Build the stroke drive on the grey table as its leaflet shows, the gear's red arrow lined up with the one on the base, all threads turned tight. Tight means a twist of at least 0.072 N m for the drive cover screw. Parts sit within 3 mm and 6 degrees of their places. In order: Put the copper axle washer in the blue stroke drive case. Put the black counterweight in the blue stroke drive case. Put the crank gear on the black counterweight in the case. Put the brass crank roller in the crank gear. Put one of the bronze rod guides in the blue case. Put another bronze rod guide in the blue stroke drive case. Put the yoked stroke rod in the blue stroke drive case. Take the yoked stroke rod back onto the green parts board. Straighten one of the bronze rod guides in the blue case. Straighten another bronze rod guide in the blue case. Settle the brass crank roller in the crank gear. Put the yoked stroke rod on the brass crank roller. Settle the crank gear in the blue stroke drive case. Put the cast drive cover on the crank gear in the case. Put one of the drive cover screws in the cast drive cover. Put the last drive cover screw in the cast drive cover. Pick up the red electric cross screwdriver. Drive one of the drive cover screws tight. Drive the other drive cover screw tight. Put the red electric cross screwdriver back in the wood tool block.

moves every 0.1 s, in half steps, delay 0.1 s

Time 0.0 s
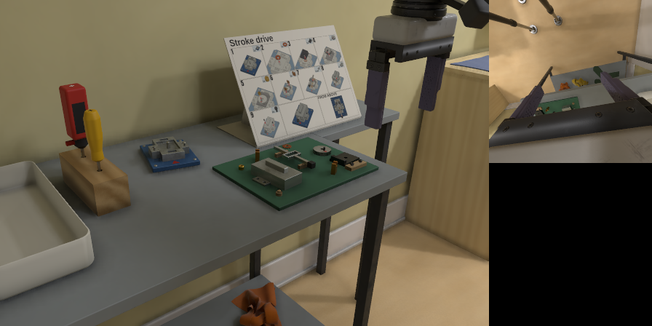C525 R555552392500600500422500438110e586535319

hold
B502502503
B509508509
B518516519
B527524528
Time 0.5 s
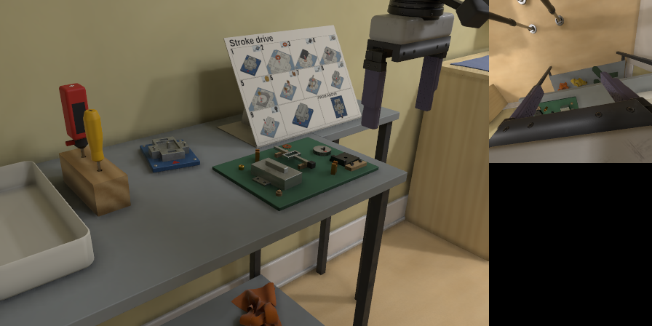C525 R550552390500600500423500436110e582535318

B533531537
B539537543
B543542548
B545544550
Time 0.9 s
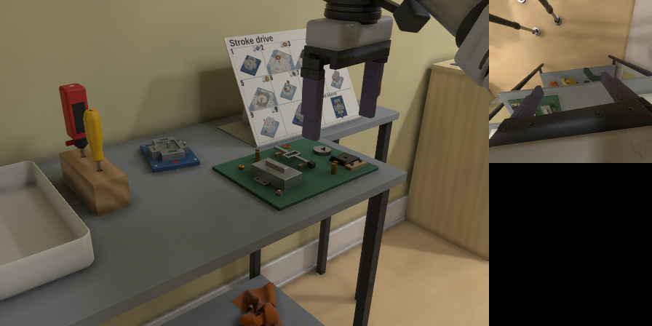C525 R525552379500600500431500427110e566535311

B545544550
B543542548
B540538545
B535533539
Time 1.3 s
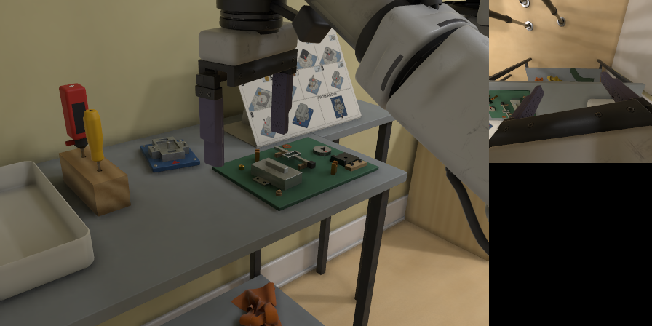C525 R497553362501600500442500419110e548535300

B529527532
B521519523
B512511513
hold
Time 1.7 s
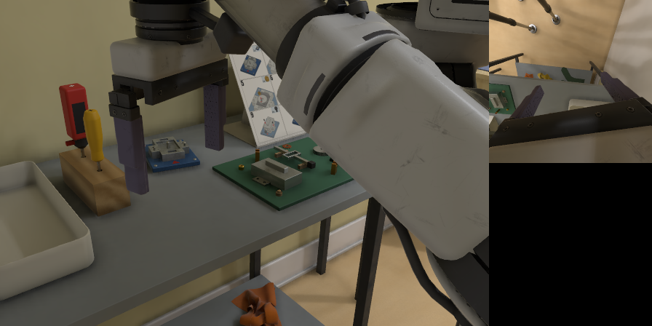C525 R484553352501600500448500415110e539535293

hold
hold
hold
hold
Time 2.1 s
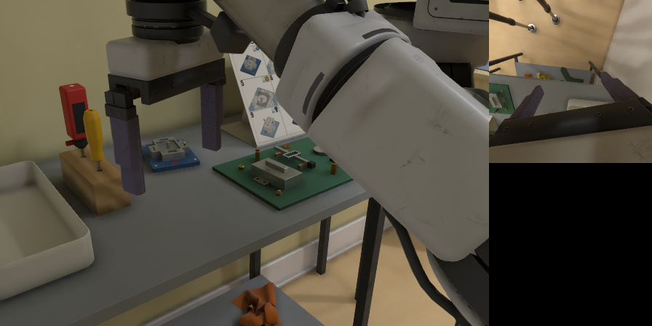C525 R485552352500600500448500415110e539535293

hold
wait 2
R498500504
R492502510
R488504518500502500500
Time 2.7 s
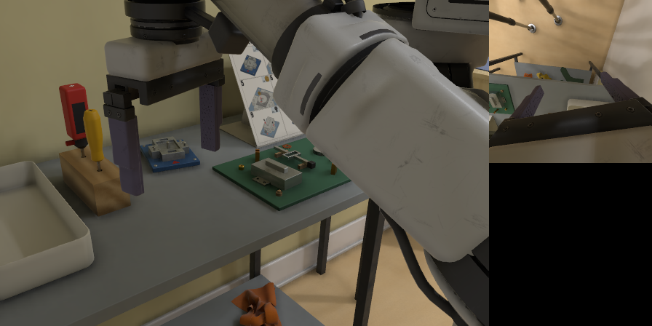C525 R484552352500600500448500415110e538534293

R483506529
R480508538502504499500e455500512
R474508547e444502514
R471510556502504499500e435504518
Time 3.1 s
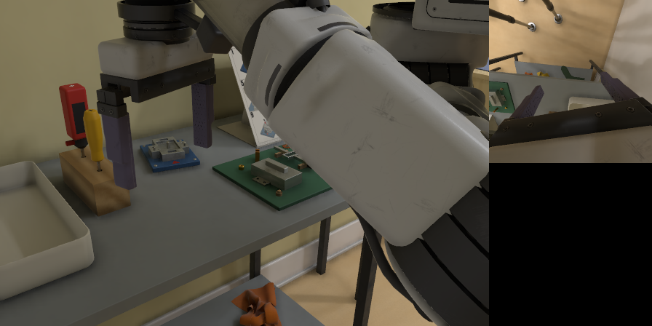C525 R481554359501600500446501416110e529534296

R470512566502504499500e429498524
R472516575502506499500e424500530
R473516584502506499500e418496539
R475518595502506499500e414494547
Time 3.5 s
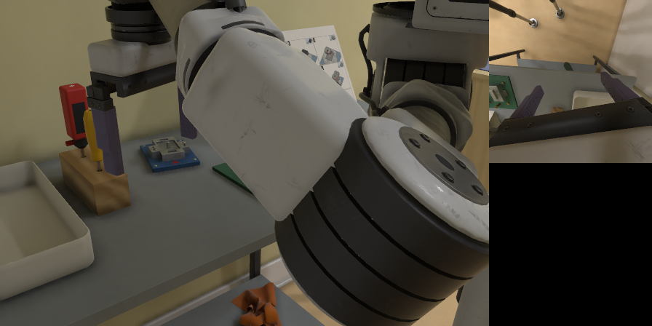C525 R475556372502600501443502418110e514534302

R480518601502506499500e409498558
R485520609502508499500
R493522617502508499500
R502524623500508500500
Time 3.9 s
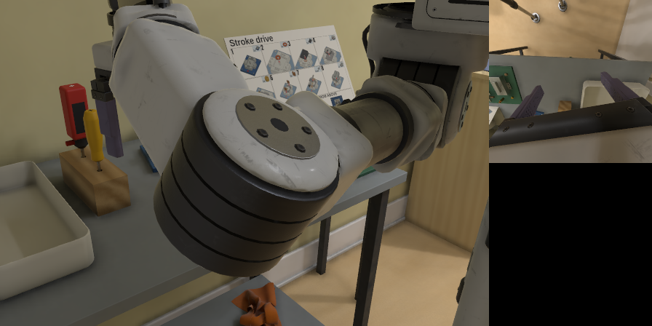C525 R471560393503600501439503420110e495532315

R511526626500508500500e414498593
R521526629502508499500e418504603
R531528629502508499500
R541528627500508500500
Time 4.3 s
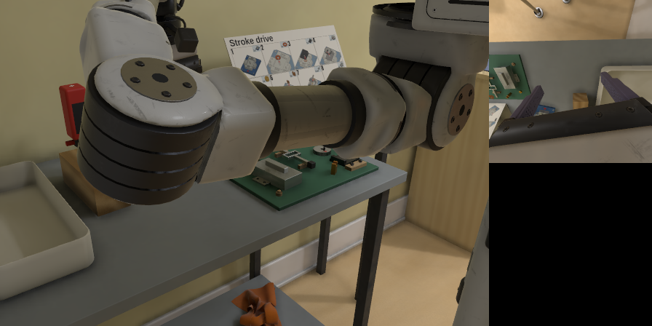C525 R473566419504600501435503424110e478532335

R552528625500508500500
R559528622501508502500
R568528616501508502500
R578528609500508500500
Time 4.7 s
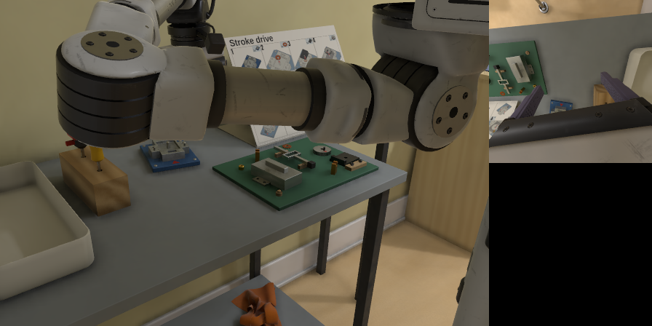C525 R484572444504600500431502428110e468530360

R582528601500508500500e482494622
R585528592501508502500e492492619
R587528584501508502500e498494610
R588526575501508502500e505496606
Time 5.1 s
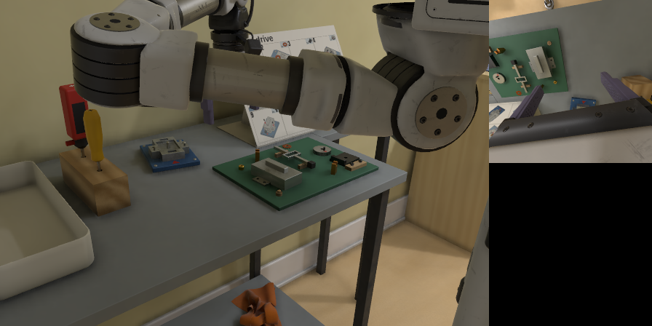C525 R500577464503600499427501432110e465529385

R589524565501508502500e511496601
R585522556501506502500e516498594
R579520548501506502500e519498584
R573520539e520496571
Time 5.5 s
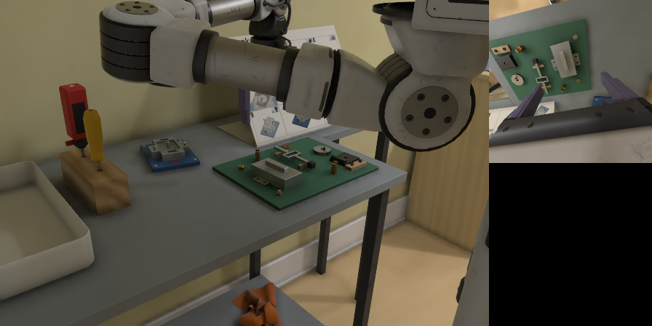C525 R517582477501600499424500435110e468528405

R568516531503504501500
R559514525501504502500
R551512521501504502500
R540510516500504500500
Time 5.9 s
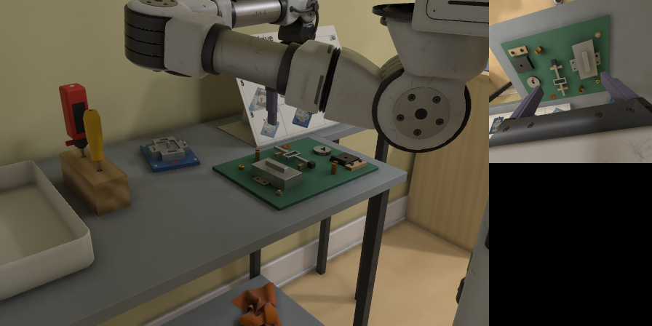C525 R530586484500600499422500438110e472528417

R531508510e513494525
R519504506e507494514
R509502503
hold
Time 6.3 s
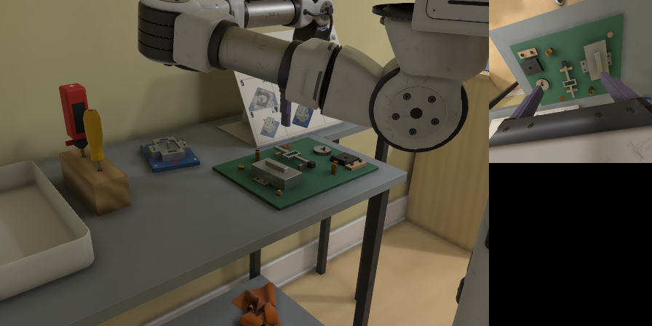C525 R536587486500600499421500439110e474528421

hold
hold
R497510517500498500460
R493520539500496500460
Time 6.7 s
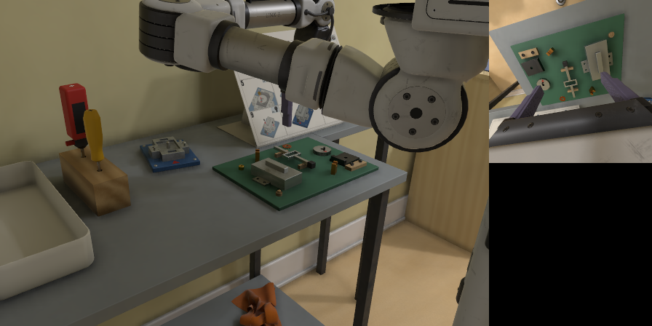C525 R536588487500600500421500438110e474528421

R488534567502492499460
R483544585503488501500
R480552598503486501460
R478556602501484502460e536528560
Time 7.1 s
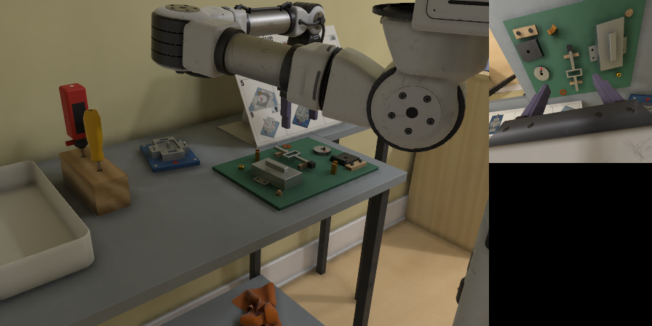C525 R533596503500600500426500433070e479534430

R480556594500486500464e536524553
R484554579503488501500
R490550553503492501500
R494546531
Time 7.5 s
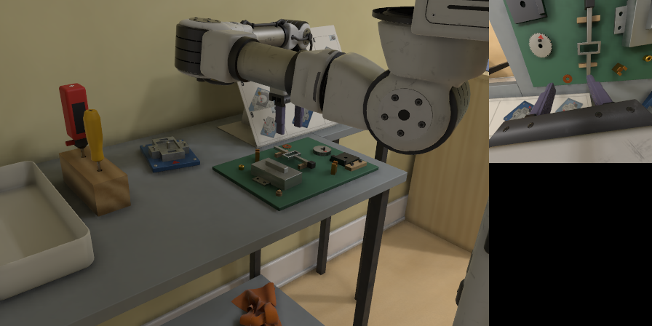C525 R529607518500600500432500427046e485539440

R496544512
R499538506
R499526503
hold
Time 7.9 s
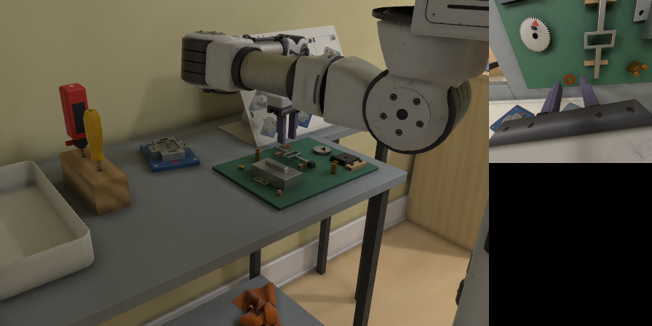C525 R529615520500600501432500427034e486544441

R500502500
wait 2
R500504500
R500506500
R500510500
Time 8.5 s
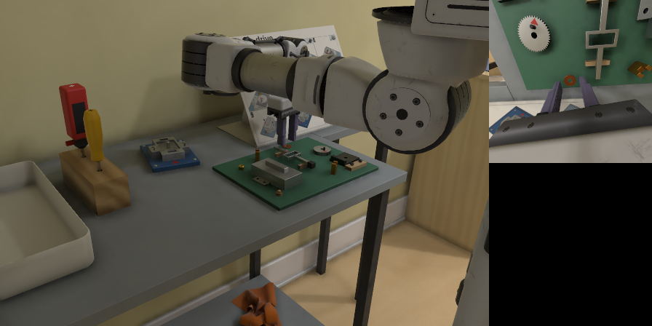C525 R529615520500600501432501427034e486545441

R500510500
R500510500498498501500
R501510502
R501510502
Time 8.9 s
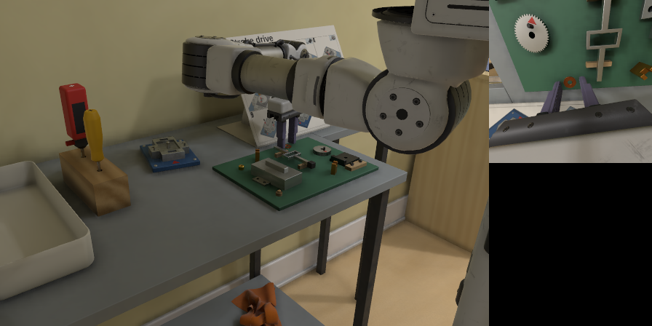C525 R529617520500600500433500426034e487546442

R500512500
R500500500
hold
hold
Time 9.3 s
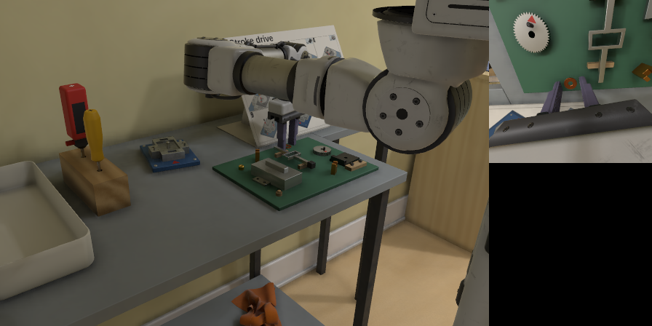C525 R529618520499600500433500426034e487546442

hold
hold
hold
R500500500500500500496
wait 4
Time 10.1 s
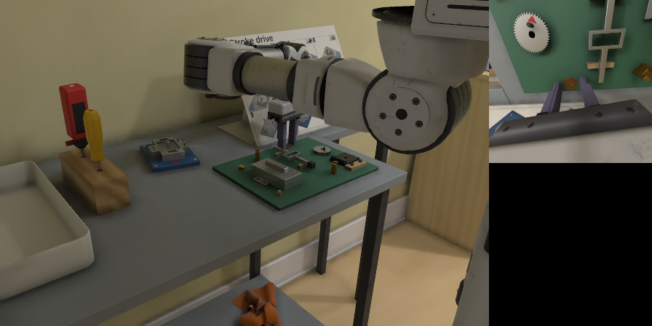C525 R529618520499600500433500426030e487546442

R500500500500500500496
hold
R500500500500500500496
hold
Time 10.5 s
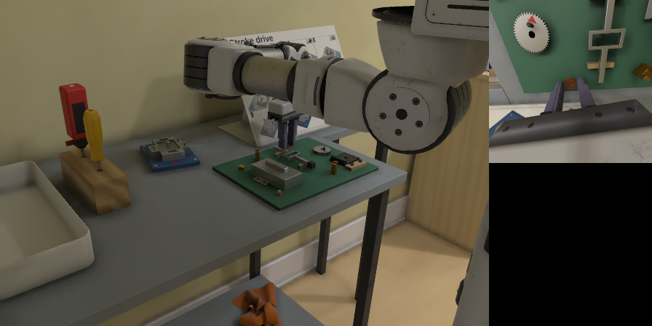C525 R529618520499600500433500426023e487546442

R500500500500500500496
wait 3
R500484500
R499464498
R488444494500496500500
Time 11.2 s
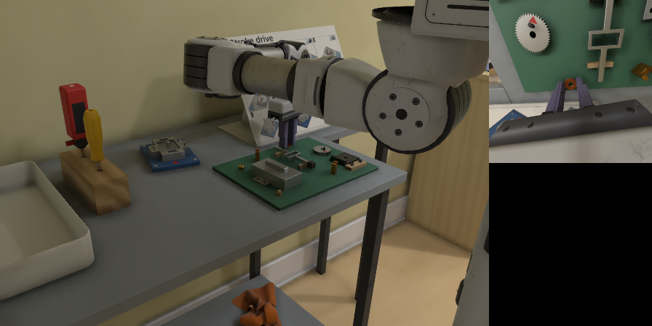C525 R529615520499600500433500426023e487545442

R472436488499488498500
R436448471499470498500e465470456
R400470457500454500500e449476429
R376488450500442500500e444484415
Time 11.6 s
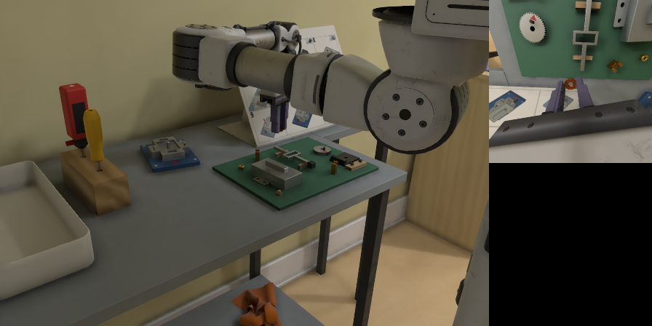C525 R517605515500600500448500415023e480539433

R368494452499440498500e452494419
R365498462499440498500e462500431
R361502471500440500500e473500446
R361504481498438501500e483498461
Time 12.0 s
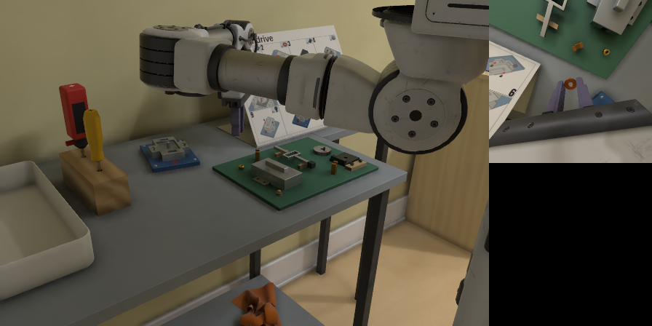C525 R490604507501600500488500401023e472539419

R358504488498436501500
R365504494500440500500
R372504498501446502500
R399508501501460502500e502506511
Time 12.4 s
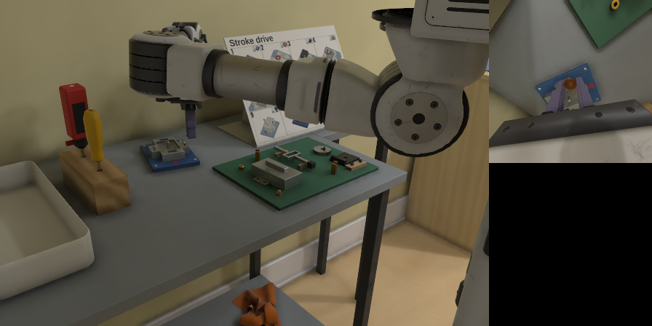C525 R463605505501600500530500405023e471540415

R435516504501474502500e504504509
R468516503501488502500
R489512502
hold
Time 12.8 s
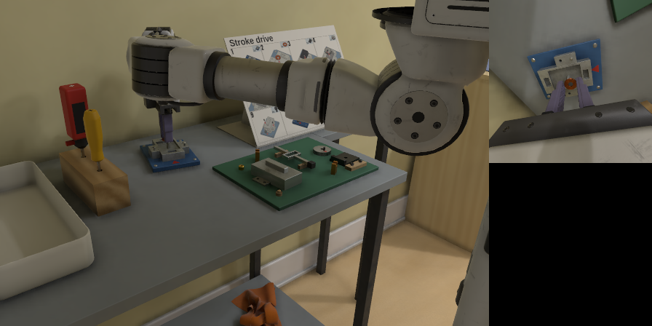C525 R453607505500600500541500409023e471541417

hold
hold
hold
R500502500
R502504503
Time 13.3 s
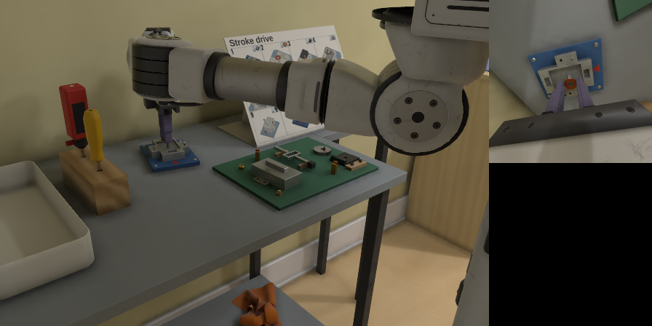C525 R453608505500600500541500409023e471541417

R503506505
R503506505
R502506503
R501508502
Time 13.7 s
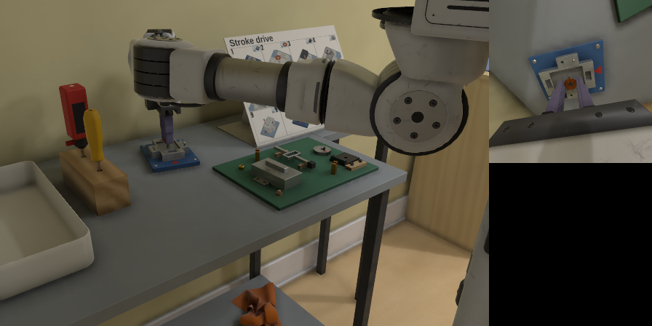C525 R454609506500600500541500409023e472542418

R501510502
R500510500
R500510500
R500510500
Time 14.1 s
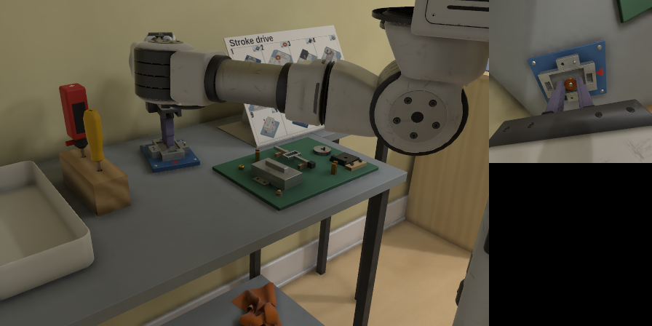C525 R454611506500600500541500409023e472543418

R500512500
R500512500
R500510500
R500510500
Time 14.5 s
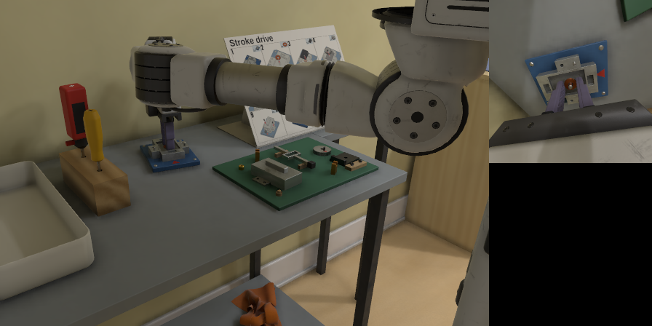C525 R454613506500600500541500409023e472545418

R500510500
hold
hold
R500500500
hold
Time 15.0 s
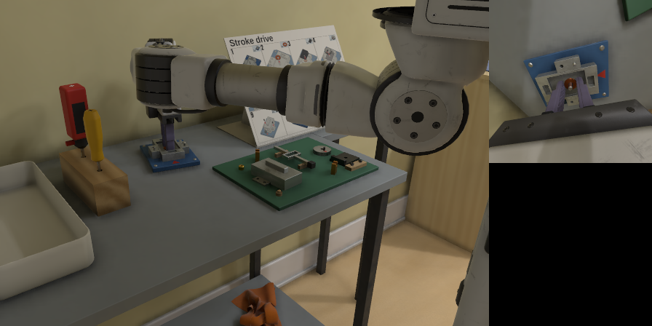C525 R454614506500600500541500409023e472545418

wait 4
R500500500500500500510
R500500500500500500506
hold
hold
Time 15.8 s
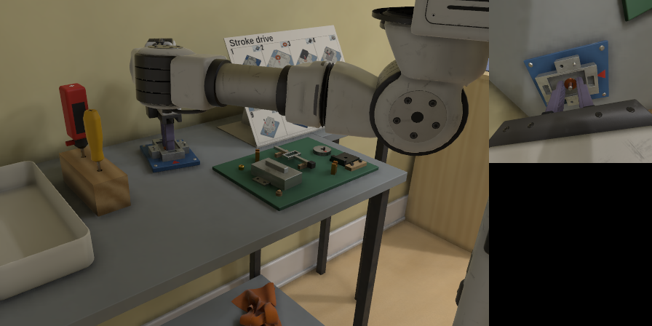C525 R454614506500600500541500409031e472545418

hold
hold
R500490500
R500470500
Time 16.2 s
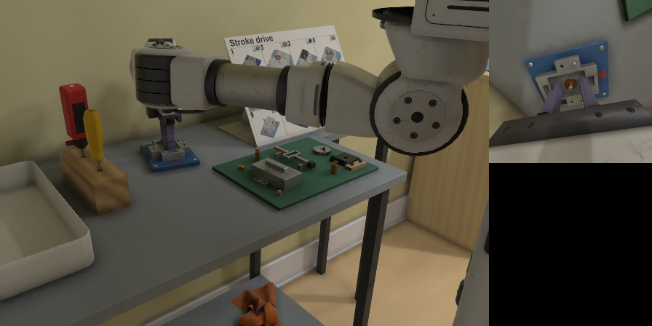C525 R454613506500600500541500409029e472545418

R518456498500506500496
R552460494500516500500
R588474490500528500496e493478486
R617488487498540501500e494486485
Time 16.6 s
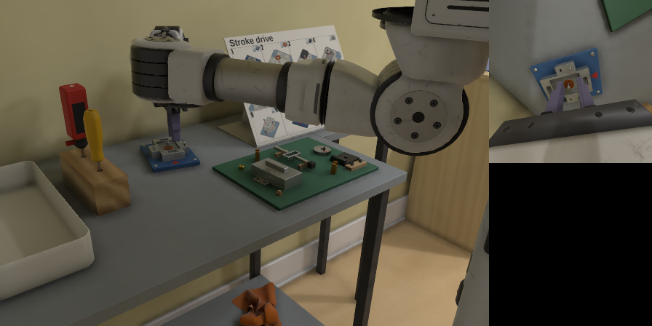C525 R463606505500600501531501405021e471541415

R634498486498546501500e498488494
R641502486500548500500e501494502
R642500485499548498500e504496509
R642500485499548498500e508498519
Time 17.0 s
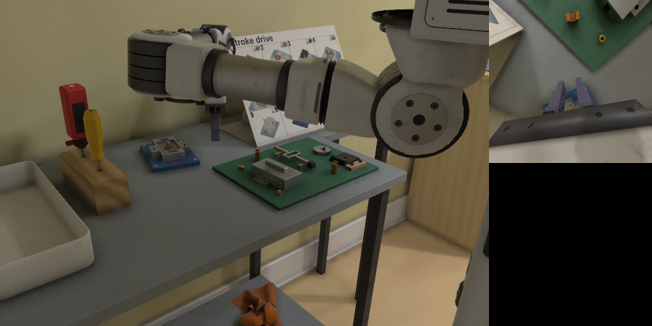C525 R491605502499600500499500400021e471539415

R642502485499548498500e513498530
R641502486499548498500e518504541
R642498488499548498500e522498546
R642502485500548500500
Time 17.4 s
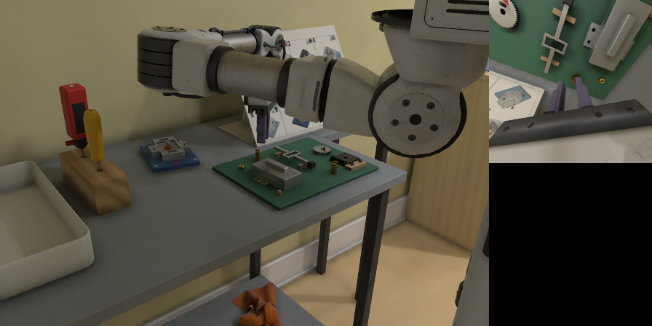C525 R520605500500600500466500406021e474539423

R642504485500548500500
R641500486500548500500e541504567
R629504487499544498500e545502566
R609510489499538498500e545502559
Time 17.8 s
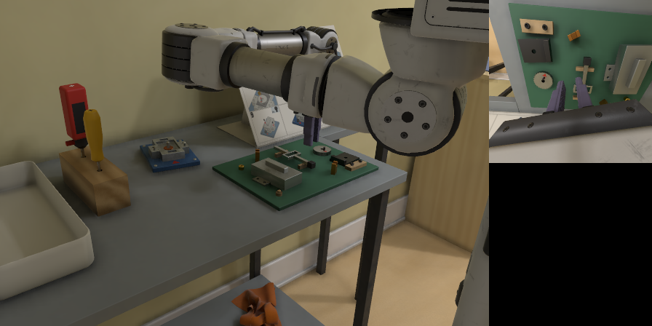C525 R548606497499600500437500422021e482539436

R576524491499526498500
R541534496500514500500
R516532499
R503520501
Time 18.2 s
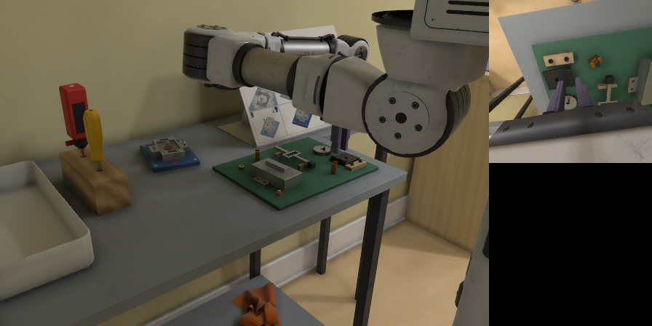C525 R558611496499600500427499431021e487542442

hold
hold
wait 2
R499510498
R498518497500498500500
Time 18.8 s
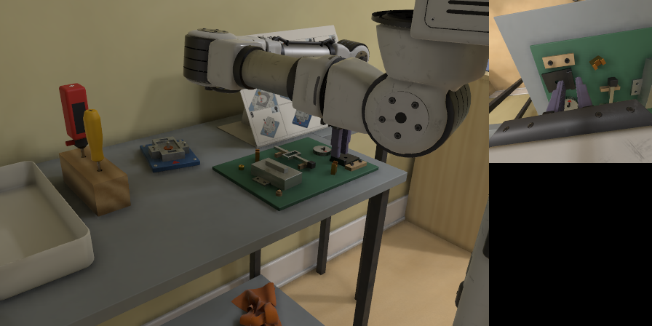C525 R558612496500600500428500431021e487543442

R498520497
R497516499502498499479
R500510500
R500506500500500500500
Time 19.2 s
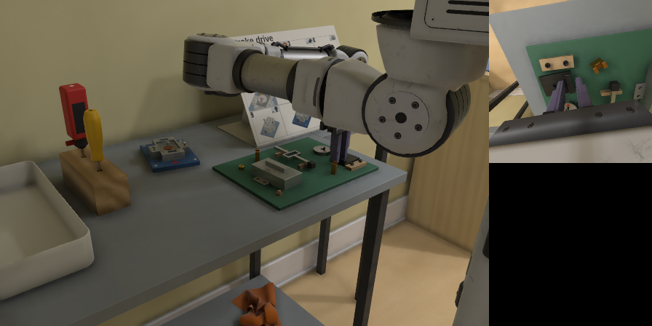C525 R558616495500600500428500430021e487545442

hold
hold
hold
R500498500
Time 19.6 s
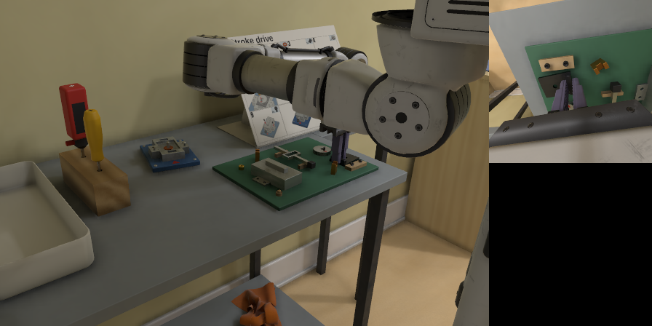C525 R558616495500600500428500430010e487545442

R500480500
R497458499500502500500e498472497
R482438502500510500500
R457434508500522500500
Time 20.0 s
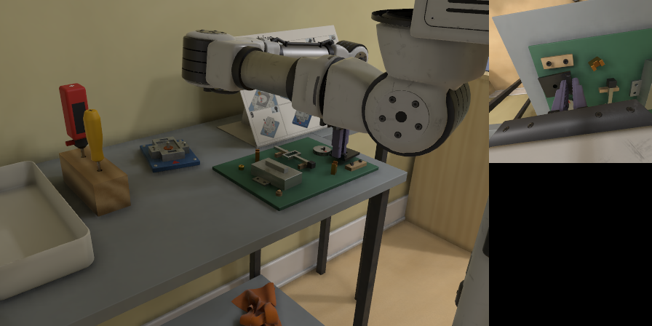C525 R557609496500600500426500432010e486541441

R417458513500542500500
R381482521500560500500e458490442
R362496525500570500500e456496436
R359498524500572500500e463504443
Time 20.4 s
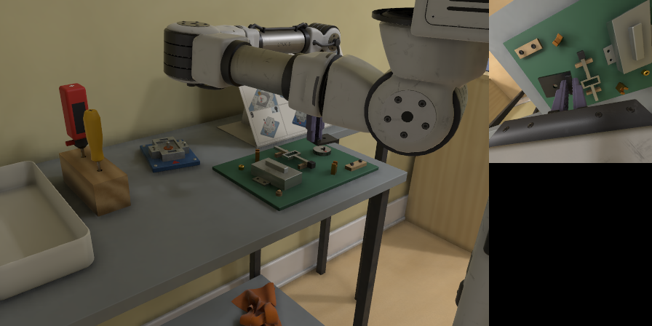C525 R536604499500600500407500464010e478538430

R361498523501572502500e469506448
R359502524501572502500e474504452
R357500525501574502500e481502462
R357496525500574500500e487504475
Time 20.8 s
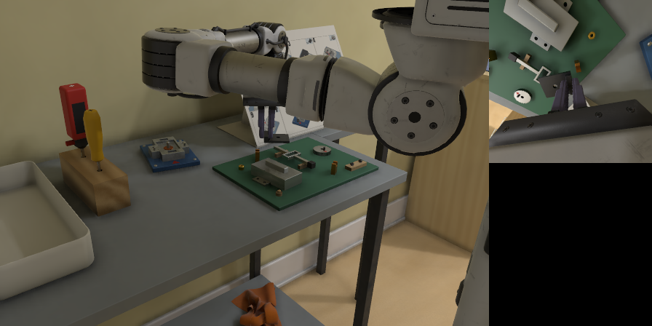C525 R507604504500600500401500513010e473540421

R361498523501574502500e491504480
R361500523501574502500e496504491
R359500524501574502500e501504502
R360498526500572500500e507508514
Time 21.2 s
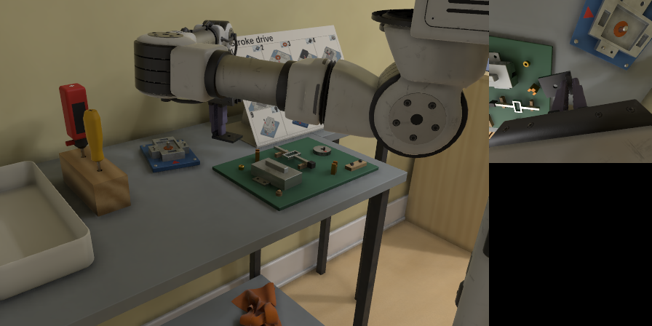C525 R478604508500600500420500561010e472541419

R369500525501570502500e512506528
R382502523501566502500e517506532
R412510517501548502500e516510528
R445516511501530502500e513510523
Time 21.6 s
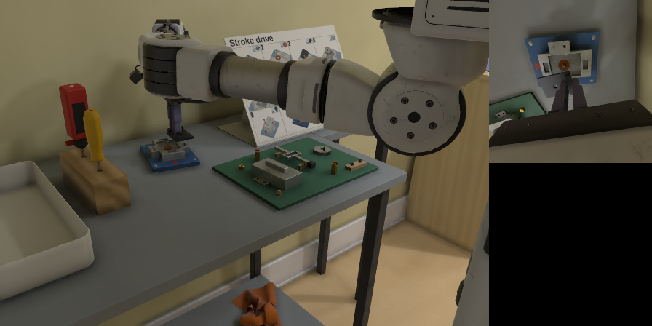C525 R454604512501600500453501588010e475542424

R476516507501514502500
hold
R501502502
hold
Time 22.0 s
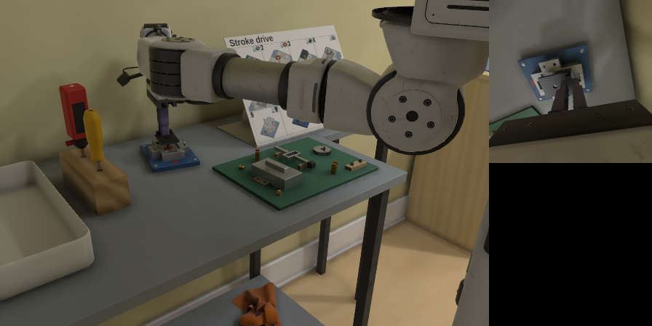C525 R451606513500600500459500591010e476544426

hold
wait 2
R500500500
R501504502498502501500
R501506502
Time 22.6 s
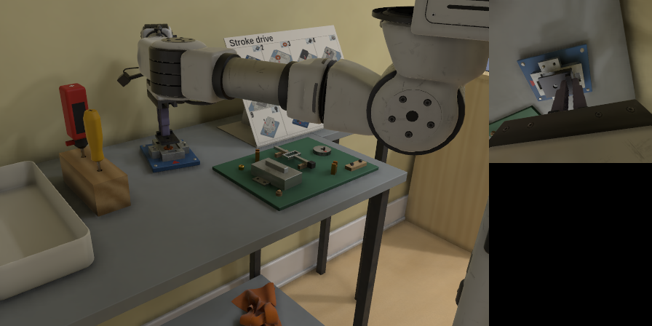C525 R451607513500600500459500591010e476544426

R501508502
R500508500
R500510500
R500508500
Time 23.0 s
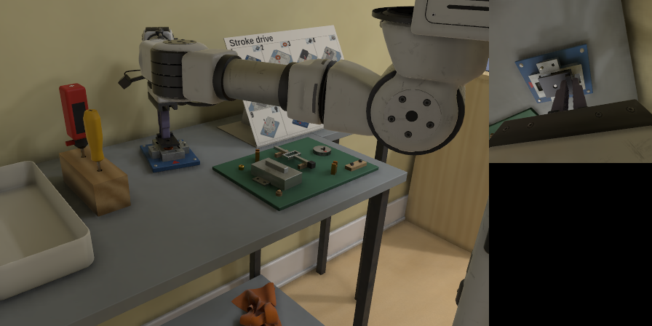C525 R451609513499600499459500591010e476545427

R500508500
R500508500
R500508500
R500508500
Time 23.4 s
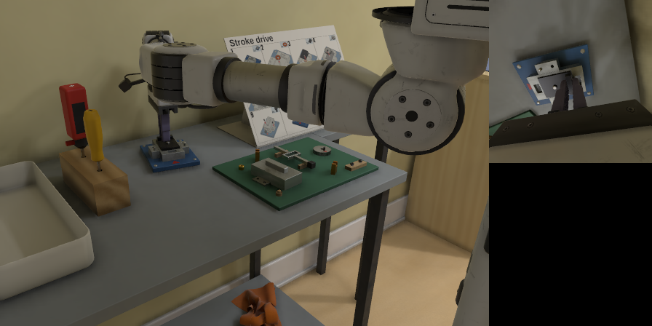C525 R451611513499600499459500591010e476546427

R500508500
hold
R500504500
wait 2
R500500500
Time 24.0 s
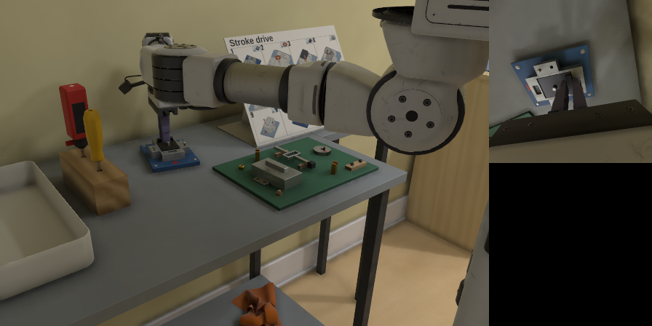C525 R451612513499600499460500591010e476546427

hold
hold
hold
R500500500500500500510
R500500500500500500508
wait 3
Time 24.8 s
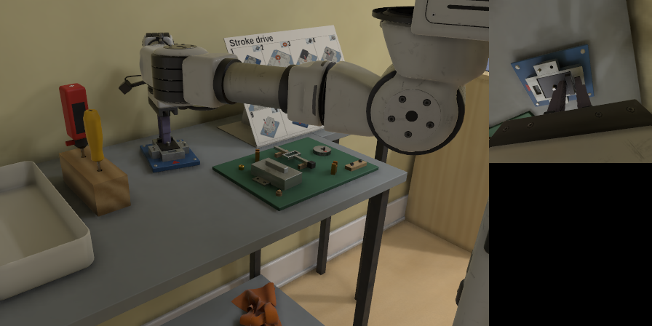C525 R451612513499600499460500591019e476546427

hold
R500496500
R500482500
R512472499500494500538
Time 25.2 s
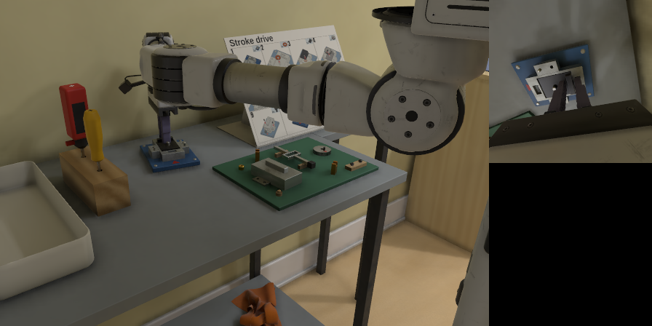C525 R451610513499600499460500591018e476546427

R538468498500482500500
R571474497500468500500
R603484497500454500500e488488479
R624496497500444500500e494492487
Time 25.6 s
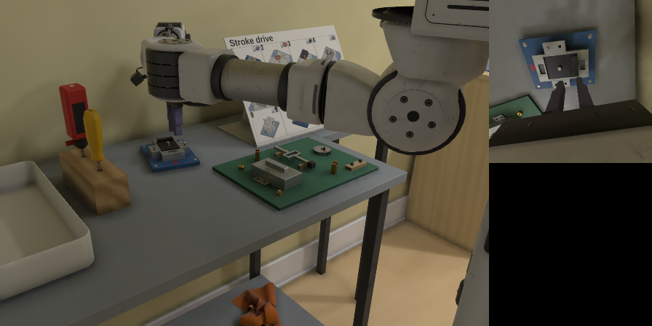C525 R464605513499600500442500581037e474543423

R633500496500440500500e498494497
R633502496499440498500e503498505
R633500496499440498500e509498516
R634502498499440498500e513496523
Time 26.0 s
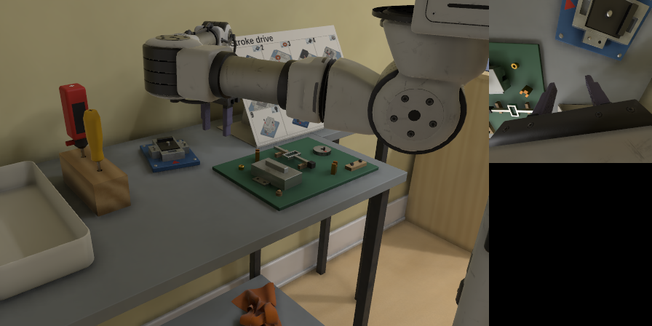C525 R490605512499600500414499551056e475542424

R634502498499440498500e516500530
R634502498499440498500
R634500498500440500500
R633502496500440500500
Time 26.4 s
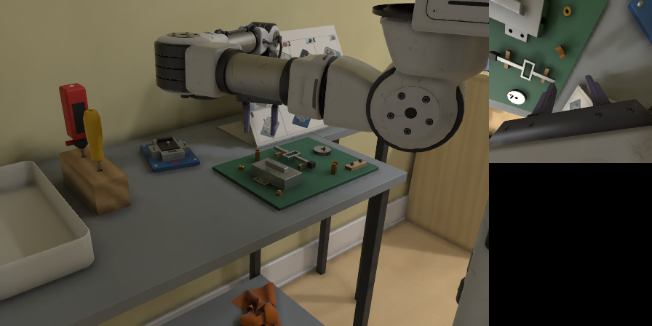C525 R518605512499600499401499511056e479543431

R633500496501440497500
R626502496501442497500
R611504499500446500500
R587514499500456500500e537486543
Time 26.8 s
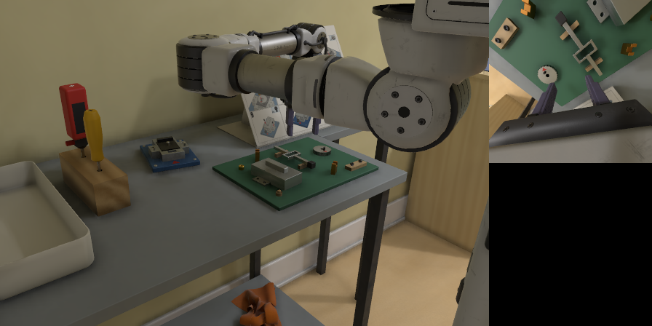C525 R543606512499600500404499471056e487545442

R555524499500476500500
R526526499
R509520499501498497500
hold
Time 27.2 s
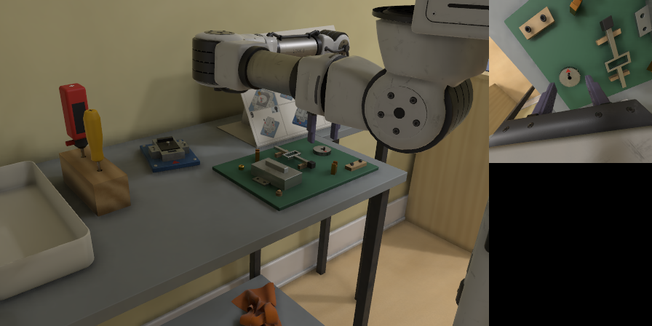C525 R551610511499600500408499461056e490545445

hold
R500500500
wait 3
R500510500500502500500
R500522500
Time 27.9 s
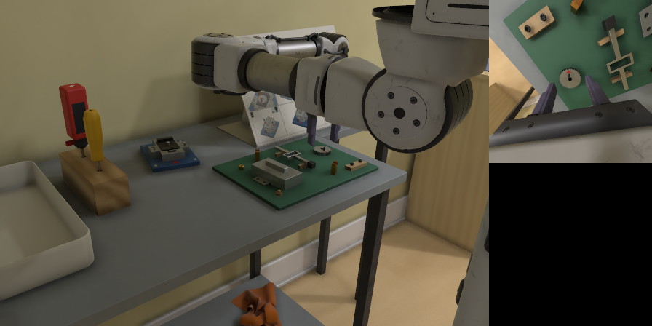C525 R550611511500600500408500460056e490545445

R500528500500502500500
R500524500500502500500
R501520502
R501516502500500500460
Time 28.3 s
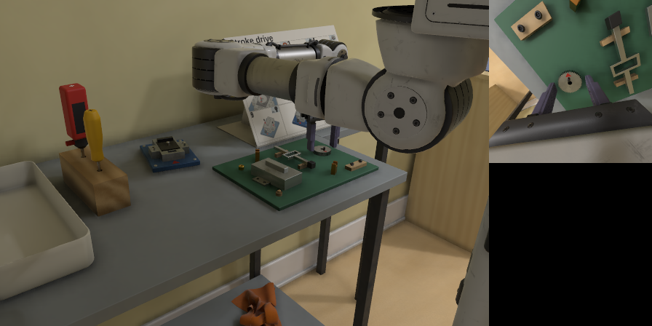C525 R550616511500600500407500462056e490548445

R500510500500500500460
R500504500500500500460
hold
hold
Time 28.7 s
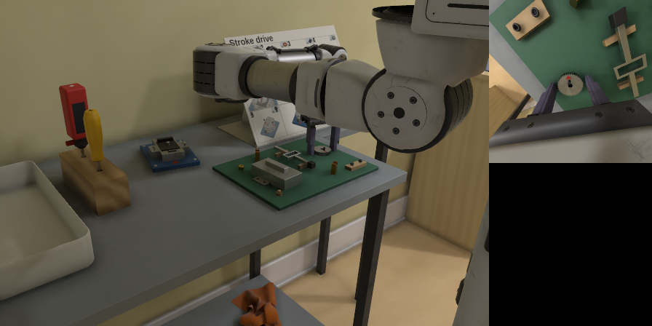C525 R551618511500600500407500462049e491549445

R500500500500500500460
R500496500500500500490
R500480500500500500490e497480499
R497458499500500500490
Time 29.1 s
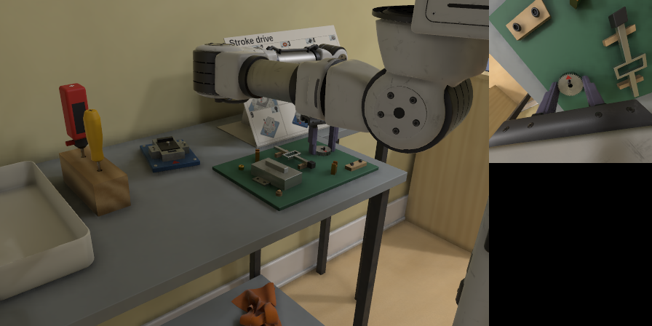C525 R551616511500600500407500462045e490548445

R484440499
R466436497
R429458495
R396480496500498500500e455488448
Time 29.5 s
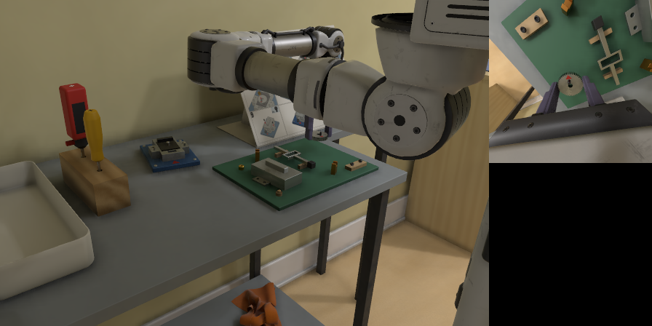C525 R544605511500600500407500462045e487542441

R373496495e453494442
R370500495e458494442
R369504493e463502446
R370500495500498500500e467500445
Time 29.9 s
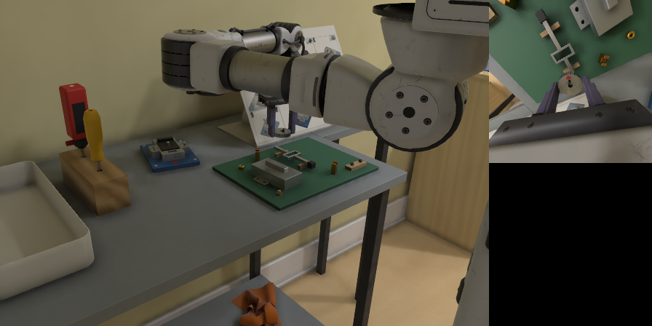C525 R518605510500600500408500461045e478542429

R370496495e474494455
R372500493499498503500
R370496495
R370498495501498502500
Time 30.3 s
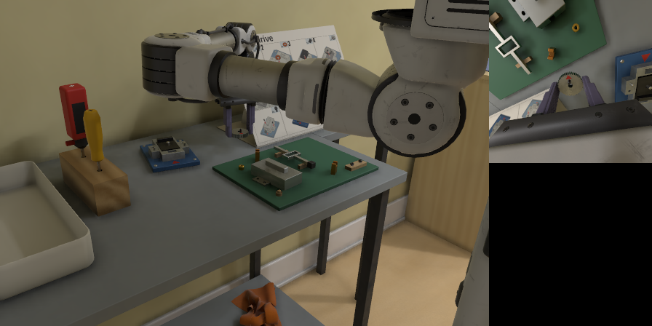C525 R491605508499600500408499460045e473542421

R369500493500498500500e490498478
R372500493500498500500
R380498495
R395502495501498502500
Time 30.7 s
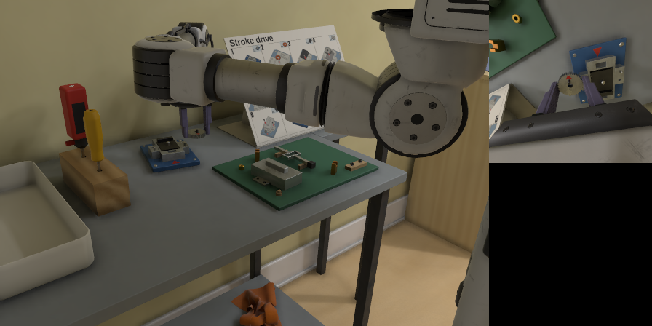C525 R466605507500600499409500459045e471543417

R423510497
R451516500
R478514500
Re500496500
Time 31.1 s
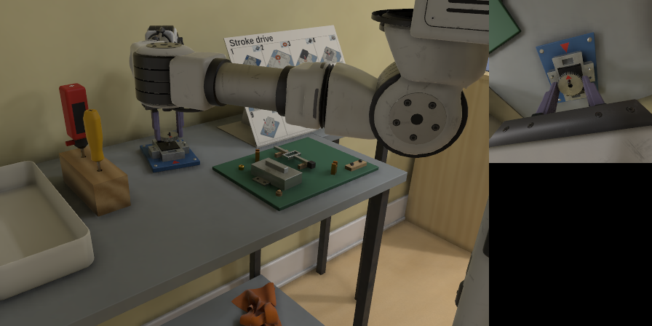C525 R454607506499600500409499459045e472545418

R500502500
hold
hold
hold
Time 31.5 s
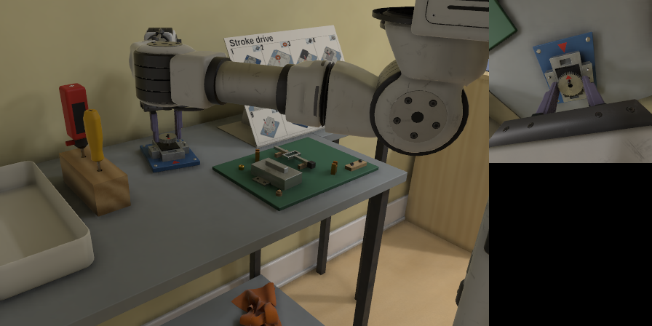C525 R454608506499600500409499459045e472544418

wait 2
R502502499499498498500
R502504499499496498500
R500508500
R500510500
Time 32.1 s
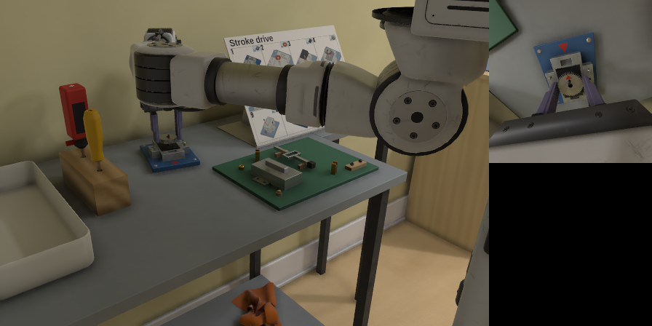C525 R454608506500600499410500457045e472544418

R500512500
R500510500
R500512500
R500510500
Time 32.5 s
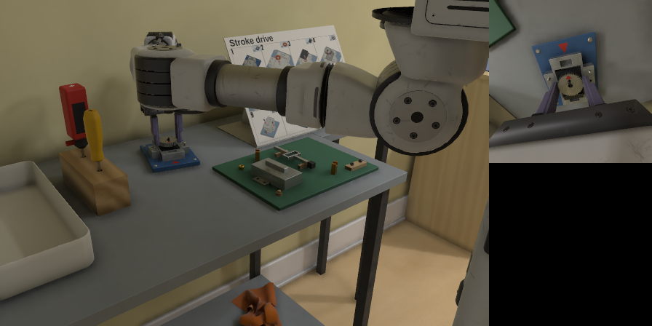C525 R454611506500600499410500457045e472546418

hold
hold
R500504500500500500510
R500504500500500500506
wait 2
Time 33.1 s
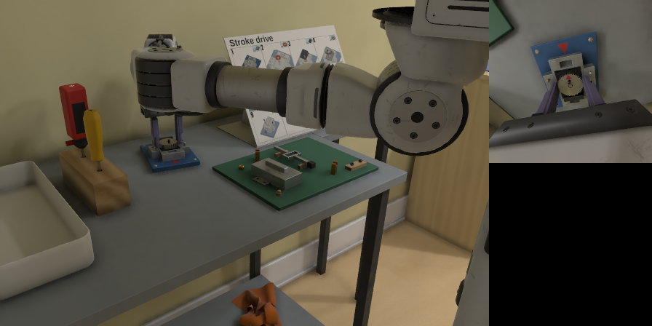C525 R454611506500600499410500457045e472546418

hold
hold
R500492500
R500478500
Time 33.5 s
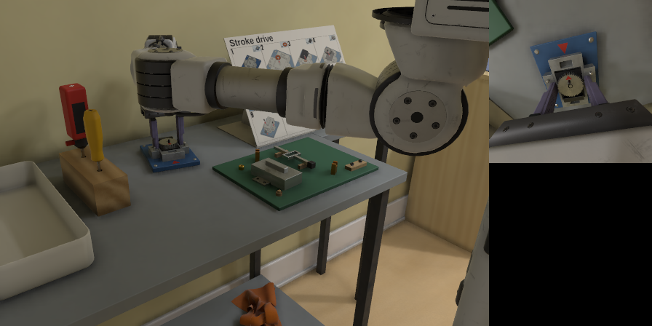C525 R454611506500600499410500457051e472546418

R513466494500500500472
R536466482
R567476466500498500500
R592490454
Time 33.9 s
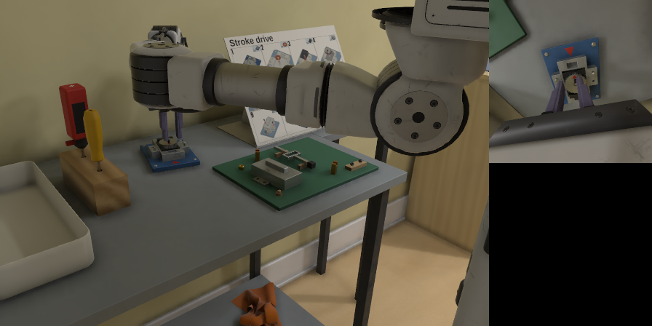C525 R461605503500600500410499457023e470544414

R607498448500498500500
R614502446500498500500
R612502447499496498500
R609502447
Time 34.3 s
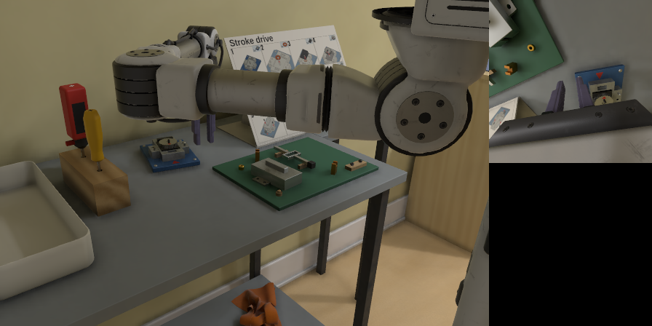C525 R483605492499600500411499455023e467545404

R594510453499498498500
R573522465e497472492
R546532478
R522534490
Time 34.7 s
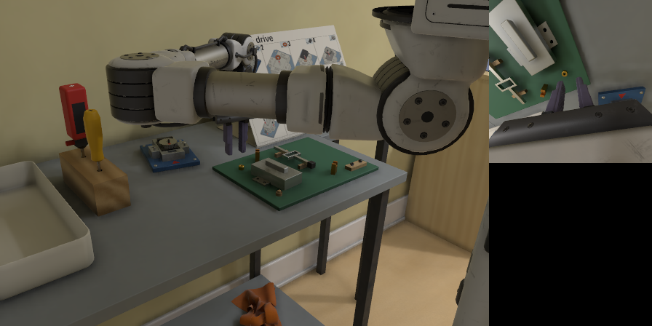C525 R498609485499600500411499454023e466542401

R509534496
R502518499
R500506500
hold
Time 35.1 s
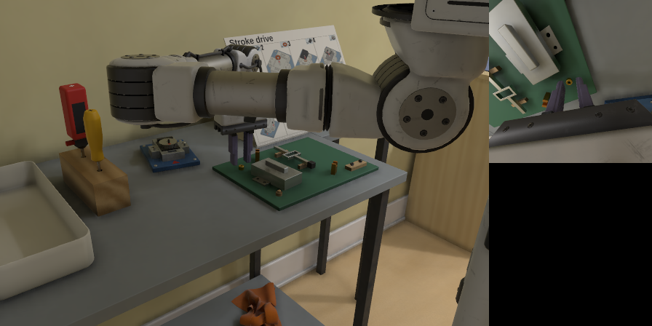C525 R499613484500600500411500454023e466545401

hold
hold
R502510503
R503520505
R503524505
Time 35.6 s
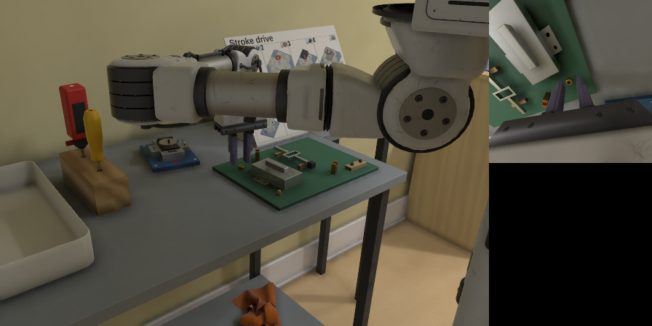C525 R500614485500600500411500454023e467546402

R501520502500498500492
hold
R500504500
hold
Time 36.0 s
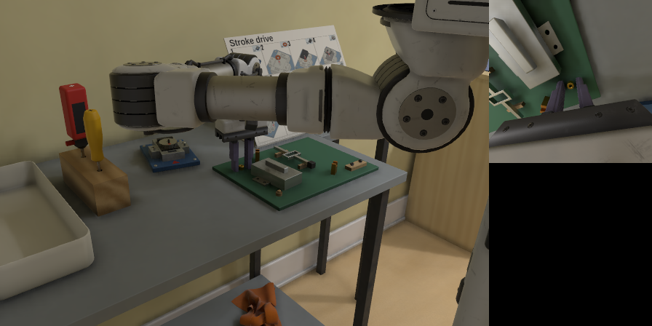C525 R500618485500600500412500453019e467548403

R500500500500500500494
hold
R500500500498500501495
hold
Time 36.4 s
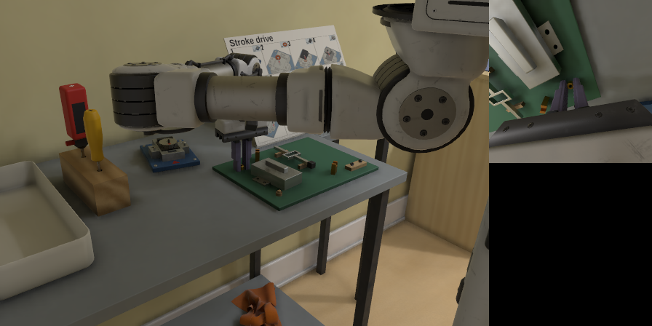C525 R500618485500600500412500453012e467548403

R500496500500500500495
R500478500
R498456501e498474497
R486440507500502500500e497464499
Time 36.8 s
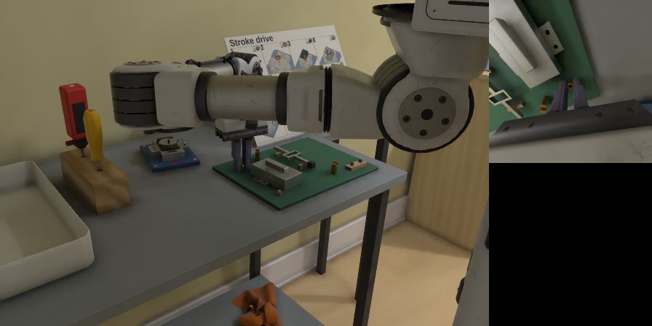C525 R500615485500600499412500453012e467546403

R466438514
R428454530500502500500
R394476544500504500500e503488512
R375490552500504500500e506496523
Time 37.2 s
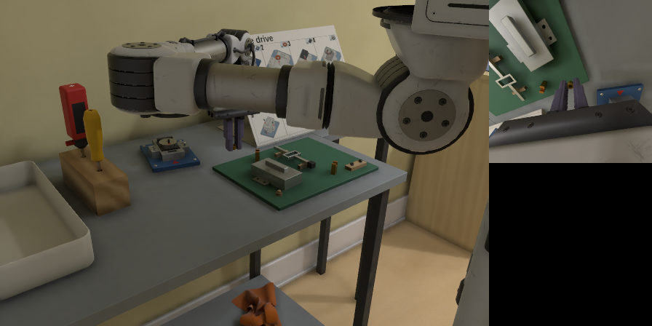C525 R490604489500600499411500455012e467541404

R374492553501504502500e509498530
R380492551501504502500e512502543
R389496547501504502500e516500547
R416506536501504502500
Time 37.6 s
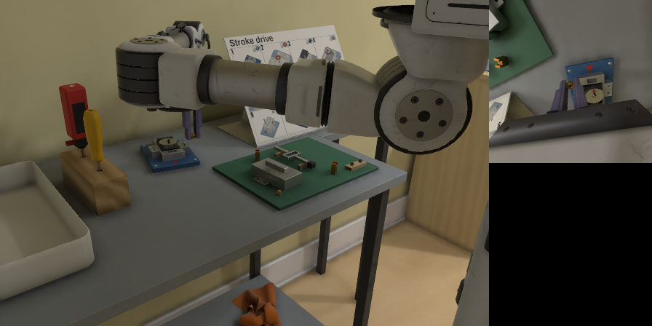C525 R465602500500600499410500457012e469541412

R447516522
R476514511
hold
R498504501
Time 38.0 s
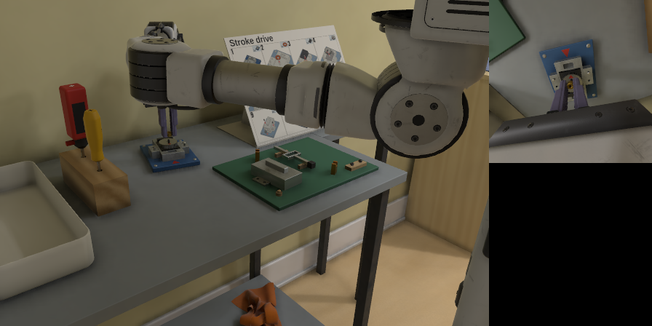C525 R455605504500600499409499459012e471543415

hold
hold
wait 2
R500502500
R499504498
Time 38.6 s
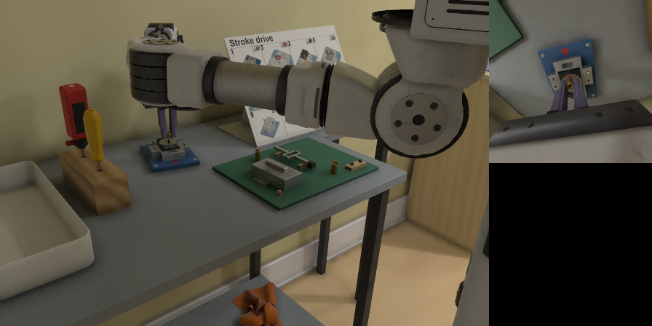C525 R455605504499600500409499459012e471543415

R499506498
R499508498
R500508500
R500508500
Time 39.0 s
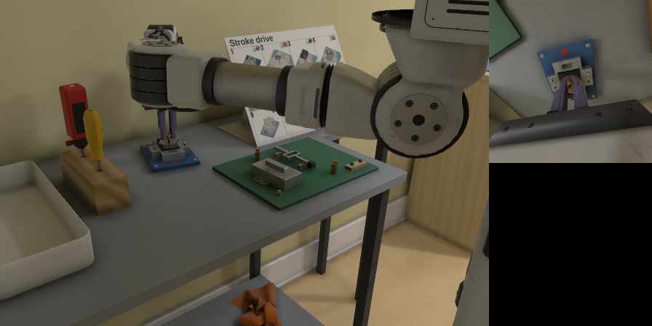C525 R455606503499600500409499459012e471544415

R500508500
R502510499
R500512500
R500510500
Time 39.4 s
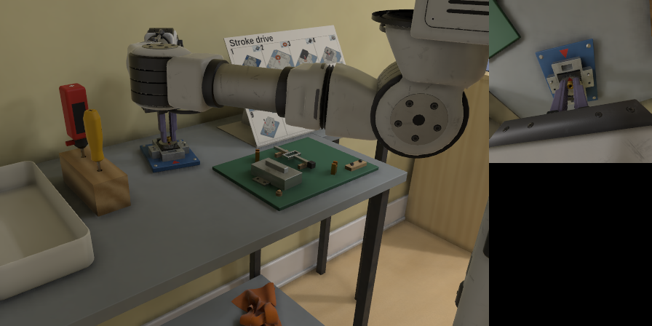C525 R455608503499600500409499459012e471545415

R500506500
hold
hold
R500502500500500500510
R500502500500500500508
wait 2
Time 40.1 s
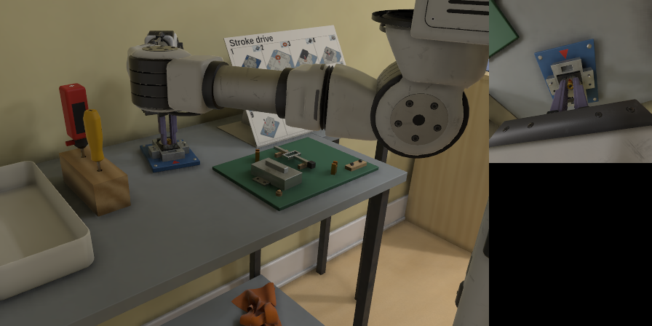C525 R455609503499600500409499459012e471545415

hold
hold
R500492500
R500478500
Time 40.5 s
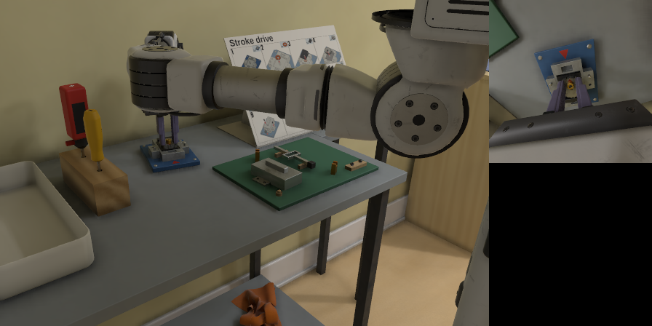C525 R455609503499600500409499459020e471545415

R519468499500504500500
R553468495500512500500e496476491
R591480491500520500500e494478485
R620494488500526500500
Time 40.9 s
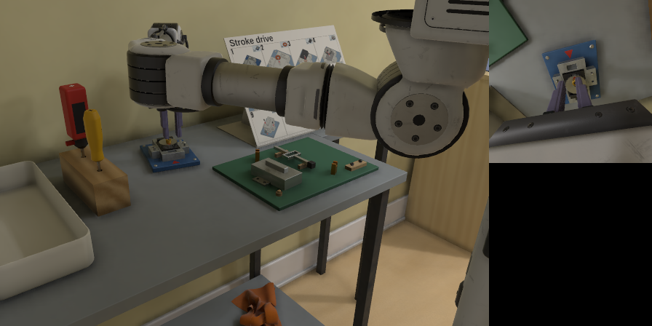C525 R462603503499600500407499463020e470541413

R638508485499530498500
R642510485499532498500e502502506
R640510484500532500500e505502514
R634508486500530500500e509504523
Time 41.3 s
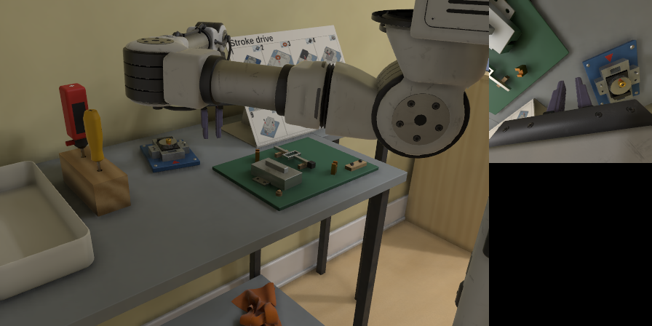C525 R489604500499600500401499484020e470541413

R610516487499526498500e510510525
R573522493499516498500e508512522
R537522497499508498500e504510509
R514514500
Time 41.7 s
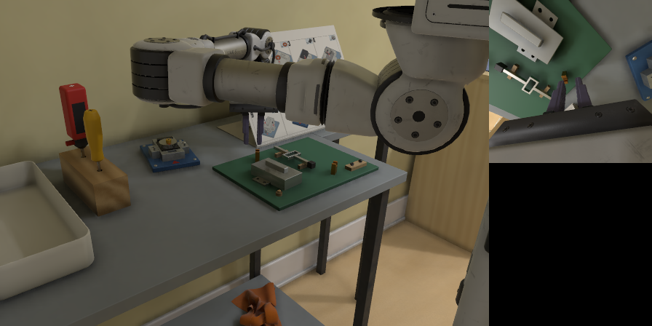C525 R508608498499600500400499498020e471543417

hold
R500502500500500500500
hold
hold
R500510500500502500500
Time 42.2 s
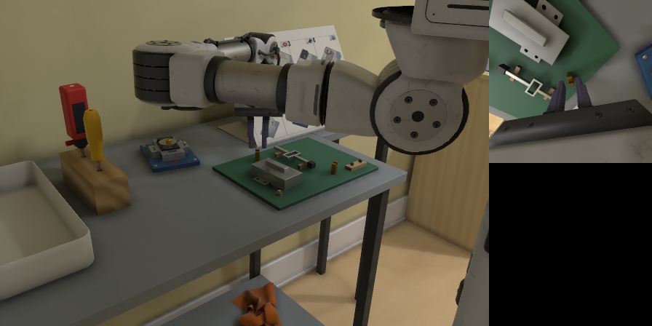C525 R509609498500600500400500500020e471543417

R500518500
R502522499500502500500
R499518498500502500480
R499512498
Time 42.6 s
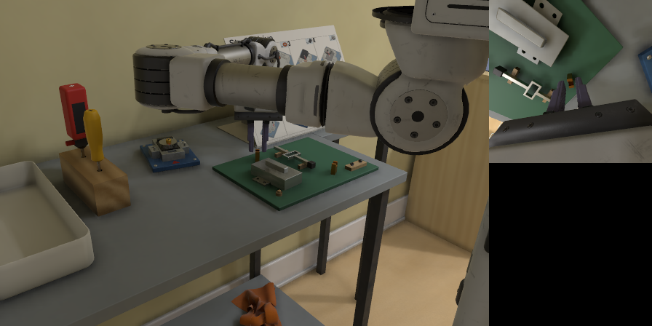C525 R510612498500600499400500501020e471546417

hold
hold
hold
hold
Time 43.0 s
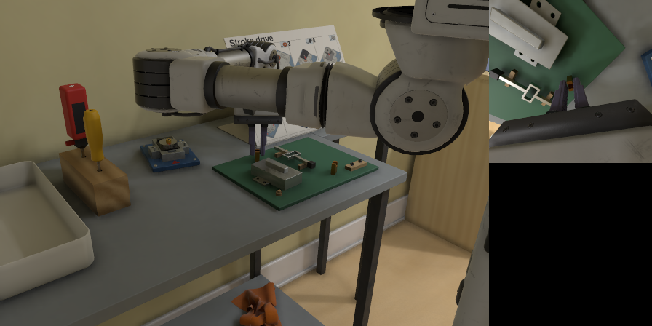C525 R509613498500600499400500501010e471546417

R501496502
R501478502
R498458501
R483440504500508500500
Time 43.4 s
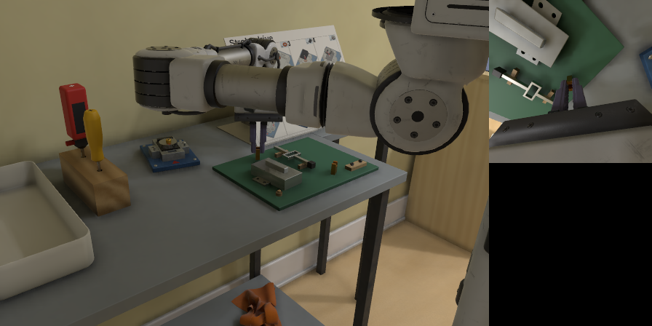C525 R509609498500600500400500501010e471544417

R464438510500518500500e498462494
R425458522500538500500e497476492
R395480534500558500500e498490494
R373496538500568500500e502504506
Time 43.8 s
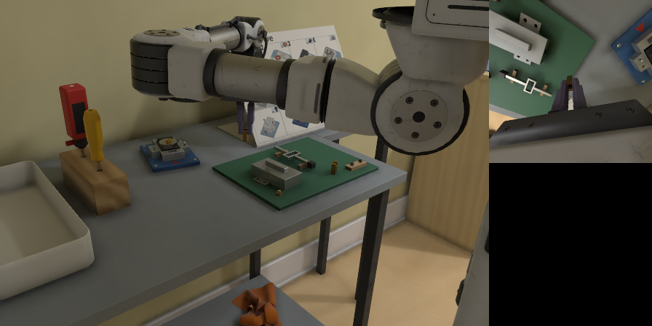C525 R496600502500600499403500526010e471540416

R370498541500570500500e505506511
R370498541501572502500e509506520
R372500539501572502500e515502533
R373502538501570502500e522502546
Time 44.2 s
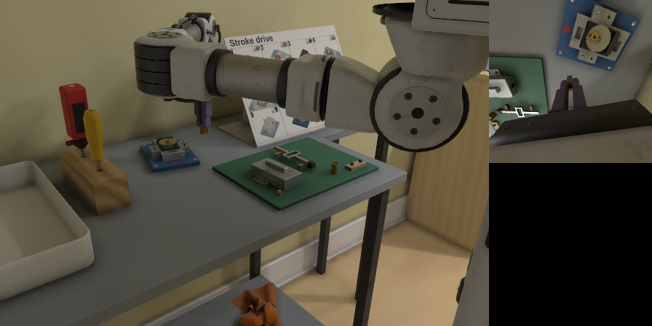C525 R470600510500600499428501569010e473541421

R382500537501564502500e529500553
R410508528502550503500
R440518519502532503500
R469526512501516502500
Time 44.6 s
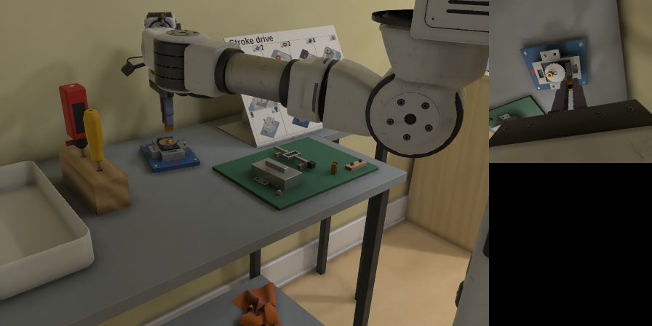C525 R451601515500600500456500590010e478542430

R489528505
R498520501
hold
R500502500
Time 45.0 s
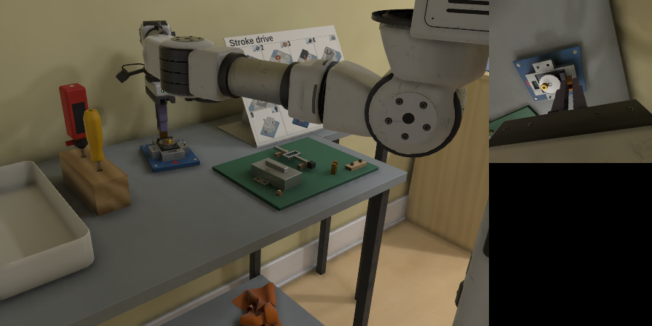C525 R449605516499600500458500591010e479544431

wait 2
R500504500
R500508500
R500510500
R501508502
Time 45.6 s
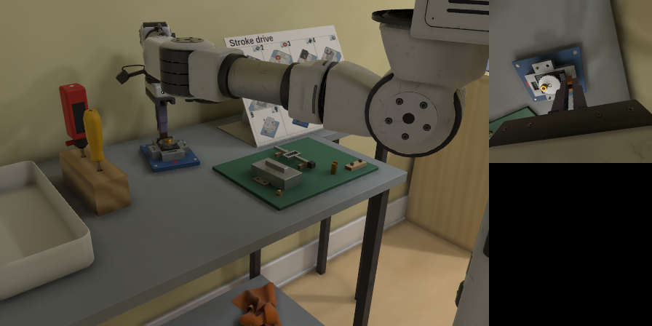C525 R449607516500600500458500591010e479545431

R501506502
R501504502
R500506500
R500508500
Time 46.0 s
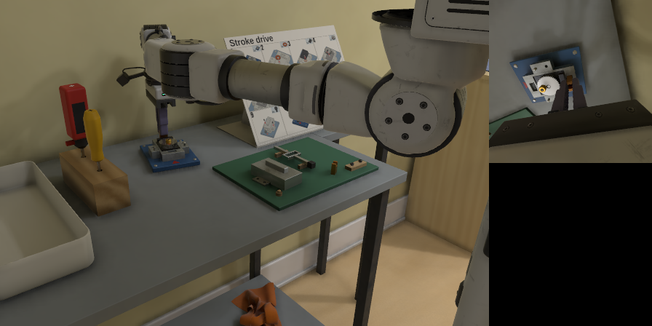C525 R449608516499600500458500591010e479546431

R500508500
R500508500
R500506500
hold
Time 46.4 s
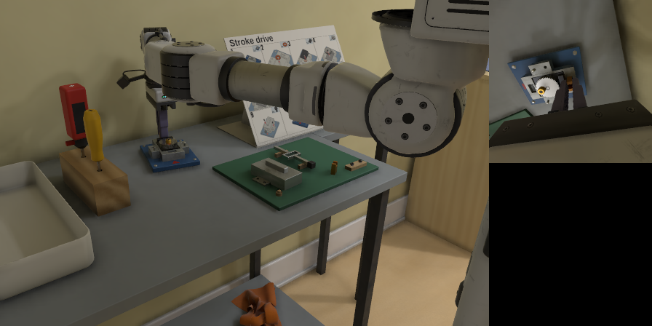C525 R449609516499600500458500591010e479546432

R500506500
hold
hold
R500500500
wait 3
R500502500500500500510
R500502500500500500508
hold
hold
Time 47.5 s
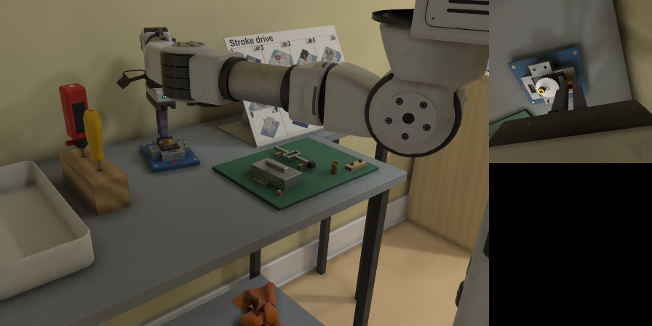C525 R449609516499600500458500591014e479546432

hold
hold
R500494500
R500482500
R512472497500504500513
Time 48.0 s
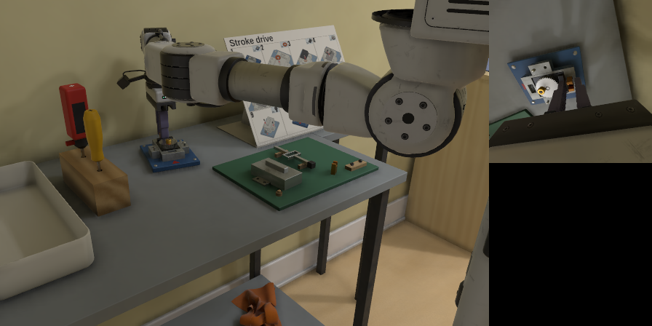C525 R449609516500600500458500591018e479546431

R541468486500510500500
R576474472500518500500
R607486461500524500500
R628496456500528500500
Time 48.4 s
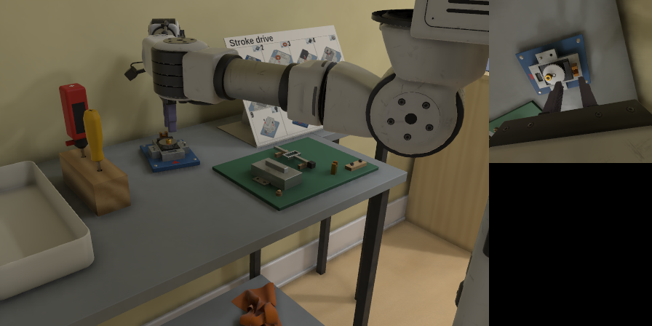C525 R460603513499600500466500594031e474544422

R636502455499530498500
R638504454499530498500
R637504452497530499500
R637502452497532499500
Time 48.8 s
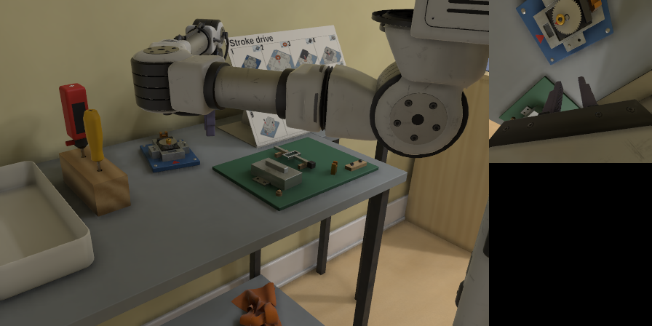C525 R487603504499600500487500599031e471547415

R637502452499532498500
R638504454499530498500
R638504454499530498500
R638504454499530498500
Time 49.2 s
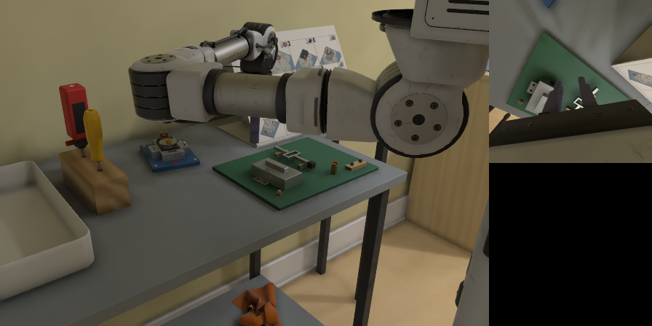C525 R514604495498600500508500600031e472550417

R638502454499532498500
R632504455499530498500
R621506461499528498500
R598512466499524498500e524436549
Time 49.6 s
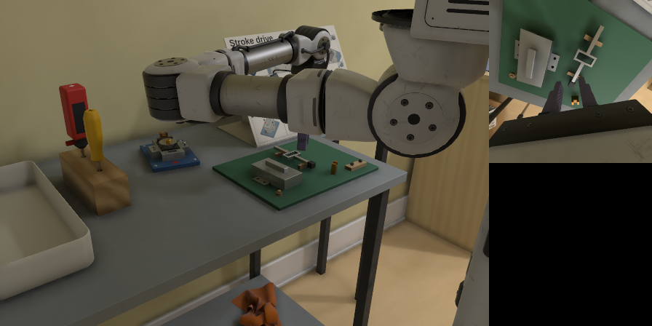C525 R542604486499600500529500596031e477552427

R565524477499514498500e517434535
R531526488
R512522497499502498500
hold
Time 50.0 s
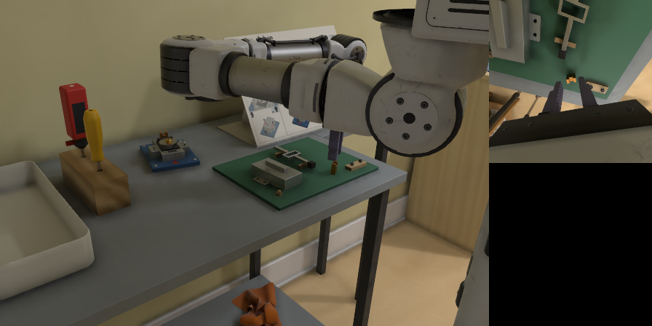C525 R553609482499600500537501593031e479545432

R498502501
hold
hold
R500500500
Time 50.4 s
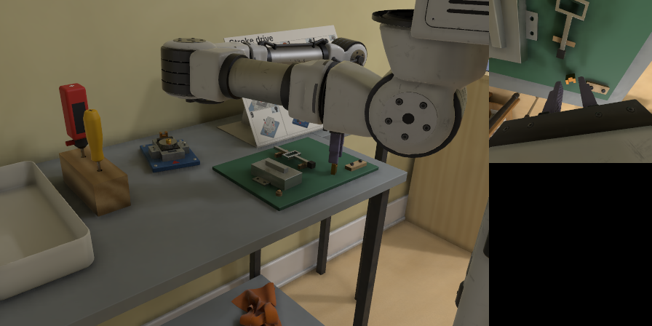C525 R553609482499600499538501593031e479545432

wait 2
R502510499
R502520499500502500500
R503524501
R501520502500502500470
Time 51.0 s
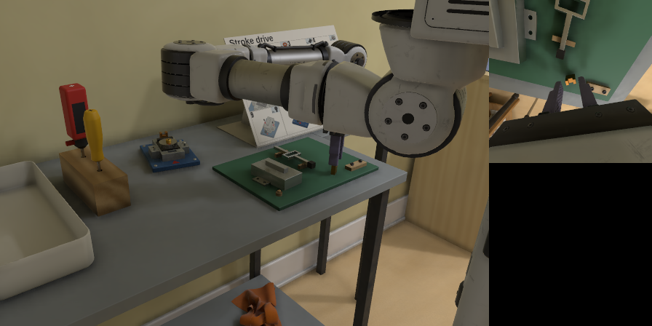C525 R553612482499600499539501592031e479547432

R500512500
hold
hold
hold
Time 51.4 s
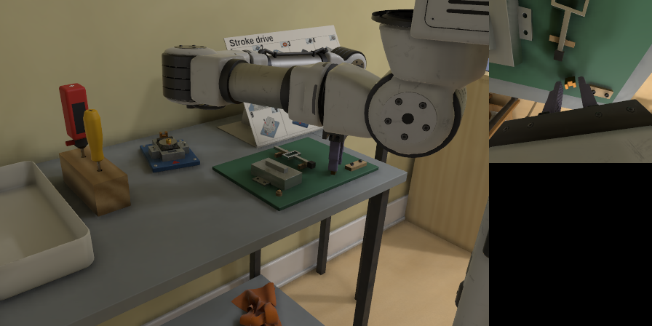C525 R553614482499600500539501592031e479548432

hold
hold
hold
R500496500
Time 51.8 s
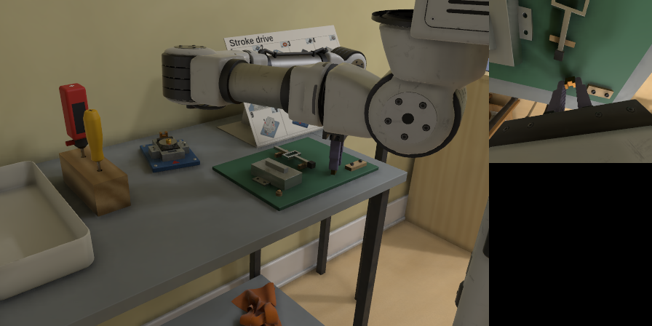C525 R554614482499600499539501592019e479548432

R500480500
R498458501
R489438502
R476434504500504500500
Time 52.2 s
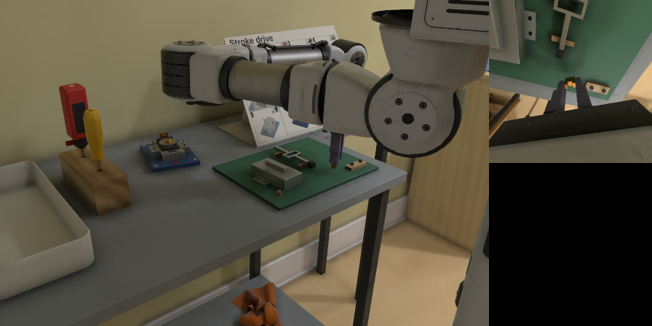C525 R553606482499600500539501592019e479544431

R439452510500514500500e474474459
R402476516500522500500e465486439
R378492521500526500500e464492430
R372498522500528500500e468504432
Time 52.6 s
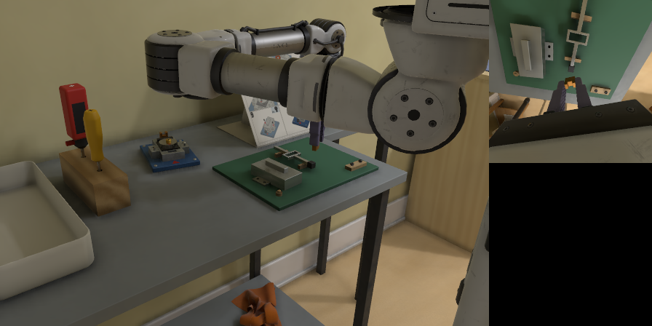C525 R536600485500600500551500586019e473541421

R371496523500530500500e474500438
R372500522500530500500e478502447
R372502522501530502500e485504457
R372498522501528502500e489500466
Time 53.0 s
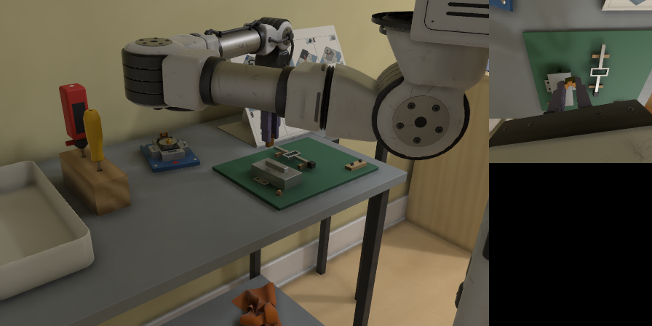C525 R510599489500600500568500574019e468541409

R371504521499528503500e493500476
R371498523500528500500e495500482
R372500522500530500500e497504488
R374498521501530502500
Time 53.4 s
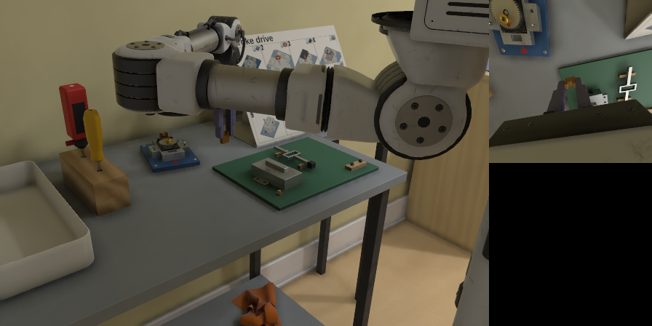C525 R483599493500600499581500559019e467542405

R378502521501528502500
R388504521501526502500
R416512516501520502500
R446520513501512502500e502502513
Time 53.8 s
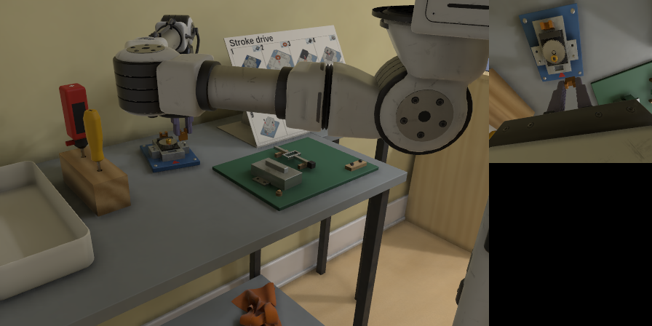C525 R461600497500600499590500544019e468544407

R476528507501506502500e501502509
R492526503
R501518502
R500510500
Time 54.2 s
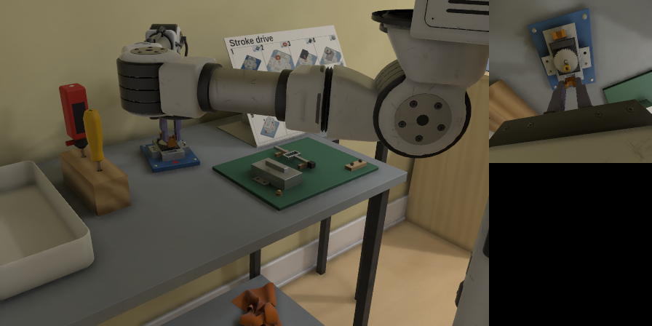C525 R458605498499600500591501541019e468545408

hold
hold
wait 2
R500504500
R500508500
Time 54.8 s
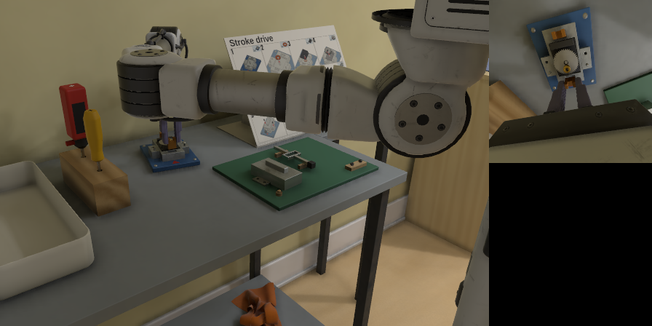C525 R458606498499600500591501541019e468545408

R500510500
R500508500
R500506500
R502504499
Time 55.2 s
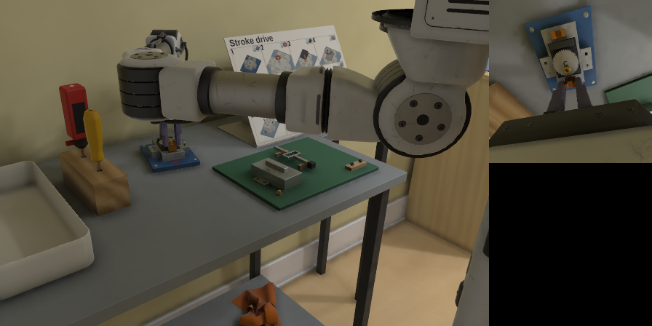C525 R458608498499600500591501541019e468546408

R502504499
R500508500
R500510500
R500510500
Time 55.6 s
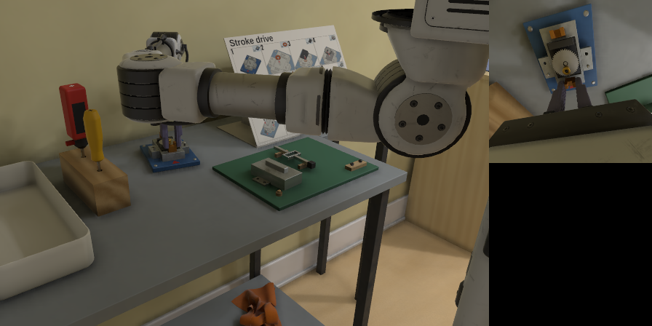C525 R458609497499600500591501541019e468547408

hold
hold
R500504500500500500510
R500504500500500500508
hold
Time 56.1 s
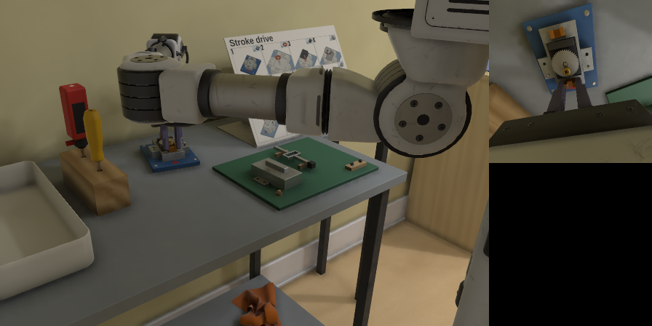C525 R458610497499600500591501541021e468547408

hold
R500496500
R500482500
R506470501500500500527
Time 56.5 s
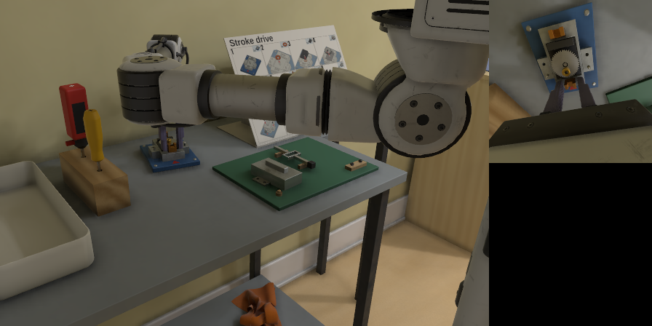C525 R458610497499600500591501541027e468547408

R530466501500498500500
R563470500500494500500e498482497
R599482500500490500500e500486500
R622494501500488500500e502494506
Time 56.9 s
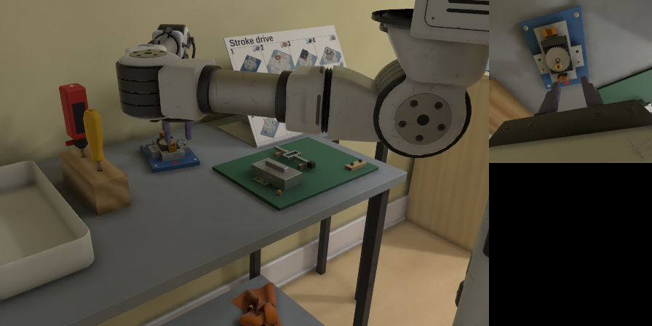C525 R466603498499600500590501544054e468544408

R634504500499486498500e505502518
R635504502499486498500e509502528
R636502501499486498500e512502535
R636502501499488498500e515502543
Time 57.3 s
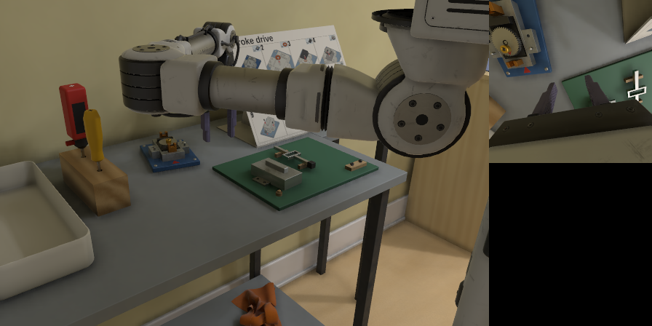C525 R493604498499600500585501552054e470544413

R636502501499488498500e520502550
R631504500500486500500e524502556
R612510501500488500500e524504549
R588516500499490498500
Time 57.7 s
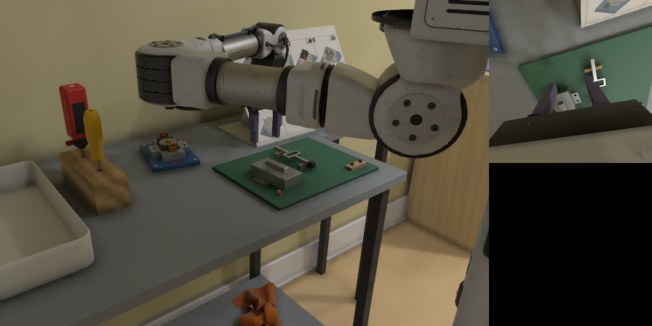C525 R520604498499600500580501560054e474544423

R554528501
R527534501
R507526500
R502512499
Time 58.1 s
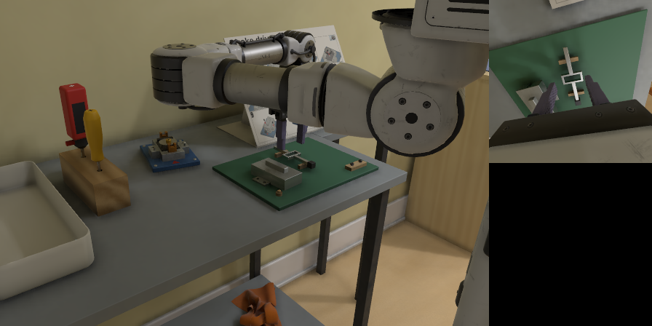C525 R530610499499600499578501563054e476548427

hold
hold
hold
R501512502
R502522503
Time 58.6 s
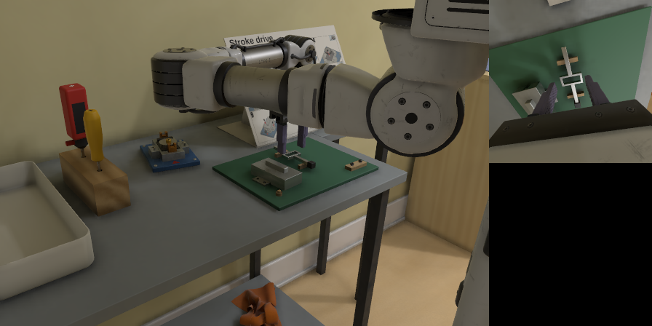C525 R530610498500600499578501562054e476548427

R502526503
R501522502501500502460
R500514500501500502460
R500506500500500500460
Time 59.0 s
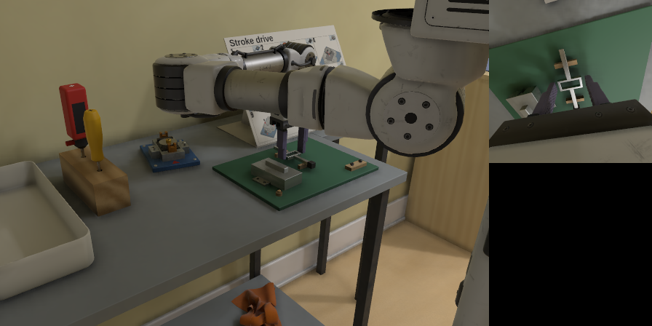C525 R530615499499600499578501562052e477551428

R500500500500500500460
R499496498500500500490
R499480498500500500490
R496458501500500500490
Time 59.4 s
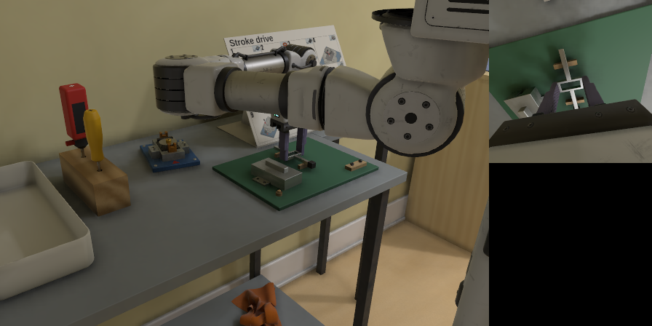C525 R530615499499600499578501562044e477550427

R484440501e493464493
R462438504500504500500e488460482
R421458506499508498500e479476466
R386480508499510498500e476490454
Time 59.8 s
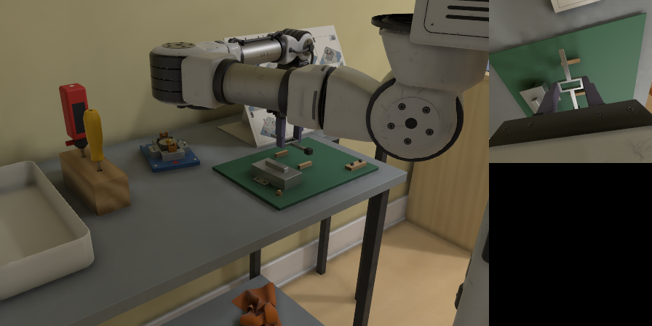C525 R525604499499600500579501561044e474544424

R368498509500512500500e476502451
R364498511501514502500e481500458
R364498511500514500500e485500467
R364498511500512500500e490498475
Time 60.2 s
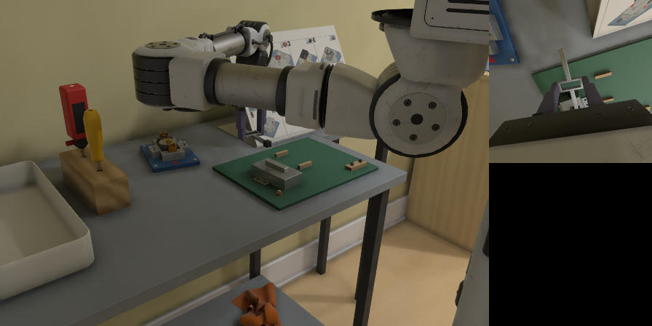C525 R499603501500600499584501554044e471544415

R363498509501512502500e493498483
R364498511501512502500e497498492
R371500511501512502500e501498502
R385502509500512500500e504500509
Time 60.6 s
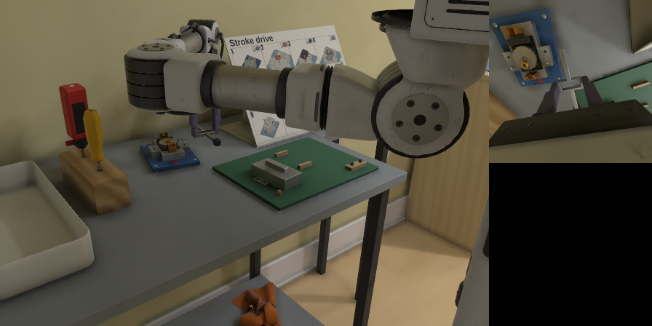C525 R471603503500600499589500546044e470544413

R415510507501510502500e505504514
R447514505
R478514503
hold
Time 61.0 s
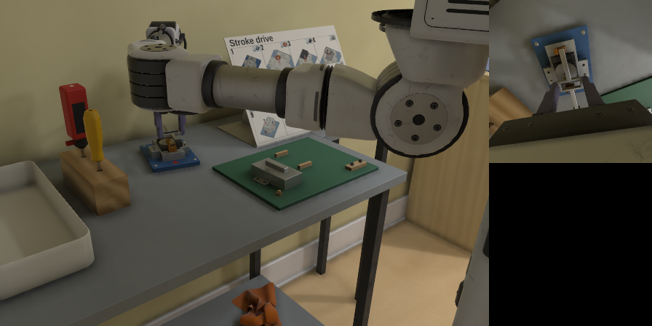C525 R455605504500600500591501541044e470545415

R501502502
hold
hold
R500502500
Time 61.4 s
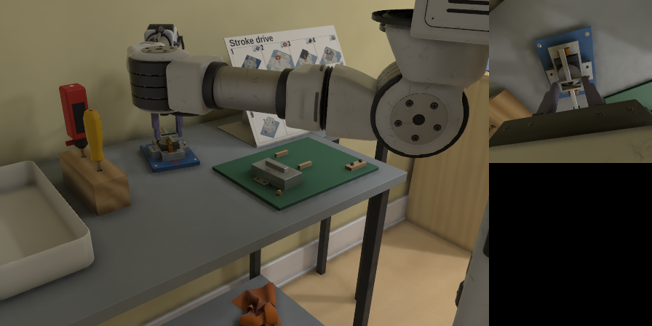C525 R455606504499600500591501541044e471545415

R502504499
R502506499
R500508500
R500510500
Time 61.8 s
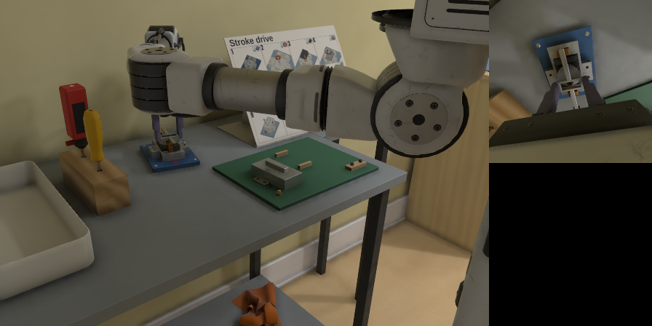C525 R455607504499600500591501541044e470546415

R500512500
R500510500
R500510500
R500508500
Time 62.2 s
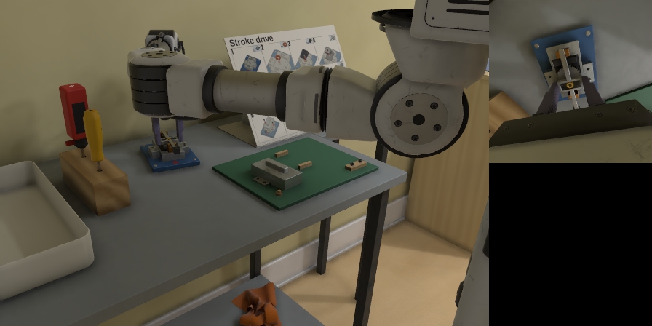C525 R455609504499600500591501541044e471547415

hold
R500504500
hold
hold
R500500500
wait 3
R500500500500500500510
R500500500500500500507
hold
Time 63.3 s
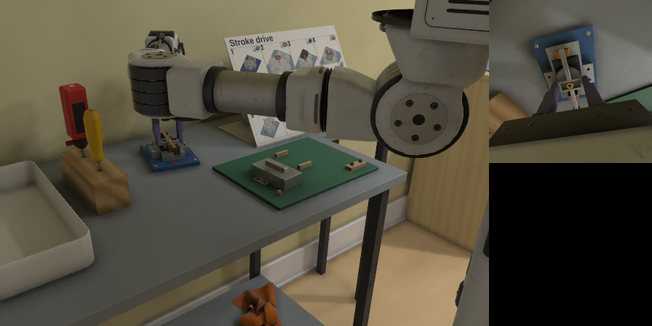C525 R455609504499600500591501541044e471547415

hold
R500496500
R500484500
R509472496500498500473
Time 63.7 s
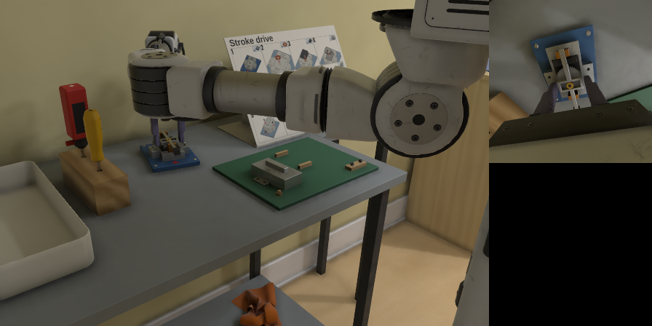C525 R455609504499600500591501541051e471547415

R531466486500496500500
R560472471500492500500
R590486458500488500500e484492455
R609500450499484498500e485496450
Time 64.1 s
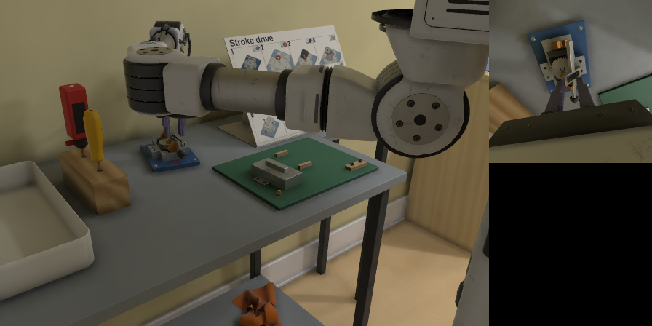C525 R463602500498600500589501545025e468544408

R616510447499484498500e488500457
R614504446499484498500e492504467
R615502445499484498500e494506473
R615502445501482497500e495502479
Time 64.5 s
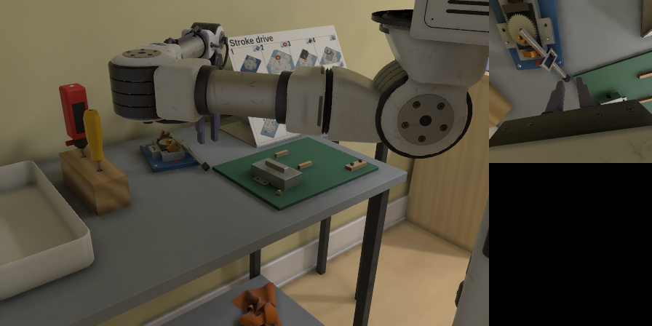C525 R486603489498600500584501555024e466545401

R614504443499482498500e497500488
R611502446499484498500e499502496
R603502451499484498500e501504504
R587506460499486498500e502504511
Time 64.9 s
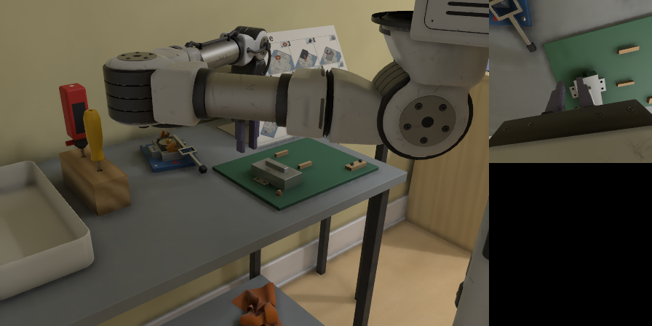C525 R508603479499600500577501564024e466545400

R560514471
R535516483499496498500
R514514493
hold
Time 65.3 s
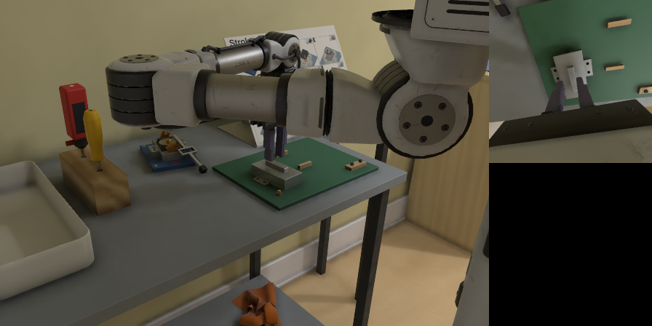C525 R519606473499600500573501568024e466546401

hold
hold
hold
R501512504
R502522506
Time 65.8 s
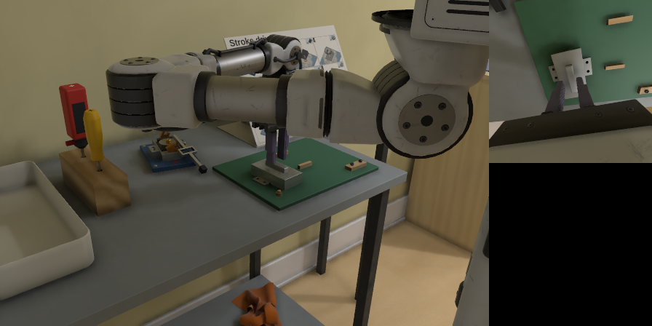C525 R519606473499600500573501568024e466547401

R502526503
R500522500500502500476
hold
R500504500500500500500
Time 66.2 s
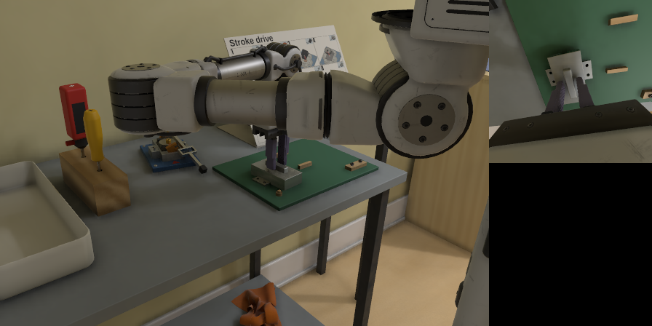C525 R520611474499600500574501568024e467549402

hold
hold
hold
R500496500
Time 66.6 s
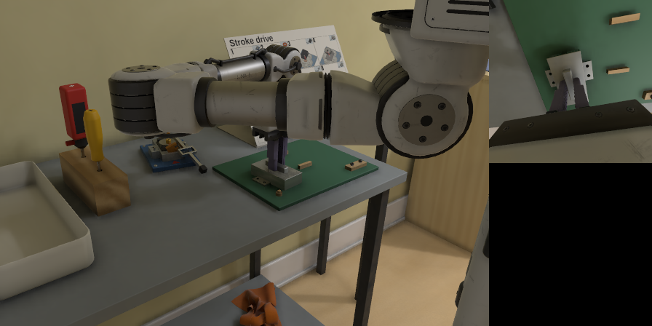C525 R520611474500600500573501568014e467549402

R500478500
R498456501
R492440503500496500500
R484436509500486500500
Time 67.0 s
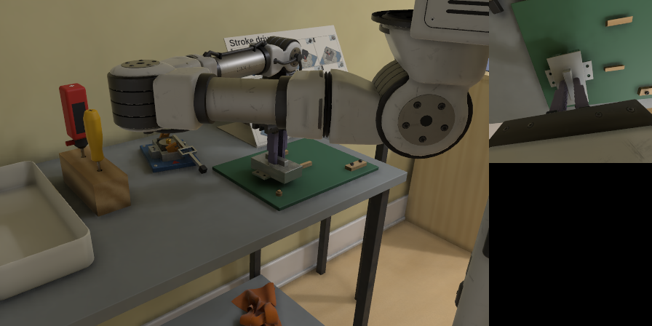C525 R519604474499600500573501569014e466546402

R467450515500462500500e499470496
R454470524500438500500e499476496
R444488529500426500500e499486496
R439496532500424500500e498494494
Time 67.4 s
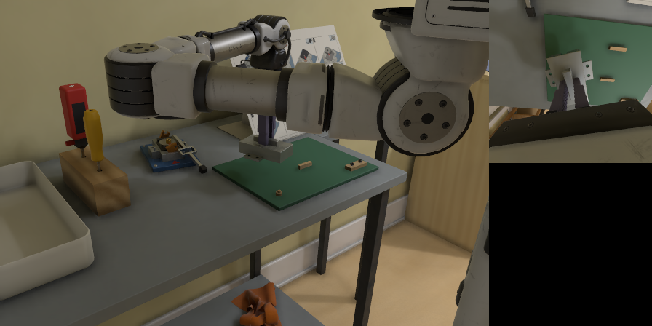C525 R511597479500600499543501590014e466542401

R437498531501422502500e500498500
R437498531501422502500e500496500
R439498532500422500500e502494506
R438498533500424500500e501500504
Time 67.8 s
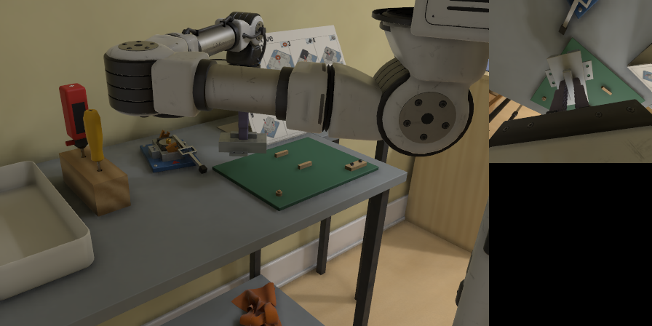C525 R498597485500600499489501599014e466541401

R438496533500424500500e502496511
R438498530501422502500e502498511
R438500530501422502500e503494512
R438498533501422502500
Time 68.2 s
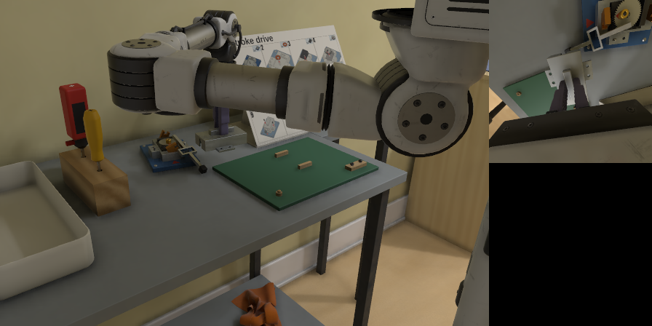C525 R485597491500600499439500579014e467540404

R438498533500424500500
R438496533500424500500
R437496531501422502500e507498524
R437498531501422502500e509492523
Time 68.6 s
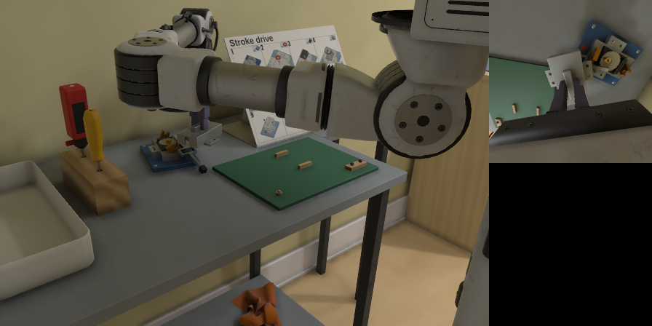C525 R472596498500600499407500536014e468541409

R439498532501422502500e510492529
R439498532500424500500e513498533
R443496530500426500500e513498530
R449502525501430502500e512502528
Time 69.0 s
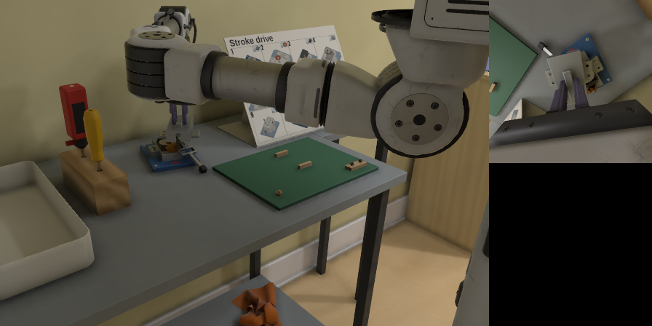C525 R460596504500600499402500482014e471540415

R462510519501450502500e510502525
R473516514500472500500
R486512507
R497504502
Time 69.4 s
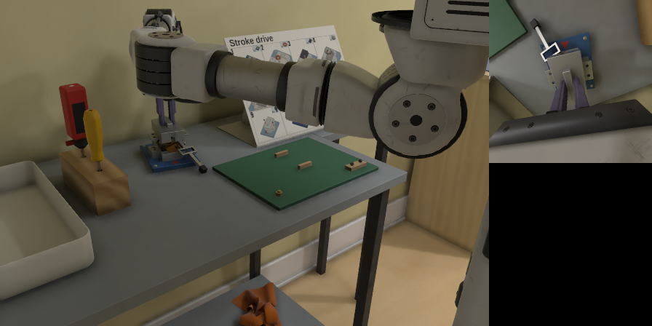C525 R453598507500600499409500459014e472541419

hold
R502500499
hold
R500500500
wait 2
R500500500
R500502500
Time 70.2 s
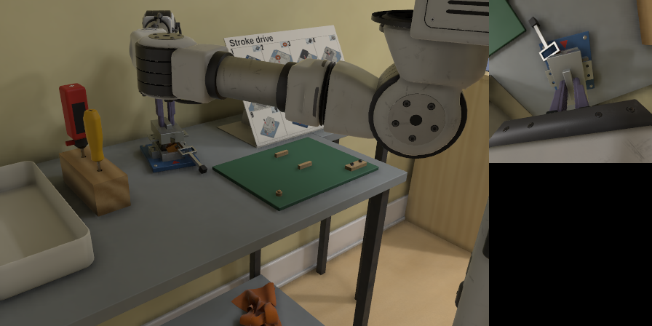C525 R454599507500600499409499459014e472541419

R500506500
R500508500
R500510500
R500510500
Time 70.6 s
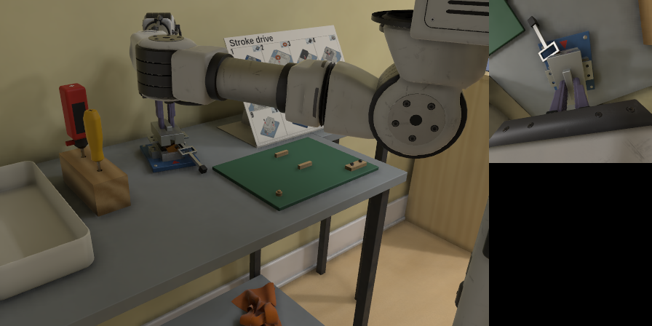C525 R453600507500600499409499459014e472542419

R500510500
R500508500
R499510498
R499512498
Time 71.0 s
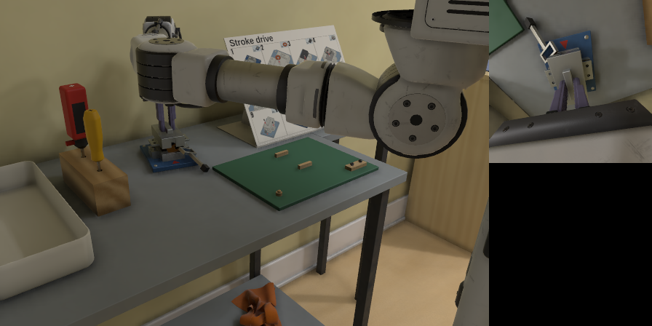C525 R454602507500600499409500459014e472543419

R499514498
R497516499
R497520499
R499500498
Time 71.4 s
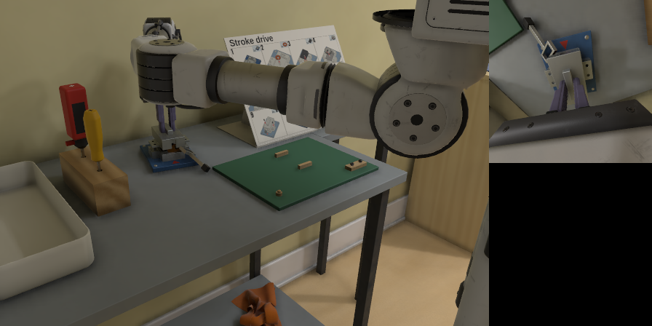C525 R454603507500600499409500459014e472544420

hold
hold
hold
R498500501
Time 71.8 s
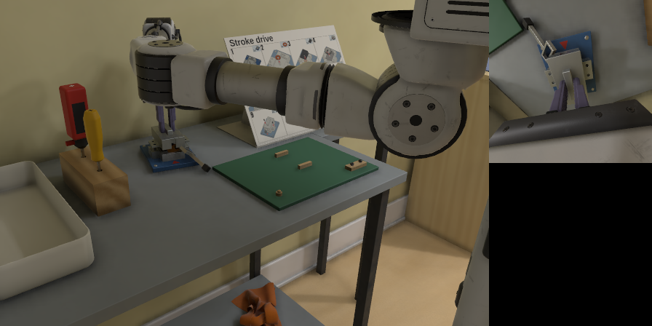C525 R454602507500600499409500459014e472544419

hold
hold
hold
hold
R499498498
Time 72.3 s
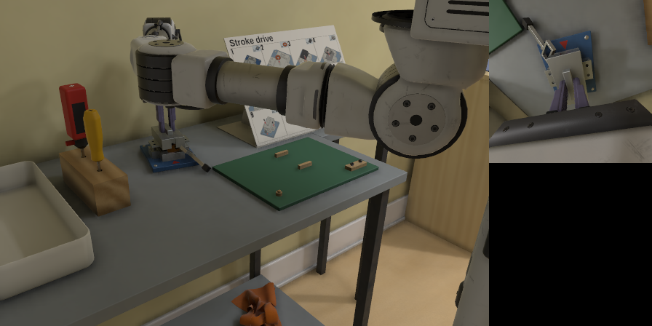C525 R454602507500600499409500459014e472544419

R497498499501502502500
R497502499
R499506498
R499510498
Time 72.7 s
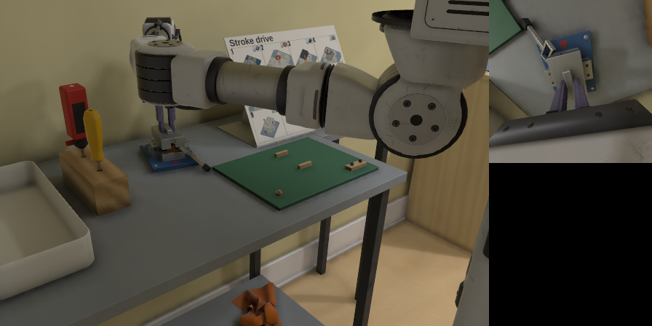C525 R454602507500600500409500460014e472544419

R497514499
R497516499
R497516499
R498500501500500500500
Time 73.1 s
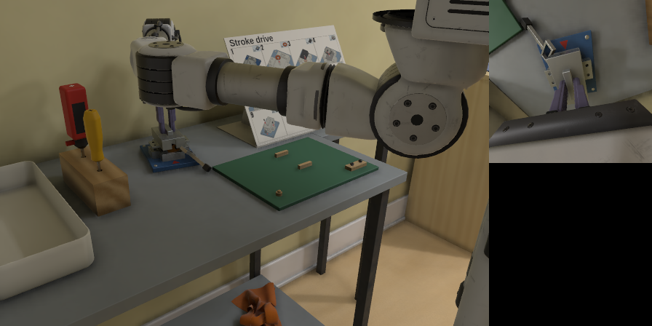C525 R454603507500600500409500459014e472544419

R497500499
R499500498499502503500
hold
R499502498
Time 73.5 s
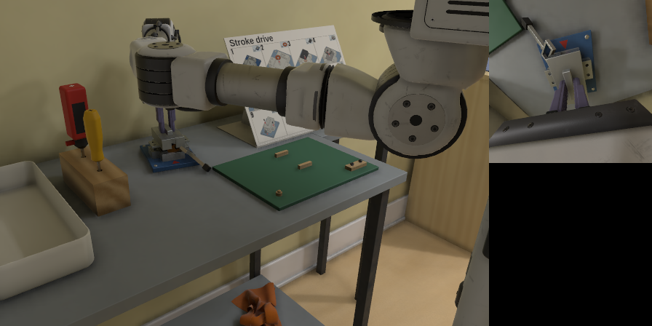C525 R454603507500600500409500459014e472544419

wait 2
R496502498
R496504498
R497504499
hold
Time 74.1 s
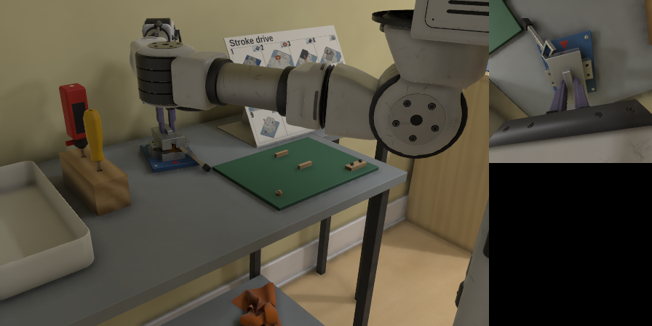C525 R454603507501600500409501459014e472544419

hold
R499506498
hold
R499504498
R498504497
hold
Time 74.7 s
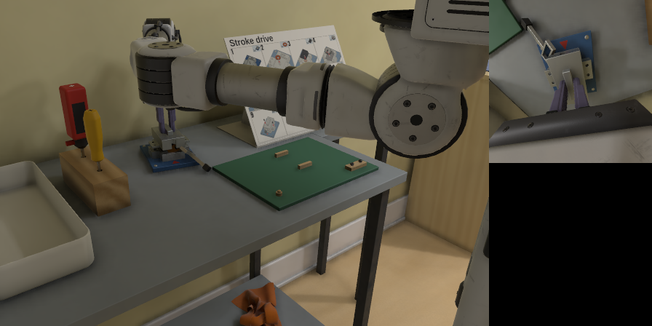C525 R454603507500600500409500459014e472544419

R496506498
R494506499
R494504499
R496504501
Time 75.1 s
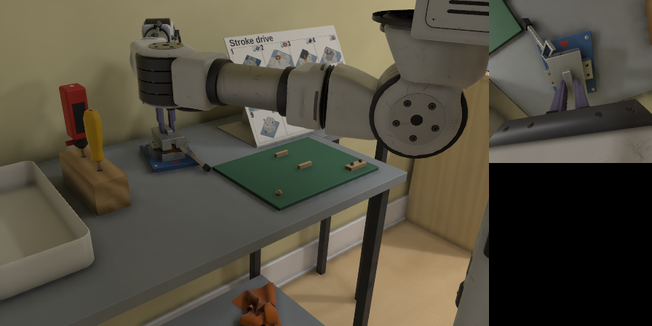C525 R454603507501600500409501459014e472545419

R495504503
hold
R497504502
R497504499
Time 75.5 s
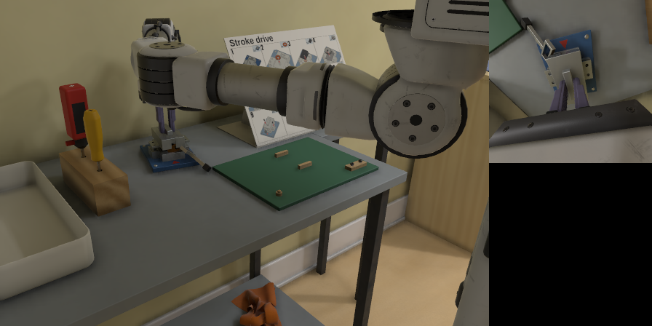C525 R454603507501600499409500459014e473545420

hold
hold
R499506498499500503500
hold
R499504498499498503500
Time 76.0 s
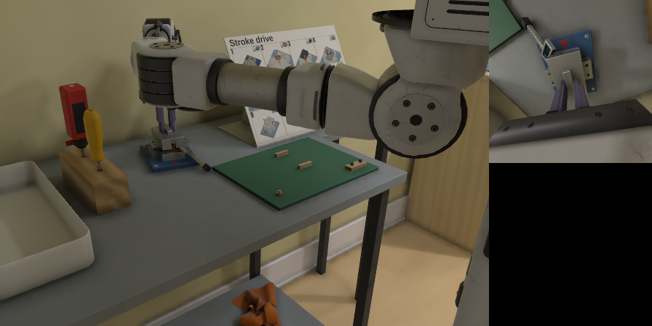C525 R454603507500600499409500459014e472545420

R502504499
R501504497
R502504496
R504504495
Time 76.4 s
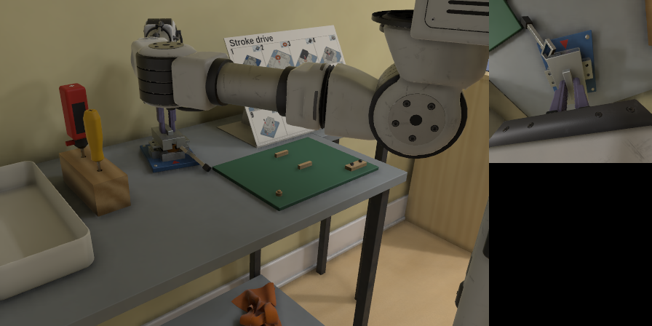C525 R454603507499600500409499458014e472545419

hold
R501506494
hold
R499504496
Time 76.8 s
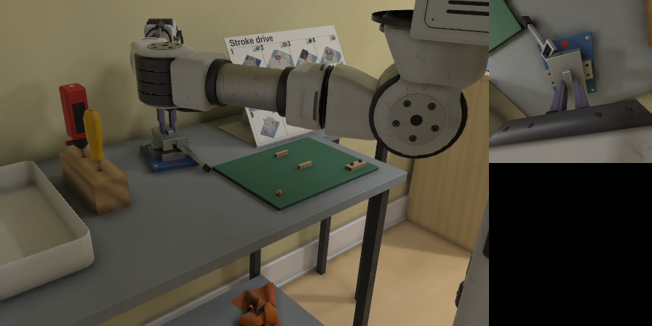C525 R454603507499600500409499458014e472545418

R498504497
R497506495
R494506495
R492504496
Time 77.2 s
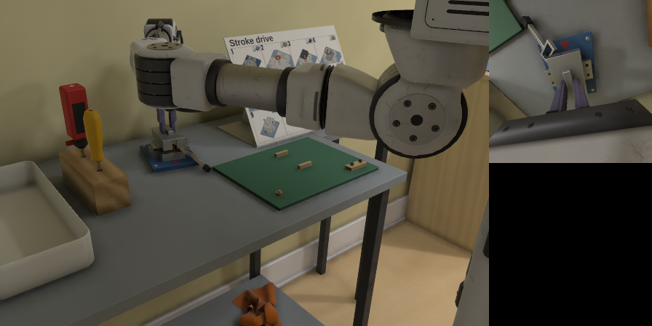C525 R454603507500600500409500458014e472545418

R491506497
R489506498
R487506499499502503500
hold
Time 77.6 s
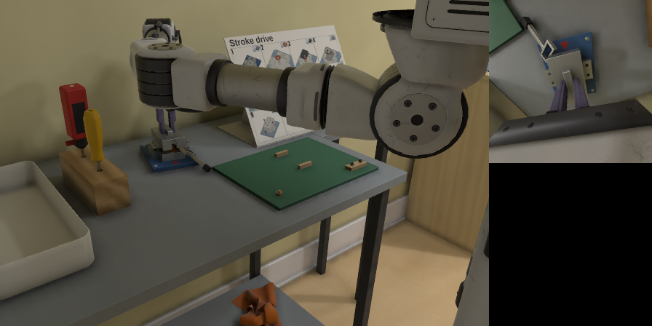C525 R454603507501600499409501458014e472545419

R492504498501500504500
R494506499501498504500
R497504499499496503500
R500504500
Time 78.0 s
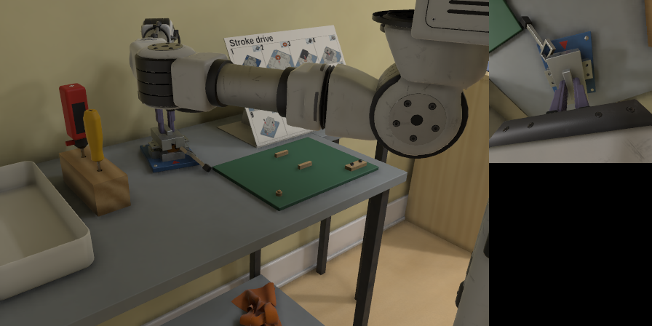C525 R453603507501600500410501457014e472545419

R500504500499498503500
R503506501
R503504501
hold
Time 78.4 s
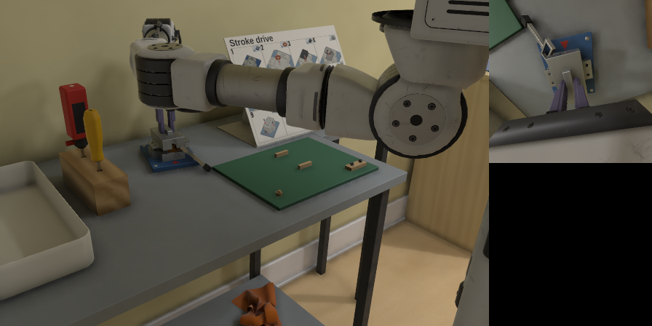C525 R454603507500600500410500456014e472545419

R498504501
R498504501500502500500
hold
R500506500
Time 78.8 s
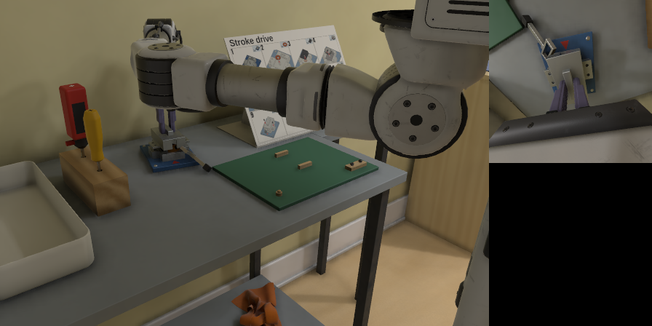C525 R454603507500600499410499456014e472545419

R500506500501502502500
hold
hold
R499504498
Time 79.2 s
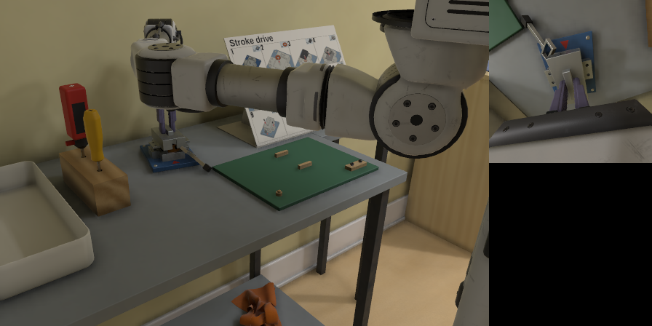C525 R454603507499600500410499457014e472545419

R500504500
R498504501
R496504501
hold
R497504502
R498506504
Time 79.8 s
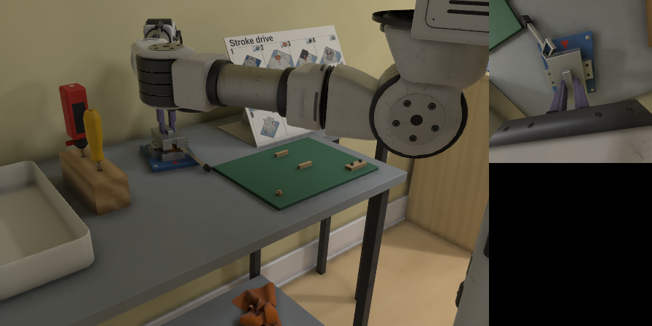C525 R454603507500600499410500457014e472545419

hold
R497504499
R499504498
hold
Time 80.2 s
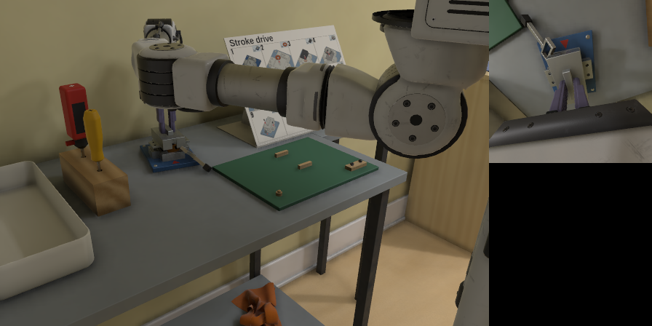C525 R454603507500600499410499457014e472545420

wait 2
R500504500
R503504501
hold
R504504499
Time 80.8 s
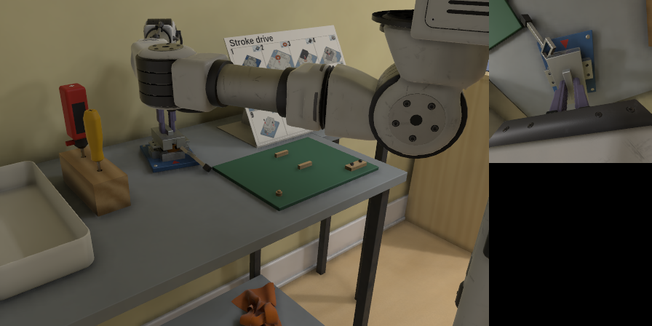C525 R454603507499600500410499457014e472545419

R504504499
R507504500
hold
R508504497
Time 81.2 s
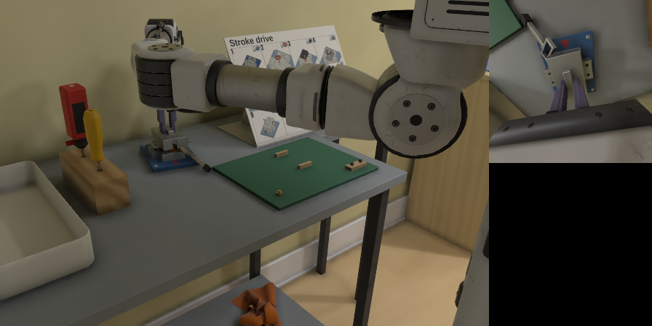C525 R454603507499600500410499456014e472545419

R509504496
R511504498
R511506498
R506506498
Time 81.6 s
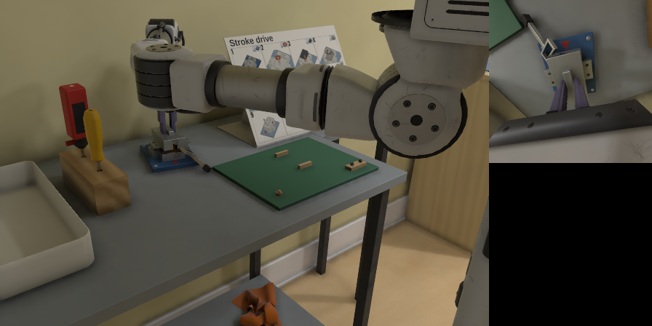C525 R454603507498600500410498456014e472545418

R504504499498502501500
R503504501
hold
R503504498
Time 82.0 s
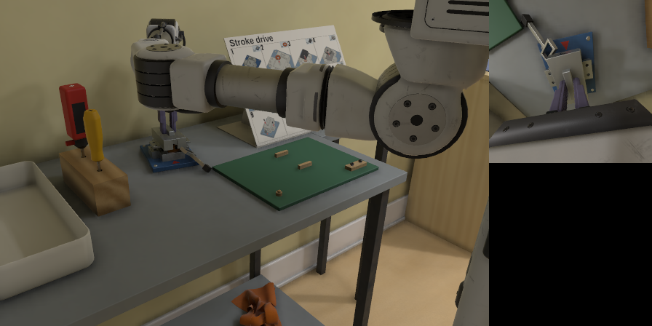C525 R454603507497600500410498456014e472545418

R503502498
R502498496
R499498496
R499502496
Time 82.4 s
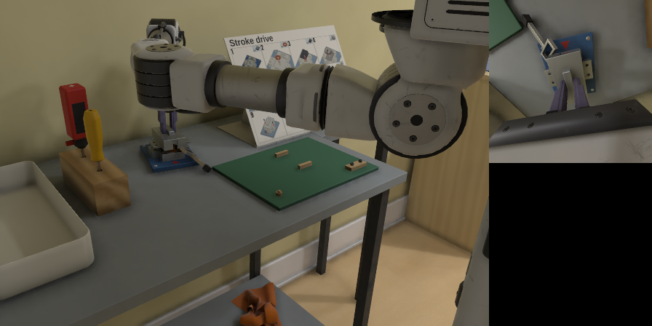C525 R454603507497600500410498457014e472545418

R498504497
R495504496
R493504497
R491504497
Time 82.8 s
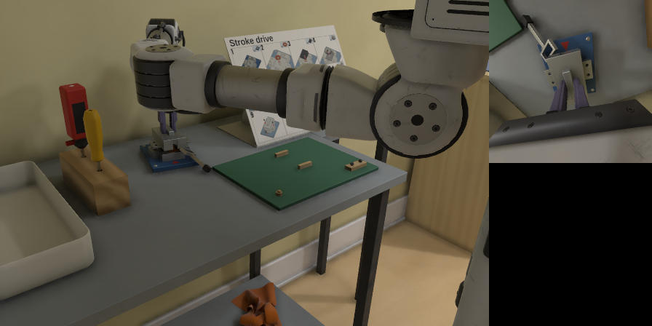C525 R454603506498600500410499457014e472545418

R489504498
hold
R488504501
R488504501
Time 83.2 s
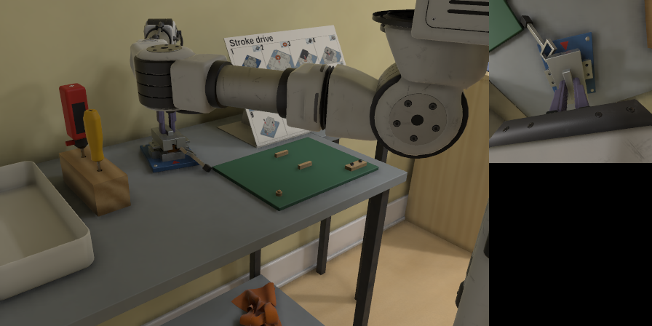C525 R454603507499600500410499457014e472545419

R488504501
R493504500
R494504502
R497504502501500504500
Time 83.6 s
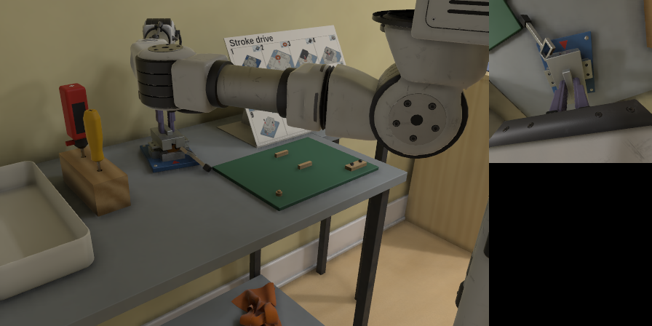C525 R453603507499600499410499457014e472545419

R498504501
R501504502501498504500
hold
hold
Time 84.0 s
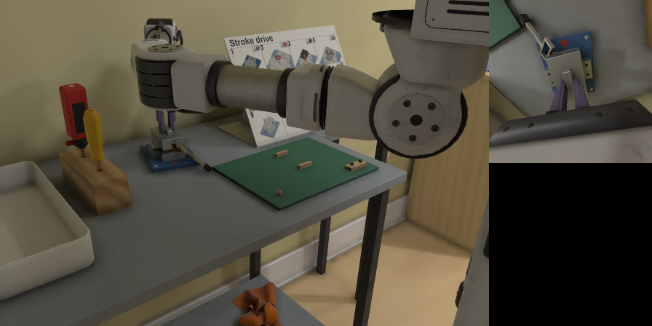C525 R454603507498600500410498456014e472545419

hold
hold
R500504500500502500500
hold
R500506500
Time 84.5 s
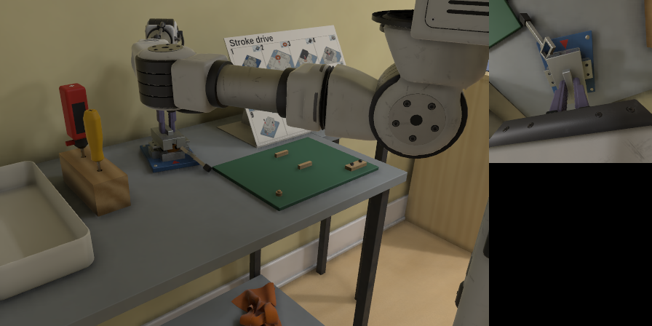C525 R454603507498600499410498456014e472545419

R500504500501502502500
hold
R502504499
hold
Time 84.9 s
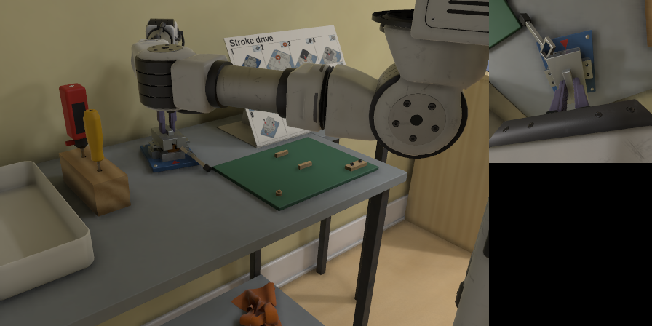C525 R454603507498600500410498457014e472546419

hold
R501504497
R501504497500504500500
hold
R501506497
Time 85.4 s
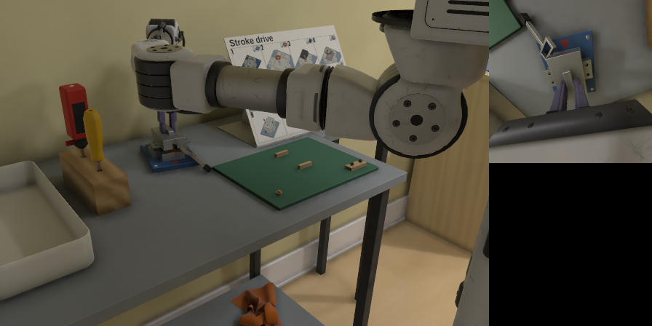C525 R454603507498600500410498457014e472546418

R501504497498496501500
R499504496498494501500
R498504497498498501500
R499504498500506500500
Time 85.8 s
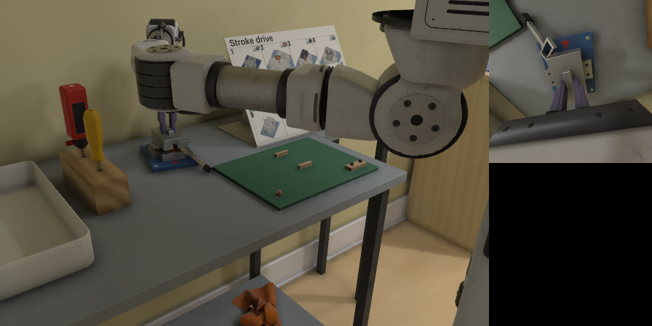C525 R454603507497600500411498455014e472546418

R500504500500508500500
R498504501
R496504501498498501500
R496504501499494503500
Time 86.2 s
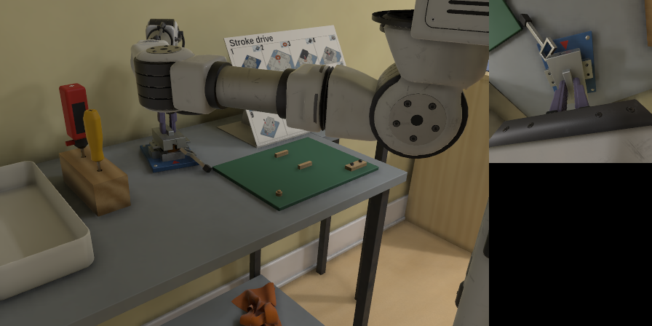C525 R454603507498600500409498458014e472546419

R497504499
R498504501501500502500
R497504502500506500500
R498504501500508500500
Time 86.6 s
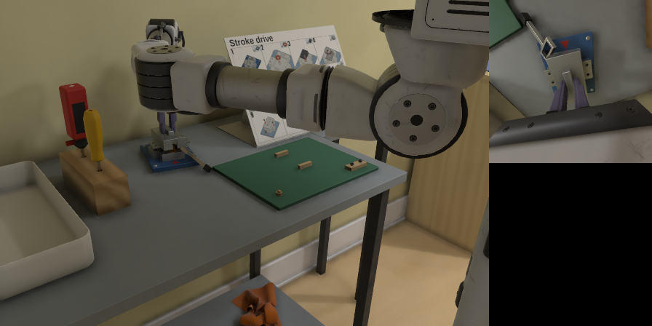C525 R454603507498600500410498456014e472546419

R500504500501504502500
R500504500501498502500
R499504498501494502500
hold
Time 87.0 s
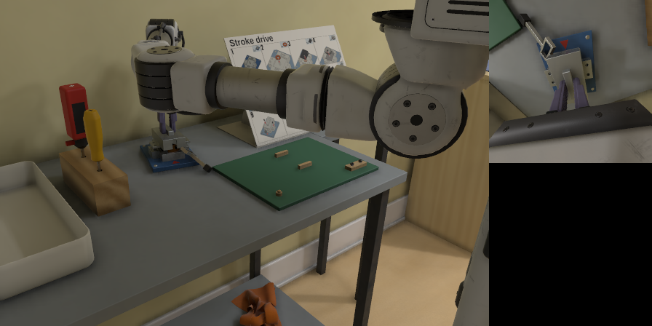C525 R454603507498600500410498457014e472546419

R501504497498502501500
R501506497498506501500
hold
R499504498500500500500
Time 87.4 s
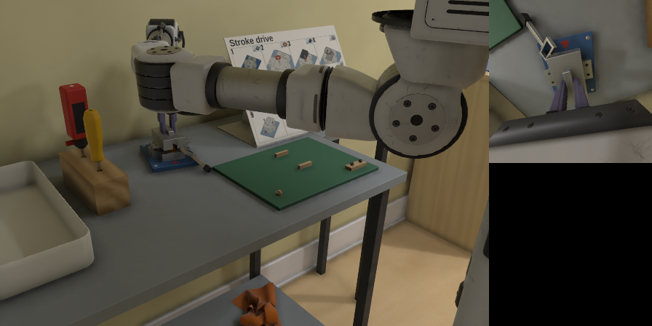C525 R454603507498600500410498457014e472546418

R496504498498496501500
hold
R496506498500500500500
R497504499501506502500
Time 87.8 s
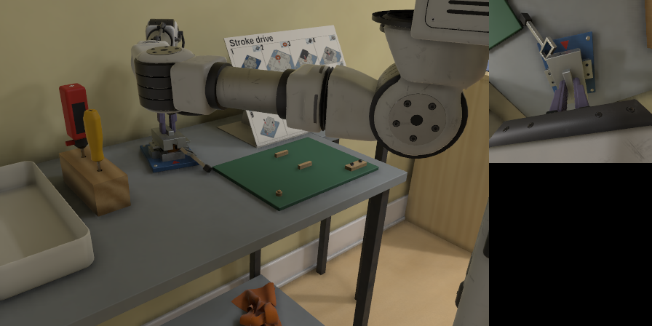C525 R454603507498600500410498456014e472546419

R496504501
R494504502498502501500
R494506502499496503500
R497504502499494503500
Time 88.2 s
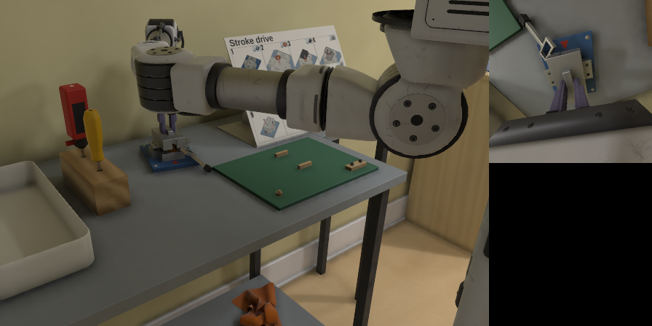C525 R454603507499600499410498457014e472546419

R498504501501498502500
R500504500501506502500
R503506501501508502500
hold
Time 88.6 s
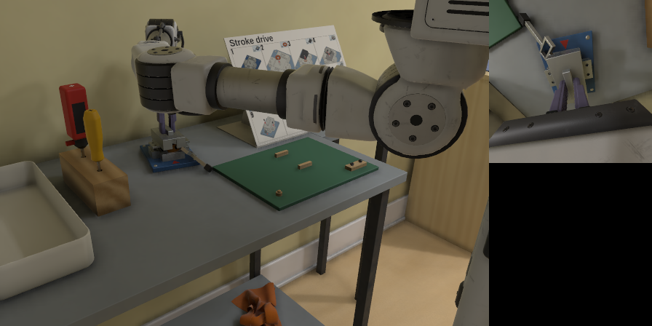C525 R454603507498600500410498457014e472546419

R503504498498496501500
R502504496498494501500
R505506497
R503506498500504500500
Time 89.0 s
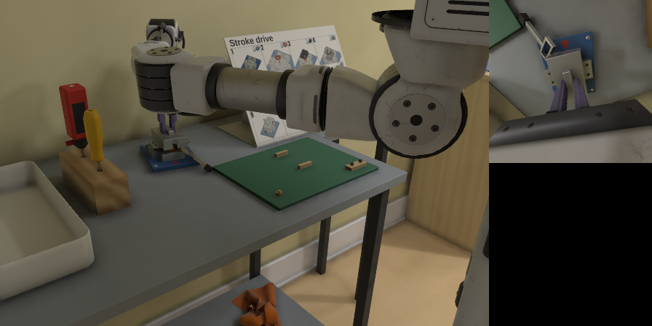C525 R454603507497600500411498455014e472546418

R502506496500508500500
hold
R502504499498498501500
R499506498497494499500
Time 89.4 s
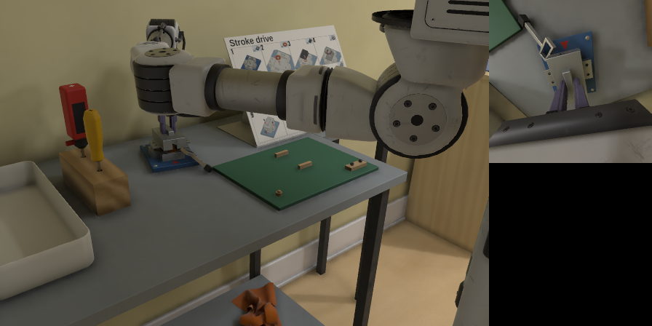C525 R454603507497600501409498458014e472547418

R497506499
R496504498500500500500
R497504499
R496504501
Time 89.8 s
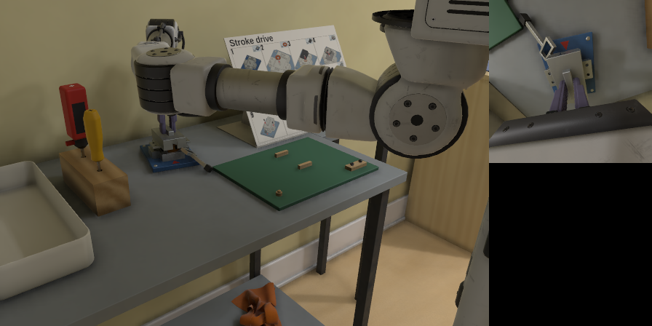C525 R454603507498600500410498456014e472547418

R494506502498506501500
hold
hold
R494504499
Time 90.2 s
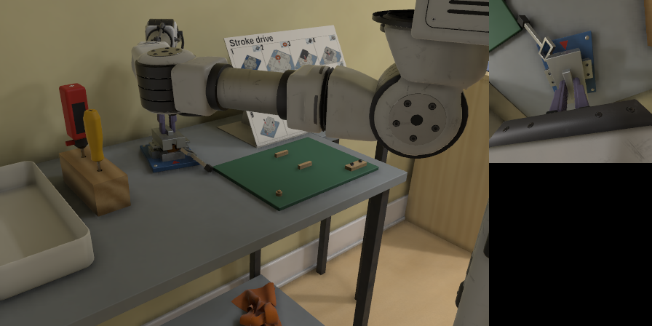C525 R454603507498600499409498458014e472547419

R494500499501500502500
R494496499501498502500
R496490501
R497488499499498503500
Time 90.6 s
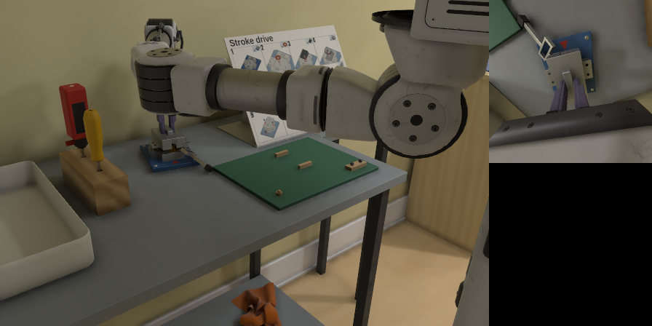C525 R453603507498600500410498457014e472547419

R502486499
R503486501
R503484501
R501484502
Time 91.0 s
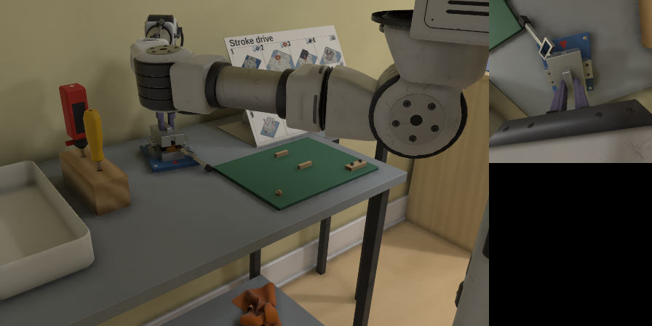C525 R453600507497600500410497457014e472545419

R501478502
R500472500
R502466499
R502468499
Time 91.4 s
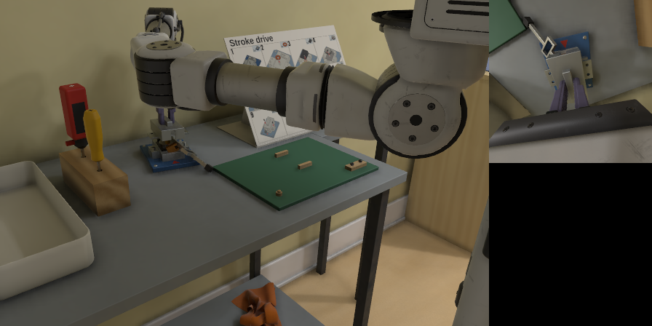C525 R454596507497600500410497457014e472543419

R503478501
hold
R500498500
hold
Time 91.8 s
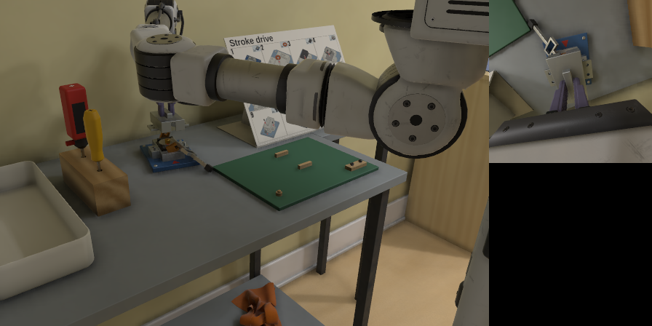C525 R454592507497600500410497457014e472542419

hold
R522500490e493494483
R547500480
R574500471
R592500464e485506457
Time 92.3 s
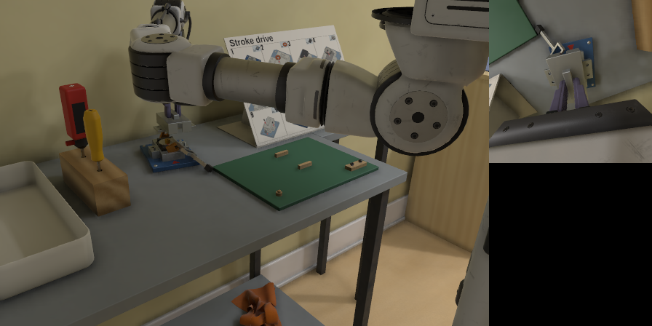C525 R462592504497600500410497457014e470542414

R601500460e486504459
R603500456e490504471
R604498458e492504474
R604502458e495504486
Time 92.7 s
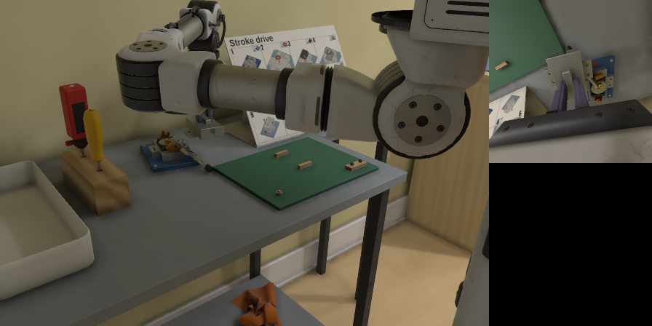C525 R483592495497600500410497457014e468542407

R604504458e497504488
R603502459
R597514460
R587520467
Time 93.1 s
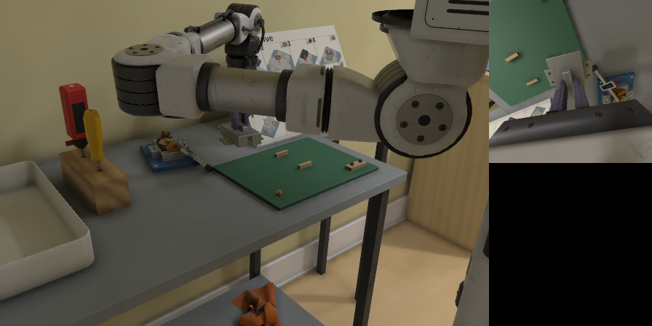C525 R504594487497600500410498457014e467544406

R565534475
R540542484e503514508
R519548492500500500500e502516503
R509550496
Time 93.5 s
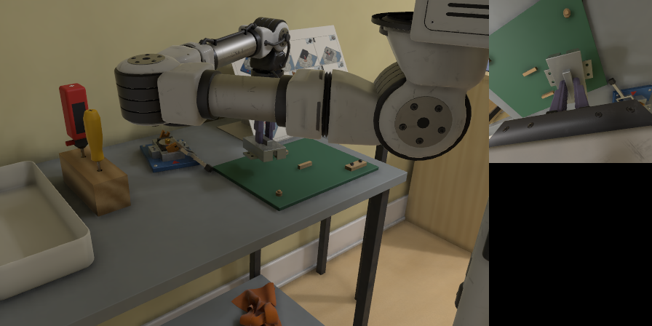C525 R513602483497600500410497457014e468548407

R504546499
R502544499
R497526499
hold
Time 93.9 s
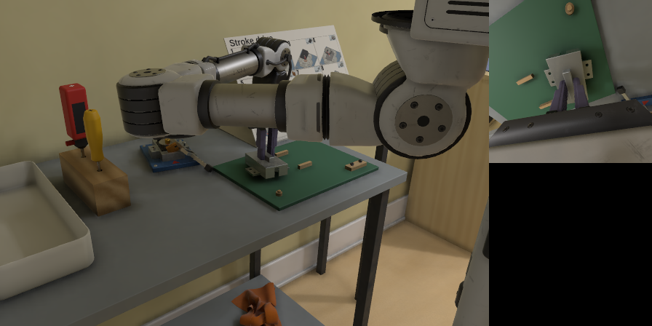C525 R514610483497600500410498457014e468552407

R500500500
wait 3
R501502497
R499506496
R501508494
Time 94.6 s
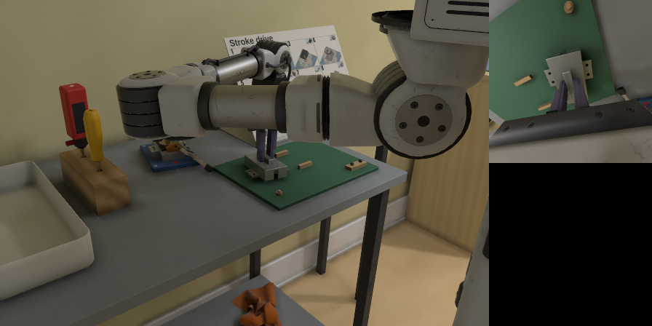C525 R514611483497600501410498457014e468553406

R499506496
hold
R500500500
hold
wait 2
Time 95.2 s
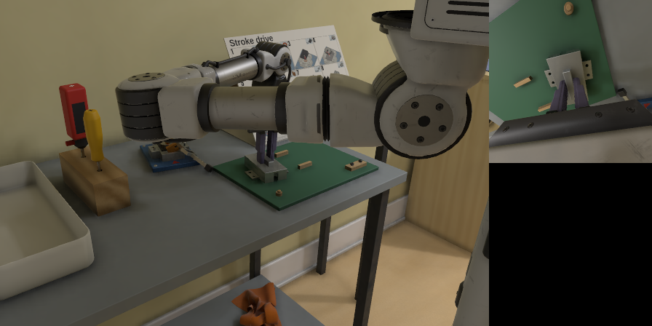C525 R514611483497600500410498457014e468553406

hold
hold
R500500500498500501510
hold
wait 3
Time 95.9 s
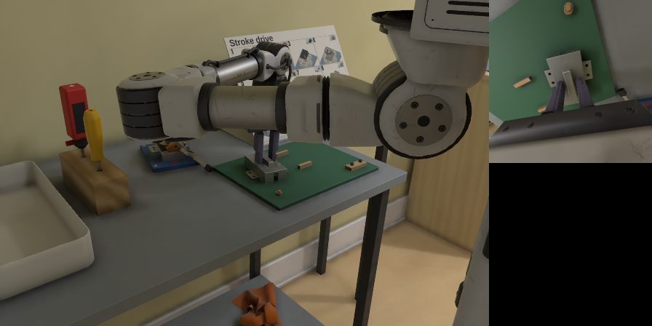C525 R514611483497600500410497457024e468553406

hold
R500482500
R498466501500498500495
R486456505500494507500
R469460512499486516500
R448478519496474529500
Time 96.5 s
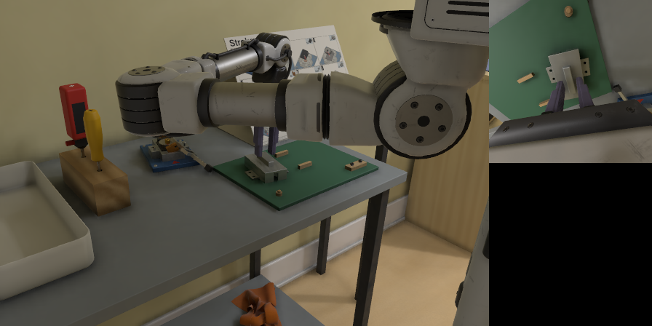C525 R512605483494600500411494454024e468548408

R431498523494462541500e516456547
R423510526493458546500e524442559
R420512528493458546500e530436564
R422514527493458546500e538440569
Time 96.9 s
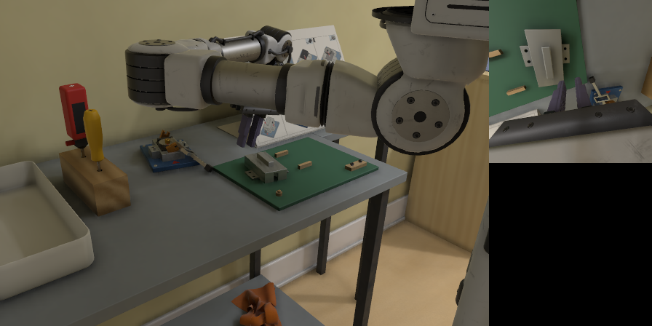C525 R498604488468594490431470435019e472538418

R427510524495460545500e541450567
R440514515497470534500e531474549
R453518506499480523500
R464524498
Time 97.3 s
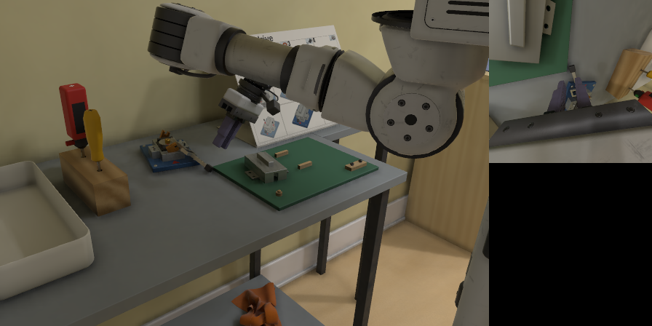C525 R484607492448582476459452423019e478532428

R477526494
R488518496
R496508498498500501500
hold
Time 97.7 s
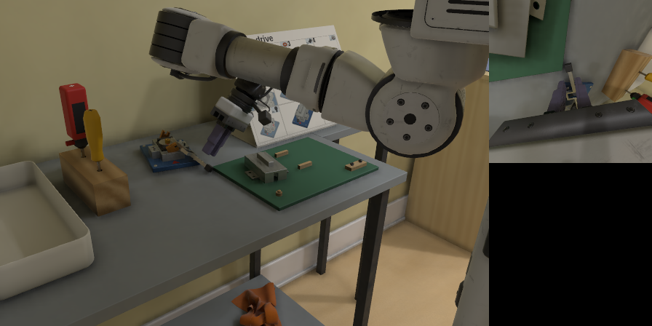C525 R480611491447581475462451422019e478534428

R500500500500500500500
hold
hold
R493508497
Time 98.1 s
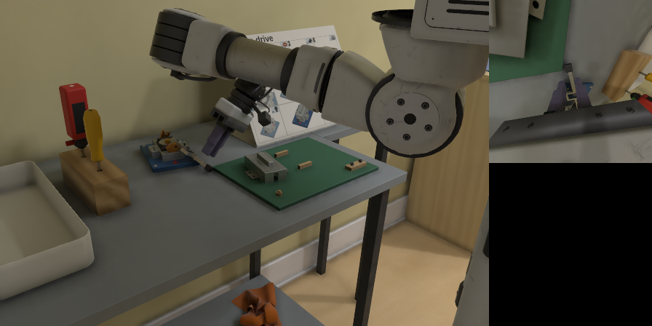C525 R480611491446580474463450422019e478534428

R485516493
R484520491
R485518493
R488516494
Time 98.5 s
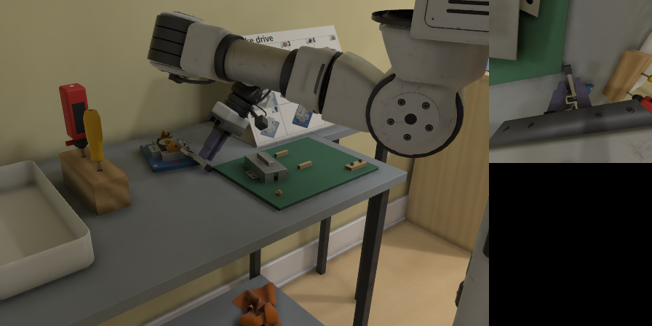C525 R477614490446580474463450422019e476536427

R489516495
R493510497
R497504499
hold
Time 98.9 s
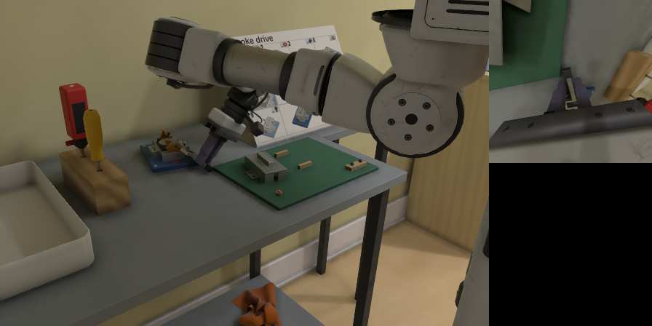C525 R475616489447581474463450422019e476537426

R500500500501500502481
hold
R500500500500500500500
hold
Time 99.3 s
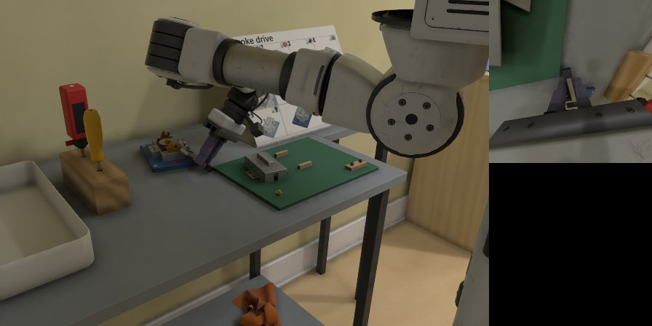C525 R475616489446580475463450421019e476537426

hold
hold
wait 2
R508488504
R516474506e506480505
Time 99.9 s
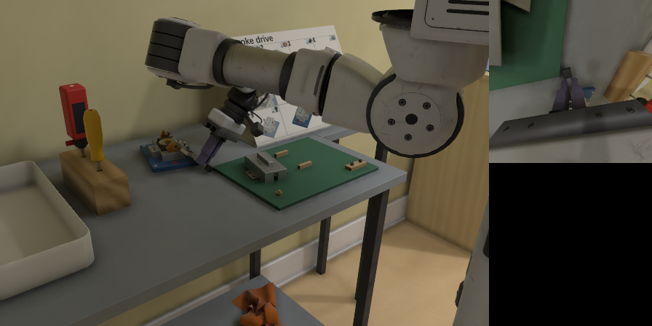C525 R475616489446580475463450422008e476537426

R522462507
R523454506
R528440505e515448511
R538432503501502497500e518432509
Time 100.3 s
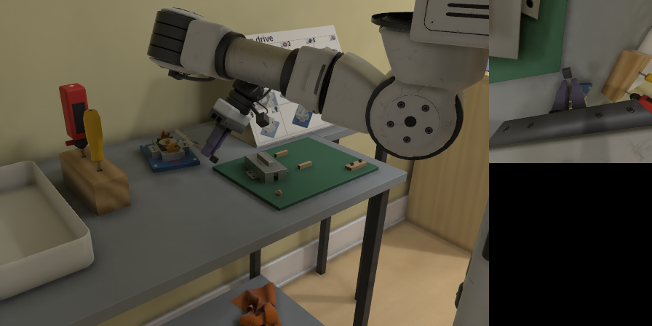C525 R480608490446581475463450422008e478530427

R562440501504506488500e511446498
R585464500506512477500e499478488
R601486499507518468500e493498486
R608498499508520463500
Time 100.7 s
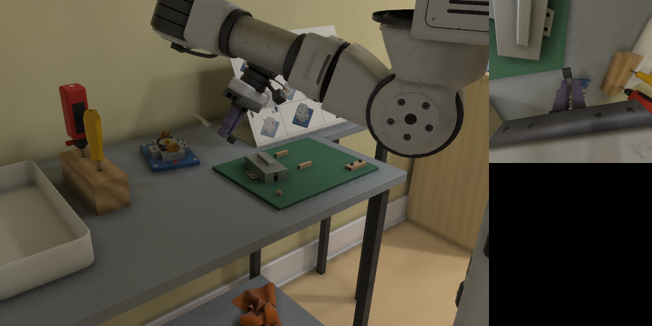C525 R493598491454586480453457423008e479523426

R613502498510520462500
R615504498510520462500
R617504497510520462500e491532497
R614504497508520463500
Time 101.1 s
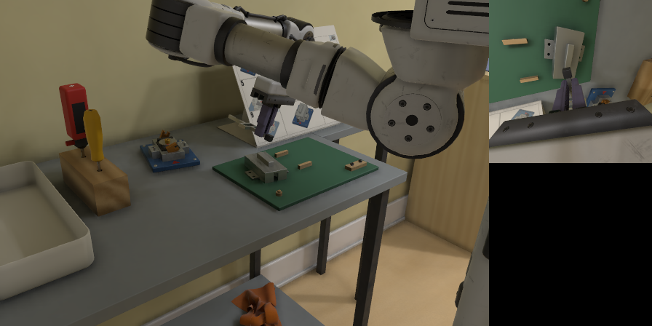C525 R516599491476597492434477429008e477529425

R600512497508520465500e490558500
R581524498507516468500e493564500
R550540499505510479500
R526550499
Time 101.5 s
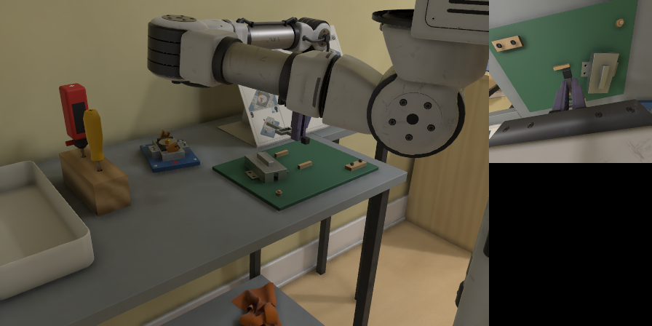C525 R535602490498600499423497437008e475539425

R510552500
R503546501
R498528501
hold
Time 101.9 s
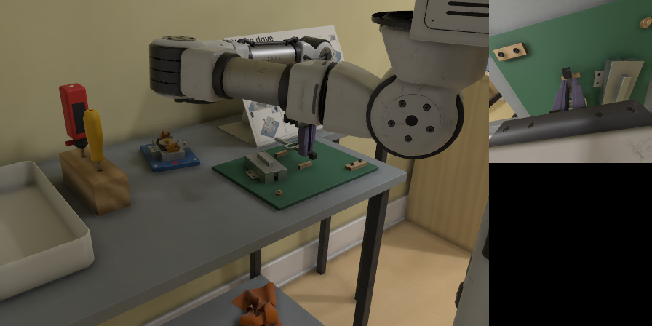C525 R537612490499600499422499438008e476545426

hold
hold
R500502500
R500506500
R500510500
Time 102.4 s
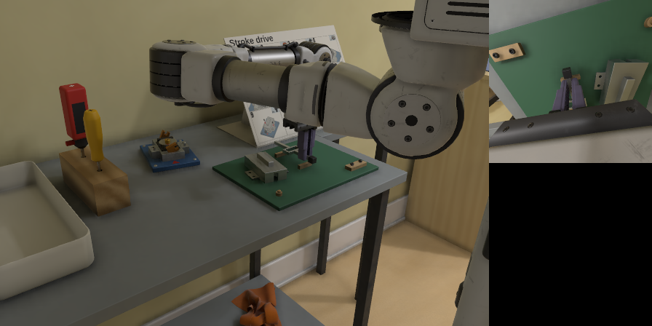C525 R537613490499600499422499438008e476545426

R500512500
R500512500
R500512500
R500510500
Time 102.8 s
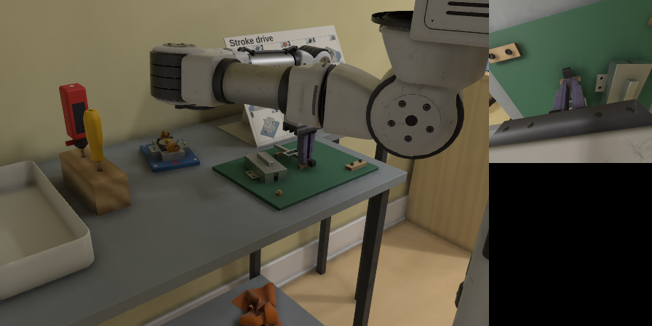C525 R537615490499600499422499438008e476546426

R500500500
hold
hold
hold
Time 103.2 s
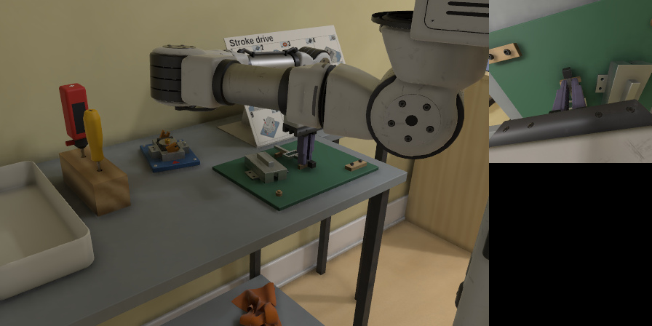C525 R537615490499600499422499438008e476546426

hold
hold
R500500500500500500510
R500500500500500500509
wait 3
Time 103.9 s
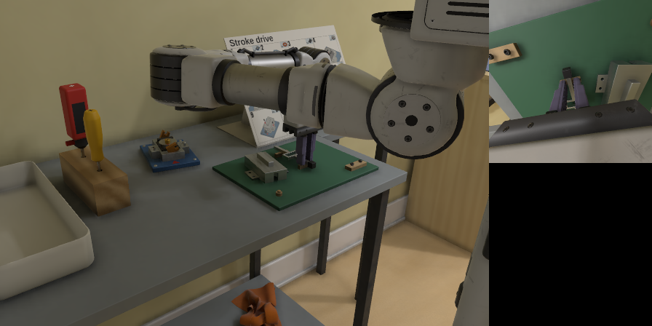C525 R537615490499600499422499438016e476546426

hold
R500484500
R500466500
R496444501
R486434500496506501500
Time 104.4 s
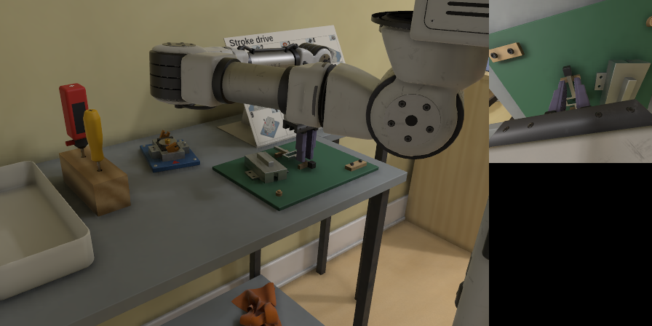C525 R537611490499600499422499438017e475544426

R460444501485526503500
R432466503473546506500e505468507
R414486506467558508500e510474515
R407492506465562509500e512478518
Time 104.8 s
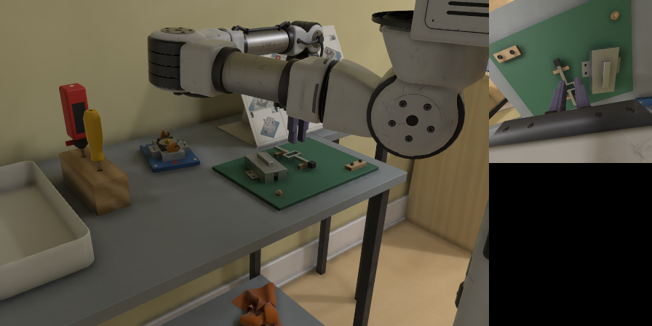C525 R527601491495599488411490456017e476538427

R405496507465562509500e518468522
R404494508467562508500e522444521
R402494509467562508500e529432524
R400492510467562508500e527452525
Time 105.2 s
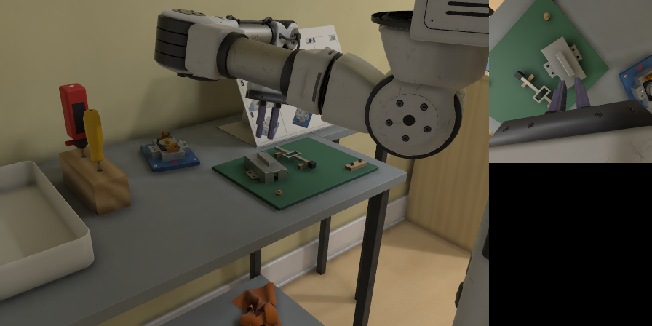C525 R508600492481593469402480502017e480529431

R401492512465562509500e523478526
R401494512465562509500e516492520
R400494513468564510500e513492515
R400494513468564510500e509488506
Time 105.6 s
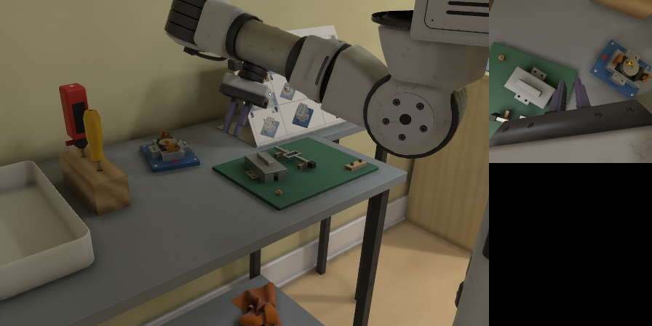C525 R487598494461583460414482547017e484525435

R401494515467564508500e507490507
R403494518467562508500e505490504
R416498516470556509500
R433504512474548508500
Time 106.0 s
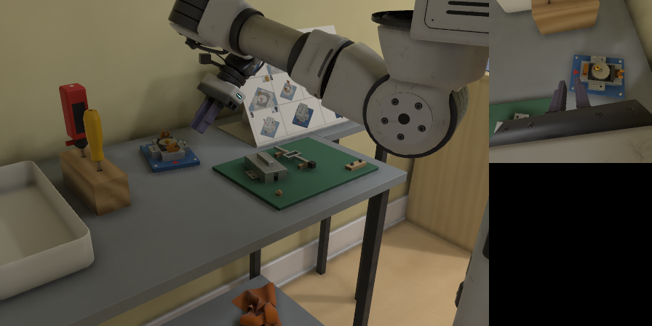C525 R467597497440571463443494582017e485523436

R457518508485532506500
R475526505
R489522502
hold
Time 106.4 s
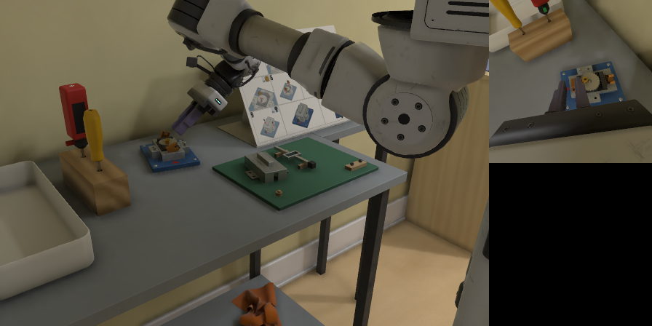C525 R459600498432566468458501591017e485525436

hold
hold
R497506499502500496500
R493510497504500492500
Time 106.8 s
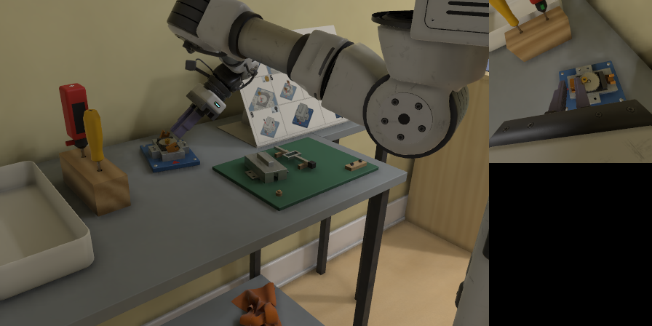C525 R459601498432567469459500591017e484525435

R491514497504500492500
R493516497504502495500
R497518499502502496500
R499516498
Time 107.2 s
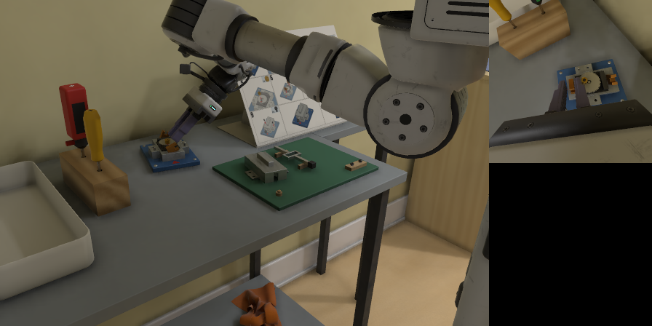C525 R458604498435570471459500591017e482527433

R500510500
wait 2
R500500500
hold
R500502500
R500504500
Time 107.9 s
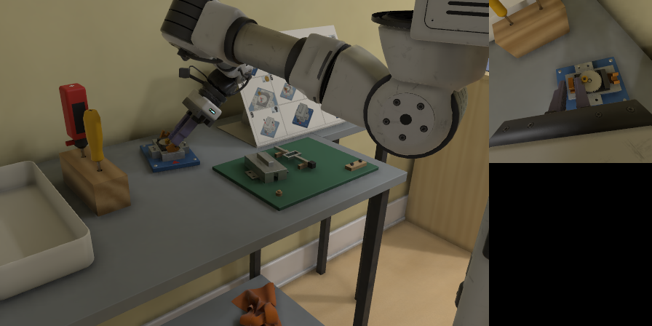C525 R458606498435571471459500591017e482528433

R497506499e502498503
R497506499
R500504500
hold
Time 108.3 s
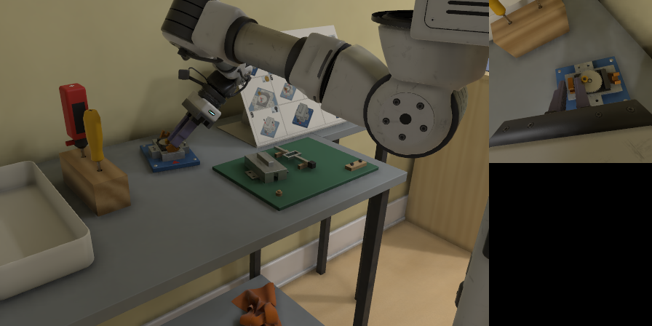C525 R457607498435571471459500591017e482528434

hold
hold
R500500500500500500484
hold
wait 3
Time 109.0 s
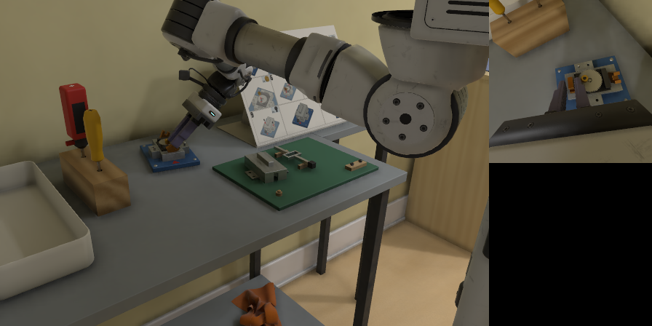C525 R458607498435571471459500591010e482528434

hold
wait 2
R499490498
R499480498501500497500
R497482499506500488500
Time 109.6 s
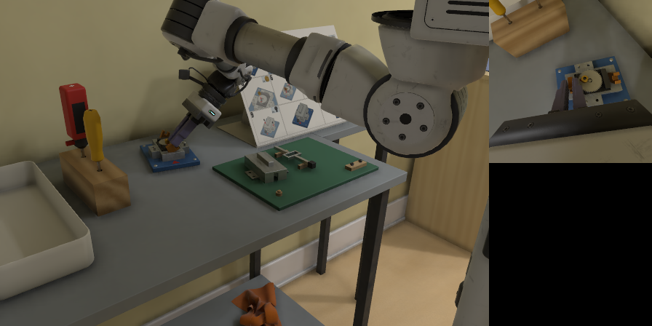C525 R457605497436571472459500591009e482527433

R498492501510500476500
R496498498514498464500
R496498498517498454500e466502441
R496498498522500451500
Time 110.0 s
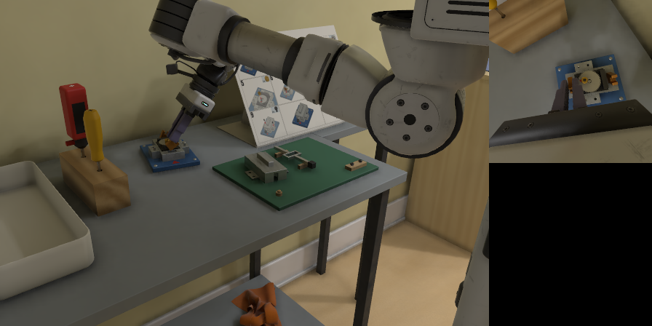C525 R457604497454586478458501591009e477526424

R494498499524500450500
R494500499524500450500
R493502497523500448500e473532446
R496504498522500451500
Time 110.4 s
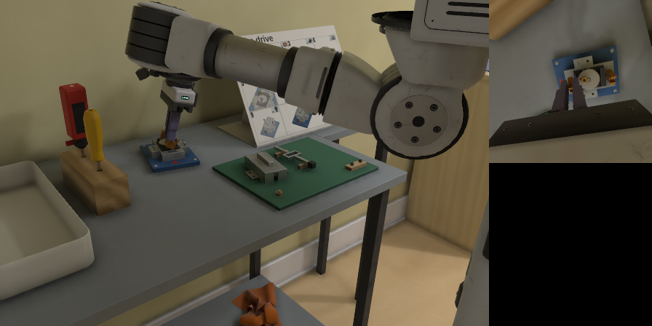C525 R456604497487599494459500591009e470532412

R496504498522500451500
R496506498522500451500
R496504498520500452500
R496502498517500461500
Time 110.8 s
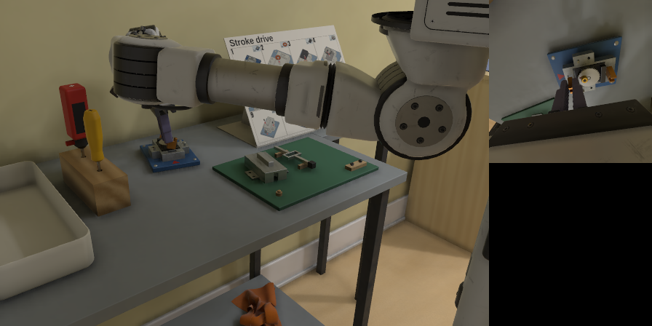C525 R455605496521597509459501591009e467542405

R497502499512500472500
R499500498507500485500
hold
hold
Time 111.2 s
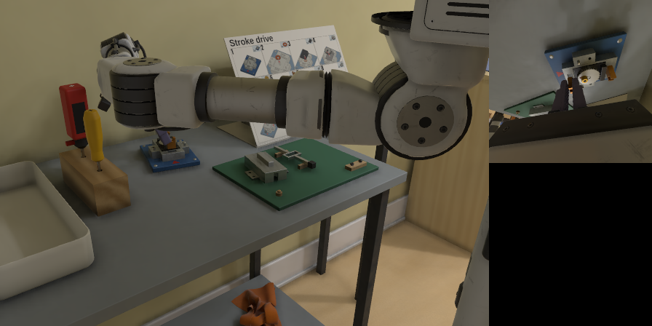C525 R455605496533593515459500591009e467547403

R501500502
hold
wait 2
R500502500
R500506500501500497500
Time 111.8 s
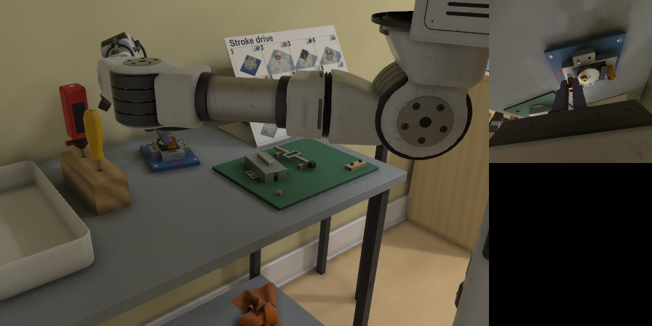C525 R455605496533593515459500591009e467547403

R500508500
R498508501501500497500
R498508501501502497500e502502503
R500508500e501498502
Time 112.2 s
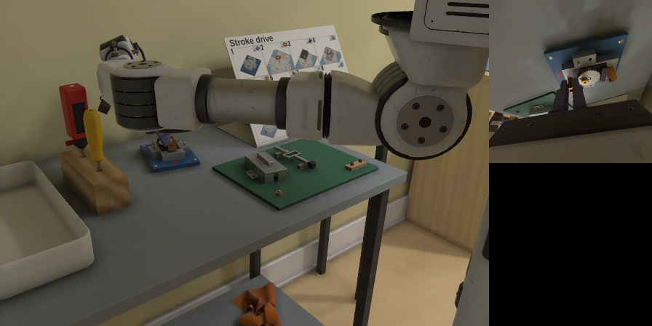C525 R455607497535593515459501591009e467548404

R500506500
R500504500
R500504500
R502506499
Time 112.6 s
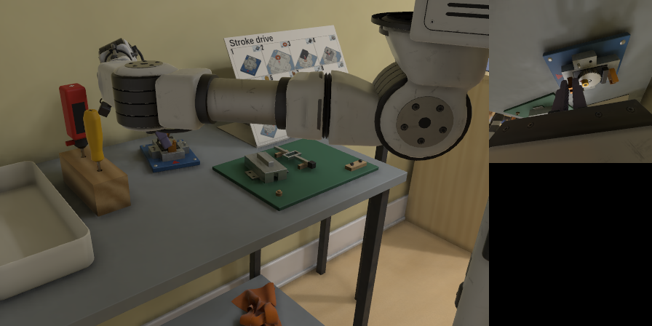C525 R455608497536592515459501591009e467548404

R500508500
R499508498
R499508498
hold
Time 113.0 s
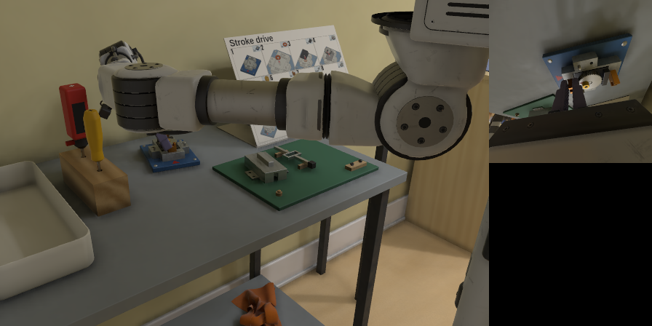C525 R455609497536592515459501591009e467549404

hold
R500500500500500500500
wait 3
R500500500500500500510
R500500500500500500506
hold
hold
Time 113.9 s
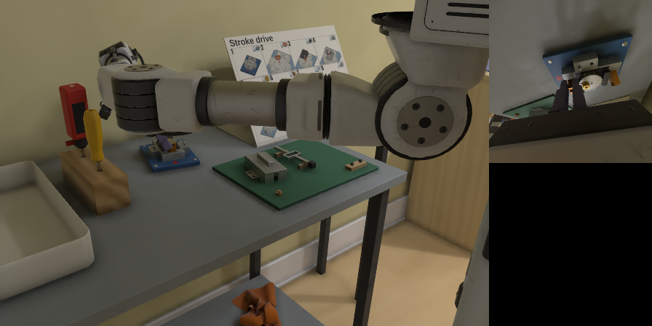C525 R455609496536592515459501591009e467549404

hold
hold
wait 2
R500488500
R499474503498500501503
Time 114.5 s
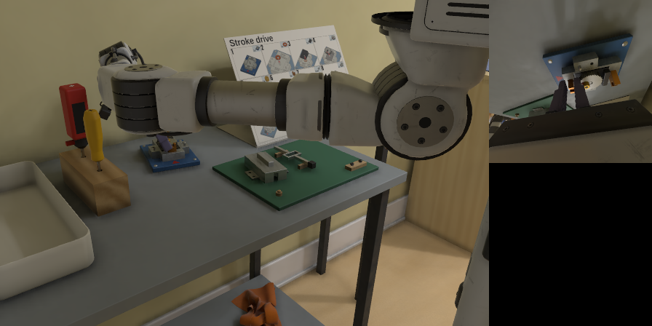C525 R455609496536592515459501591015e467549404

R498464508496500508500
R496468519491500518500
R493480536485500535500
R490494553480500548500e529446577
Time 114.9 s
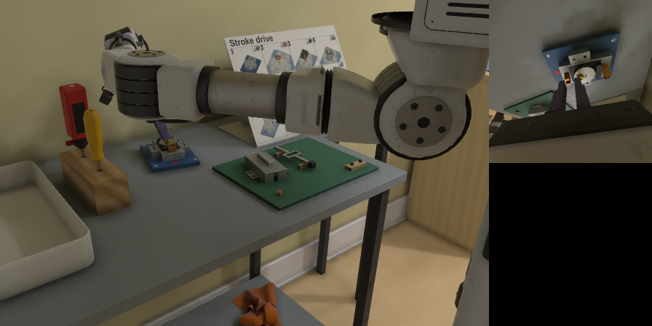C525 R454603500524597510459501591018e468543409

R489500558477500555500e539448592
R489500558475500556500e550462597
R487498555477500552500e556472595
R488498550480500548500
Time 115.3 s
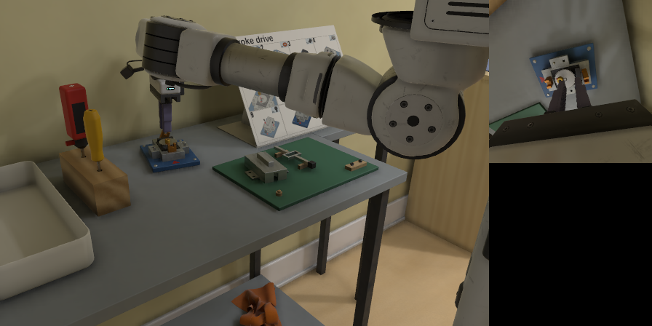C525 R452602512487599493459501591018e478535428

R492502535485500535500
R496508519492500520500
hold
R498504501499500503500
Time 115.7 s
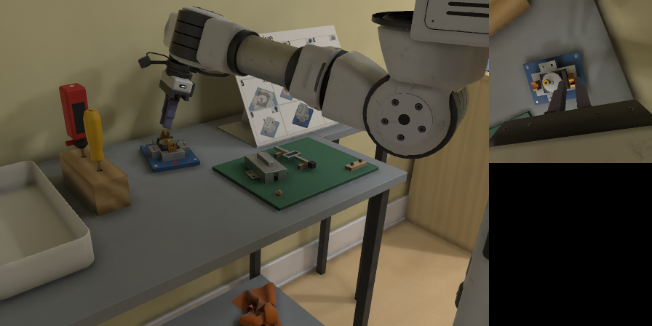C525 R450603517471595486459501591018e484534437

hold
hold
hold
R500508500499500503500
R498516501
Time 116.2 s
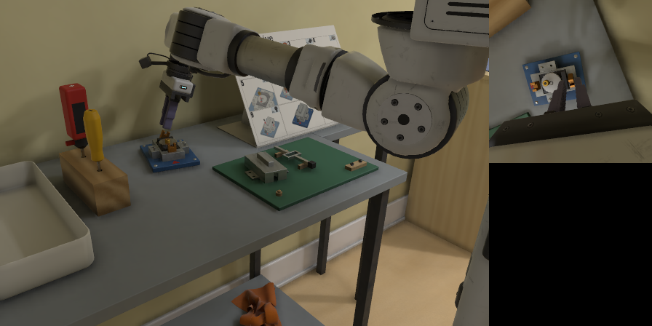C525 R450603517471595486459501591018e484534437

R500520500499500503500
R500518500
R500516500
R500516500
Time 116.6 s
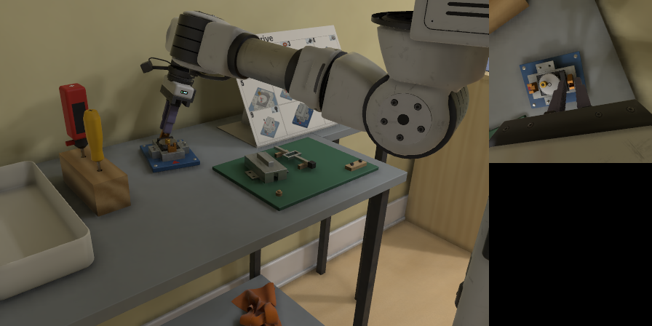C525 R450607517469594486459500591018e484536438

hold
R500504500
hold
R500500500500500500482
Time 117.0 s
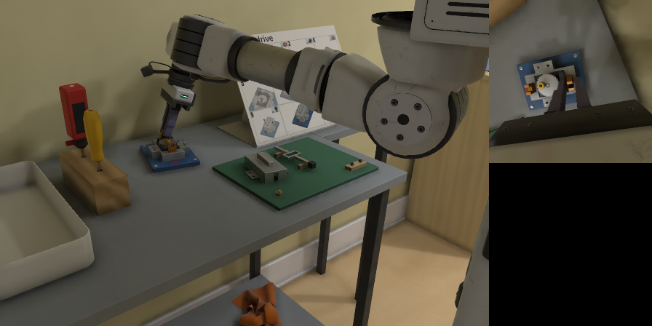C525 R450608517469594486459500591018e484537438

hold
hold
hold
hold
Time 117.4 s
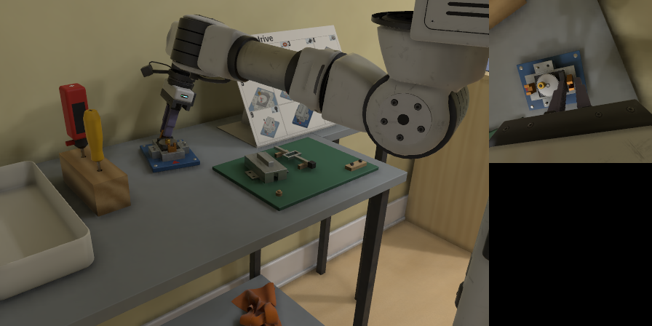C525 R450608517469594486459500591011e484537438

hold
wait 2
R500492500
R499484498
R497484499504500492500
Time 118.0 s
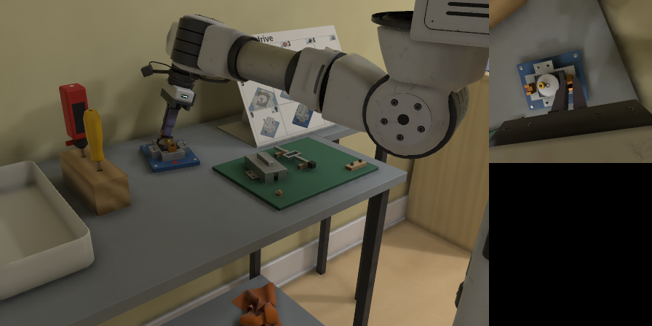C525 R450608517469594486459500591010e484536438

R497494499508500483500
R497500499511500473500
R497500499515500468500
R497498499517500464500e484510480
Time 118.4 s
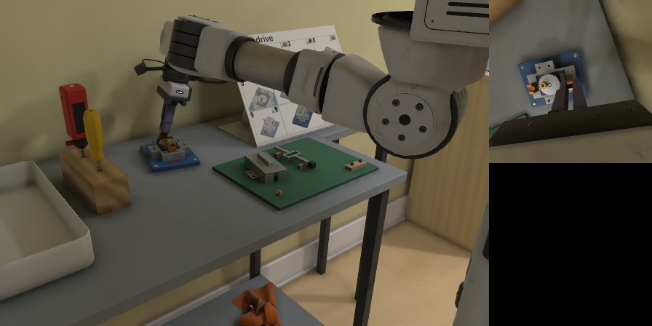C525 R450606517482598491459501591010e481538434

R496498498515500465500
R497498499514500474500
R499498498509500482500
R499498498505500489500
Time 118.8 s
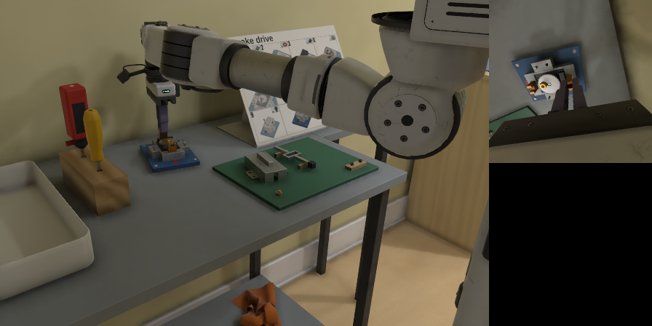C525 R449606516503600501459500591010e479541431

R500500500
hold
hold
hold
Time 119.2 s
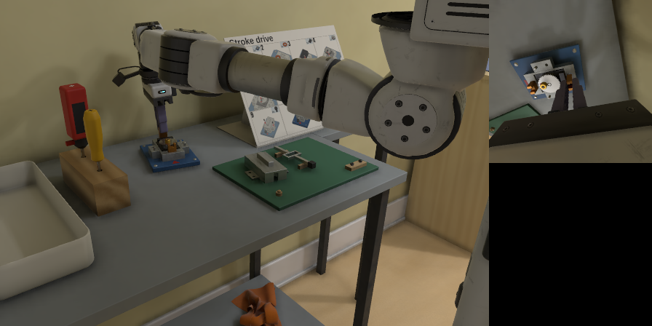C525 R449606516506600502459500591010e479541431

hold
R500502500
R498506501
R498508501
R500506500
R502504499
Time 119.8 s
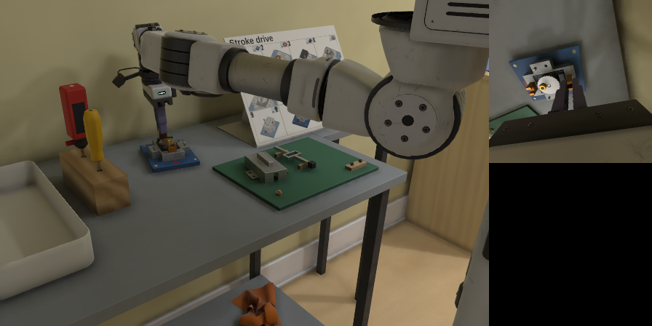C525 R449607516506600502459500591010e479542432

R503504501
R501504502
R501508502
R497510499
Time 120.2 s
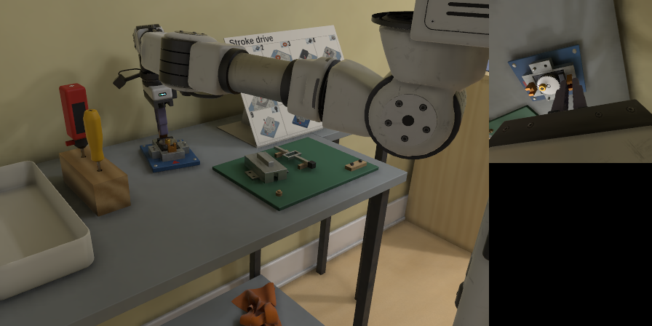C525 R449608516506600502459500591010e479542432

R499508498
hold
hold
R498502501
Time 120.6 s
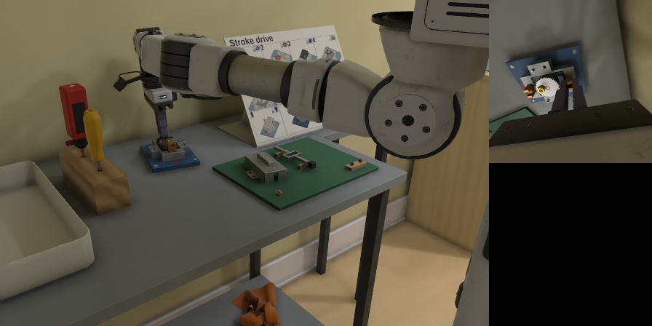C525 R449609516506600503459500591010e479543431

hold
hold
hold
R499502498500498500510
R499502498500498500508
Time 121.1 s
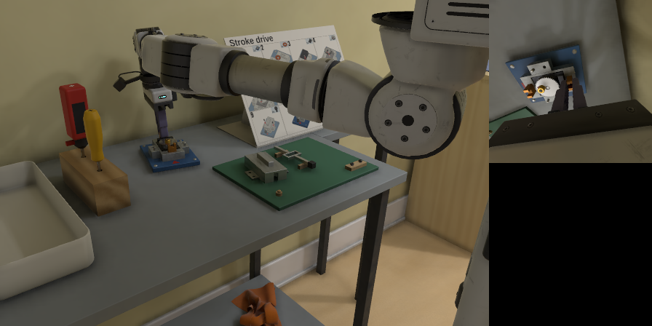C525 R449609516506600502459500591010e479543432

R499502498500500500500
hold
hold
hold
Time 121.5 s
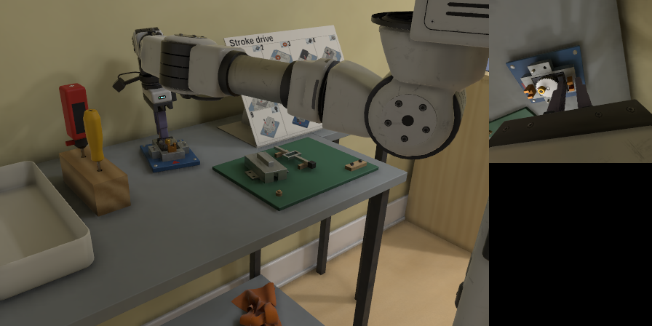C525 R449609516506600502458500591018e479543431

hold
hold
R501488502
R501474502500498500506
R501468497500484500500
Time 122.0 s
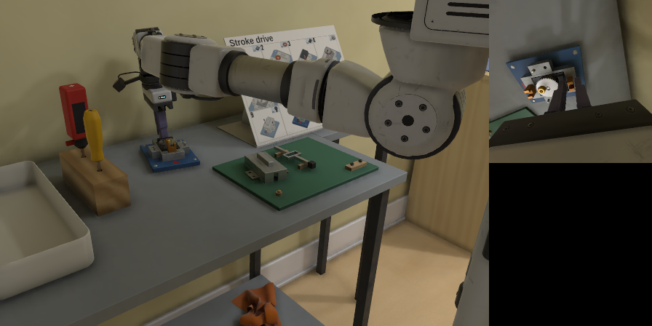C525 R449608516506600502458501591018e479542431

R503474491498468501500
R506484484497446502500e485480471
R506494481497432502500e484480472
R507498478496424501500e486482469
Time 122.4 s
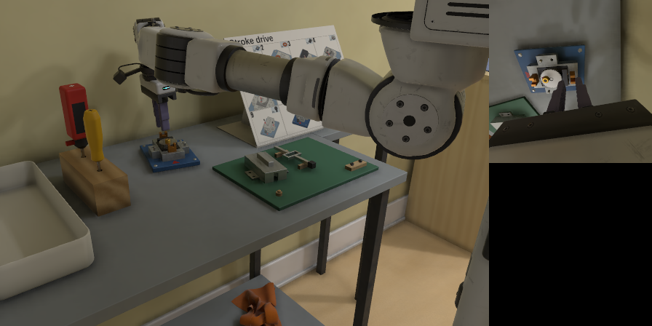C525 R450603514504600503435501576024e476538427

R507500478497422499500e485486471
R509500477496422501500e488486472
R510500479497422502500e489486476
R510498479497422502500e491484480
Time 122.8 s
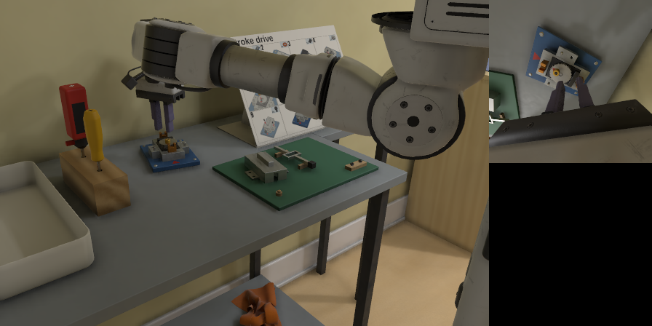C525 R452603510502600502405501532024e474535421

R509500477496422501500e493484483
R507500478496424501500
R506500481497430502500
R507506485498448501500
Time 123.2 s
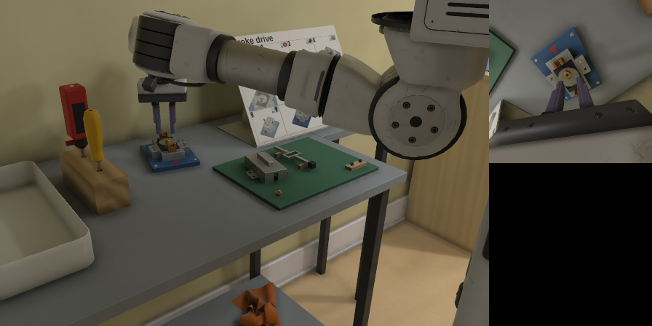C525 R453603505499600500402499479024e472533418

R503510491499466498500
R501508494499484498500
hold
hold
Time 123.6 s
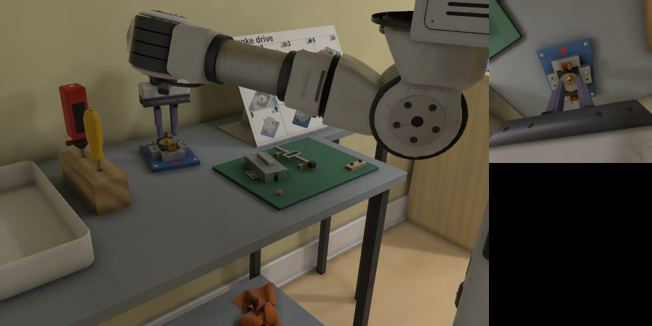C525 R454605504500600499409499458024e472533416

hold
R500508500
R502518499e500502500
R502522499
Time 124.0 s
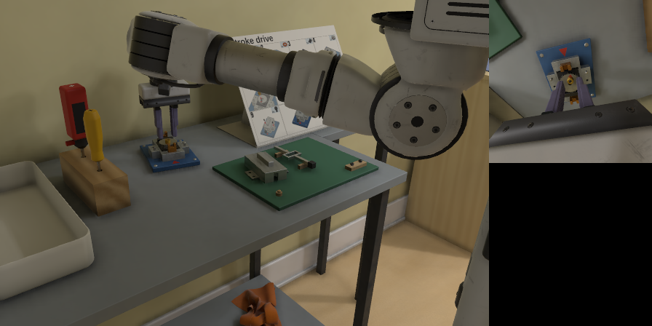C525 R454606503500600499409499459024e472533417

R500518500
R500512500
hold
hold
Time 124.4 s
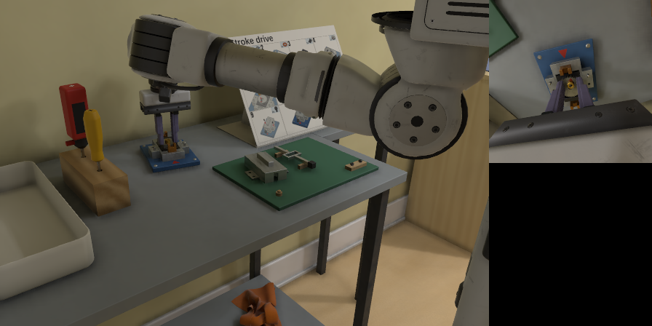C525 R454609503500600499409499459024e472534417

R500500500500500500495
hold
hold
R500500500500500500495
hold
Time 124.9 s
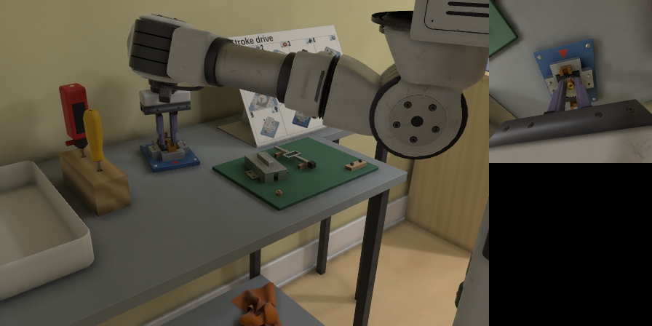C525 R454609503500600499409499459014e472534417

R500500500500500500496
hold
R500498500500500500497
hold
R498500501500500500497
R500500500500500500497
R500500500500500500497
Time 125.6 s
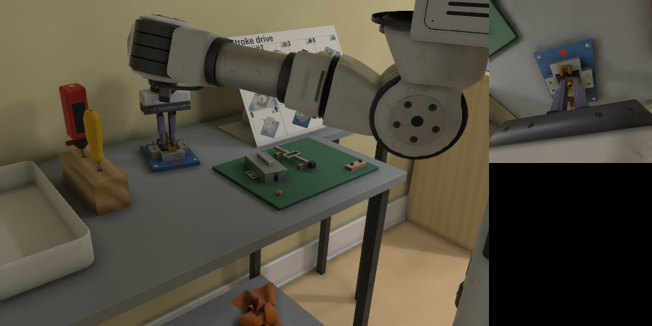C525 R454609503500600499409499459013e472534417

R500500500500500500497
R500500500500500500497
R500500500500500500497
R500500500500500500497
R500500500500500500497
R503500501500500500497
R503500501500500500497
R503500501500500500497
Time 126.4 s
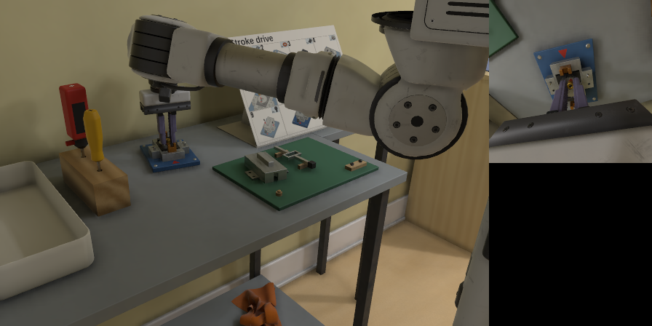C525 R454609503500600499409499459013e472534417

R503500501500500500497
R503500501500500500505
hold
hold
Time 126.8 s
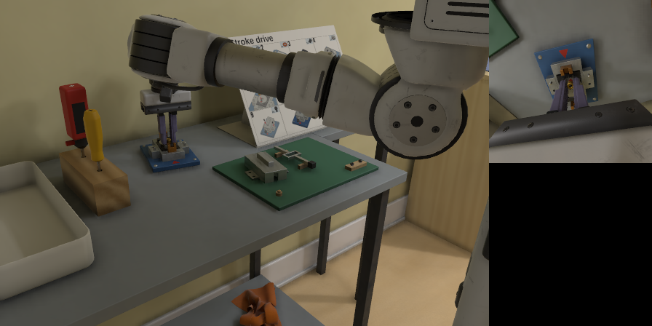C525 R455609503499600499409499459012e472534417

hold
R501500502
R504500502
hold
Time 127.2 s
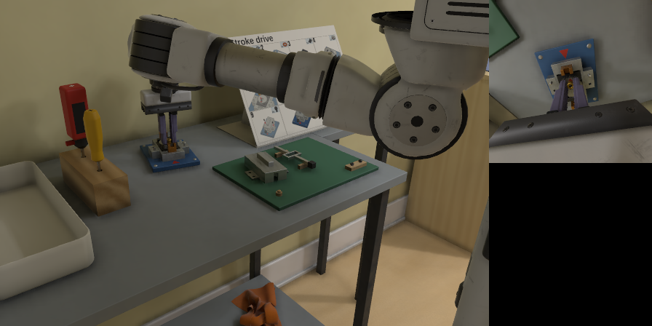C525 R455609504499600499409499459012e472534417

hold
R500500500
hold
hold
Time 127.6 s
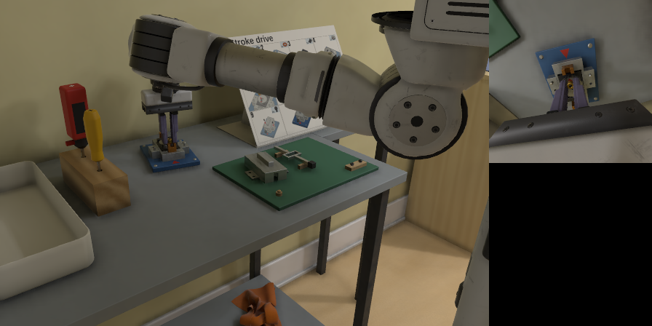C525 R455609504499600499409499459012e472534417

hold
hold
R499500498
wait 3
R498500501
hold
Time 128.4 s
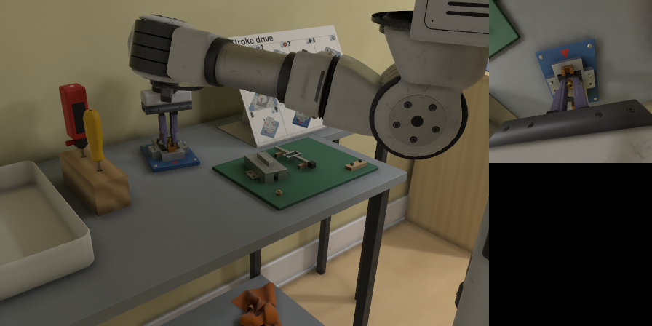C525 R455609503500600499409499459012e472534417

R497500499
hold
hold
R500500500
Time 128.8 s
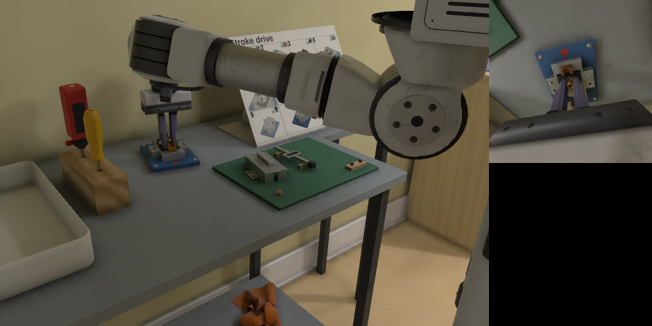C525 R455609503500600499409499459012e472535417

hold
hold
R500500500500500500510
R500500500500500500508
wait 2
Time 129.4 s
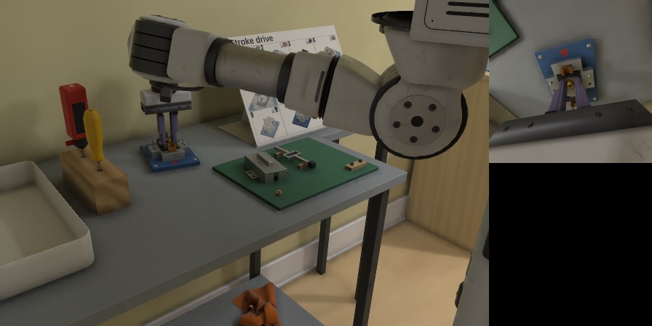C525 R455609503500600499409499459020e472535417

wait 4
R500478500
R506458498500498500534
R532454497501496502500e501464487
R567470495500494500500e502462489
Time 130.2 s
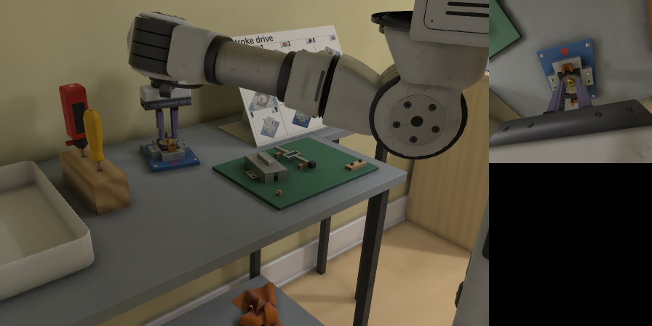C525 R455603503499600499409499458020e472531415

R605488494500492500500
R627500490500488500500
R639508490500486500500e506480505
R641508490499486498500e511480516
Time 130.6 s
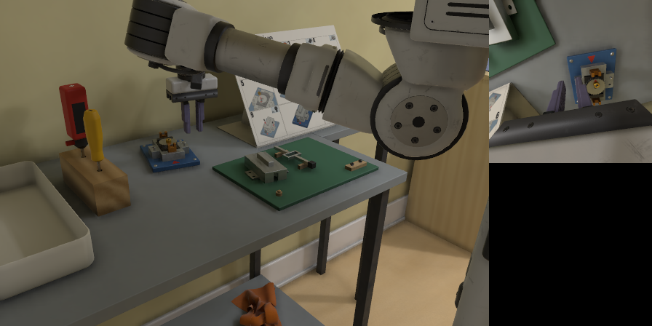C525 R477601502499600500412499452020e472525414

R642508492499488498500e515482526
R641508490499488498500e519482531
R641508490499488498500e524486542
R637508491500488500500e526490545
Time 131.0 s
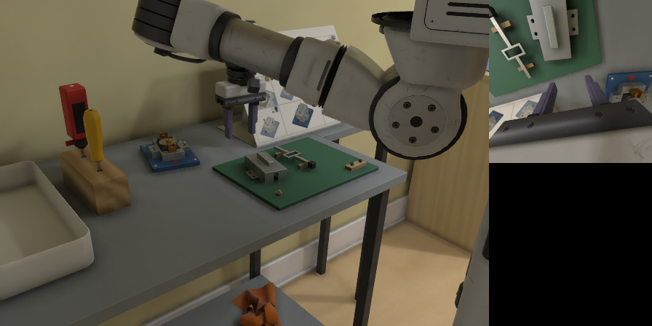C525 R506603500499600499417499444054e476521420

R620512491500488500500e526496545
R595518493500490500500e523500540
R558528496501494497500e515510529
R530536498
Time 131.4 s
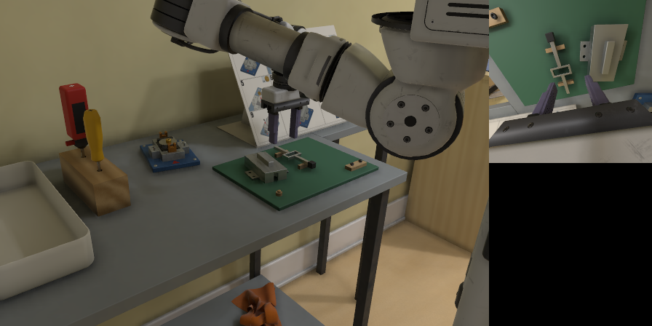C525 R528606499498600499422498438054e481521429

R509528499
R503512501
R498502501
hold
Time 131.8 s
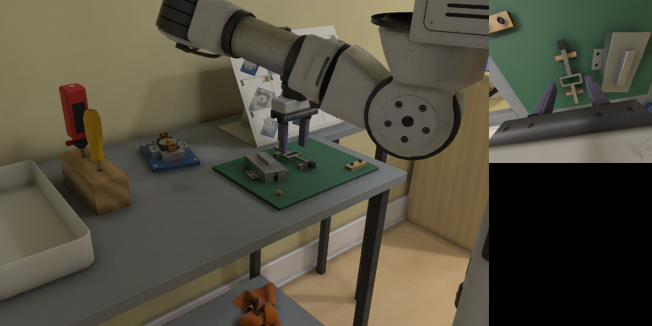C525 R530610499499600500422499437054e481523430

hold
R499512498
R499522498500498500500
R499526498
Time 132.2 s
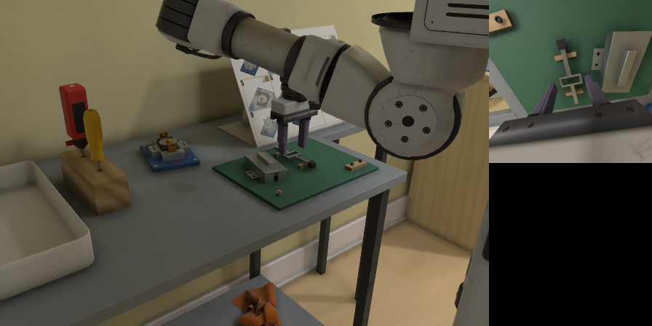C525 R530613499499600499422499437054e481525430

R500522500500498500460
R500514500500500500460
R500506500500500500460
hold
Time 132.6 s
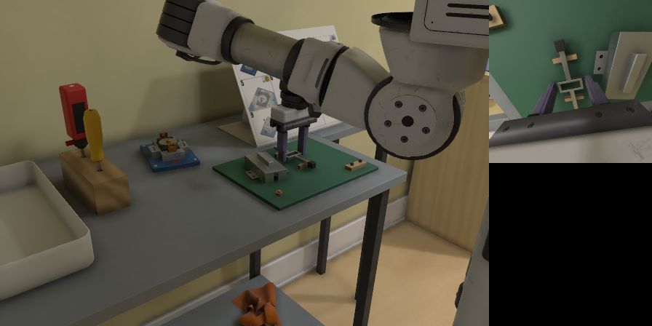C525 R530616499500600499422499437054e481527430

hold
R500500500500500500460
R500496500500500500490
R500478500500500500490
R497456499500500500490e502472492
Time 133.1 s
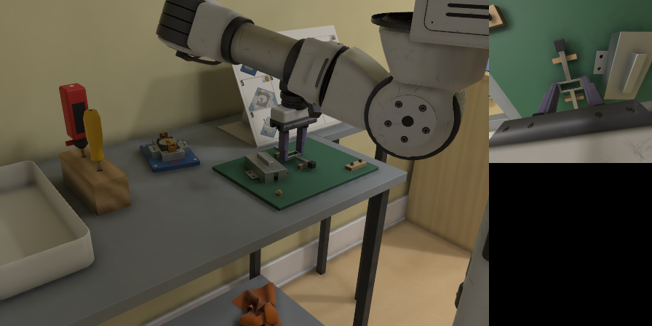C525 R530615499500600499423499437044e480526430

R482442502500502500500e499466484
R461440503500504500500e494466473
R421458506500508500500
R388480509500512500500
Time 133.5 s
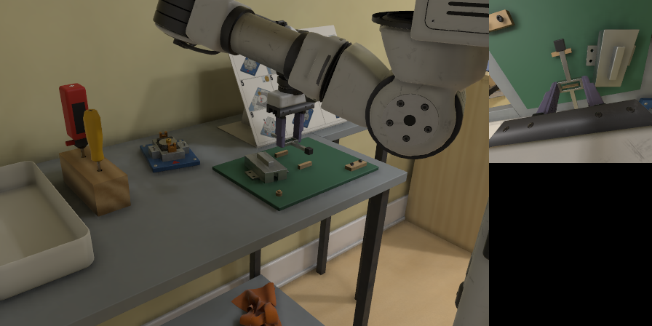C525 R525604499499600500421499438044e479520425

R366496510498514501500e472516456
R363500509500514500500e477516463
R363500509500514500500e481514469
R364498511501512502500e485516474
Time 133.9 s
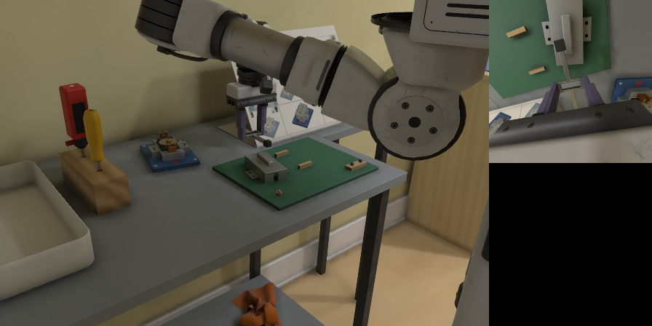C525 R498603501500600499416499446044e474524416

R364498511501512502500e489520488
R366500510501514502500e491526494
R370500509500514500500e496524501
R384502507500512500500e500522510
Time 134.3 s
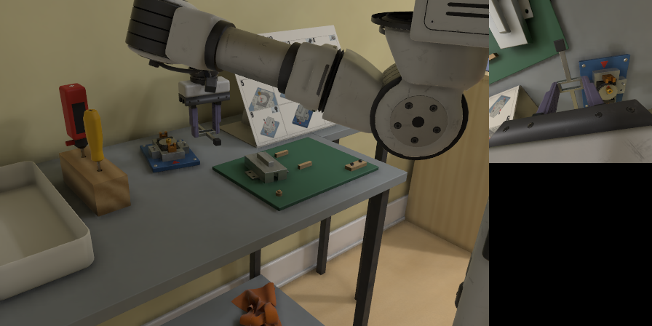C525 R471603503500600499411500454044e472529415

R415508507499508503500
R447516505
R478514503501502502500
R492506503
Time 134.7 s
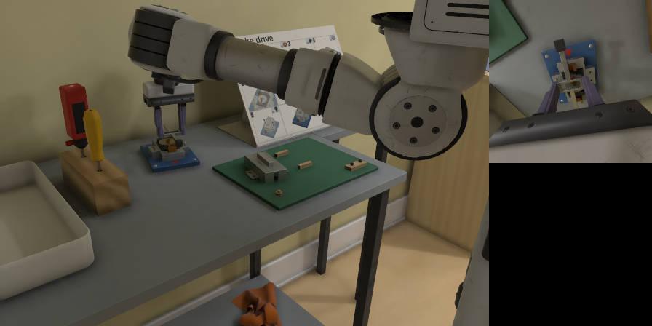C525 R455605503499600499409499459044e472532416

hold
hold
hold
hold
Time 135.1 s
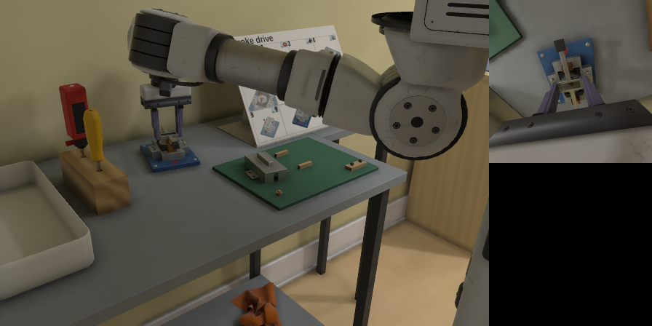C525 R455605504499600500409499459044e472532417

R502500499
R501502497
R499506498498498501500
R499508498
R500510500
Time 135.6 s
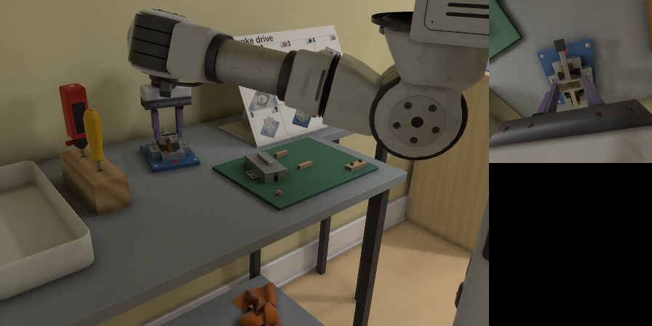C525 R455606503499600499409499458044e472533417

R500510500
R500510500
R500510500
R500510500
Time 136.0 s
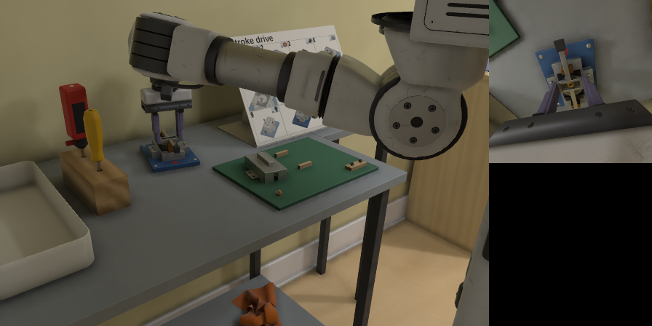C525 R455608503499600499409499458044e472534417

R500506500
hold
hold
R500504500499500498510
R500504500499500498507
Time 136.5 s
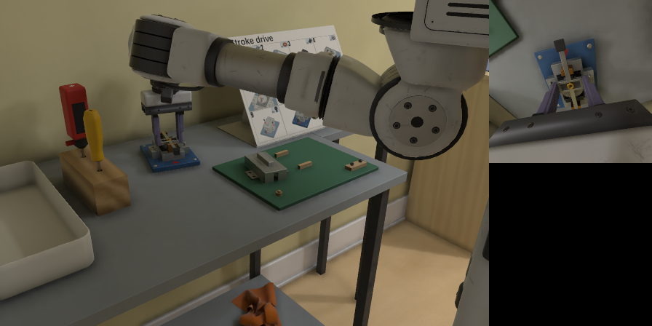C525 R455609503499600499409499458044e472535417

hold
R500504500500500500500
hold
hold
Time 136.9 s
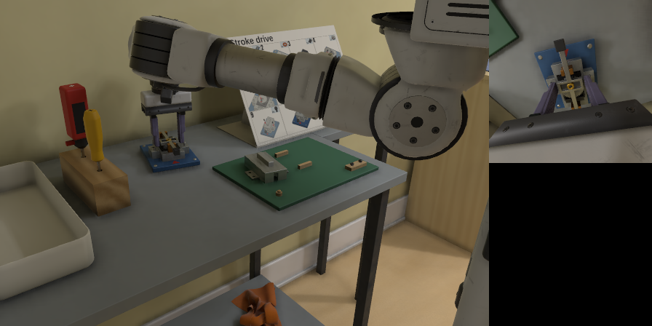C525 R455610503499600499409499458051e472535417

hold
hold
R499488498
R499474498
R500462500
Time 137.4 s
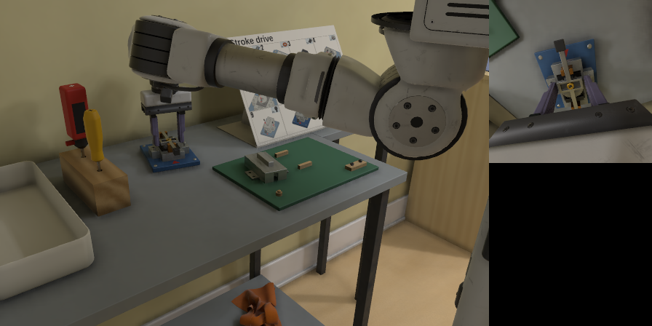C525 R455607503499600499409499458051e472534417

R506460498500500500473e502474496
R529466490e499468484
R559474479e495466472
R589488468e492470460
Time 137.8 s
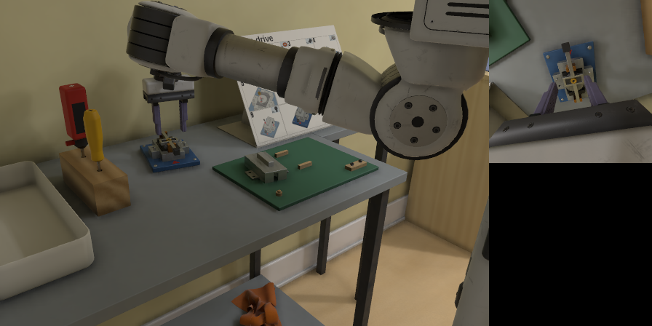C525 R460600501499600499409499458051e472528413

R610500459500498500500e493472461
R622508455e495476467
R625508453e499476477
R626508454e500478483
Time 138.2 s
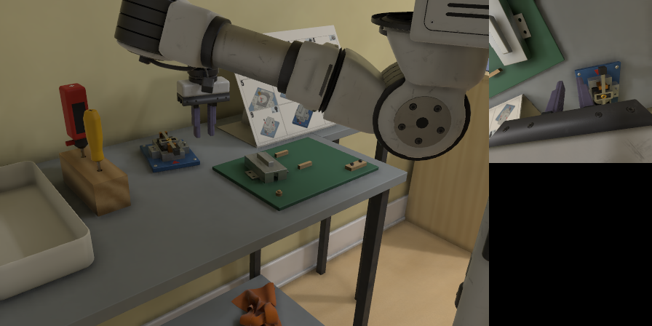C525 R484601493499600500410499457024e471522407

R624510454499498498500e504480495
R617510458e505486504
R603510463e507488510
R576516472e505496511
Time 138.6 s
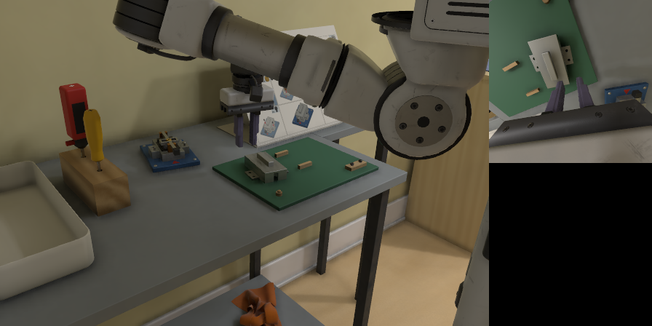C525 R507603484499600499410499457024e472519407

R546520483
R522518492
R507510500500498500500
hold
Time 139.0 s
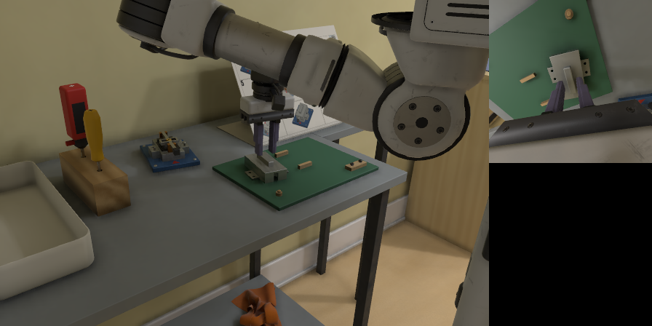C525 R513606482499600499410499456024e472519408

R500500500500500500500
hold
hold
R500510500
R500522500
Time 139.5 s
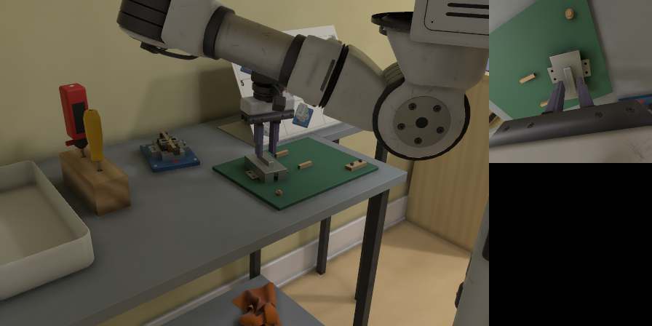C525 R513607482499600499410499456024e472520408

R500526500
R498522501500500500476
R498512501
R500506500
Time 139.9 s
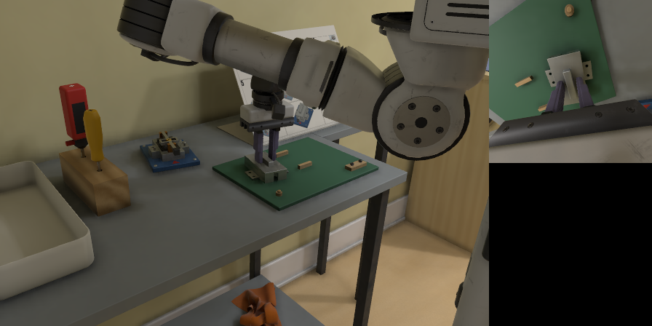C525 R513611482499600499410499456024e471523409

hold
hold
hold
R500496500
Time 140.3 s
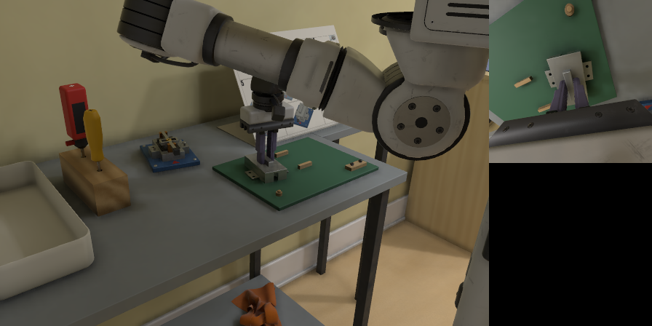C525 R513611482499600499410499456014e471523409

R500478500
R498456501e504470488
R486434505
R469428512e497486478
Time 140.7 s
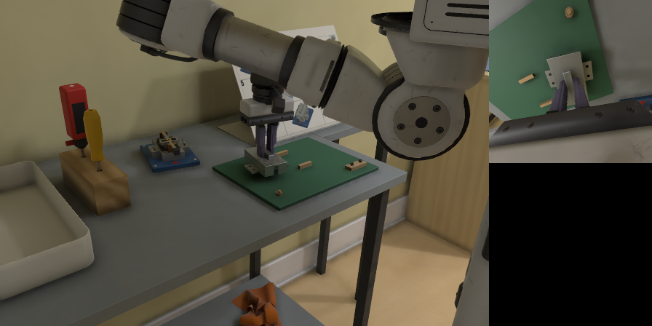C525 R512604483499600499410499456014e472518407

R431448530e488522482
R392476545e487534492
R369494553500502500500e493528505
R366496556e499522516
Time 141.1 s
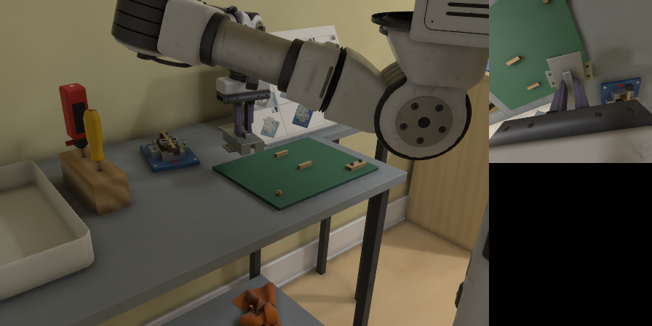C525 R494597490500600499410499457014e470523405

R366496556501502502500e502526528
R368496555e506524537
R372498554501502502500e511524544
R383500552e516522555
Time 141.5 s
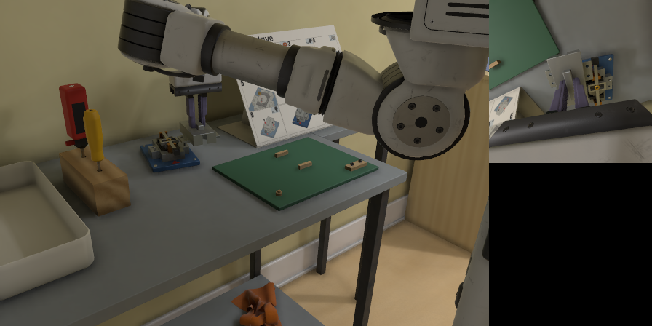C525 R467596501500600499409499458014e471528412

R412508538501502502500
R444514524
R474514511
hold
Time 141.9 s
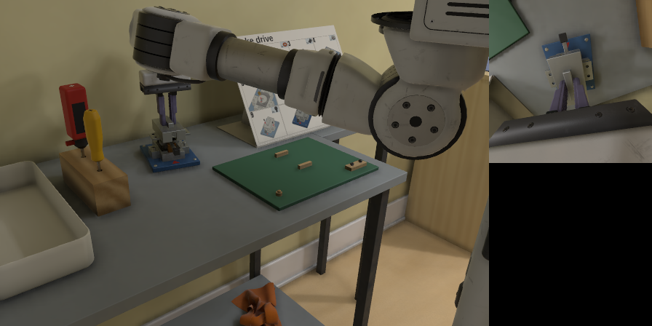C525 R453598506499600499409499458014e473532419

R501502502
R501500502
hold
R500500500
hold
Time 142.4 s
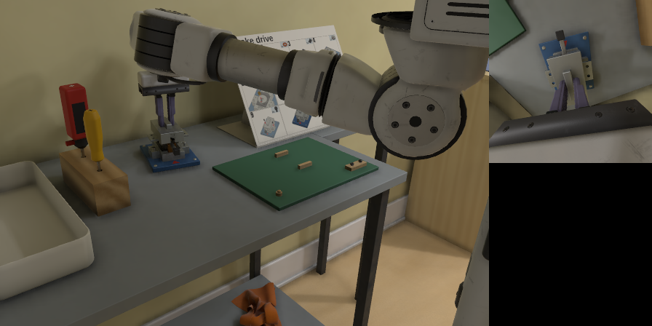C525 R453599507499600499409499458014e473533419

hold
R500500500
R502502499
R502506499500502500500
R502508499
R500508500
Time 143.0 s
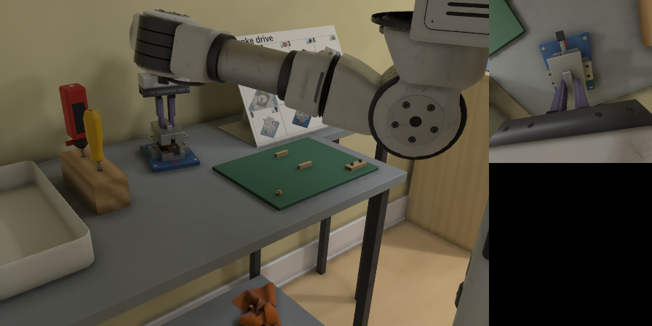C525 R454600506499600499409499459014e473533419

R500508500
R500508500
R500510500
R500510500
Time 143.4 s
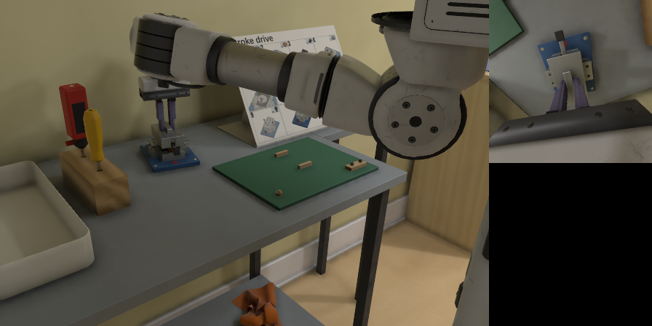C525 R454602506499600499409499459014e473534419

R500510500
R500510500
R500510500
R499512498
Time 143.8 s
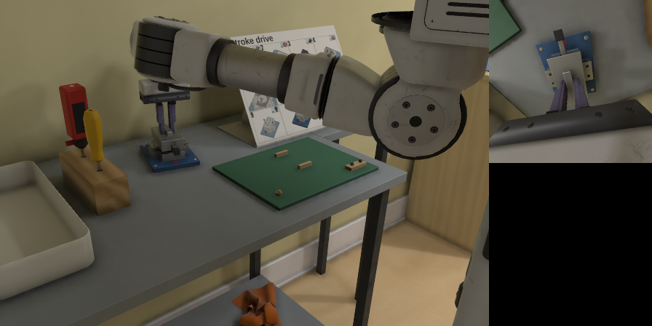C525 R454604507499600500409499459014e473536419

R499510498
R502506499
R502502499
hold
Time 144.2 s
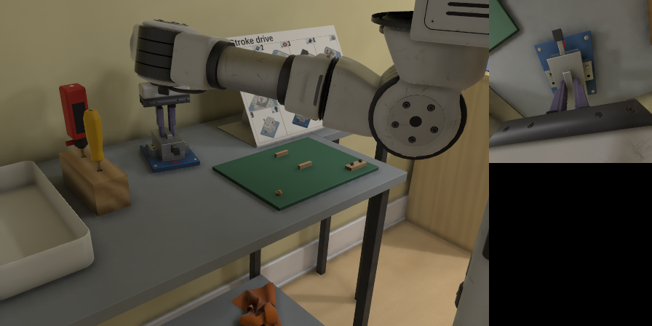C525 R453605507499600499409499459014e473536419

hold
R500500500
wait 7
R500500500500500500510
R500500500500500500507
hold
hold
hold
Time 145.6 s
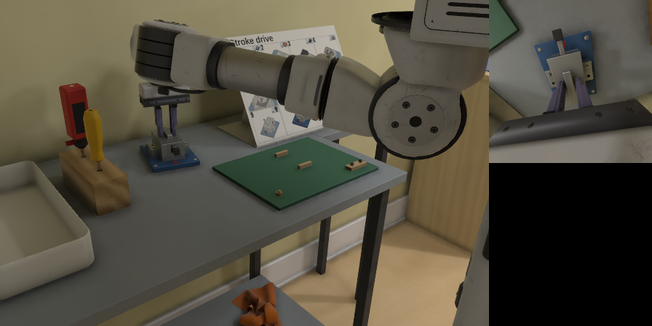C525 R453605507499600499409499459021e473536419

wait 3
R502480499
R508462497500502500497
R534458493500512500500
R569470487498524501500e494476477
R606484481498536501500e493474476
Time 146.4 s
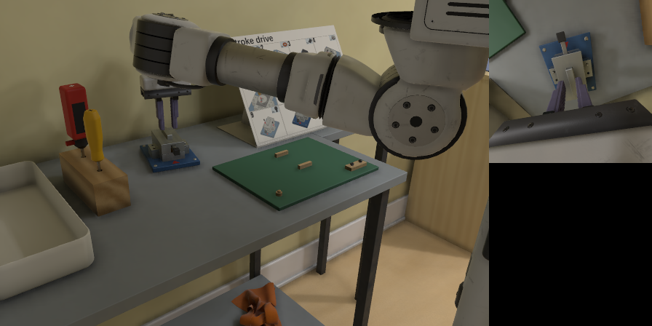C525 R458599506499600499407499464021e472532417

R629496477499544498500e494478477
R641504476499548498500e497486485
R642504473499550498500e501492497
R643504475499550498500e503494505
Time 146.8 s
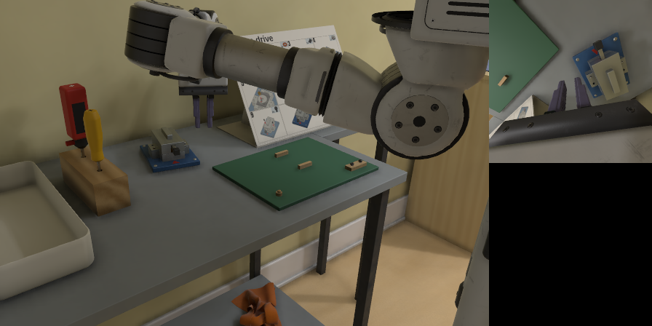C525 R484598501498600499400498494018e471529413

R643504475499550498500e509494520
R644504476499550498500e513496530
R643504475499550498500e518500541
R643506475499550498500e523500547
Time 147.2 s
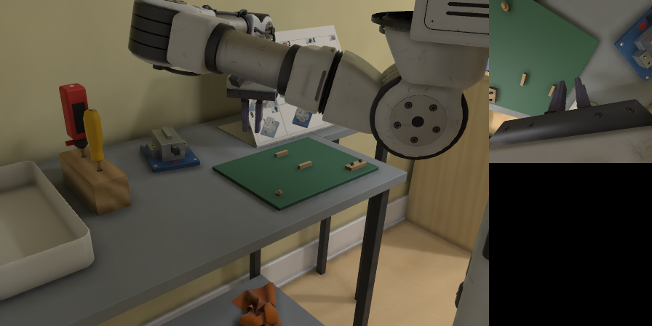C525 R513599496498600500404499529018e474528418

R643504475499550498500e529500556
R643504475499550498500e537500564
R643504475499548498500e544504572
R634508476499546498500e546508570
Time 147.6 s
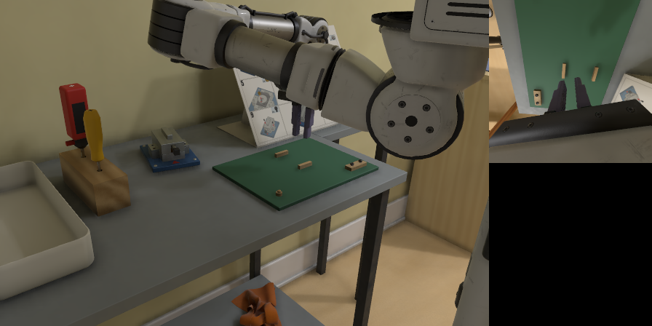C525 R542600492499600499420499560018e481527431

R618514477499542498500e548512566
R582530485499530498500
R546546493499516498500
R518550498
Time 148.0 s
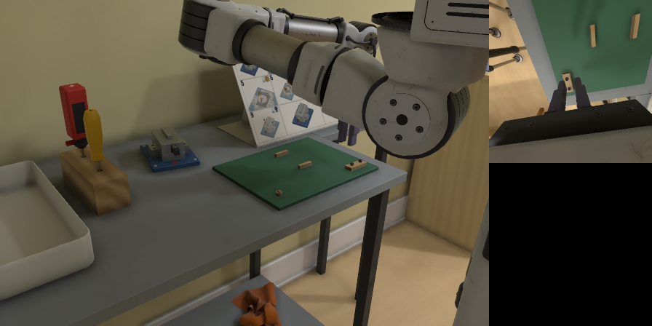C525 R563604488499600499438500578018e488531442

R506546498
R502530499
R500514500
hold
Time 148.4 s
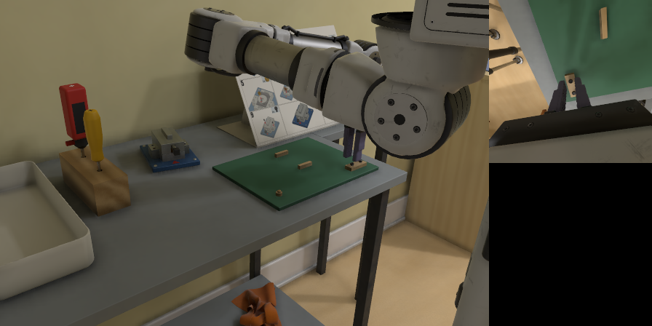C525 R564612488499600499439501579018e489535443

R498500501
hold
hold
hold
R499508498
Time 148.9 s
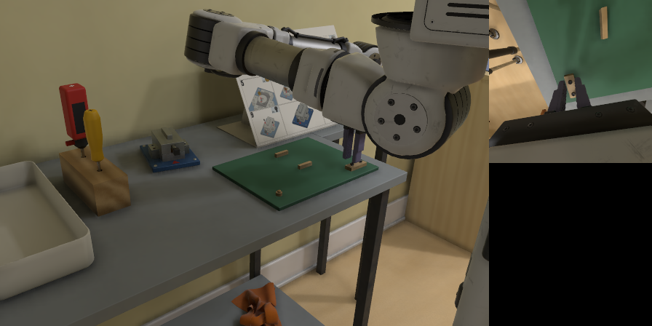C525 R564612488499600499439501579018e489535443

R501514497e501500502
R499518498
R500514500501500502494
hold
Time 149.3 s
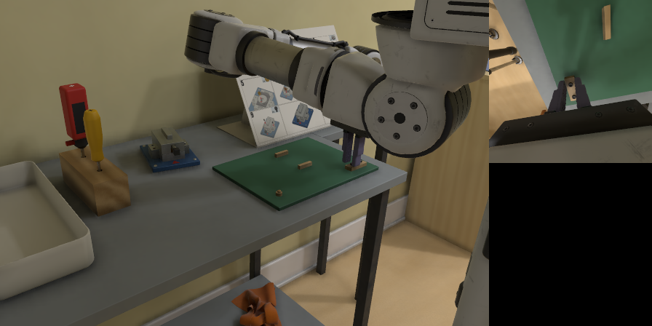C525 R564615487499600499439500579018e489536443

R500502500
hold
R500500500500500500496
hold
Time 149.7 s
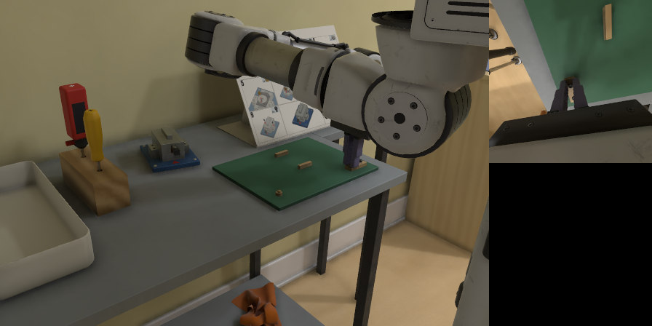C525 R564615487499600499439500579009e489536443

R500496500500500500497
R499480498
R499458498
R497436499e495468489
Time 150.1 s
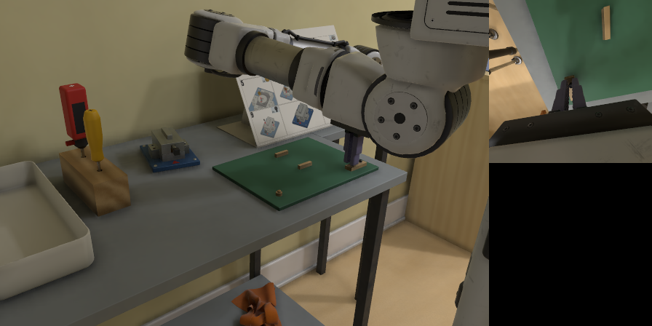C525 R564611487499600499439500579008e488534443

R488426501500502500500e493458483
R456436506500504500500e479464466
R419454512500504500500e460480445
R388476517499506498500e451494432
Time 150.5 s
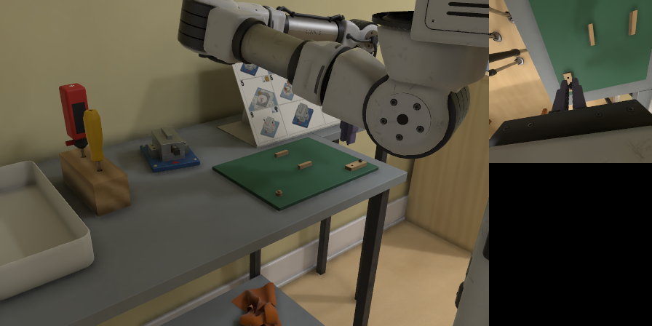C525 R555599488499600500440500580008e484528436

R372492518499508498500e450504427
R364500518500508500500e456506428
R364500518501506502500e462508434
R364500518501506502500e469510441
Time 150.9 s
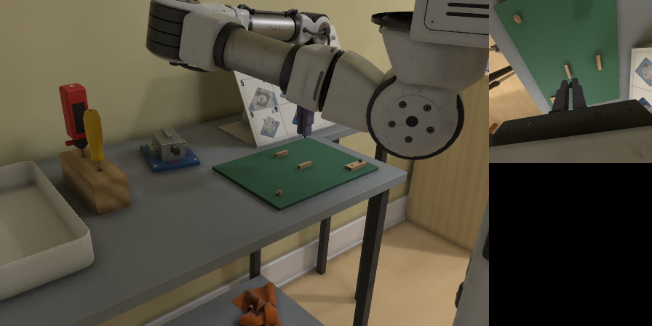C525 R529597492500600499444500583008e475529421

R365500520500508500500e475510449
R364502518498508501500e481510458
R365500520500508500500e485506464
R365500520501508502500
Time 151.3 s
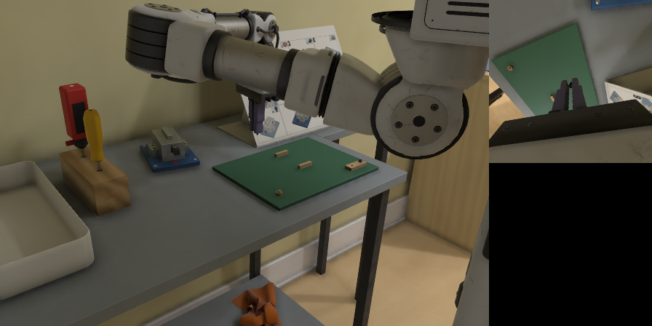C525 R501598495500600499449501586008e470531412

R365500520501506502500
R364500518501506502500e495512493
R364500518500508500500e499508503
R365500520501508502500e502510511
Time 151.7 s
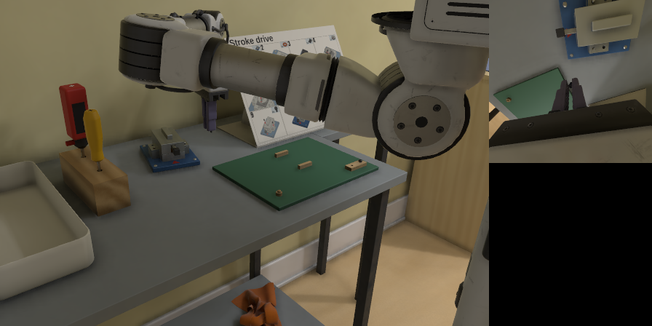C525 R474597499500600499453501588008e469533410

R368502520501508502500e506514523
R379504518501506502500e509514530
R396508515501506502500e510516536
R432524510e508520529
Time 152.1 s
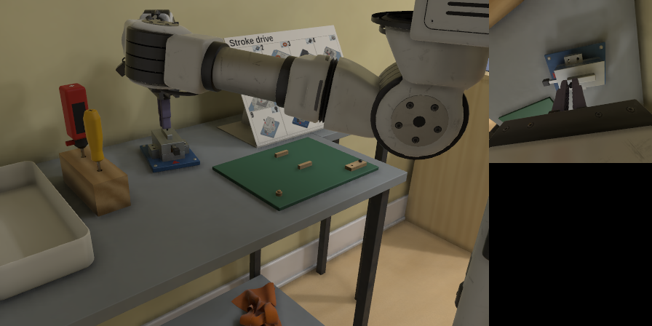C525 R449598502500600499458501591008e471536415

R464538508e504524517
R486542505e501522509
R497534502e499518503
R501522502e500508500
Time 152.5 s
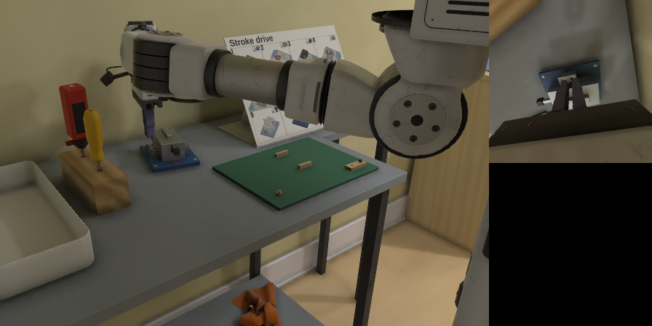C525 R444606503499600499458500591008e472541417

R501510502e499504503
R500502500
hold
hold
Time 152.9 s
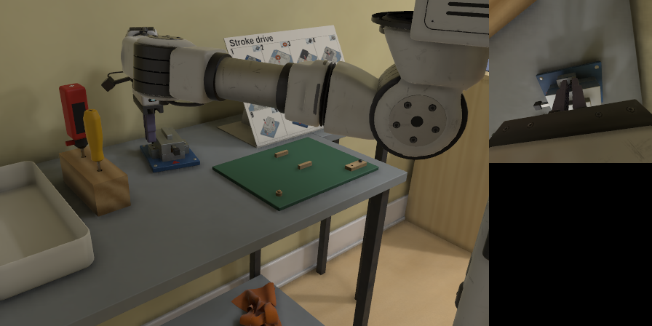C525 R444607503499600499458500591008e471541417

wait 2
R498502501
R497504502
R497508502
R498508501
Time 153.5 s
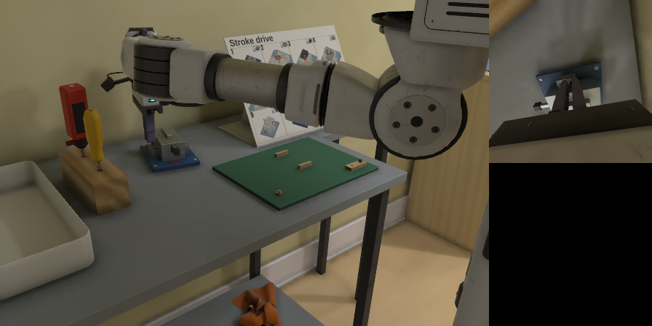C525 R444608503499600499458500591008e472542418

R501506502
R503504501
R503504501
R500506500
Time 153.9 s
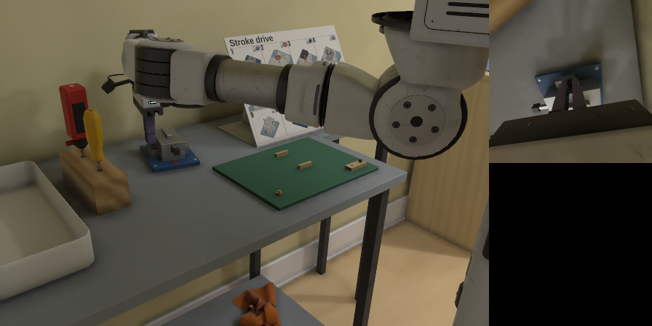C525 R444609503499600499458500591008e472542418

R500508500
R500508500
hold
hold
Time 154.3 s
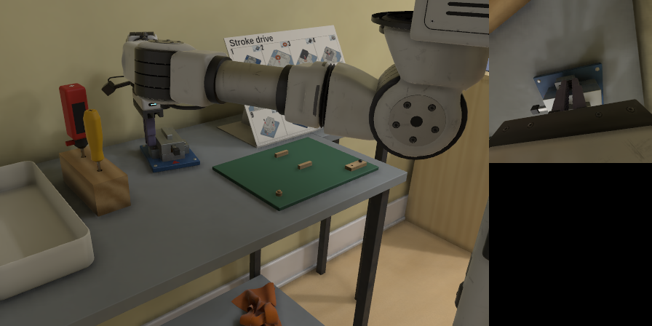C525 R444610503499600500458500591008e472543418

R500502500499500498507
hold
R500502500500500500500
hold
hold
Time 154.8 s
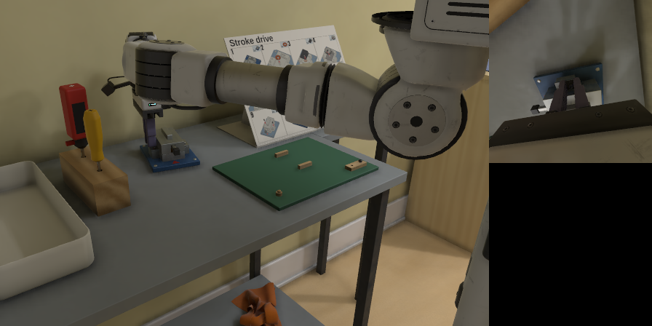C525 R444610503499600499458500591015e472543418

hold
R500500500
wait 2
R499478498
R504458499500500500503
R525448497
R554458494e493468483
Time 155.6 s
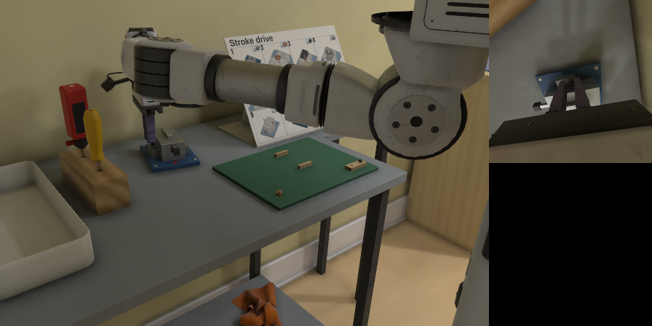C525 R444605503499600499458500591015e471540417

R589474492500502500500e491470472
R617490490e492476474
R633498489
R635500488
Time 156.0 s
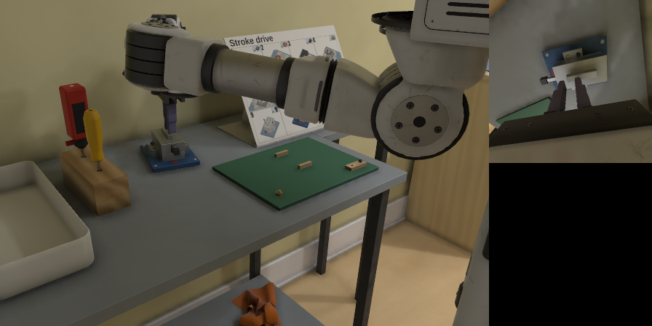C525 R464600502499600500459500591018e470535412

R635500488499502498500e501492502
R635500488e505488511
R635500488e509488520
R636502489e512494528
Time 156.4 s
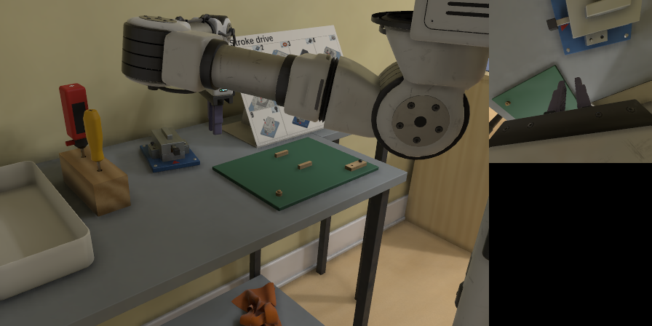C525 R491600499499600500460500592018e470533413

R634500490e516494538
R635500488500502500500e519492542
R634500486e525494551
R635502488e531498559
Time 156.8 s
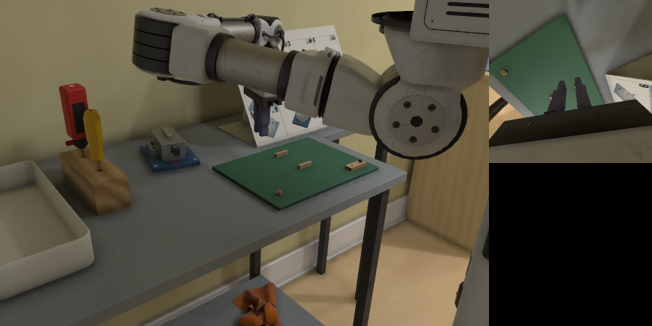C525 R518600497499600500460500592018e474532421

R633500489e537498564
R633500489499502498500e541500567
R633500489e549500571
R632500487e558498574
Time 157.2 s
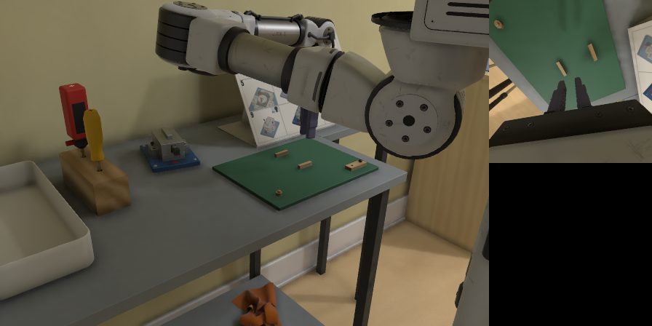C525 R545600495499600499461500592018e483531435

R620506488e559500569
R602516490e555504559
R567530495
R537544497
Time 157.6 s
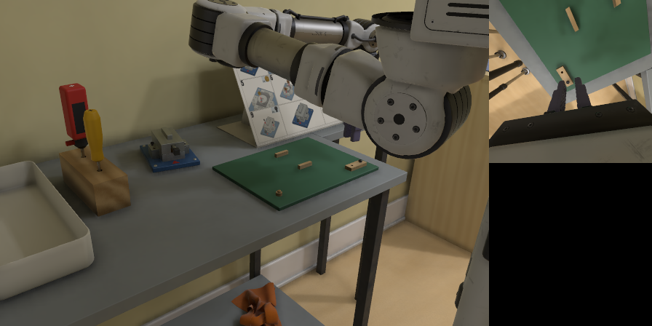C525 R568602493499600499461500592018e494532447

R512548499
R504542499
R501526502
R500512500
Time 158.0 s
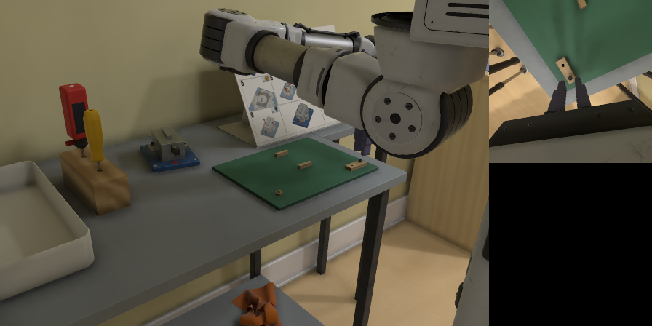C525 R571611493499600499461500592018e495537449

hold
hold
R500500500
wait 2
R500508500
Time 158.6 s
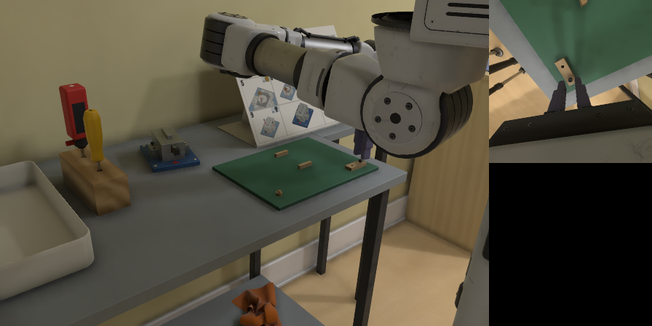C525 R571612493499600499461500592018e494537449

R501516502
R501518502
R502514499500500500494
hold
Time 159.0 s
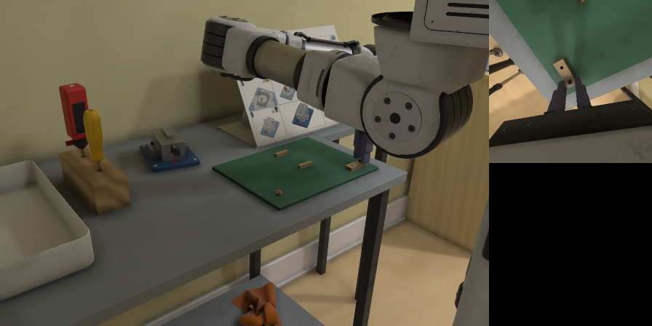C525 R571615493499600499461500592018e495539449

R500502500
hold
hold
R500500500500500500496
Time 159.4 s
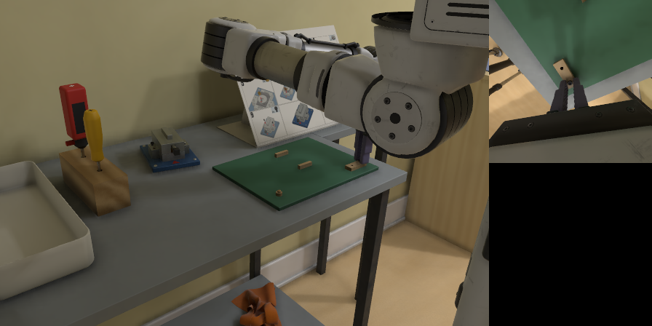C525 R571615493499600499461500592012e495539450

hold
R500500500500500500497
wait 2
R500496500
R500480500e498482497
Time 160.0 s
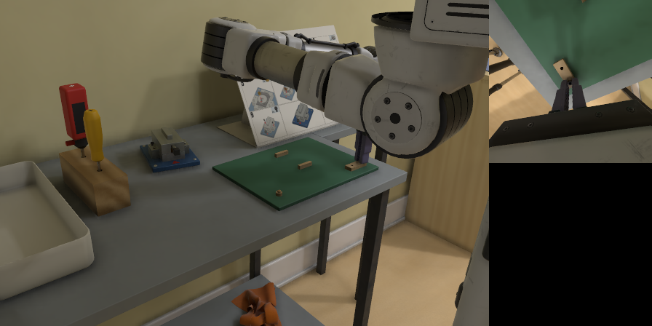C525 R571615493499600499461500592008e495539450

R499458498e501474497
R496434501e497464492
R487424502e490462485
R452436508e474470469
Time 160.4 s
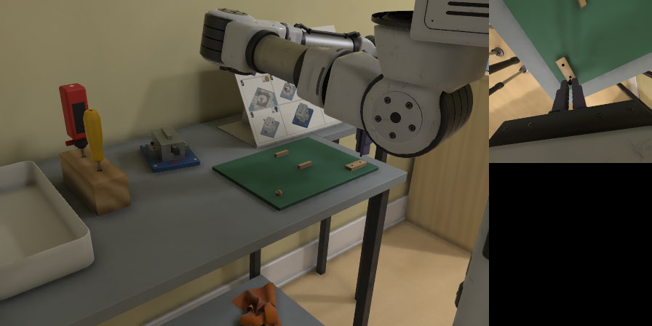C525 R570605493499600500461500592008e494532448

R415454514e457478452
R384478522e445492438
R369492525e445500434
R363500526e448508434
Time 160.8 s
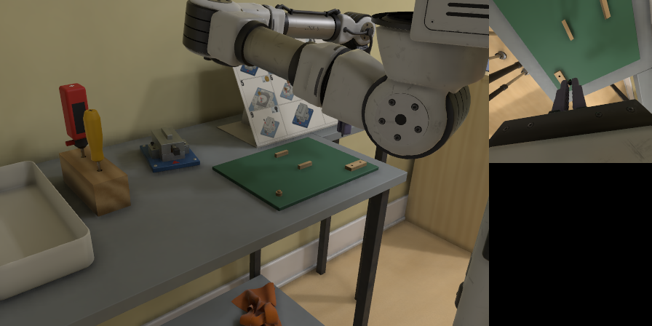C525 R553597496499600499461500592008e484530436

R362502525500498500500e455508438
R362500525e465504446
R362500525e472504452
R363500526e477504460
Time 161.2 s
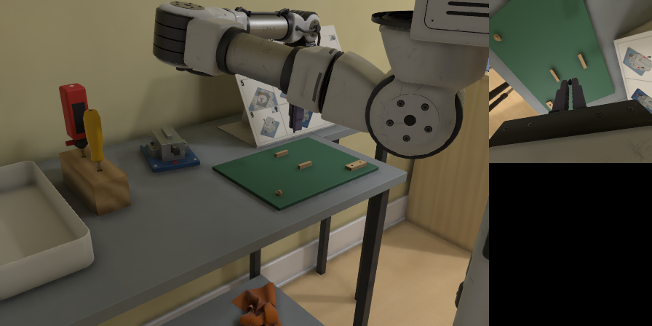C525 R524597501500600499460501592008e476531424

R363500526500498500500
R363500526
R362500525501498502500e491508484
R362500525501498502500e497506495
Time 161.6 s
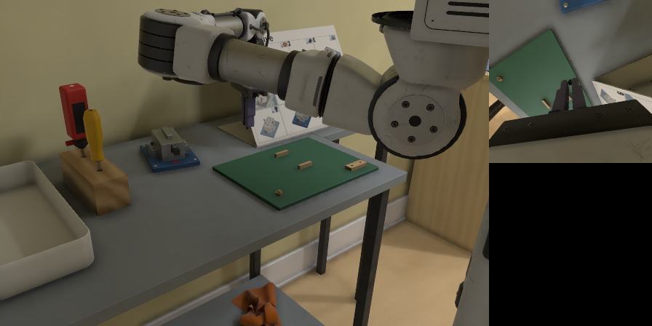C525 R496597506500600499460501592008e473534419

R364500525e502506506
R378504523e505514514
R395510521499498503500e509512520
R430524514
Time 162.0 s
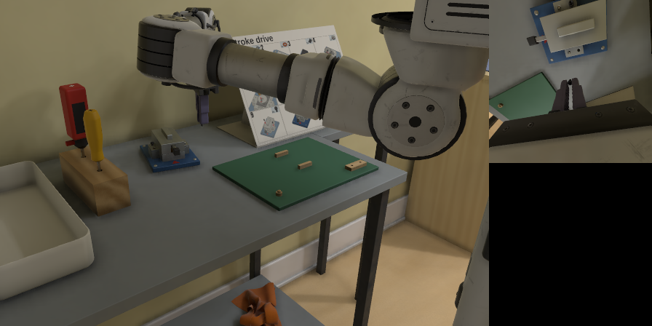C525 R470598510500600499459501591008e474536422

R461538510
R486542505
R497536502
R501522502
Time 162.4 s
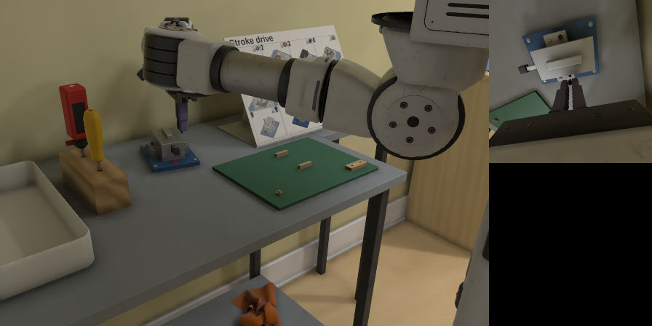C525 R462605512499600498458501591008e474540423

R501512502
hold
hold
hold
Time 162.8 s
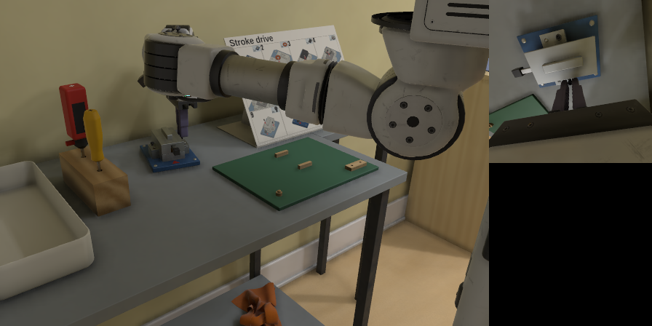C525 R462607512499600499458501591008e474541423

R499500498
R498504497502500499500
R499506496
R501506497
R500506500
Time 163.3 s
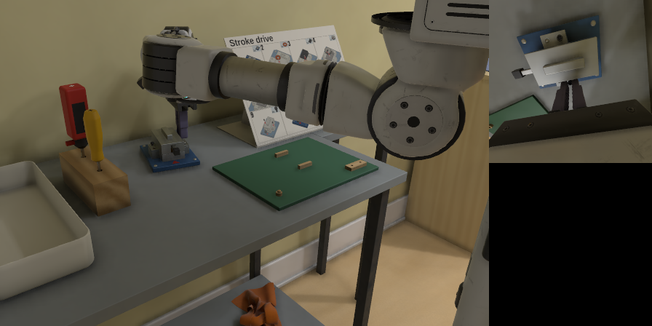C525 R462608511499600499458500591008e474542422

R501506502
R501506502
R501504502
R500506500
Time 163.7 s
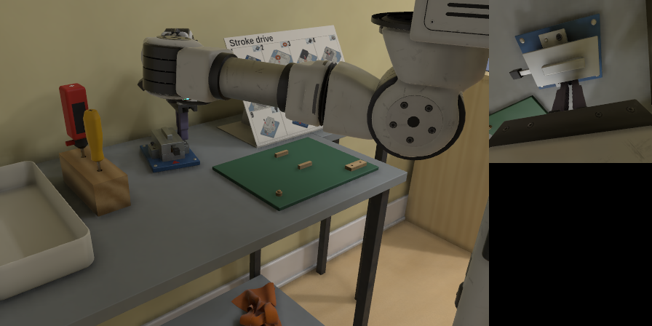C525 R462609511499600499458500591008e474543423

R500508500
hold
R499504498
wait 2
R500500500
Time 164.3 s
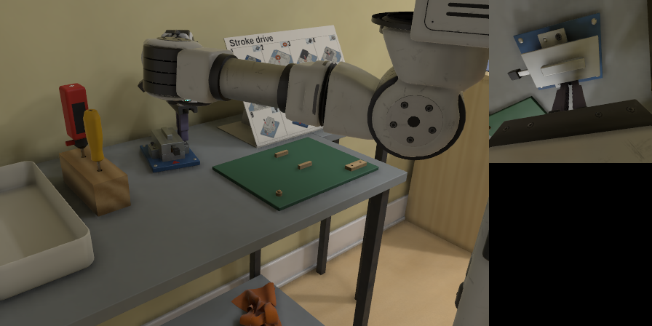C525 R463610511499600499458500591008e474543423

hold
hold
hold
R500500500500500500508
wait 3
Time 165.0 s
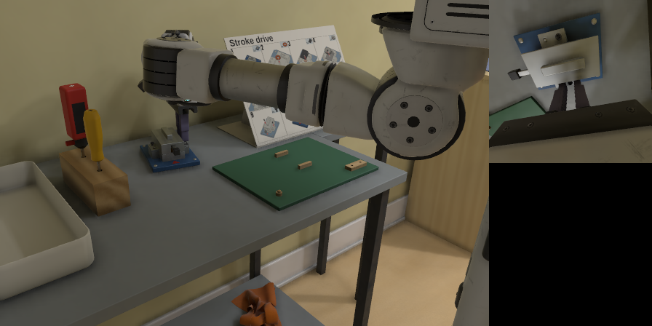C525 R463610511499600499458500591016e474543423

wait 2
R499482498
R498460497500500500540
R494438495500500500540
R488430489500496500540
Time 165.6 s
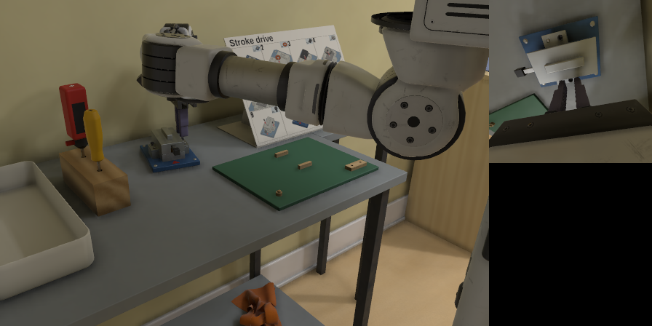C525 R462603511499600500458500591016e474540422

R466436468500472500540e489464474
R442446448500444500540e483462451
R426452432500428500537e480464443
R424450431500426500500
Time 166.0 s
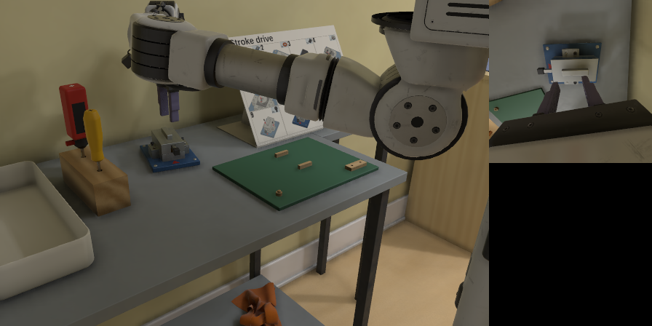C525 R452591502499600500432500573058e471533414

R430440441500426500500
R438426453500424500500
R448412463499424498500e506452488
R450404466499424498500
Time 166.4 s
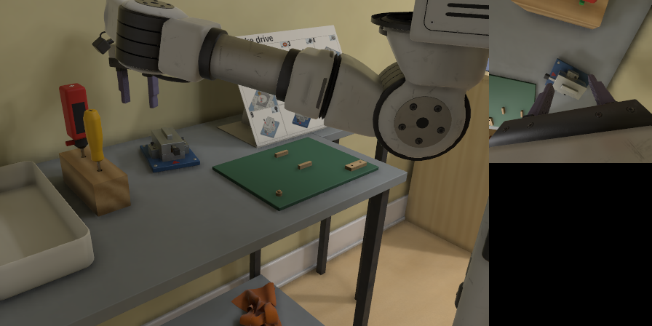C525 R439577491500600500404500528066e470526407

R447410461498426501500
R443426452498426501500
R434444436500426500500e501470477
R430460427500426500500e500476468
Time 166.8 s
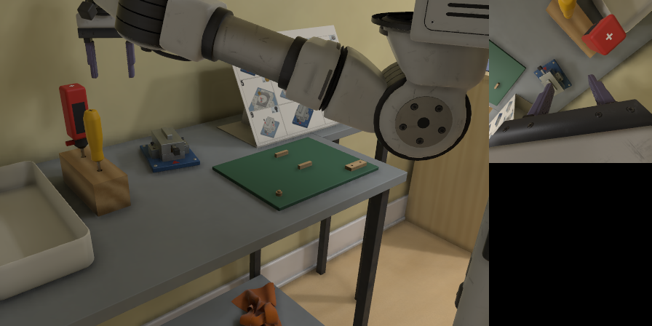C525 R428561481500600499403499476066e471518405

R430472427501430502500e496484469
R439486435500436500500e497494475
R457504455500458500500
R476518473498480501500
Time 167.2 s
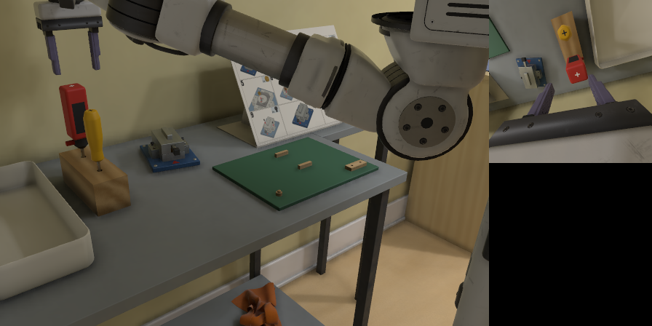C525 R416557468500600500422499437066e471516399

R490518490
R498510497
R500504500
hold
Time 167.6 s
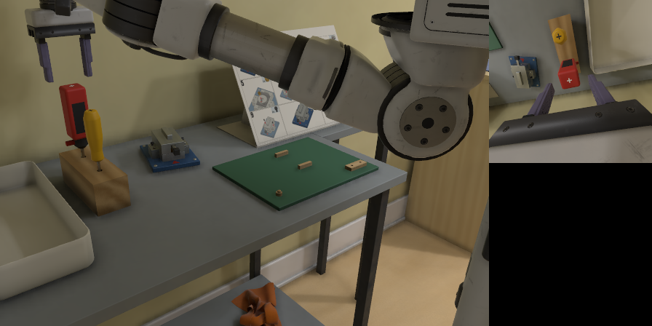C525 R414560467499600499424498436066e470517398

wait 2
R501516502500498500500
R502534503499494498500
R501554502
R500564500
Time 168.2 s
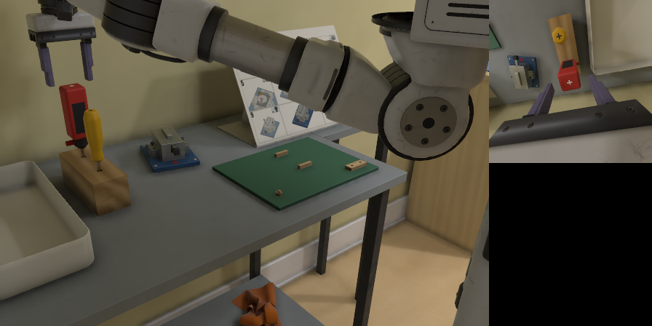C525 R415564467500600498425499434066e469520397

R499572498e490528485
R500570500
R500558500
R500544500
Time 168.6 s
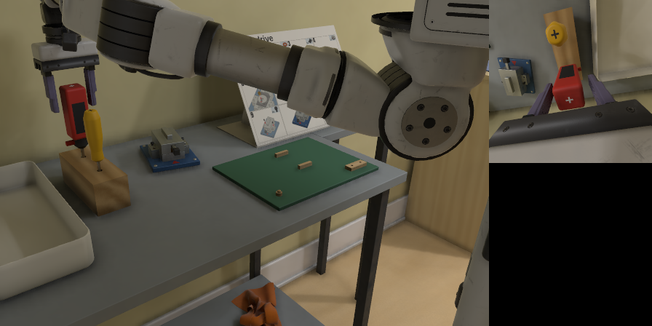C525 R415578467500600498425499434066e467526395

R500524500
hold
hold
R500498500500500500460
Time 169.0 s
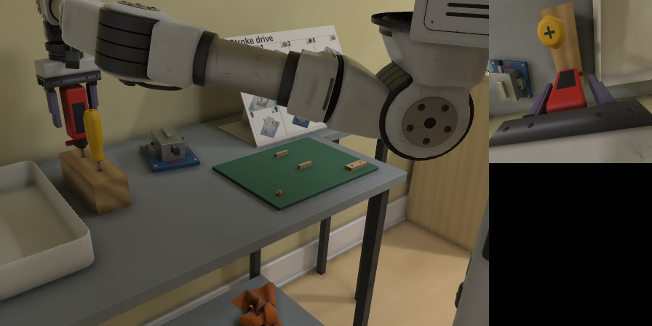C525 R415583467500600498425499434066e467528394

R500498500500500500460
R500500500500500500460
R500500500500500500460
R500500500500500500460
R499500498500500500460
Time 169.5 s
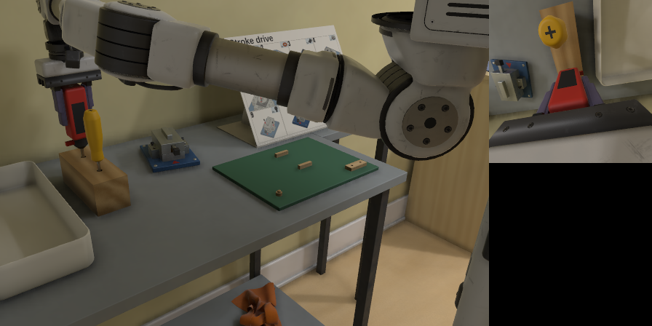C525 R415583467500600498425499434042e467528394

R499500498500500500490
R499500498500500500490
R499500498500500500490
hold
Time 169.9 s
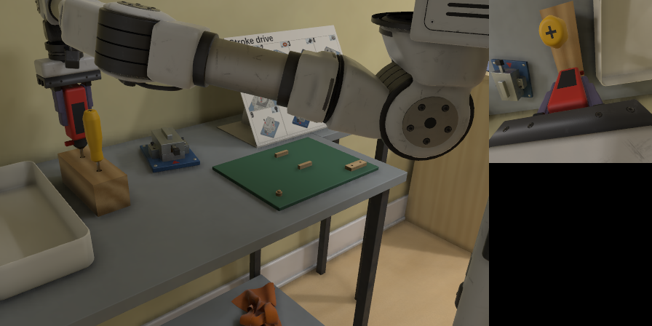C525 R415583467500600499425500434042e467528394

hold
hold
hold
R500480500
R500460500
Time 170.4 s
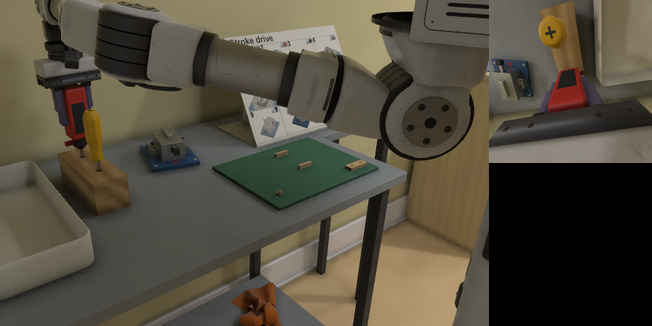C525 R415582467500600499425500434042e467528394

R500440500e510466508
R502432499
R500430500
R504434502
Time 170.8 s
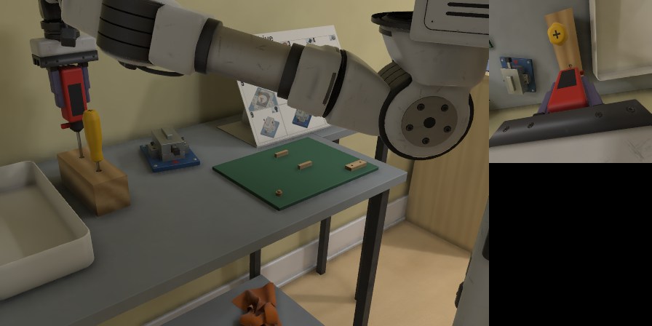C525 R415569467500600499425499434042e468521396

R517442515
R537452533
R561472557e513480525
R581488575e513484533
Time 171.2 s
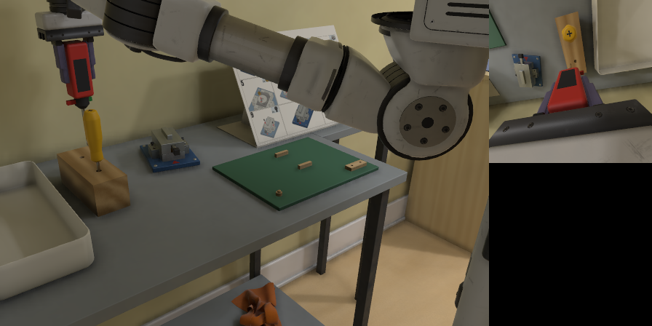C525 R421560473500600499425499434042e470517400

R592498585e514488539
R594498584e515494543
R594498584500500500500e517496549
R592498585e522496553
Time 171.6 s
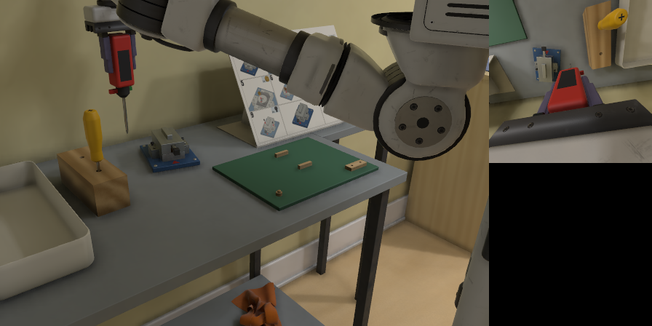C525 R440560490500600499425499434042e473516409

R592498585e525496561
R590498581e527500561
R576504569e526502552
R559514554
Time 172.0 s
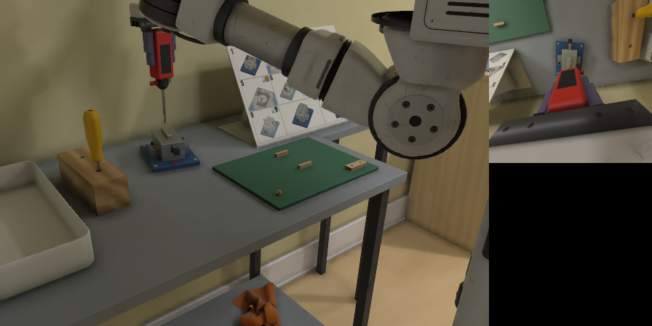C525 R457561507500600498425499434042e479515421

R535528534
R519536516
R505532504
R503522501
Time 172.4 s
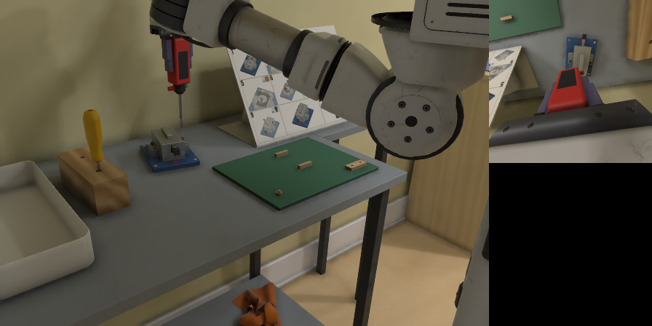C525 R462567511500600499425499434042e479519424

R500510500
R500504500501500502500
hold
hold
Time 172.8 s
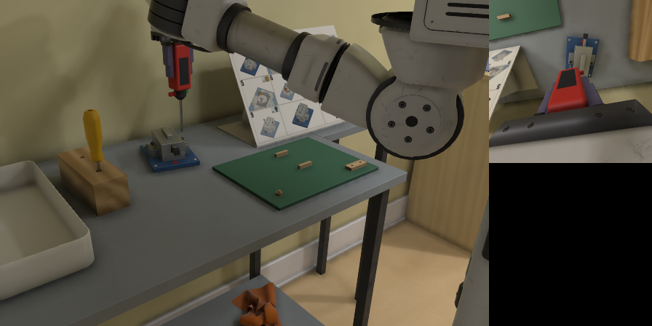C525 R462569512499600499425499434042e479520424

R499498498
hold
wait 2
R500500500
R500512500
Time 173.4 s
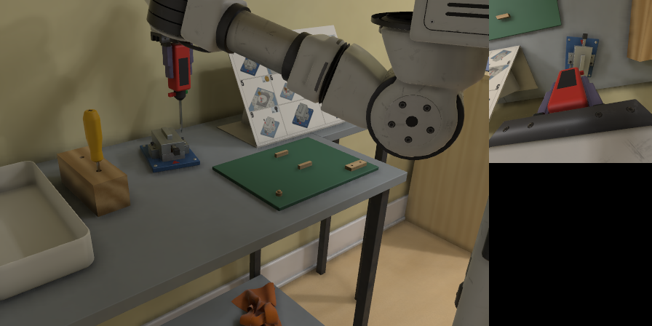C525 R462569511499600499425499434042e478520424

R501524497
R501528497
R499524498
R497522499
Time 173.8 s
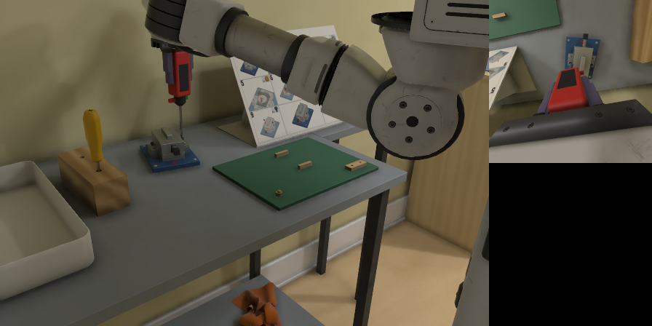C525 R462573511499600499425499434042e477522423

R498528501
R498524501
R498520501497500499500
hold
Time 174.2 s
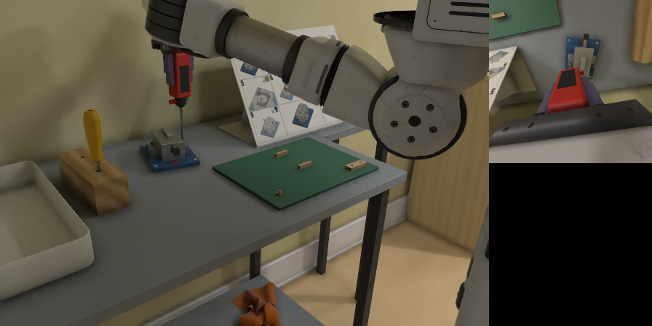C525 R462574511499600500425499434042e477522423

R497518499
hold
R497516499
hold
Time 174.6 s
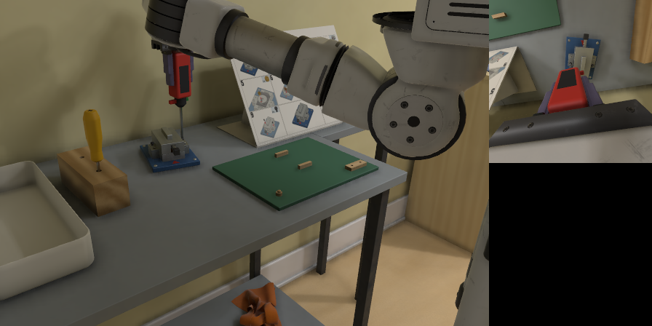C525 R462574511499600499425499434042e477522423

hold
R500516500
hold
R498516501
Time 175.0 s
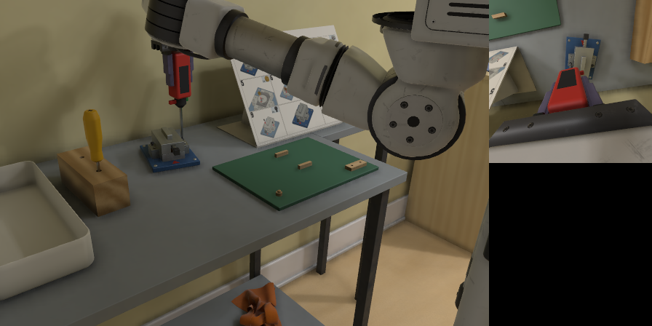C525 R462574511499600499425499434042e477522423

R497516499
hold
R499518498
hold
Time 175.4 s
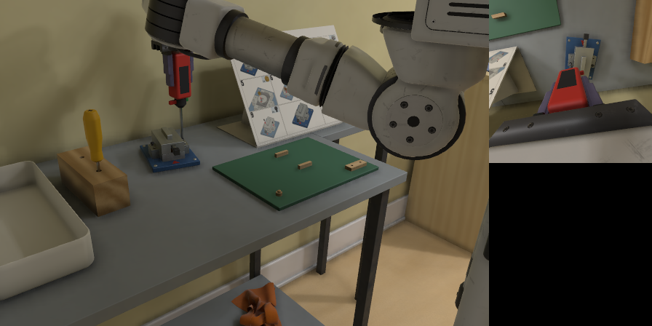C525 R462574511499600499425499434042e477523423

R498516501
hold
R497516499
R499516498
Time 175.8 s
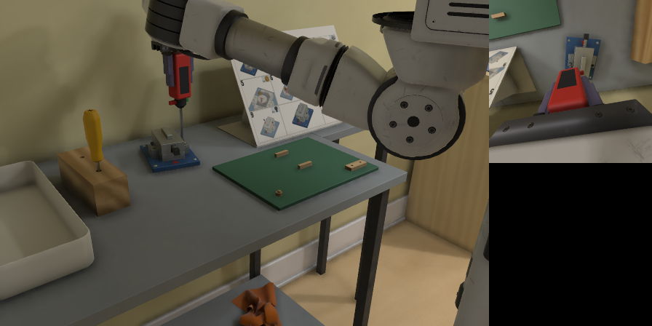C525 R462574511499600499425499434042e477523423

hold
hold
hold
hold
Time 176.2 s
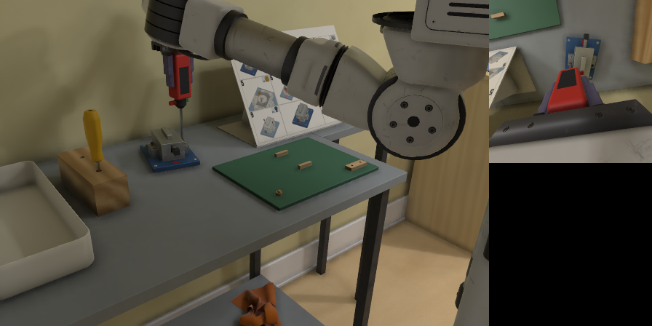C525 R462574511499600499425499434042e477523423

R498516501
hold
hold
R499518498
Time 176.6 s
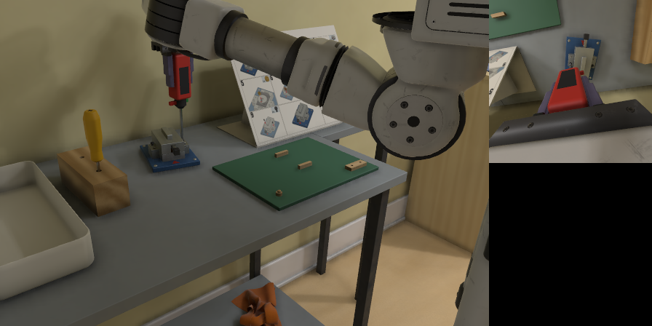C525 R462574511499600499426499433042e477523423

hold
hold
hold
hold
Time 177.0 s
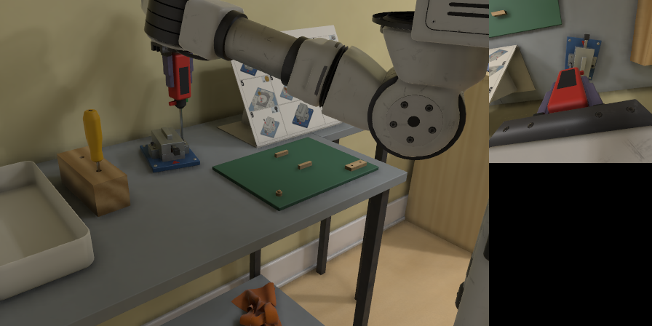C525 R462574511500600500427499432042e477523423

hold
R498516501
hold
R498518501
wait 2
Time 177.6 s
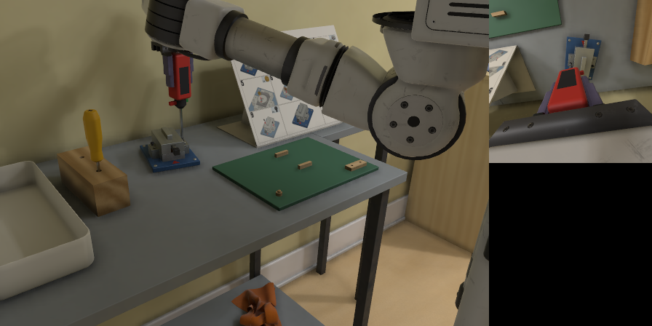C525 R462574511499600499426499433042e477523423

hold
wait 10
R499506498
R500494500
R500478500
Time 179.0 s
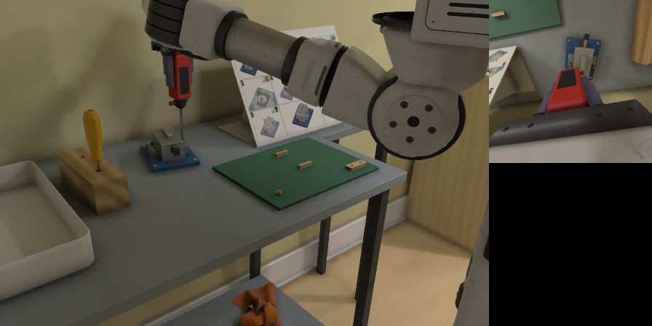C525 R462574511500600499426499433042e477523423

R496462498
R482440491
R465428481
R438458470e499482488
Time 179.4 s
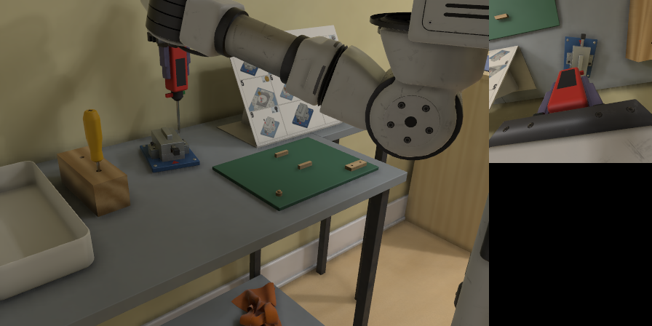C525 R459565509499600499425499434042e478520423

R417496465e493498486
R428520469e490510485
R456528479
R483532492
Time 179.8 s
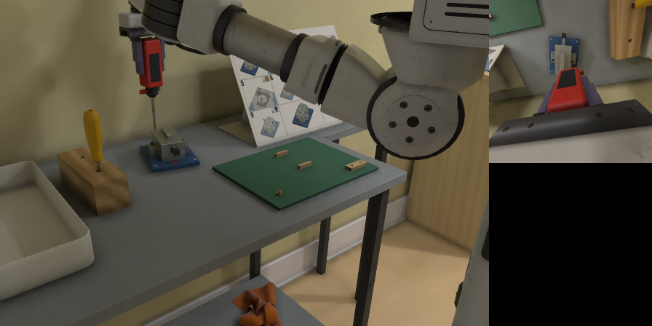C525 R445567503500600498425499434042e476521421

R496530498
R500518500
hold
R500500500
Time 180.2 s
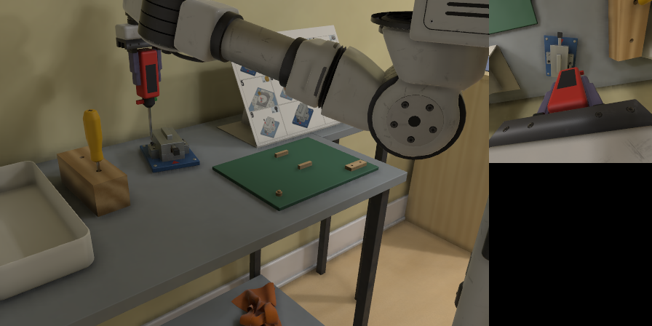C525 R444571503499600498425498434042e475523420

hold
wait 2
R502498499
R500504500
R500512500
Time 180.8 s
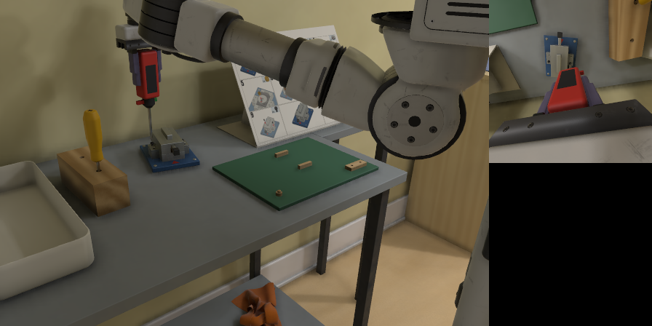C525 R445572503499600498425498434042e475523420

R500520500
R499522498
R499524498500500500500
R497522499
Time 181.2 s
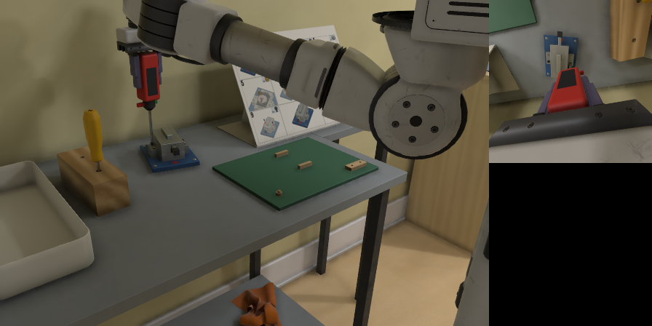C525 R445573503499600499425499434042e475524419

R497520499
R498518501
hold
hold
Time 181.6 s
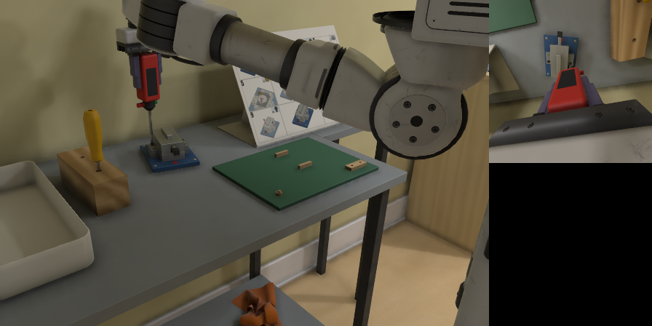C525 R445573503499600500425499434042e475524419

R497516499
hold
R497516499
hold
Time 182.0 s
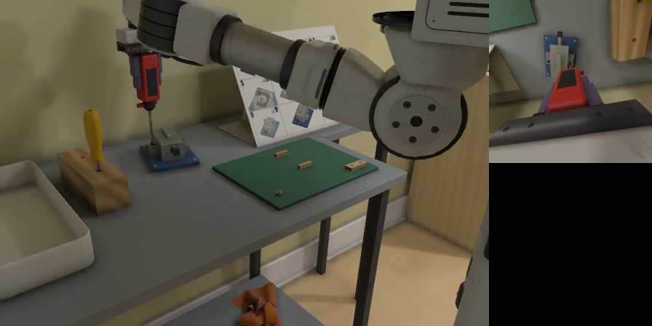C525 R445573503499600500425499434042e475524419

hold
R498518501
hold
hold
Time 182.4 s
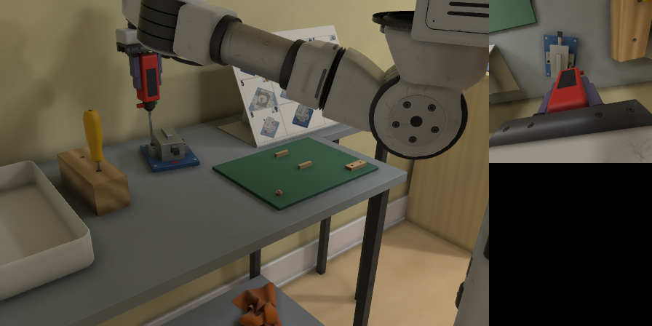C525 R445574503499600499425499434042e475525419

hold
hold
hold
hold
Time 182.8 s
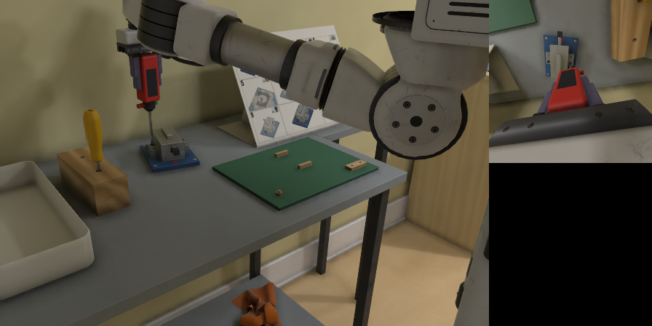C525 R445574503499600499425499434042e475525419

hold
R499516498
hold
R497516499
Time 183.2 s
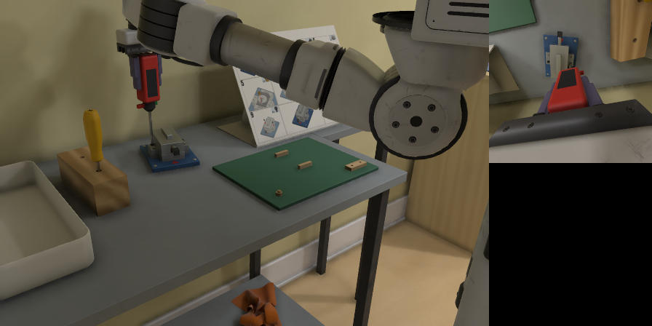C525 R445574503499600500425499434042e474525419

hold
R498518501
hold
hold
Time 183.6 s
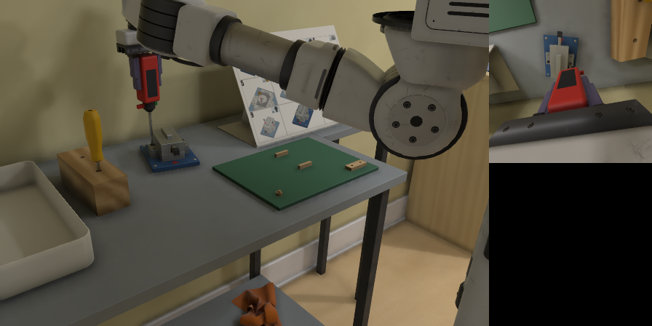C525 R445574503499600499425499434042e475525419

hold
hold
R497516499
hold
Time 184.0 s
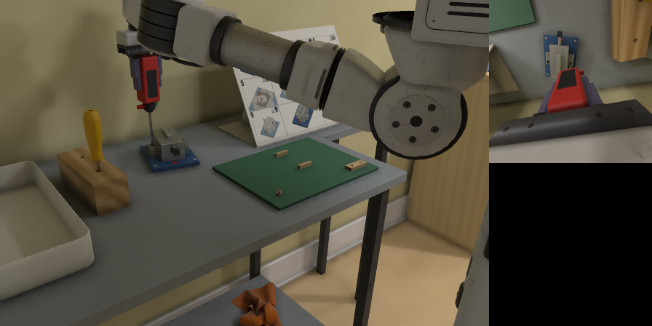C525 R445575503499600499425499433042e475525419

hold
hold
R499518498
hold
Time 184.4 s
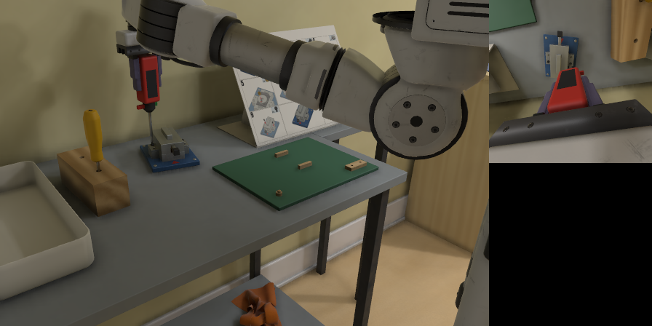C525 R445575503499600500426499433042e474525419

hold
hold
hold
hold
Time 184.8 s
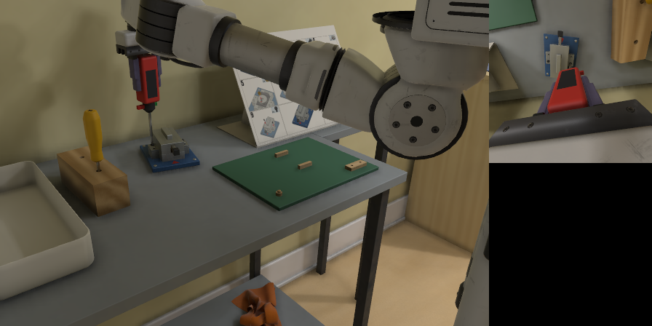C525 R445575503499600500427500432042e474525419

hold
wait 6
R498504501
R498490501
R500472500
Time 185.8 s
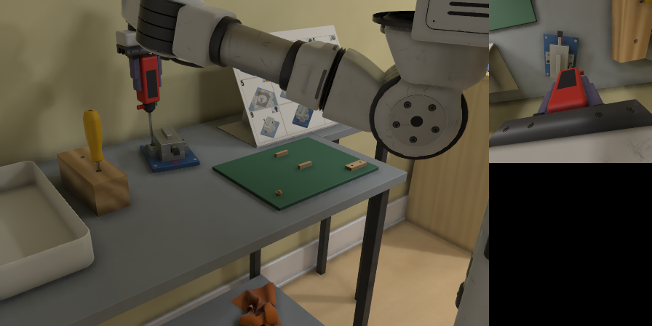C525 R445575503499600500426499433042e475525419

R501452497
R496422491
R485402479
R460434452e499466474
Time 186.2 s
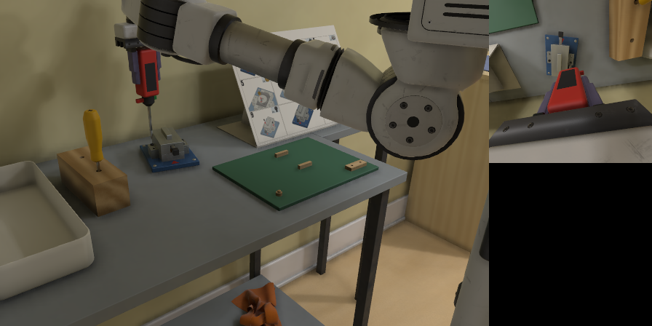C525 R444564502499600499425499434042e476520420

R432468423e483482446
R411486396e474490430
R411488391e477496431
R411492396e481498438
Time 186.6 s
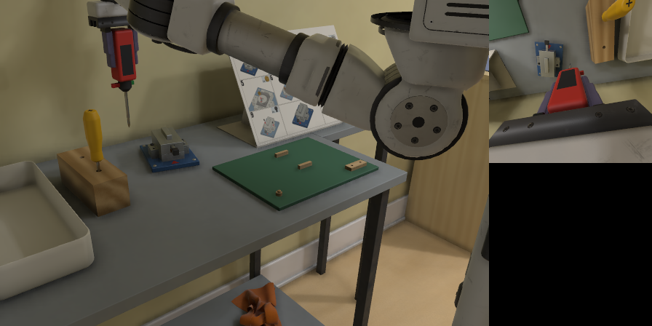C525 R430558486499600499425499434042e472517407

R421498406499500498500e486502451
R441508429e489506466
R464514454e493508476
R484512480
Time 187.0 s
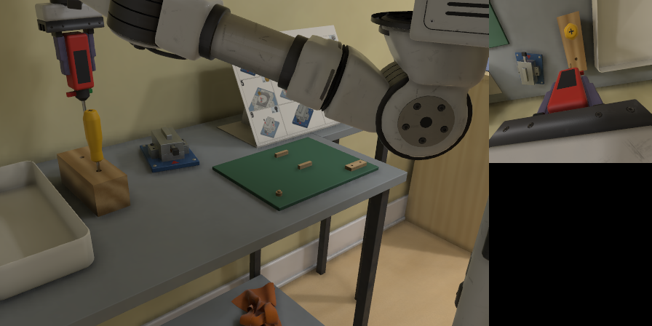C525 R416559469500600499425499434042e470519399

R494506495
hold
hold
hold
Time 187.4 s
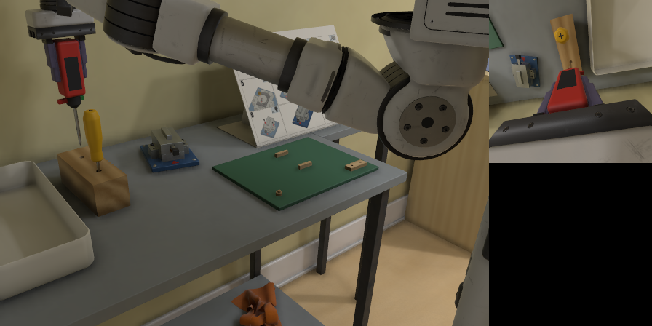C525 R415560467500600498425499434042e470519399

R499512498
R499526498
R499532498
R501524497
R502520499
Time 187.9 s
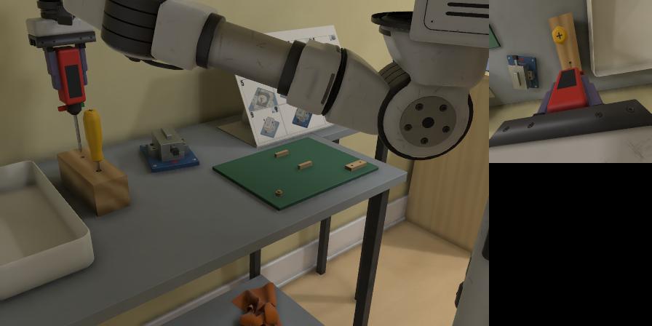C525 R414565467500600498425499434042e468522397

R500520500
R500524500
R500526500
R501538497e497514488
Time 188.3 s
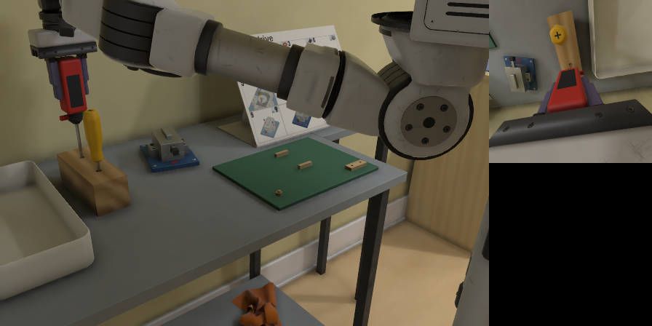C525 R415570467500600498425499434042e468525396

R499550498e497518488
R499554498
R500546500
R502526499
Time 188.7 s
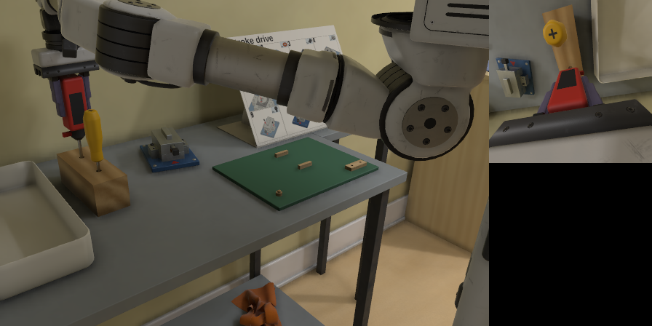C525 R414580467500600499425500434042e466529394

hold
hold
hold
R499498498500500500516
hold
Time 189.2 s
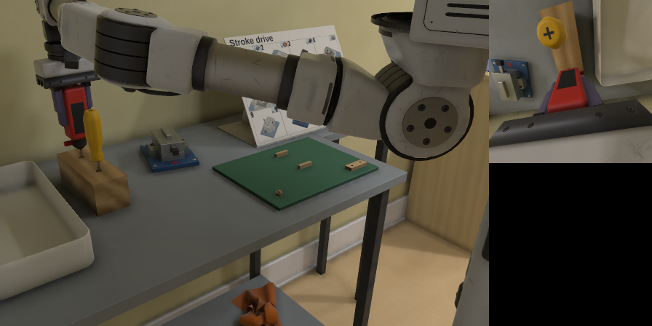C525 R415583467500600499425499434042e466530394

hold
hold
hold
hold
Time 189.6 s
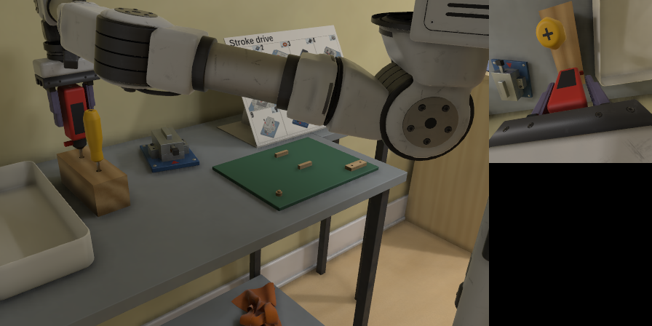C525 R414582466500600499425499434058e466530393

hold
hold
R501476502
R501448502
R501420502
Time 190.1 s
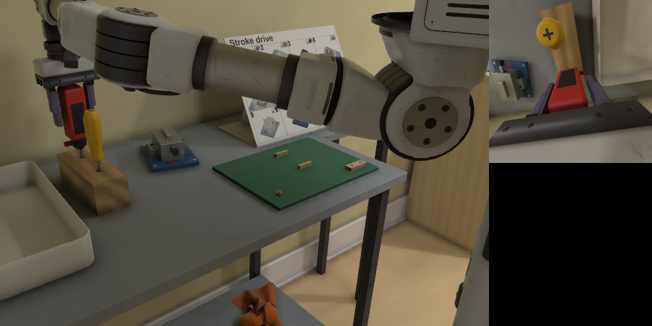C525 R414579467500600499425499434058e467528394

R503406501e514452520
R506398498e515446519
R514402493e516448506
R542426476
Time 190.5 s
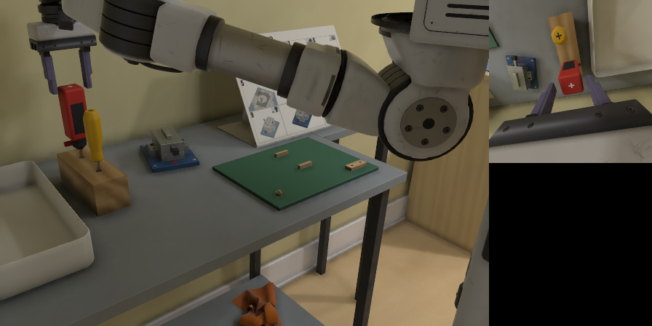C525 R415560467500600499425499434058e470518397

R567454459
R569476455
R556488464
R531498481e502488467
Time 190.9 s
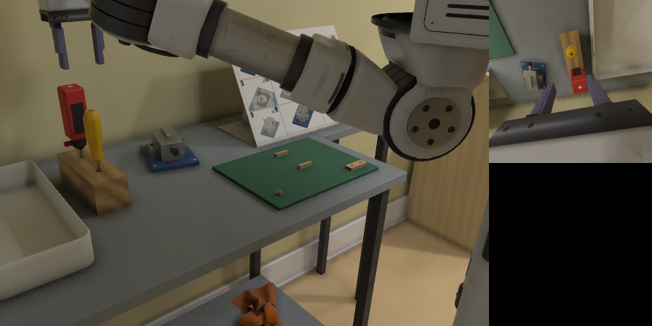C525 R427551459499600499425499434058e470513382

R512500492499500498500e502492489
hold
hold
hold
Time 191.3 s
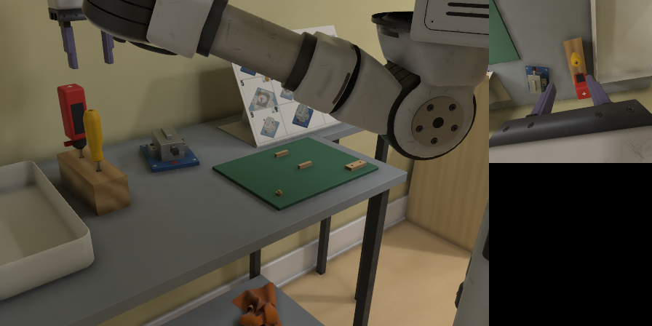C525 R430551458500600499425499434058e470512381

hold
hold
hold
hold
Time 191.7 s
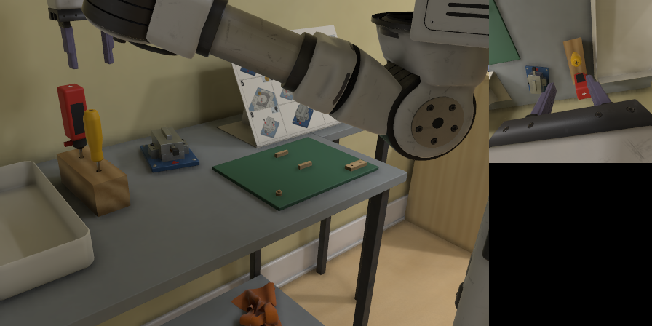C525 R430551458500600499425499434058e470512381

hold
hold
hold
hold
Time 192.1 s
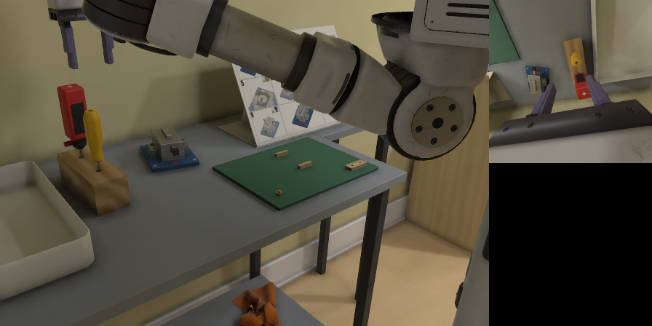C525 R430551458500600499425499434058e470512381

done
